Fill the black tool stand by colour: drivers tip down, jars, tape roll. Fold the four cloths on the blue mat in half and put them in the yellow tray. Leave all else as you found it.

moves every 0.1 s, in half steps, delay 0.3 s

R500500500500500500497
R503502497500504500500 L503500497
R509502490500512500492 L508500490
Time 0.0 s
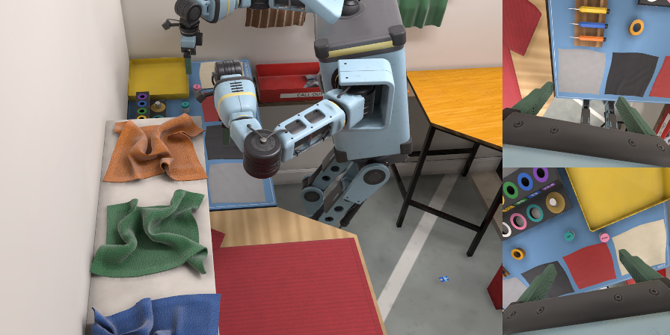C546 R450799673500600500505500600110e511753719 L486790573500600500505500600110e511743500

R514504482500520500500 L514500483
R518506476500528500494 L520500477
R521506473500532500500 L521500475
R524506472500532500495 L521500475
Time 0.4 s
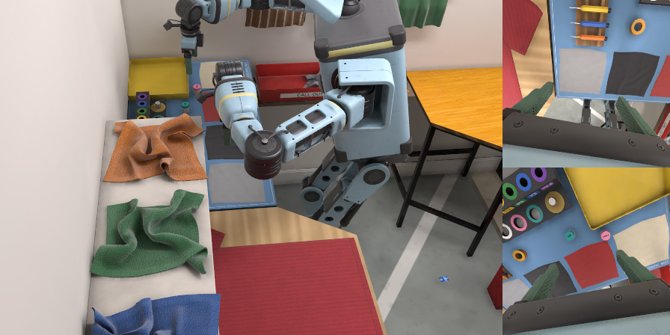C546 R452799671500600500513500599101e511754719 L488790571500600500505500600110e512743498

R524508472500532500500 L521500475
R524508472500532500494 L521500473
R522506471500532500500 L521500473
R522506471500530500494 L521500475
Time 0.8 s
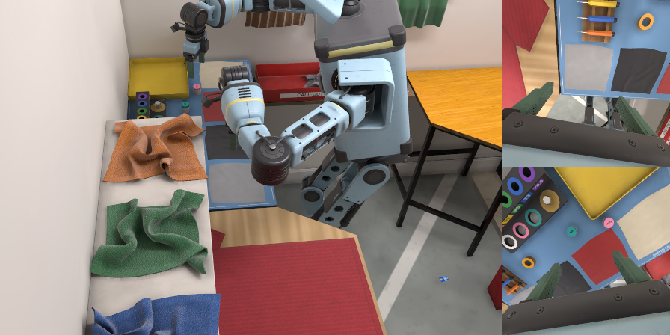C546 R457801665500600500537500593090e511756719 L492790565500600500505500600110e517743493

R524506472500530500500 L523500476
R524506472500532500494 L523500476
R522508471498532499500e498506493 L521500473
R522508471498532499494 L521502473
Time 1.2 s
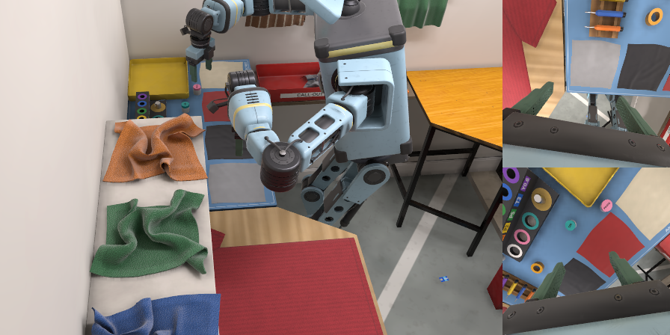C546 R462802659500600500557500582078e511759717 L497790560500600500505500600110e523742488

R522506471500532500500 L521502475
R524508472500532500496 L521500475
R521506475500530500500 L520498477
R519506479500526500500 L519500479
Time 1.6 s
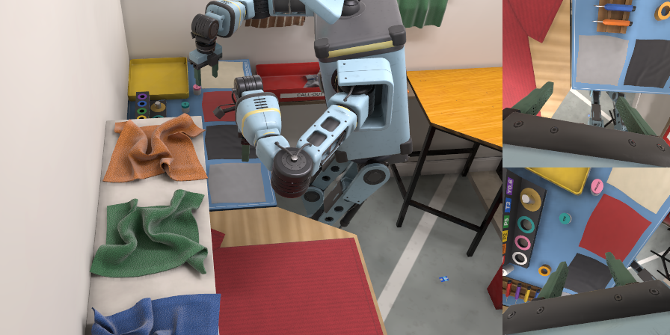C546 R467804652500600500576500565066e511761715 L502790554500600500505500600110e530742483

R516504482500520500500 L514500483
R511502487500514500500e497496497 L508500488
R504502493500510500500e496490499 L504500493
R503500499500504500497 L503500497
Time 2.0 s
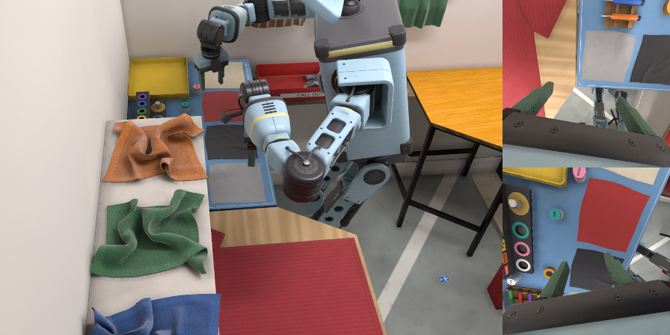C546 R471805648500600500587500549062e511764713 L506790549500600500505500600110e536741479

R500500500500500500497
R500500500
hold
hold
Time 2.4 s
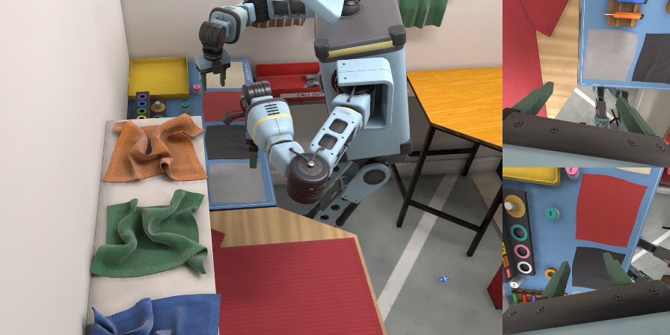C546 R472805647500600500589500546059e510763713 L507790549500600500505500600110e537741478

hold
B503502504
B510509516
B518518530
R494502494501500498500 L494504494 B526526543
B531530550
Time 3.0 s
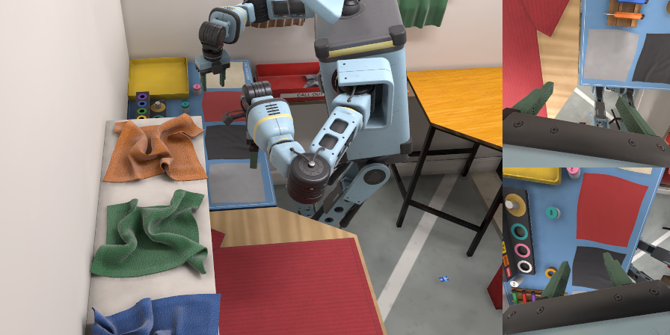C546 R470805644499600500588501547059e507763710 L507789546500600499503501600110e538741476

B532531553
R502500501 B529530550
B524525542
B518517530
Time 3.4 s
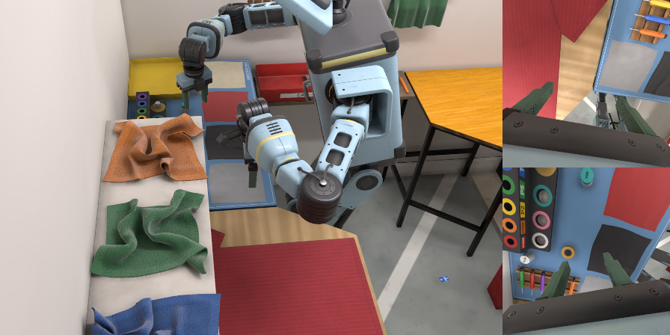C546 R454805614500600500580500559059e481763685 L504790523500600500489500599110e546741459

B509508515
hold
hold
hold
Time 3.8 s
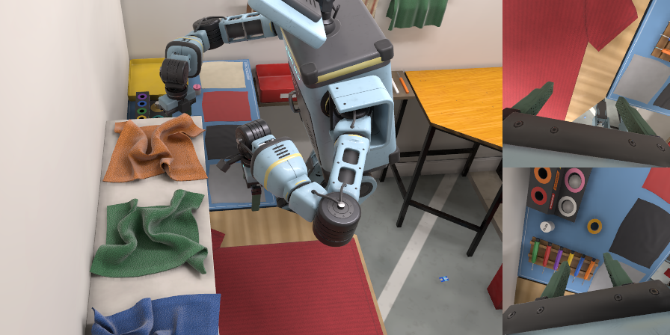C546 R446805593500600501574499567059e466763667 L504790507500600500480500598110e552741448

R499500497
hold
hold
hold
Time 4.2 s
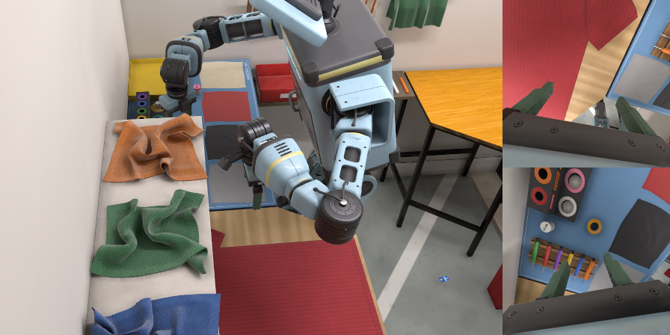C546 R447805595500600500575500567059e467763668 L505790508500600500480500598110e552741448

hold
hold
R504500499494504498497
R509502497489510494500
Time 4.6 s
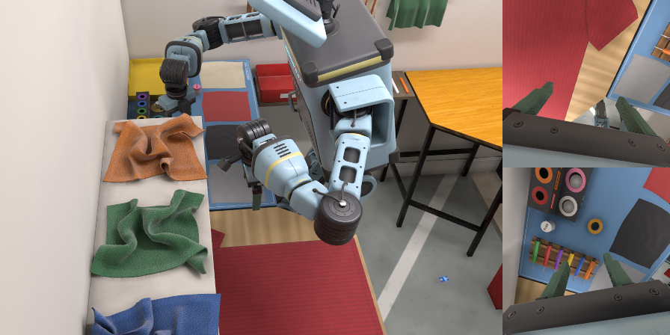C546 R447805595500600500575500567059e467763668 L505790508500600500480500598110e552741448

R516504495484516493492
R519506494480518491487
R520510492478520491500
R518514489476520490495
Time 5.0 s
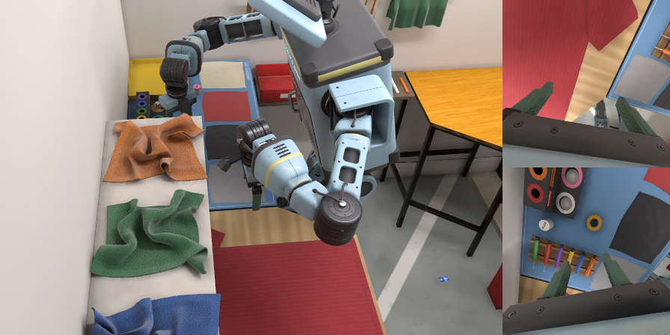C546 R448805594503600493579502561048e468765671 L505790508500600500480500598110e552741448

R517516487477520488500
R518518485478520489496
R516522482478520491500
R516526482478520491497
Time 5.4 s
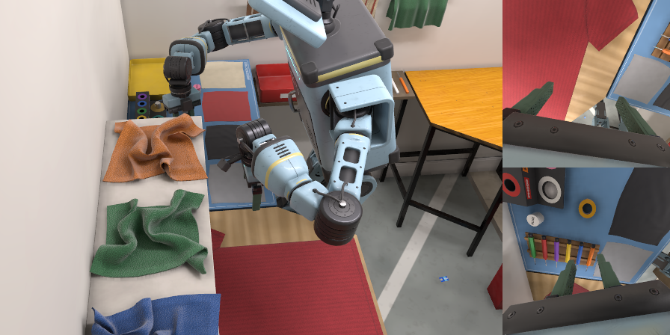C546 R452808592508596475587505548038e473771677 L505790508500600500480500598110e552741448

R514526482476520490500
R514528482476520490500
R513532479478520491500
R512534477478520491497
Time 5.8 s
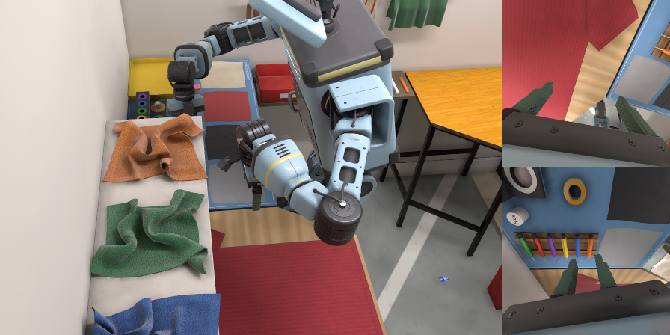C546 R456813588510590458594505533031e478778681 L505790508500600500480500598110e552741448

R512534477478520491500
R512536477478520491500
R512544477485512493500e525528502
R510548476494506498500
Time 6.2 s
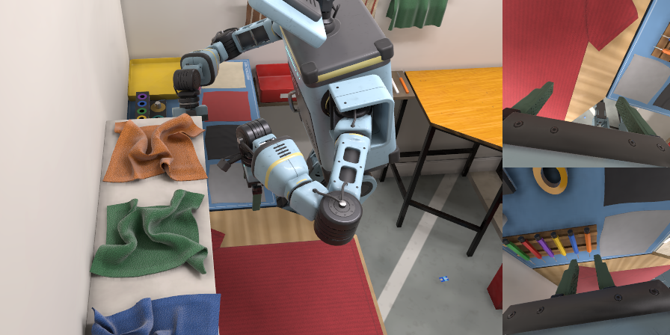C546 R459820583509581442598502518028e485786684 L505790508500600500480500598110e552741448

R507540479
R506530483
R502516492
hold
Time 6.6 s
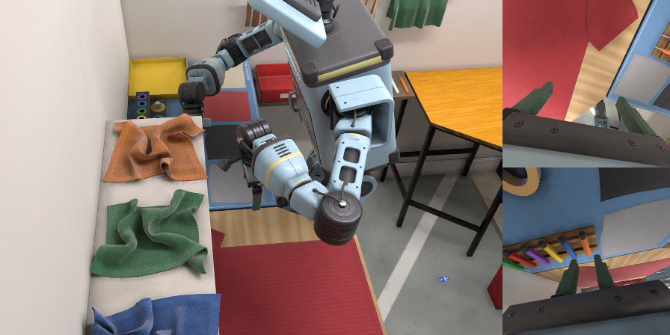C546 R461829578507577436599500512028e489792683 L505790508500600500480500598110e552741448

R500500500
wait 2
R501504498
R501508496
R502510494
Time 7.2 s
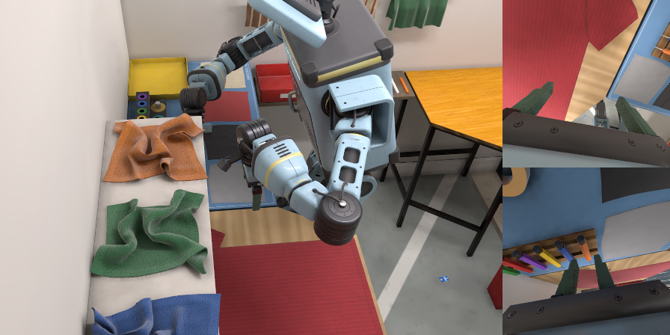C546 R461832577507577436599500512028e490793682 L505790508500600500480500598110e552741448

R500510494
R499510496
R501510496
R501510496
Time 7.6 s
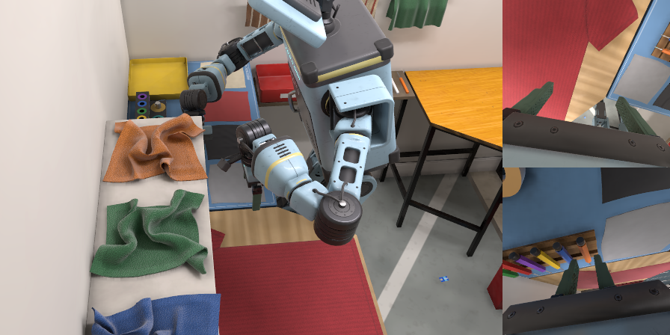C546 R461833576507577436599500512028e490794681 L505790508500600500480500598110e552741448

R499510496
R500510494
R502510494499500497500
R502510494
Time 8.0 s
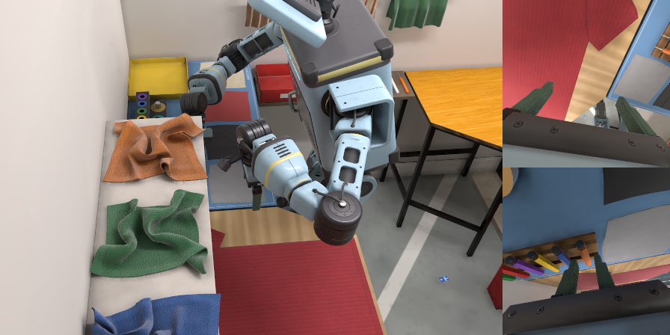C546 R461836575507577436599500512028e490794680 L505790508500600500480500598110e552741448

R502510494
R501510496
R499510496
R499508496
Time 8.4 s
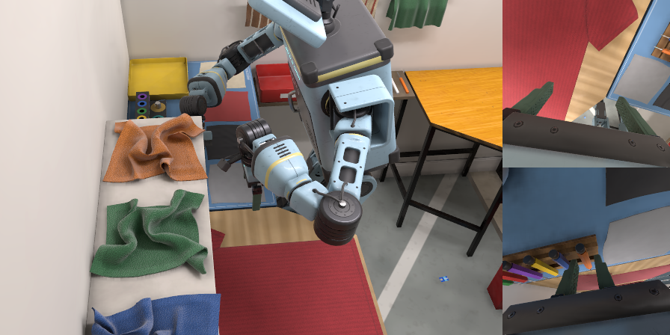C546 R462838573508576436599499512028e491795678 L505790508500600500480500598110e552741448

R501506496
hold
hold
hold
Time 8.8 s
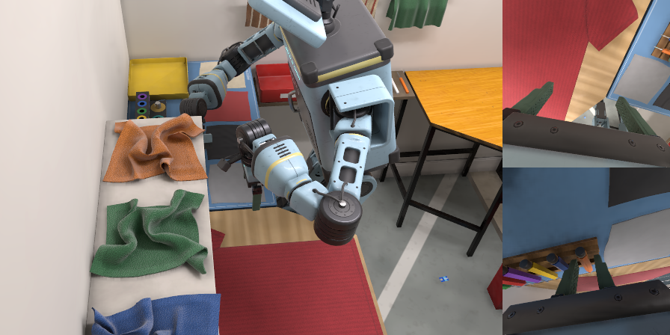C546 R462840573508576436599499512028e491796677 L505790508500600500480500598110e552741448

R500500500500498500492
hold
R500500500500500500492
hold
R500500500500500500494
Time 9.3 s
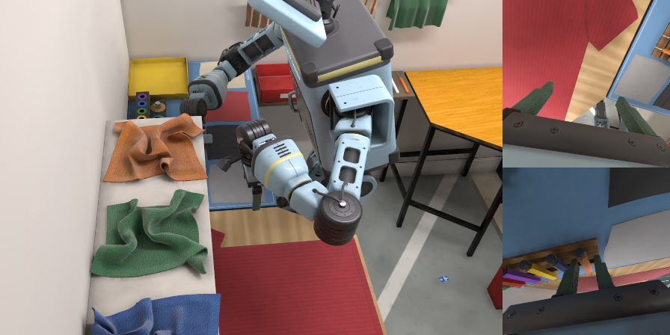C546 R462840573509576436599499513020e491796677 L505790508500600500480500598110e552741448

hold
R500500500500500500494
hold
hold
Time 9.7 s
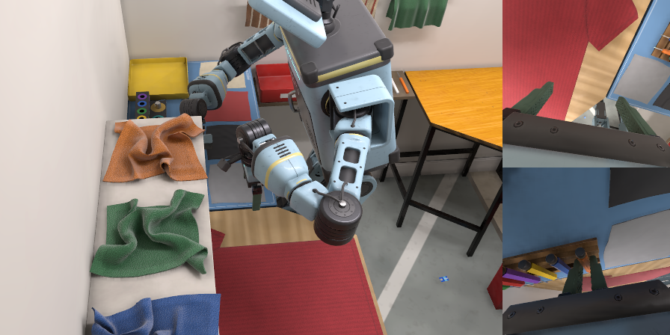C546 R462840572509576436599499513013e491796677 L505790508500600500480500598110e552741448

hold
R499480502
R499460504501500503500
R498448508506494508500
R496448511511488512500e472468503
R491454514515484518500e466462500
R487462515517480520500
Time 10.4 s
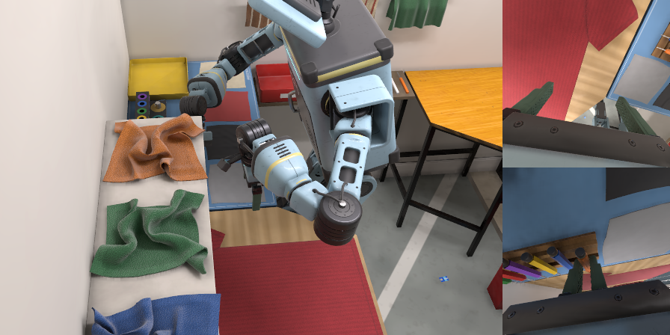C546 R462834573508577437599501513013e489794678 L505790508500600500480500598110e552741448

R484468518518480523500
R478470522518480523500
R476474524518480521500
R471474524518480521500
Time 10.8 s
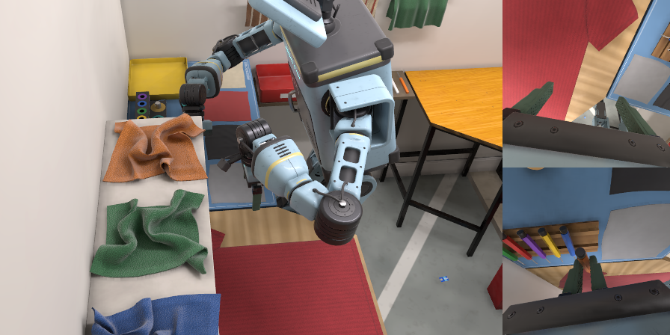C546 R460825576504584446596512526013e482786678 L505790508500600500480500598110e552741448

R470476526518480523500
R468480527518480523500
R467482529518480523500
R465482529518480523500
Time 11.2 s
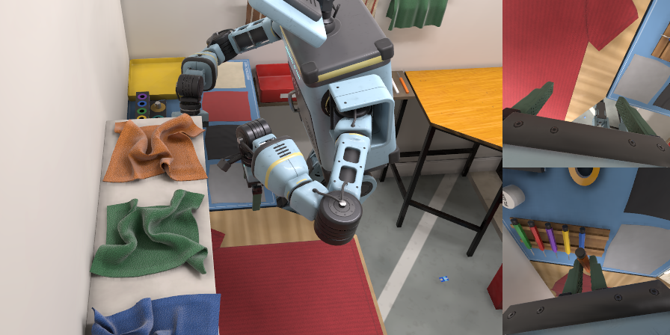C546 R454819581496591458587523543013e477779678 L505790508500600500480500598110e552741448

R465482529518480523500
R465484529518480523500
R468486527518480523500
R468486527518480523500
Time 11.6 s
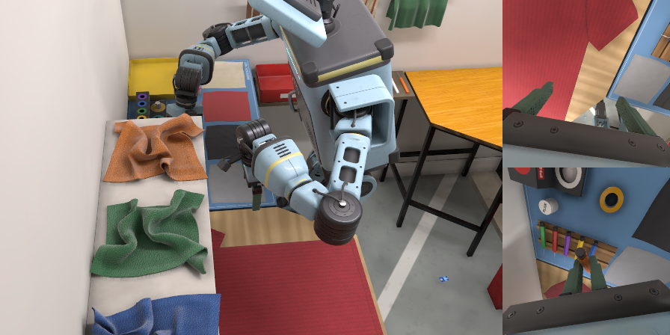C546 R447815588486594469575530559013e474773679 L505790508500600500480500598110e552741448

R468486527518480523500
R470488528518480523500e492472510
R470488528518480521500
R469486530518480523500
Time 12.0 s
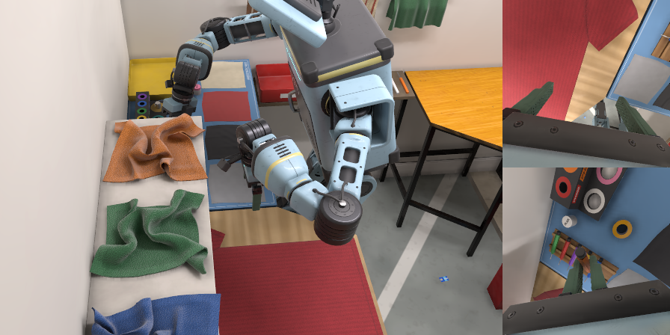C546 R439812594474594479559533573013e473769680 L505790508500600500480500598110e552741448

R471488531518480523500
R471488531518480523500
R469486532518480523500
R469488532518480523500
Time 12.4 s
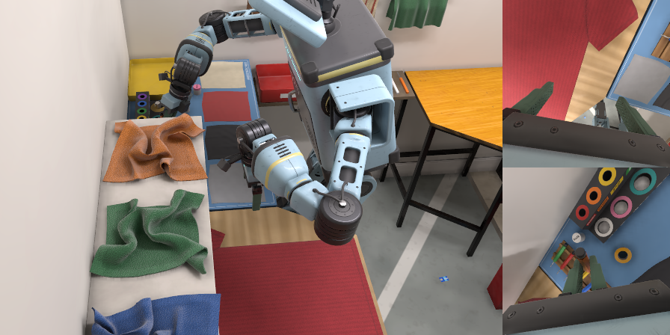C546 R433809600460591486541531586013e472764683 L505790508500600500480500598110e552741448

R469490532518480523500
R467490529518480523500
R465490529518480523500
R466490527518480523500
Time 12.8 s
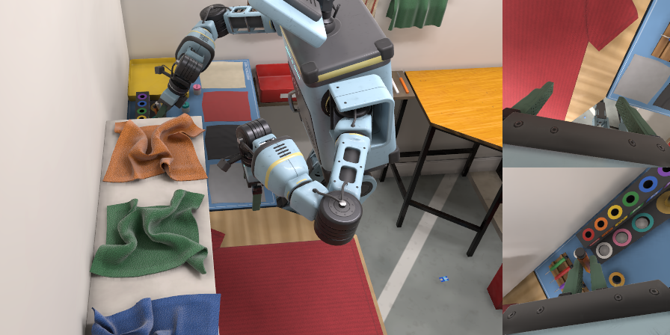C546 R426807607447585491523524594013e473761688 L505790508500600500480500598110e552741448

R464492526518480523500
R463494524516480522500e506486519
R466500520515482520500
R470506515513484517500
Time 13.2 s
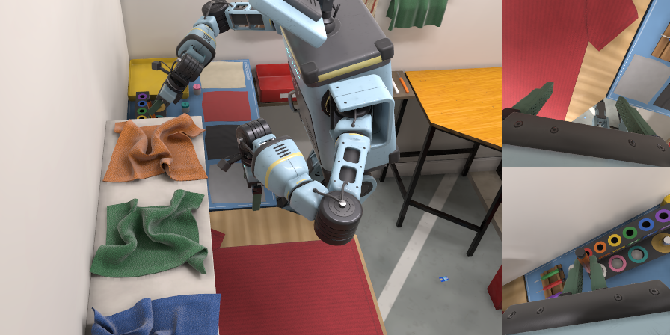C546 R419804613435575493504513599013e475759692 L505790508500600500480500598110e552741448

R475512511510488514500
R480512508507492511500
R490508505
hold
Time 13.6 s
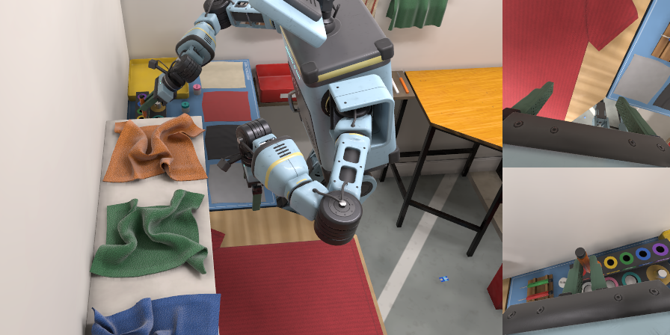C546 R412805617426567491490502600013e476758695 L505790508500600500480500598110e552741448

hold
R501500498
R499504497
R498508499
R498510499
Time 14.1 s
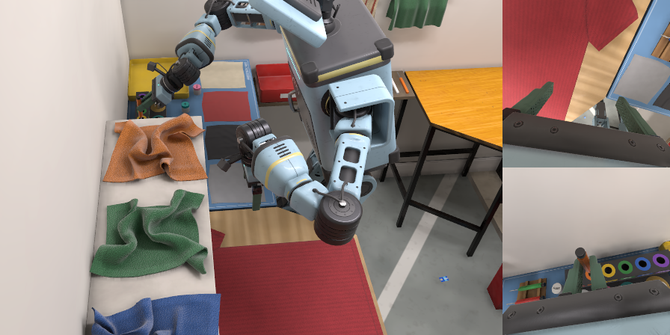C546 R410806618424564491488500599013e476758695 L505790508500600500480500598110e552741448

R496512499501500498500
R496512499
R498512499
R500512500
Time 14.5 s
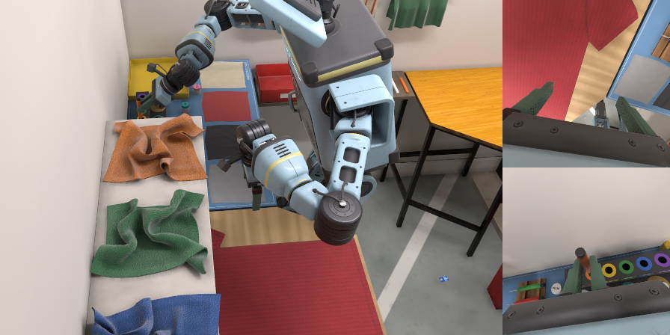C546 R409808617424564491488500599013e476759694 L505790508500600500480500598110e552741448

R500510500
R500510500
R500510500
R500512500
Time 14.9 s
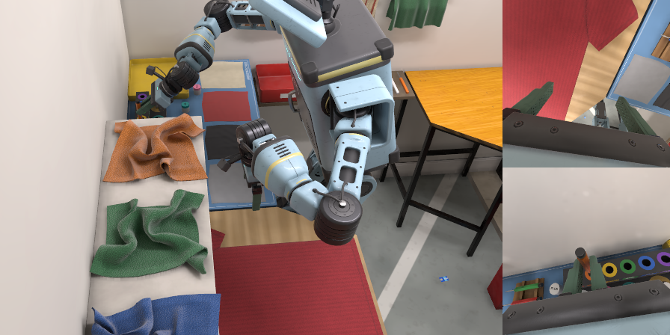C546 R409811617424565491488500599013e476761694 L505790508500600500480500598110e552741448

R500512500
R500512500
R500510500
R500510500
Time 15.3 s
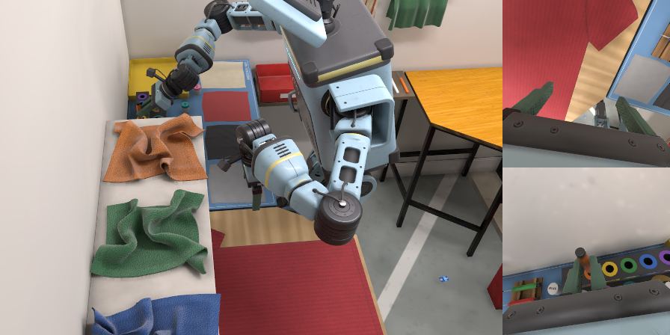C546 R409813617424565491488500599013e476762693 L505790508500600500480500598110e552741448

R500512500
R500512500
R500510500
R500510500e497498497
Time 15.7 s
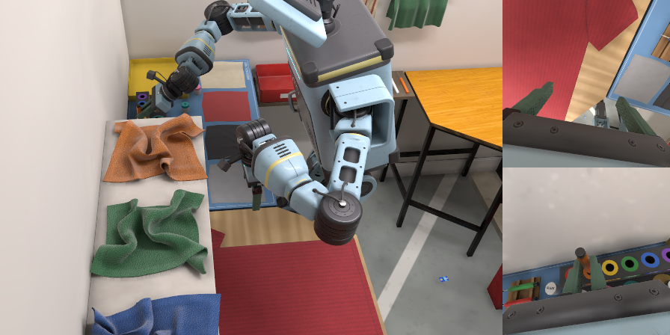C546 R409816617424565491488500599013e477763693 L505790508500600500480500598110e552741448

R500512500
R500512500
R500512500
R500510500
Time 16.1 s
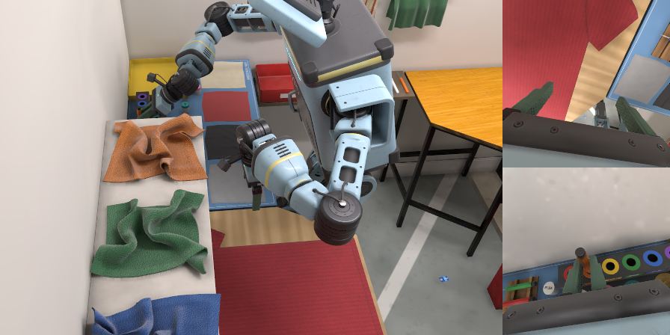C546 R409818617424565491488500599013e476763693 L505790508500600500480500598110e552741448

R500510500
R500512500
R500512500
R500510500
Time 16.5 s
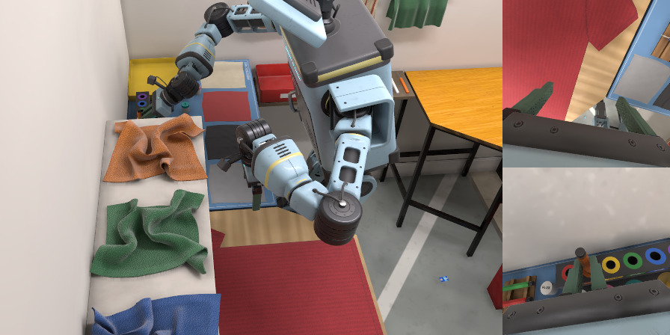C546 R409820617424565491488500599013e477765692 L505790508500600500480500598110e552741448

R500508500
R500506500
hold
hold
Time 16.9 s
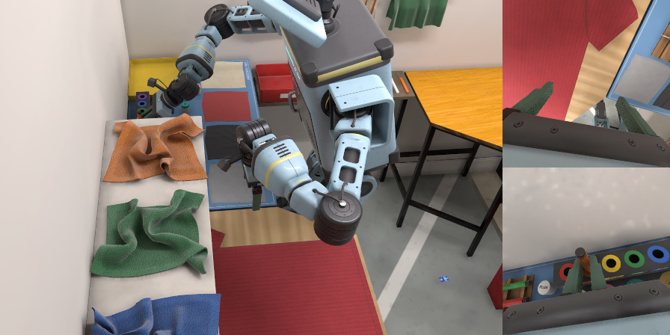C546 R409823617424565491488500599013e477766692 L505790508500600500480500598110e552741448

R500504500500500500515
hold
hold
hold
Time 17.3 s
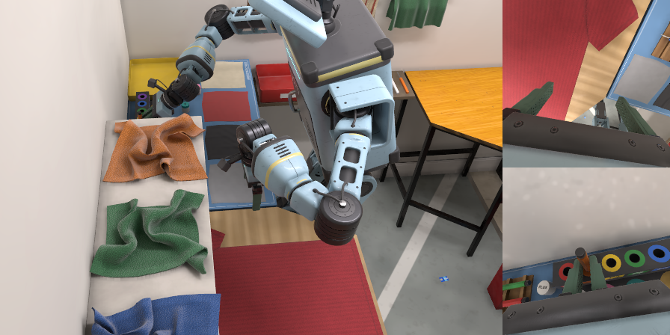C546 R409823617424565491488500599017e477766692 L505790508500600500480500598110e552741448

hold
hold
R516484501
R532468504501502498500
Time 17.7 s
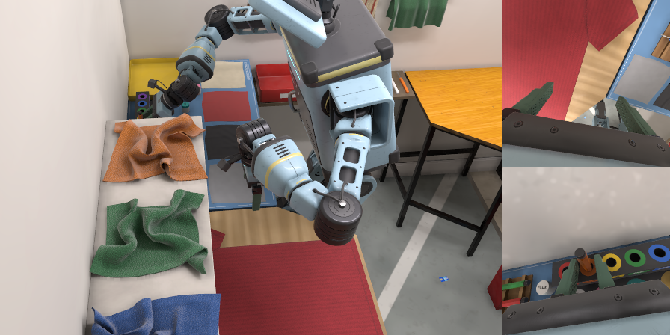C546 R409823617424565491488500599028e477766692 L505790508500600500480500598110e552741448

R544466506497506495500
R549476503491510489500e505486516
R545486498487514483500
R538492493483518480500
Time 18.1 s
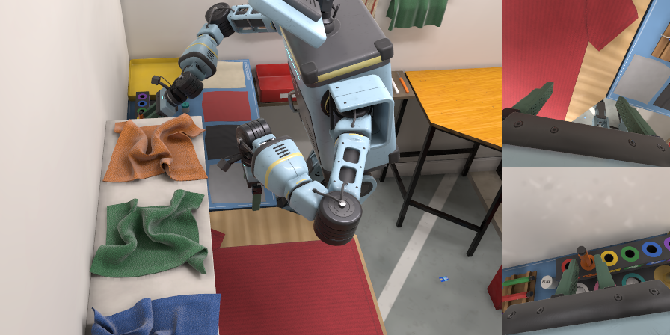C546 R415818618425566492490501599028e478765695 L505790508500600500480500598110e552741448

R535500488482520477500
R533500483482522477500
R530500478482520477500
R529500476482520477500
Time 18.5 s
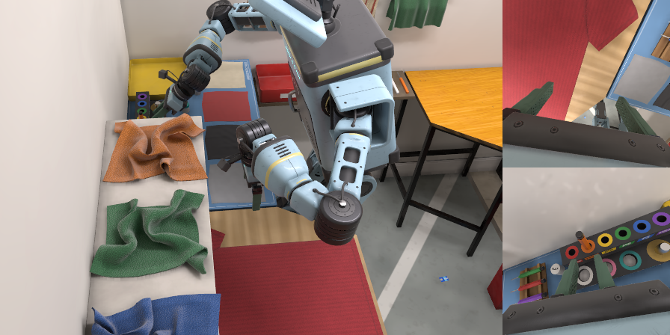C546 R424816617434575493503513599028e478764695 L505790508500600500480500598110e552741448

R528500473482520477500
R526500471482520477500
R524502470482520477500e490504480
R523502468482520477500
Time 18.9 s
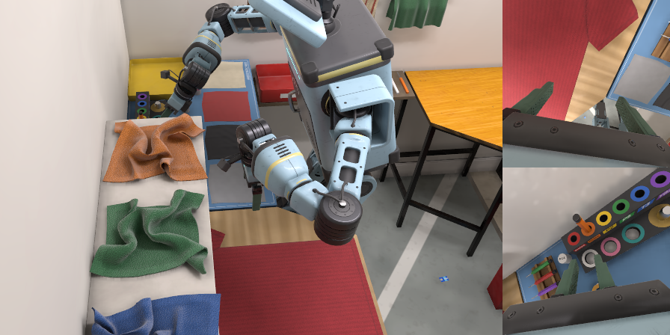C546 R430816612447584491522524595028e477766692 L505790508500600500480500598110e552741448

R523500468482520477500
R523500468482520477500
R520502471482520477500
R520502471482522477500
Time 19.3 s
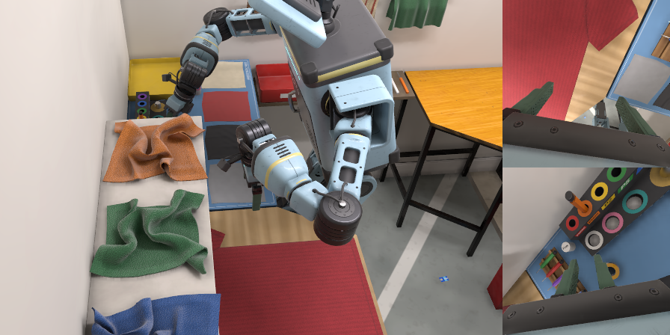C546 R436816605460591486540531586028e475767688 L505790508500600500480500598110e552741448

R521500473482522477500
R521502473482520477500
R521504475482520477500
R520504477482520477500
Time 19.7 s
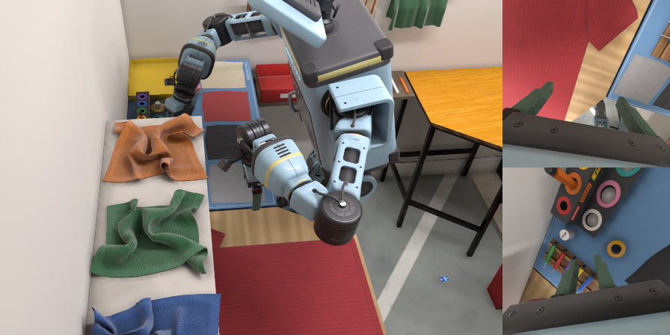C546 R440816599473594480559533574028e475770684 L505790508500600500480500598110e552741448

R518506476482520477500
R518510476482520477500
R518512476482520477500e509516499
R518512476482520477500e510516501
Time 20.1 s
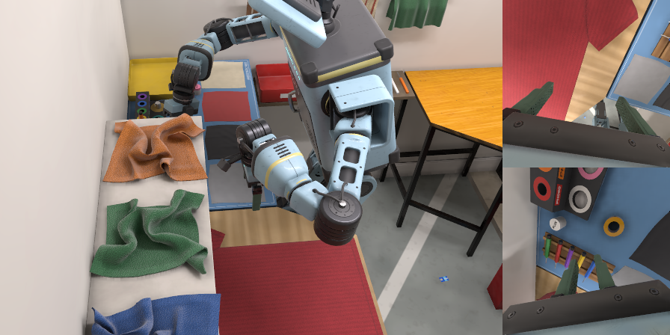C546 R444817593486594470575530559028e476774683 L505790508500600500480500598110e552741448

R516514476482520479500
R516516476482520479500
R514518475482520477500
R513518473482520477500
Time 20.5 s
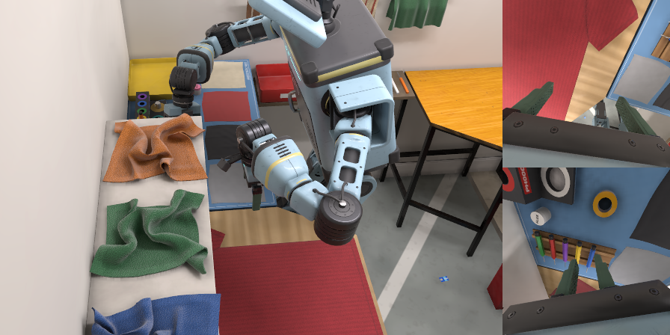C546 R448820588496591459587523543028e479778682 L505790508500600500480500598110e552741448

R512522470482520477500
R510524470482520477500
R505526472483518480500
R502526473484516484500
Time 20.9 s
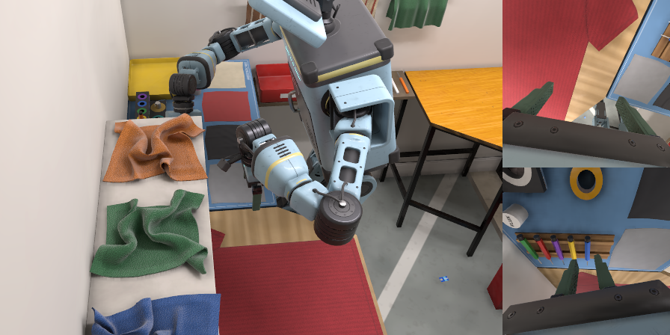C546 R451824582504585447596512527028e482784681 L505790508500600500480500598110e552741448

R501526477489512488500
R499524485492508491500
R499512491
R499506497498502499500
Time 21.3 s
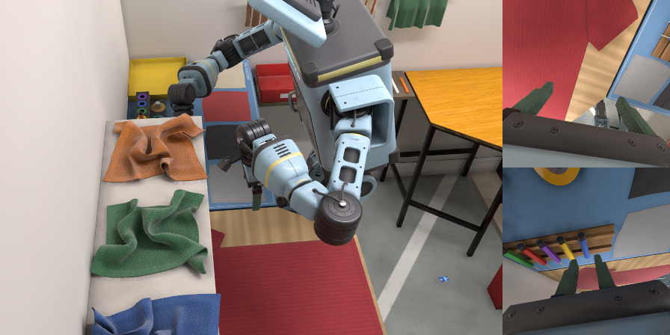C546 R452830577508578438599501514028e485790678 L505790508500600500480500598110e552741448

R500500500500502500500
hold
hold
hold
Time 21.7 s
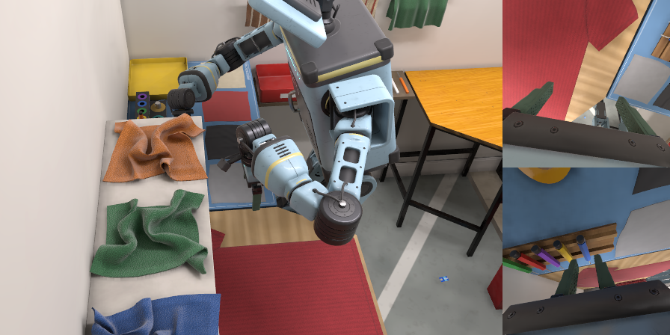C546 R452832575508576436599500512028e486791677 L505790508500600500480500598110e552741448

R499504497
R499508496
R500510494
R499510496
R501512496
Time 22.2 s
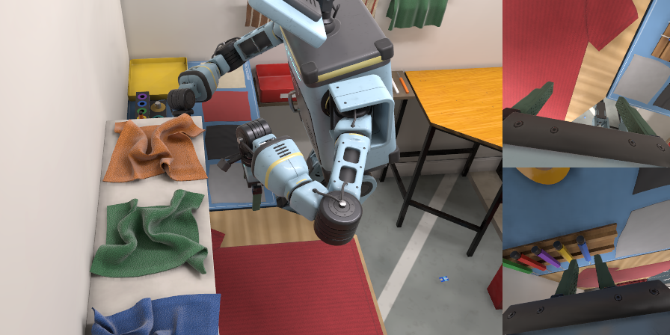C546 R452832575508577436599500512028e486792677 L505790508500600500480500598110e552741448

R502512494
R502510494
R502510494
R501512496
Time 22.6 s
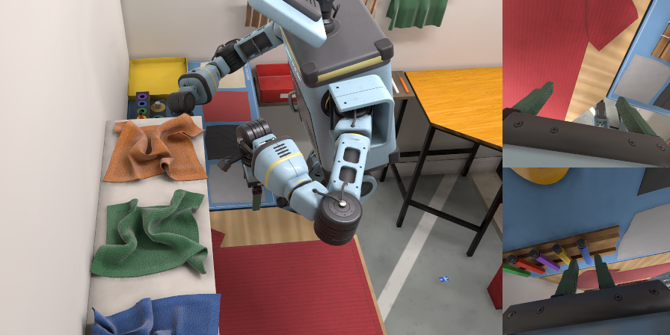C546 R452835574508577436599500512028e487793676 L505790508500600500480500598110e552741448

R499512496
R499510496
R502510494
R502510494501500503500
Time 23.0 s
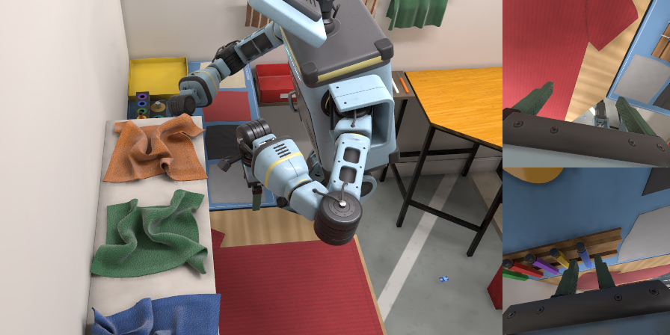C546 R452837573508577436599500512028e487793674 L505790508500600500480500598110e552741448

R499510496
R499506496
hold
hold
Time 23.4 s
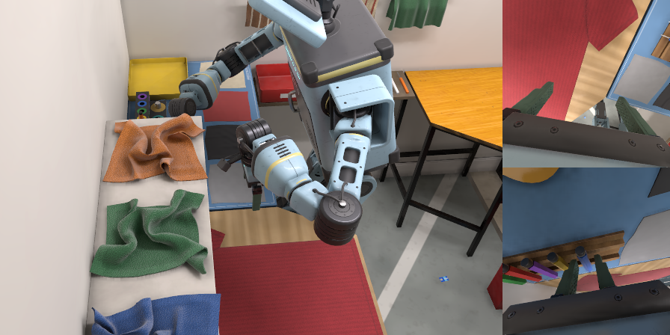C546 R452839572507577437599501512028e487794673 L505790508500600500480500598110e552741448

hold
R499500502500500500492
hold
R500500500500500500492
hold
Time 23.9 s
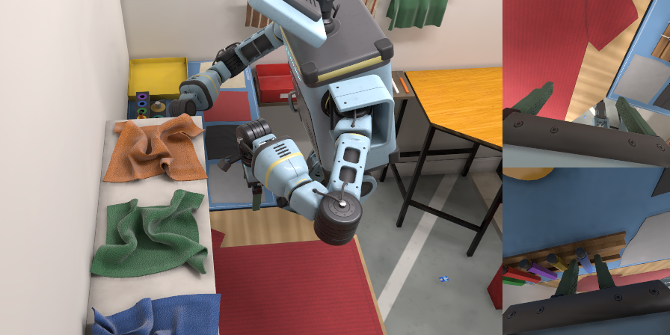C546 R452840571507577437599501512023e487794673 L505790508500600500480500598110e552741448

R500500500500500500494
hold
hold
hold
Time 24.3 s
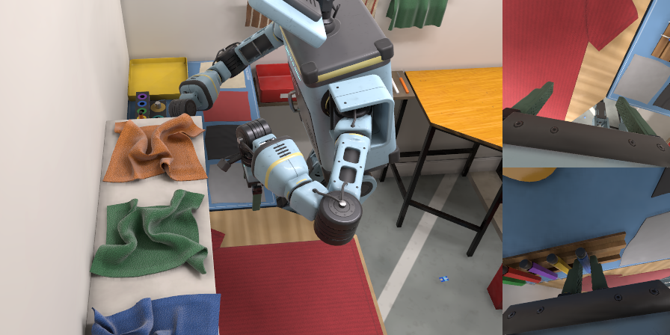C546 R452840572507577437599501512014e487794673 L505790508500600500480500598110e552741448

R500500500500500500494
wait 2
R500480500e490488505
R499458502500498500500
R498448508504494506500
R496448513511488512500
R491452520515484518500
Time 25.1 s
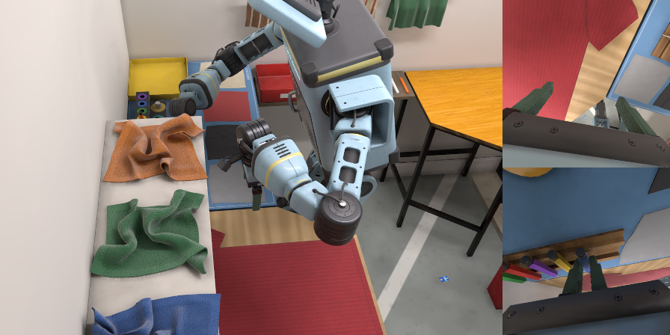C546 R452835572507577437599501512013e486792674 L505790508500600500480500598110e552741448

R488460525517480520500
R486466531518480523500
R482468536518480523500
R478472541518480523500
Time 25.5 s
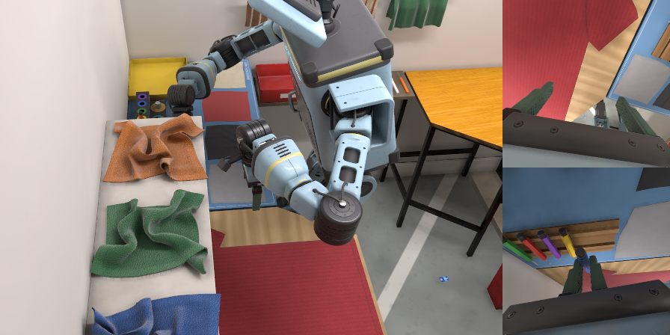C546 R451825576504583445596511524013e481786676 L505790508500600500480500598110e552741448

R475474544518480521500
R474476548518480521500
R473476550518480523500e488462523
R471480551518480523500
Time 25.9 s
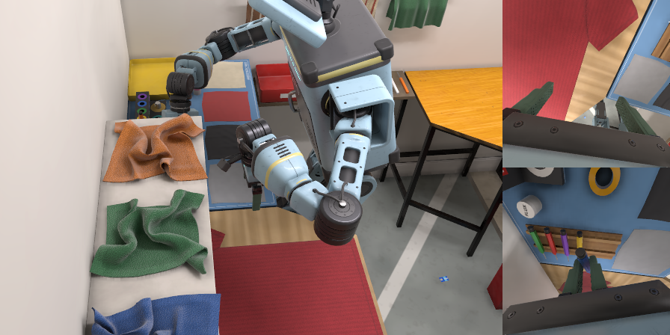C546 R446819585496590457589523540013e477779679 L505790508500600500480500598110e552741448

R470482553518480523500
R470482553518480521500
R468484553518480521500
R469486551518480523500
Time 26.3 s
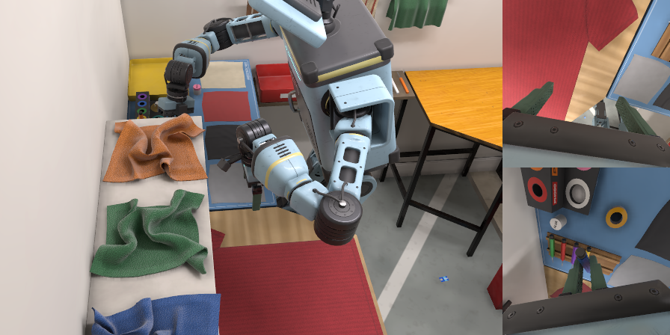C546 R440814596486594468577531557013e476772685 L505790508500600500480500598110e552741448

R471486550518480523500
R473486550518480523500
R473486550518480523500
R473488550518480523500e509476530
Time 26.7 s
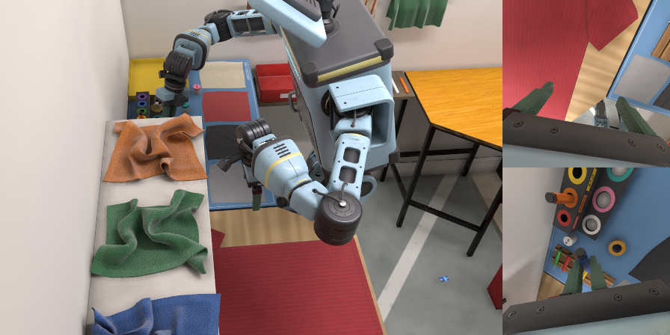C546 R433811607475594478561533572013e477767690 L505790508500600500480500598110e552741448

R473488552518482523500e510474533
R474486555518482523500
R473488556518480521500
R473488558518480521500
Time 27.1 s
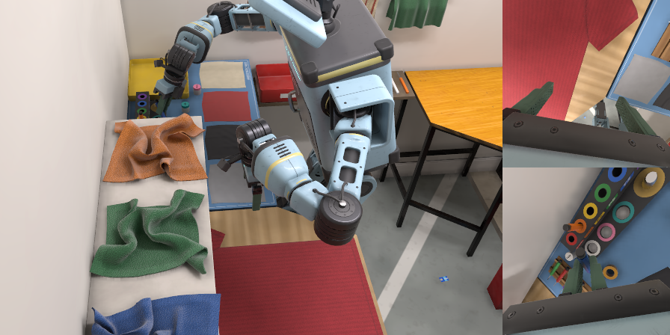C546 R427808618461591485544532584013e479762697 L505790508500600500480500598110e552741448

R471488558518480523500
R472488554518480523500
R471490551518480523500
R469490549518480523500
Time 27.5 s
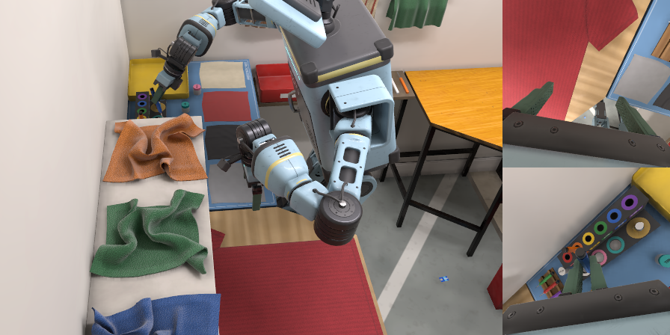C546 R421806631449585491526526593013e483759705 L505790508500600500480500598110e552741448

R470492547518480523500
R469492543518480523500
R467494536518482523500
R468500527517482520500
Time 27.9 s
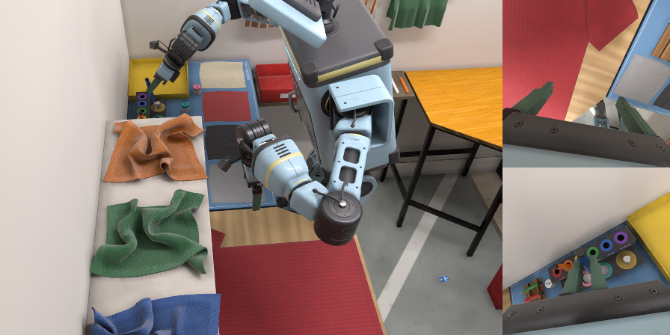C546 R414804641436577493507515599013e489756712 L505790508500600500480500598110e552741448

R470508520513484517500
R475510513510488514500e503498503
R481512506507492511500
R491508503
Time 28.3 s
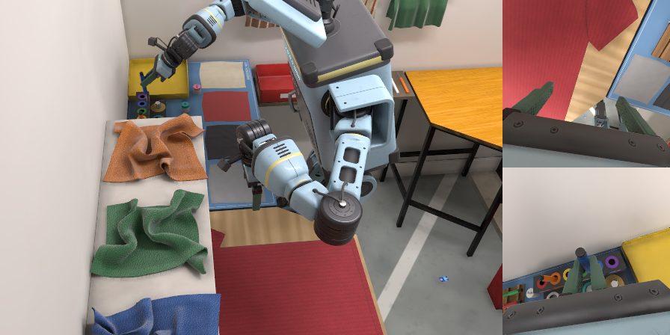C546 R408804648426567492492503600013e492756715 L505790508500600500480500598110e552741448

hold
hold
hold
hold
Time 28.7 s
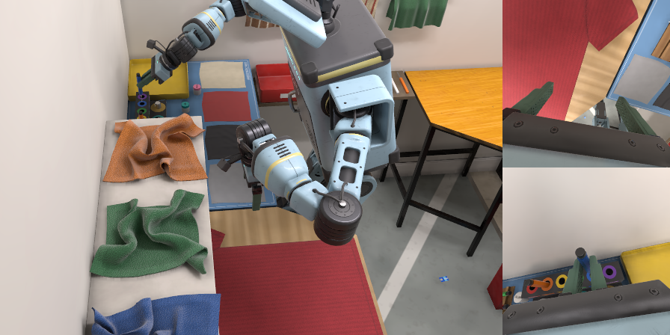C546 R405805649424564491489500599013e492756715 L505790508500600500480500598110e552741448

R498504499
R498508499
R500510500
R500512500
R500512500
R500512500500498500500
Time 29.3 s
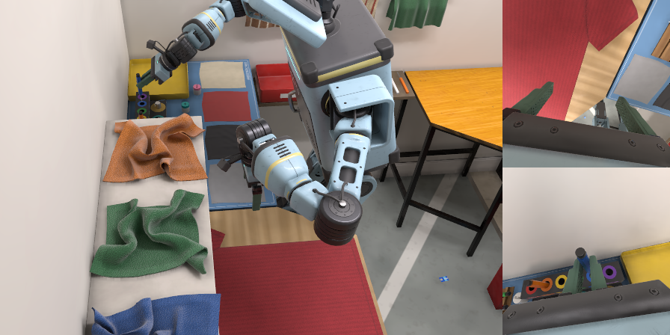C546 R405806649424564491489500599013e492757714 L505790508500600500480500598110e552741448

R500512500
R499512502
R500510500
R500510500
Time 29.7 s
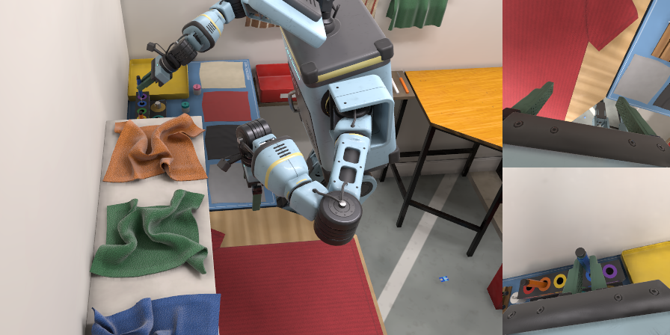C546 R405809649424564491488500599013e492758714 L505790508500600500480500598110e552741448

R500512500
R500512500
R502512501
R500510500
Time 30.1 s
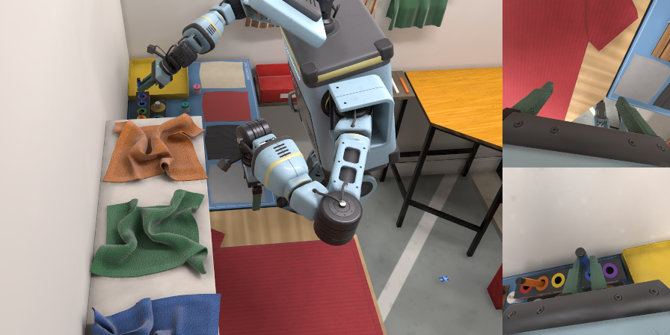C546 R405811649424564491488500599013e492759714 L505790508500600500480500598110e552741448

R500510500
R500512500
R500512500
R500512500
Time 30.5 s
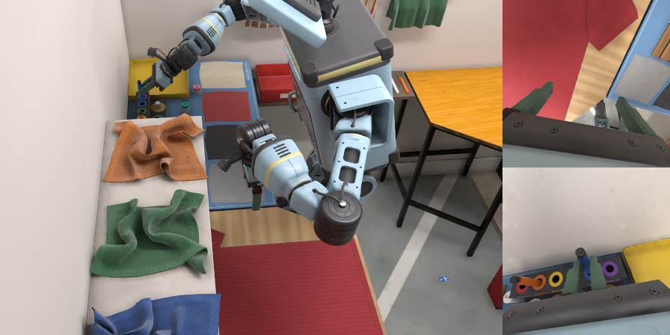C546 R405814649424564491488500599013e492760713 L505790508500600500480500598110e552741448

R500510500
R500510500
R500510500
R500512500
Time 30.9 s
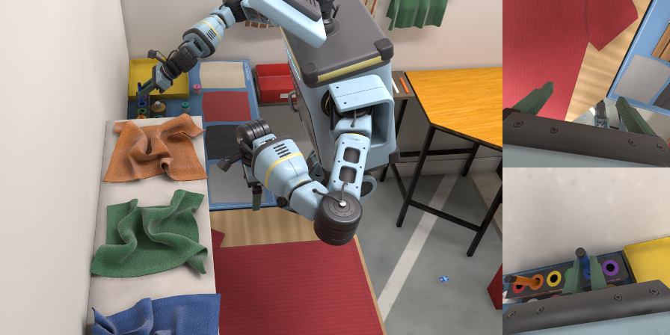C546 R405817649424564491488500599013e492761713 L505790508500600500480500598110e552741448

R500512500
R500512500
R500512500
R500512500
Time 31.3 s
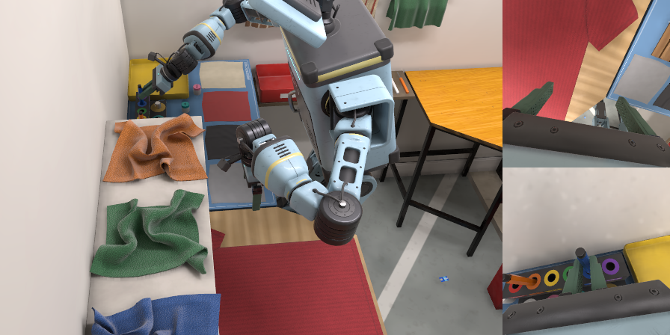C546 R405819649424564491488500599013e492762713 L505790508500600500480500598110e552741448

R500510500
R500510500
R500508500
R500506500
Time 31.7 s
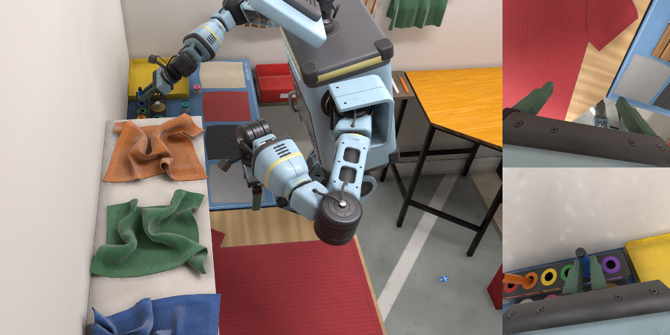C546 R405822649424564491488500599013e492763712 L505790508500600500480500598110e552741448

hold
hold
R500502500501500498514
hold
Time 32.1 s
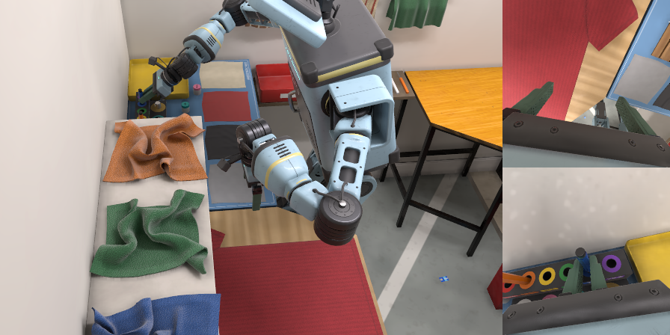C546 R405823649424564491488500599013e492764712 L505790508500600500480500598110e552741448

hold
hold
hold
hold
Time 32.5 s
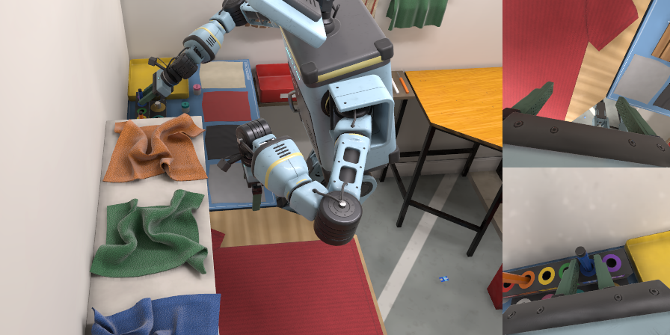C546 R405823649424564491488500599027e492764712 L505790508500600500480500598110e552741448

R506492502499508502500
R514484502499518502500e497498497
R521478499497526501500e490500491
R525476495498532499500
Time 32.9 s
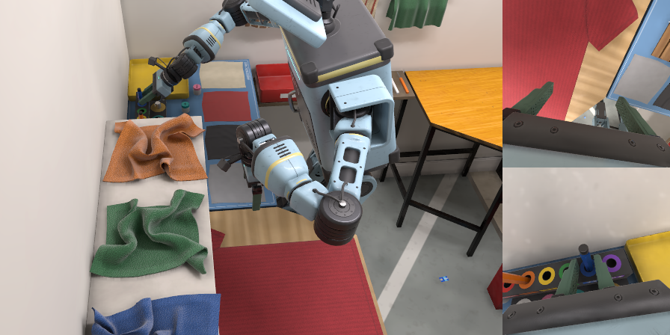C546 R405822649424564492490500600027e492764712 L505790508500600500480500598110e552741448

R526480492499534497500
R525484489496532494500
R525494481489528488500
R525498475483522482500
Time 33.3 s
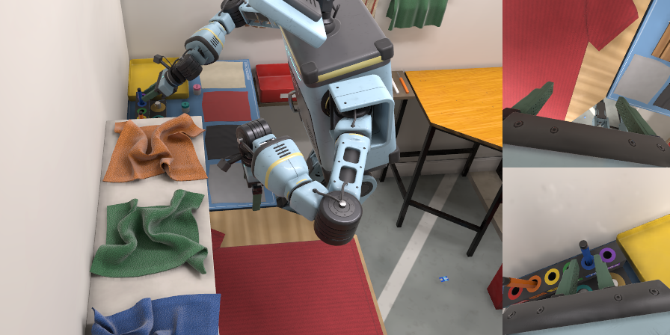C546 R410818648424564509512501599027e490765709 L505790508500600500480500598110e552741448

R523498468479518481500
R523498463477518480500
R524500457478518478500
R524500453478518478500e481504475
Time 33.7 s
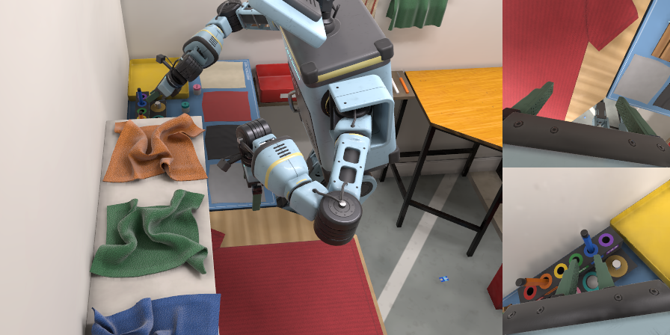C546 R416817643434574513530510595027e486767704 L505790508500600500480500598110e552741448

R522500451477518480500
R523500449477518480500
R524502447478518478500
R522500446478518478500
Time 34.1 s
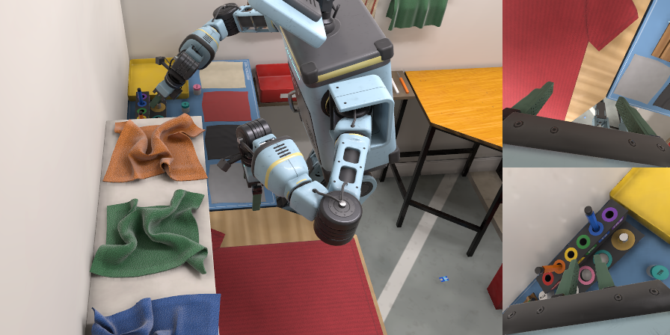C546 R421816633448585508545520587027e483769699 L505790508500600500480500598110e552741448

R522502446477518480500
R522502446477518480500e490510474
R521500448477518480500
R521498450477516480500
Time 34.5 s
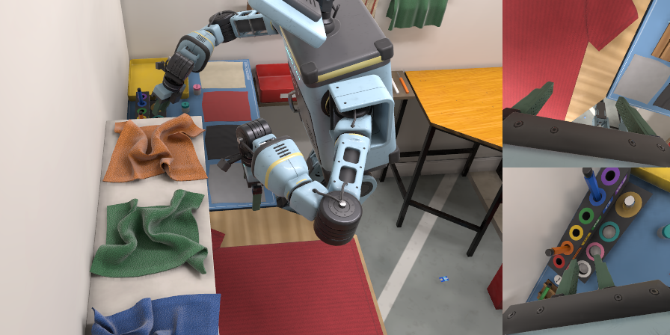C546 R426817621463593499560525576027e480772692 L505790508500600500480500598110e552741448

R522504451478516478500
R522504451476518477500
R522506452477518480500
R520506452477518480500
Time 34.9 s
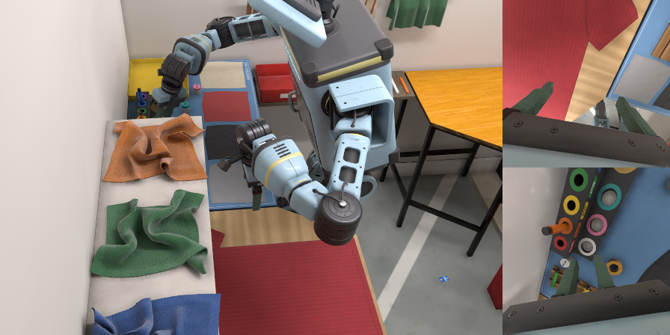C546 R431817610477596487573526563027e478775686 L505790508500600500480500598110e552741448

R522510451477518480500
R522512451477518480500
R521514450477518480500e508522482
R519516449477518480500e508522482
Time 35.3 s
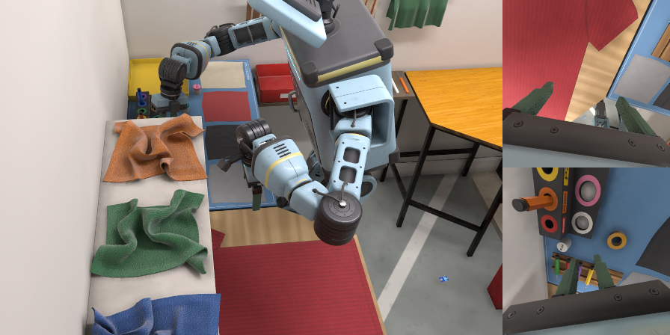C546 R435818600489595472585523547027e479780681 L505790508500600500480500598110e552741448

R518518451477518480500
R517522453477518480500
R515522452477516480500
R514524452477516480500
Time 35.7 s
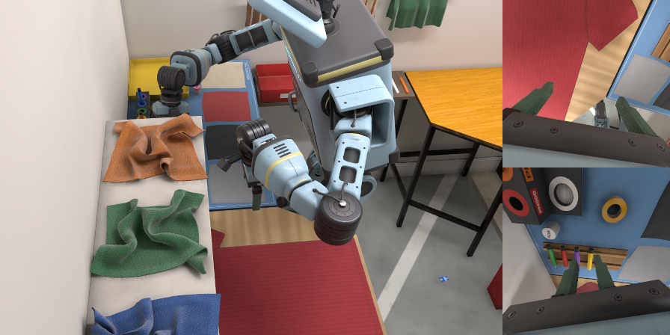C546 R440822589499590457594516531027e481785677 L505790508500600500480500598110e552741448

R508526456479516481500
R505526464482514484500
R502526473487510489500
R497524482490508492500
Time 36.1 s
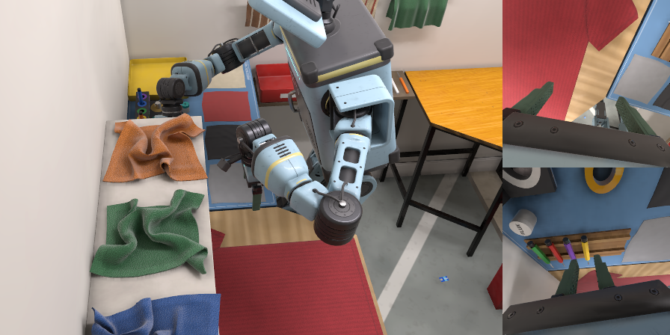C546 R442827579506582443598505518027e485792672 L505790508500600500480500598110e552741448

R499516491
hold
R500500500
hold
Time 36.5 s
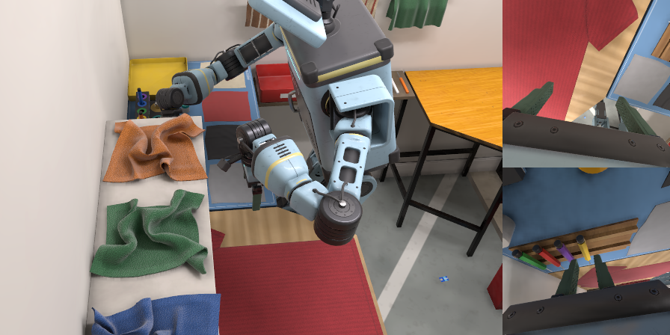C546 R442832574508577436599500512027e487795669 L505790508500600500480500598110e552741448

R500502500
R501504498
R501508496
R499510496
R500512494
R500512494
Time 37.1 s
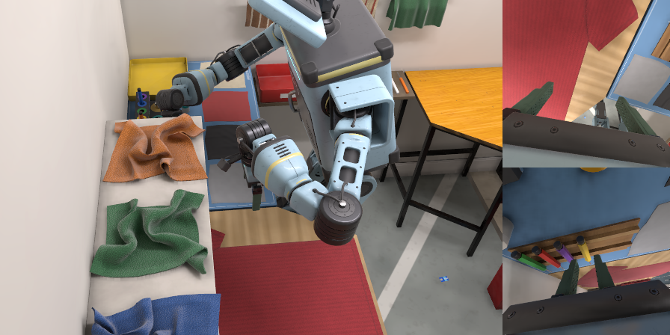C546 R443832574508577436599500512027e487796669 L505790508500600500480500598110e552741448

R501510496
R501508496
R502510494
R500512494
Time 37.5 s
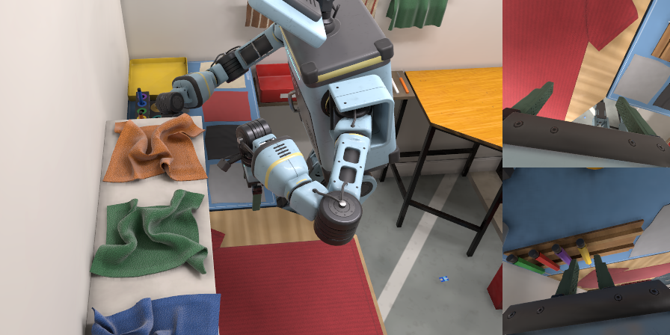C546 R443835573508577436599500512027e488796667 L505790508500600500480500598110e552741448

R499510496
R499510496
R499510496
R501510496
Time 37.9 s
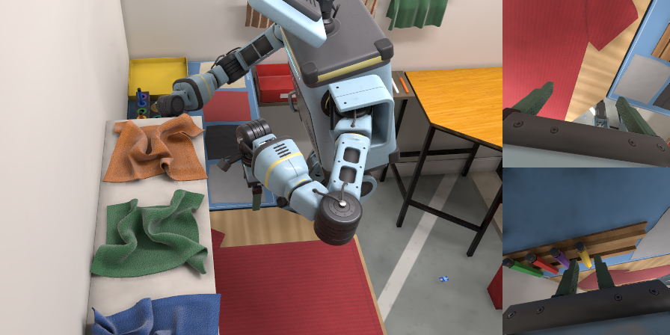C546 R443837572508577436599500512027e488797666 L505790508500600500480500598110e552741448

R499510496
R499508496
hold
hold
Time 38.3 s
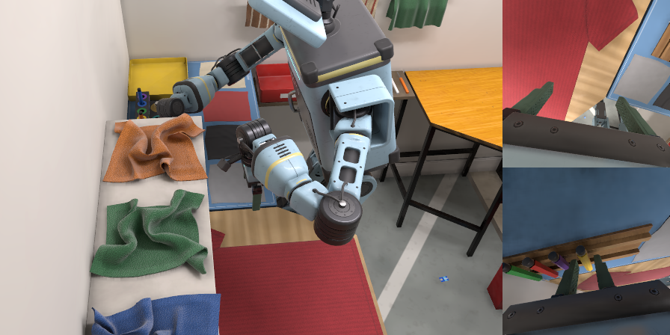C546 R443839571508577437599500512027e488798665 L505790508500600500480500598110e552741448

hold
R500500500500500500492
hold
R500500500500500500492
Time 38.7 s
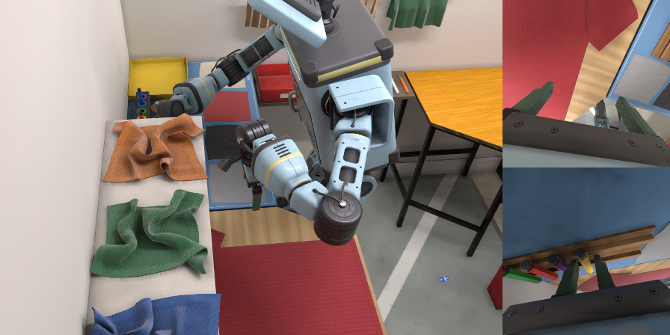C546 R443840571508577436599500512027e488798664 L505790508500600500480500598110e552741448

hold
R500500500500500500494
hold
R500500500500500500494
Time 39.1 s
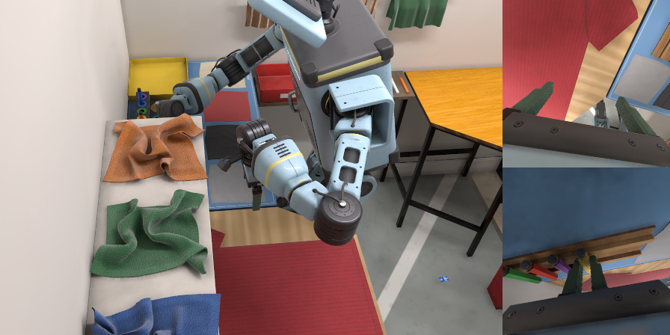C546 R443840571508577437599500512014e488798664 L505790508500600500480500598110e552741448

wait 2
R500480500
R499458502499498502500
R498446508504494508500e480476515
R498448512511488512500
R494452517515484518500
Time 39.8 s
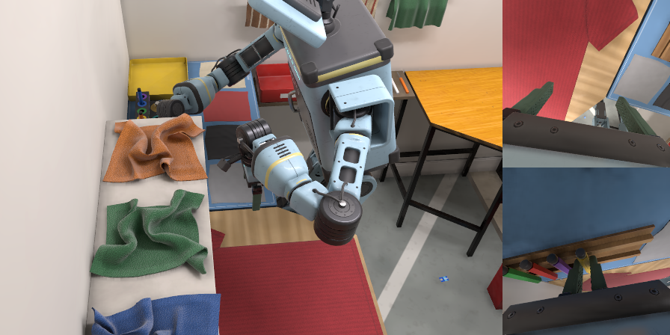C546 R443837570507577436599500512013e488797665 L505790508500600500480500598110e552741448

R495462522517480520500
R492466525518480523500
R489468528518480523500
R486470531518480521500
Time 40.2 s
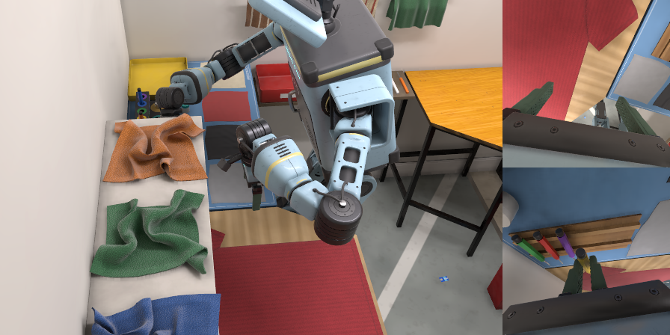C546 R442826574504582444597510522013e482790668 L505790508500600500480500598110e552741448

R487474534518478521500
R486476536520478523500
R484476537518480523500
R484478537518480523500
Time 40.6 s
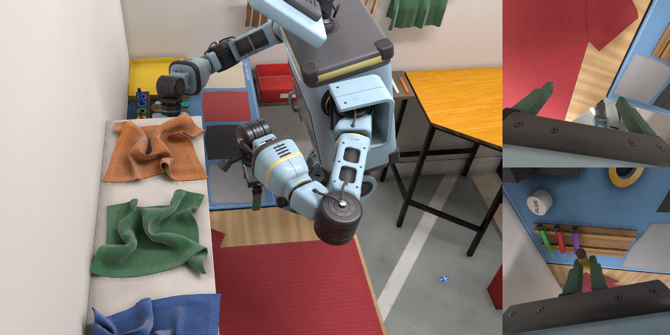C546 R439819580498589455590521538013e478784671 L505790508500600500480500598110e552741448

R483482539518480523500
R481482540518480523500
R481484538518480521500
R481484538518480521500
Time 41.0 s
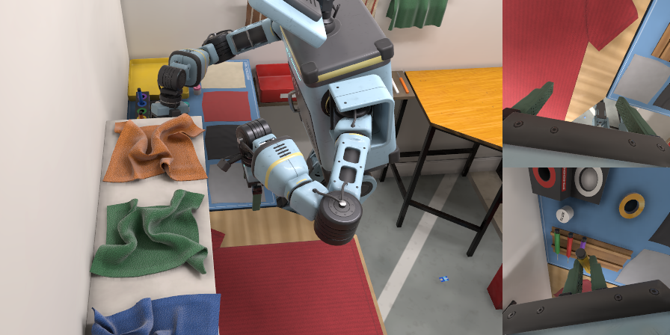C546 R436815588488593467578530555013e476779675 L505790508500600500480500598110e552741448

R484486537518480523500e494474523
R482486536518480523500
R482488536518480523500
R483488539518480523500
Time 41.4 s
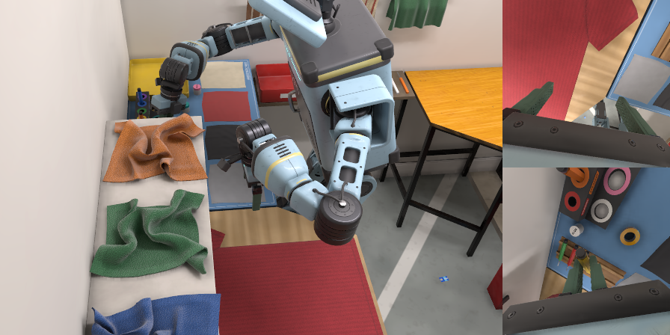C546 R432811596477594477563533570013e475774680 L505790508500600500480500598110e552741448

R483488541518480523500
R483486541518480523500
R482486543518480523500
R481488544518480521500
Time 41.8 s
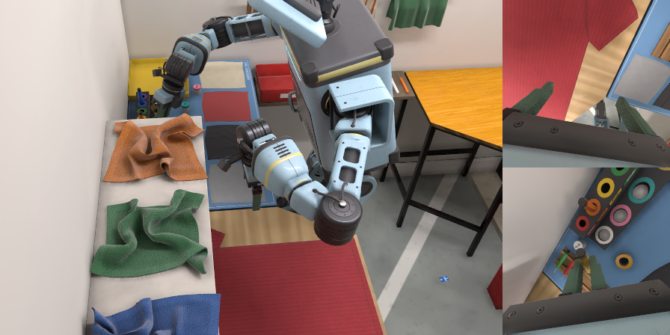C546 R428809605463592485545532583013e475770685 L505790508500600500480500598110e552741448

R479490544518480521500
R478490541518480523500
R479490539518480523500e514482534
R477490537518480523500e514482534
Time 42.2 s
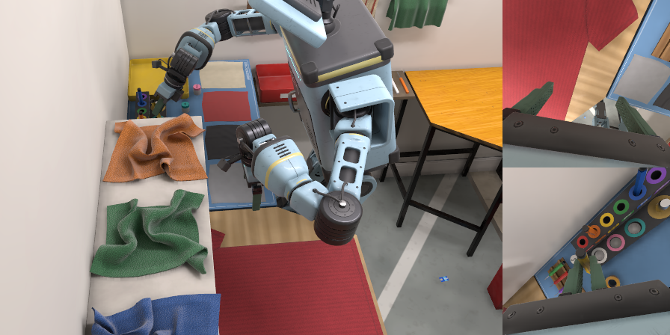C546 R424806614450586490527526593013e478767693 L505790508500600500480500598110e552741448

R474490534518480523500e515486530
R473494531518480523500e515490526
R470494526518480523500
R466502520515482520500
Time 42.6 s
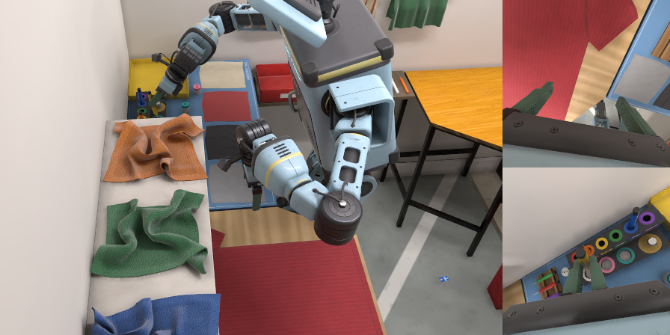C546 R419804622437578493508516598013e481763700 L505790508500600500480500598110e552741448

R462506513513486517500
R466512508510490514500
R474512502506492508500
R485508501
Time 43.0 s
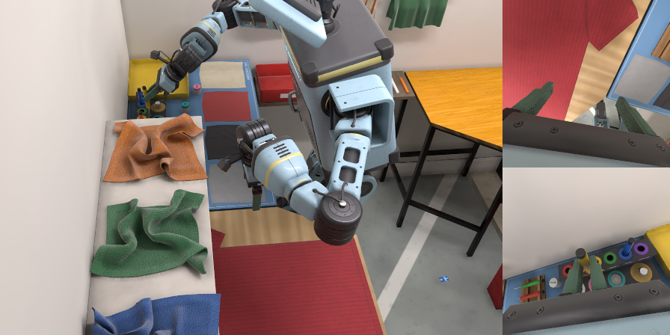C546 R412803627427568492493504600013e483762703 L505790508500600500480500598110e552741448

hold
hold
hold
R500502500
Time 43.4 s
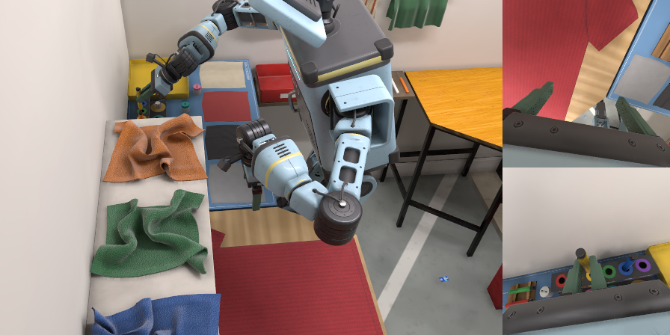C546 R407805628424565491488500599013e483763702 L505790508500600500480500598110e552741448

R500506500499500502500
R498508499
R498510499
R501512498
R503512499
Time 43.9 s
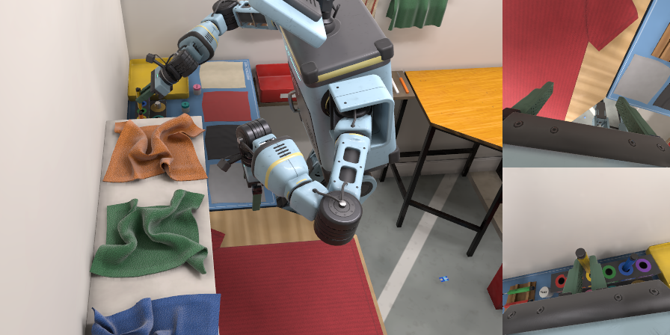C546 R407806628424564491488500599013e483764702 L505790508500600500480500598110e552741448

R500512500
R499512502
R500512500499500502500
R500510500
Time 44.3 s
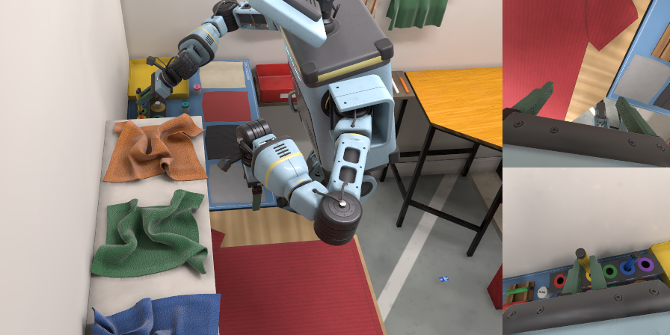C546 R407809628424564491488500599013e483765702 L505790508500600500480500598110e552741448

R500512500
R500512500
R500512500
R500512500
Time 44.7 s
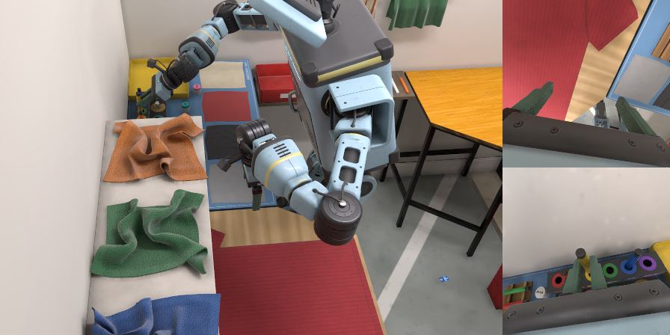C546 R407811628423563490488500599013e484766702 L505790508500600500480500598110e552741448

R500512500
R500512500
R500510500
R500512500e497498497
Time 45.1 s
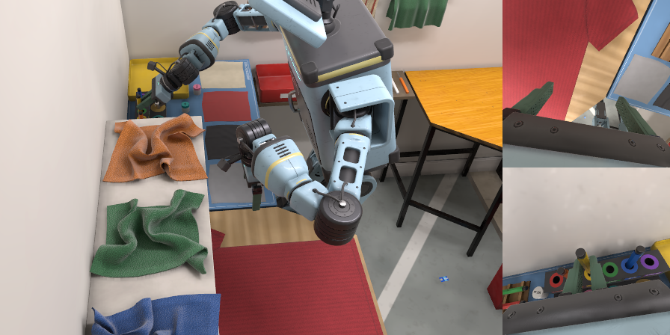C546 R407814628423563490488500599013e484768701 L505790508500600500480500598110e552741448

R500512500
R500510500
R500512500
R500512500
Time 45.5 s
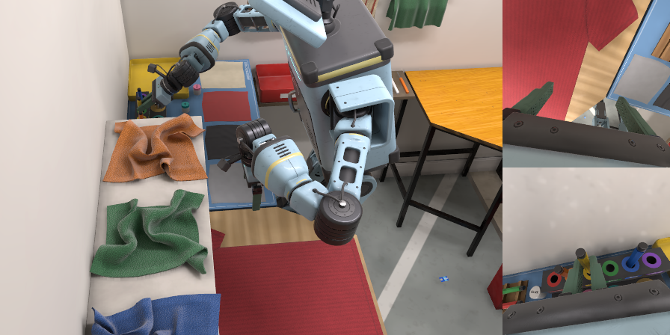C546 R407816628423563491488500599013e484768701 L505790508500600500480500598110e552741448

R502512501
R500512500
R500512500
R500510500
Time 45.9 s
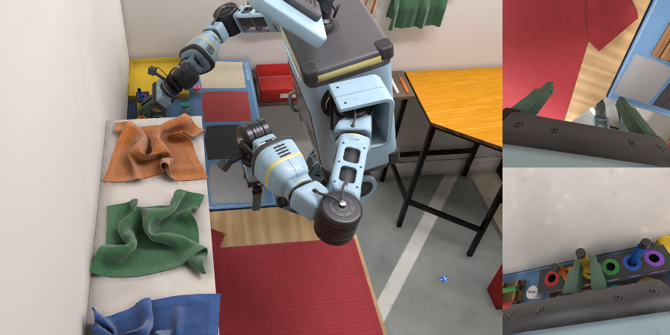C546 R407819628423563490488500599013e484769701 L505790508500600500480500598110e552741448

R500510500
R500510500
R500508500
R500506500
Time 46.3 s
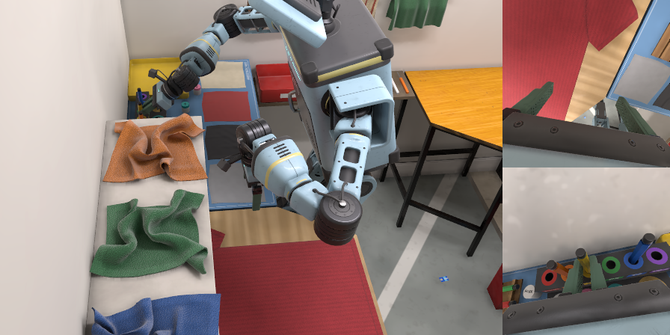C546 R407821628423563490488500599013e485770700 L505790508500600500480500598110e552741448

hold
hold
R500500500500500500510
hold
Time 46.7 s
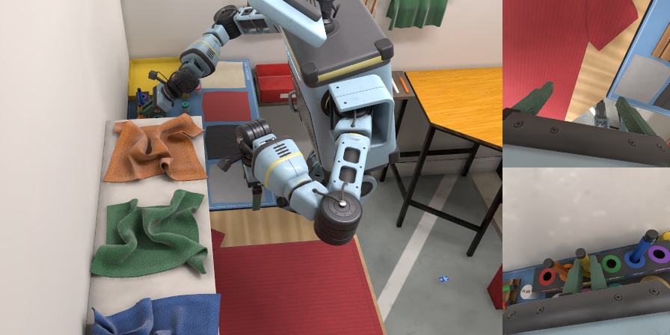C546 R407823628423563490488500599013e485771700 L505790508500600500480500598110e552741448

hold
R500500500
hold
hold
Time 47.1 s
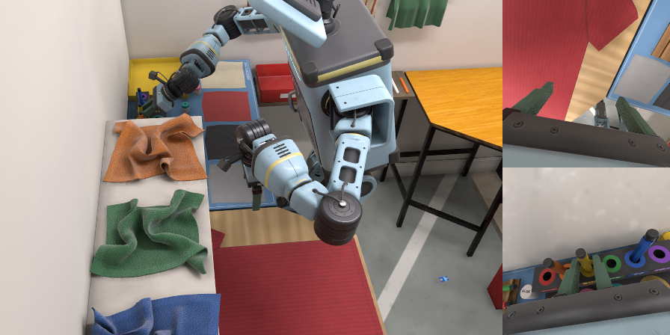C546 R407823628423563490488500599023e485771700 L505790508500600500480500598110e552741448

R516486503
R532474504501502498500
R542470505497504495500
R544472502493508489500
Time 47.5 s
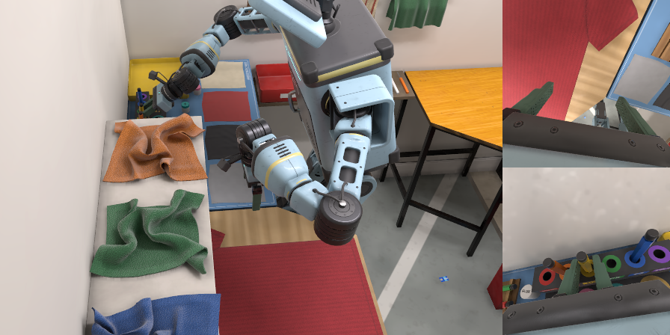C546 R409822628423563490488500599023e485770701 L505790508500600500480500598110e552741448

R539484498487514483500
R531494489482520479500e493492496
R525500483482520477500e487496487
R524498476482520477500
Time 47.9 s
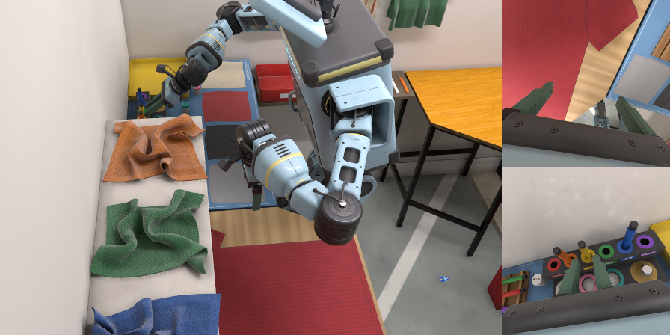C546 R418816628428568492494506600023e487768704 L505790508500600500480500598110e552741448

R524500472483520475500
R523498469483520475503
R522500465482520477500
R521502463482520477500
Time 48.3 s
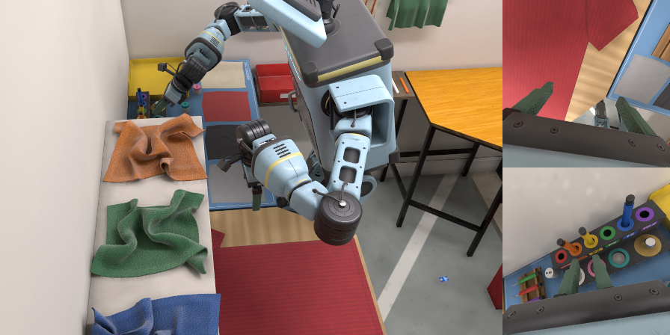C546 R423816624439579492512519597023e484769701 L505790508500600500480500598110e552741448

R519502460482520477500
R517500459482520477500
R516500459482522477500
R516502459482520477500
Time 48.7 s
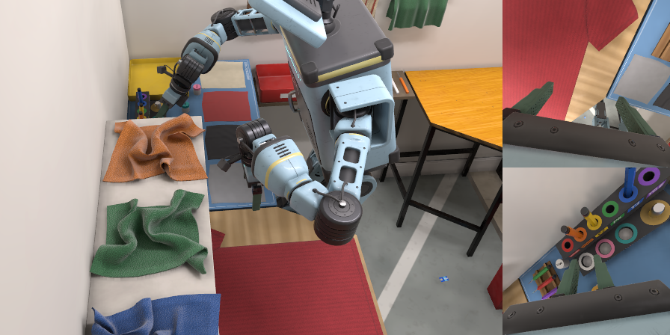C546 R428816616452587489531528591026e481771694 L505790508500600500480500598110e552741448

R513502460482520477500e488506473
R510502461480520477500
R510500463480520477500
R509502467482520477500
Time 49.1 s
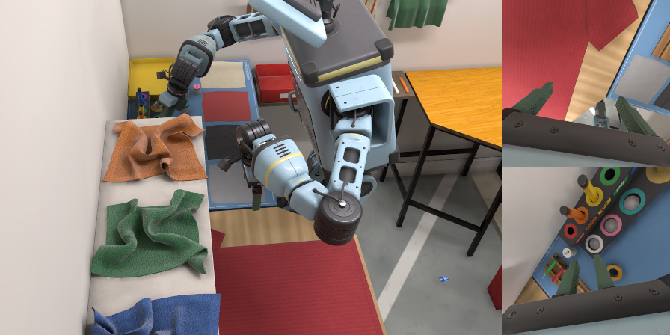C546 R431816607466592483550533580026e478774688 L505790508500600500480500598110e552741448

R507504466482520477500
R505506466482520477500
R504506468482520477500
R504508468482520477500
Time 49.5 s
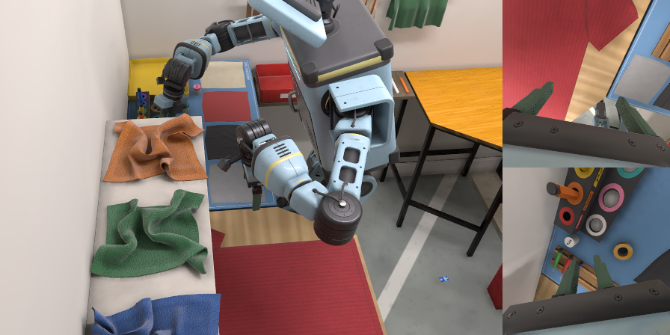C546 R433817599479594475567533567026e477777682 L505790508500600500480500598110e552741448

R502512467482520477500
R502514467480520477500
R500514466482520477500
R500516466482520477500
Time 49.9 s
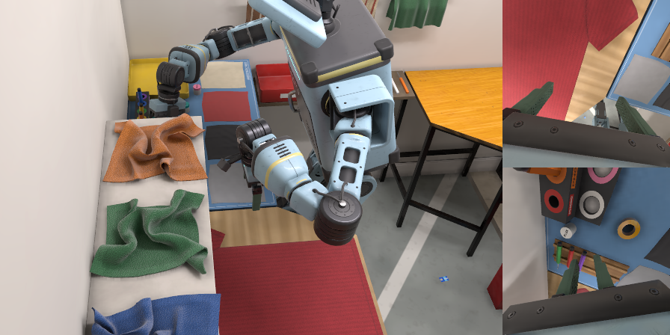C546 R434819592491593464581528551026e478780677 L505790508500600500480500598110e552741448

R499518464482520477500
R499522464482520477500
R499522464482520479500
R498522466482520479500
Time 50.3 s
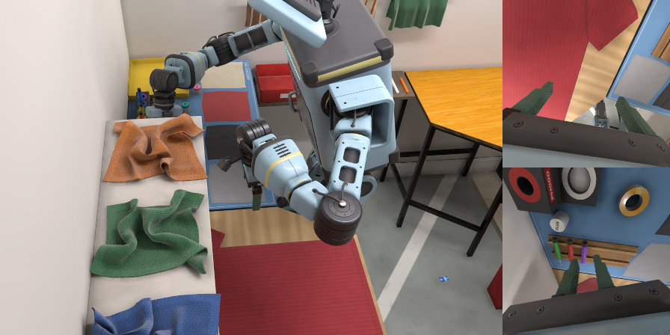C546 R434822585501588453592518535026e479785672 L505790508500600500480500598110e552741448

R498524466483518480500
R497526470487516483500
R499526477490512486500
R499524483492508491500
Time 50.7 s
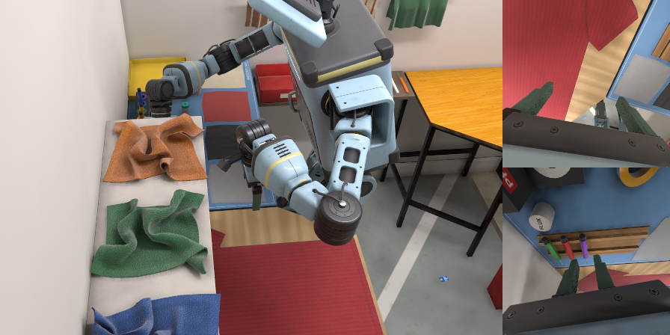C546 R433827577507581441598506519026e481789667 L505790508500600500480500598110e552741448

R498516493495504496500e503502497
R499504497498502499500
hold
hold
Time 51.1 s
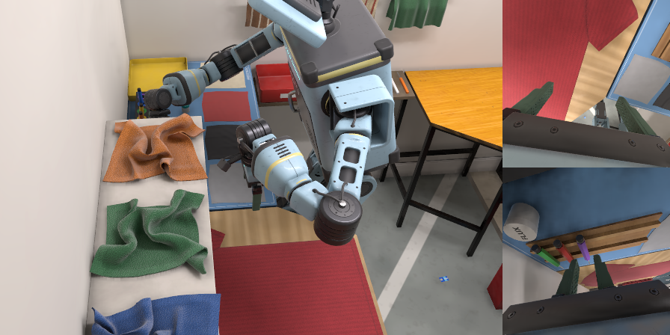C546 R433832573509576436599499513026e483792663 L505790508500600500480500598110e552741448

R500502500
R501504498
R501508496
R502510494
R500510494
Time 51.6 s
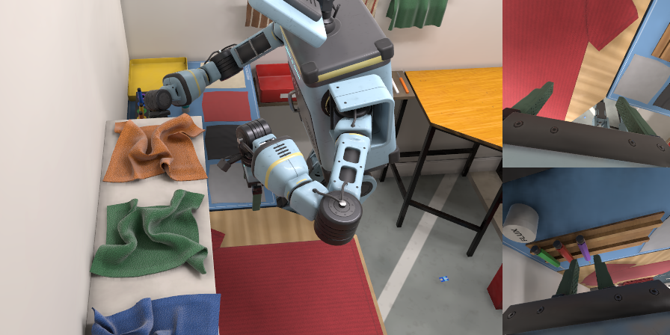C546 R433832573508576436599500512026e483791663 L505790508500600500480500598110e552741448

R499510496
R501510496
R501512496
R499510496
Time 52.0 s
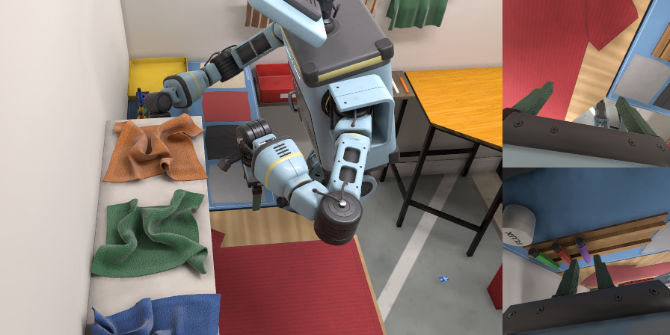C546 R433834572508576436599500512026e483792662 L505790508500600500480500598110e552741448

R499510496
R500510494
R502510494
R502510494
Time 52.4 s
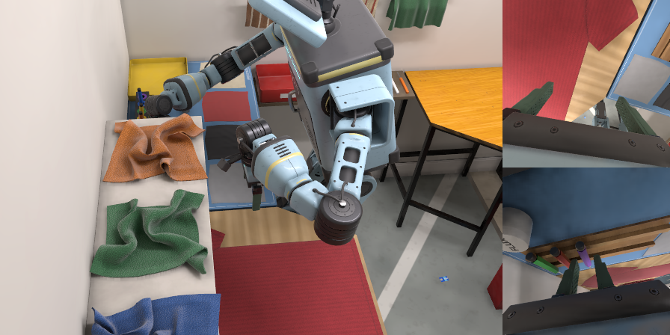C546 R433836571508576436599500512026e483793661 L505790508500600500480500598110e552741448

R499510496
R499510496
R499508497
R501504498502500501500
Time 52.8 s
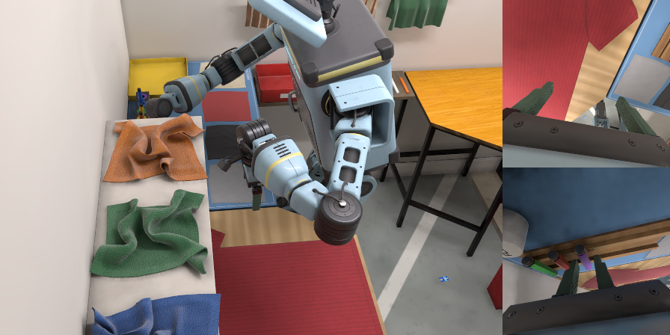C546 R434838570508576436599500512026e484793659 L505790508500600500480500598110e552741448

hold
hold
hold
R500500500500500500492
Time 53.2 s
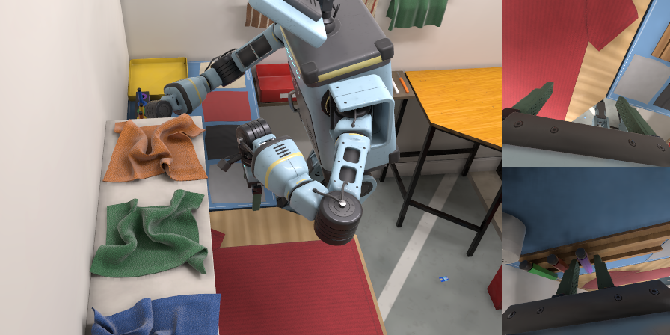C546 R434840569508577436599500512026e484793659 L505790508500600500480500598110e552741448

hold
hold
R500500500500500500492
hold
R500500500500500500494
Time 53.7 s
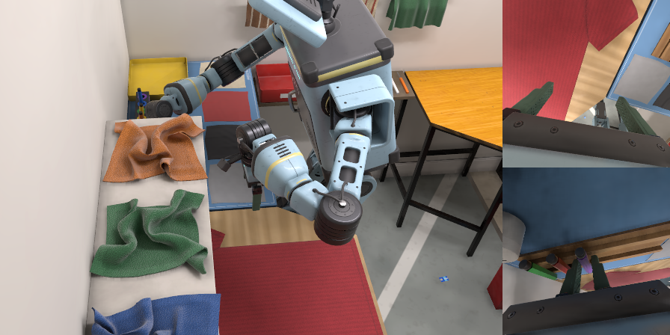C546 R434840569508577436599500512018e484793659 L505790508500600500480500598110e552741448

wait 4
R500480500
R501458503
R499446510506496506500
R496446518515490513500
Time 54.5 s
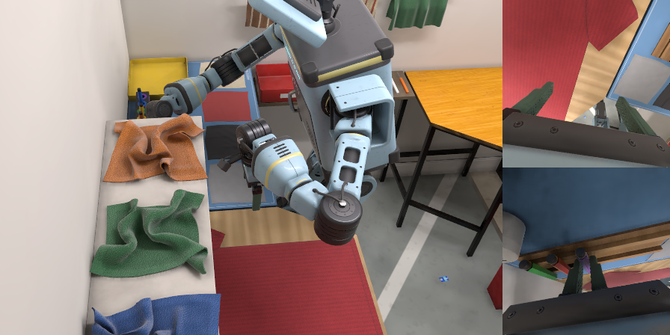C546 R434840569508577437599500512013e483793659 L505790508500600500480500598110e552741448

R495450528520484517500
R494458538524482518500
R493464546525482521500
R493466554525482521500
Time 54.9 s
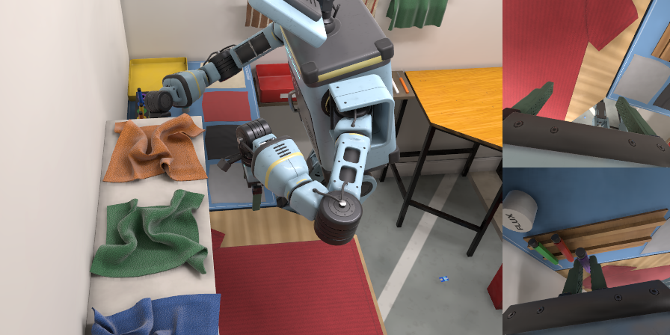C546 R433828572505581442598506517013e480788663 L505790508500600500480500598110e552741448

R493468561525482521500e482464536
R491470566525482519500
R490474570525484519500
R488476570523484520500
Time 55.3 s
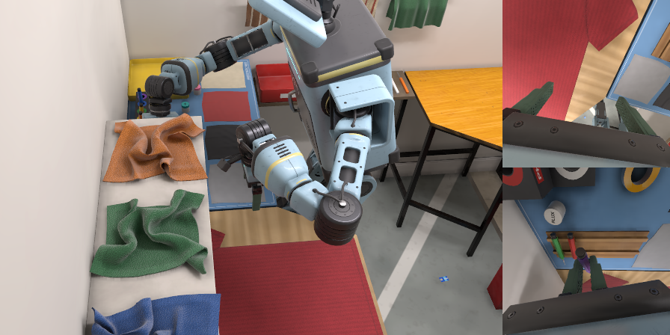C546 R432820583499591458593516532013e476781669 L505790508500600500480500598110e552741448

R489480572525482521500
R489482574525482519500
R487482572525482521500
R488484570525484521500e505472542
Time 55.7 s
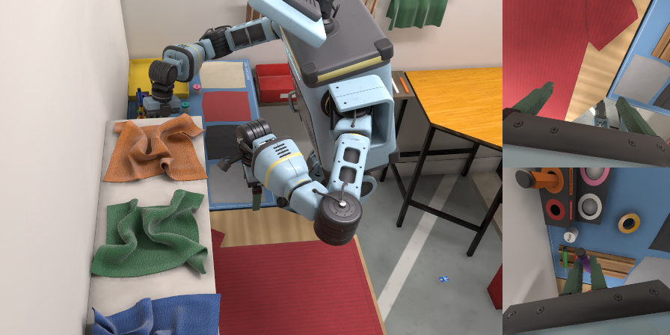C546 R429815598488596475585523547013e475775678 L505790508500600500480500598110e552741448

R488484570525484521500e505470542
R486484569524482518500
R485486573525482519500
R482484576525484521500
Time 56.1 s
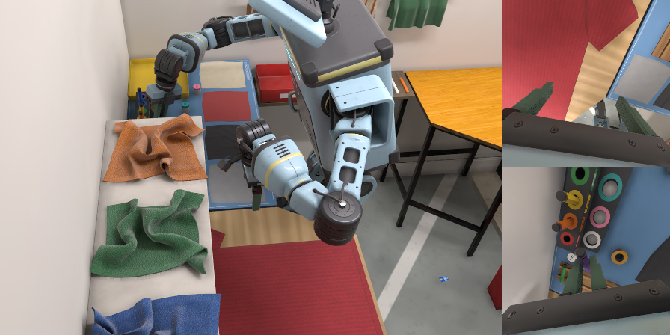C546 R427811613475596491574525562013e476769687 L505790508500600500480500598110e552741448

R481486578525484521500
R478488579525482521500
R477486579525482521500
R475488576523484520500e527476547
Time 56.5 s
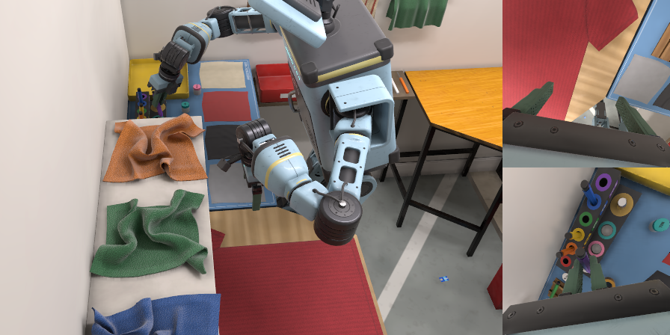C546 R423808629461592504561523576013e480765697 L505790508500600500480500598110e552741448

R473488571523484520500e526476542
R471488564525482521500
R469490555525482521500
R470494547525484521500
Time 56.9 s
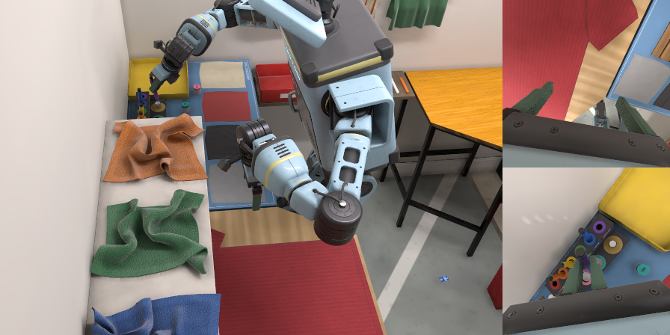C546 R418805646447583514548516586013e486760707 L505790508500600500480500598110e552741448

R466498533521486519500
R464504520518488514500
R465510510513490511500
R472512503508494507500
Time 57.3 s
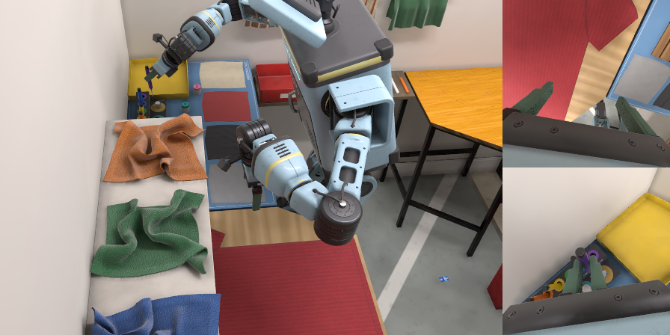C546 R411803658433571520534506594013e490759712 L505790508500600500480500598110e552741448

R483510501
hold
hold
hold
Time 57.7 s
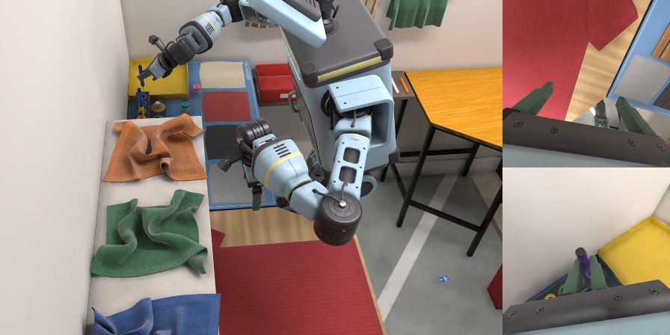C546 R404805660427564522528500596013e489760710 L505790508500600500480500598110e552741448

R500502500
R500506500
R500510500499498502500
R500510500
R499510502
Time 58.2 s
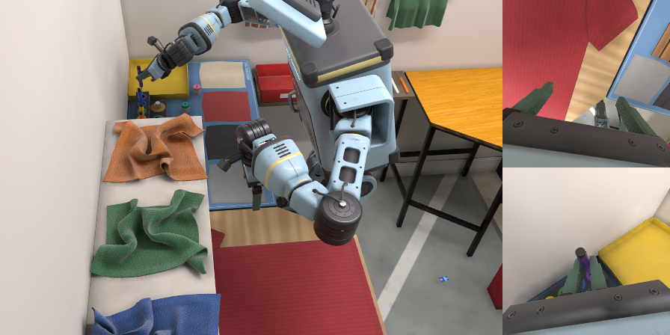C546 R404806659427564522528500596013e489761710 L505790508500600500480500598110e552741448

R497510501
R500512500
R500512500
R500512500
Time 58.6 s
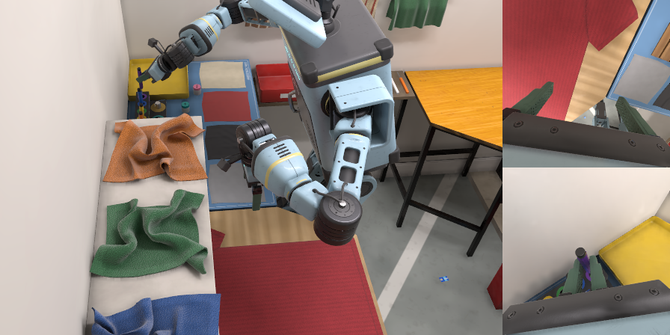C546 R404808660426564521527500596013e489762710 L505790508500600500480500598110e552741448

R500512500
R500512500
R500510500
R500510500e498496499
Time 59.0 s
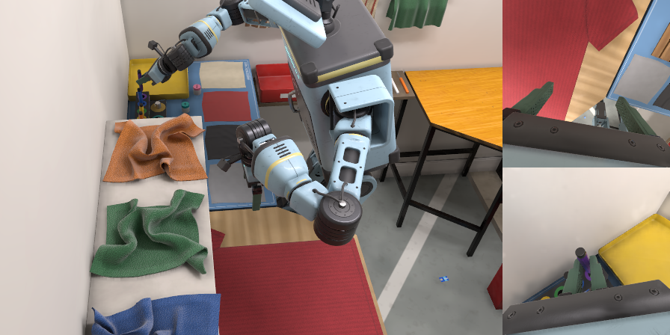C546 R404811660426564521527500596013e489763710 L505790508500600500480500598110e552741448

R500512500
R500512500
R500514500
R500512500
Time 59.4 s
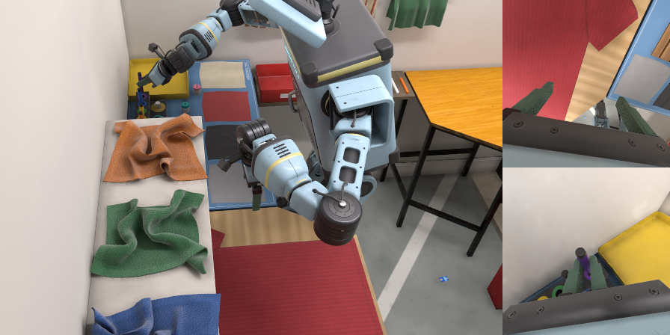C546 R404813660426564521527500596013e489763709 L505790508500600500480500598110e552741448

R500510500
R500510500
R500512500
R500512500
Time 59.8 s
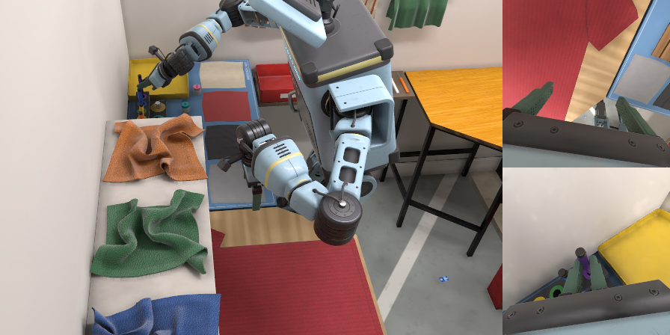C546 R404816660426564521527500596013e489764709 L505790508500600500480500598110e552741448

R500512500
R500512500
R500512500
R500512500
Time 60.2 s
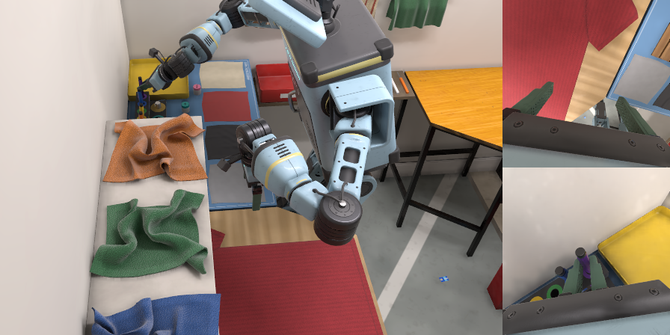C546 R404818660426564521527500596013e489765709 L505790508500600500480500598110e552741448

R500512500
R500510500
R500510500
R502508501
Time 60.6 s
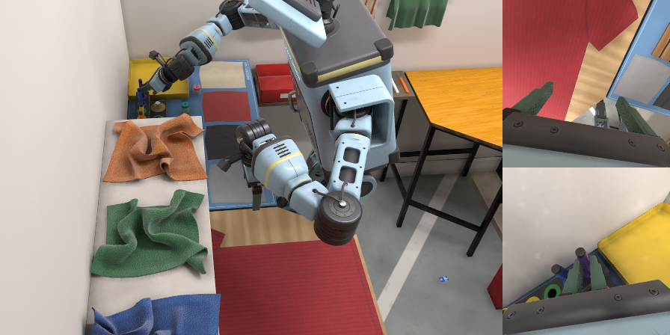C546 R404821660426564521527501596013e489766708 L505790508500600500480500598110e552741448

R502506501
R500502500
hold
hold
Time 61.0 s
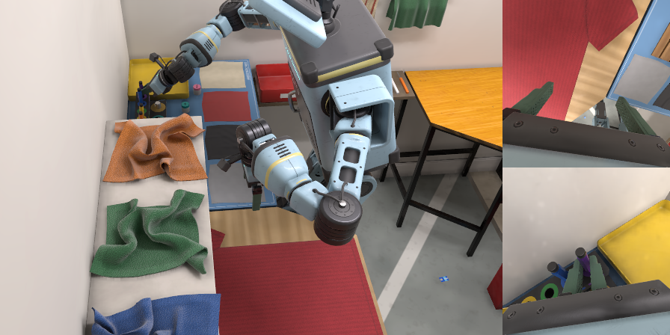C546 R404823660426564521527500596013e489767708 L505790508500600500480500598110e552741448

R500500500500500500510
R500500500500500500507
hold
hold
hold
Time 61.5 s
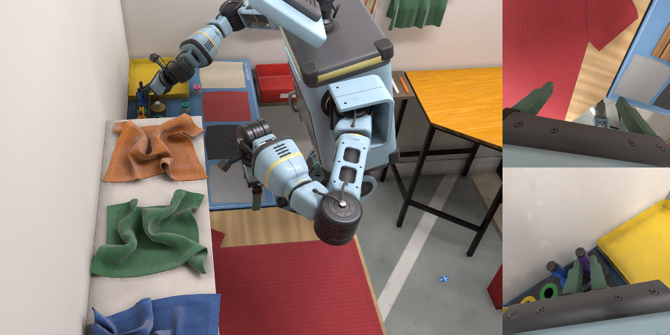C546 R404823660426564521527500596022e489767708 L505790508500600500480500598110e552741448

hold
R514486496500504500500
R530472491498508499500
R540466479495512496500
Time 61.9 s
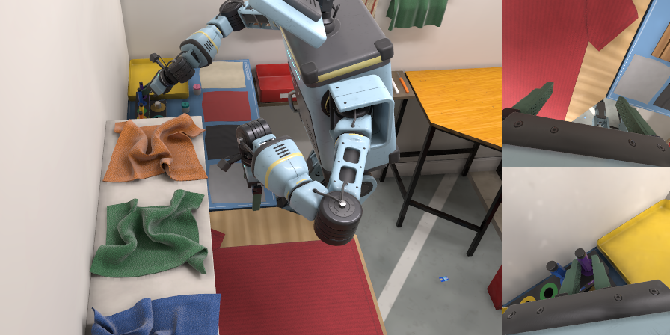C546 R404823660426564521527500596020e489767708 L505790508500600500480500598110e552741448

R545470471490516492500
R540480461483518486500e485496487
R536490455477518480503e481496481
R531492451475516479500
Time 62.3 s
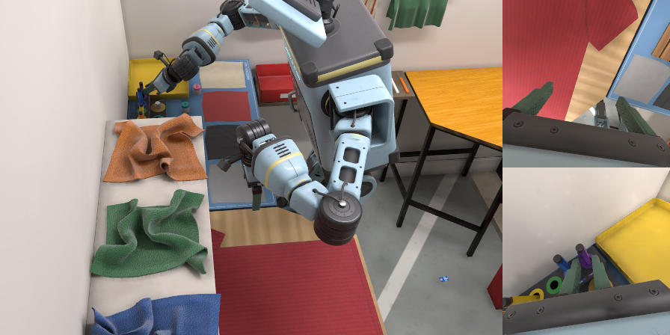C546 R411817657429566524534502594020e489766708 L505790508500600500480500598110e552741448

R529494449475516479500
R528496446475518479500
R526496445475518479500
R523498442475516479500
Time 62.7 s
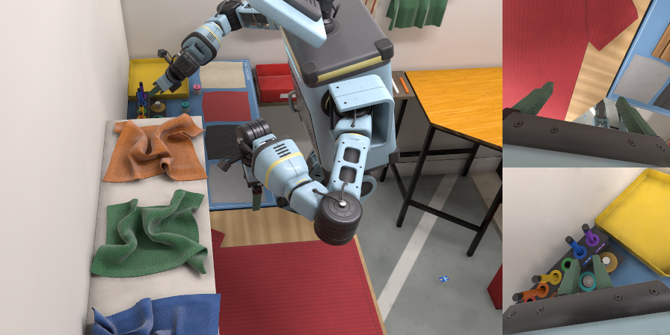C546 R418815647441578520547512588023e485766704 L505790508500600500480500598110e552741448

R522498440475516481503
R522498440475516481500e483508469
R520498439475516481500
R515500440475516479500
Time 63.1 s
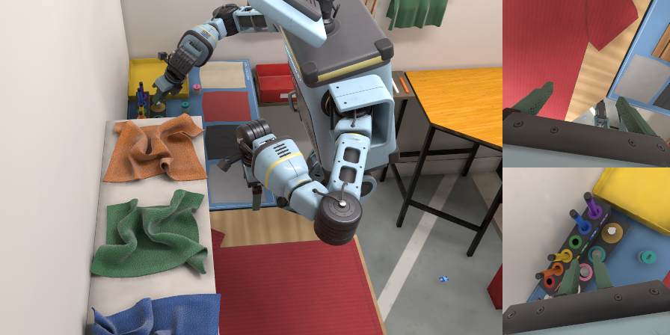C546 R424814635456589511560519578023e482770697 L505790508500600500480500598110e552741448

R515502440475516479500
R511502440475516479500
R509502440475516481500
R505506439475516481500
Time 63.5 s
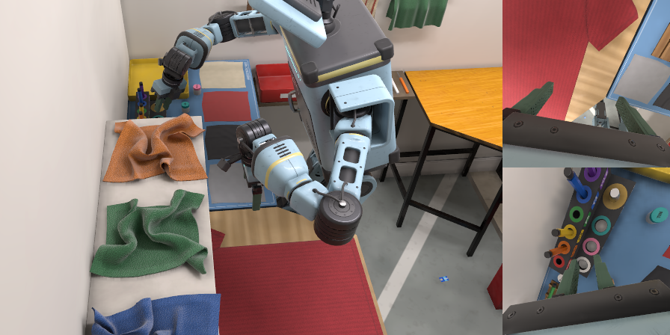C546 R428814621471596498572523565026e479772690 L505790508500600500480500598110e552741448

R500508437475516481500
R495512437473518479500e493514462
R491516436473518479500e493514462
R489518436475516481500
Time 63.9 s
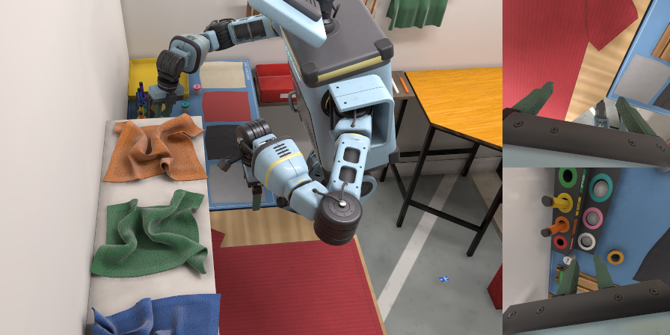C546 R430815608484597483583522551026e477777681 L505790508500600500480500598110e552741448

R489522436475516481500
R487522437475516481500
R486526439475516481500
R486530441475516481500
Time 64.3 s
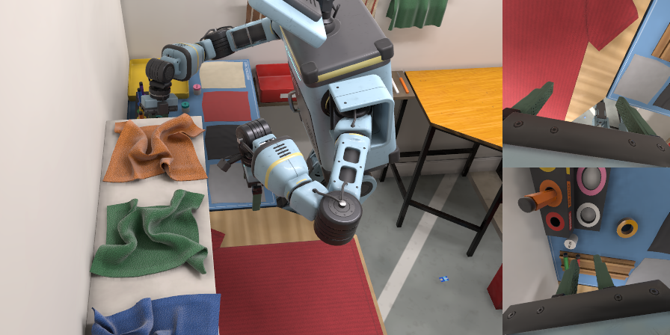C546 R428818594496594466592517536026e476780672 L505790508500600500480500598110e552741448

R487532443476516482500
R491532449478516484500
R493530458480514485500
R495530471485510489500
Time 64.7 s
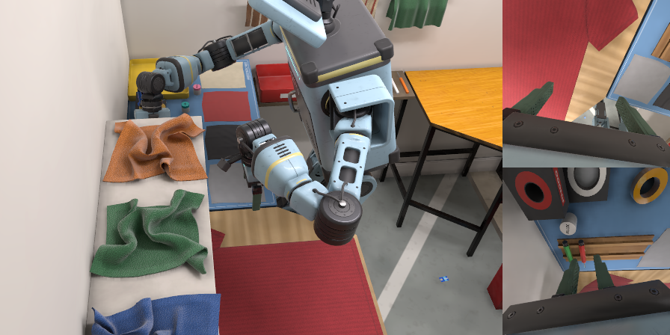C546 R425824581505586449597508522026e477785662 L505790508500600500480500598110e552741448

R497524482489506494500
R499514491
hold
R500500500500500500500
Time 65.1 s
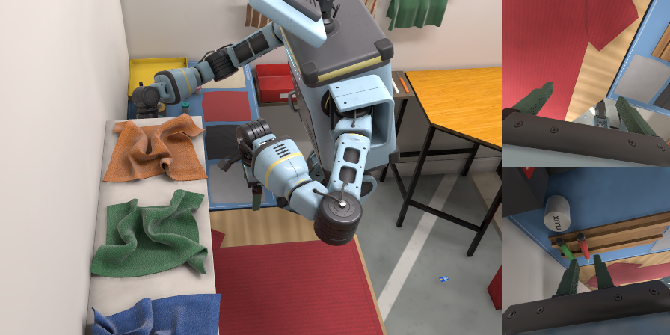C546 R424831573508578437599500513026e479788656 L505790508500600500480500598110e552741448

hold
R500502500
R501506498
R501508496
R502510494
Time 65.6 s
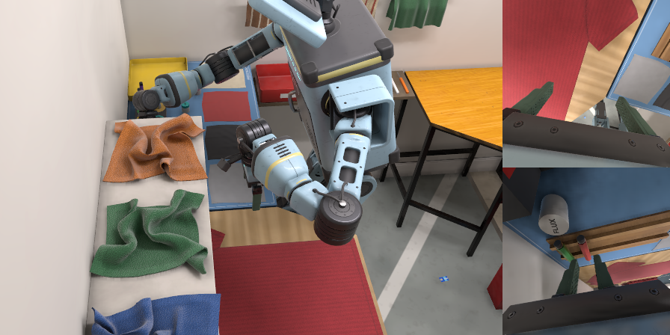C546 R423832572508577436599500512026e479789656 L505790508500600500480500598110e552741448

R502510494
R501512496
R499510496
R499510496
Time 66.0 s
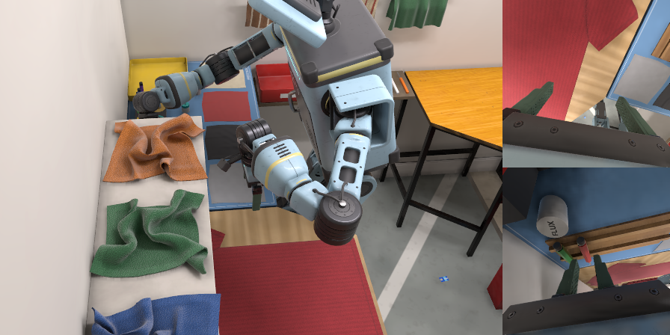C546 R424833571508577436599500512026e480789654 L505790508500600500480500598110e552741448

R502510494
R502510494
R501510496
R499510496
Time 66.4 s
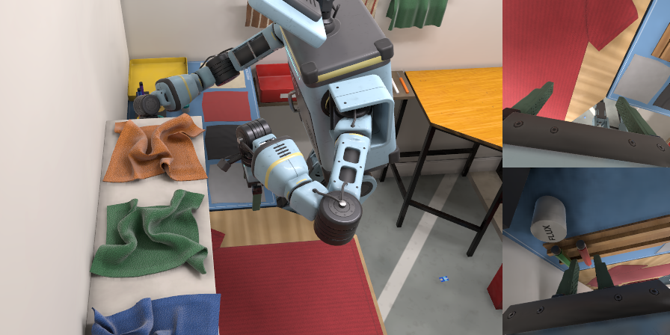C546 R424836570508577436599500512026e480790653 L505790508500600500480500598110e552741448

R502510494
R502510494
R499510496
R499508497
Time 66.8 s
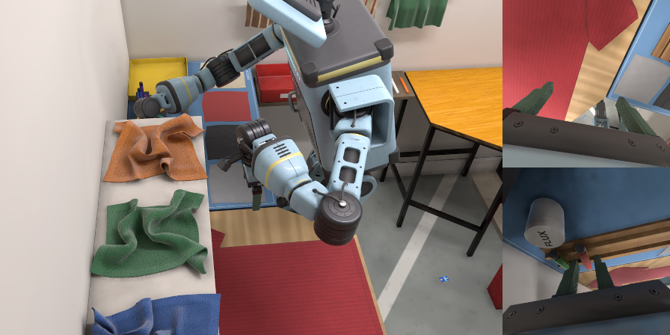C546 R424838569508577436599500512026e480790652 L505790508500600500480500598110e552741448

hold
R500502500501502498500
hold
R500500500500500500500
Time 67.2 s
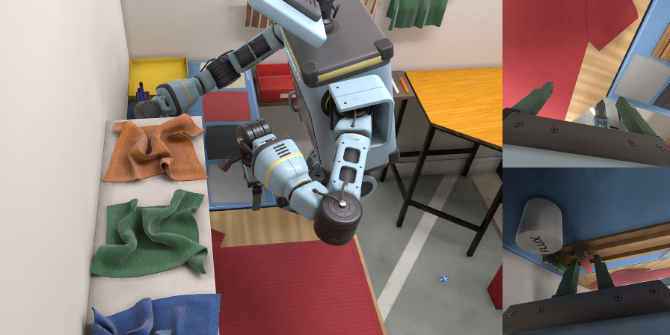C546 R424840568508577436599500512026e480790651 L505790508500600500480500598110e552741448

R500498500500500500492
R500500500500500500500
R500500500500500500492
hold
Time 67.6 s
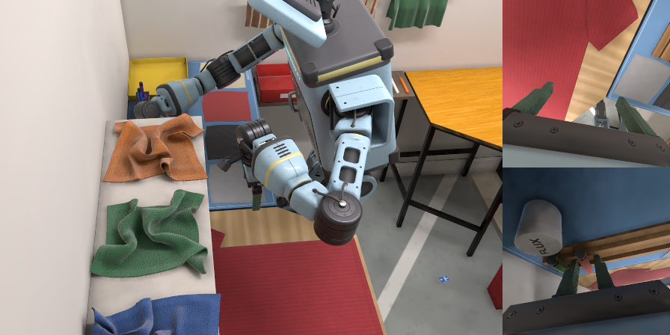C546 R424840568508577436599499512026e480790650 L505790508500600500480500598110e552741448

R500500500500500500494
hold
R500500500500500500494
hold
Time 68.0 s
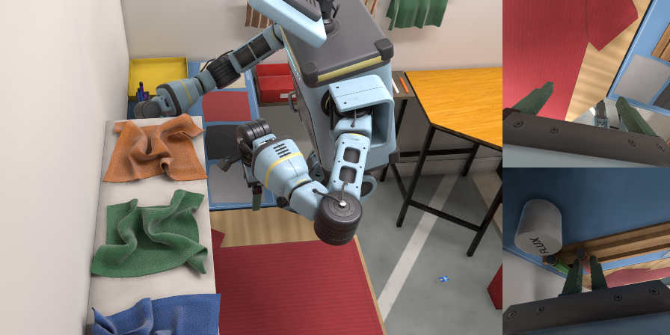C546 R424840568508577436599499511014e480790650 L505790508500600500480500598110e552741448

hold
R502478501
R503458503501498503500
R502446507506494508500e486482525
R503446509508488513500
R504450514513482517500
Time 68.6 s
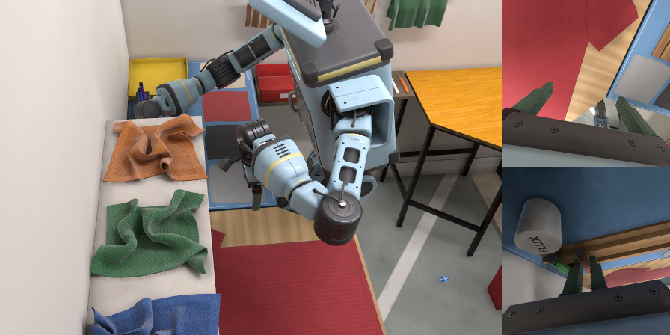C546 R424837568508577436599500511013e480790652 L505790508500600500480500598110e552741448

R505460516517478520500
R505466518517478525500
R505468518517478525500
R503472522518478523500
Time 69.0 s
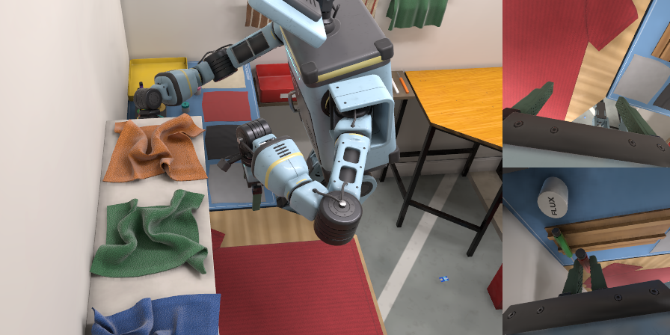C546 R425826571505582443597509522013e476785657 L505790508500600500480500598110e552741448

R501472521516478522500
R501476521516478522500
R501478523517478525500
R500480525517478525500
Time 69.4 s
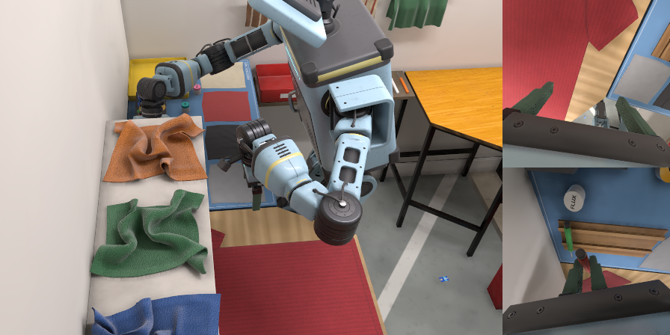C546 R426819575498589455589522540013e474781661 L505790508500600500480500598110e552741448

R500480525518478523500
R500482525516478522500
R498486525518478523500
R496486524517480525500
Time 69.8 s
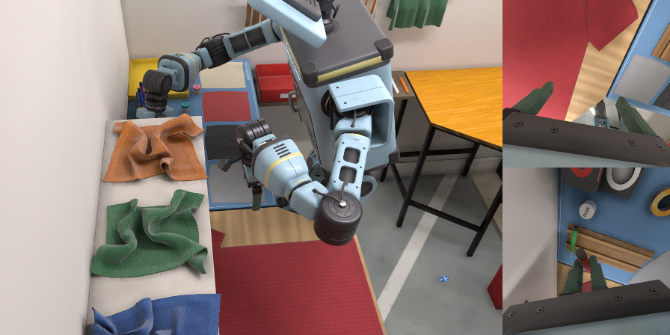C546 R426814580488593465576532557013e473777665 L505790508500600500480500598110e552741448

R494486523517480525500
R494486523516478522500
R493486523516478522500
R492488525517478525500e496480524
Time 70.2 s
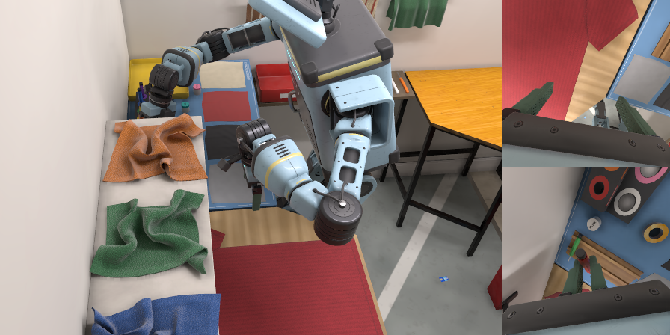C546 R425811586476593474560535572013e472774669 L505790508500600500480500598110e552741448

R491488527517478525500
R491486527518478523500
R491488527518480523500
R489488526515480524500
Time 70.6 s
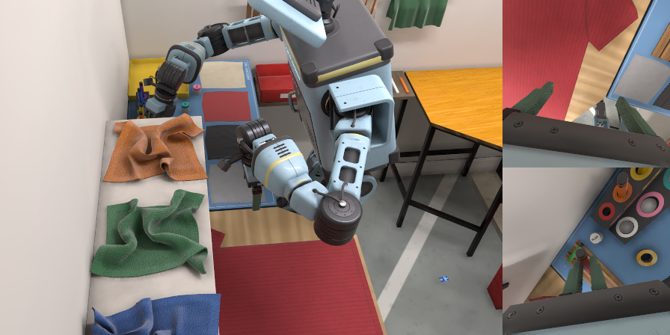C546 R424808591463591481540534585013e471770674 L505790508500600500480500598110e552741448

R489488528515478524500
R489490528518478523500
R488490525518478523500
R486492525517478525500
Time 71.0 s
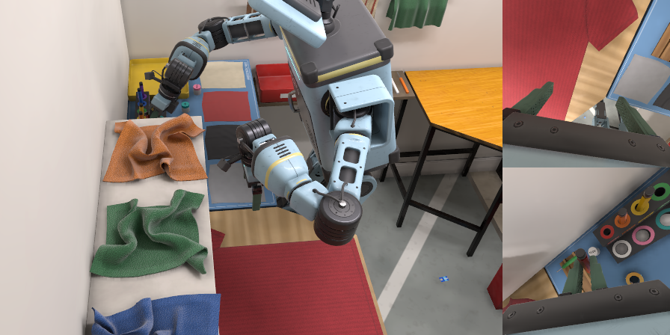C546 R422806597450585485520529594013e472768680 L505790508500600500480500598110e552741448

R484492522515478524500
R484492522515480524500
R483492520515480524500
R478500516516480522500e506488521
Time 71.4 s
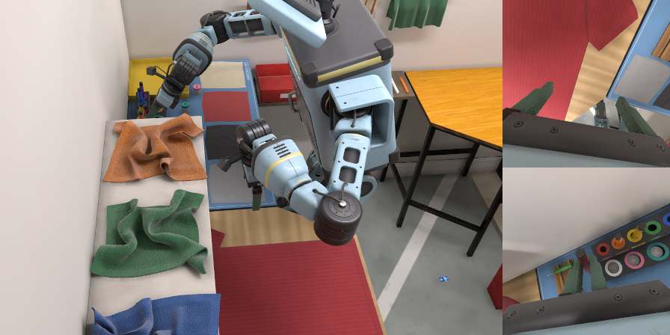C546 R419804602438577486499518598013e474766686 L505790508500600500480500598110e552741448

R471508512513484517500
R468512507508488513500
R473514504506492508500
R484508503
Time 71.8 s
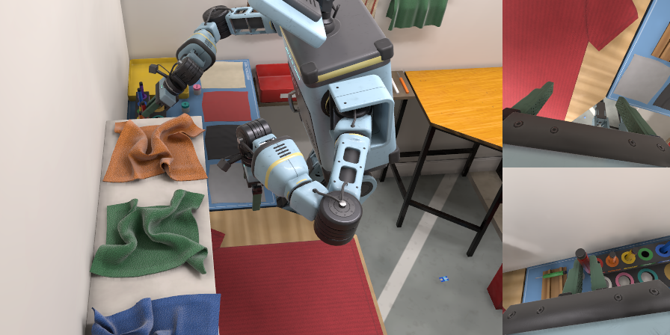C546 R414803606428567484482505598013e475764690 L505790508500600500480500598110e552741448

hold
hold
hold
R501502498
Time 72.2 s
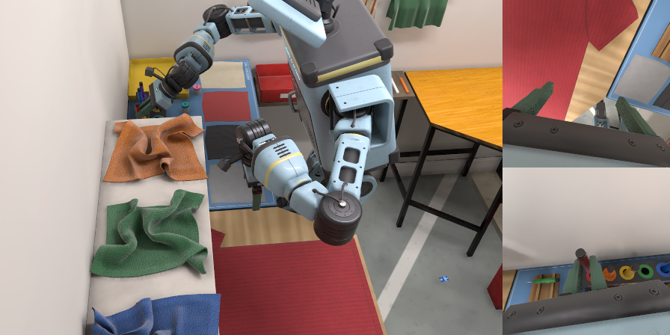C546 R410805607425564483477500597013e475764690 L505790508500600500480500598110e552741448

R501506498
R500510500
R500512500
R500512500
R501512498
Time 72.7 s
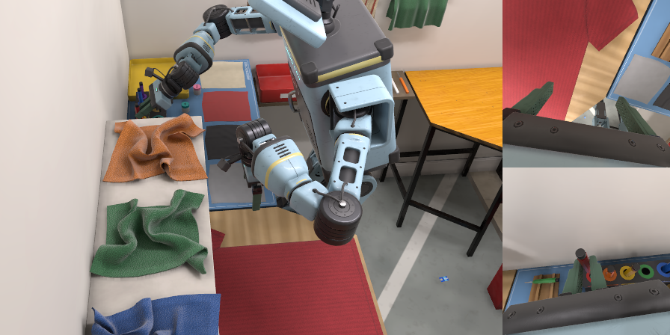C546 R410806607425564483478500597013e475765690 L505790508500600500480500598110e552741448

R500512500
R500512500
R502512501
R503510499
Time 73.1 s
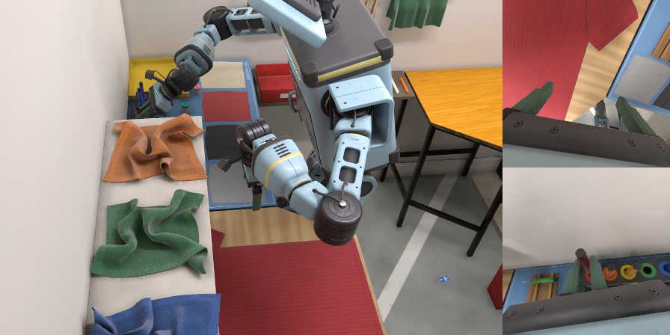C546 R410809607425564483477500597013e476766689 L505790508500600500480500598110e552741448

R500510500
R498512499
R500512500
R500512500
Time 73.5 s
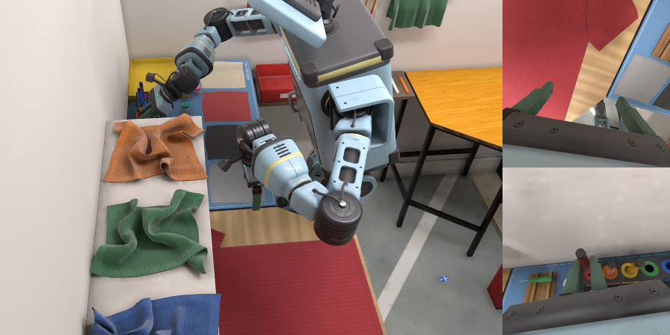C546 R410811607425564483478500597013e476768689 L505790508500600500480500598110e552741448

R500512500
R500512500
R500510500
R500510500
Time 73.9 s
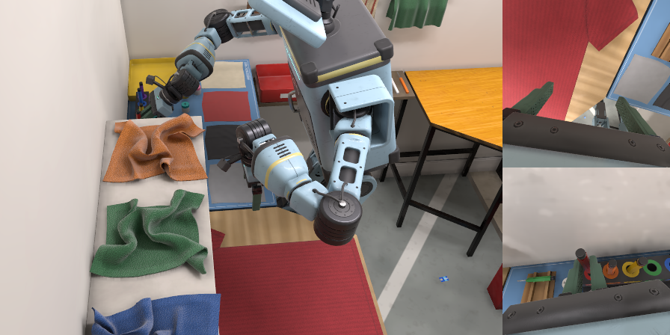C546 R410814607425564483478500597013e477769689 L505790508500600500480500598110e552741448

R500510500
R500512500
R500512500e499500497
R500512500e499500497
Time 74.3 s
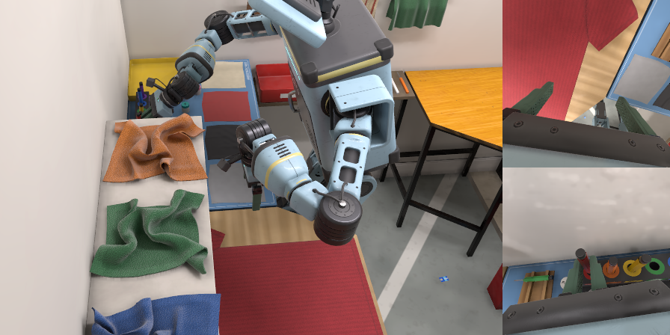C546 R410816607425564483478500597013e477770688 L505790508500600500480500598110e552741448

R500510500e501502498
R502512501
R500512500
R500512500
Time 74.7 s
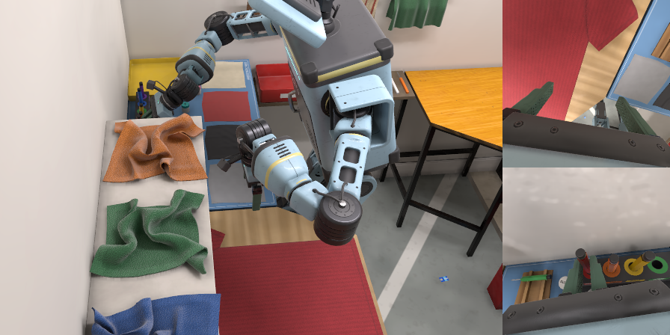C546 R410818607425564483478500597013e477770688 L505790508500600500480500598110e552741448

R500512500
R500510500
R500508500
R500508500
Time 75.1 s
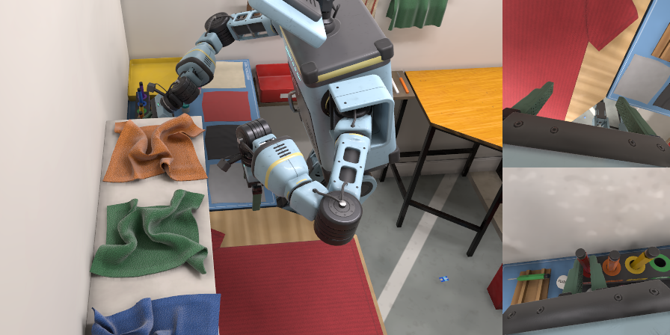C546 R410821607425564483478500597013e477772688 L505790508500600500480500598110e552741448

hold
hold
R500504500500500500510
R500504500500500500508
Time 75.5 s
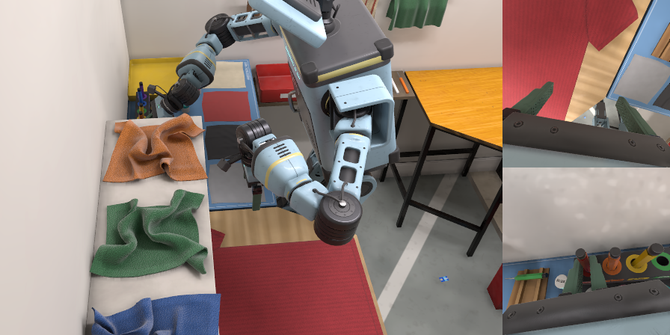C546 R410823607425564483478500597013e478772687 L505790508500600500480500598110e552741448

hold
hold
hold
hold
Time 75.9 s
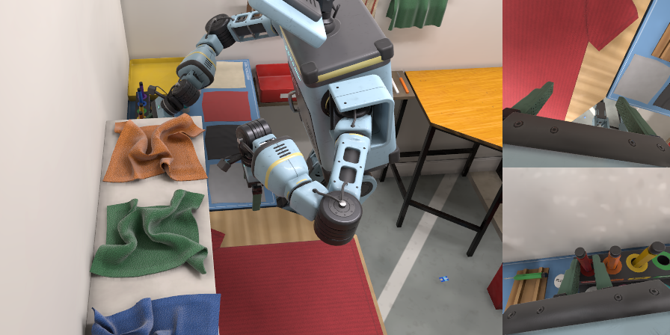C546 R410823607425564483478500597021e478773687 L505790508500600500480500598110e552741448

R515484505
R531470508501502498500
R537464508497506495500
R534470505492510491500
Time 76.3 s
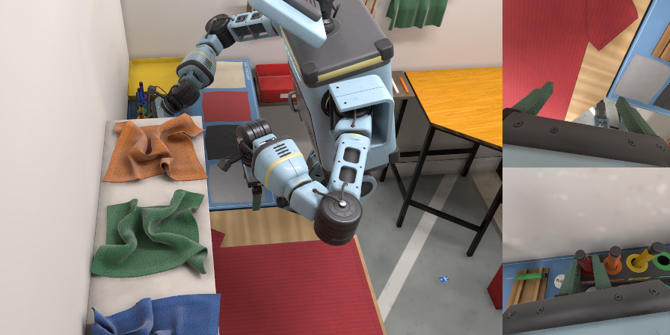C546 R410823607425564483478500597021e478772688 L505790508500600500480500598110e552741448

R521482499487514487500e497492501
R509494492485520482500e491496489
R503498484482522479500
R503498478482524479503
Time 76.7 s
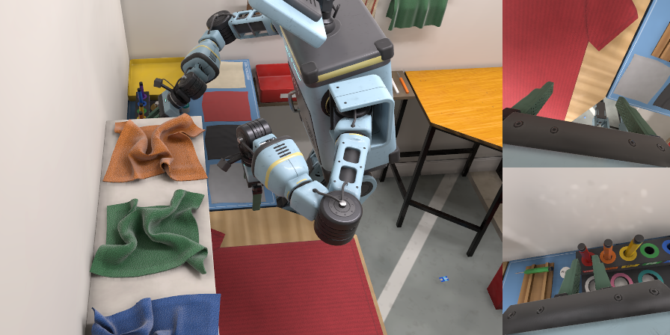C546 R418816608427567484483505598021e479770691 L505790508500600500480500598110e552741448

R504498474482524479500
R505500472482522479500
R505502470483522480500
R504502468483522480500
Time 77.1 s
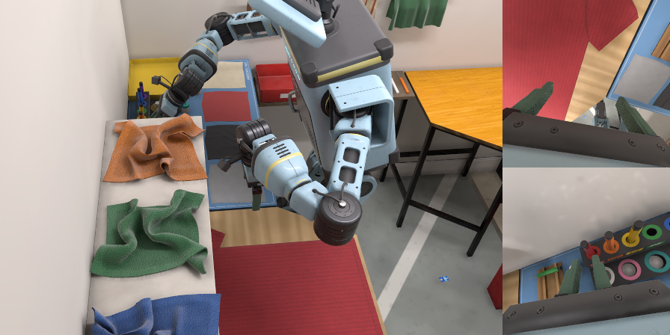C546 R419815605435575486502519598024e476772685 L505790508500600500480500598110e552741448

R505502466481522481500
R505500466481524481500
R504500468482524479500e492504468
R502500469482522479500
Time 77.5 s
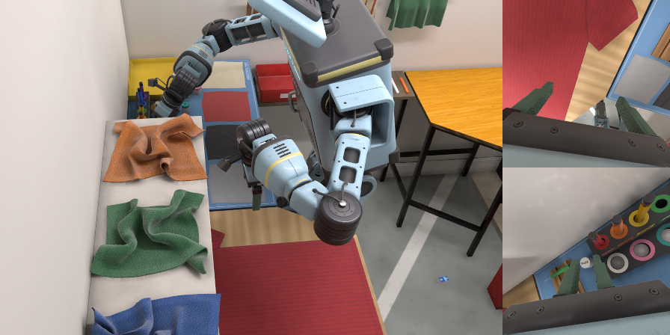C546 R420815598445582486522530593024e474774678 L505790508500600500480500598110e552741448

R501500471482522479500
R503504472483522480500
R502504473483522482500
R502504475481522481500
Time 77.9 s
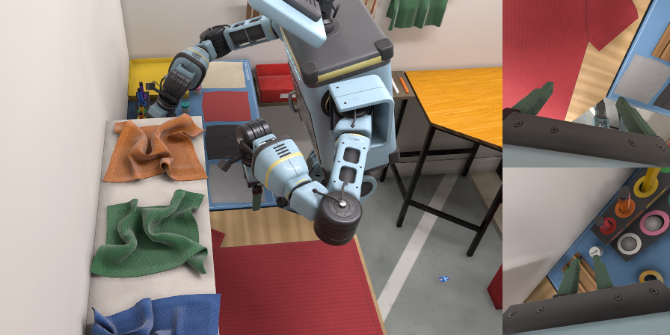C546 R420815591456588483543538582024e473776671 L505790508500600500480500598110e552741448

R502504475482522479500
R500506475482522479500
R497510476481524481500
R497512476483524482500
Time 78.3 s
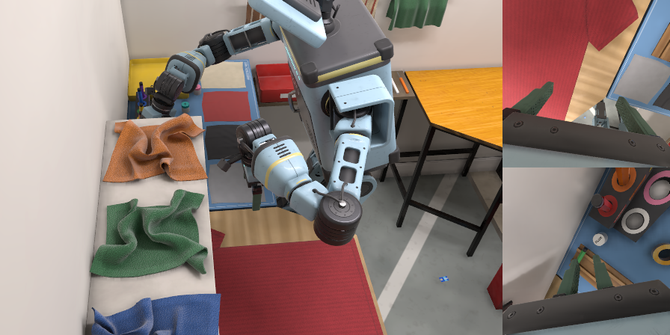C546 R421816585466591477561540568024e473778666 L505790508500600500480500598110e552741448

R497514476483522482500
R497516476482522479500
R495520475482522479500
R493520477481522481500
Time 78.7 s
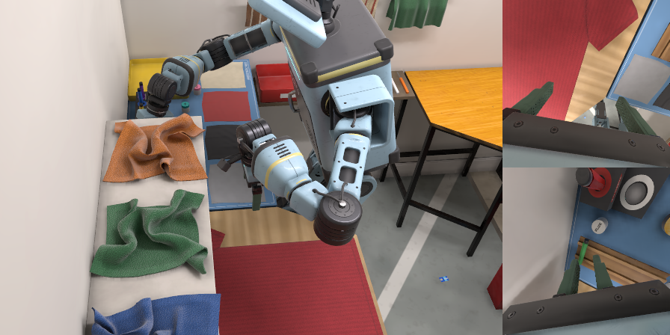C546 R420818580475592470578538551024e474781661 L505790508500600500480500598110e552741448

R491522476481524481500e504508480
R490524478483522482500
R488526479485520482500
R488532484486518485500
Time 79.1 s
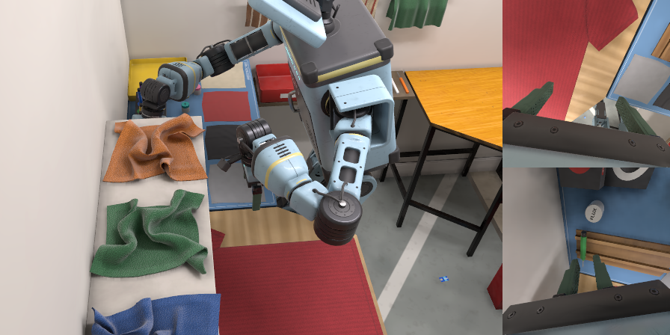C546 R419823575483590461590530531024e476784656 L505790508500600500480500598110e552741448

R490528486489514490500
R490528492494508494500
R493516496497504497500
hold
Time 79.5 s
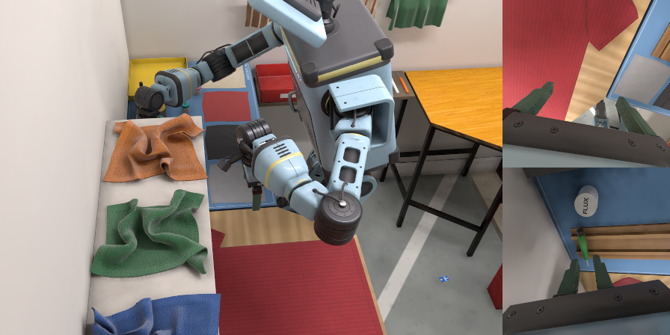C546 R417829570488587453597521515024e477786651 L505790508500600500480500598110e552741448

hold
hold
R500506500
R499510497
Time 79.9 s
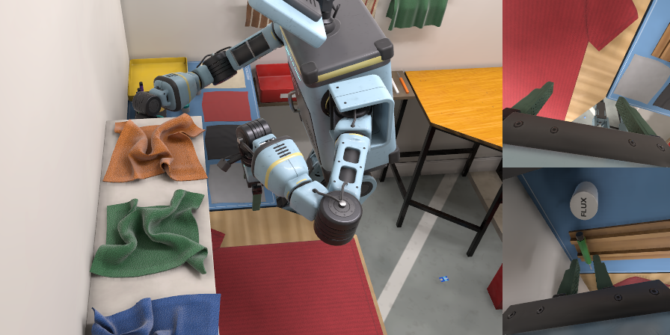C546 R416832569489587451598519511024e477786650 L505790508500600500480500598110e552741448

R499510496
R497510495
R497510495
R499510496
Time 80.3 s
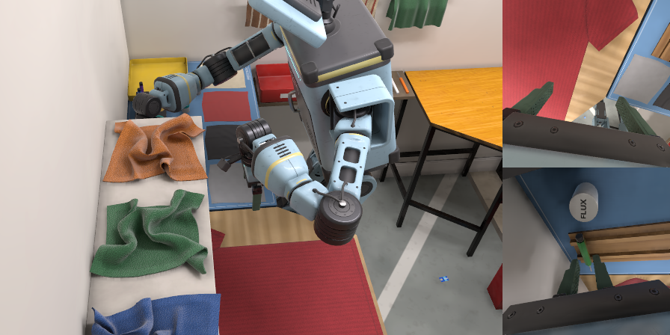C546 R416833569489587451597519512024e478786649 L505790508500600500480500598110e552741448

R499510497
R499512497
R497510497
R497510495
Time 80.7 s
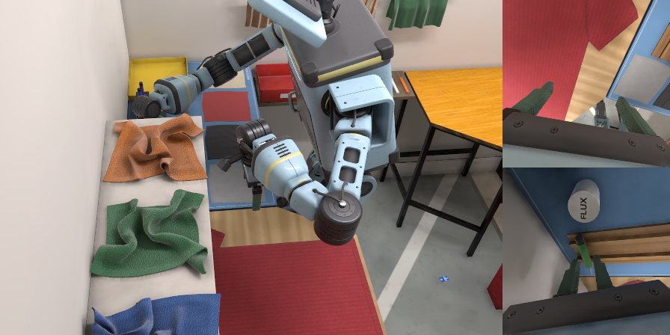C546 R415835568489587451597519512024e478786648 L505790508500600500480500598110e552741448

R497510495
R499510496
R499510497
R499512497
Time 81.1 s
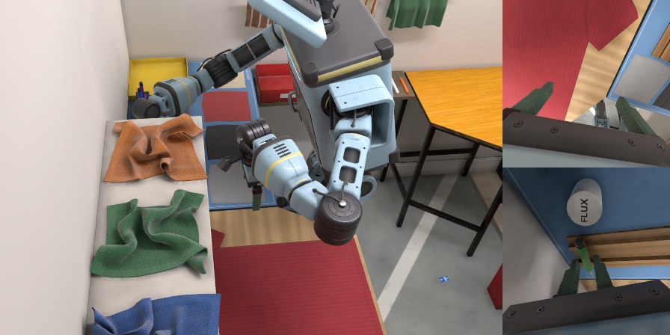C546 R415838567489587451597519512024e478786646 L505790508500600500480500598110e552741448

R499510497
hold
hold
R500500500500500500492
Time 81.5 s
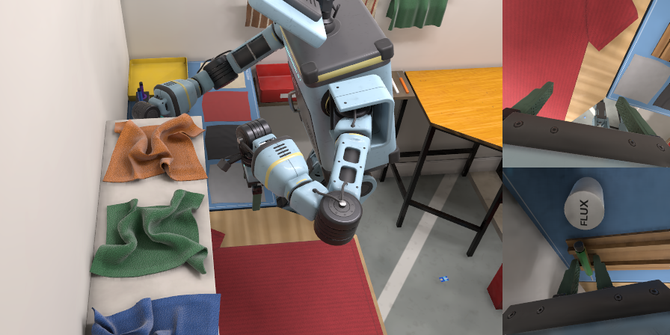C546 R415840567489587451597519512024e478787645 L505790508500600500480500598110e552741448

hold
hold
R500498500500500500493
hold
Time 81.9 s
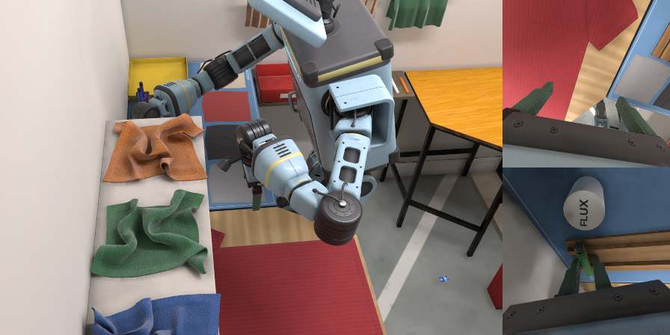C546 R415840567489587451597519512016e478787644 L505790508500600500480500598110e552741448

R498500499500500500495
hold
R500500500500500500495
hold
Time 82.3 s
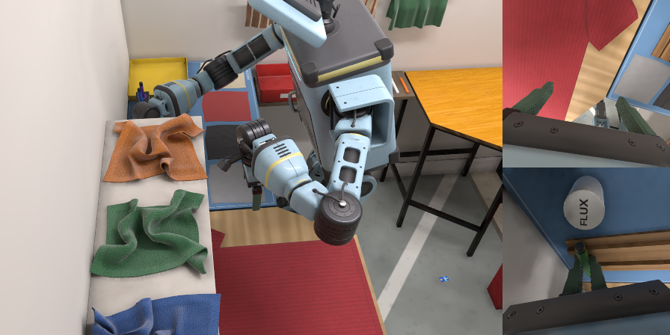C546 R414840567489587451597519512013e478786644 L505790508500600500480500598110e552741448

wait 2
R506480502
R511460504502498501500
R516450509506494506500
R521448513511490510500
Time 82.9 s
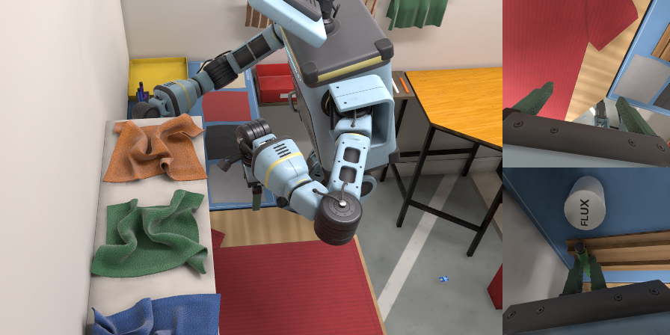C546 R415840567489587451597519512013e478787645 L505790508500600500480500598110e552741448

R524454523517488514500e490488537
R524462529520484517500
R522470535521482519500
R523472539523482520500
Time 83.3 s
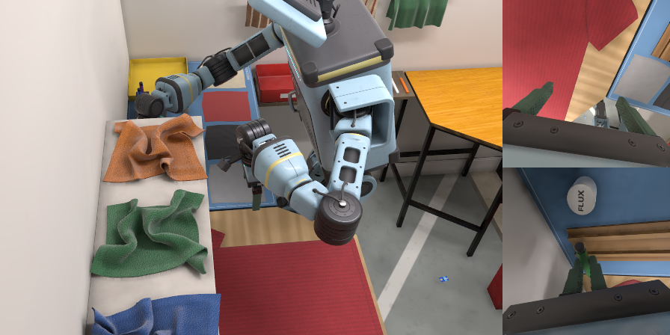C546 R418829569486589456595524518013e477785652 L505790508500600500480500598110e552741448

R523474545524484518500
R522476549524484518500
R519478552523482520500
R516480554523482520500
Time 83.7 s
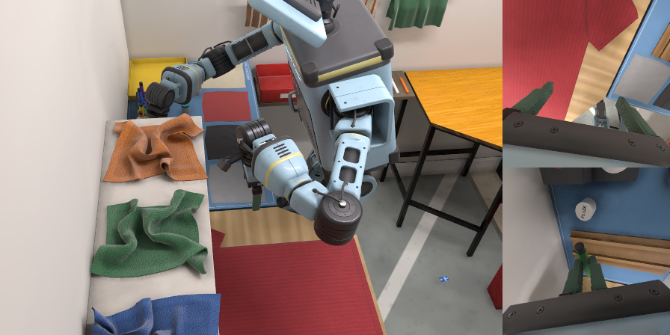C546 R423822577477592469588534534013e476783661 L505790508500600500480500598110e552741448

R514482555524482518500
R512484554524482518500e498480546
R508484553521482519500e498478546
R504482554521484519500
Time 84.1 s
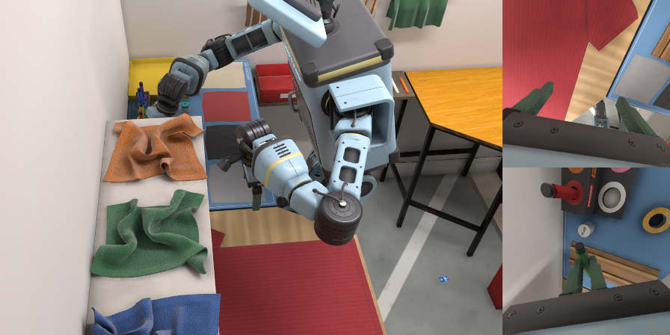C546 R427817589466592481576539551013e476781670 L505790508500600500480500598110e552741448

R498482552523484520500
R495484549523482520500
R490484549523482520500
R488484551523484520500
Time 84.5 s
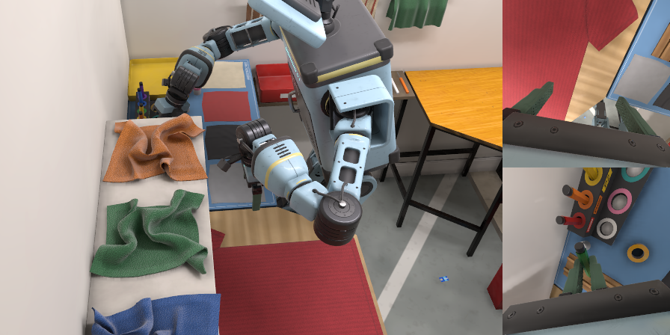C546 R429814600455589490563540567013e476776680 L505790508500600500480500598110e552741448

R485484554523484520500
R482484555523482520500e511474544
R481484557521482519500e514472547
R480484556521484519500e517476545
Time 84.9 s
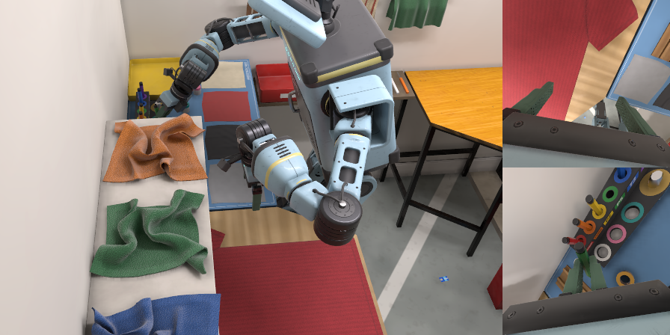C546 R427810611442581498547535581013e478773688 L505790508500600500480500598110e552741448

R478488554523484520500e518480542
R474486553523482520500
R473486550523482520500
R472488546523484520500
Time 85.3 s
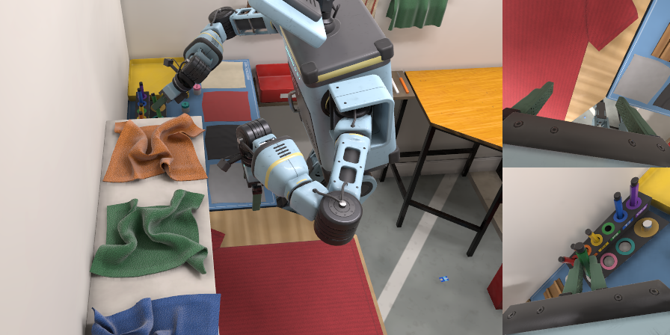C546 R422807624430572503531527591013e481767698 L505790508500600500480500598110e552741448

R471490539523484520500
R471492532521482519500
R467498523519484519500
R463506515516488516500
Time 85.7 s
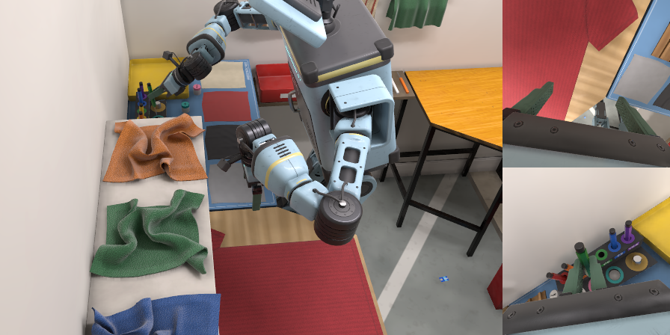C546 R416804634420560504516514598013e486764705 L505790508500600500480500598110e552741448

R466512508511492510500
R472512501506494506500
R485508499
hold
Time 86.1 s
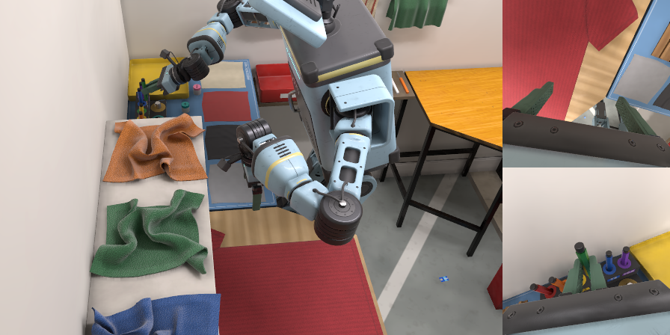C546 R409804639413549503504502600013e487764707 L505790508500600500480500598110e552741448

hold
hold
hold
R499504502e496494499
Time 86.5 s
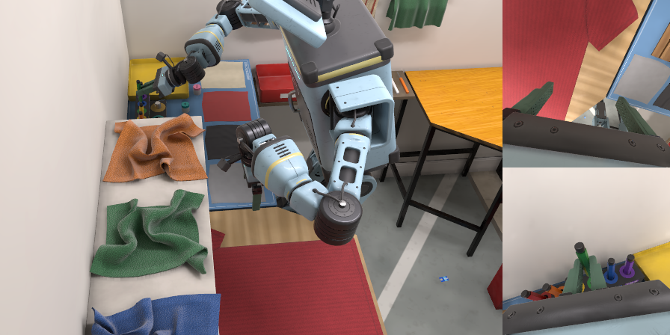C546 R406806638412547502502500600013e487765706 L505790508500600500480500598110e552741448

R497508501
R497510501
R500512500
R500512500
R500512500
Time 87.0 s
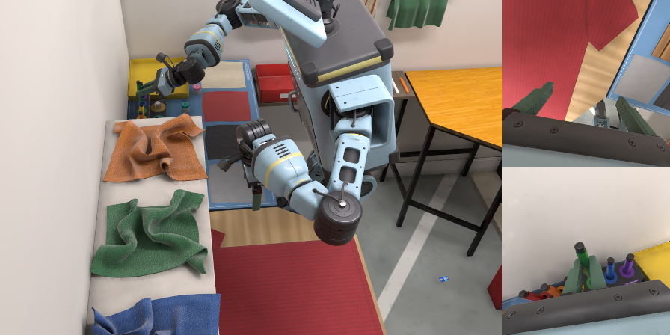C546 R406807639412547502502500600013e486764706 L505790508500600500480500598110e552741448

R500512500
R500512500
R500512500502500501500
R500510500
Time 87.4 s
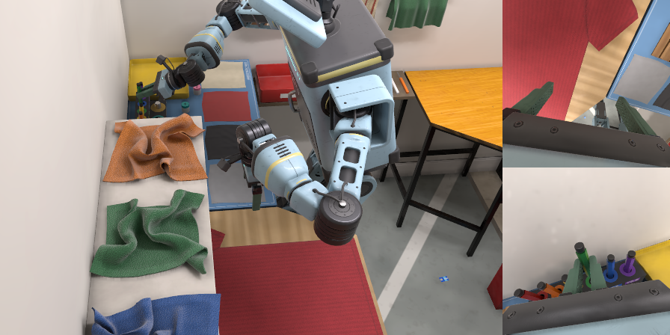C546 R406810639412547502502500600013e487765706 L505790508500600500480500598110e552741448

R500510500
R500512500
R501512498
R501512498
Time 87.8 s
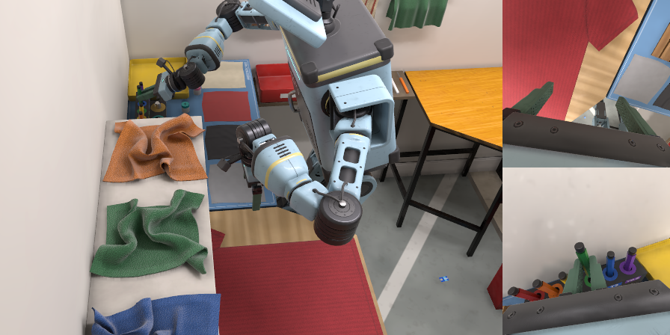C546 R406812639412547502502499600013e487767705 L505790508500600500480500598110e552741448

R500512500
R499512502
R500510500
R500510500
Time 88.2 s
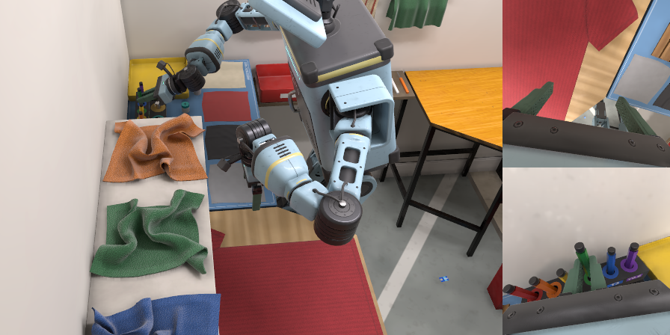C546 R406815639412547502502499600013e487768704 L505790508500600500480500598110e552741448

R500512500
R500512500
R500512500
R500512500
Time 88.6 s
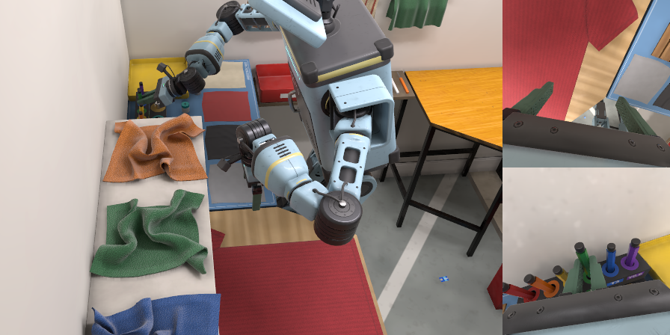C546 R406817639412547502502499600013e487769704 L505790508500600500480500598110e552741448

R500510500
R500510500
R500512500
R500512500
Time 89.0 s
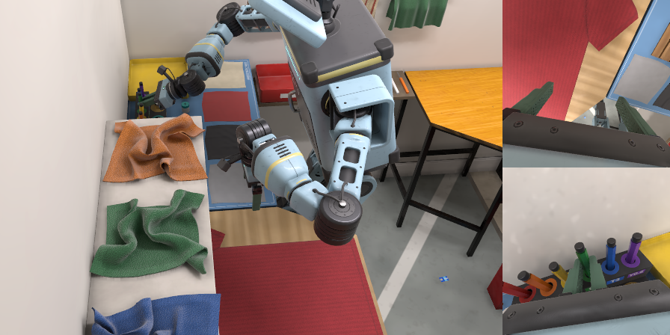C546 R406820639412547502502499600013e487770703 L505790508500600500480500598110e552741448

R500512500
R500510500
R500508500e496496499
R500506500
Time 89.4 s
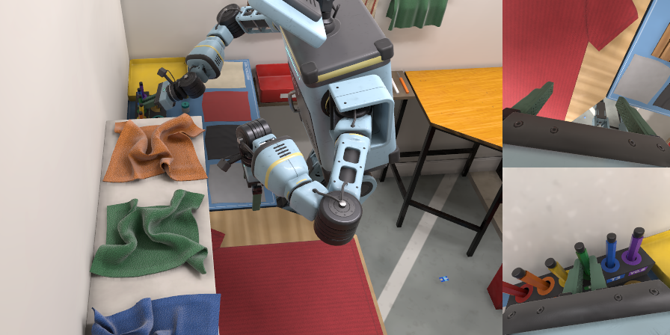C546 R406822639412547502502499600013e488772703 L505790508500600500480500598110e552741448

hold
hold
R500500500
hold
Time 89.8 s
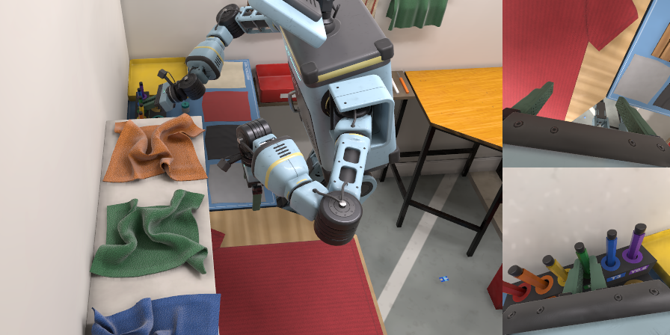C546 R406823639411546502502499600013e487771702 L505790508500600500480500598110e552741448

hold
hold
R500500500500500500510
R500500500500500500509
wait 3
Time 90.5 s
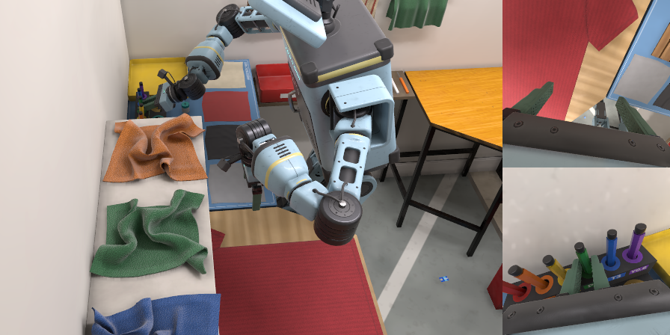C546 R406823639412547502502499600022e487771703 L505790508500600500480500598110e552741448

hold
R515490501500502500500
R531482502498506499500
R546478502499510497500
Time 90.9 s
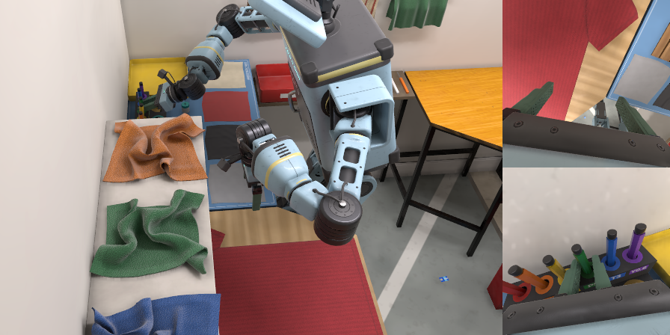C546 R406823639412547502502499600022e487771703 L505790508500600500480500598110e552741448

R556480503499514491504
R553490505497514482500
R546500507497512478507e498488506
R539508509496510473500
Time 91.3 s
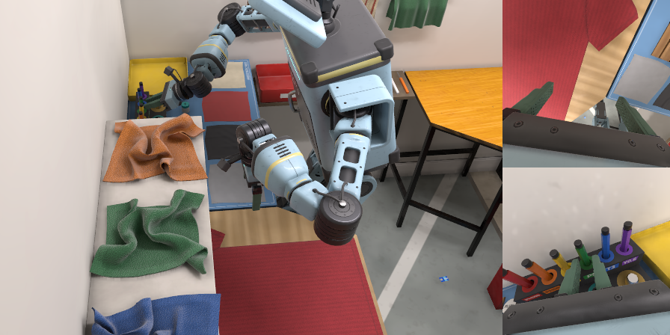C546 R415819639413549508509500600026e489771705 L505790508500600500480500598110e552741448

R535510509496510473507
R527510507495510475500
R519510506497510478504
R511508506497508482500
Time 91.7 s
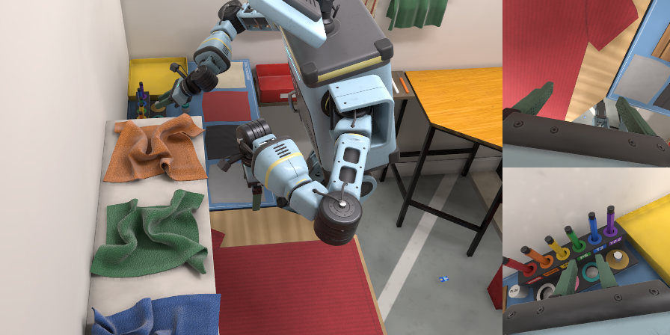C546 R424820641425565513517501599040e489769706 L505790508500600500480500598110e552741448

R505506504497504489500
R501504503
hold
hold
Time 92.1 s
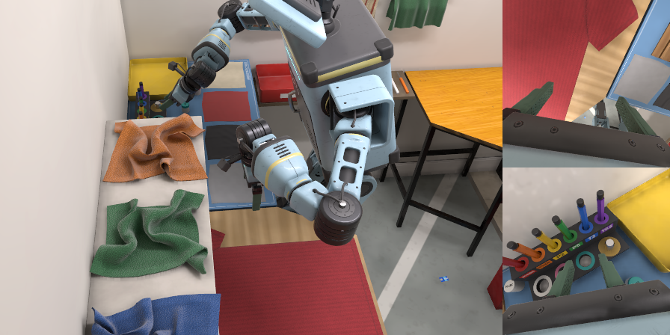C546 R427821642434574515522501597044e488768706 L505790508500600500480500598110e552741448

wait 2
Re513526498
Re523546495
Re526550492
R501498498500500500500e526548490
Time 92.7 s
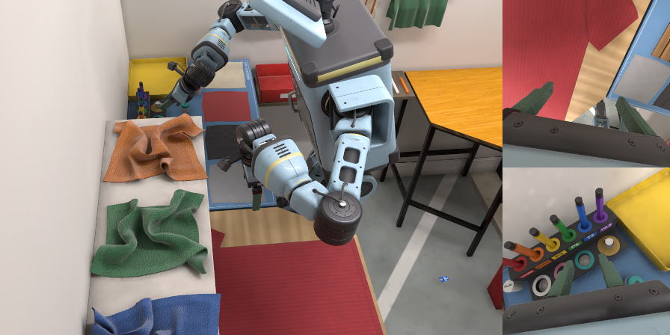C546 R427822642435574515522501597044e489770706 L505790508500600500480500598110e552741448

Re527550488
Re530552485
Re531552481
Re533550477
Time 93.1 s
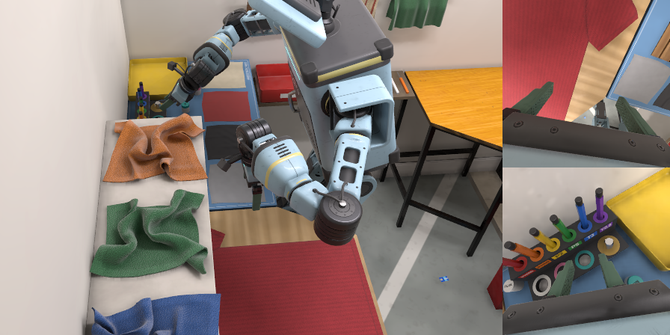C546 R427822642435575515522501597044e495781704 L505790508500600500480500598110e552741448

R500502500e532552473
Re533552469
Re535554463
Re534552459
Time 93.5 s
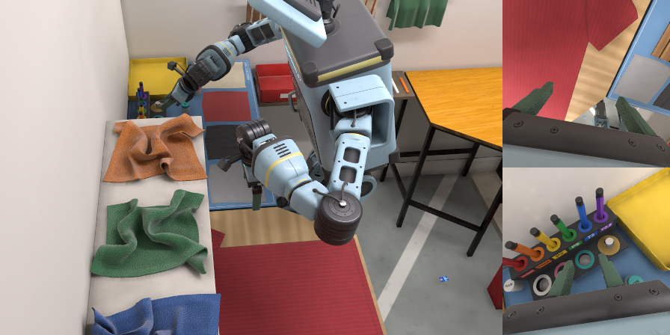C546 R427822642435575514522501597044e502792699 L505790508500600500480500598110e552741448

Re536550455
Re536548449
Re538546443
Re537542438
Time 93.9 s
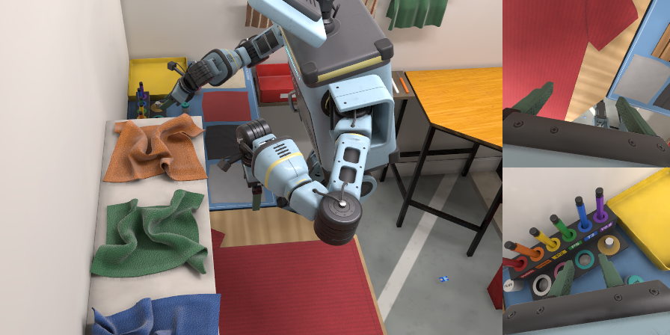C546 R427822642435575514522501597044e510803691 L505790508500600500480500598110e552741448

Re531534445
hold
hold
hold
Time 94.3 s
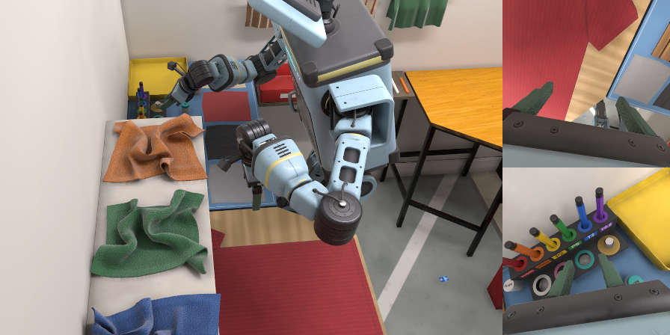C546 R427822642435575514522501597044e517812679 L505790508500600500480500598110e552741448

R509506511501500498500
R520512523500498494500
R531518533499494491500
R539520542497494489500
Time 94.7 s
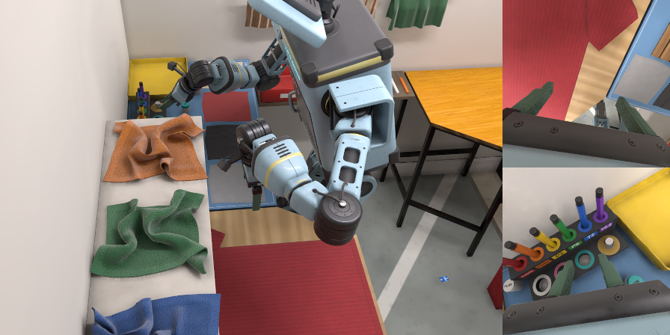C546 R427822642435575515523501597044e518812679 L505790508500600500480500598110e552741448

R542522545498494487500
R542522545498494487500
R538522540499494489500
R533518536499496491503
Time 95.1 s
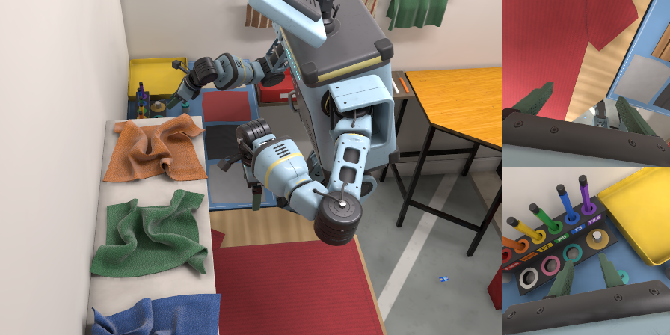C546 R434826650440579512519500598044e526811687 L505790508500600500480500598110e552741448

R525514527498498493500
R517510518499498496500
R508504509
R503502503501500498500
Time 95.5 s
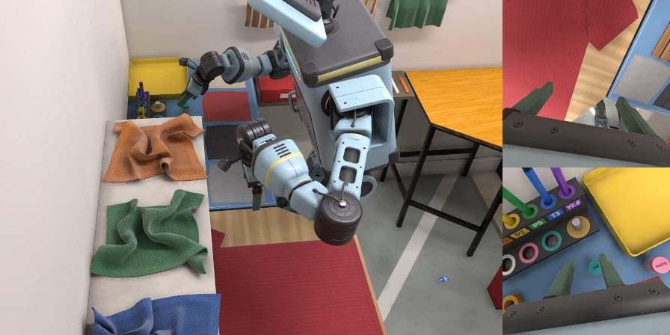C546 R442830658446584508515500599047e533809694 L505790508500600500480500598110e552741448

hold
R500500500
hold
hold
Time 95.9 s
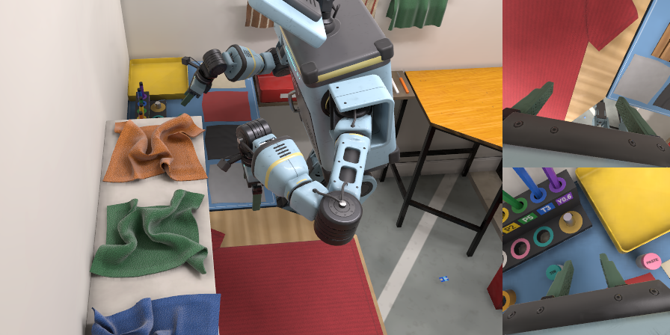C546 R444831660447585508515500599047e534809695 L505790508500600500480500598110e552741448

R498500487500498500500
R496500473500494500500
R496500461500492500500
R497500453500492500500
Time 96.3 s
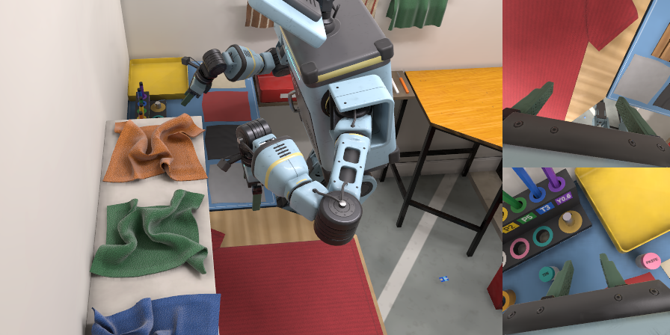C546 R444831660447585508515500599047e534809695 L505790508500600500480500598110e552741448

R496500446500492500500
R495500446500492500500
R495500452500492500500
R497500457500492500500
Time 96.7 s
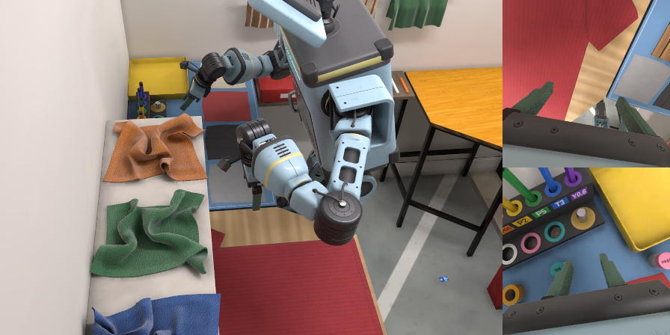C546 R443831651447585505509500600047e530811690 L505790508500600500480500598110e552741448

R498500468500494500500
R499500479498496499500
R499500489
hold
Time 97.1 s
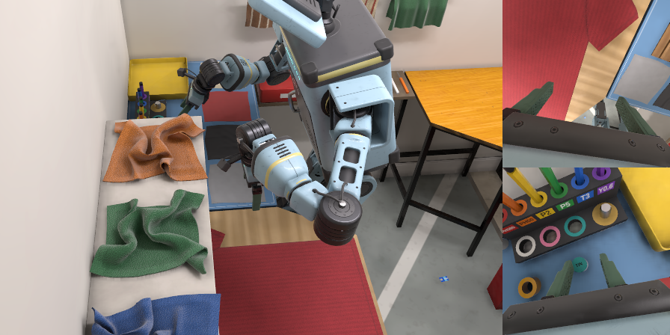C546 R442831641447585502503499600047e527812685 L505790508500600500480500598110e552741448

hold
hold
R500504500
R498508499
R498512499
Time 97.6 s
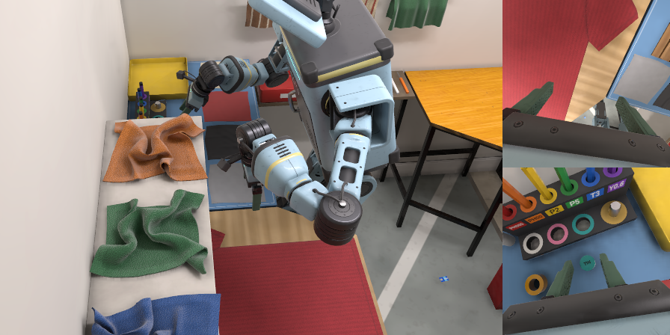C546 R442831639447585501502500600047e526813684 L505790508500600500480500598110e552741448

R497512501
R497512501
R498510499
R498512499
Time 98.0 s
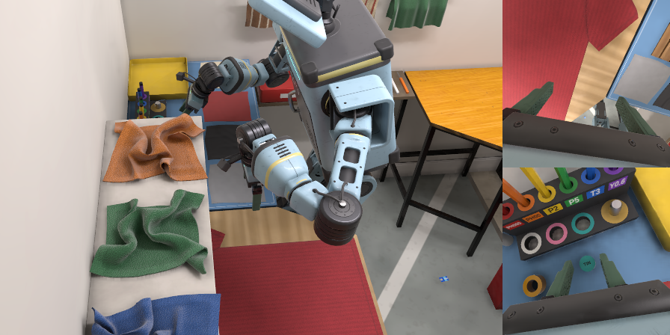C546 R442833639447585501502500600047e527813684 L505790508500600500480500598110e552741448

R498512499
R498512499
R498510499
R498510499
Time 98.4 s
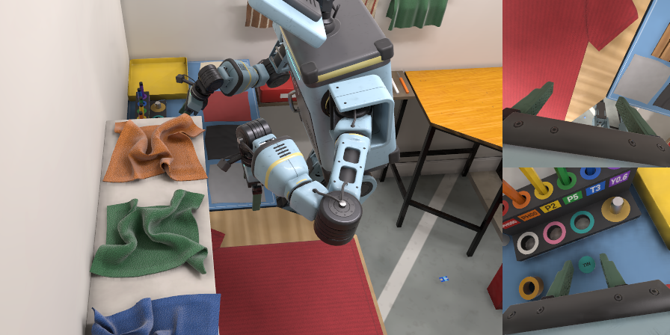C546 R441836639447585501502500600047e527813684 L505790508500600500480500598110e552741448

R498508499
hold
hold
R500500500502500501495
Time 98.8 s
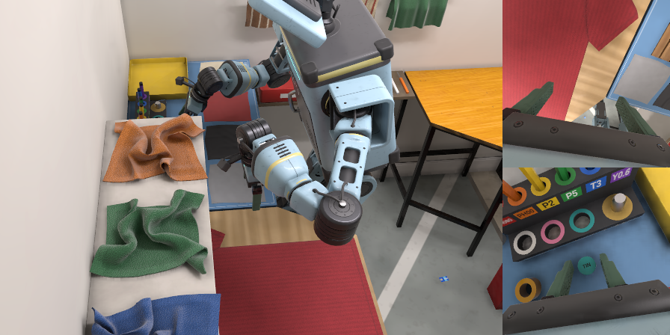C546 R441838639447585501502500600047e528813684 L505790508500600500480500598110e552741448

hold
R500500500500500500495
hold
R500500500500500500495
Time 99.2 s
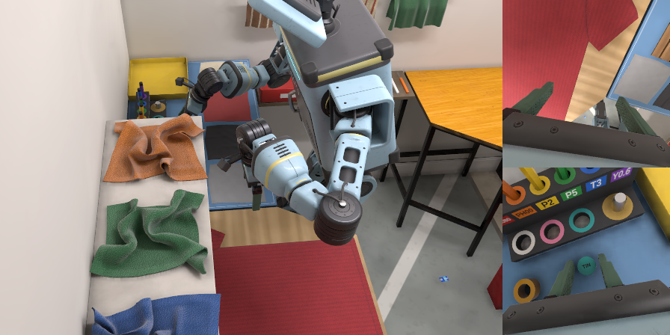C546 R441838639447585502502499600042e528813684 L505790508500600500480500598110e552741448

hold
R500500500500500500495
hold
R500500500500500500495
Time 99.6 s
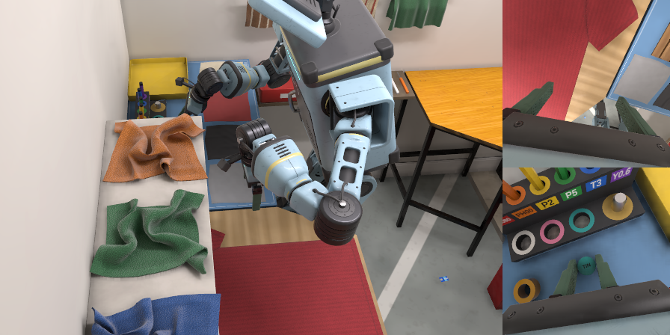C546 R441838639447585502502499600032e528813684 L505790508500600500480500598110e552741448

hold
R500500500500500500495
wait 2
R500490500
R497478501
R493464502
R487460500
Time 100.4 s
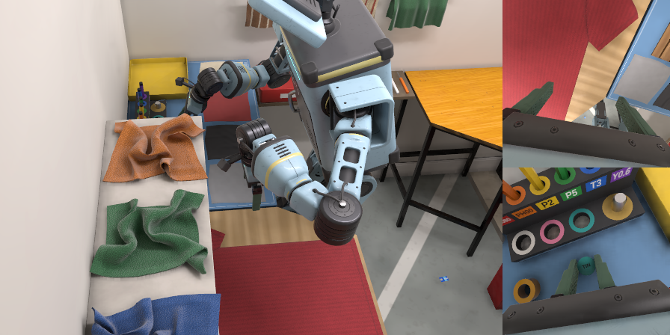C546 R441837639447585501502500600028e528813684 L505790508500600500480500598110e552741448

R472470501500498500500
R460484502500496500500
R453492503500494500500
R454496506
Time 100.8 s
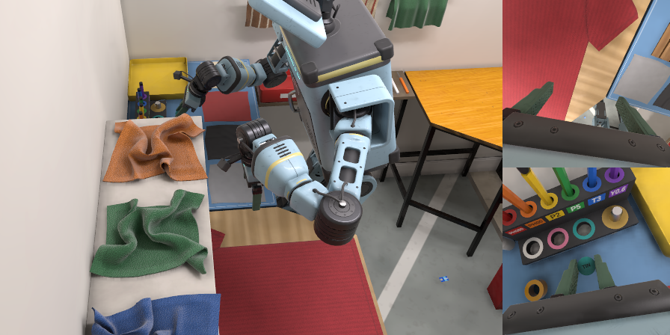C546 R437830639447585501501500600028e523812683 L505790508500600500480500598110e552741448

R454498506500496500500
R454500504499496502500
R459506503
R466510502
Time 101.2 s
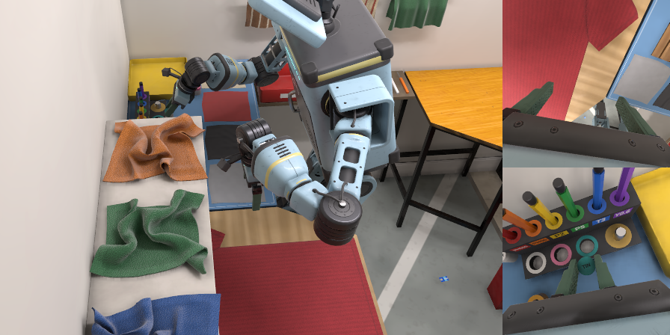C546 R427829640447585499498499600028e515810682 L505790508500600500480500598110e552741448

R475510500
R485508501
R493506502
hold
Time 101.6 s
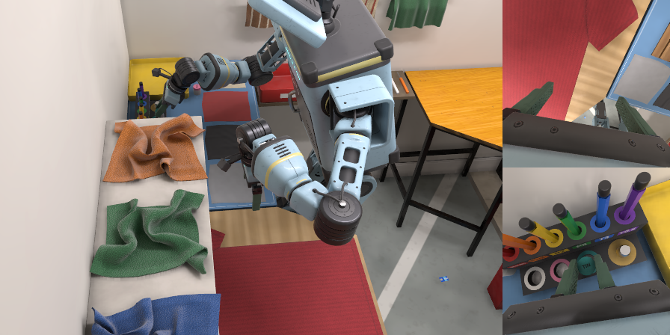C546 R420831640447584499497500600028e511809680 L505790508500600500480500598110e552741448

hold
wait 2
R501504498501500498500
R501508498
R500510500
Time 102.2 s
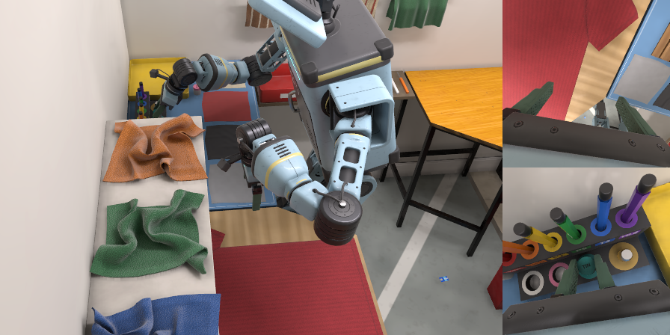C546 R419831640446584499497500600028e511809680 L505790508500600500480500598110e552741448

R500512500
R500512500
R500510500
R500510500
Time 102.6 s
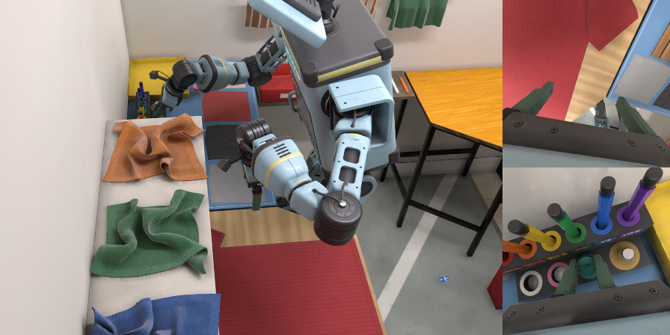C546 R419833640447585499497499600028e511809679 L505790508500600500480500598110e552741448

R500510500
R500508500
R500506500
hold
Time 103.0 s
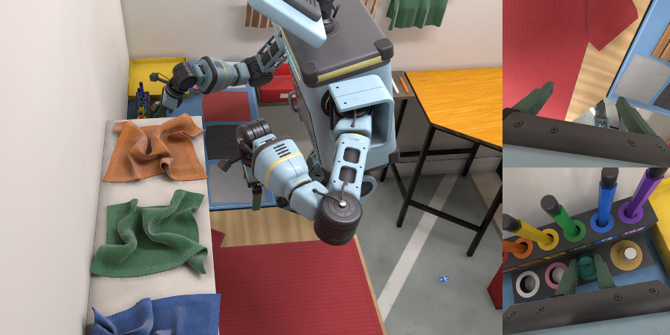C546 R419836640447585499497499600028e512809679 L505790508500600500480500598110e552741448

R500500500
hold
hold
hold
hold
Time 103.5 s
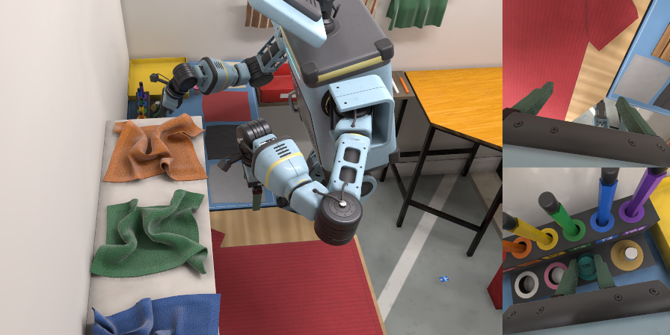C546 R419836640447585499497499600028e512809679 L505790508500600500480500598110e552741448

hold
R500500500500500500513
hold
hold
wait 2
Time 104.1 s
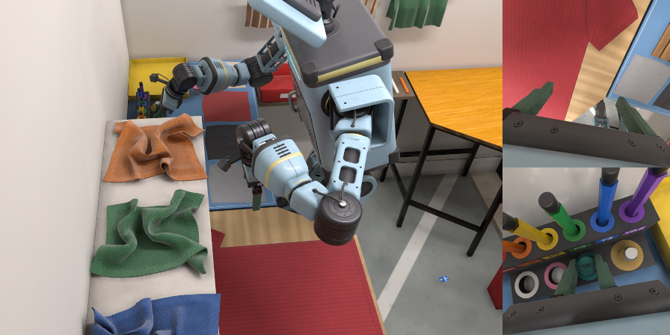C546 R419836640447585499497499600041e512809679 L505790508500600500480500598110e552741448

hold
R506484500
R514466502
R528456511
R541458522500502500503
R545470542
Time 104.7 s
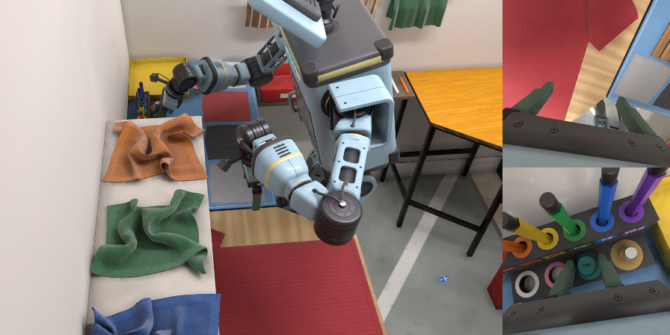C546 R420833640447585499497499600041e512809680 L505790508500600500480500598110e552741448

R542486560500502500500
R539494567498504499500
R538496569
R540498570501502498500
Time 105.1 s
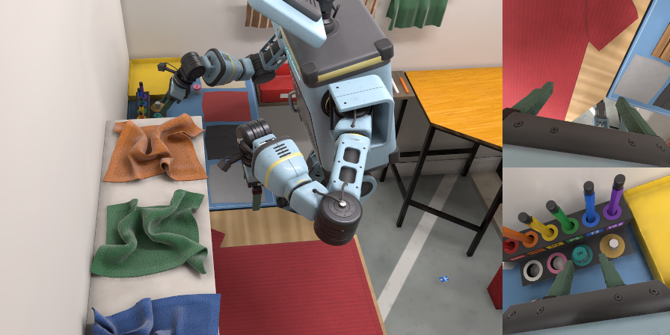C546 R428826647447585499498499600044e518808688 L505790508500600500480500598110e552741448

R540500570501504498500
R541504568500504500500
R543508567500504500500
R544512565500504500500
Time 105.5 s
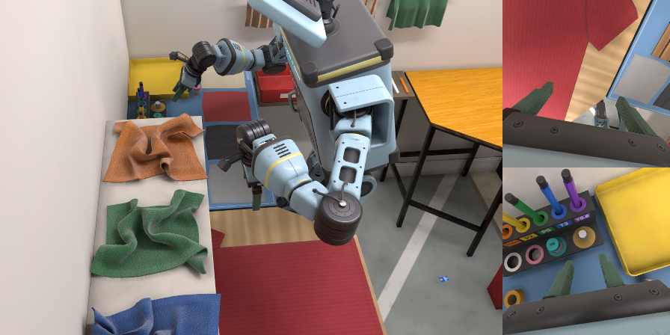C546 R437825662447585500500500600044e530805699 L505790508500600500480500598110e552741448

R542516564
R538518557500504500500
R533518548
R524514537
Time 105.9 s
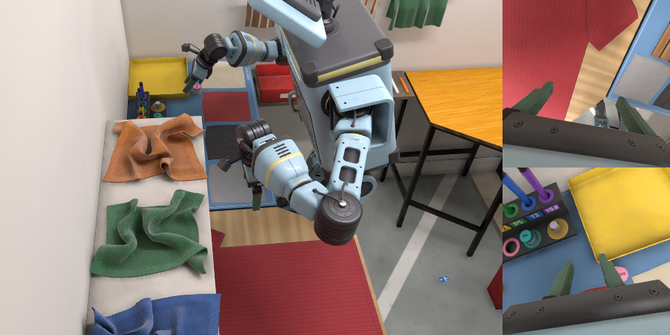C546 R446827677447585501503500600044e545801707 L505790508500600500480500598110e552741448

R517510526
R508506513
hold
hold
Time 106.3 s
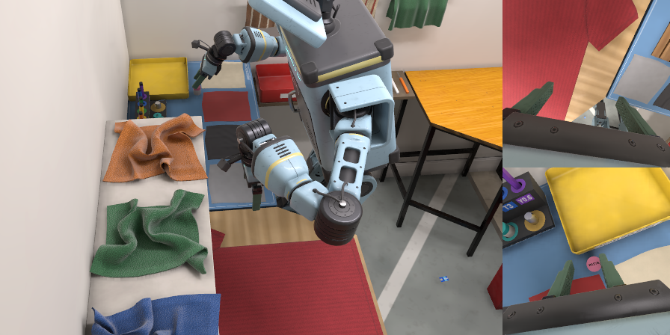C546 R452830686447585502504501600044e554799709 L505790508500600500480500598110e552741448

hold
R500500500500502500500
R500504500
R500508500
R497510501
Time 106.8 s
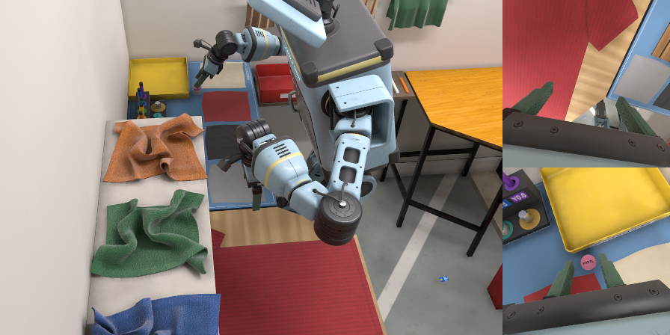C546 R453831687447585502505500600044e554799709 L505790508500600500480500598110e552741448

R497512501
R497512501
R498512499
R498510499502500501500
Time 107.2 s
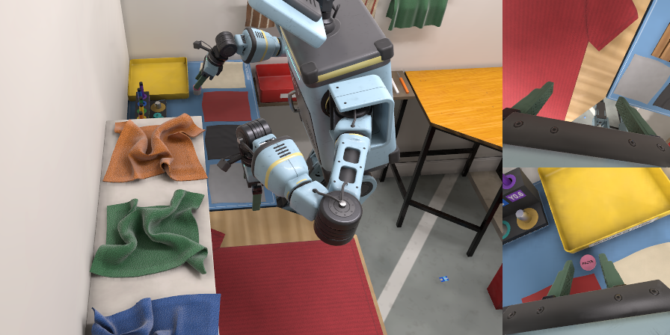C546 R453833687447585502505501600044e554799708 L505790508500600500480500598110e552741448

R497510501
R497510501
R497512501
R497512501
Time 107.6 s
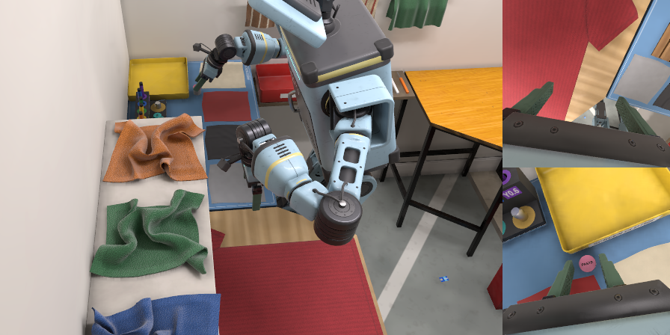C546 R452835688447585503506500600044e554800707 L505790508500600500480500598110e552741448

R498510499
R498506499
hold
hold
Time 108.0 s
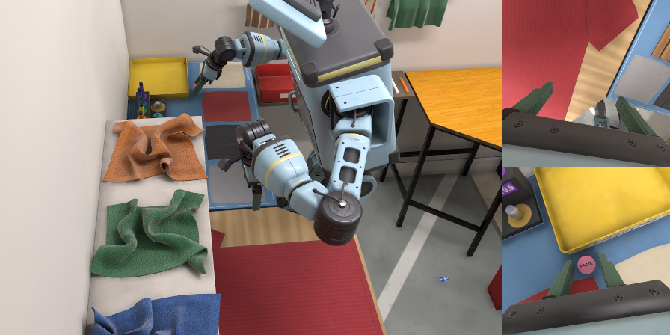C546 R452838688447585503506500600044e554801707 L505790508500600500480500598110e552741448

R500500500500500500495
hold
R500500500500500500495
hold
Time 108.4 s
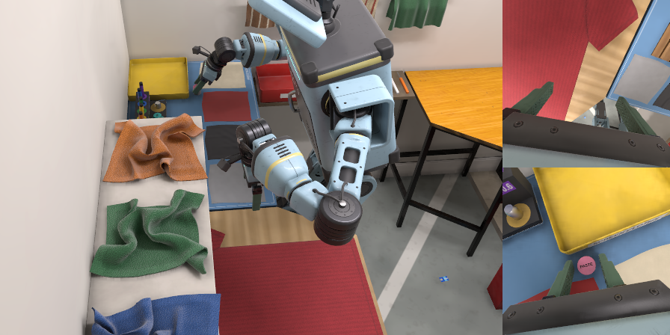C546 R452838688447585503506500600039e554801707 L505790508500600500480500598110e552741448

R500500500500500500495
hold
R500500500500500500495
hold
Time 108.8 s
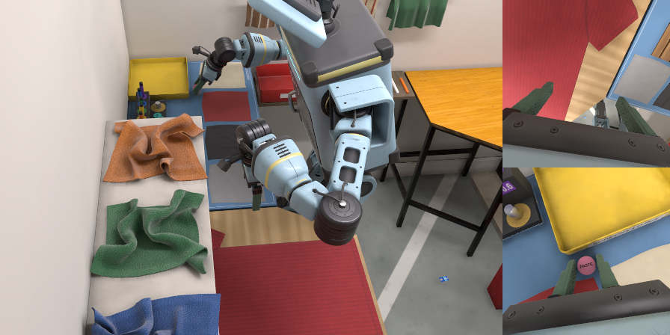C546 R452838688447585503506500600029e554801707 L505790508500600500480500598110e552741448

R500500500500500500495
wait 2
R501486490
R503472478
R500466460
R497468444500498500500
R489476436
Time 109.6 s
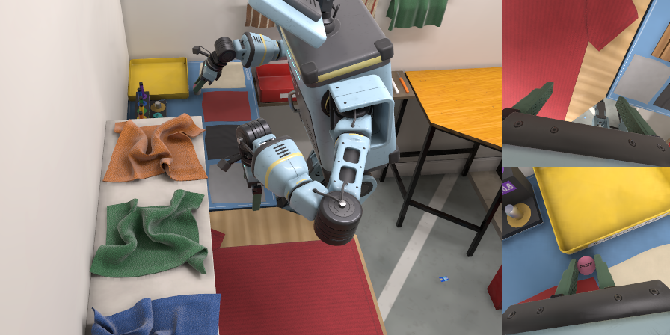C546 R452836686447585503506500600028e553801707 L505790508500600500480500598110e552741448

R482484433500496500500
R474490433
R472492432498496499500
R469494433498496499500
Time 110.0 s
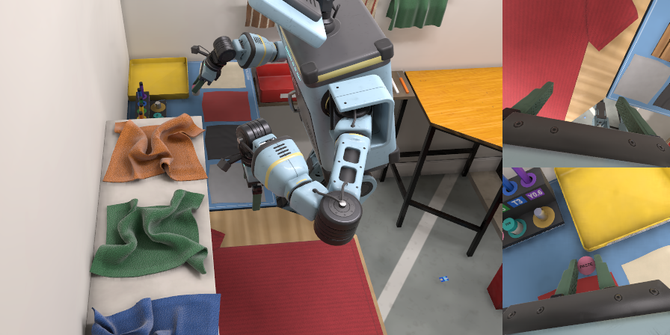C546 R450830674447585503504499600028e546804703 L505790508500600500480500598110e552741448

R469496433500496500500
R469496433500496500500
R471498434500496500500
R472500432500496500500
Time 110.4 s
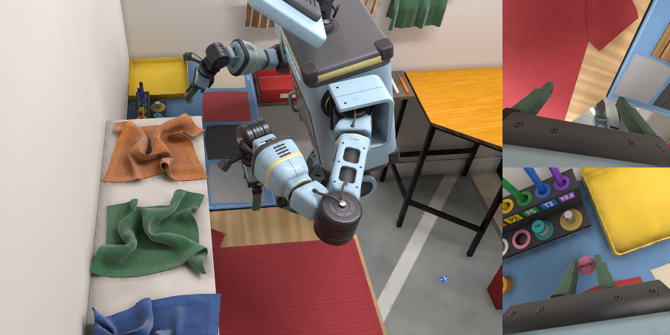C546 R444828660447585501501500600028e534809695 L505790508500600500480500598110e552741448

R472500432500494500500
R472502432
R471502434499496502500
R464502438499494502500
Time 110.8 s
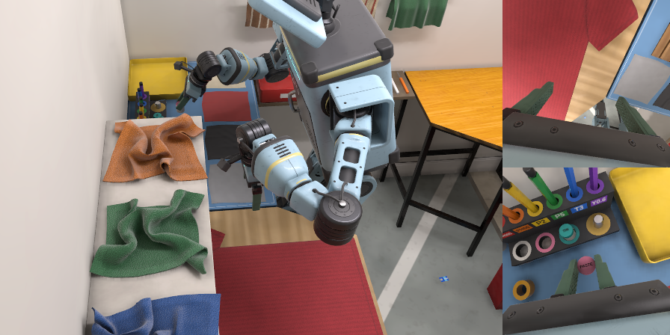C546 R438828645447585499498500600028e524812685 L505790508500600500480500598110e552741448

R457504444500494500500
R455508458
R454512472
R463512484
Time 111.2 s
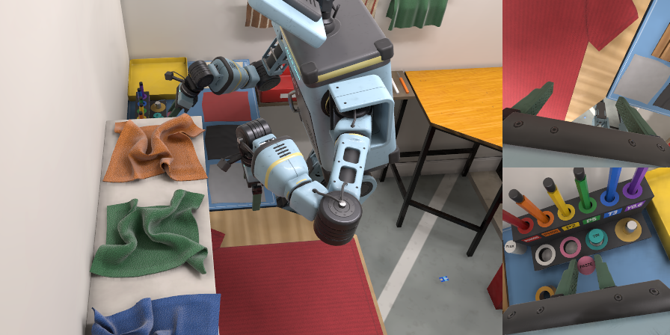C546 R430829631447585498494499600028e514812674 L505790508500600500480500598110e552741448

R475508492
R489504496
R496500499
R500500500
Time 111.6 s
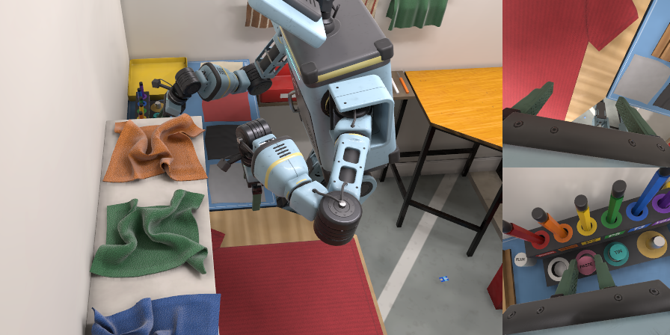C546 R422831625447585497494499600028e509811669 L505790508500600500480500598110e552741448

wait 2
R500502500
R500506500
R500510500
R500512500500498500500
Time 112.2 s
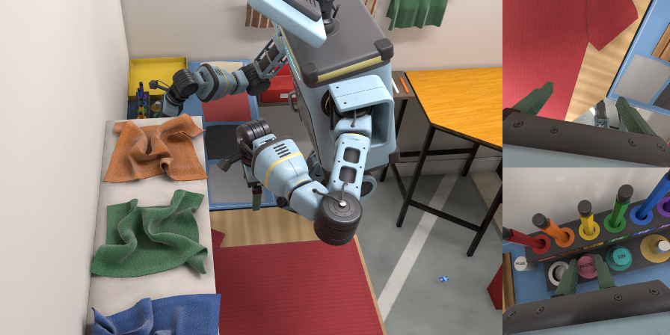C546 R421832625447585497494500600028e509811669 L505790508500600500480500598110e552741448

R500512500
R499510502
R499510502
R500510500
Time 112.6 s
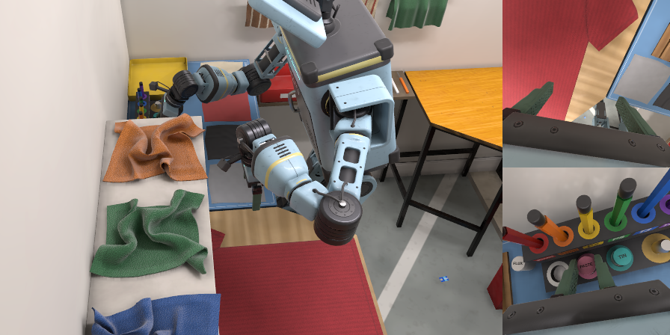C546 R421834625447585497493499600028e509811669 L505790508500600500480500598110e552741448

R501508498
R500506500
hold
R500500500
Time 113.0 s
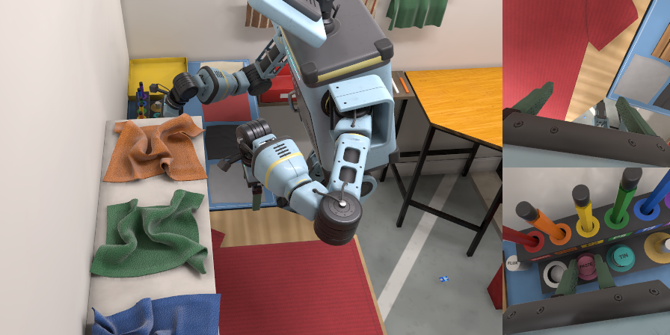C546 R421836625447585497493499600028e510811669 L505790508500600500480500598110e552741448

hold
hold
hold
hold
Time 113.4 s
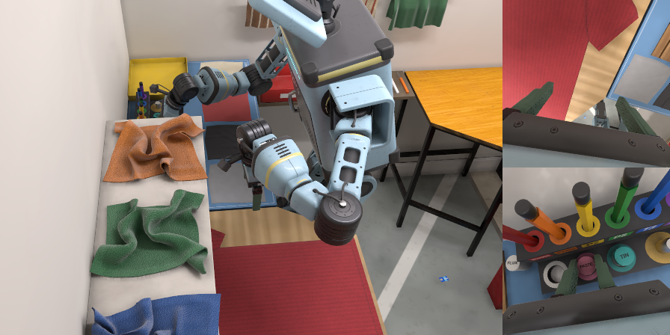C546 R421836625447585497493500600028e510811669 L505790508500600500480500598110e552741448

hold
R500500500500500500511
hold
hold
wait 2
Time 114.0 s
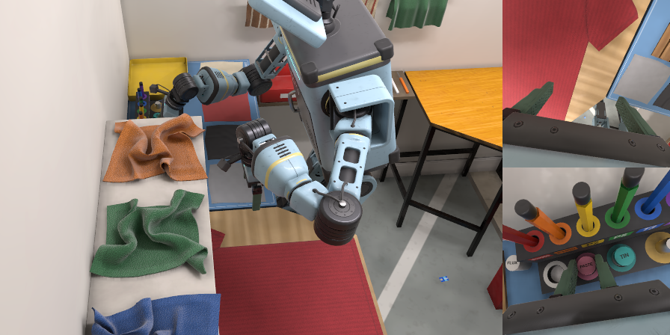C546 R421836625447585497493499600039e510811669 L505790508500600500480500598110e552741448

hold
R506484500
R513470500
R517460493498498499500
R518462478498494499500
R512474456500490500500
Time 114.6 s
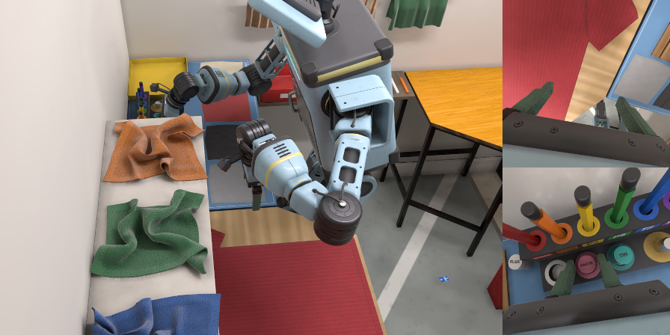C546 R422833625447585497493499600039e510811670 L505790508500600500480500598110e552741448

R508492435500490500500
R505500426500492500500
R503500425500492500500
R500502429500492500500
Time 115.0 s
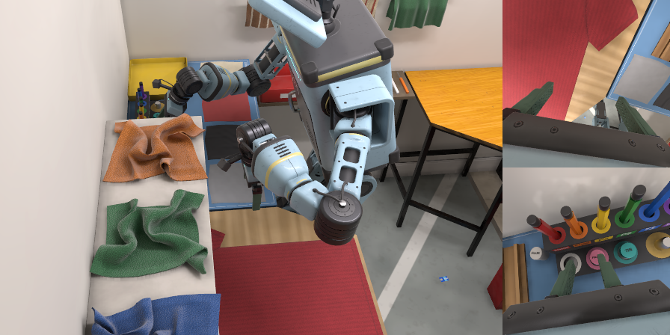C546 R425827616447585493487500599039e508811666 L505790508500600500480500598110e552741448

R495506431500494500500
R488512439
R485516449
R485514463
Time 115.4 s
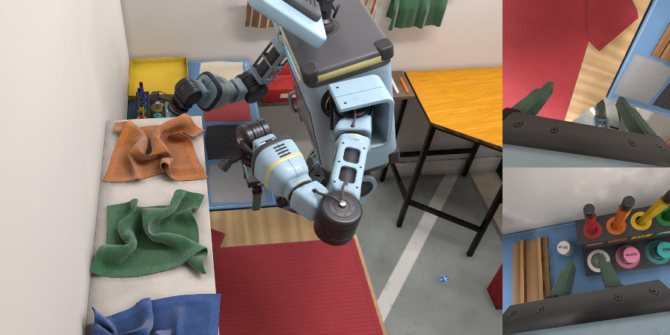C546 R425828601448585490482500598039e505811655 L505790508500600500480500598110e552741448

R488510477
R493506489
R499502496
hold
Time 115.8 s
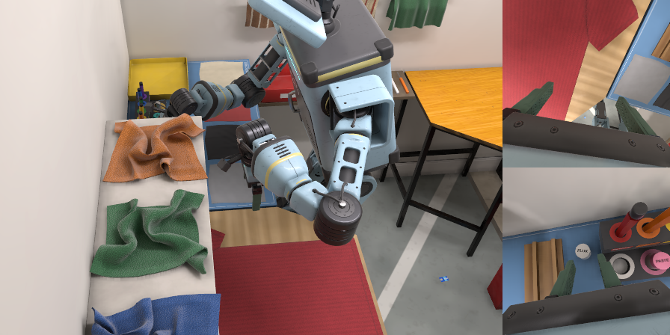C546 R422831592448585490482500598039e502809649 L505790508500600500480500598110e552741448

hold
hold
R496504501
R494508500
R492508499
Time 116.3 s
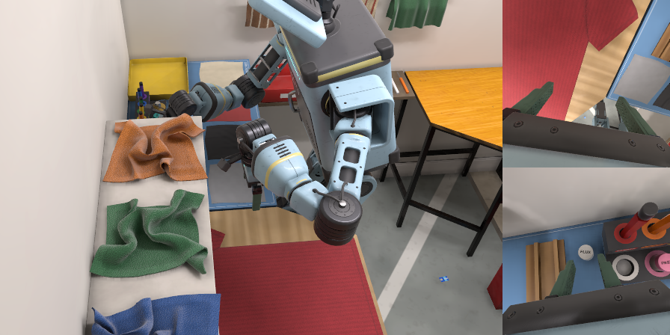C546 R422831592448585490481500598039e502809648 L505790508500600500480500598110e552741448

R492508498
R492508498
R492508498
R492506499
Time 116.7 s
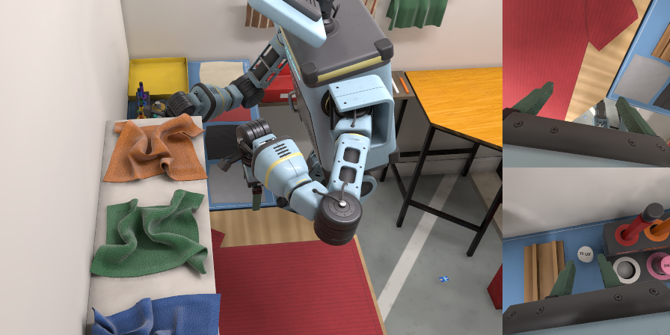C546 R420833591448585490481500598039e502809648 L505790508500600500480500598110e552741448

R492508499
R492508499
R492508498
R492508499
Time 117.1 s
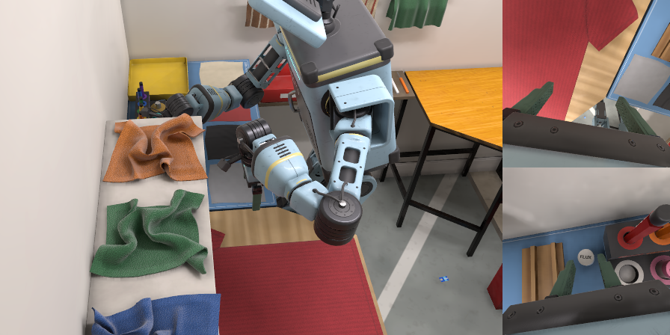C546 R418834591448585490481500598039e501808647 L505790508500600500480500598110e552741448

R492508499
R492508499
R492508498
R492508498
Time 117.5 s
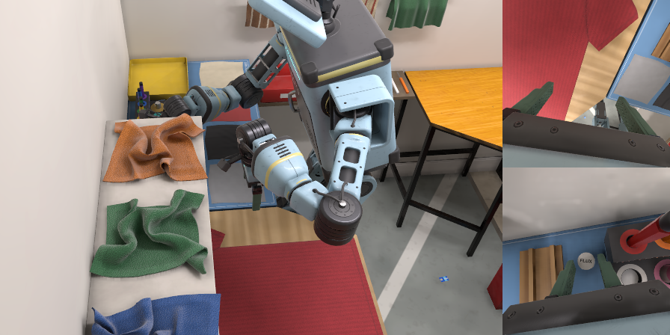C546 R416836591448585490481500598039e501808647 L505790508500600500480500598110e552741448

R494508498
hold
R498500499
hold
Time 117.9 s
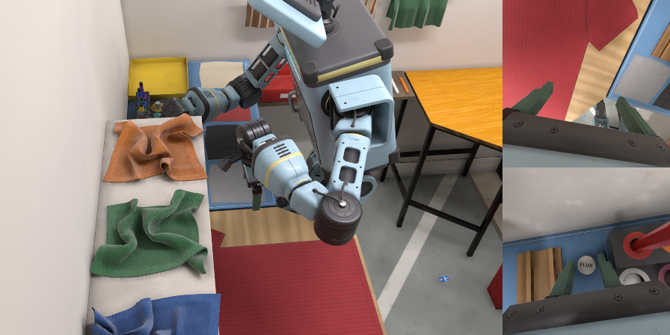C546 R415838590448585490481500598039e500807646 L505790508500600500480500598110e552741448

hold
R500500500500500500495
hold
R500500500500500500495
hold
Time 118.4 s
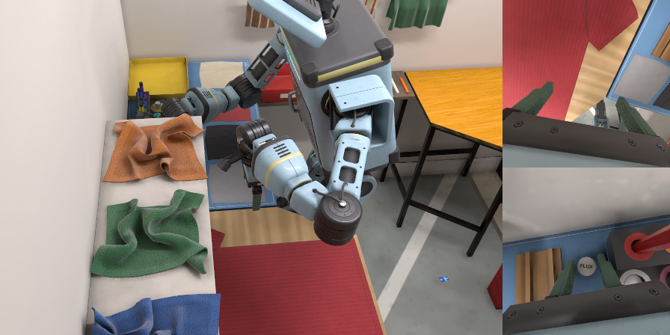C546 R415838590448585490481500598034e500807646 L505790508500600500480500598110e552741448

R500500500500498500495
hold
R500500500500500500495
hold
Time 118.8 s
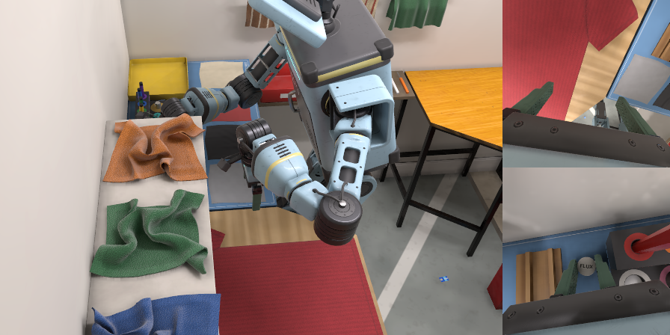C546 R415838590448585490481500598029e500807646 L505790508500600500480500598110e552741448

hold
R504490501
R510480501
R518472504
R525468506500502500500
R528472518
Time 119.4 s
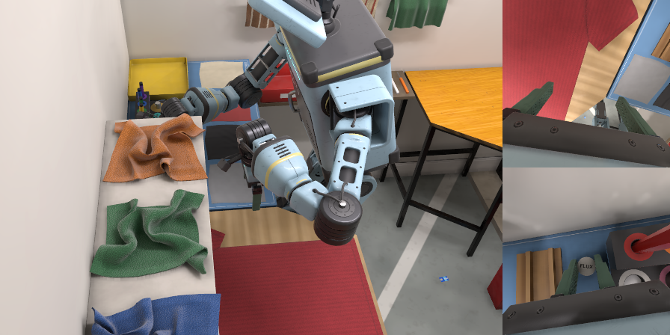C546 R415836590448585490481500598028e500807646 L505790508500600500480500598110e552741448

R527480528501504498500
R520488536501506498500e510506528
R514494540500506500500
R507500544500506500500
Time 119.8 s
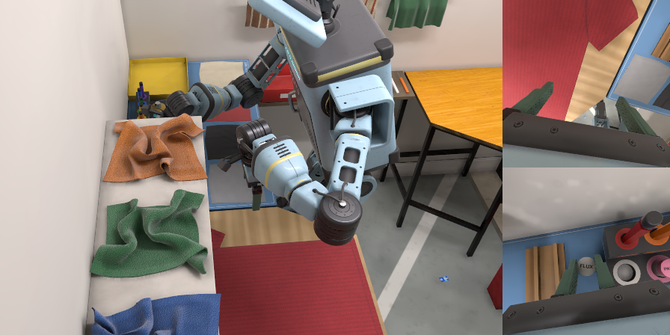C546 R421830593448585490482500598028e503809649 L505790508500600500480500598110e552741448

R500506546500506500500
R497508541500504500500
R495508536
R496508524
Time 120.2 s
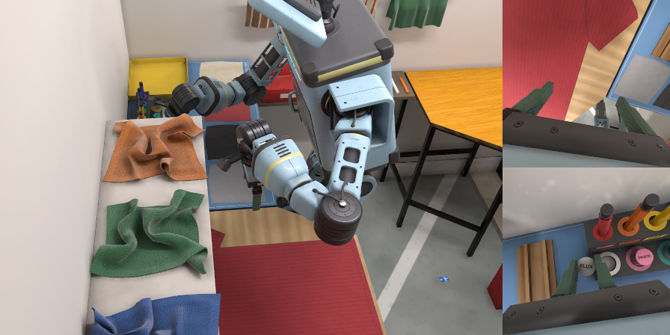C546 R423829602448585493487500599028e505810656 L505790508500600500480500598110e552741448

R499508516
R499504508
hold
hold
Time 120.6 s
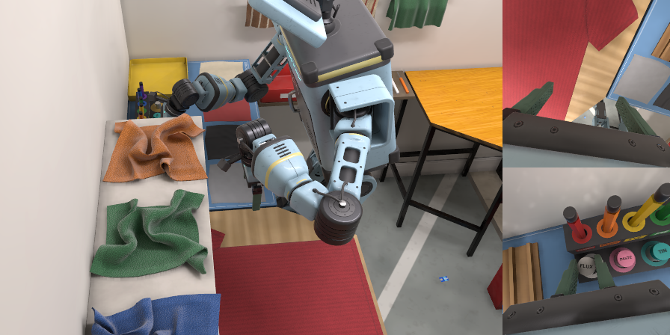C546 R422831609448585493488500599028e506811660 L505790508500600500480500598110e552741448

R500502500
R500504500
R500508500
R500510500500502500500
R500510500
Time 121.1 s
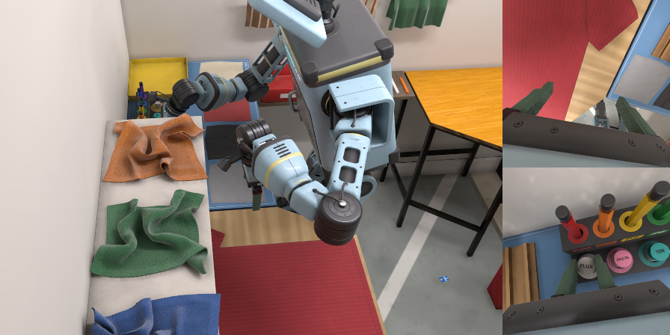C546 R422832609447585493488500599028e507811660 L505790508500600500480500598110e552741448

R500510500
R500512500
R500512500
R500510500
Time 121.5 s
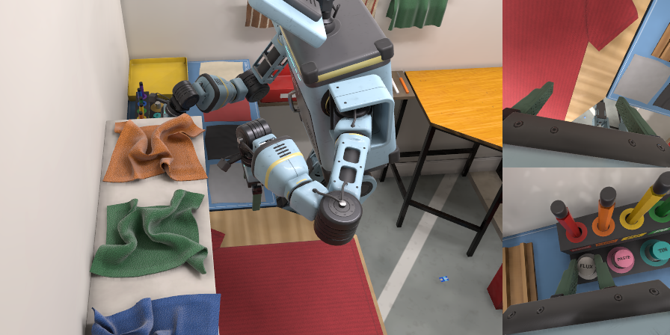C546 R422834610447585494489500599028e507811660 L505790508500600500480500598110e552741448

R500506500
R500504500
hold
R500500500
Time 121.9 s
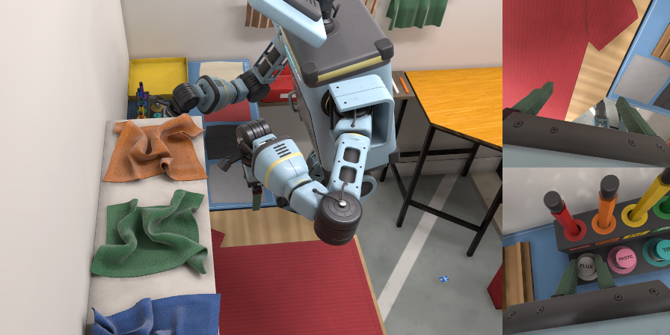C546 R422836610447585494489500599028e508812660 L505790508500600500480500598110e552741448

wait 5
R500500500500500500511
hold
hold
hold
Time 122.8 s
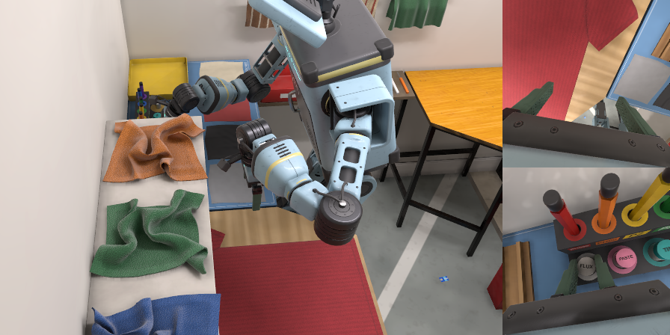C546 R422836609447585494489500599031e508812660 L505790508500600500480500598110e552741448

R503486499
R508472501500500500504
R520466502
R535468503502500501516
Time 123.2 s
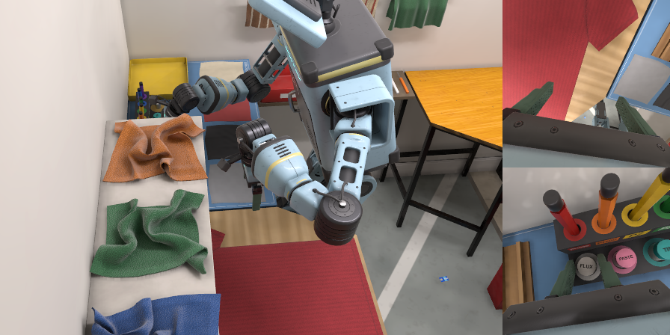C546 R422835609447585494489500599039e508812660 L505790508500600500480500598110e552741448

R547482497
R554498488500498500504
R557510487
R556514489500500500500
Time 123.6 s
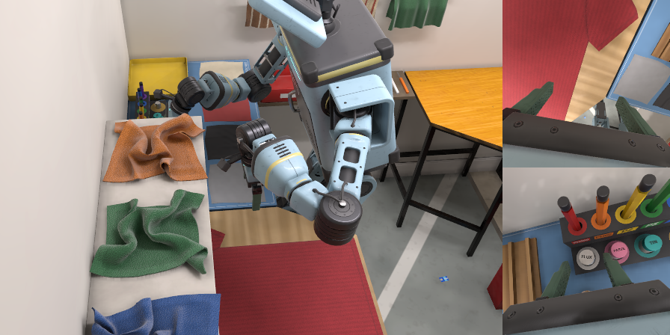C546 R429829610447585494489500599059e510813661 L505790508500600500480500598110e552741448

R549518493
R542518495
R530516497
R520512498
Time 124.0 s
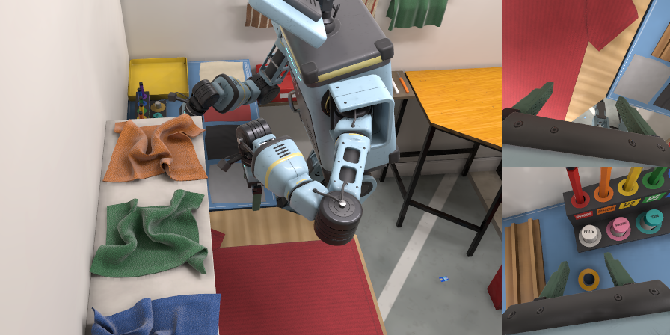C546 R441831607447585494488500599061e519816662 L505790508500600500480500598110e552741448

R511508499
hold
hold
hold
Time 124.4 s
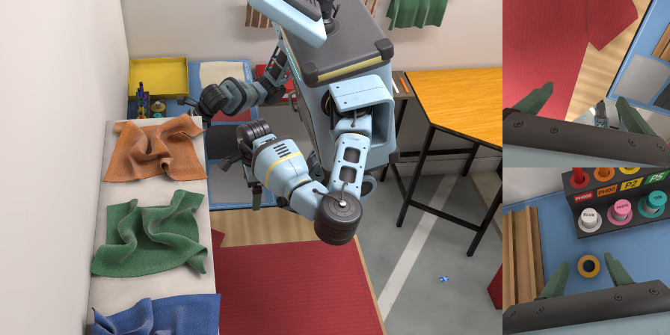C546 R446834607447585494488500599061e523817663 L505790508500600500480500598110e552741448

R498502499
R498506499
R498510499
R500512500
R497512501
R497512501
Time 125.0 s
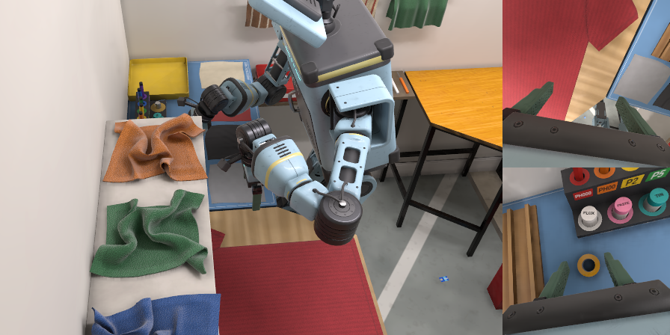C546 R446835607447585494488500599061e523817663 L505790508500600500480500598110e552741448

R499512502
R500512500
R498512499
R498512499
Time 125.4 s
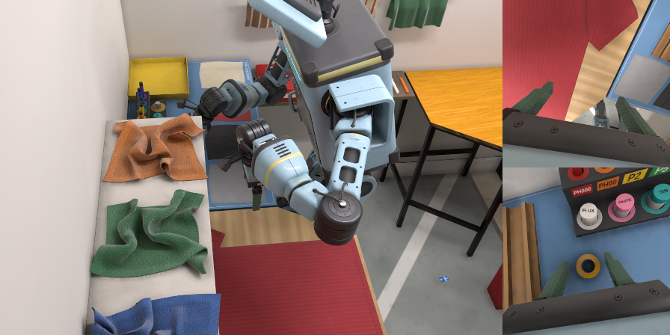C546 R446838607447585494488500599061e524817664 L505790508500600500480500598110e552741448

R498510499
R498510499
R500508500
R500506500
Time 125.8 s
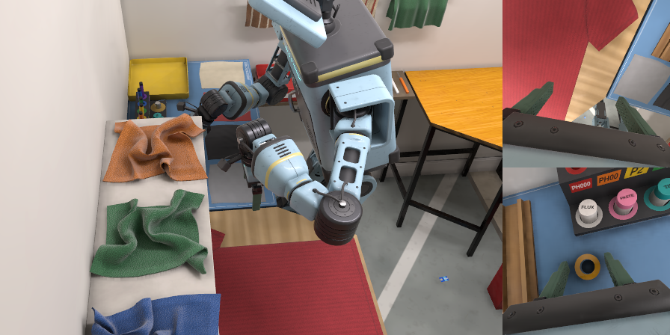C546 R445840607447585494488500599061e524817664 L505790508500600500480500598110e552741448

hold
hold
hold
R500500500500500500496
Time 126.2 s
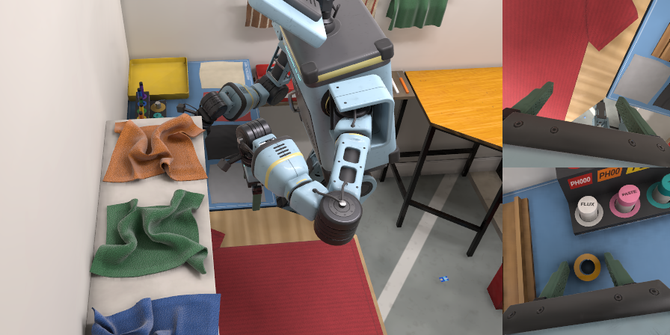C546 R445842607447585494488500599061e525818664 L505790508500600500480500598110e552741448

hold
R500500500500500500496
hold
R500500500500500500496
hold
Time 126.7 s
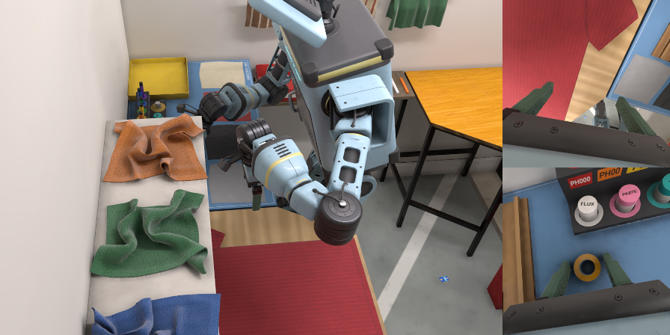C546 R445842607447585494488500599055e525818664 L505790508500600500480500598110e552741448

R500500500500500500496
hold
R500500500500500500496
hold
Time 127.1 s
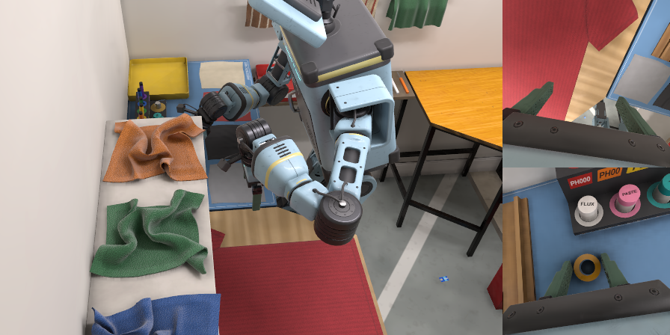C546 R445842607447585494488500599047e525818664 L505790508500600500480500598110e552741448

R500500500501500498496
hold
R500500500500500500500
hold
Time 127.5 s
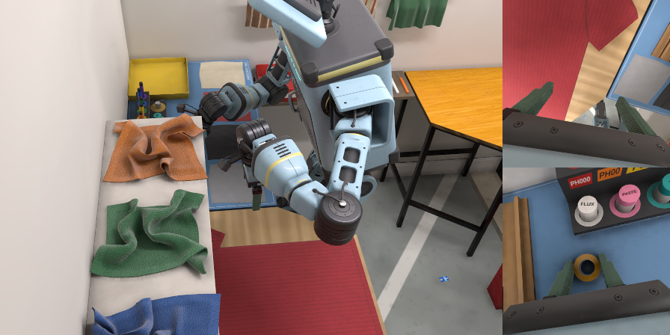C546 R445842607447585494488500599043e524818664 L505790508500600500480500598110e552741448

hold
R499484504
R497466510
R493456523500502500500e480492515
R487456540
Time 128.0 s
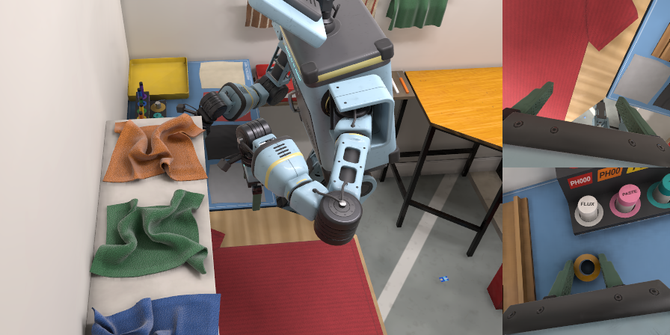C546 R445840607447585494488500599043e524817664 L505790508500600500480500598110e552741448

R480464556500504500500
R479478565
R480488567500504500500
R480490569
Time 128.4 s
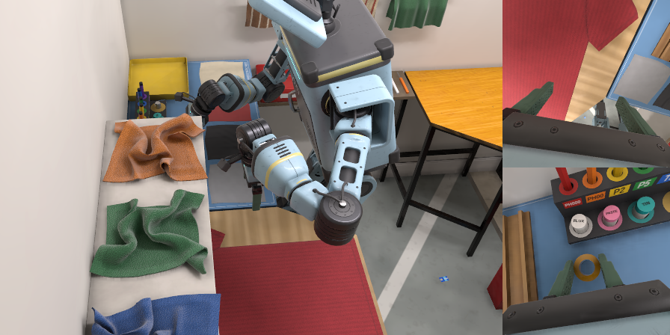C546 R442831615447585495490500599043e521816669 L505790508500600500480500598110e552741448

R477492570500504500500
R475494570500504500500
R474496567
R472496567500504500500
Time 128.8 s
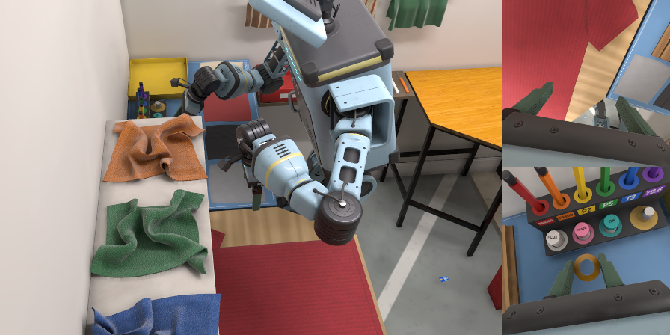C546 R438829630447585496492500600043e521813678 L505790508500600500480500598110e552741448

R469496568
R468496565500504500500
R463498564
R458498558500504500500
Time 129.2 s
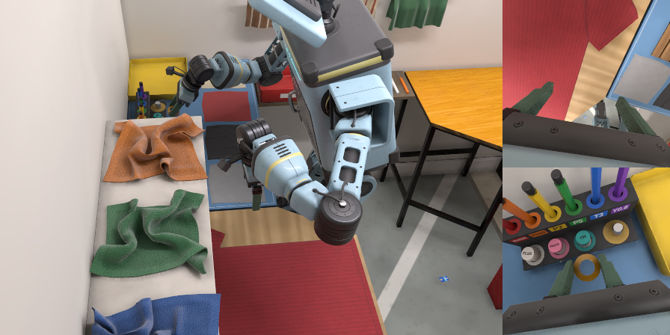C546 R431828645447585497495500600043e520810685 L505790508500600500480500598110e552741448

R455500542
R453504527
R462506515
R473506506
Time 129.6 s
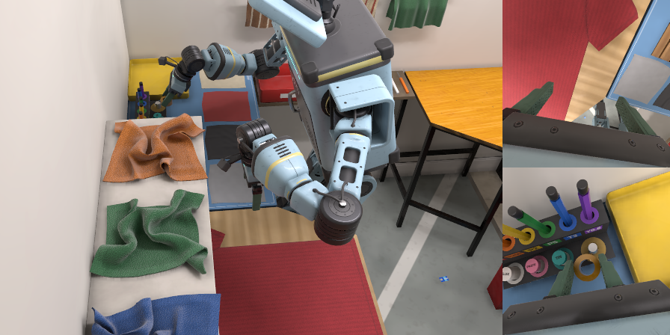C546 R423828657447585498497500600043e517807689 L505790508500600500480500598110e552741448

R487504500
hold
hold
R500500500
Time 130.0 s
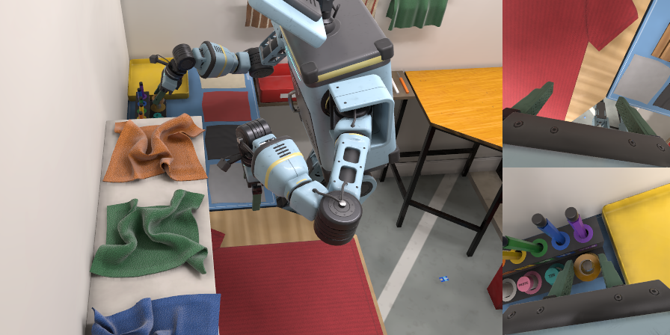C546 R416829659447585498497500600043e513806688 L505790508500600500480500598110e552741448

R500502500
R499506497
R499510497
R500512500
R502512501502500501500
R500512500
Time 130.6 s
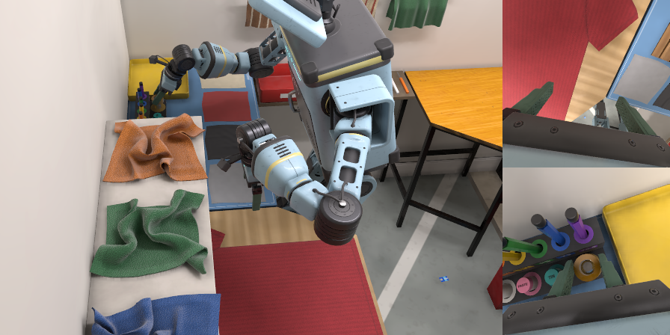C546 R416830658447585498497500600043e513806688 L505790508500600500480500598110e552741448

R500512500
R500512500
R500510500
R500510500
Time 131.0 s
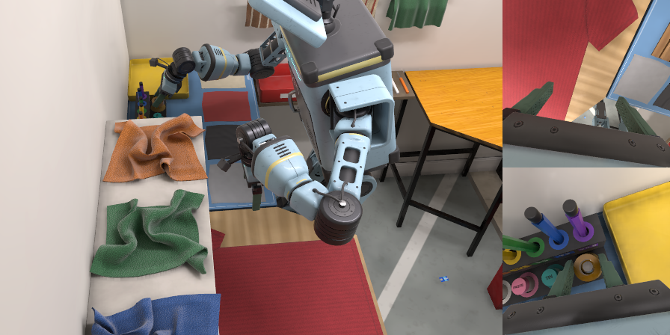C546 R416833658447585499497499600043e514807688 L505790508500600500480500598110e552741448

R500510500
R500510500
R500508500
hold
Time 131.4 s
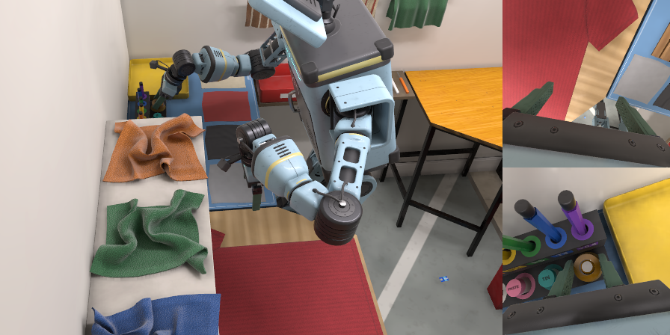C546 R416835658447585499497499600043e515807687 L505790508500600500480500598110e552741448

hold
R500500500
hold
hold
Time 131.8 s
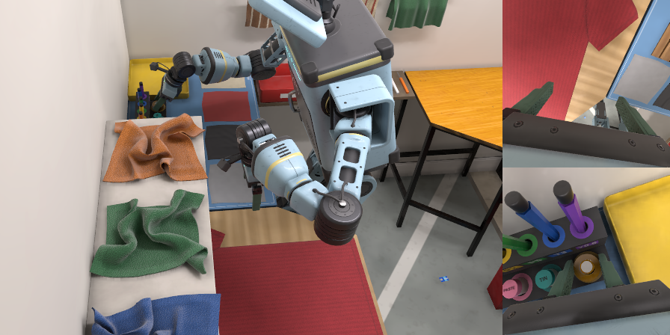C546 R416837658447585499497499600043e515807687 L505790508500600500480500598110e552741448

R500500500500500500513
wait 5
R504484501
R510468501
R522456503499500497500
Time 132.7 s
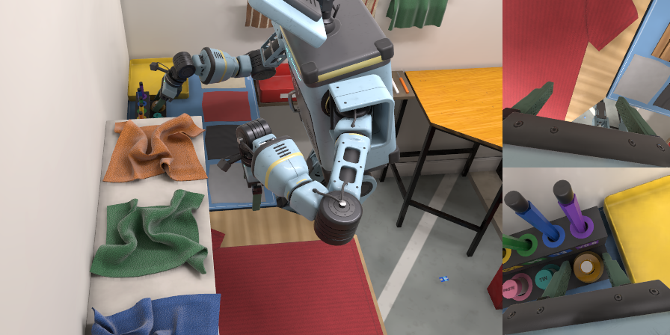C546 R416837658447585499497499600056e515807687 L505790508500600500480500598110e552741448

R534452507500502494496
R546458515499504489500
R553468524498504487496
R557478531501504485500
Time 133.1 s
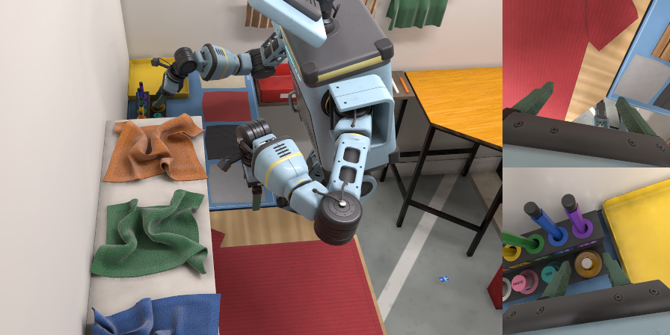C546 R420829659448585499497500600056e515806690 L505790508500600500480500598110e552741448

R556486535501504485496
R550492535500504487500
R544496531499502489496
R534498524500502494500
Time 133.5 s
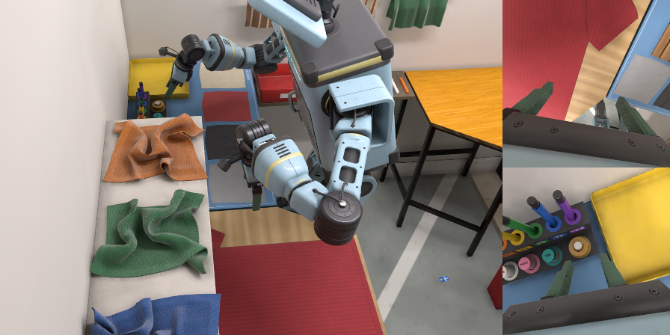C546 R431823664456590500500500600044e520805695 L505790508500600500480500598110e552741448

R522500516499502496500
R510500508
R503500503501500498500
hold
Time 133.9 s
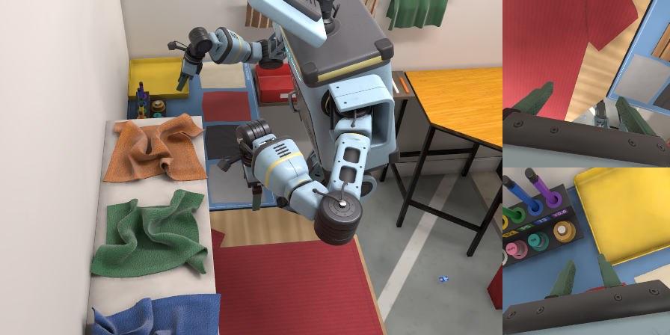C546 R440822670462592501502500600040e525804699 L505790508500600500480500598110e552741448

hold
hold
B498505505
B495512512
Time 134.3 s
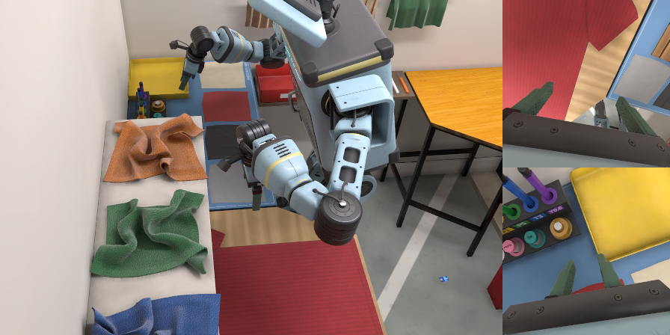C546 R441822671463593501502500600040e525804700 L505790508500600500480500598110e552741448

B492520520
B489526526
B488529529
B489528528
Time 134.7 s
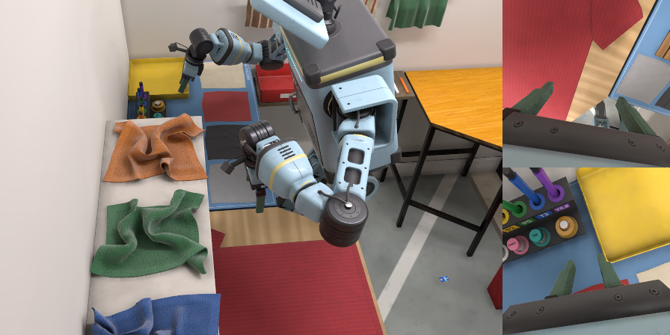C546 R441822663463593499499500600040e524804694 L510790503500600499477501597110e560741444

B491524523
B493517516
B496508508
hold
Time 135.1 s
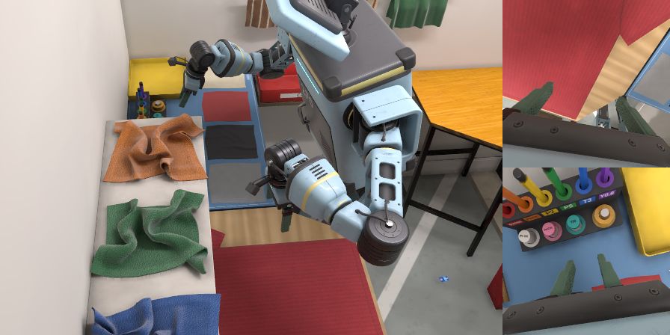C546 R443822641463593497491500600040e523804680 L525790487500600500469500595110e579741433

hold
hold
hold
hold
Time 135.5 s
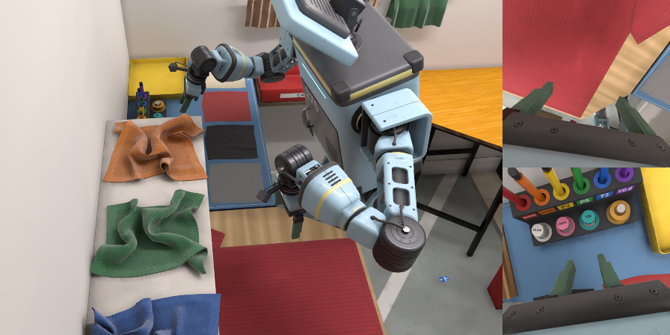C546 R444822638463593496489500599040e523804677 L528790485500600500467500595110e583741432

hold
hold
hold
hold
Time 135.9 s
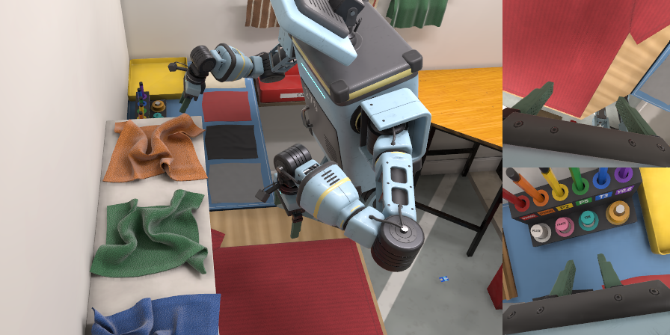C546 R444822638463593496489500599040e523804677 L528790485500600500468500595110e583741432

hold
Re494482523
Re490464543
Re487458546
Re488458542
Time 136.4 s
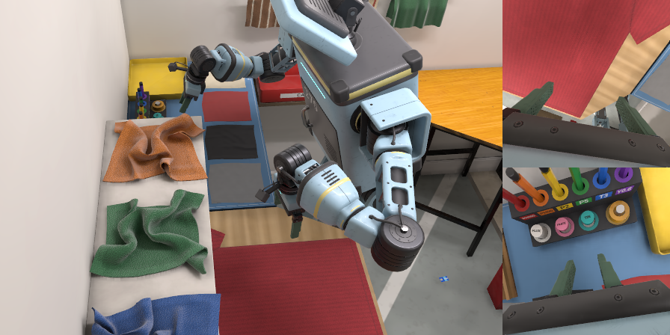C546 R444822638463593496490500599040e523802679 L528790485500600500467500595110e583741432

Re489464534
hold
hold
hold
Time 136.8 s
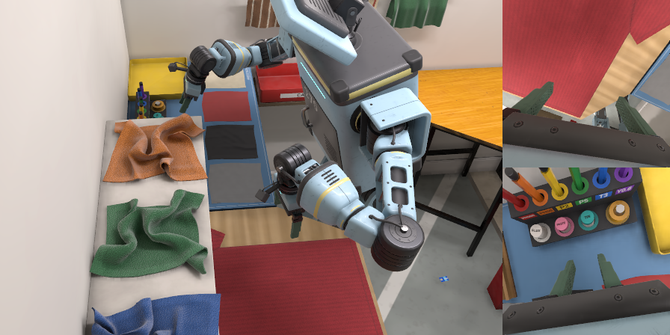C546 R444822638463593496490500599040e520793688 L528790485500600500467500595110e583741432

R510500516501500498500
R521502532500500494497
R533502548501500492500
R540504559501500490500
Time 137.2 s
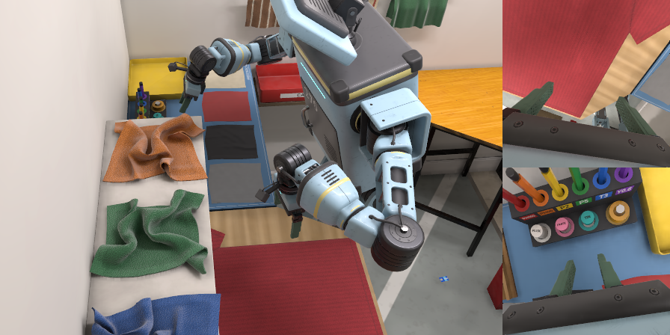C546 R444822639464593496490500599040e521793690 L528790485500600500467500595110e583741432

R542506564502498488500
R544508565502498486497
R545512563502500486500
R545514561502500486500
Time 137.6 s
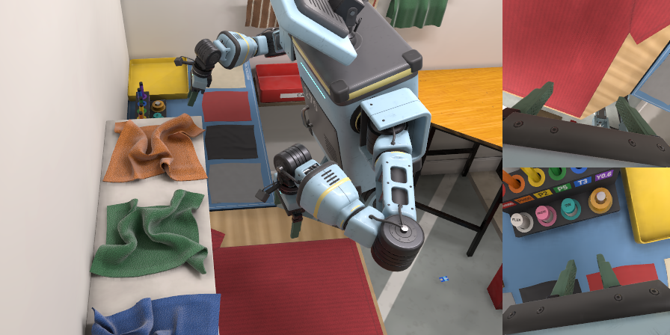C546 R452823651470595496489500599037e530788697 L528790485500600500468500595110e583741432

R547516562503500484500
R547520562503500484500
R546524559503500484500
R547526557503500484497
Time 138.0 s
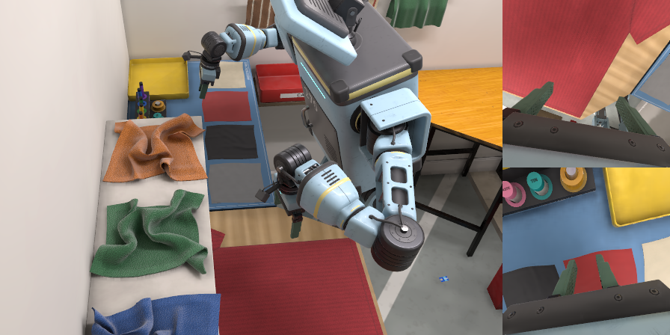C546 R462826665481598498488500599034e540784703 L528790485500600500467500595110e583741432

R548532553503500484500
R545538548501500485500
R538542540502500488500
R528542530502500492500
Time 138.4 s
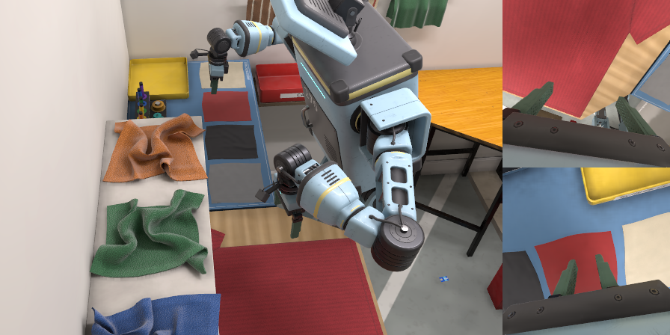C546 R473831677492600499488500599031e549782704 L528790485500600500467500595110e583741432

R519536519502500494500
R513526513
R506514506501500498500
hold
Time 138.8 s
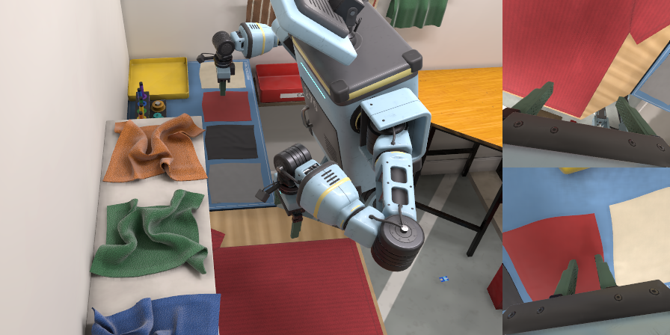C546 R479840684499600500488500599031e554782704 L528790485500600500467500595110e583741432

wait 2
R500502500
R500508500
R500512500
R500510500
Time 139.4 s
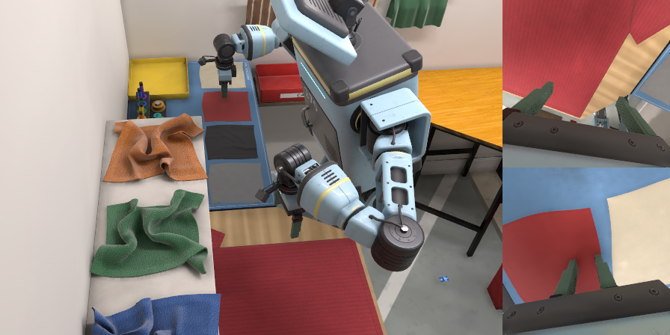C546 R480842685500600500488500599031e555783704 L528790485500600500467500595110e583741432

R500506500
R500506500
hold
hold
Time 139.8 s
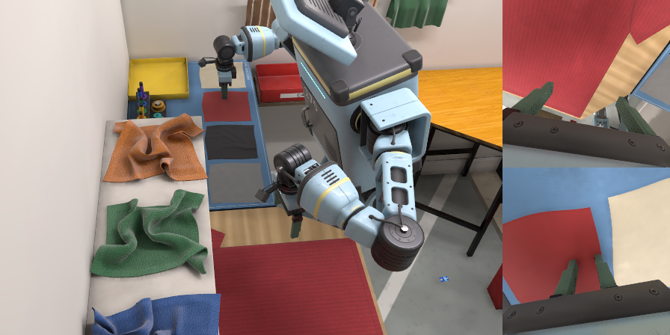C546 R480844685500600500488500599031e555783704 L528790485500600500468500595110e583741432

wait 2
R500506500500500500496
hold
R500504500
hold
R500504500498500499495
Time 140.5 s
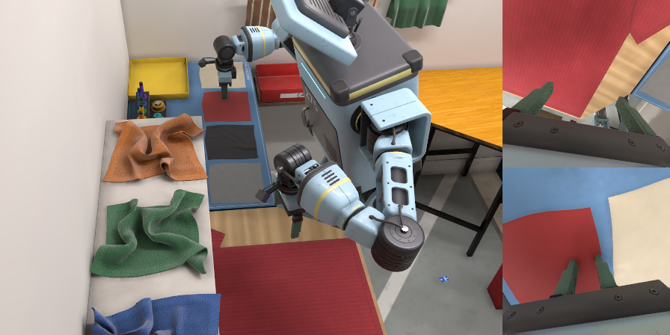C546 R480844685500600500488500599027e554783704 L528790485500600500467500595110e583741432

hold
R501506498
hold
R501506498500500500496
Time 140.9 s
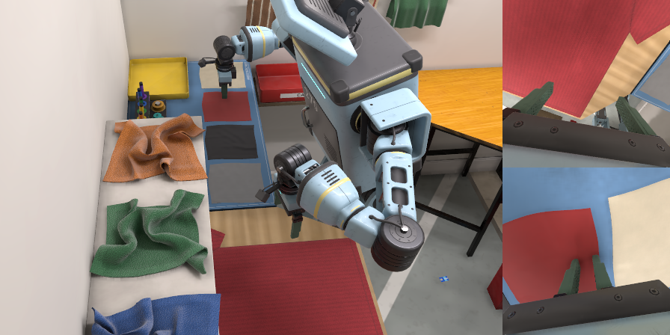C546 R480844685500600500488500599023e554783704 L528790485500600500468500595110e583741432

hold
R501504498
hold
R500506500498500499495
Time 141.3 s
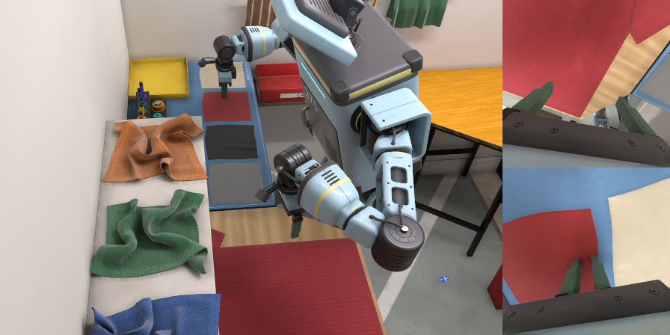C546 R480844685500600500488499599019e554783704 L528790485500600500467500595110e583741432

hold
hold
R500504500
R500504500500500500496
R500506500
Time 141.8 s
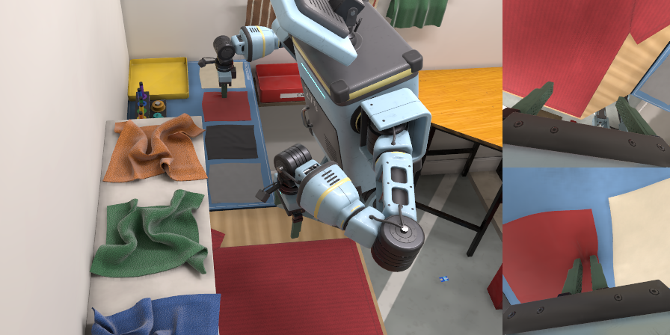C546 R480844685500600500488500599015e554783704 L528790485500600500467500595110e583741432

hold
hold
R502504501500500500495
hold
R501506498498500499504
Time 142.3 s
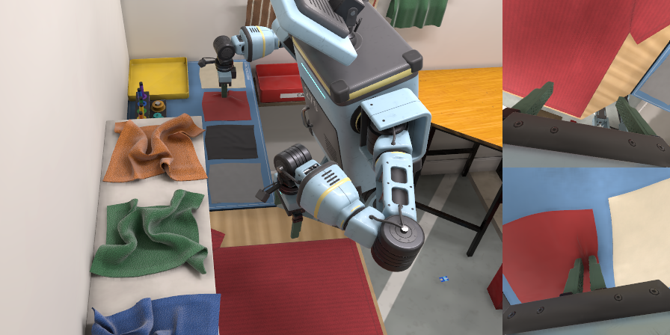C546 R480844685500600500488500599011e554783704 L528790485500600500467500595110e583741432

hold
R500506500500500500497
hold
hold
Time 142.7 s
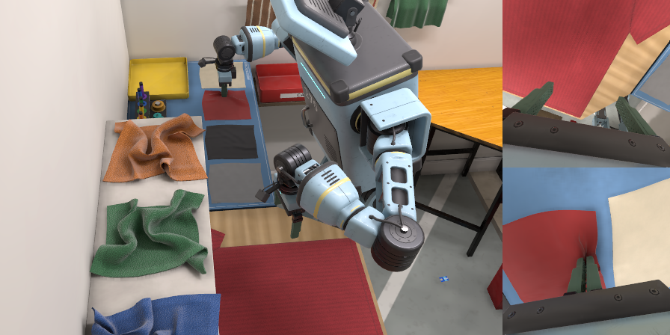C546 R480844685500600500488500599006e554783704 L528790485500600500467500595110e583741432

hold
hold
R503504499
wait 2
R500494500
R501488498
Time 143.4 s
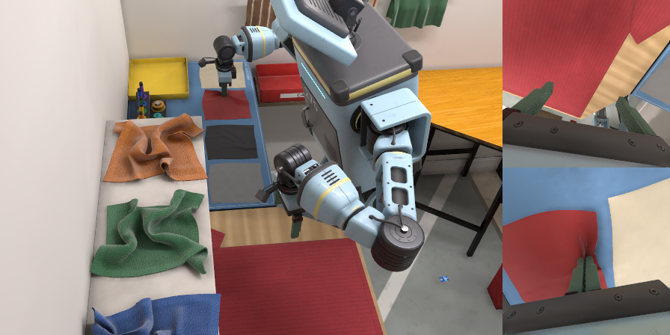C546 R480844685499600500488500599001e555783704 L528790485500600500467500595110e583741432

R501480496499500497500
R504472495
R502468492
R502470488
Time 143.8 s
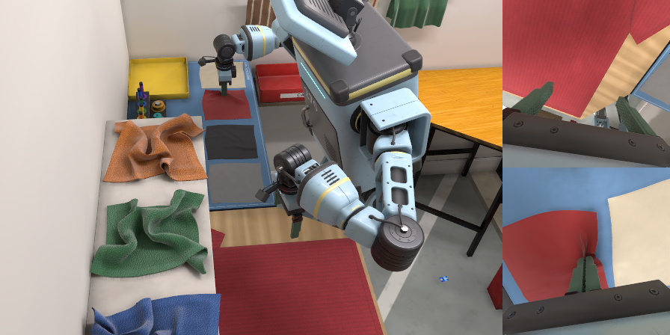C546 R480841685500600500488500599001e554782704 L528790485500600500467500595110e583741432

R501474484
R502476480
R504478476
R502482473
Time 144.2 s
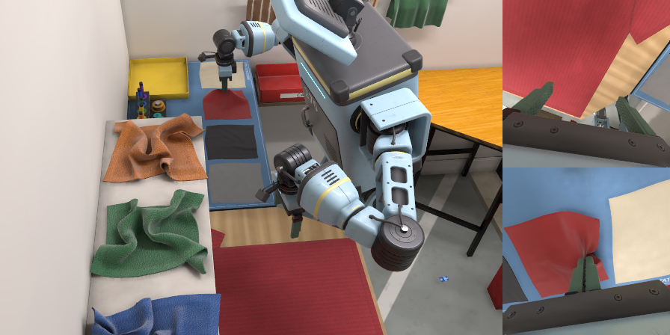C546 R480835682501600500488500599001e554781705 L528790485500600500467500595110e583741432

R503486472
R503488472
R502490473
R503492478
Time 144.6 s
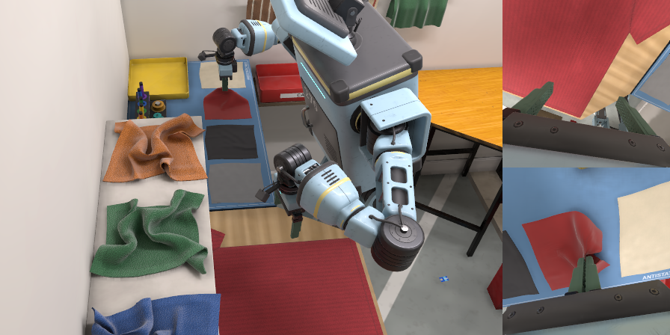C546 R481831677501600500488500599001e552781705 L528790485500600500467500595110e583741432

R504496482
R502498486
hold
hold
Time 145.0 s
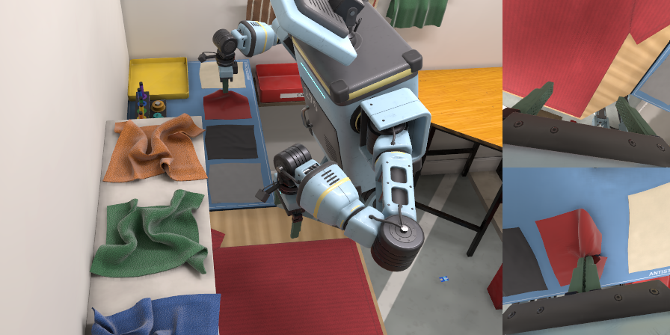C546 R482829672501600500488500599001e551782705 L528790485500600500467500595110e583741432

hold
hold
hold
hold
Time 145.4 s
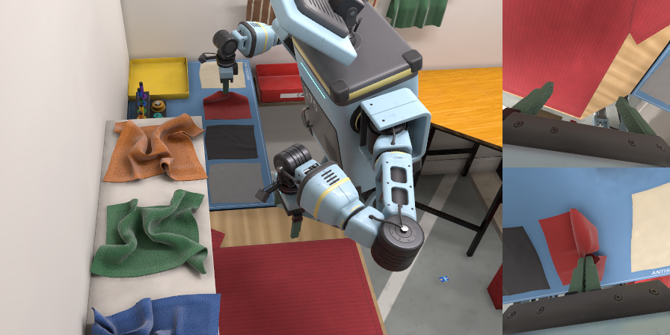C546 R482829671501600500488500599001e550782705 L528790485500600500468500595110e583741432

hold
hold
R500516500
R500534500
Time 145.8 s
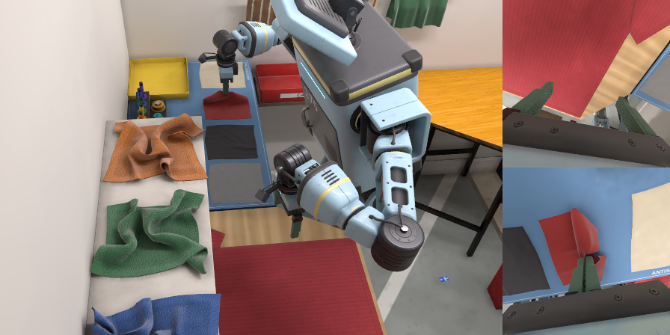C546 R482829671501600500488500599001e550782705 L528790485500600500468500595110e583741432

R500550500499500502500
R499556504
R498546506
R498528508
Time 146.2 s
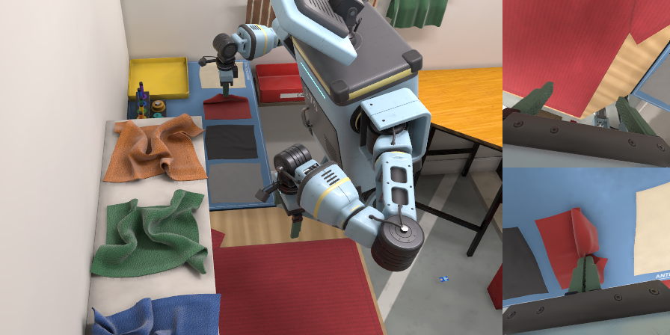C546 R482835671500600499488501599001e551783704 L528790485500600500467500595110e583741432

R500514506
hold
hold
hold
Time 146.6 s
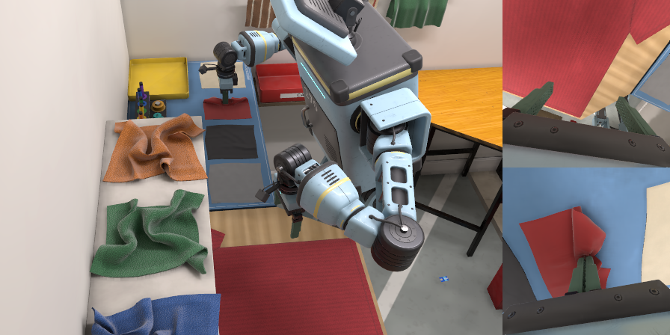C546 R482842672500600499488501599001e552785703 L528790485500600500467500595110e583741432

hold
hold
R498500512
R496500526
R494500538
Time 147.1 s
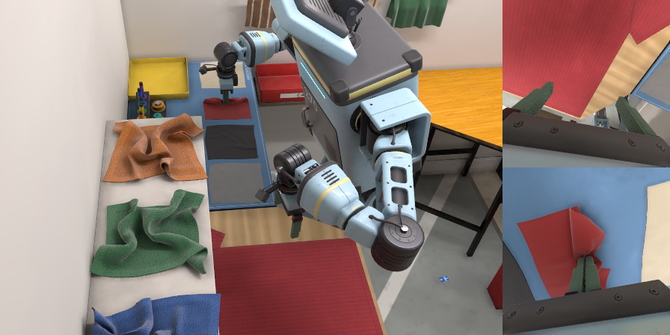C546 R482842672500600499488501599001e553785703 L528790485500600500467500595110e583741432

R493500546503500499500
R493502546
R495502541
R496500530
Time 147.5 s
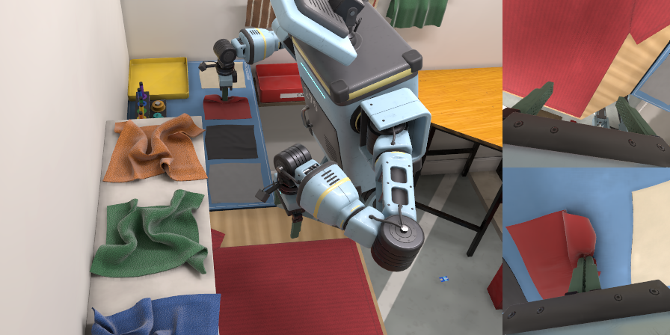C546 R481842680500600500488500599001e553783704 L528790485500600500468500595110e583741432

R498500520
R499500510
hold
hold
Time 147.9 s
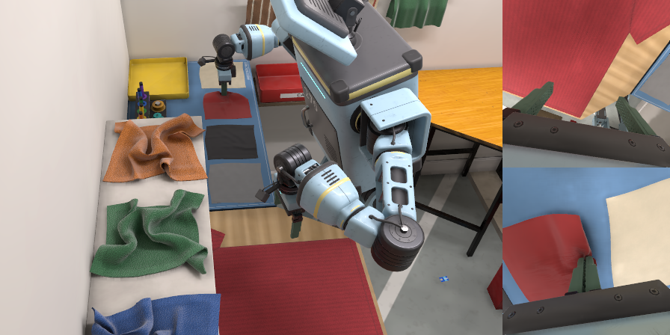C546 R480843686500600500488500599001e554781705 L528790485500600500467500595110e583741432

hold
R500498500500500500518
R500494500499500502529
R500478494
R501460485500500500514
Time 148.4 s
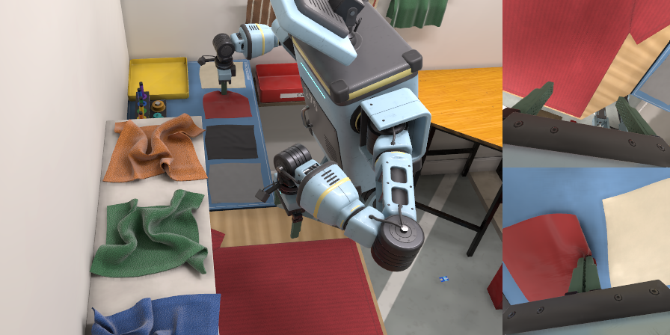C546 R480842687500600500488500599005e554781705 L528790485500600500467500595110e583741432

R503438478
R504428474
R503440478
R501464485
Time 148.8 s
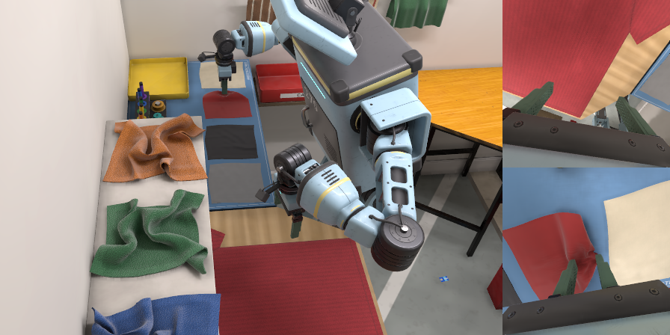C546 R480834684500600500488500599033e554780706 L528790485500600500467500595110e583741432

R500484494
R501494498
hold
hold
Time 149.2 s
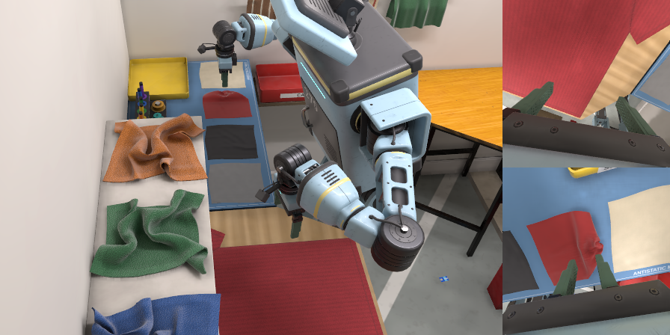C546 R480825681500600500488500599033e552778707 L528790485500600500467500595110e583741432

hold
R499502497
R500504494500504500500
R501508490500508500500
R504512482498512499500
R504516474499516497500
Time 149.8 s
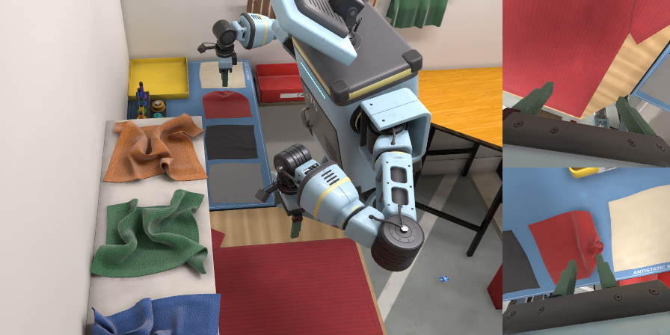C546 R480825680500600500489500599033e552778706 L528790485500600500468500595110e583741432

R504518468499520497500
R504522461497524497500
R507524454497528497500e494532479
R507524447496530499500
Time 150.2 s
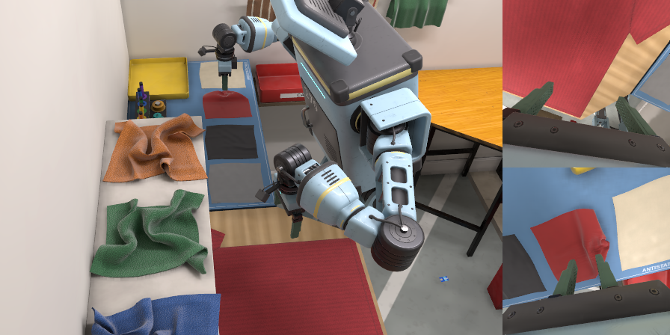C546 R481828676501600500499500600033e551781705 L528790485500600500467500595110e583741432

R507522441496532499500
R506522435497534497500
R505520428499536497500e479532474
R505518422498536499500e475530473
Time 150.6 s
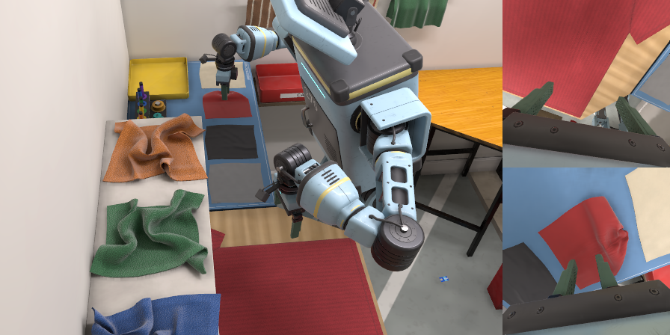C546 R482833665502600497520503598033e549788700 L528790485500600500467500595110e583741432

R506516418496538499500e476532469
R505512413494538498500e476534465
R505506413496538501500e472532464
R506502411496538501500e472530464
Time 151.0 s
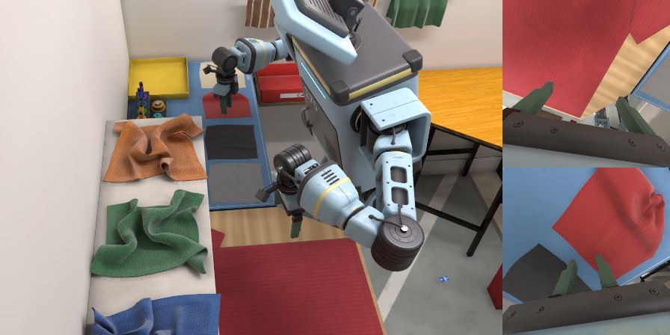C546 R484837649503600495546503589033e544795694 L528790485500600500467500595110e583741432

R508498412496538501500e470528463
R507494414495536503500e469524460
R509492415495534503500e469522460
R510486419493534502500e468518462
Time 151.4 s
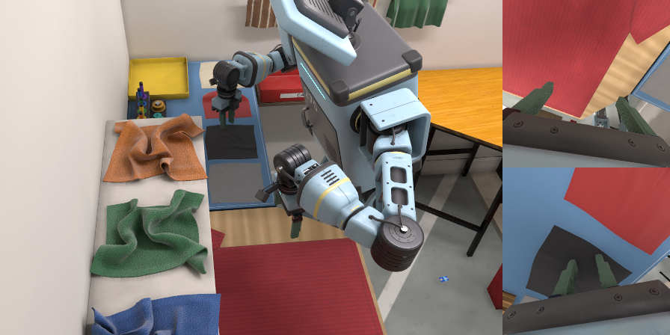C546 R485838630501600491569506572033e538802685 L528790485500600500467500595110e583741432

R510484423492532504500e470516463
R510484430492530504500e469514465
R511482434492528504500e469512465
R511482440493526502500e473508468
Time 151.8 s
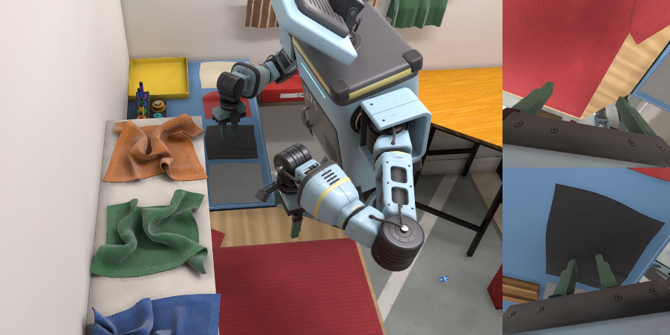C546 R487836612497599488585509552033e531806677 L528790485500600500467500595110e583741432

R511482447493524502500e474506470
R510484455493520502500e478504476
R510486463495516503500e482504479
R508486469495514503500e483502482
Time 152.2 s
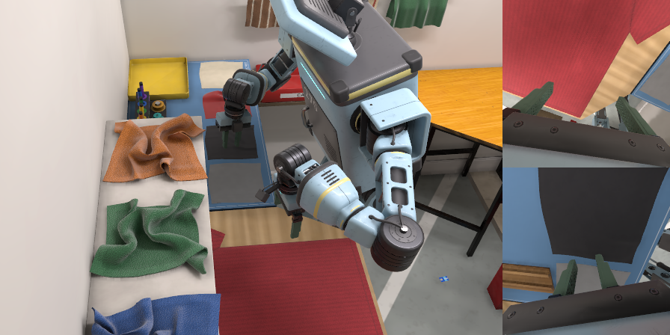C546 R489832598491598484594513533033e525808670 L528790485500600500467500595110e583741432

R506490475495512503500e488502486
R504494482497508501500e490502491
R503496490497504501500e494500494
R501498496
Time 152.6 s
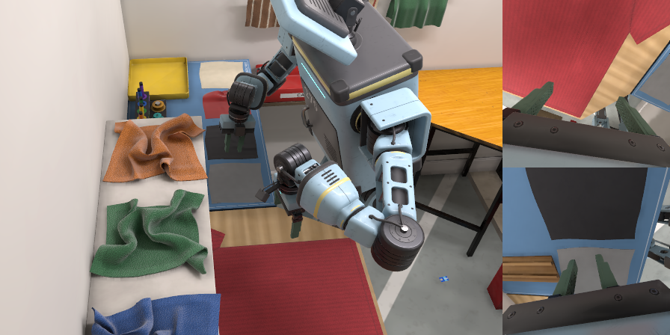C546 R491829591487598482597516520033e521809666 L528790485500600500467500595110e583741432

hold
hold
hold
hold
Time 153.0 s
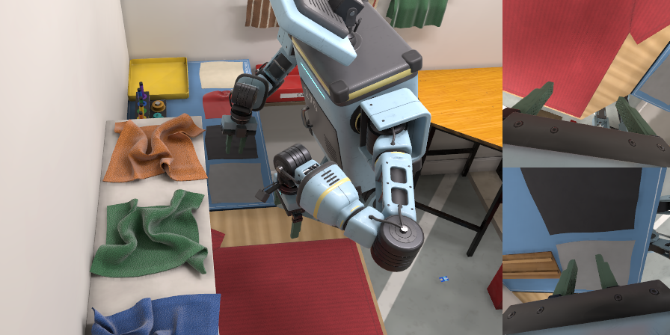C546 R492828589486597481597517517033e520809665 L528790485500600500468500595110e583741432

L497502501500504500500
L490506505500510500500
L482510509500518500500
R500500500 L475514513502526501500
L469520519501532503500e464524507
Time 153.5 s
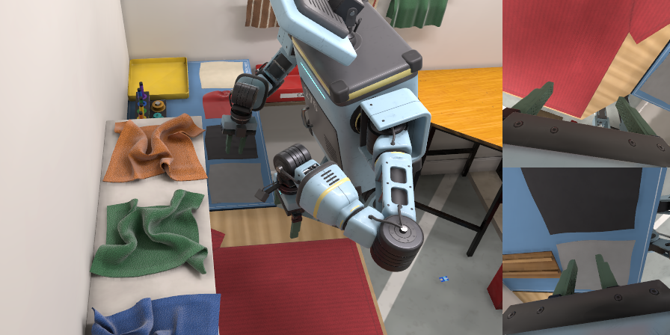C546 R492828589486597481597517517033e520809665 L527790486500600500471500596110e582742432

L462526527503540503500e456534511
L457530534503548503500e449538515
L453536541503552505500e445542520
L450540549504556506500e443552526
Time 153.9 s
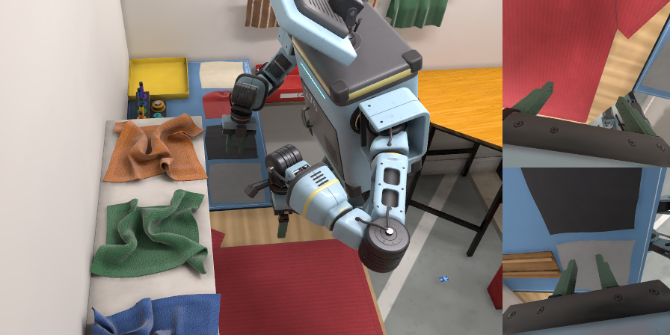C546 R492828589486597481597517517033e520809665 L520795490499600501495499600110e574746433

L450542557506560506500e443558532
L453548567508562507500e445564539
L456548572510562508500e450568545
L460548577510562509500e454570550
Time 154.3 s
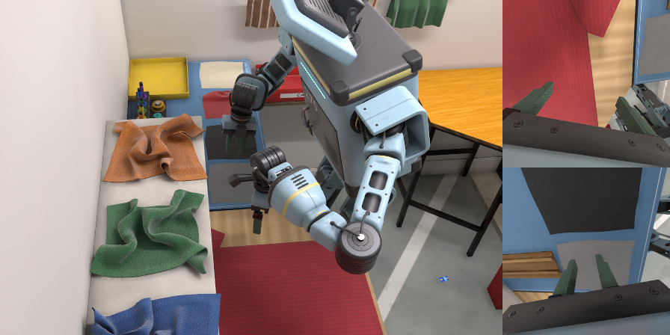C546 R492828589486597481597517517033e520809665 L510803500498600505536496593110e561757439

L465548581510560509500e461572557
L471544583511558510500e468570559
L475542584511554512500e476568560
L480540580511548512500e482564561
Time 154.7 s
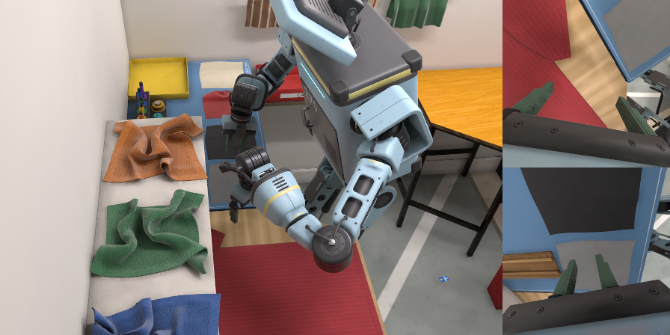C546 R492828589486597481597517517033e520809665 L501814517497599514574493566110e551772450

L484534575511544512500e487558559
L490530568510540509500e493550554
L493526561508534509500e495542549
L494518551508526509500e499534542
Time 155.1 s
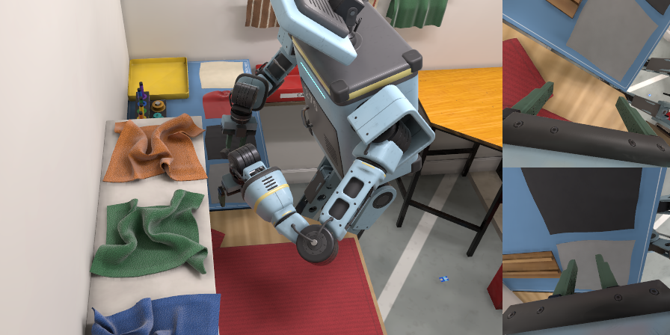C546 R492828589486597481597517517033e520809665 L497823534496597524594495534110e546786463

L497516541506520506500e502528534
L499510529505514504500e501518523
L499506515501508503500e500510513
hold
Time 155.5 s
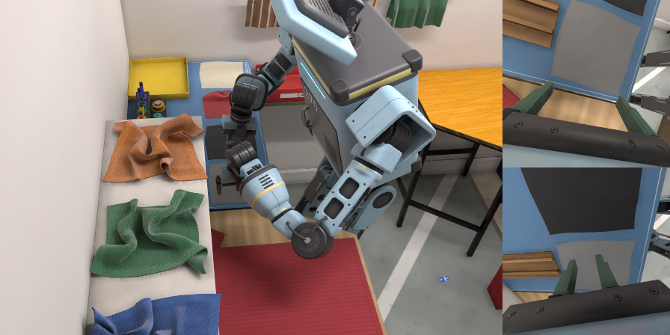C546 R492828589486597481597517517033e520809665 L496827546497595530599499512110e546794473

hold
hold
R501504498501502496500 L501506503500500500478
R501508496500504494500 L502512507500500500460
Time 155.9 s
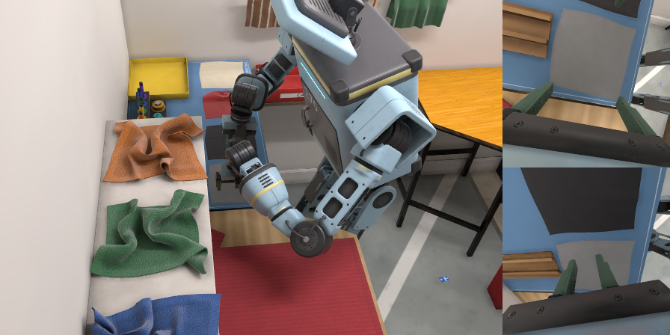C546 R492828589486597481597517517033e520809665 L495828548497595530600500509110e545795474

R504514495501504492500 L501520509501500498460
R504518493501506490500 L501524509503500499460
R504524493500506487500 L501526509502500501465
R504526493500506487500 L502526507500500500477
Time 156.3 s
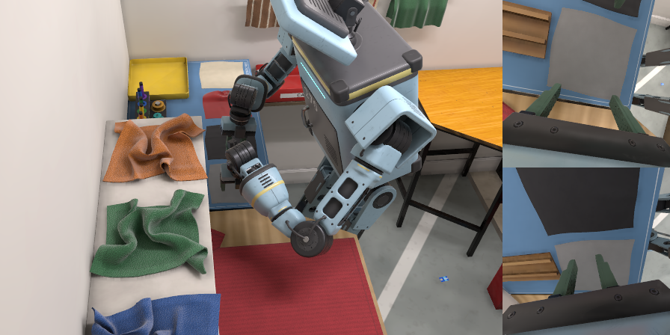C546 R492830588489598482598513515033e521810664 L496831549498595530600500509071e546796475

R504526493502506488500 L500526506
R502528494501506490500 L501526504
R501528496500504494500 L501524504
R501526496499502496500 L499520504
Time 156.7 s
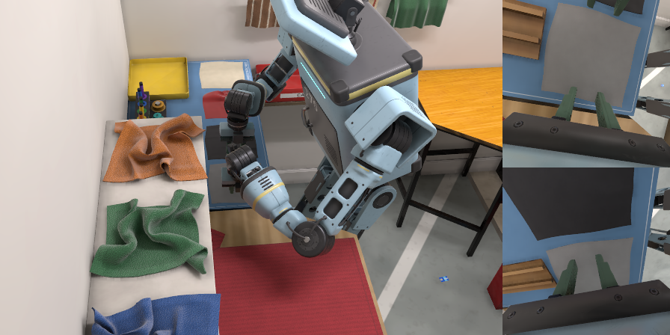C546 R493835586498598483599504511033e522811661 L496836550498595531600499508034e547798476

R501520496 L499514502
R501514498 L500510500
R500508500501500498500 L500506500
R500502500
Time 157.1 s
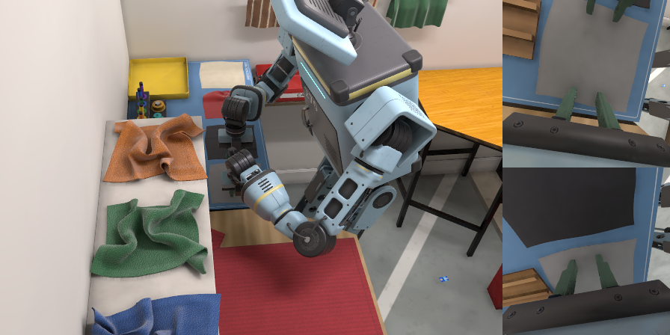C546 R493841586501598483600500509033e524812660 L496841551498595531600499509034e548799477

hold
hold
R500500500
R500506500 L499506502
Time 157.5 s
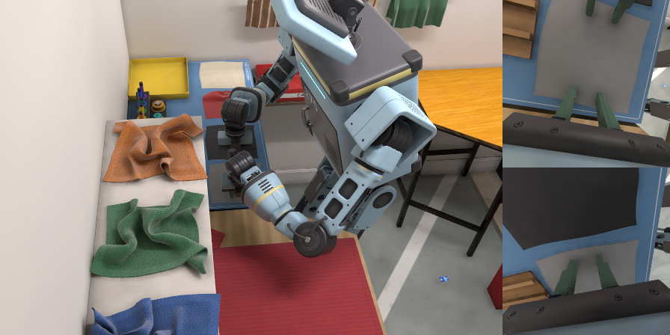C546 R493842585502599483600499509033e524812660 L496842551498595531600499508034e549799477

R500512500 L499512502
R500512500 L499512502
R501508498 L499508502
L499506502
L499506502
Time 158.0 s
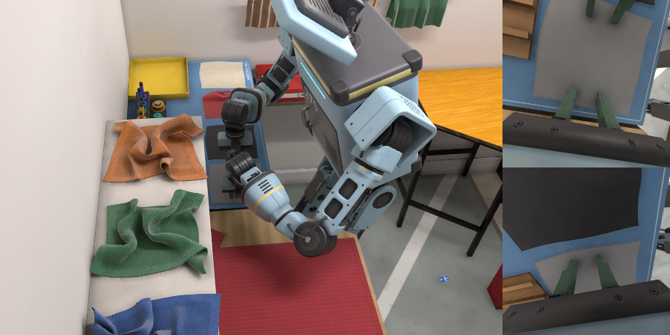C546 R493843585502599483600499509033e525813660 L496843551498595531600500508034e549800478

hold
R500506500
hold
hold
R500504500500500500495 L501506503500500500494
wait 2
R500506500 L500504500
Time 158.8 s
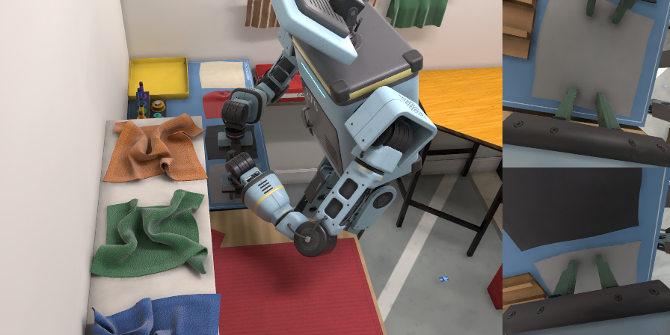C546 R493843585502599483600500509033e525813660 L496844551498595531600500509032e549800478

R498506499498500499496 L500504500500500500497
L500506500
R500504500500500500500
hold
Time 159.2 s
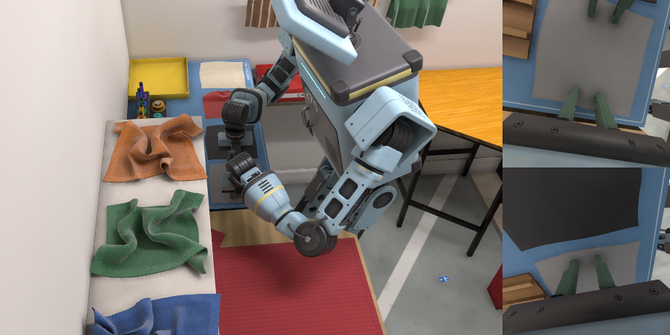C546 R493843585502598483600500509025e525813660 L496844552497595531600500508026e549800478

R500506500500500500496 L500506500501500498494
hold
hold
hold
R498504499500500500495 L502506501500500500497
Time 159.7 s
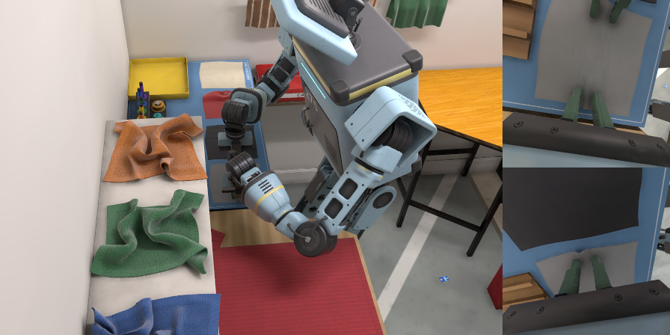C546 R493843585502598483600500509021e525813661 L496844552498595531600500508020e549800478

hold
R500506500
hold
R500506500500500500494 L500506500501500498493
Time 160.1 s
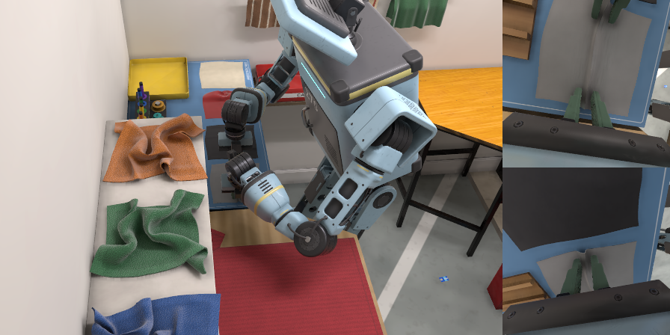C546 R493843585502598483600500509017e525813660 L496844552497595531600500508017e549800478

hold
hold
R498504499
R498504499500500500495 L502506501500498500496
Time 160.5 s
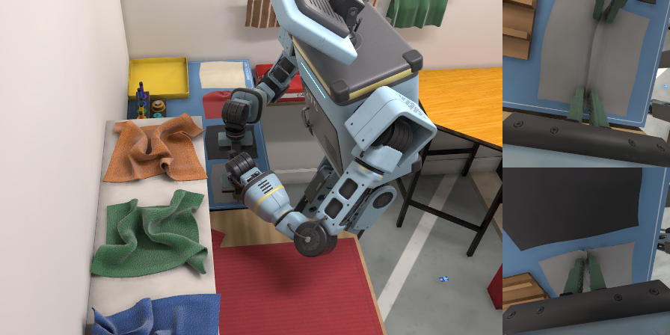C546 R493843585502598483600500509011e525813661 L496844552498595531600500508011e549800478

R498506499
R500506500500500500504 L502506501500500500503
hold
R500506500501502498497 L502508501499500497497
hold
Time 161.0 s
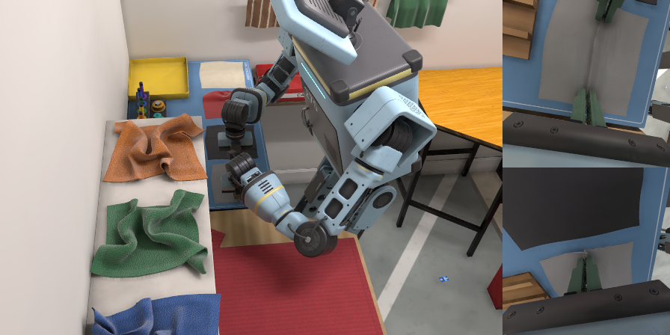C546 R493843585502598483600500509004e525813660 L496844552497595531600500509004e549800478

R502506501500500500500 L502506501
L502506501500500500500
hold
hold
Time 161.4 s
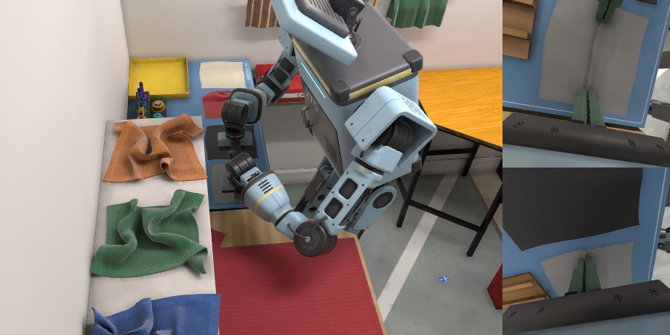C546 R493843585502598483600500508002e525813660 L496844552497595531600500509002e549800478

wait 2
R500492500 L500494500
R500478500 L500480500500502500500
R498458499499502502500 L498458499499502502500
R497446497501500504500 L499446497499500504500
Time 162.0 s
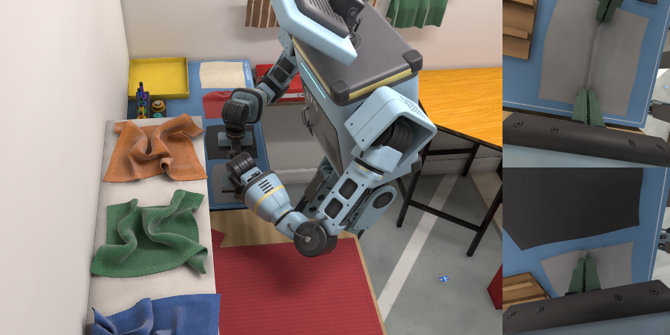C546 R493843585501598483600500509002e525813660 L496844552497595531600500509002e549800478

R489444494501498509500 L494444494499498508500
R482446492500496513500 L488446492501496515500
R472450489501494517500 L480450489500494519500
R467456485500492519500e459486484 L475456488500492521500
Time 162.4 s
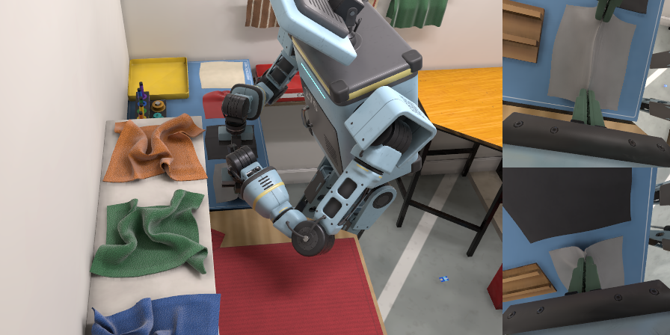C546 R492833585499598483600503509002e521812657 L495834552495595531600503509002e546797477

R461466483500490521500 L471466486501490523500
R456474481499490523500 L469474486500490525500
R452480480499488523500 L468480483498490525500
R452484480499488523500 L468484483498488525500
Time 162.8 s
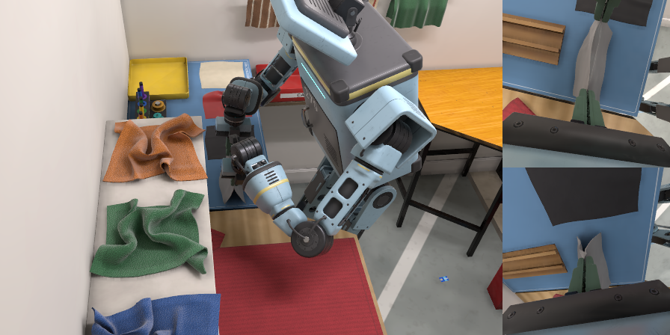C546 R486823582487598482598515514002e513810654 L491824549480593530598517514002e546795473

R456490481498488520500 L470490484499488523500
R461494483498490518500 L473496487498488518500
R468498488498492514500 L480498491498492514500
R478498491497494510500e489492507 L487498494499494510500
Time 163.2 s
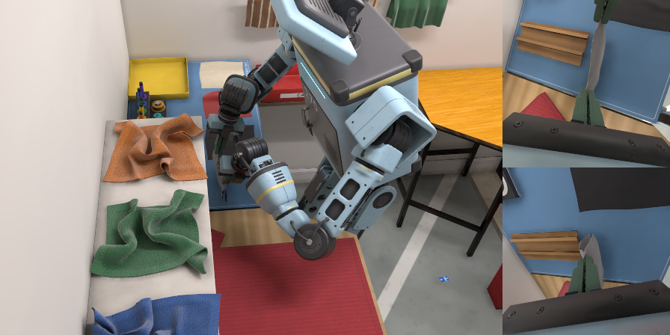C546 R476819578473594480592532522002e508807653 L484820545461588527591535521002e548795471

Re492494506 L493500496
R498500499
hold
hold
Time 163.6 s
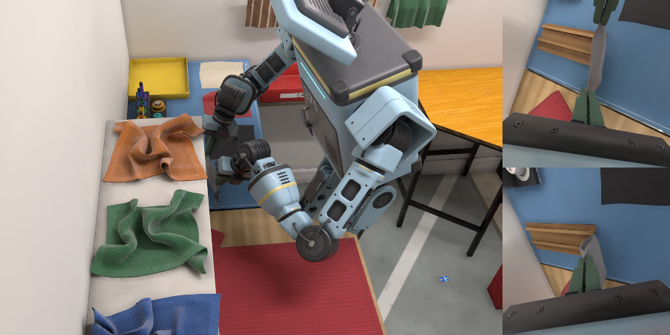C546 R470818575465591477588540526002e505806654 L480819543451584523586543526002e549796471

hold
hold
hold
hold
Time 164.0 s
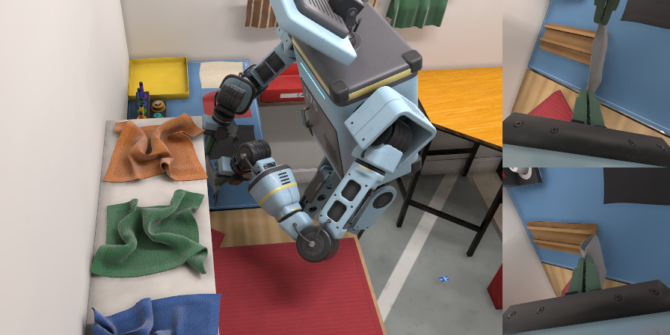C546 R470818575465591477588540526002e505806654 L480819543451584523586543526002e549796471

hold
hold
hold
hold
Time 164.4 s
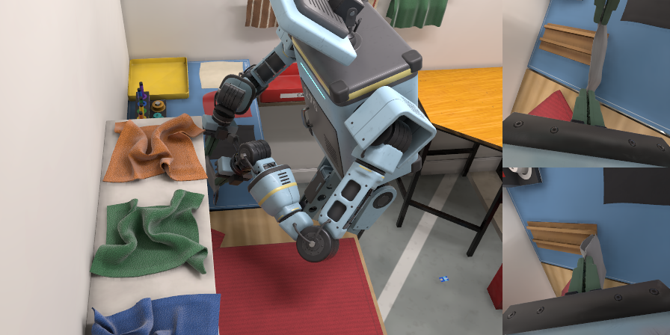C546 R470818575465591477588540526002e505806654 L480819543451584523586543526002e549796471

hold
hold
hold
hold
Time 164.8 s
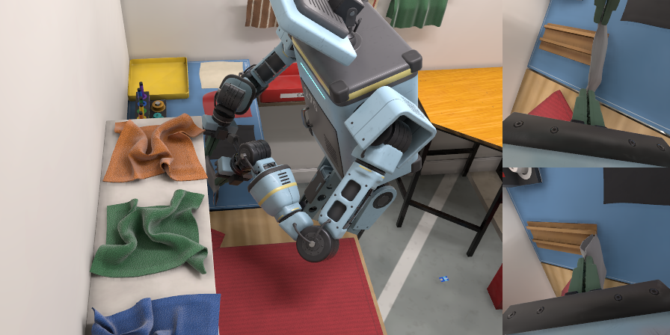C546 R470818575465591477588540526002e505806654 L480819543451584523586543526002e549796471

B500498495
B501496484
B501492472
B501489461
B501485450
B502483441
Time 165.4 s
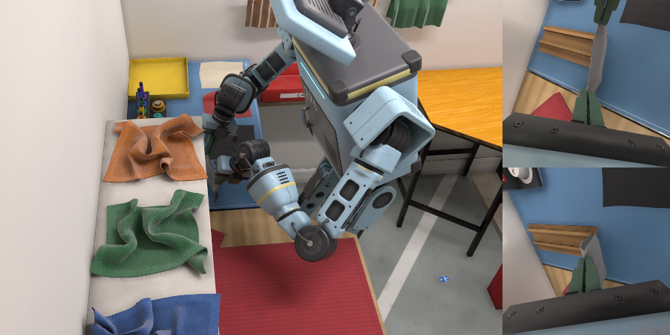C546 R470818579465591478589540523002e508806658 L478819547452584525587543523002e544796474

B502481434
B502479428
R500500500502500501500 B502478424
B502478423
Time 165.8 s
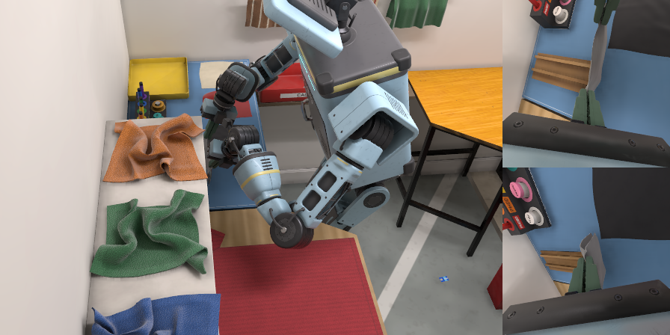C546 R469818603462591483591540509002e520806676 L472819569456584532590543509002e524796488

B501478423
B501479425
B502480429
B502481436
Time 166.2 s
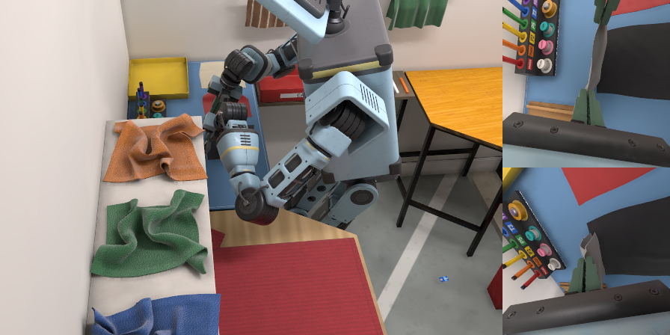C546 R474818636459591493591540488002e541806695 L470819603465584541589543489002e502796511

B502483443
B501486453
R501500498 B501490463
B501493474
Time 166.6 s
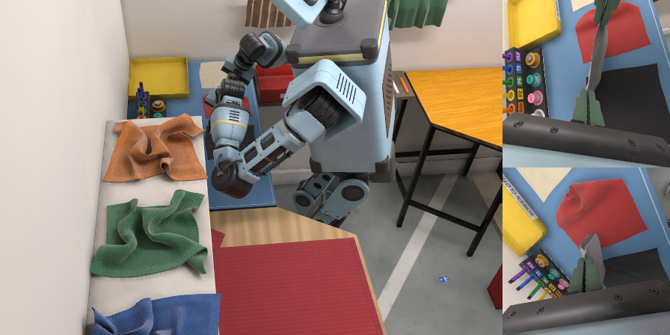C546 R485818664458591502587540470002e562806708 L474819632474584547585543470002e487796535

B500496486
hold
hold
hold
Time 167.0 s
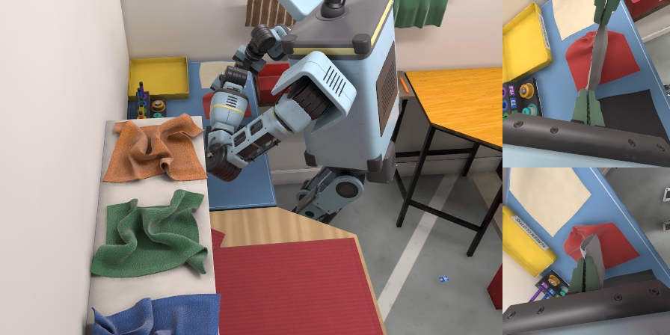C546 R493818677459591506583540461002e572806711 L479819646479584550582543462002e483796546

hold
hold
hold
hold
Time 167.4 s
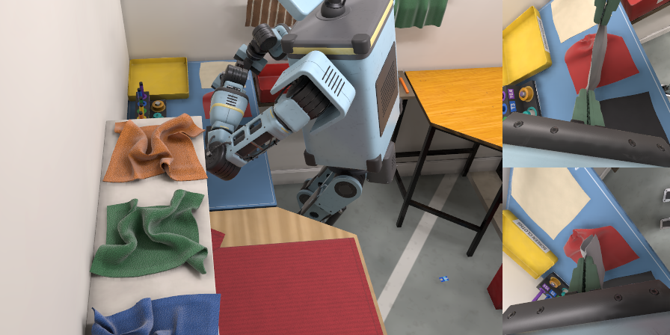C546 R493818676459591506583540461002e571806711 L479819646479584550582543462002e483796546

hold
hold
hold
hold
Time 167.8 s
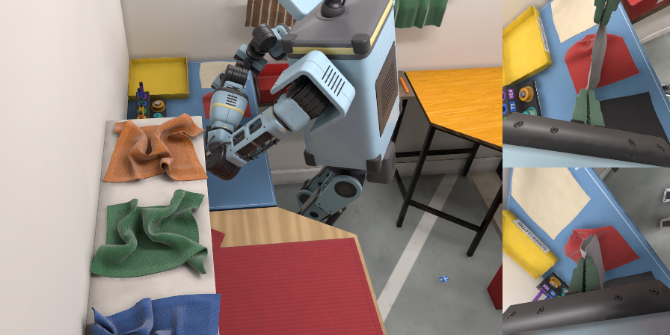C546 R493818677459591506583540461002e571806711 L479819646479584550582543462002e483796546

hold
hold
hold
hold
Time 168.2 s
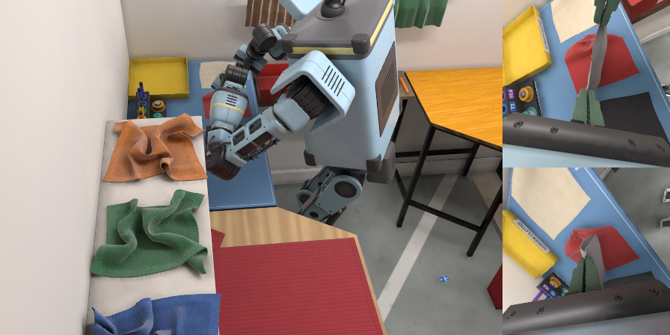C546 R493818677459591506583540461002e572806711 L479819646479584550582543462002e483796546

hold
hold
hold
R484498499500498500500 L485496499501498503500
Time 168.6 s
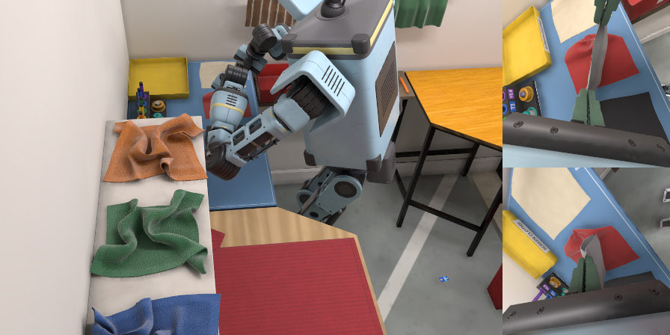C546 R493818677459591506583540461002e572806711 L479819646479584550582543462002e483796546

R465494499503496499500 L472494497504496506500
R443490500503492499500 L453490497508492509500
R430488502503490499500 L442490498509490511500
R424488507504488499500 L438488503510488514500
R422488508504488499500e442472498 L437488505510488514500
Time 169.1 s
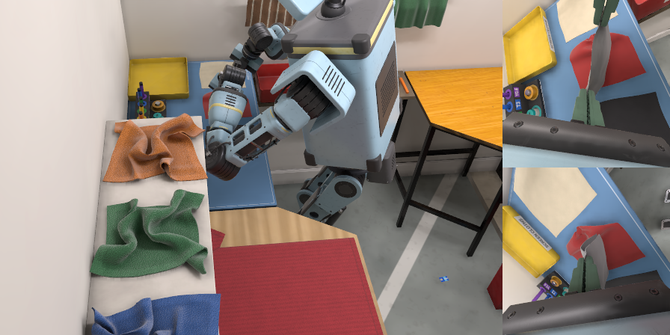C546 R486817677459591506584540465002e565804710 L473818646474582551581547466002e482795544

R423490511504488499500e444468499 L439488505508488513500
R424490513504488499500 L439490507508488513500
R424490515504486501500 L442492511509488511500
R423492517504486501500 L444492511509488511500
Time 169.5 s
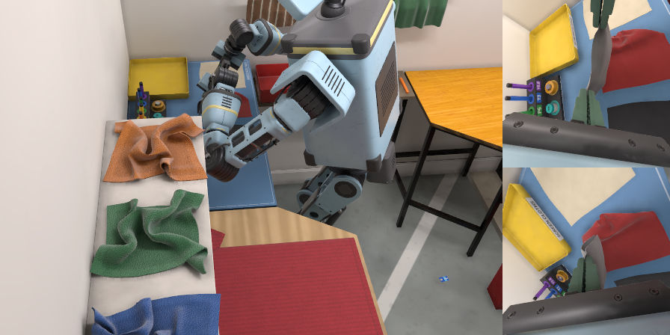C546 R469815678460592505588540474002e552798709 L460815647462575554578557476002e481794543

R424494521504486501500 L444492516506486513500
R427494525505484504500 L444494522506484513500
R427494529505484504500 L447496527507486511500
R429496531504484506500e463460498 L448496529505486510500
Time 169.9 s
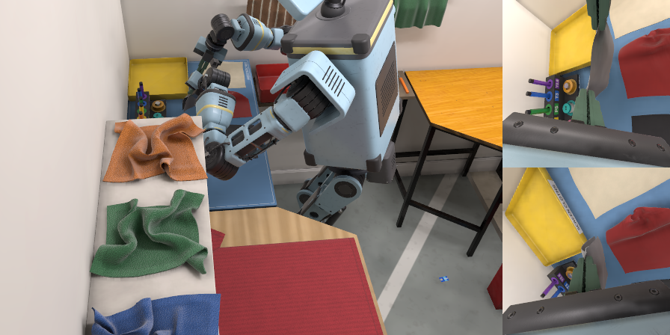C546 R453813682460591504590540484002e541791707 L447814649450568554575565487002e481794545

R429496536506484506500e466460500 L449496534505486510500
R433496539506486508500e468464496 L450496538505488510500
R434500542506488508500 L451498541506490508500
R436498549505488510500 L454496546506490508500
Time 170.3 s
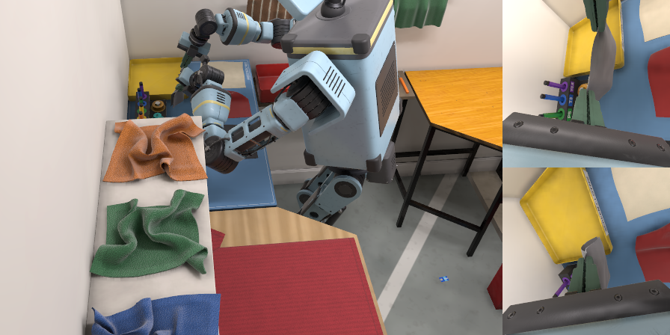C546 R437812689457590502590544497002e533783706 L436813656440562551570571497002e481794554

R439500552505490512500 L454498550506492508500
R442500555505492512500 L457500553504494508500
R444500555506494515500 L455500555504496508500
R446500556506498519500 L454502557504498506500
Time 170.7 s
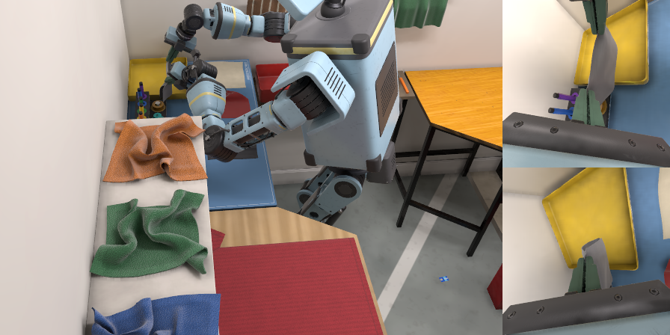C546 R423812699451587501587549506002e526775703 L425813666433556549566575505002e481792565

R449510553505500523500 L455508553503500505500
R455518548502502526500 L460516546501500504500
R465522537500504525500 L467522536
R474522527501504521500 L474522527
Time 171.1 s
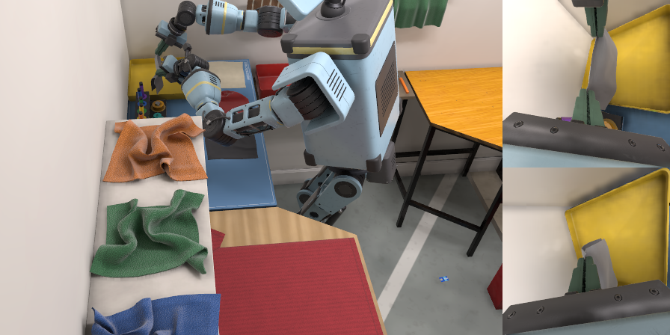C546 R411813710440580503580559510002e521768700 L415814677429552549562578508002e482787579

R484518518501502517500 L484516518
R489514513501502511500 L491512510
R496508507500502506500 L494506504501500503500
hold
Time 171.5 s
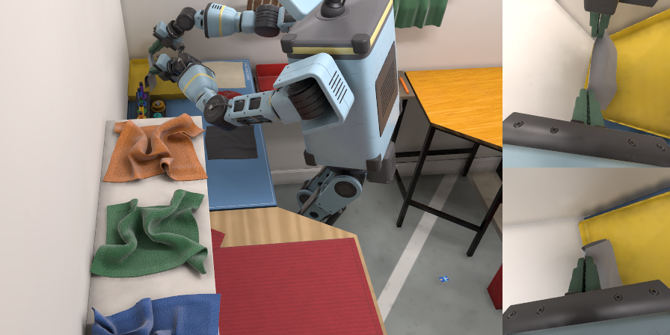C546 R405817716428570504570571509002e519766697 L409818684429551549562578508002e483783588

hold
hold
hold
hold
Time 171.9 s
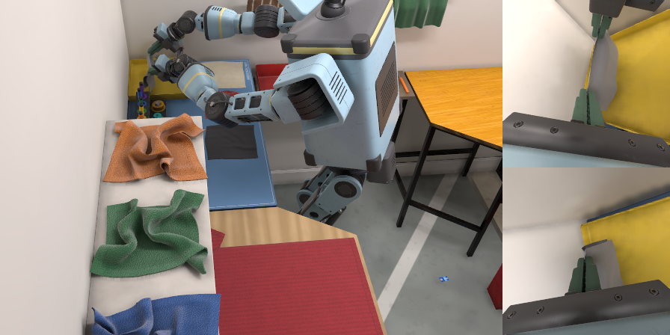C546 R405818717426568505568573508002e519766696 L409819684429550549561579508002e484783590

hold
L498500499
hold
hold
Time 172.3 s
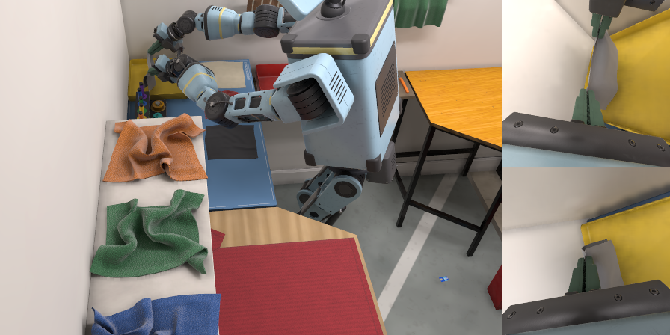C546 R405818717427568505568573508002e519766696 L409819684429550549561579508002e484783589

hold
hold
hold
hold
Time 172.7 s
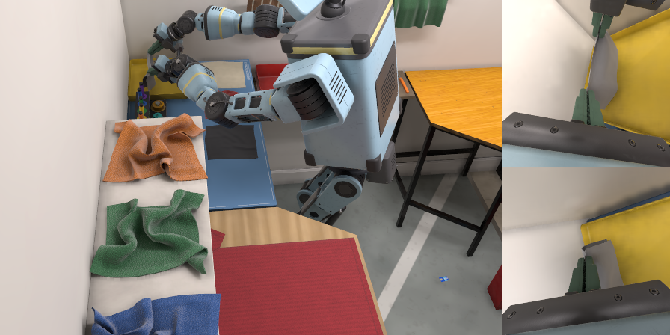C546 R405818717427568505568573508002e519766696 L409819684429550549561579508002e483782590

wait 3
R504508501501500496500 L506506500499500496500
R510514501502500494500 L512514502501500490500
R516522501501500490500 L516522503501500484500
R522530505502500488500 L520530502502500482500
R522528503502500488500 L524530504500500479500
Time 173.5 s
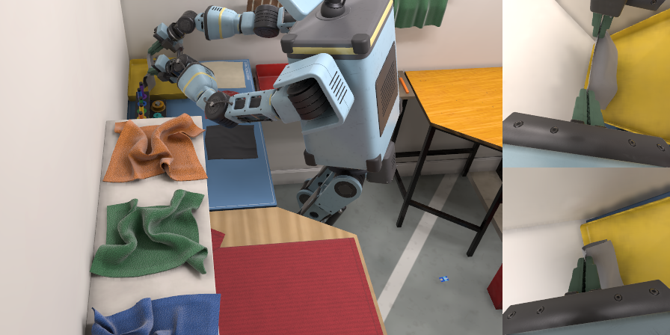C546 R405819717428569505569572508002e519767696 L409820684430552549563578508002e484783590

R524532504502500486500 L524532504501500477500
R524530504502500486500 L524528504500500479500
R525528502502500486500 L525528502500500479500
R524528504502500486500 L524528504501500477500
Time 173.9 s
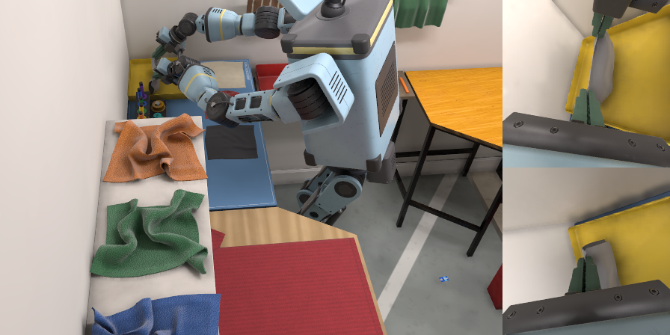C546 R410825718434575506575565509002e519768696 L414826685438561549573568509002e485783591

R524528504500500487500 L524528504503498478500
R524528504500500487500 L524526504502498480500
R526528504502500488500 L527526502500500479500
R522522503502500488500 L522522503500500481500
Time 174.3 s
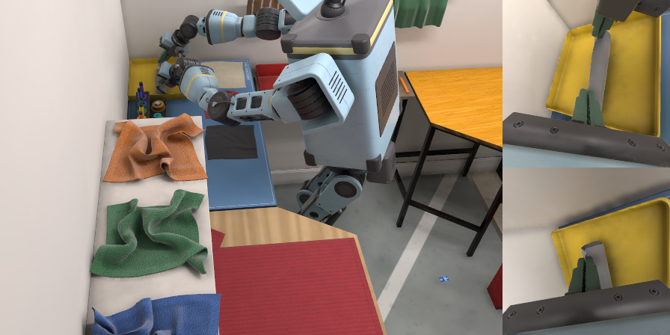C546 R415831718442581507581557510002e520769696 L419832686448570550583555510002e486783592

R520520502501500490500 L518520502501500484500
R515512501501500492500 L515514501500500487500
R512512502 L510510501501500490500
R504504499501500498500 L506504502
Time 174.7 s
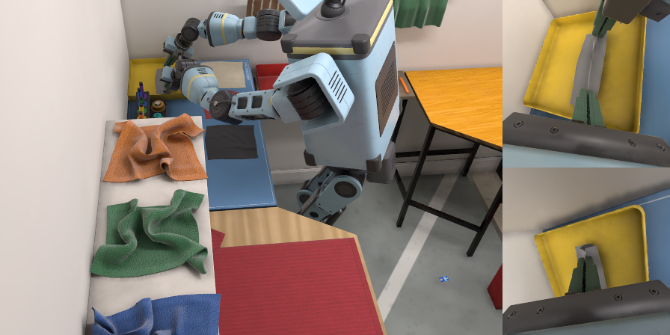C546 R420837719450586508586550511002e520770696 L424837686458576550590542511002e487783594

hold
hold
hold
R506500502501500498500 L504502499
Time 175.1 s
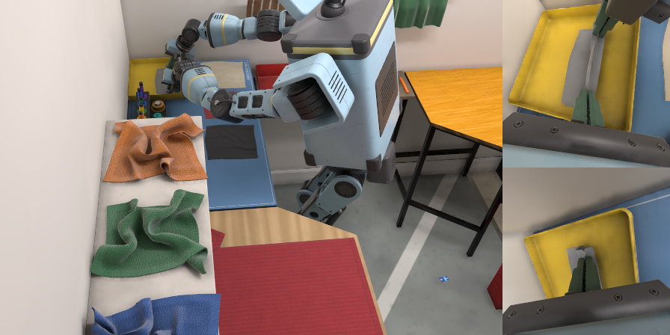C546 R422839719452587508588547511002e521771696 L426839687463578551592537511002e487783595

R512500502501500496500 L510502501498500499500
R520502504500500494500 L518502502499498497500
R522500503500500494500 L524500504499498496500
R524502504500500494500 L523502501
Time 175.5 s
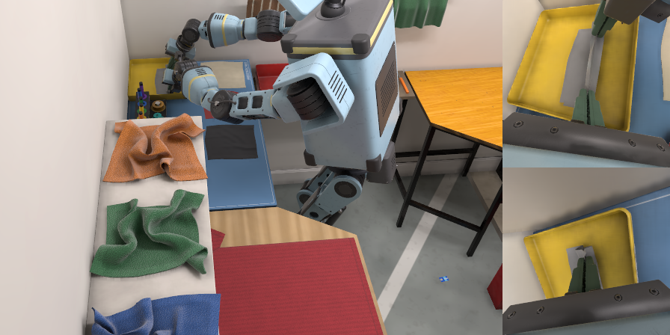C546 R423839719453588509588546511002e522773698 L427840686463578550592537511002e488784594

R522502503e522514524 L518502502499500497500
R516500501501500496500e515508520 L515500501e497500497
R510500501e507504511 L510500501499500497500e495500496
R504502499499500497500e501502503 L504502499
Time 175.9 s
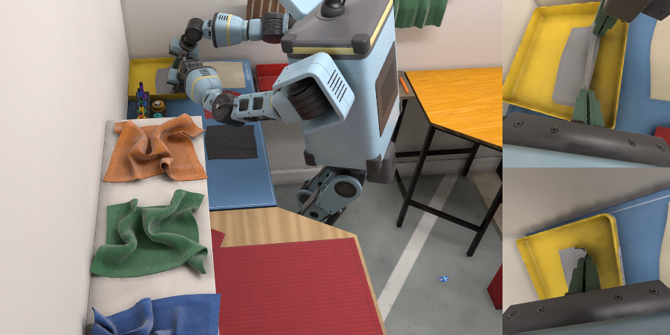C546 R428839720457590509590542511002e527777702 L432840687464579549593535512002e489786593

hold
hold
hold
hold
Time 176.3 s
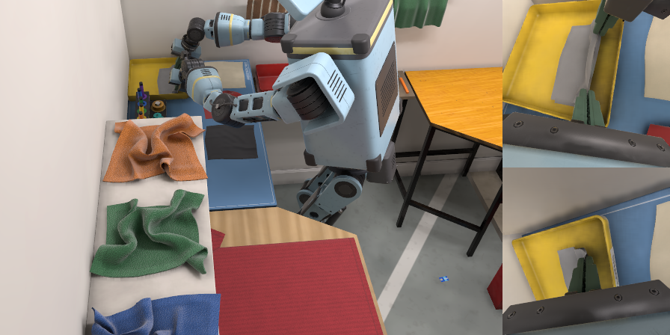C546 R429839720458590509591541511002e528777704 L433840687465580549593534512002e488786593

hold
R500500500500500500512 L500500500500500500512
hold
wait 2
R498494499 L498496499
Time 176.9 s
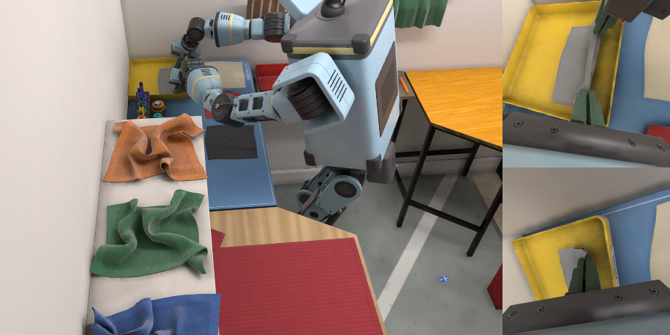C546 R429839720458590509591541511010e528777704 L433840687465580549593534512013e488786593

R494486498501500498500 L496488499
R492476498502500492508 L495476496504502501508
R495466496504500482500 L497466495506502502500
R498460493505500478512 L500464494508502502513
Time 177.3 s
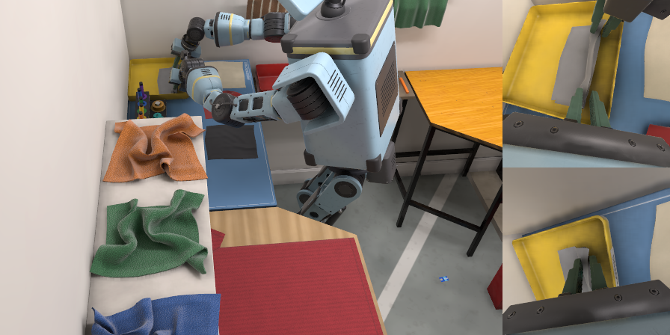C546 R429838720458591509591541511014e527776704 L433839687465580549593534512014e488785593

R500460494504500480500 L500462494508502502500
R504470495502500486503 L502470494505502504503
R501476496503500490500 L501478498505502504500
R503488499 L503488499
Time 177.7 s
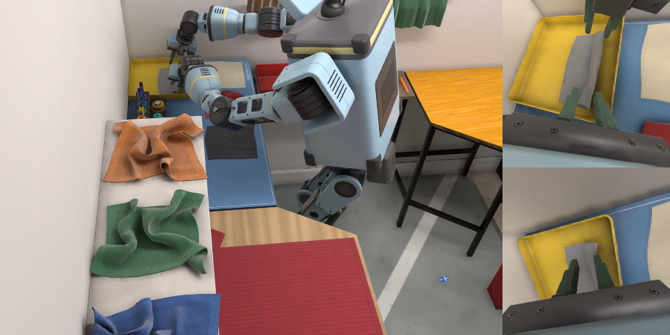C546 R428831719470595511595529512027e519765698 L432832686464577553593535512027e486787587

R500492500501500498500
hold
R498500499
hold
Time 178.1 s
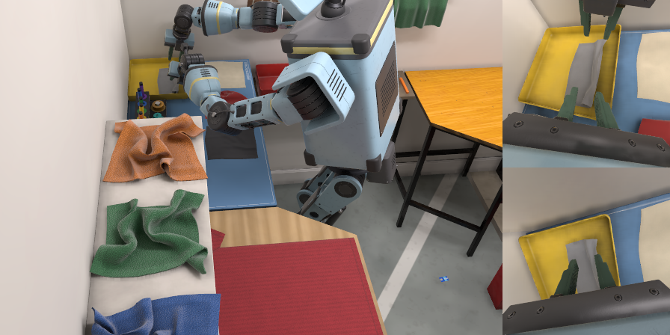C546 R429826719475596513596523513030e517762696 L433827686463575556592537512030e485788585

hold
R507498485499500497500 L507496484498500499500
R515494467495498496503 L517494466497498497503
R528492446493496496500 L528492446496498492500
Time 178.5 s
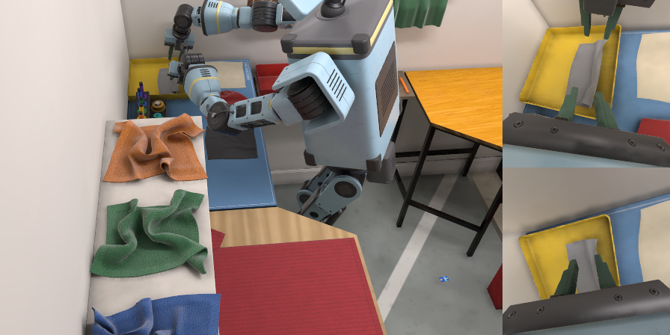C546 R428827719475596513596523513030e516761695 L433827686463575555592536512030e485788585

R537490432491496495500 L537490432497496491500
R541494425492496493500 L541492425497496491500
R541494425492498493500 L543494426495496490500
R541496425492498493500 L544496428495498490500
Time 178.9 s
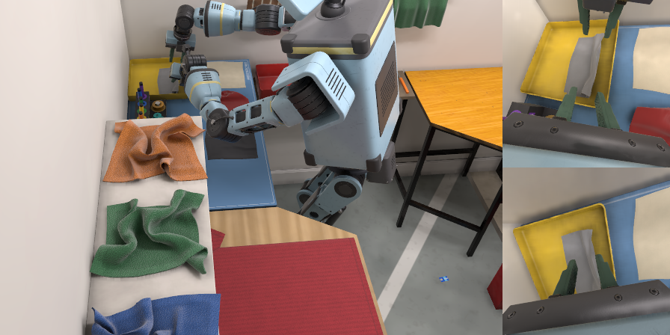C546 R433825710478597509597521514033e523771701 L437826677465577553593533512033e485793575

R544498428490498492500e522530505 L546498429495498490500
R546502429490498492500 L547502427493498489500
R546504429492498493500 L549504428493498489500
R549506428494498494500 L550506430495500490500
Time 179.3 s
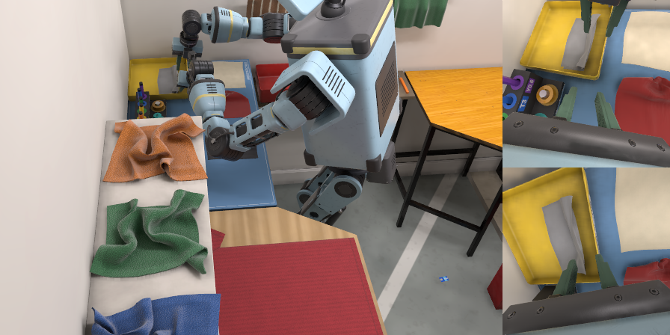C546 R442824694482598503597517514033e528780702 L447824661469581550595527514033e486799561

R550508430493500496500 L551508433495500490500
R551510433491500495500 L551510433495500490500
R553510435492500493500 L553512433495500490500
R553512433494500494500e521528488 L551514434495500490500
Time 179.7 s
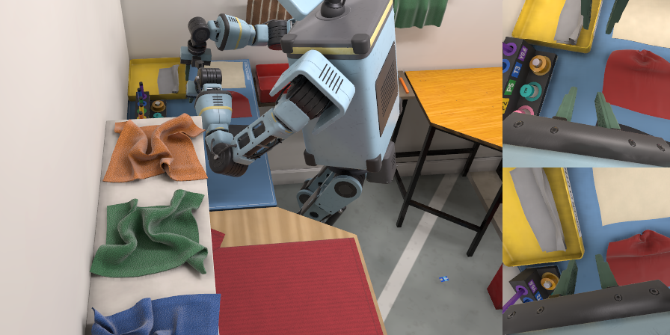C546 R452824679486599497598514515033e533787701 L457825646474585546597521514033e490802548

R553514433496500494500 L549514434493500489500
R553514435496502494500 L549514432493502489500
R553514433496502492500 L549516432495502490500
R553516433496502492500e515524480 L547516433495504490500
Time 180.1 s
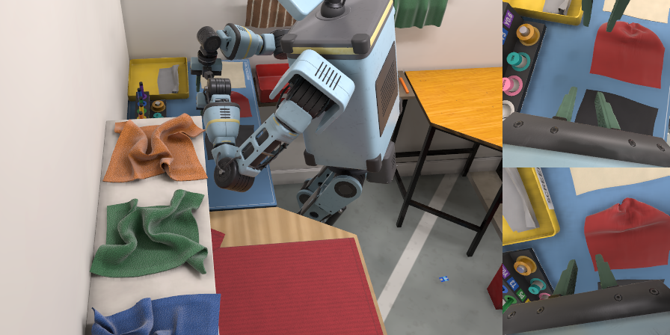C546 R464827664490599492598511514033e538794698 L469827631481588543598515514033e494804535

R553518435496504492500e512512495 L545516433494504492500e517484434
R552522437496504492500e507504504 L545520433492504491500
R549526440498504493500e508506496 L544524436493504489500
R541536450498504493500e511514485 L536532449495504490500
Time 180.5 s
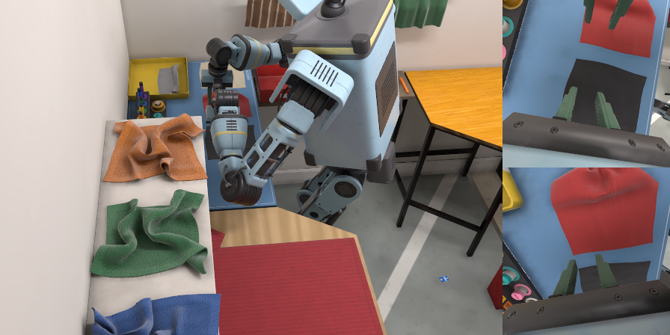C546 R476830650494599489599507512033e542799694 L479830616488591540599508511033e499802520

R529538461498502493500 L528538461494502492500
R518538476500500494500 L518538476496500494500
R508530488 L508530490497500497500
R503518497 L501516496
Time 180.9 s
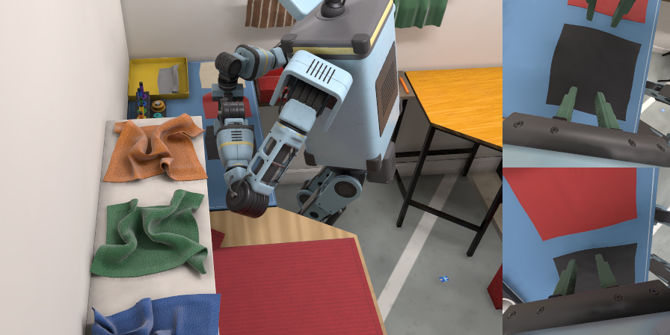C546 R485836638499599488600502509033e544801692 L488836604495593536600502509033e504799509

L501504498
hold
L500500500
R500500500 L499502502
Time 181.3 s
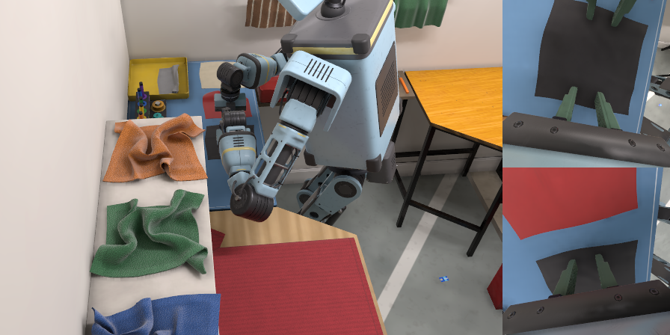C546 R487842636501599488600500509033e545803690 L489841602497594534600500508033e506799508

R500506500 L499508502
R500512500 L499514502
R501512498 L499512502
R501508498 L499508502
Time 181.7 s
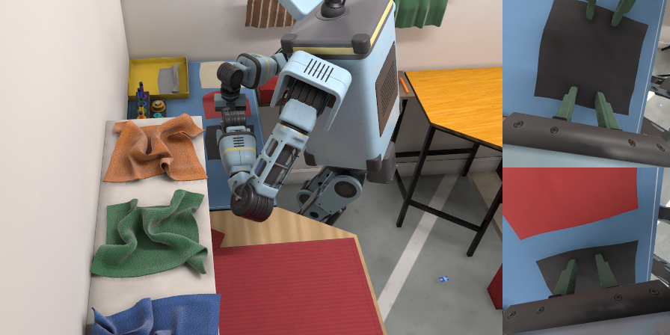C546 R487842636501599488600500509033e545803690 L489842602497594534600500508033e506799508

R501508498 L499506502
L499508502
L499506502
R501506498
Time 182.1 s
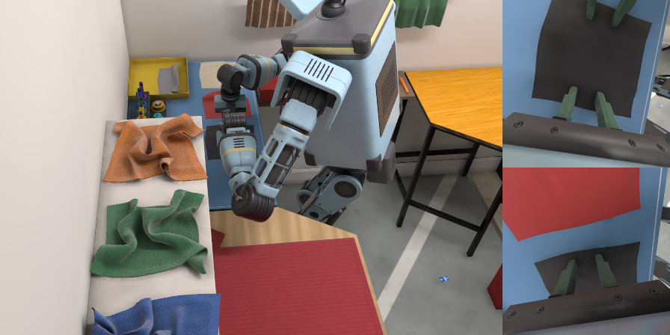C546 R487843636501599489600500509033e545803690 L489844602496594534600501508033e506799508

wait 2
R500506500498500499496 L499506502501500498496
L499504502
L500504500
hold
R500504500500500500495 L502504501500500500495
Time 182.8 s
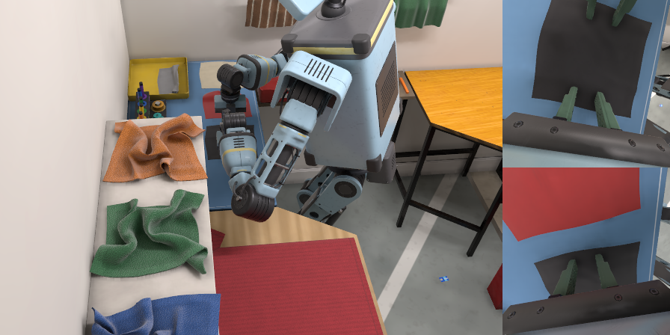C546 R487843636501599488600500509029e545803690 L489844602497594534600500509029e506799508

L502506501
R498506499 L502506501
hold
R500506500500500500496 L502506501500500500496
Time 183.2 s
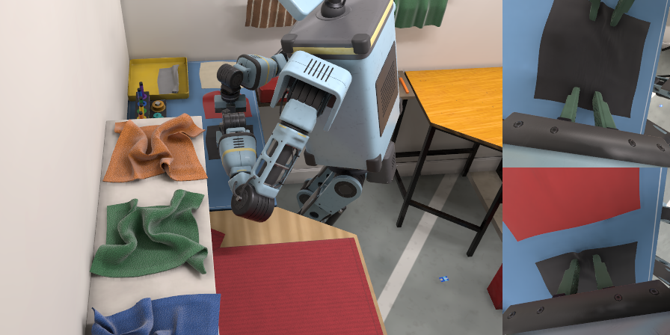C546 R487843636501599488600500509025e545803690 L489844602496594534600501509024e506799508

hold
hold
L500506500499500497500
R500506500500500500495 L500506500499500497496
hold
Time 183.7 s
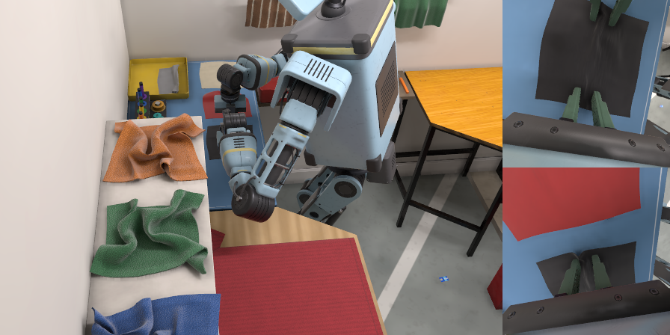C546 R487843635501599488600500509021e545803690 L489844602496594534600501509021e507799508

hold
hold
R500506500500500500494 L502506501500500500493
hold
hold
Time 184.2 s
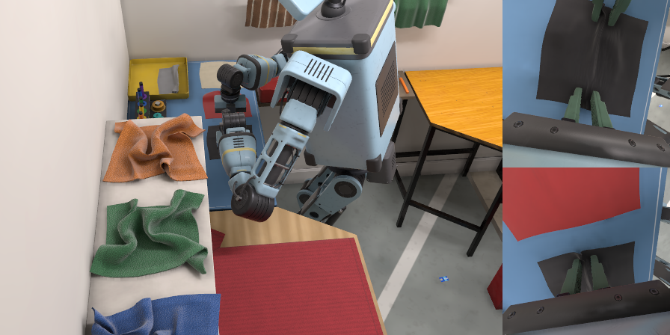C546 R487843635501599488600500509017e545803690 L489844602497594534600500509017e506799508

hold
R500506500498500499495 L504506499499502497496
hold
R500506500500500500503 L502506501
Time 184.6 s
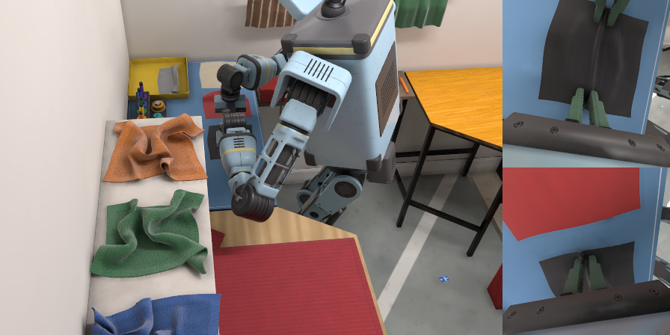C546 R487843635501599489600500509012e545803690 L489844602496594534600501509011e506799508

hold
R500506500500500500497 L503506499501500498497
hold
hold
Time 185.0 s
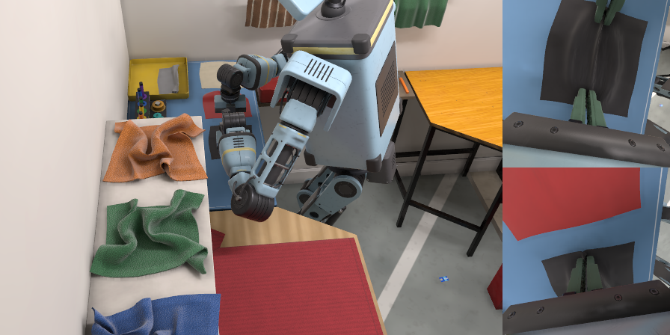C546 R487843635501599488600500509005e545803690 L489844602497594534600501508005e506799508

L502508501498500499500
hold
L501506498
hold
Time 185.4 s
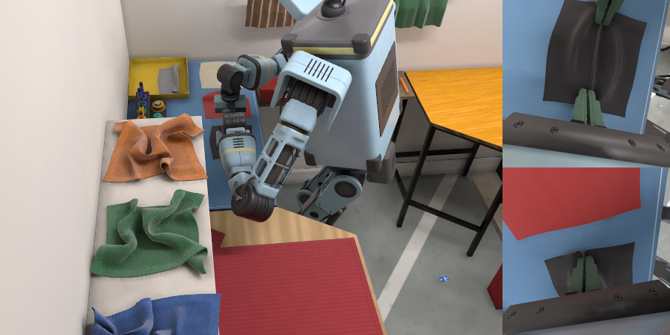C546 R487843635501599488600500509002e545803690 L489844602497594534600500508002e506799508

hold
R497492503500502500500 L500492500499500502500
R494474504499502502500 L499474504498500506500
R486450510500500506500 L493452508498498512500
R478438516501500509500 L487438515499498516500
R472438522501498511500e474472521 L479438520500498521500
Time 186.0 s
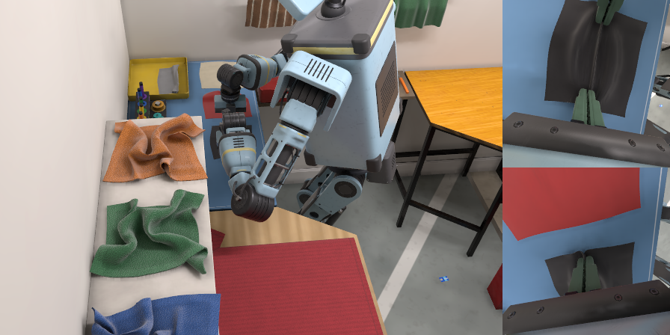C546 R487842636501599488600500509002e545803690 L489842602496594534600502508002e506799509

R466444527503496511500e469458536 L470446526500496525500
R460452533505496512500e472458535 L465454535500496525500
R454460538503496511500e477464526 L460460538501496523500
R451468541503494509500 L455466540501496521500
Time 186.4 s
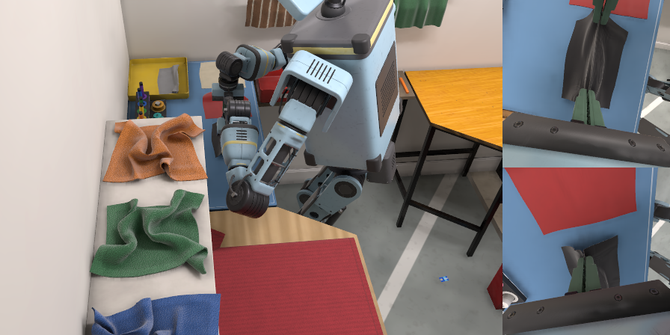C546 R482829639494599488599507510002e540797695 L485829606482592534598515510002e501800515

R446470543504496508500 L453470541502496520500
R445476545504496508500 L452476545501496517500
R445480545504496508500 L452480545501496515500
R445482547504498508500 L450482545502498513500
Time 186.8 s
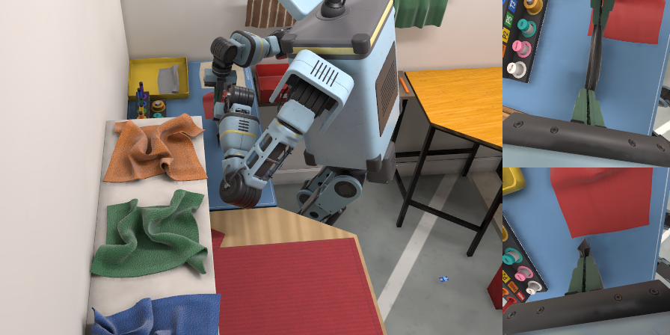C546 R472820647487599491598515514002e535789700 L476821615466588534594531513002e495802526

R445484545504498508500 L449484547502498513500
R445488547504498508500 L449488547500498513500
R444490549503496509500 L448492548501498515500
R444494549503496509500 L448494548501498515500
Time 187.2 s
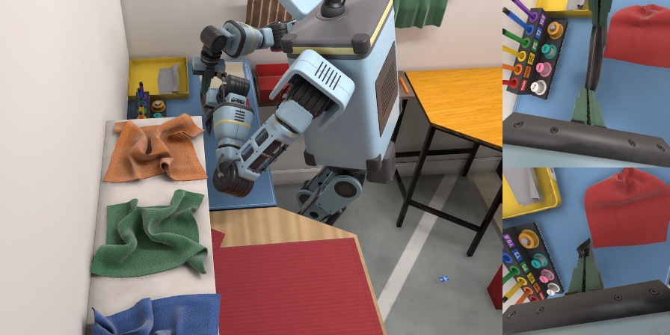C546 R460816657482598492597519516002e531784702 L465817624456583534590541515002e490801537

R446496550503498509500e488474511 L450494549502498513500
R444494549503498511500e490480505 L450496549500498513500
R446496550503498511500e490486499 L450496551499498515500
R446498550503498511500 L450496551501498515500
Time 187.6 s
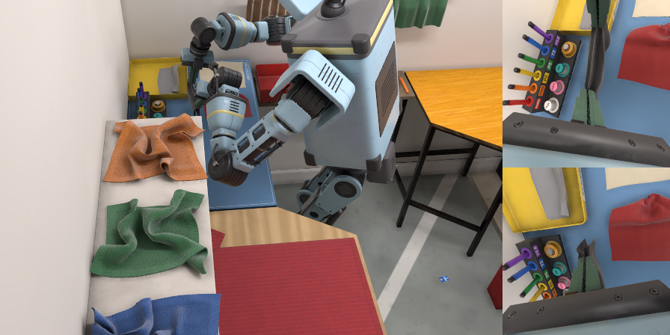C546 R447814668477597494595524519002e528778703 L454815635447578533585550517002e487800546

R446496550502498513500 L450498551502498513500
R448496550502498513500 L450500551502500513500
R447500552504500514500 L449500553502502513500
R447500552503502516500 L449500553501504515500
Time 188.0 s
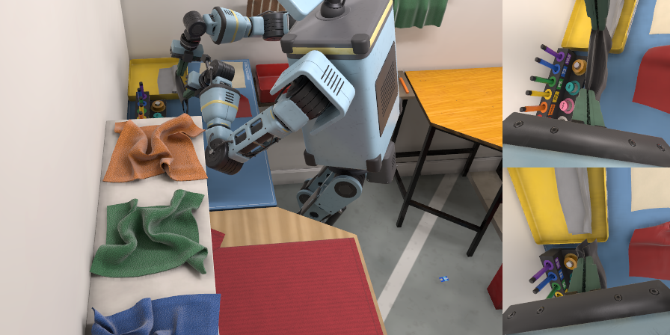C546 R435813679469595495593531521002e525774703 L443814646439572533579559518002e484797557

R451500553503504518500 L451500553501504515500
R450500555502504520500 L451502553501506515500
R450500555501506521500 L450502555501506515500e491476541
R453502554501506521500 L449502555501506515500
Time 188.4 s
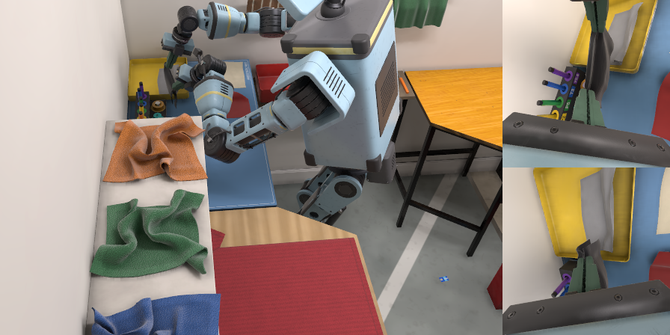C546 R424813690459591497589541521002e523771701 L432813657432565534572567518002e482794566

R453502554501506523500 L449502553501508515500
R457502549500508525500 L453504548502508513500
R460504544500508527500 L457506543500508513500
R467508538500508527500 L460508538500508513500
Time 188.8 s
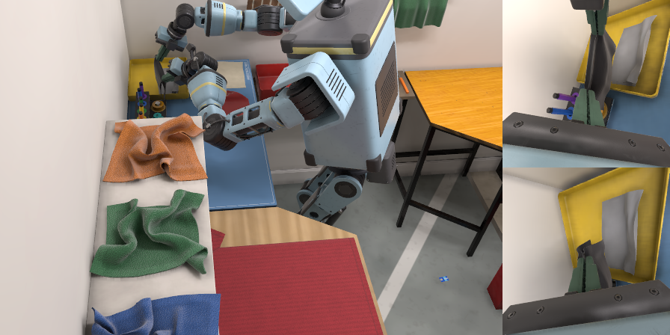C546 R414813702446584499582553519002e520767700 L421814669427557537565574515002e481788576

R472510535498508527500 L462512532501508511500
R476514530498508527500 L468516527501510509500
R477516524498508527500 L472518522500510506500
R482516517496508524500 L476516515500508506500
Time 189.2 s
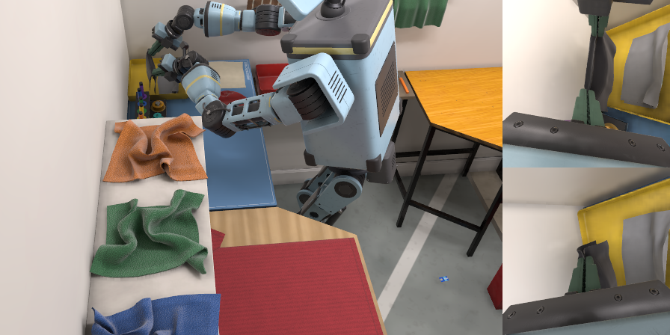C546 R406815711431572502572568514002e520767698 L412815678424550542559580511002e481784585

R487512513497508522500 L483514513501506504500
R493510508499506516500 L489512509501504503500
R496508505499504510500 L492508504499504502500
R499504504
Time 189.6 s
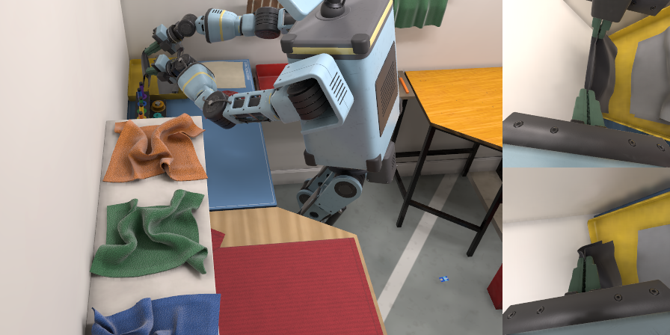C546 R401818716419558505558581508002e519769695 L406818683424546546555583508002e482781590

R499502502 L498502499
hold
R500500500502500501500
hold
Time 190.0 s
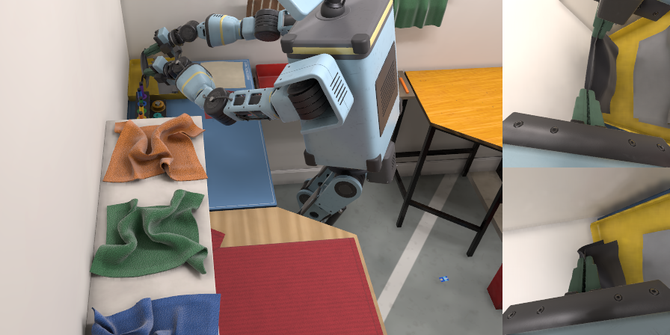C546 R401819717415553507553584506002e519769694 L405820684425545548554584506002e483780591

hold
hold
hold
hold
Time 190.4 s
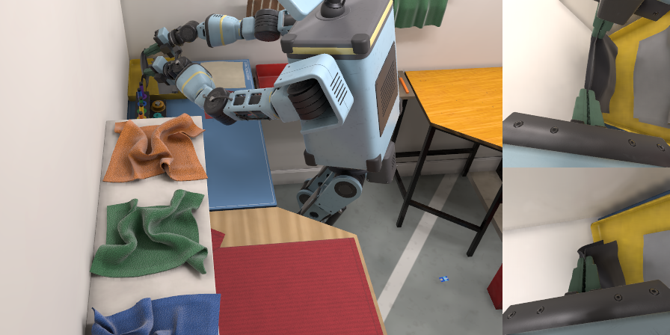C546 R400819717415553507553585506002e519769694 L405820684425545548554584506002e483780591

hold
hold
hold
hold
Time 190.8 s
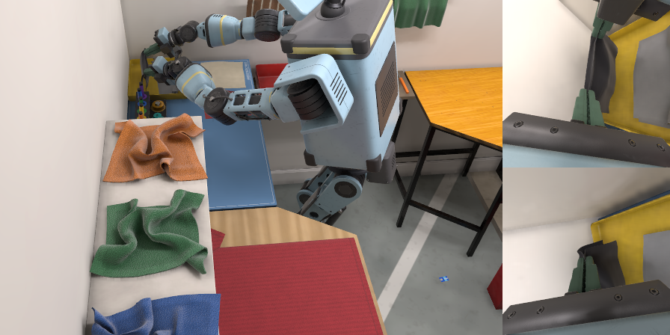C546 R400819717415553507553585506002e519769694 L405820684425545548554584506002e483780591

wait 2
R506508500 L506508500501500498500
R513516500499500497500 L513516500501500496500
R522524503501500492500 L520524502502500492500
R528524503502500486500 L526524504502500488500
R530526504502500482500 L530526504501500484500
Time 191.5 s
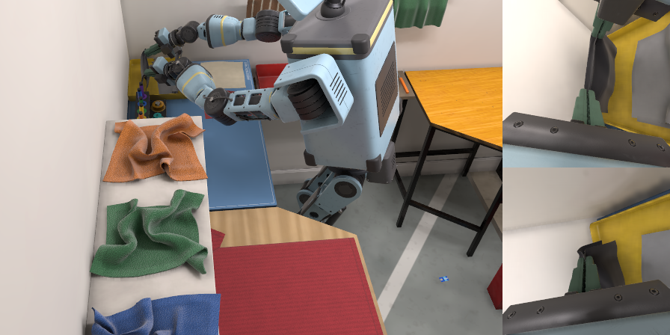C546 R402821717416553507554584506002e521772696 L406821684426546548556583507002e483781591

R528522503502500480500 L530524504502500482500
R527522502503500478500 L528522503502500480500
R530526504501500477500 L528524503501500477500
R530526504500498479500 L528526503501500477500
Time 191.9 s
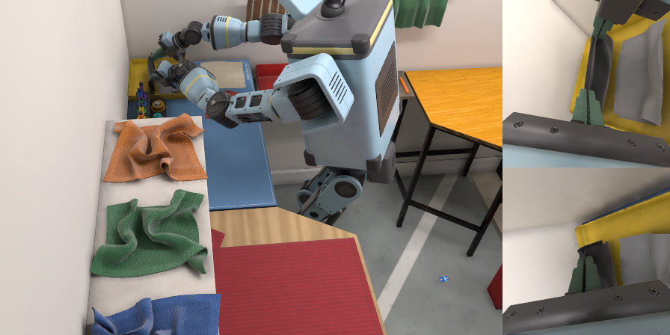C546 R408826718423563508564577507002e525776700 L412827685431553549564576508002e485783590

R530528504500498479500e499490508 L530528504501500477500
R528528503500498479500e497488503 L530528504501498477500
R528526505500500479500 L530526505500498479500
R528526503502500480500 L528526505500500479500
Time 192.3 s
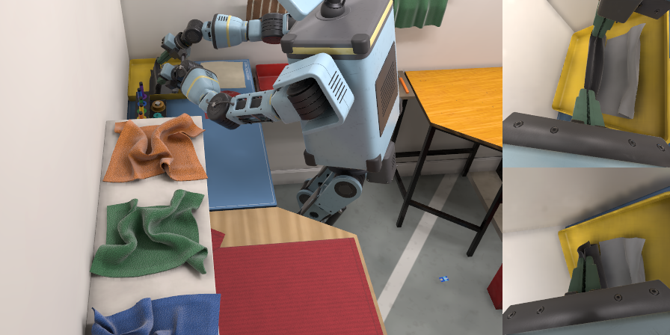C546 R414832718434575508575565509002e525776701 L418832685441564549576564509002e485784590

R524520504503500484500 L524522504501500484500
R520516502502500488500 L518516502500498487500
R515512501501500490500 L513512500499498489500
R506504500500500494500 L506504500
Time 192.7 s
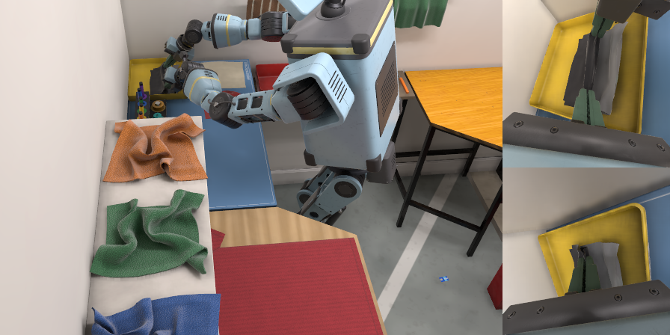C546 R420837719445583509583554510002e525775701 L424838686450571549585552511002e487785592

hold
R500502500
hold
hold
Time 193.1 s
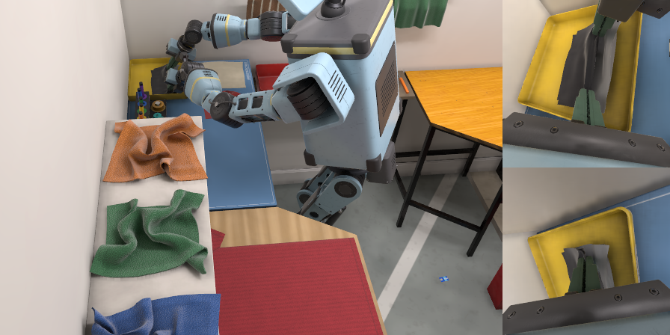C546 R422838719449585509586550510002e524774700 L426839686453573549587548511002e487785592

R500500500500500500512 L500500500500500500512
hold
hold
hold
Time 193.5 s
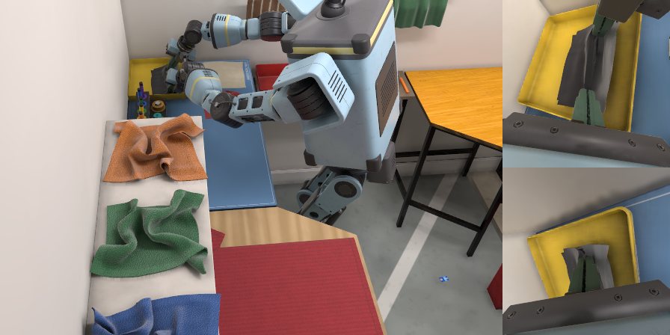C546 R422839719449585509586550510012e524774700 L426839686453573549587548511002e487785592

R500498500
R498490499 L498492499500502500500
R498482499501498498505 L496482499503502499506
R499470497 L497470497504502495500
R500462494501500496506 L500464494504502493504
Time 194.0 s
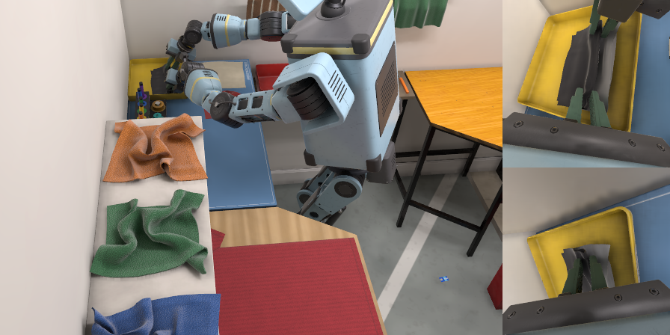C546 R422838719449586509586550510014e524774700 L426839686453574549587548511014e487785592

R505464491502502492500 L507462492504502493500
R509468492502500492500 L511470491504502495500e485500476
R511478493500500494500 L509480492501502496500e487500481
R508486494499500496500 L506486496e492502487
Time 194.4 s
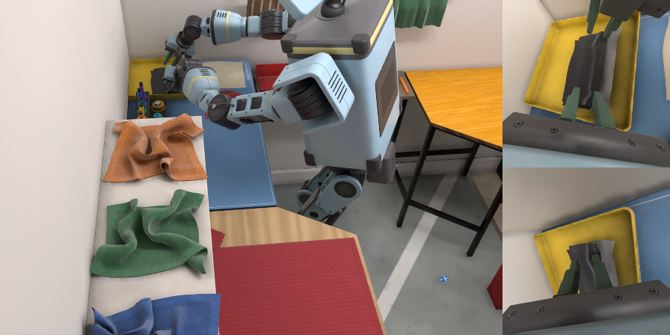C546 R422832718451587510587548511024e525773703 L426832686456574552589545511024e484785588

R505494497 L505494497501500498500e498502493
R500496500501500498503 L502494501502500501503
R500498500 L500498500500500500500
hold
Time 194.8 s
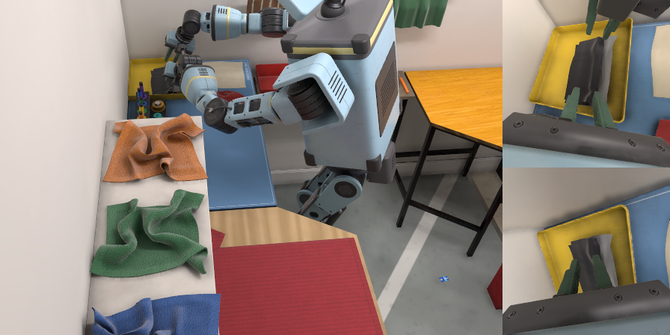C546 R424828717455589510589544511024e526773705 L428828684459574553590543511024e483785585

hold
hold
hold
R508498490499500496500 L512498489499500496506
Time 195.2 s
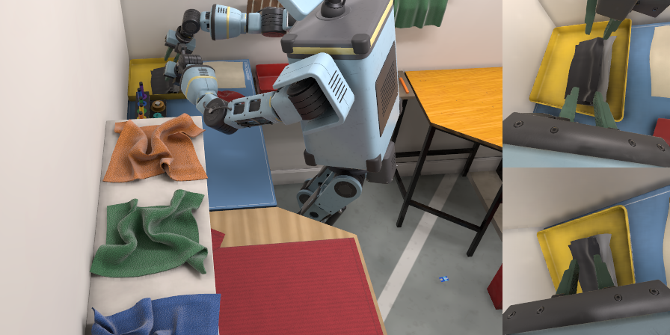C546 R424827717455589510589544511027e525772704 L428828684459574553590542511027e483785585

R520494477499498491505 L529496476499498491518
R533492462499498485500 L546496462496496486500
R540492454496498480500 L560496457495498482512
R541494452496498480500 L565498454494498481500
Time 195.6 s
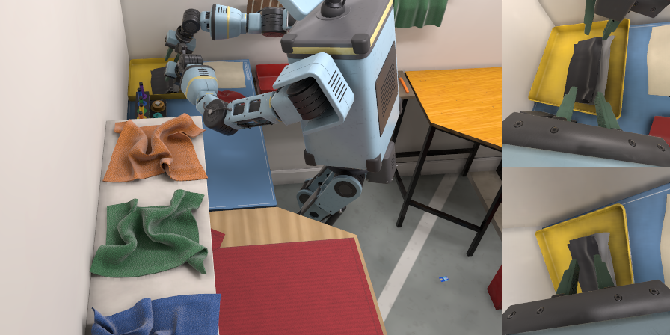C546 R426827715458590510591541511032e526773705 L431827682461576552591540511045e482787582

R540496454496498480500 L568502453494498481511
R538498455495498482500e501502503 L571502458494498481500
R533500458495498484503 L570504460492498480510
R529502463494498485500 L572508460491498482500
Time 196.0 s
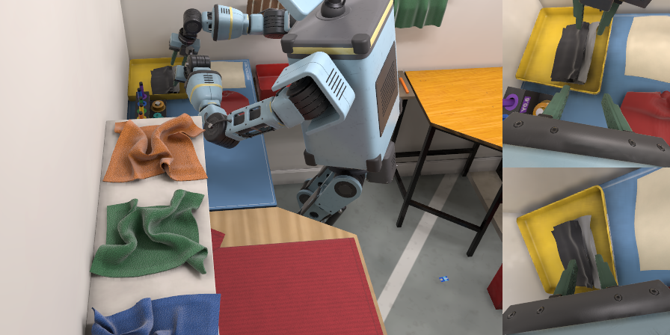C546 R435825705471596507595528512032e528775705 L445827672470582549595528512068e483792572

R526504464494498487500 L572514460491498482509
R526504466495500488500 L572520465489498482500
R528506465495500488500 L571522469488500484506
R528508459494498487500 L572528473490500484500
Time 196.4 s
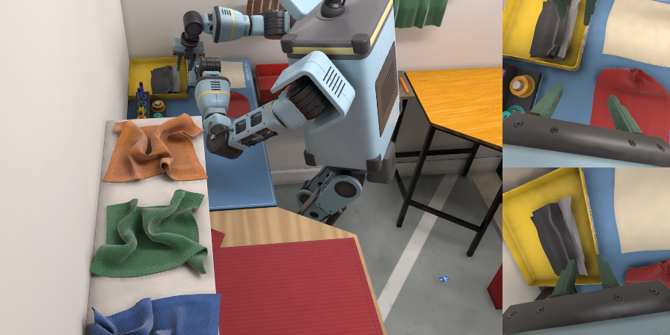C546 R441825697481598503598518513035e528776705 L460828663480588543598516513087e486797566

R529510455492498485500 L569534476492500485503
R527508456492500485500 L558538483494500487500
R526510460494500485500 L545538490495500490500
R519510468495500488500 L533534494496500494500
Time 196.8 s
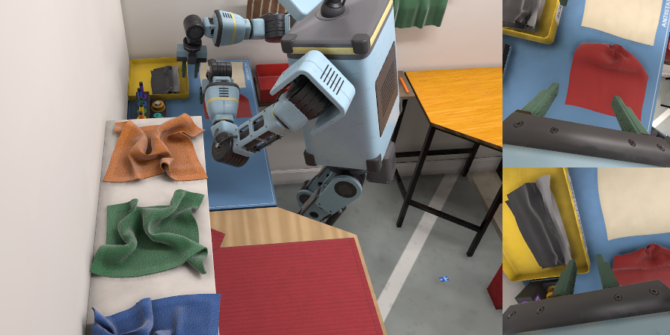C546 R447827688491600499599509513035e528779703 L475834657491592537599505512096e491802563

R514508477496500492500 L522524497497500497500
L511514499499500497500
R501500496
L500500500
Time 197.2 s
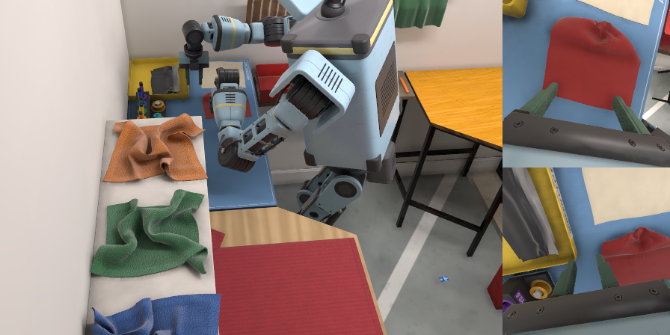C546 R452829681499600495599501512035e527780700 L483841655495594534599501512096e495805562

hold
L500500500
L500508500
L499514502
L499512502
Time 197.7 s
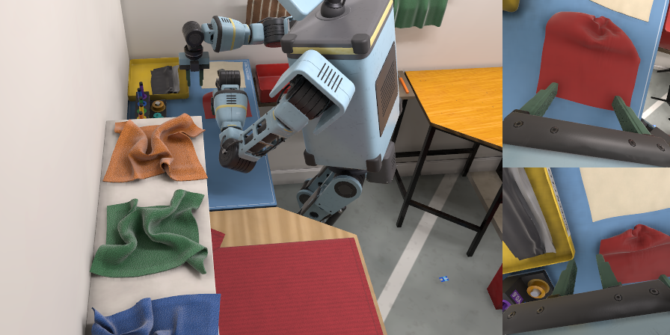C546 R452829680500600495599501512035e527780700 L483842656496594534599500512096e495805562

L499506502
L500504500
L500504500
L499504502
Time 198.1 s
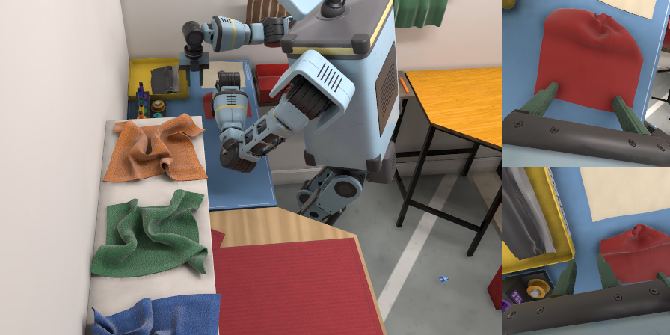C546 R452829680500600495599501512035e527780700 L483844656496594534599500512095e496806562

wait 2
L501504496
L501504490
L502506480
L504508470
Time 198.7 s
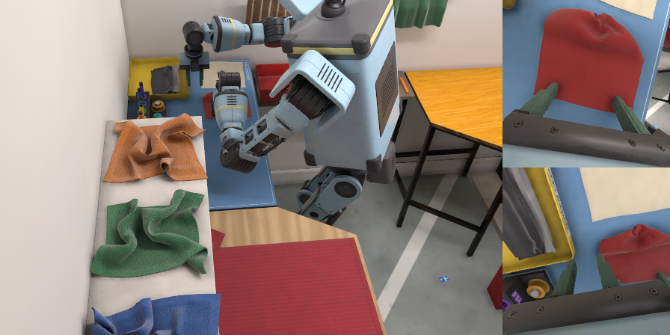C546 R452829680500600495599501512035e527780700 L483844656495594534599501513096e496806562

R501500498501500498500 L506510462
L505514458
L504516455
L505518451
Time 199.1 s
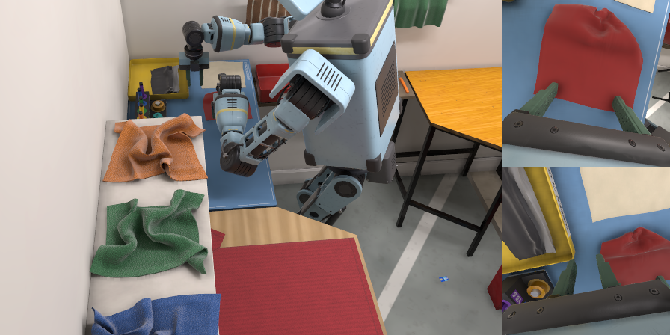C546 R452829680500600495599500512035e527780699 L484844651495593535599501512096e496807557

L506520449
L507522447
L505524445
R498498499 L506526443
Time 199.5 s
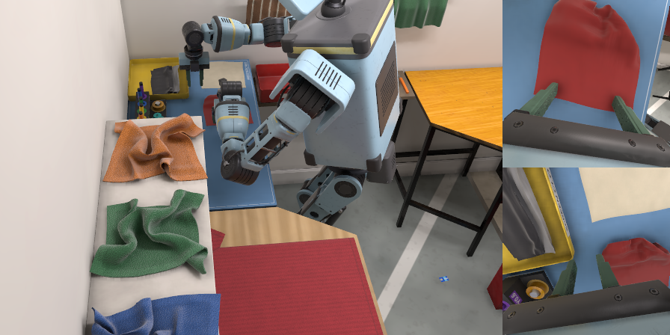C546 R452829680500600495599500512035e527780699 L485844644495593537599501512096e497808548

L506526443
L507528441
L507528439
L507530439
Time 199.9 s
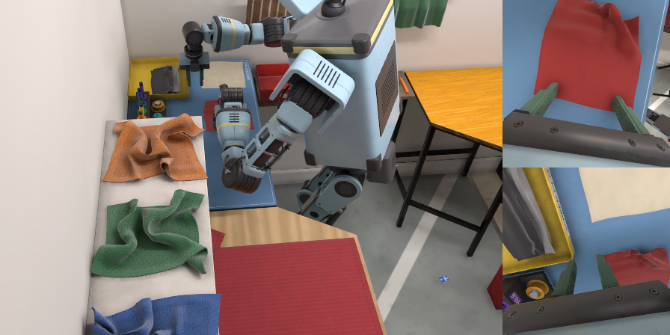C546 R452829681501600495599500512035e527780699 L486844636495592538599501512096e498807540

L507530441
L505530445
L506530449
L506528456
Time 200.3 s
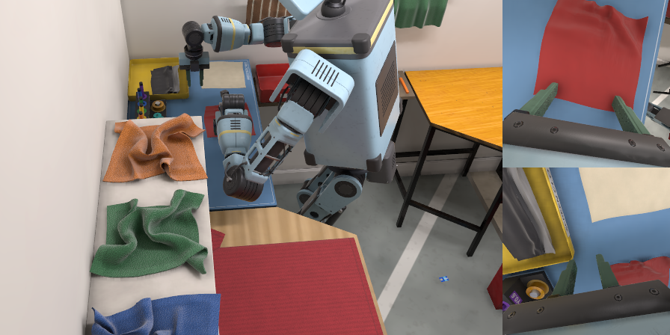C546 R452829681500600495599500512035e527780699 L487844628495592539599501512096e500806531

L504528463
L503528472
hold
hold
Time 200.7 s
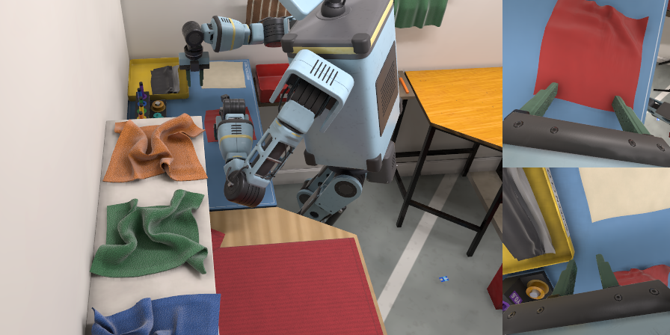C546 R452829681500600495599500512035e527780699 L488844623495592538599501512096e500805526

R509500490 L502522486
R523500480 L501514492
R538502468498500499500 L501506496
R546504462e531528514 L499498502494500498492
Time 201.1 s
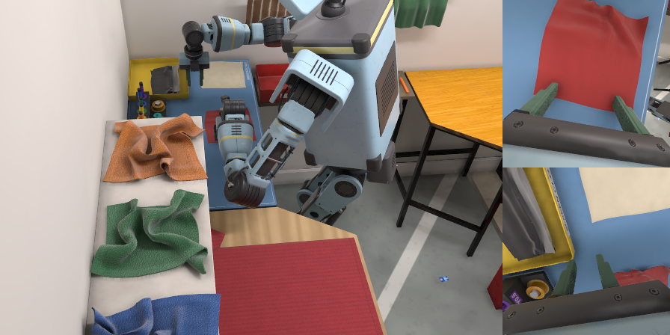C546 R453829680500600495599500512035e528781700 L488844622495592538599501512096e500805526

R553506460496500499500 L498492506
R555508459 L499488508
R555512459496500499500 L503492505498498499492
R553514460 L503496503
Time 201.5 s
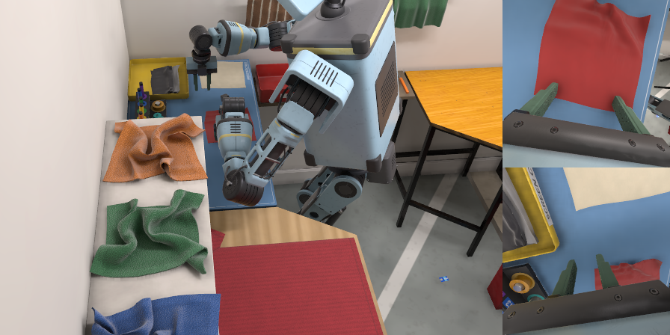C546 R462829672500600493599501513035e534787702 L487843623496594535599500512088e499805529

R552518462 L502500501500500500492
R552524462496502499500
R546528469 L500502500500500500492
R537528476498502499500
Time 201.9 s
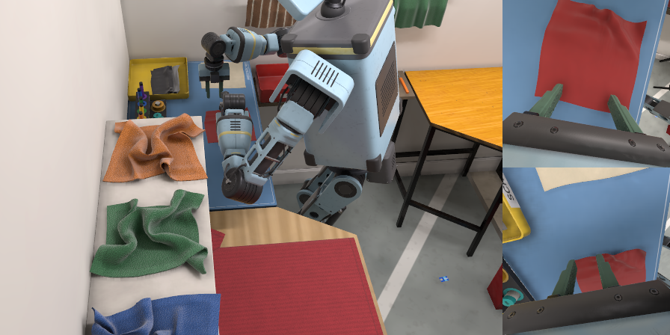C546 R474832664500600492599501513035e541794702 L488841624495594534599500513072e499805530

R527522481e518512502 L502502501500500500492
R519518487499502497500
R511510493 L500500500500500500492
hold
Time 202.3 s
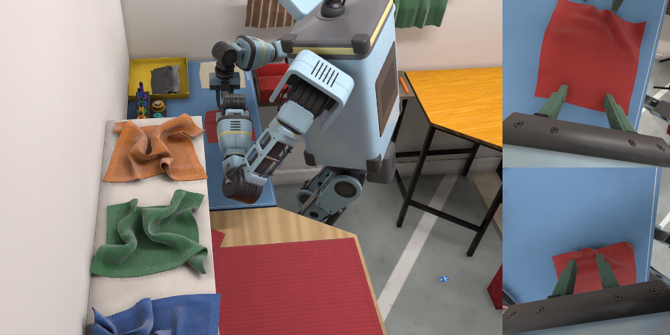C546 R482837658500600490599501511035e547799702 L488842624495594535599500513056e499806530

L500500500500500500492
hold
L500502500498500499494
hold
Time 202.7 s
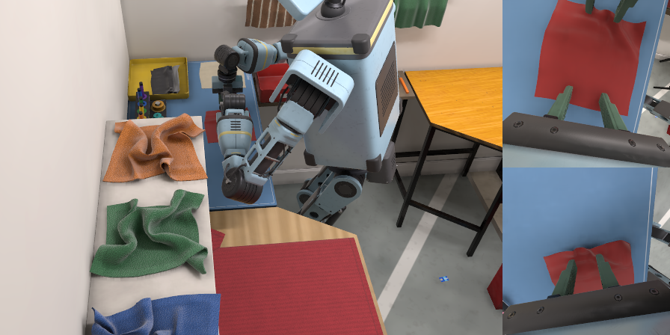C546 R484838657501599490599500510035e548800702 L488841624495594535599500513040e499805530

R503508499 L500504500
R507520498 L500506500
R509526499 L499510502
R504522499 L499510502
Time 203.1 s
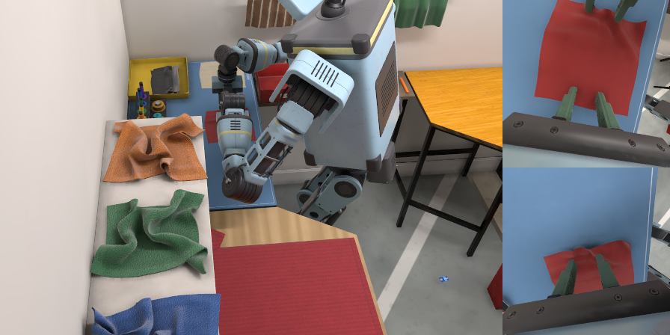C546 R484839657501599490599500510035e548800702 L488842624495594534599500513034e499806531

R501514498 L501510503
R501508498500500500497
R501508498499500502496 L501506503
R500508500
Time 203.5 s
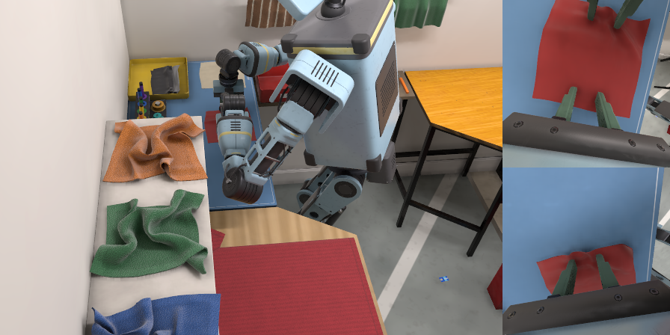C546 R485843657501599490599500510035e550801701 L488844624495594534599500513034e499806531

hold
hold
hold
hold
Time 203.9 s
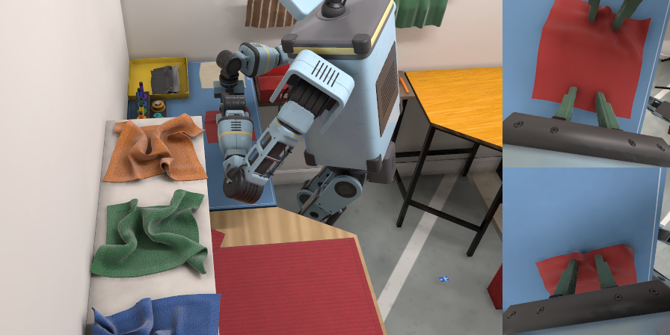C546 R485843657501599490599500510031e550801701 L488844624495594534599501513034e499806531

R498508499500500500497 L501506503501500498495
R500506500500500500496
L500504500
R497504501
R497504501498500499497 L499506502500500500495
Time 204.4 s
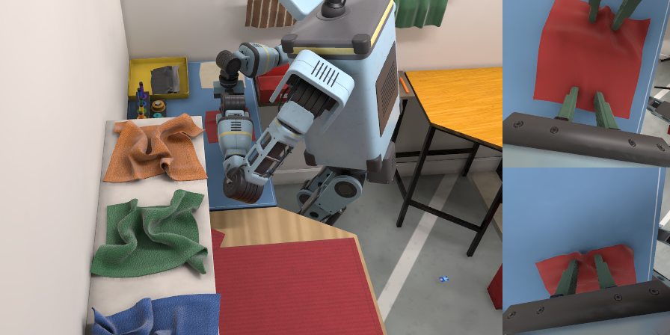C546 R485843657501600490599500510028e550801701 L488844624495594534599500513029e499806531

hold
L502506501
R500506500
R500506500499500502495 L502506501501500498496
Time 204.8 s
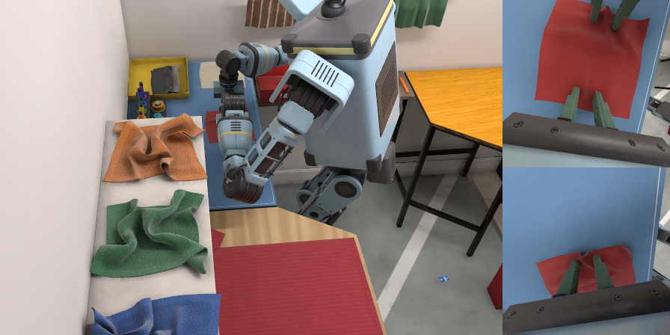C546 R485843657501599489599500510025e550801701 L488844624495594534599501513024e499806531

hold
R498506499500500500500
hold
R498506499500500500496 L500506500500502500496
hold
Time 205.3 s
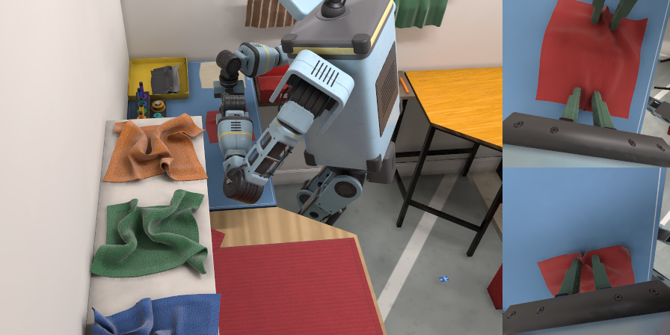C546 R485843657501599489599500510021e550801701 L488844624495594534599500513021e499806531

hold
hold
R500504500500500500493 L500506500499500497493
hold
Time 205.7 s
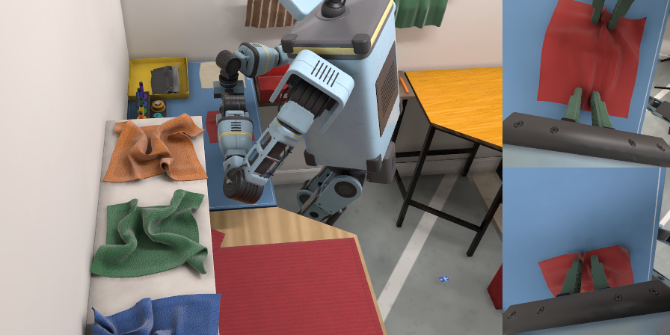C546 R485843657501599490599500510017e550801701 L488844625495594535599501512017e499806530

R497506501
hold
R498506499499500502496 L500508500500500500496
hold
R500506500500500500503 L502506501500500500503
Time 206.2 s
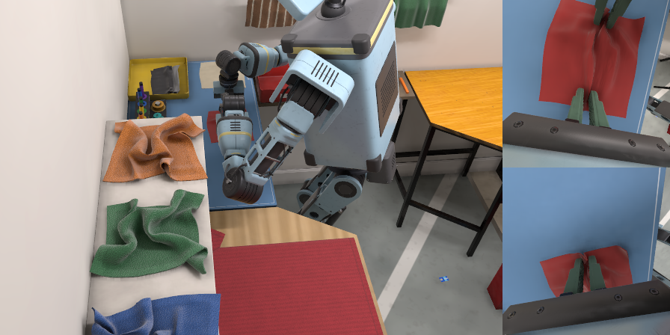C546 R485843657501599490599500510011e550801701 L488844625496594534599500512011e499806531

hold
R500506500498500499497 L500508500498498499497
R500506500498500499497
L500506500
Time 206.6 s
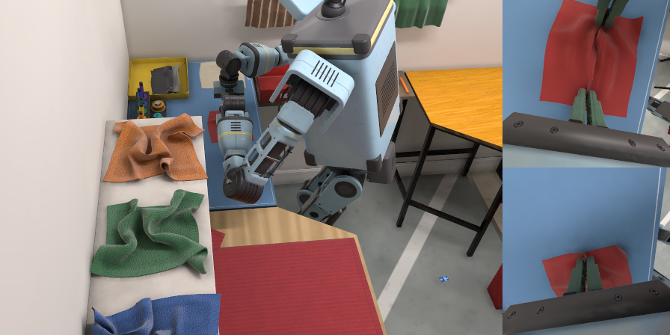C546 R485843657501600490599500510006e550801701 L488844625495594535599501512006e499806530

hold
hold
R500506500500500500497
hold
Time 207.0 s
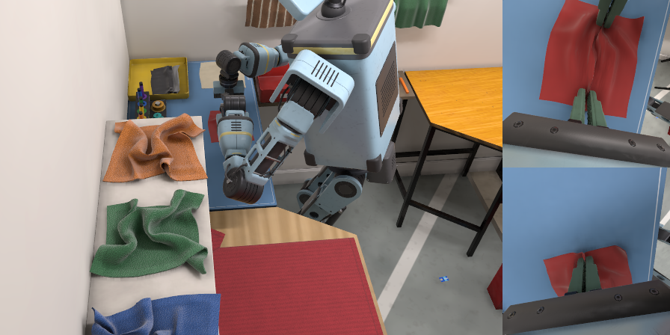C546 R485843657501599489599500510002e550801701 L488844625495594534599501513006e499806531

L500508500500500500497
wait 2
R497490501499500502500 L497492501500502500500
R495472503 L496474501499504504500
R487448506500498506500 L491450503499504510500
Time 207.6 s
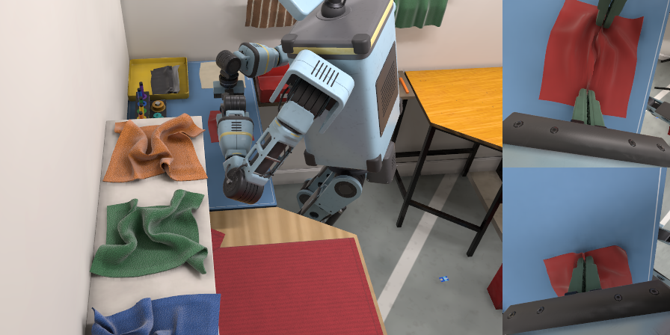C546 R485843657501599490599500510002e550801701 L488844625495594534599501513002e499806531

R482436509500498506500e478472522 L487438506499502516500
R477438513500498506500e471460531 L479438512499500523500
R469444517502498507500e469452532 L472444516500498525500
R460450521503498509500e468452527 L464452520500498525500
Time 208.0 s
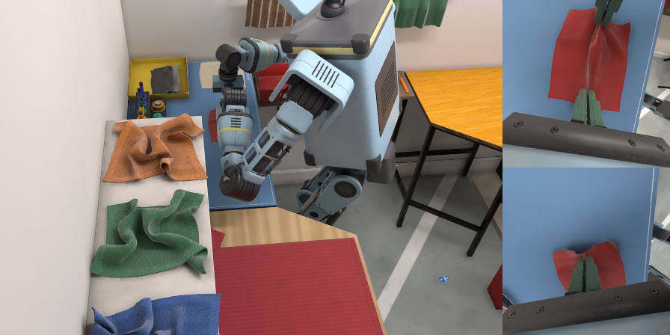C546 R483834658497599490599504511002e547798704 L486834625489593534599508511002e496804533

R453456522503496509500e471458518 L458458524500496525500
R446466524503494509500e470466507 L453466527501494523500
R439470526503492509500 L450470526501492521500
R437476526503490509500 L449476528501492517500
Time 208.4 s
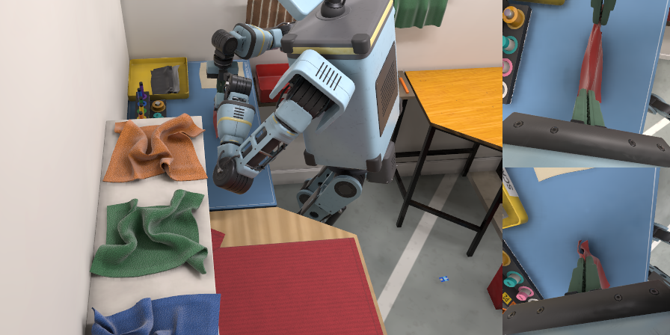C546 R474822662491599491599510514002e540789709 L479823630471590534596526512002e491802540

R434476527503490509500 L446478529501490515500
R434482529503490509500 L446482531501490515500
R434486529503490509500 L446486531501490515500
R435490531503490511500 L446488535501492517500
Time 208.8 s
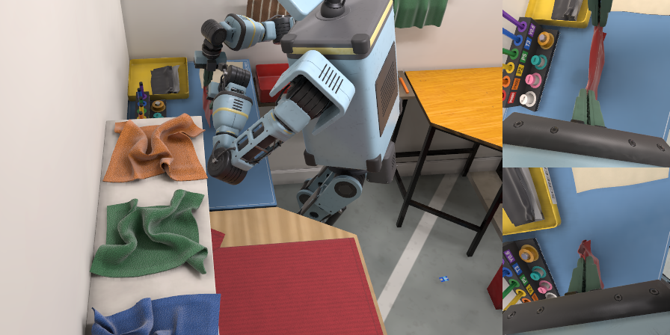C546 R461816668485599493597516520002e534782709 L467817636457585532590539518002e487800547

R436492536502490513500 L448492538501492517500
R437494538502490513500 L450494543499492516500
R438494541500490513500 L452496545499492515500
R440496543499492515500 L451496547499492515500
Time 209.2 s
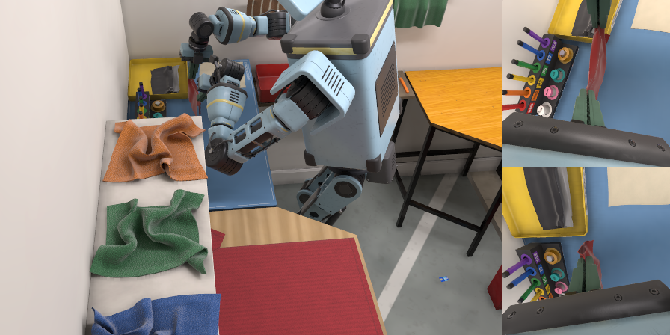C546 R446814675478597493593523528002e529776707 L455815643445579529584549524002e484797555

R441498544499494515500 L451496547499494516500
R441498544501494515500 L449498547499496516500
R443498547501496517500 L447500548499498516500e491476541
R443500547500502519500 L447500548499502516500
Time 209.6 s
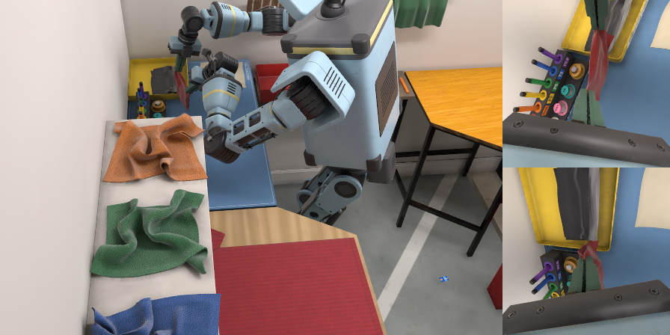C546 R433813684470595491589531534002e525771704 L445814653435572525576559528002e483794565

R442500548498506520500 L445500547499506516500
R445500547500508521500 L443502547498508518500
R447500548499508523500 L443500547500510519500
R449502547498510525500 L445502545501514517500
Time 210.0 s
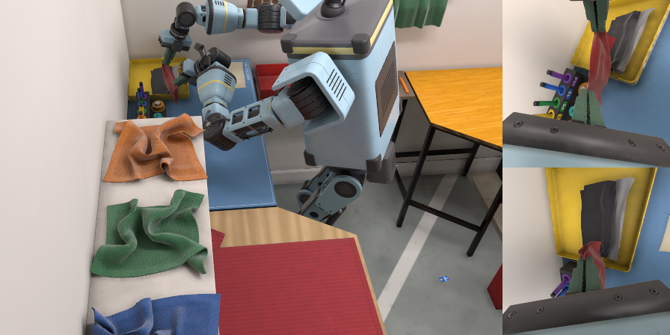C546 R421813694458590491584543533002e521767701 L433814663427564524568568527002e481789574

R454504546498512527500 L444502543499514516500
R461504542498514527500 L450504538499514515500
R467504538496514526500 L455506534501514511500
R472508533496514526500 L458508531499514508500
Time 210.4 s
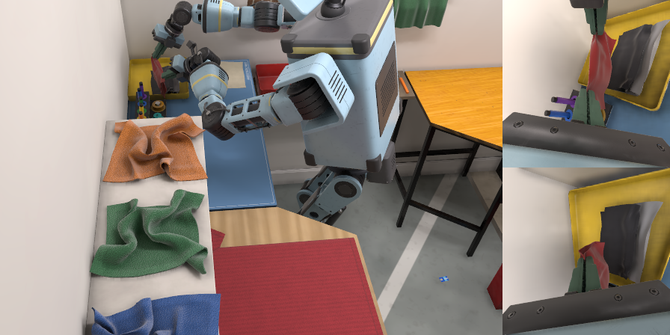C546 R410813704442581493578557527002e518763697 L420814673422554530561577520002e480784582

R476510530496514524500 L462510527499514508500
R480514529496516524500 L467512523500516506500
R484512524496516524500 L472514520501516504500
R489516520498514520500 L478516516501514504500
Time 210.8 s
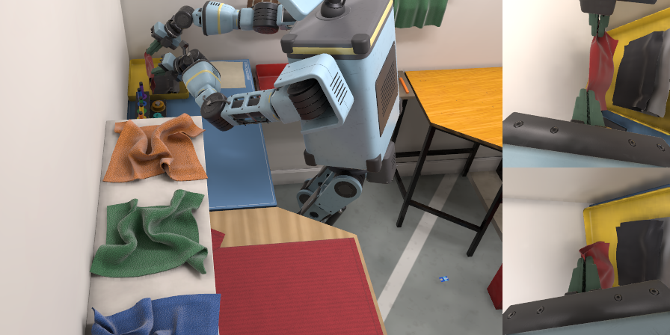C546 R404815712428569498568571518002e517763696 L411816680421549538557581514002e481780587

R491512514498512518500 L483514513501512503500
R496510507498510514500 L489510507499510502500
R498508506499506510500 L492506504500506500500
L496504501500504500500
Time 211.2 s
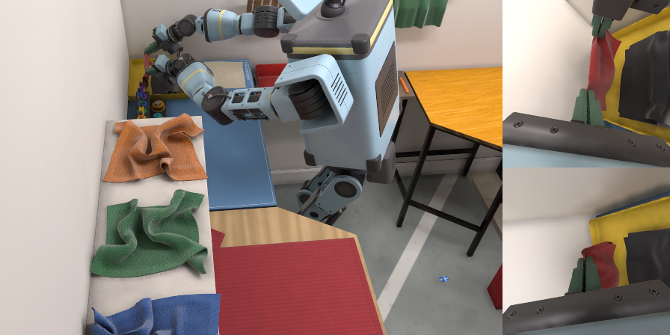C546 R401817716418557505557581509002e518767695 L405819684424546546556583509002e481778591

R500502500499502502500
hold
hold
hold
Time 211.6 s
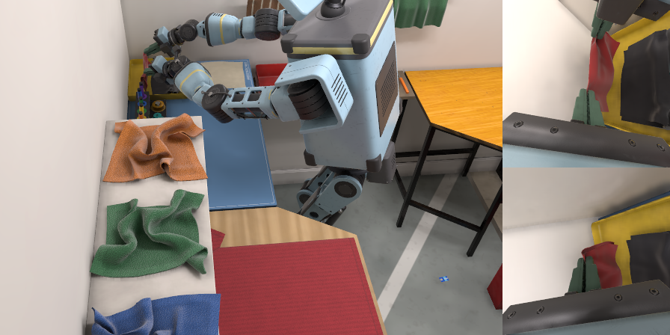C546 R401818717416553507554584507002e519769695 L404819684426546549556583506002e481778591

hold
hold
hold
hold
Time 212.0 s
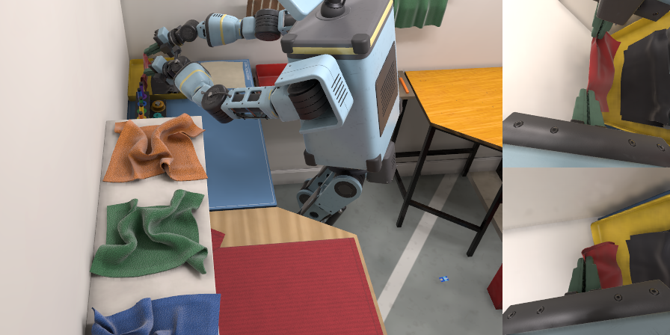C546 R401819717416554507554584507002e519769695 L405819684426546549556583506002e481778591

hold
hold
R500508500 L500508500
R503516499499500502500 L502516501
R504526499 L506526500
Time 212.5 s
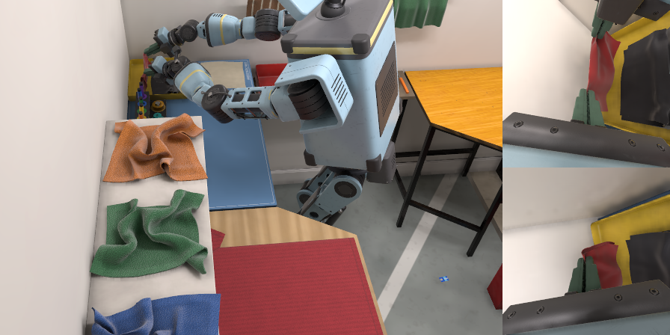C546 R401819717416554507554584507002e519769695 L405820684426546549556583506002e481778591

R510530503500500500500 L510530501501498498500
R512518502500500494500e511514512 L516522503502498494500
R520514502502500488500 L522510503501500492500
R525512502502500486500 L523508501499500489500
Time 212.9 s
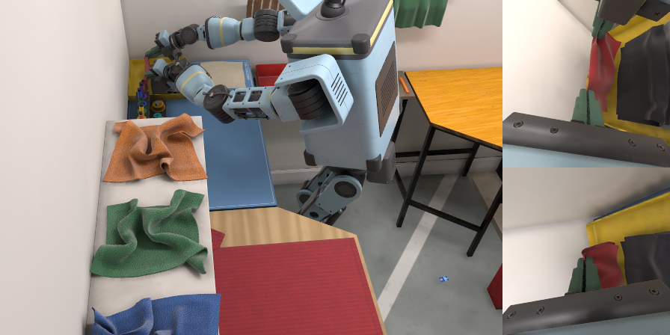C546 R402823717415553507553584507002e518769692 L406825684426547548556582507002e483779593

R527512502501500484500 L527512502500500487500
R528510503502500482500 L528512503501500485500e496500492
R530514504500500479500 L528514503502500482500
R528518505500500479500 L526516504502500482500
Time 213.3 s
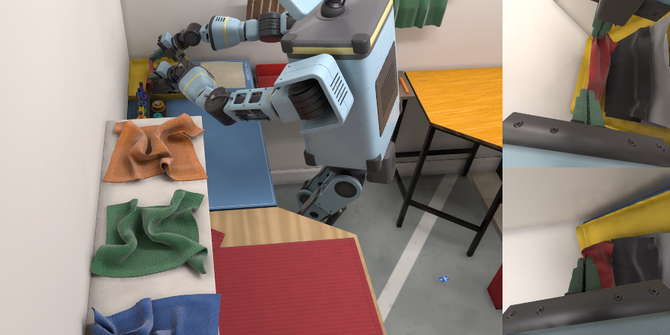C546 R406826717421561508562578508002e523774699 L411827685429552548562578508002e483781591

R527518502500498479500 L528520505502500482500
R527518502501498477500 L526518504502500480500
R528518503501500477500 L527518502500500479500
R528520503502500480500 L528520503500500479500
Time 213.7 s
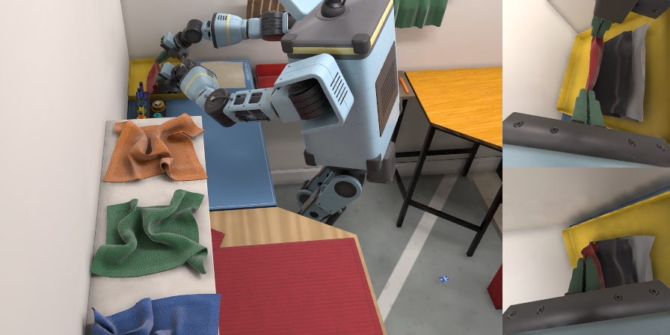C546 R413830718432573508573568509002e525775702 L417831686437560549572569509002e483781590

R526520504502500482500 L526518504502500482500
R522516503501500484500 L522516503501500484500
R516510501502500488500 L518512502500500487500
R512508502501500490500 L512510502501498492500
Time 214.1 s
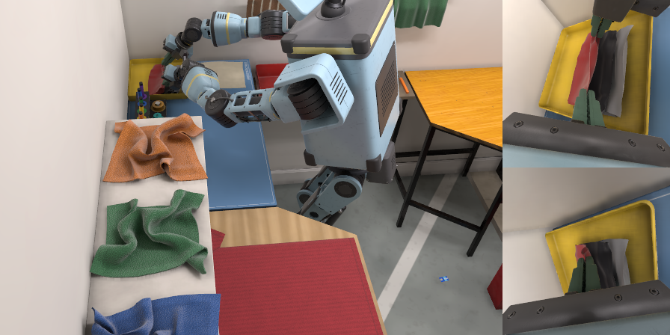C546 R419834719443582509582556510002e524774702 L423834686446568549581557510002e484782590

L506504502
L502502501501500498500
R501502498
hold
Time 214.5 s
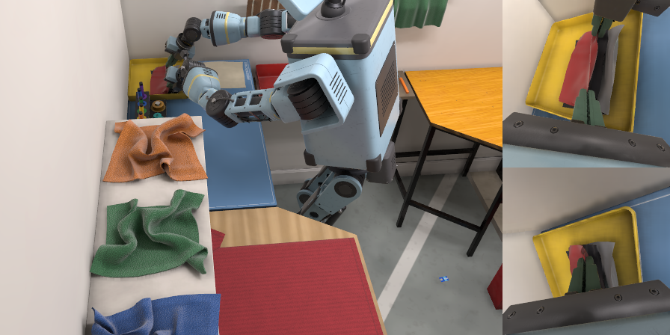C546 R421835719449586509586550511002e523772701 L425837687450571549585552511002e484782591

hold
hold
R504500501501500496500 L504498499499500497500
R508500501501500492500 L508498501499500496500
R513498500501498490500 L513498500501500492500
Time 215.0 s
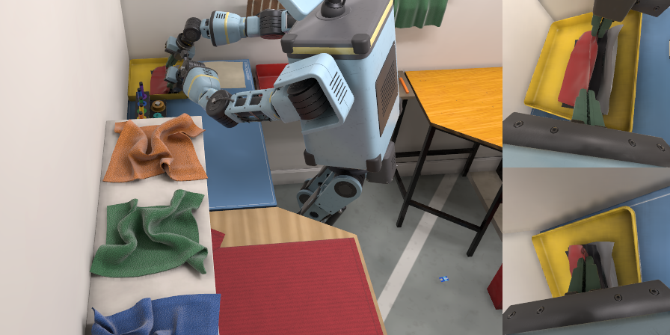C546 R421836719449586509586550510002e524773701 L425837687451572549585551511002e484782591

R517500499500498487500 L515500499502500488500
R519500500501500484500 L517500499502500488500
R517498499501500484500 L516498501499500489500
R516498501501500485500 L515498501499500489500
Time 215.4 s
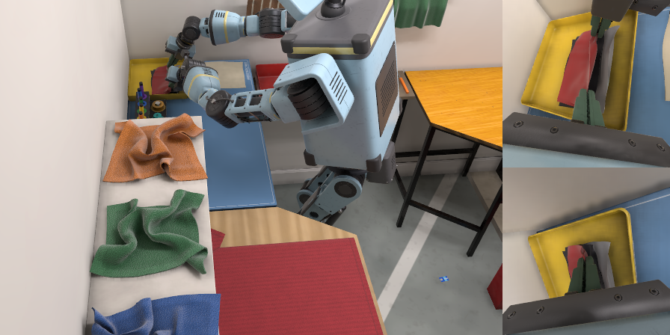C546 R424836719455589509589543512002e523771701 L428836687455574550588546511002e484783590

R516502501500500487500 L515498501501502490500
R511502499501500492500 L511500499501500492500
R506500500502500494500 L506500500
R504498501501500496500 L504498501501500498500
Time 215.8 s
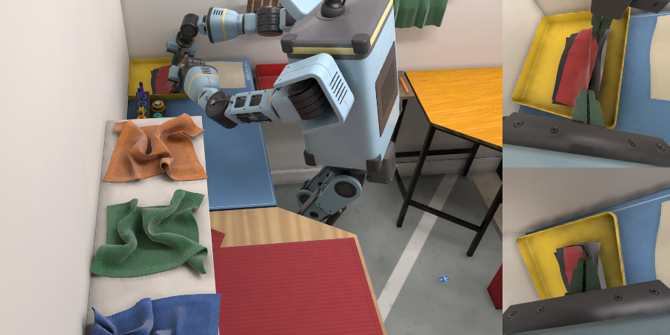C546 R428836719465593510593534512002e521768699 L431836687461577550591539511002e484783589

L502500501
hold
hold
R500500500500500500512 L500500500500500500512
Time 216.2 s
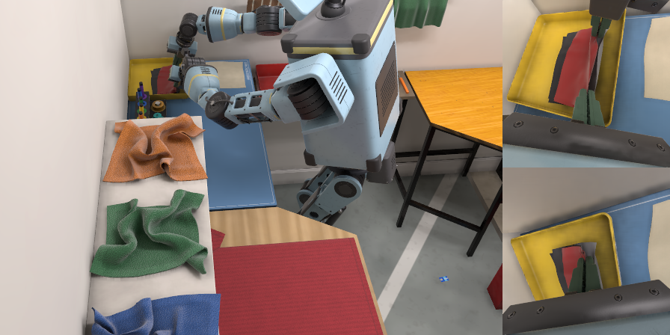C546 R428835719468594510594531512002e520768698 L432836687462578550592538511002e484783589

hold
hold
hold
hold
hold
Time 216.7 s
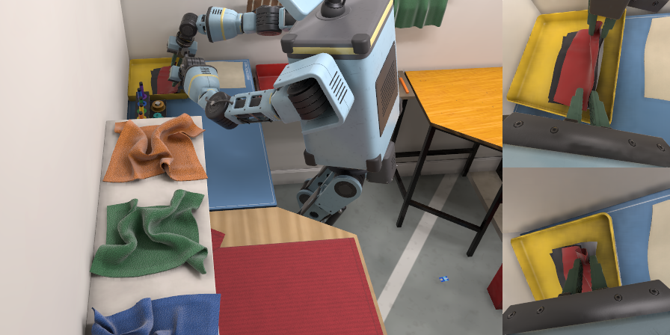C546 R428835719468594510594531512014e520768698 L432836687462578550592537511014e484783589

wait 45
R498494499 L500494500
R496484499500500500505 L498486499500500500505
R497472497 L497474497502500501500
R499468497500500500509 L499466496504502501505
R503468497501502498500 L504466495504502501500
R505470497501502496512 L506472496504502499500
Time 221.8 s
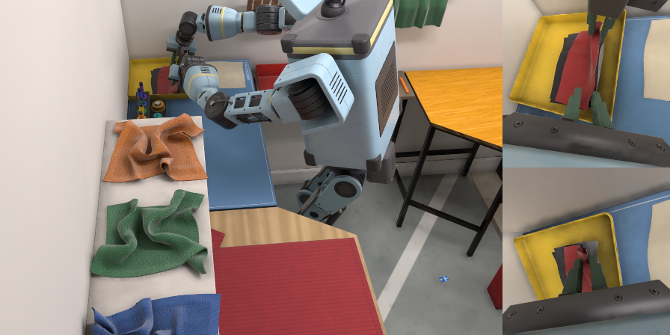C546 R428832719468594511594531512014e520767700 L432833687462577551592538511019e483782588

R504478499502500494500 L505478497
R504486499 L503486499
R503492499501500498500 L502492501
L502498501500500500503
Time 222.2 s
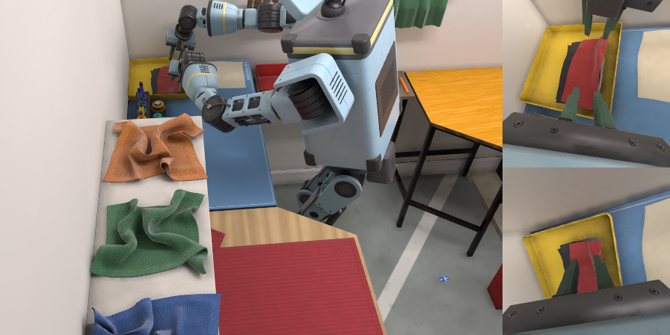C546 R429826719470595512595529512026e521766702 L433827686463576553592537511024e481783585

hold
hold
hold
hold
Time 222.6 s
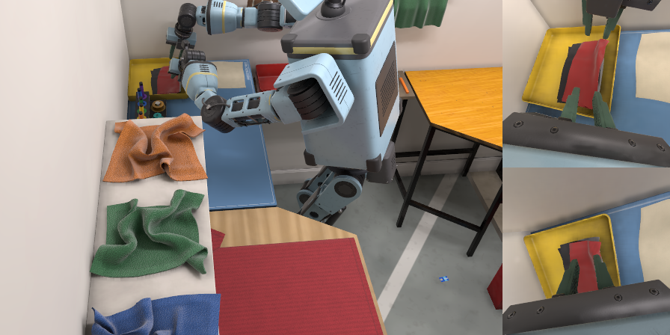C546 R429825718471595512595528512026e521766702 L433826686463576553592537511027e481783584

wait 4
R497496497500500500503 L515498505501500498506
R496490492500500500506 L532496511500500494518
R495482488498498499500 L551496517500500487500
R495478488 L563496520501500484517
R494478487496500499500 L568498522501498484500
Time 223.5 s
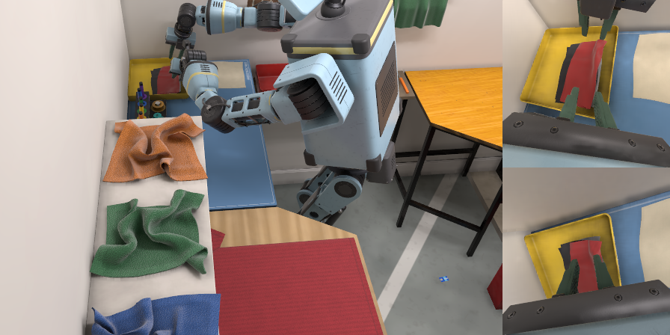C546 R428824718471595512595528512032e521766702 L436825687464577553593535511041e481783585

R494480485496500499500 L570502523499500483514e512504516
R494480485496498499500 L570506525500500481500
R494482487497498497503 L565510525500500481513
R493484489 L565520525500500481500
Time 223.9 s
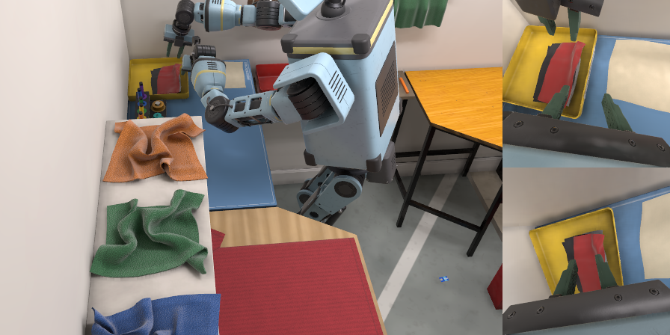C546 R427819715472595509595527512032e520763701 L451825692474580553596524512071e484785588

R493484489497500495500 L560530524500500481508
R495486490497500495500 L558538523501500484500
R495486488497498497500 L553538524501500485503
R499492491 L547542517499500489500
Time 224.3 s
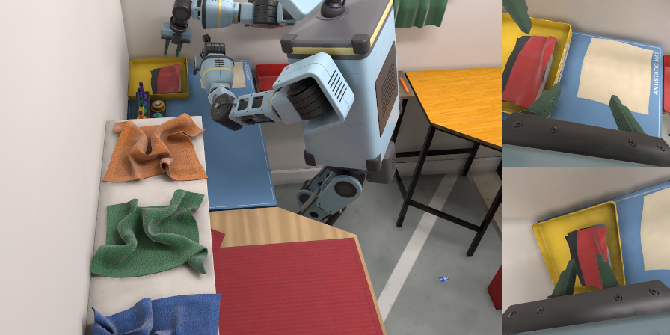C546 R426816712474596507596525512035e517759698 L465829697485583553599510512092e489787592

R498492493497500501500 L537538514500500494500
R497496495497500501500 L526532511501500496500
R499498497498500499500 L516524507
L508512502501500498500
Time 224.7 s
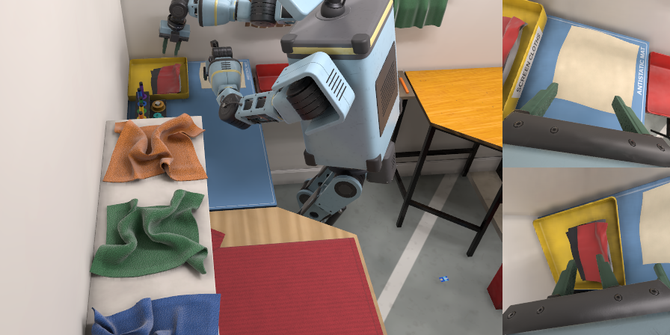C546 R425813710475597505596524512035e515756696 L475838701492584554599502513095e495790596

hold
hold
hold
L500504500
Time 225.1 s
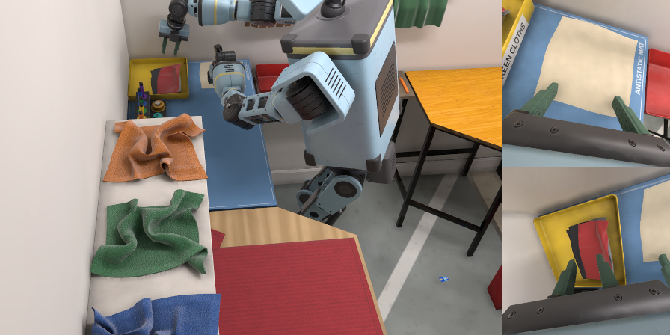C546 R425813710475597504596524512035e515755695 L477841702493584554599500513095e497790597

L500512500
L500514500
L500510500
L500506500
L500506500
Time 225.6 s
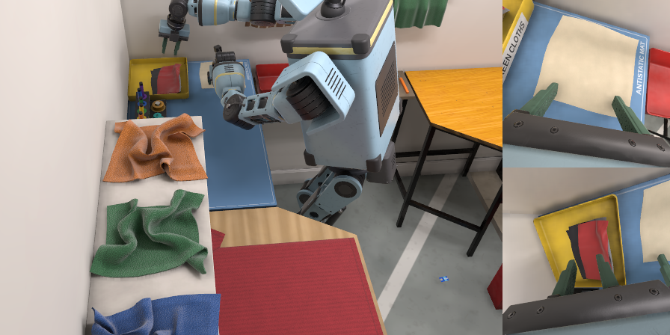C546 R425813710475597504596524512035e515756695 L477843702493584554599500513095e498791597

hold
hold
L501504496
L502506488
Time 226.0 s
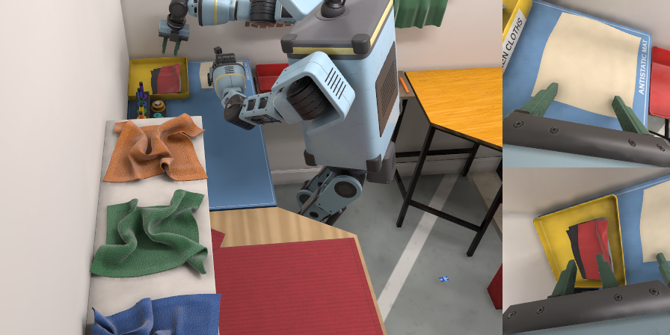C546 R425813710475597504596524512035e515755695 L477843702493584554599501513095e498791597

L503506478
L503506465
L503506457
L504506449
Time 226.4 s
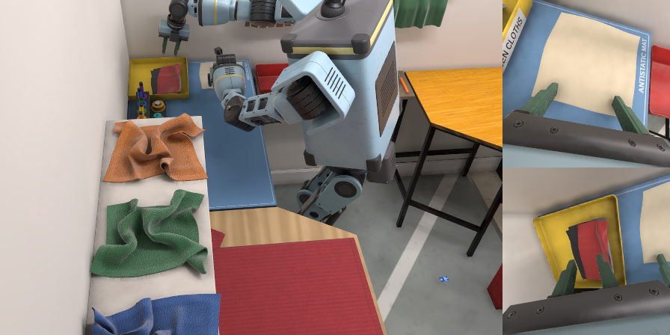C546 R425813710475597504596524512035e515756695 L478843700493584554599501512095e497792595

L505506445
L505508445
L505508445
L505508445
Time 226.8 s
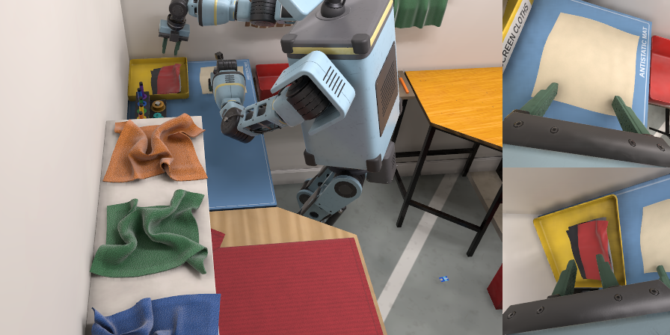C546 R425813710475597504596524512035e515756695 L479843691493583555599501512095e495798585

L506508443
L506508443
L506508443
L506508443
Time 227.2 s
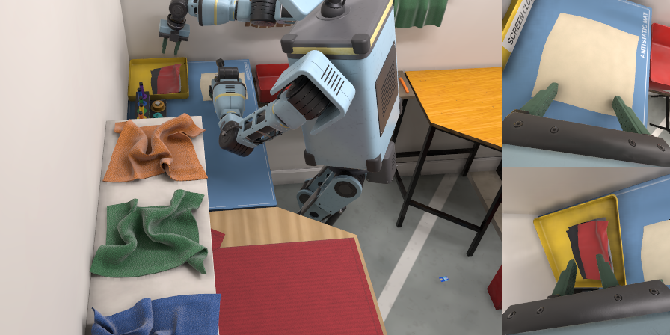C546 R425813710475597504596524512035e515756695 L480843680492583555599501512095e494802574

L506508443
L506508443
L506508443
L506508443
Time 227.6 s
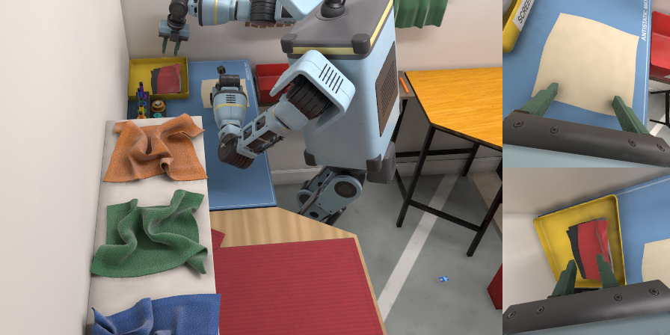C546 R425813710475597504596524512035e515756695 L482843669492583555599501512095e494805563

L505508445
L505508445
L506508443
L506508443
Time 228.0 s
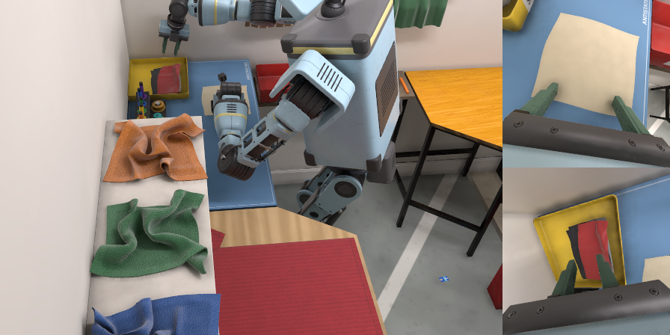C546 R425813710475597504596524512035e515756695 L483843658492583555599501512095e494806552

L506508443
L506508443
L506506443
L506506443
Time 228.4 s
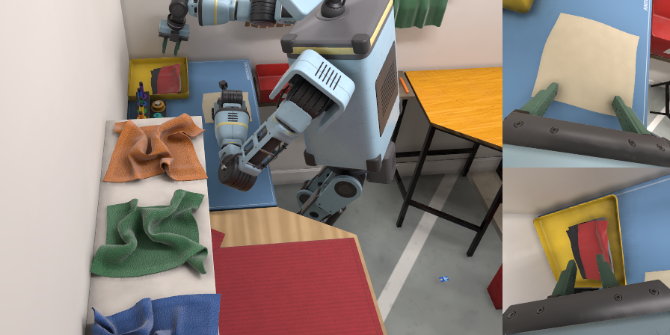C546 R425813710475597504596524512035e515756695 L484843647492583555599501512095e495806541

L507506446
L506506449
L505506458
L503506465
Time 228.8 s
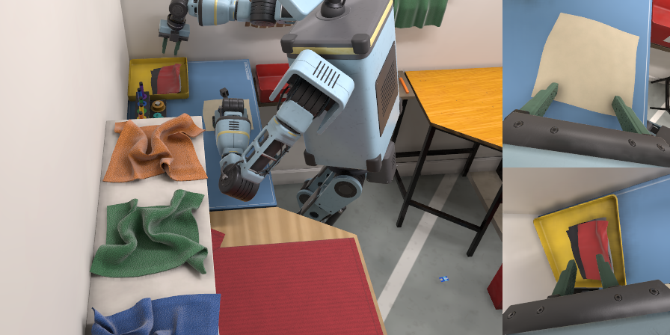C546 R425813710475597504596524512035e515756695 L486843636492583555599501512095e497804530

L502506473
hold
hold
hold
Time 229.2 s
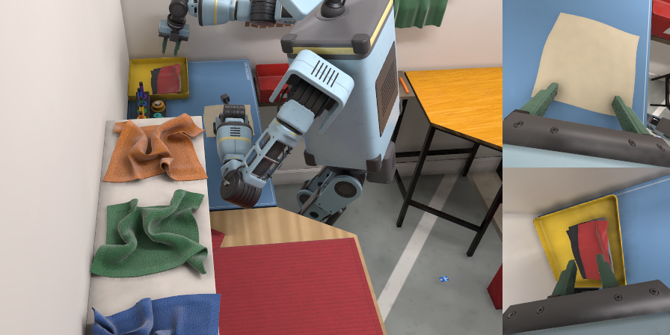C546 R425813710475597504596524512035e515755695 L486843630492583555599501512095e498802523

R511506485499500496500 L501502498
R524514470499500491500 L500496500497500497500
R540522454495498488500 L500492500495500496500
R551524445494498485500 L499488502494500498497
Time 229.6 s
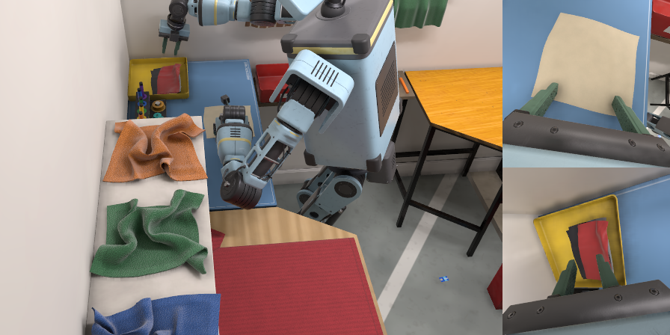C546 R426813709476597504597523512035e515757696 L486843629493583555599501512095e498802523

R562528440495500484500e529548522 L499490502494500498500
R562526440497500484500 L500494500494500498495
R562526440496500486500 L500498500494500500500
R564526439495500488500 L500500500494500500492
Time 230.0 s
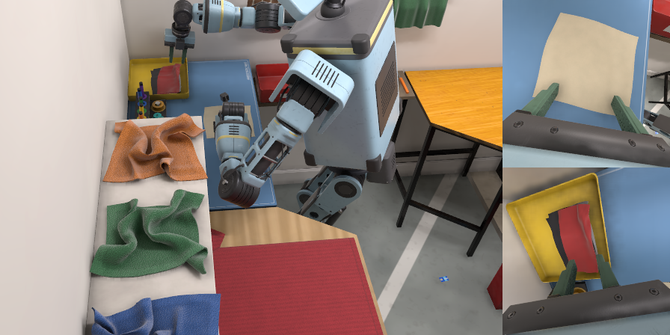C546 R436818698486599501598514512035e521768701 L486841629494586551599499512092e496802525

R565526441495500488500 L500500500492500499500
R565524443495498490500 L502500501492502499492
R566526446495500490500 L502500501492502499500
R567526448494500492500 L500500500492502498492
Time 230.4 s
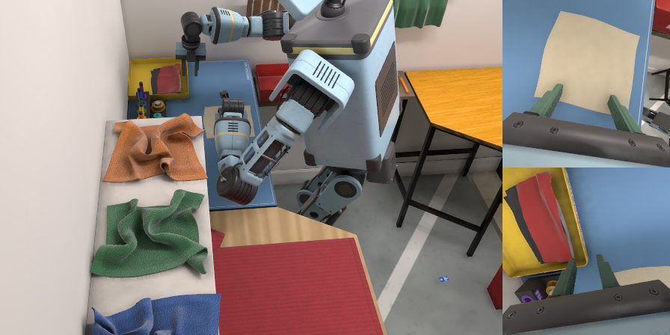C546 R450824685495600499599505512035e528778703 L486841629494588547599500512079e495802527

R569526451494500494500e541540511 L500500500492502498500
R572526454493500496500 L500500500492502499492
R574528459492502498500 L503500499490500499500
R573530463492502499500 L503502499490500499492
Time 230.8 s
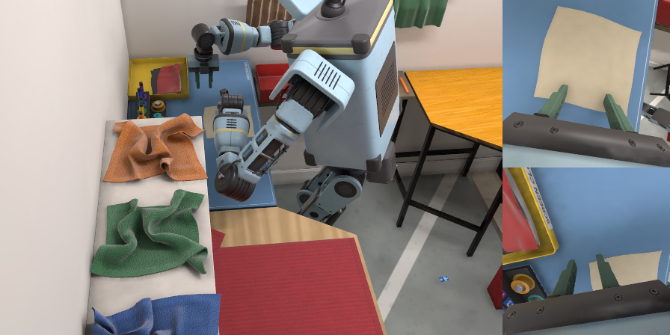C546 R465829674500600495599501512035e536787704 L486841630496591542599499511063e493801530

R563536468494502498500 L500502500492502499500
R548540476496502499500 L500504500494502500492
R530536485498502499500 L501504498496500501500
R517530493 L501506498496500499494
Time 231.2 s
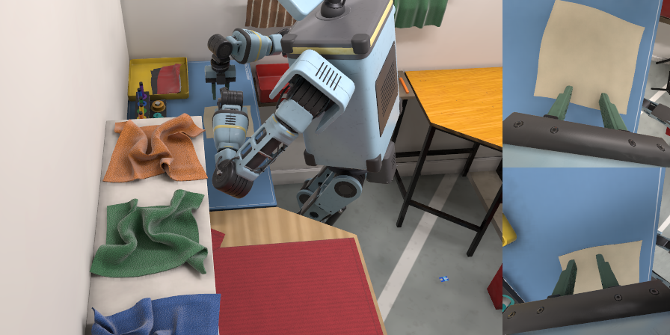C546 R480835665501600490599500511035e547797706 L487841629497593536599499510047e491801534

R505516497 L500504500498500499500
R503508499
hold
R500500500
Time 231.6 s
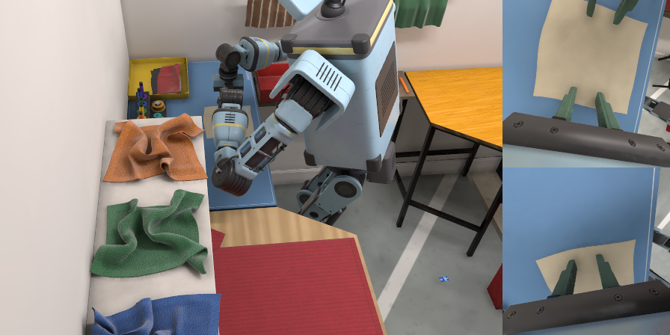C546 R485842663501599489599500510035e551800705 L487842629497594533600499510033e491801535

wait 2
R500504500 L500502500
R501508498 L499508502
R501512498 L499512502
R500510500 L499510502
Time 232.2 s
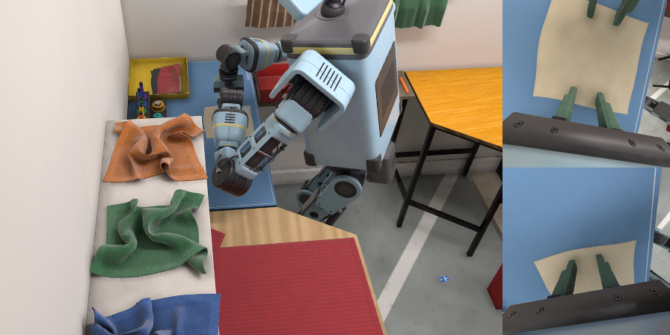C546 R485842663501599489599500510035e551800705 L487842629497594533600499510033e491801535

R500508500500500500497 L499506502
R500508500500500500508 L499506502
hold
R498506499
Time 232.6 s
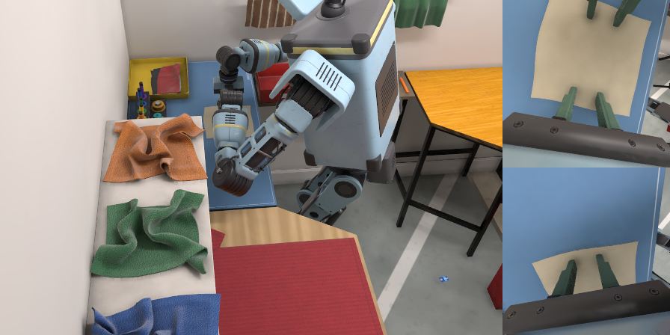C546 R485843663501599489599500510035e551800705 L487844630497594533600500510033e492802535

hold
hold
R498506499500502500495 L499506502500500500495
hold
R499504502
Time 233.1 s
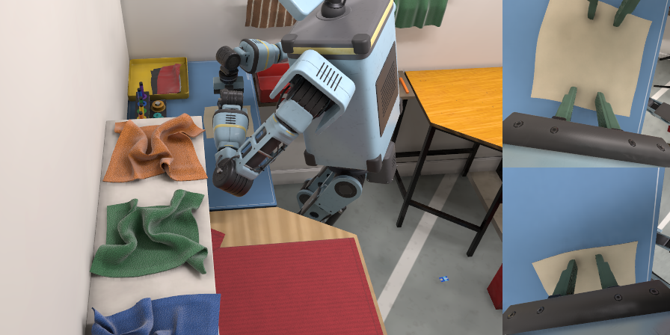C546 R485843663501599490599500510033e551800705 L487844630497594533600500510033e492802535

hold
R499506502498500499496 L502504501501500498495
hold
R499506502500500500500 L502506501
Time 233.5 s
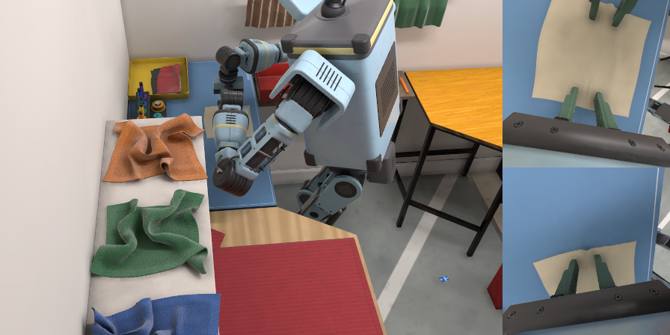C546 R485843663501599490600500509028e551800705 L487844630496594533599500510029e492802535

hold
R499506502500500500495 L502506501499500497496
hold
hold
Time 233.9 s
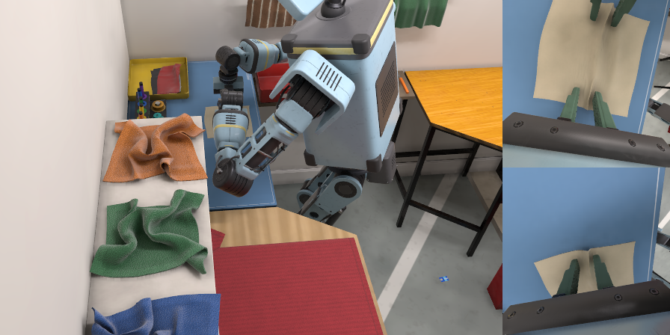C546 R485843663501599489600500510025e551800705 L487844630496594534599500510024e492802535

L502506501
R500506500500500500496 L502506501500500500495
hold
L502506501
hold
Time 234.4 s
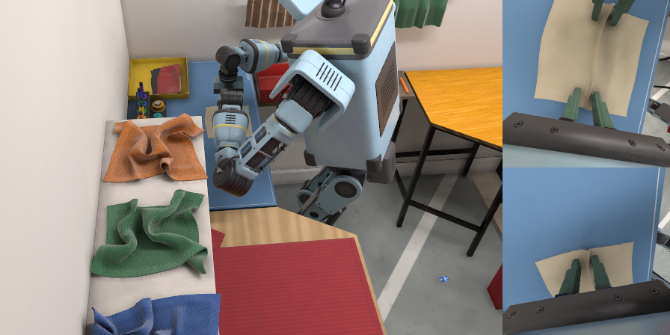C546 R484843663501599489600500510017e551800705 L486844630497594533599500510017e492802535

R501506503500500500494 L502506501499500497495
hold
hold
R499506502
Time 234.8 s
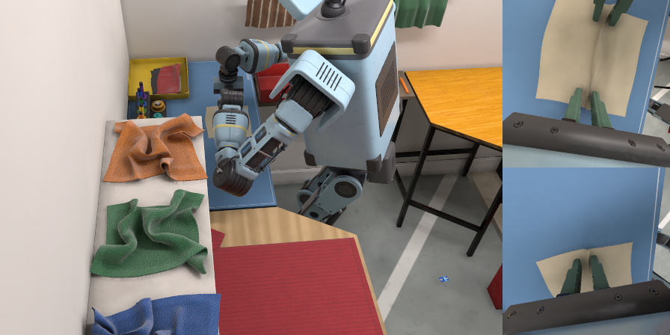C546 R485843663501599489600500510012e551800705 L487844630496594533599500510012e492802535

R499506502500500500495 L502506501501502498495
hold
hold
L500508500
R499506502500500500497 L500508500498498499497
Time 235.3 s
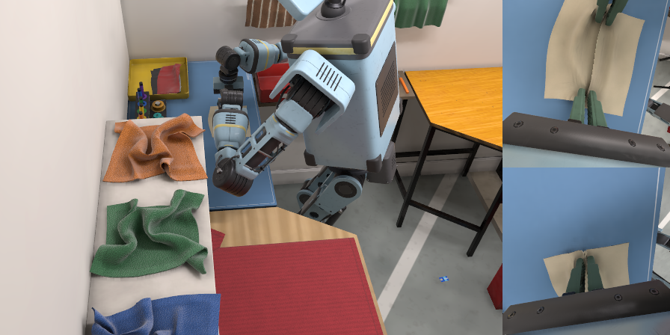C546 R485843663501599489600500510006e551800705 L487844630497594534600500510006e492802535

hold
L501506498
hold
L500508500500500500497
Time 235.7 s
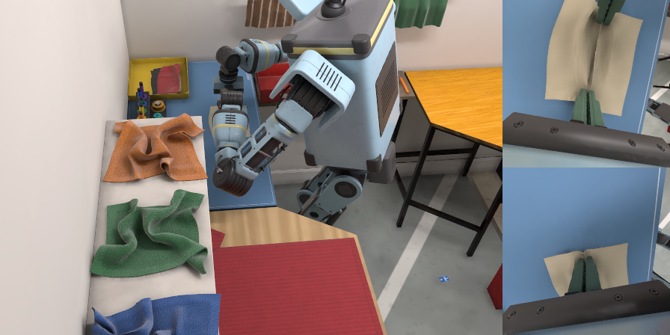C546 R484843663501599489599500510002e551800705 L487844630497594534599500510002e492802535

hold
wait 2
R499492502499502502500 L500492500497502501500
R495474503 L498476499498502506500
R487452508501502504500 L492454504498502512500
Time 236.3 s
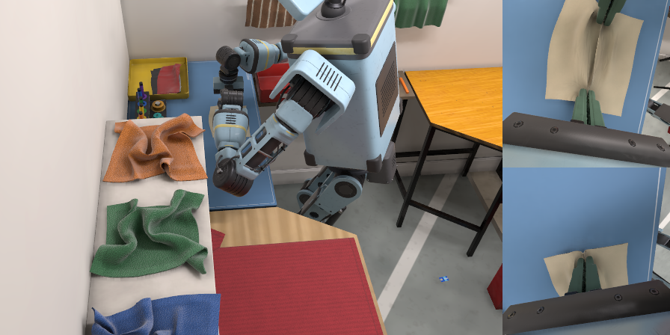C546 R484843663501599489599500510002e551800705 L487844630496594534599500510002e492802535

R482438511 L487442508499500516500
R474440523503500499500e465458524 L479440518498498520500
R466446533506498496500e454436538 L474446529499498523500
R461454542506496496500e457434534 L466454539500496521500
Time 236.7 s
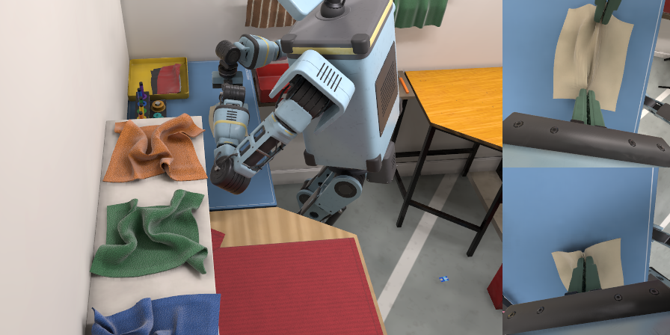C546 R482834664498599489600503509002e549798706 L485835631489594533599508509002e489800538

R458460545505494497500e462438527 L464462541500494519500
R454466546504492499500e466440520 L462468540501492517500
R448470544504490501500e467450510 L457472541501492515500
R444474543505490504500e468460500 L455474542503490511500
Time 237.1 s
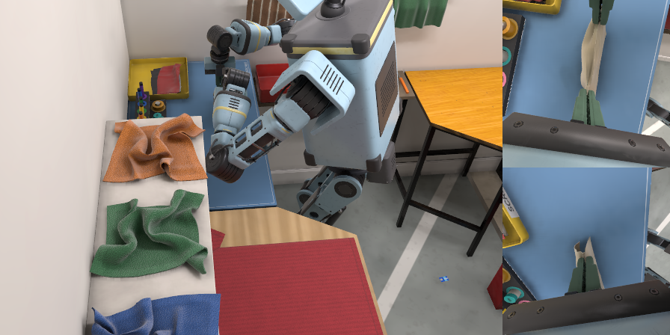C546 R474824672501600492599500512002e540785713 L478824639474591533597523512002e484797548

R442480542505490504500e470466495 L455480540501490509500
R440480542504490506500 L451480541501490511500
R441484540504492506500 L451484541501492511500
R442488542504494508500 L451488541503494511500
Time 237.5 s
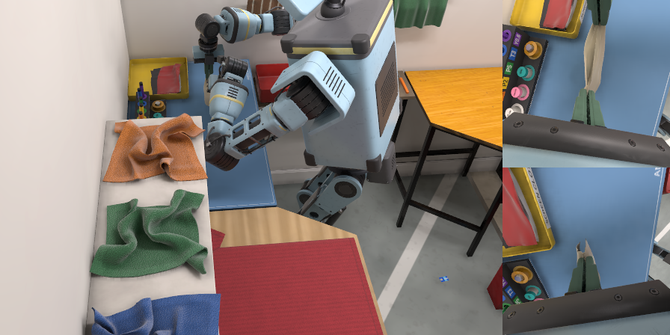C546 R462818681500600495598501520002e533776713 L469819648464588532593532519002e481794558

R442488542504494508500 L449490540503496511500
R441492544505498510500 L447492541500498513500
R441494546505500512500 L446494543500500513500
R443496547504500514500 L446496543501502515500
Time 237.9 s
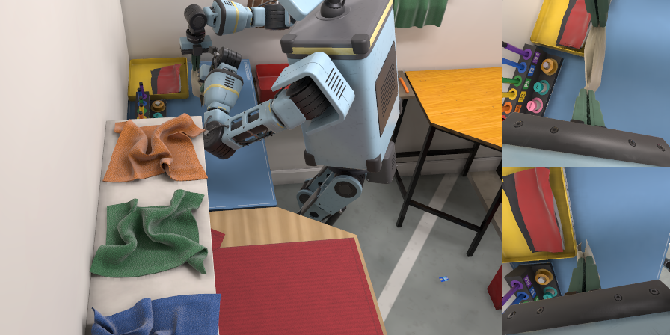C546 R450815689496600496597505525002e526769710 L458815657455584531589539523002e480791566

R441494546503500516500 L444498543501502515500
R441496544503502518500 L442498542499502515500
R442498542502502520500 L441498540499502516500e494472532
R441498540501502523500 L438498536500504519500
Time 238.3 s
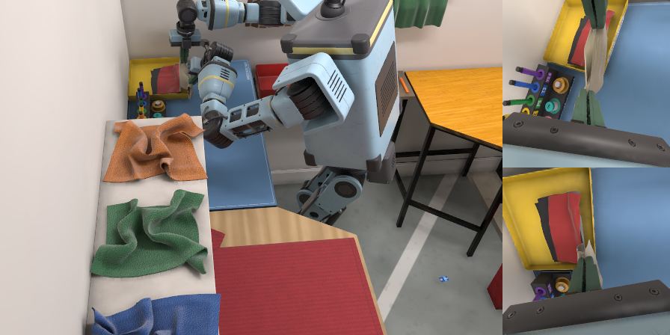C546 R437814699487599498596513526002e521763705 L446814667447578532585548523002e479786574

R440498535502502526500 L437500532502504520500
R445500528502504526500 L442504523500506519500
R449502521501506528500 L446502518500508519500
R452500518501506528500 L449502515501508517500
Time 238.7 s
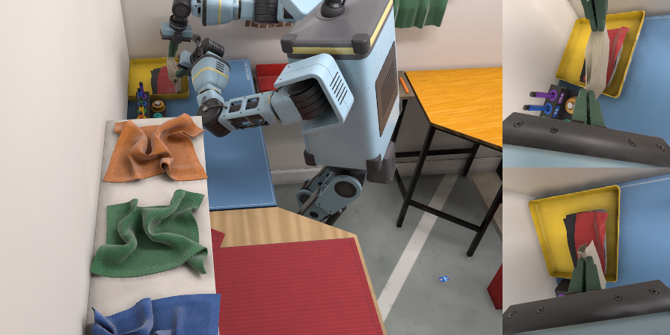C546 R424813707471596499593528524002e517757699 L433814675438571533578559521002e478781581

R457502515501508528500 L454504512501508517500
R462500515500508527500 L458502512501508517500
R466504514500508527500 L461504510501508515500
R468506513498506527500 L463506509500508513500
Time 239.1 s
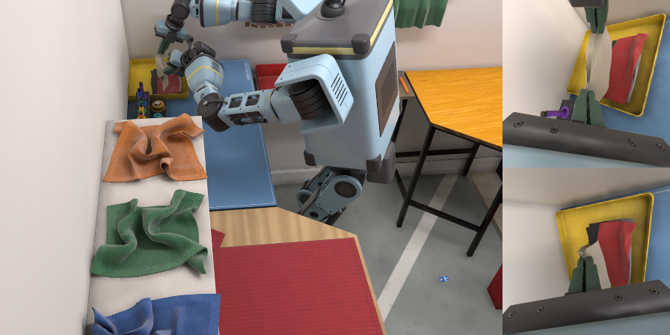C546 R414813711453588501586546520002e516757697 L422814679431562537571568517002e478779583

R470508513498506527500 L464508507500506513500
R473510512498508527500 L466512508500506513500
R477514512498508527500 L470516509498508512500
R480516510498508527500 L472516508498508512500
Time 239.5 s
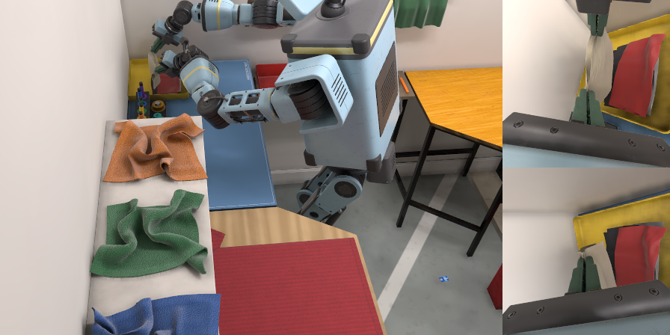C546 R407814714437577502577562515002e517761697 L414815681427555541565575513002e478778586

R480518510498508527500 L473518506499508510500
R483518507497508522500 L478520503499506508500
R490516505498506520500 L482518503500506506500
R494512504499504516500 L489514501501504504500
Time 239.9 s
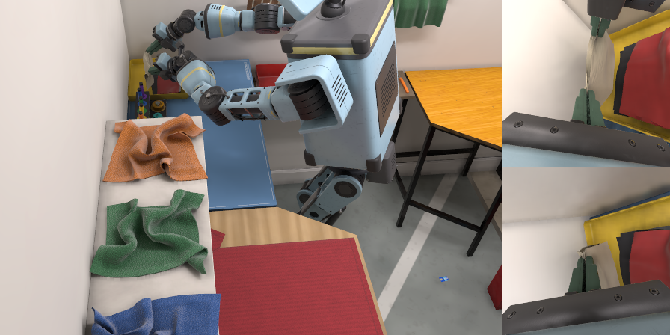C546 R403817716423564505564576510002e519766697 L408818683426549545559580509002e479777589

R497510503499504510500 L494512500499504502500
R497502501 L498506499499502502500
hold
hold
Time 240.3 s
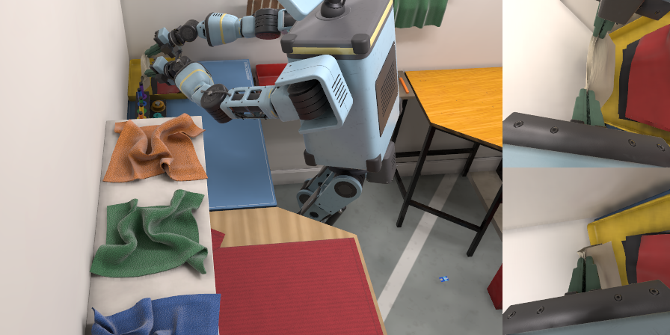C546 R401820717416554507555583506002e519768695 L405821684426547548556582507002e480777591

hold
hold
hold
hold
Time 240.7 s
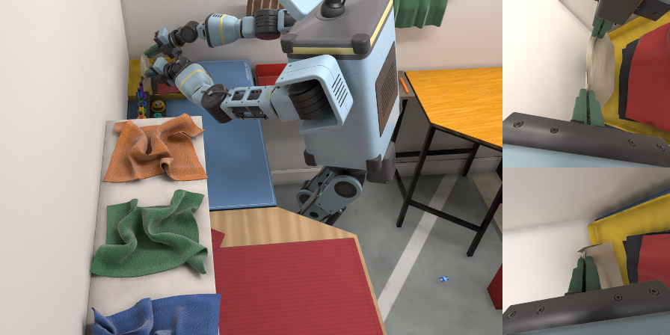C546 R401820717416554507555583506002e519769694 L405821684426546548556583507002e481777591

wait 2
R500506500501500504500 L500508500
R502516501 L502516501501500498500
R506526500 L508526502501500496500
R510526501500500500500 L512528502502500494500
R516526501501498492500 L518526502501500490500
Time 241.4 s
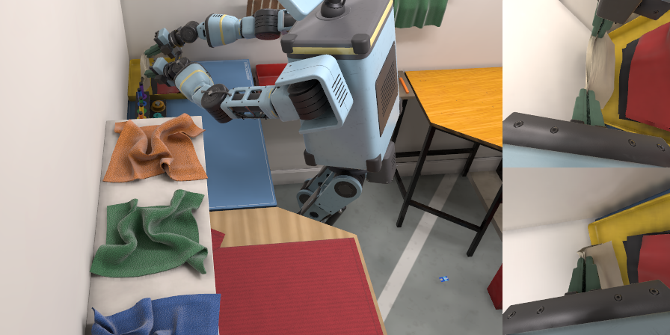C546 R401821717416553507554584507002e519769694 L405822684426547548556583507002e481777592

R522520503501500485500 L522520503502500486500
R522512503502500482500 L522514503501500485500
R524516504502500480500 L522514503501500485500
R522512503502500480500 L522512503501500485500
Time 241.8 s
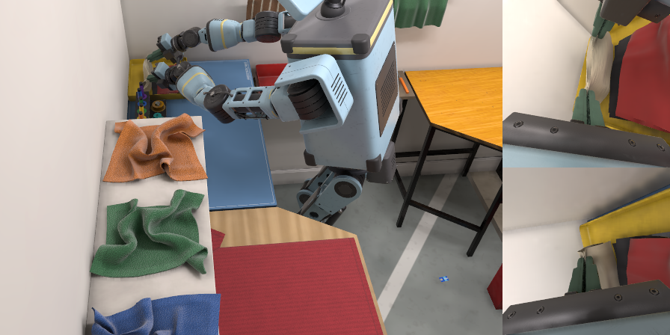C546 R404827717417556507556582507002e521772696 L408828684429550549561579508002e483779592

R524516504502500480500 L524514504501500484500
R524516504502498480500 L525516502501500484500
R522516503500498479500 L525516502501498484500
R523514501500500479500 L525516502501498484500
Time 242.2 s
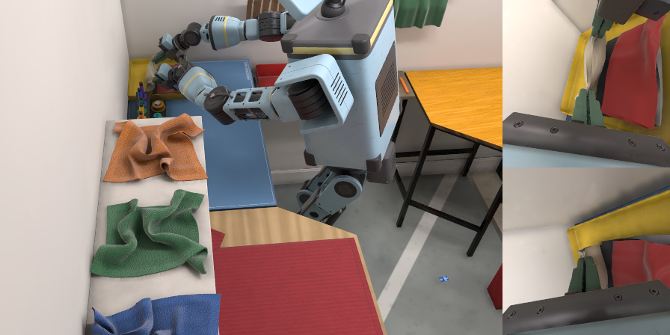C546 R409830718427567508568573509002e523773699 L413830685435558549569572509002e483780591

R525514502502500480500 L525516502499500483500e497496501
R524514504502500482500 L522514503499500483500e496494501
R522510505501500484500 L520508504501500485500
R516510503502500488500 L516508501500500487500
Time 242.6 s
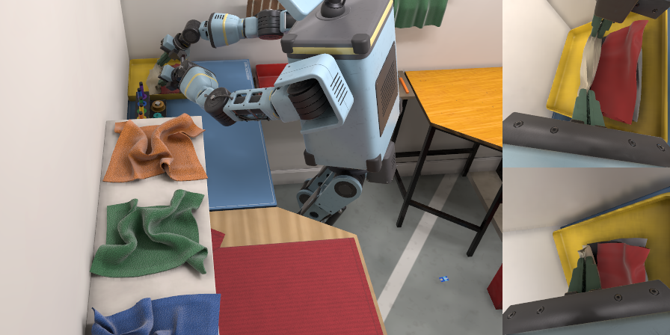C546 R414833718438578508578562510002e522771698 L419834686442565549578562510002e483780591

R510504501502500492500 L510504501501500492500
hold
L502502501501500498500
hold
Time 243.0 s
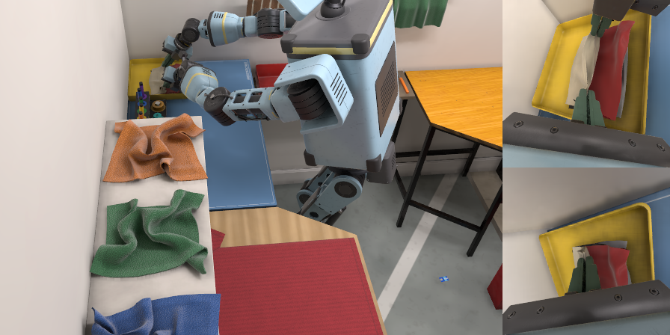C546 R418835719446584509584553511002e521770698 L422836686448570549583554510002e483780591

hold
hold
hold
R504500499499500496500 L504500499501500498500
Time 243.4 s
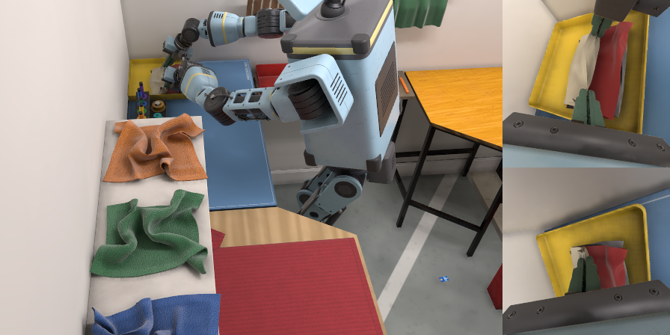C546 R419835719447584509585552511002e521770698 L423836686449571549584553511002e483780591

R510500501500500494500 L509500499499500496500
R515500501501500490500 L515502499500500494500
R518504502502500488500 L519502500500500494500
R516502501500500487500 L516502501500500494500
R516502501499502489500 L515500501500500494500
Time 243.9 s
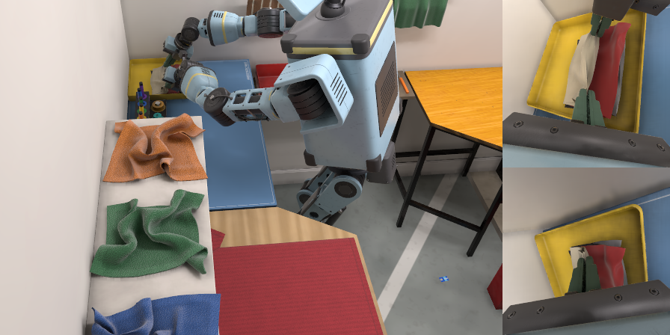C546 R420836719451586510587548511002e521770699 L425836686451572550585551511002e482781590

R513500500501502492500 L513500500
R510502501502500494500 L508502501499498497500
L504500501
hold
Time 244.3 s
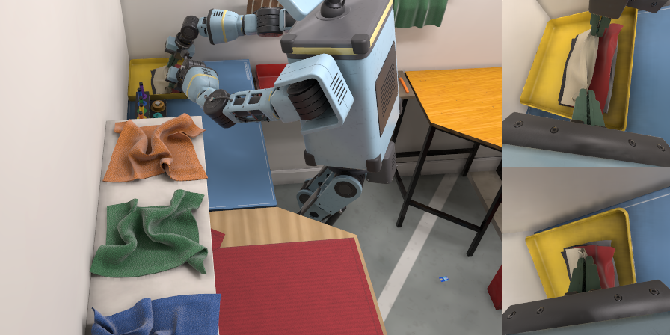C546 R424836719457590510590542511002e521770699 L428837686454574549587548511002e482782589

R500500500
hold
hold
hold
R500500500500500500514 L500500500501500498514
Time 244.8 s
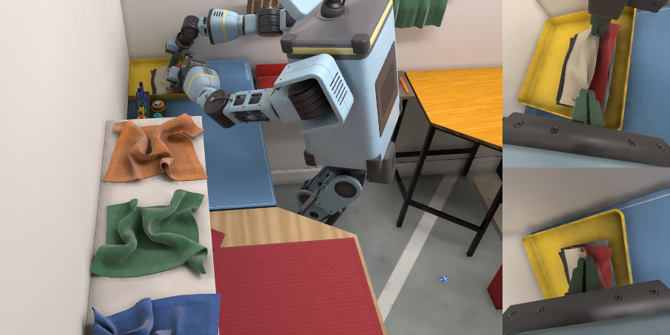C546 R424836719458590510591541511002e521770700 L428837686454574549587547511002e483781590

hold
hold
hold
hold
hold
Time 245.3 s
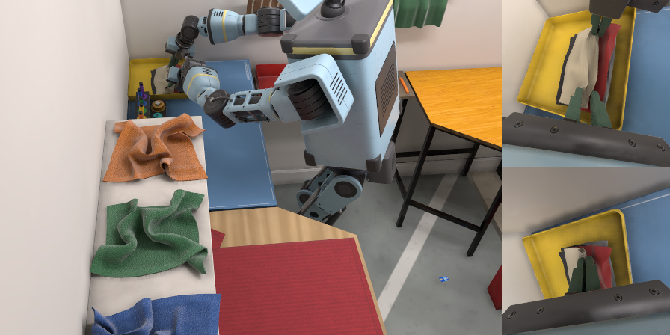C546 R424836719458590510591541511002e521770700 L428837686454574549588546511016e483781590

R500496500 L500496500
R502488501501500498500 L503486499500502500500
R504478499501500496508e502488513 L503476497501502496508
R507466498501500492500e499482515 L506466496504502493500
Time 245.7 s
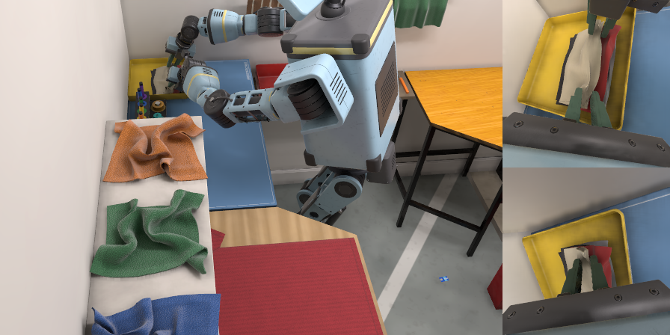C546 R424836719458590510591541511016e522770700 L428836686454574549588546511016e483781590

R508460496501500490503e497482510 L508462494505502491511
R508466494501500492500e498486508 L508468494505502491500
R505470497500500494500e498486506 L505470497504502495512
R504478499500500494500 L505480497501502496500
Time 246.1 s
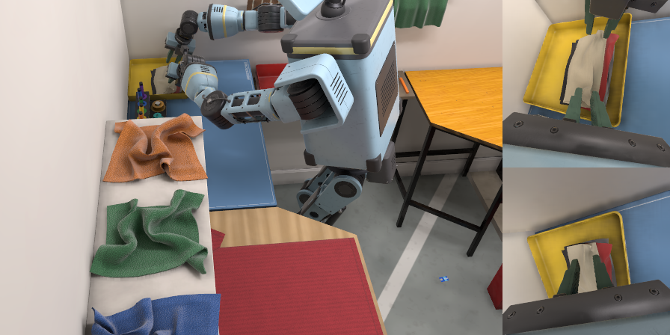C546 R426829719463592511593536511027e522767702 L430830686458575551590542511016e480781586

R503490497 L503492497499500496500
L500492500501500498500
hold
hold
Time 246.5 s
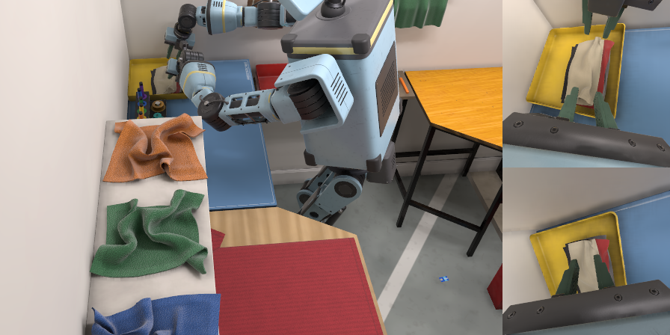C546 R426824718466594511594532512027e521765703 L431825685461576553591539511028e478780584

R500500500
R502500494501500498504 L507502498499500502503
R503498484497500495500 L521502499501500504500
R506498468494498492508 L544500495502500507507
R510496455493498489500 L563500493501500509500
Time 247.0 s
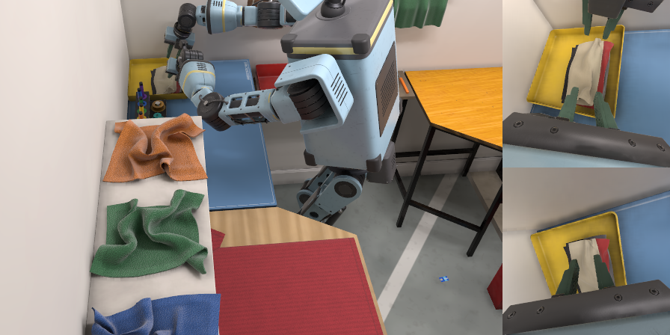C546 R427824718467594511594532512027e521765703 L431825685461575553591539511028e478780583

R515496446492498487507 L571500489501500509508
R519496443490496486500 L574500486501502509500
R520498444490496486508 L573500482501502509508
R523498442490498486500 L572500479499500508500e510524476
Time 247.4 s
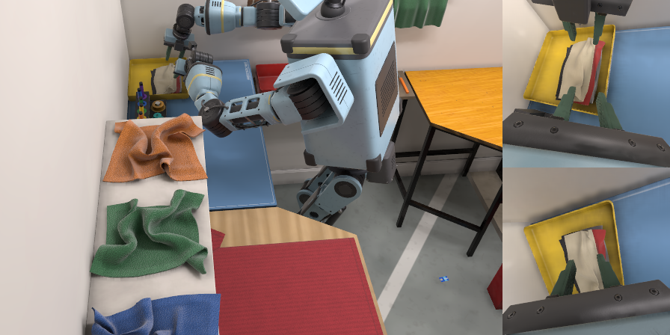C546 R428824710473596507596526511044e520765701 L441825684457573554589544511044e480786578

R526496439489498488509 L571500477500500506508
R529496438491498489500 L567500474500500506500
R531498438491498489509 L567500469501500504510
R531498437490498491500 L566498467
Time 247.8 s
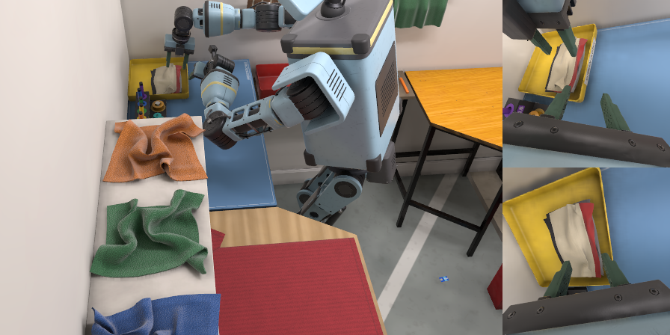C546 R433823698483598499598517512059e520767700 L457824680453570554586550511060e482792573

R534498435490500492510e513518506 L563500462498500499509
R537496438490500492500 L562498457
R541498440490498492509 L557498453500500500510
R543500440490498492500 L555500448e509516465
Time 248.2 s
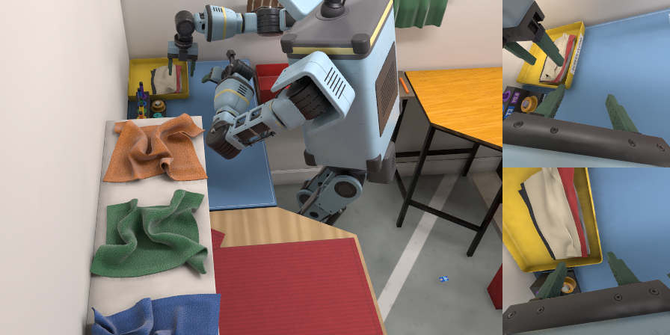C546 R440822684490599493599511512078e522771700 L472824673451568555585552511078e486797567

R544498441491500495510 L549498447499500497509e505512464
R546498443491500495500 L548498444e509512465
R544498449493500496507 L543498445499498497507e512512464
R538498454493500496500 L535498450e511510468
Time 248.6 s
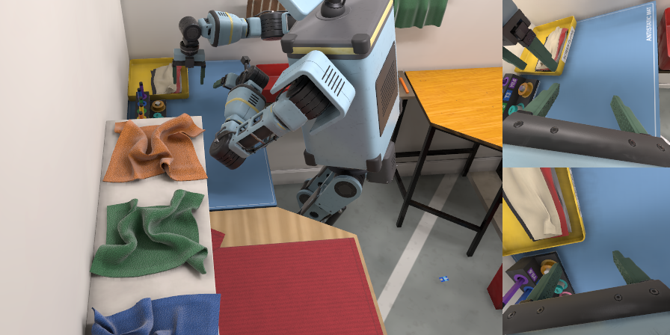C546 R449822671495599486599507512097e526777701 L484823662452568555585552511097e488801559

R531500462494498498503 L528498459498500499504e509506473
R524502472496498499500 L519498468498500499500e504504480
R516500484 L512498483
R506500494 L506502494
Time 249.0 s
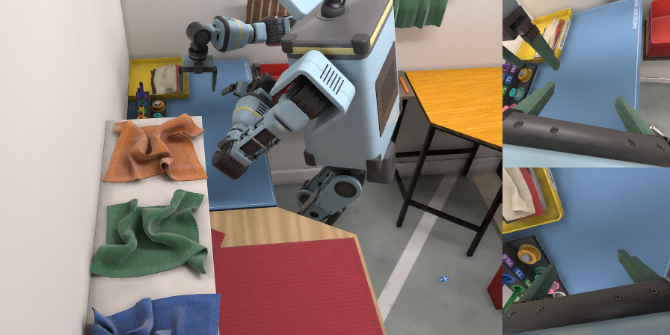C546 R458821660497598480599505512110e529782701 L493823651452569554586550511110e491803552

hold
hold
hold
hold
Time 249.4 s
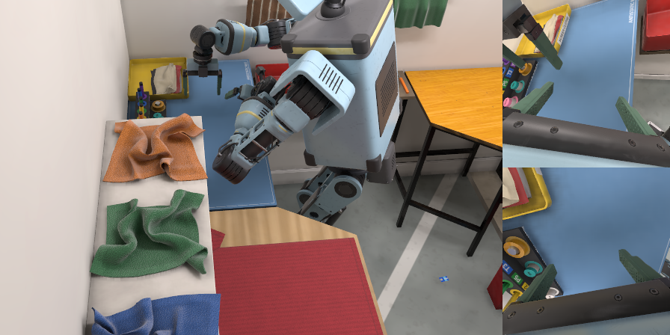C546 R460821657497598479599505512110e530783701 L495823648452570554586550511110e491803550

hold
hold
hold
hold
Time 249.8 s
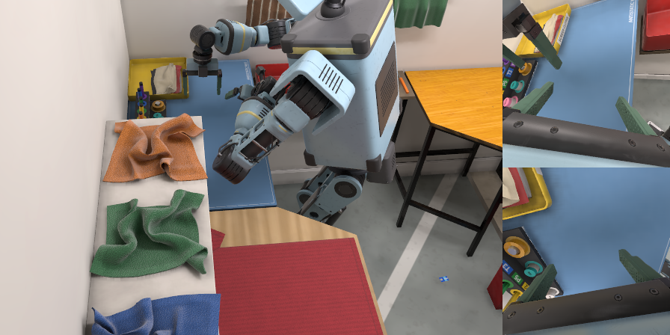C546 R460821657498598479599505512110e530783701 L495823648452570553586550511110e491803550

hold
hold
hold
hold
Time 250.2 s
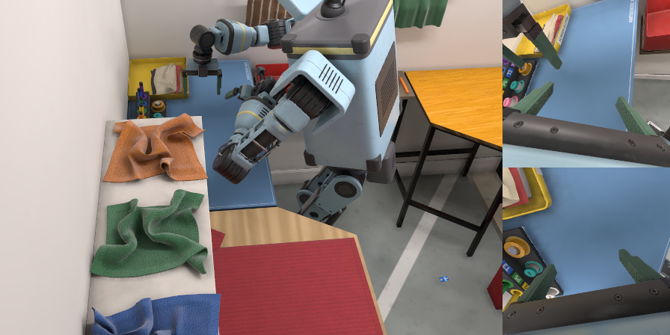C546 R460821657498598479599505513110e530783701 L495823648452570553586550511110e491803550

done
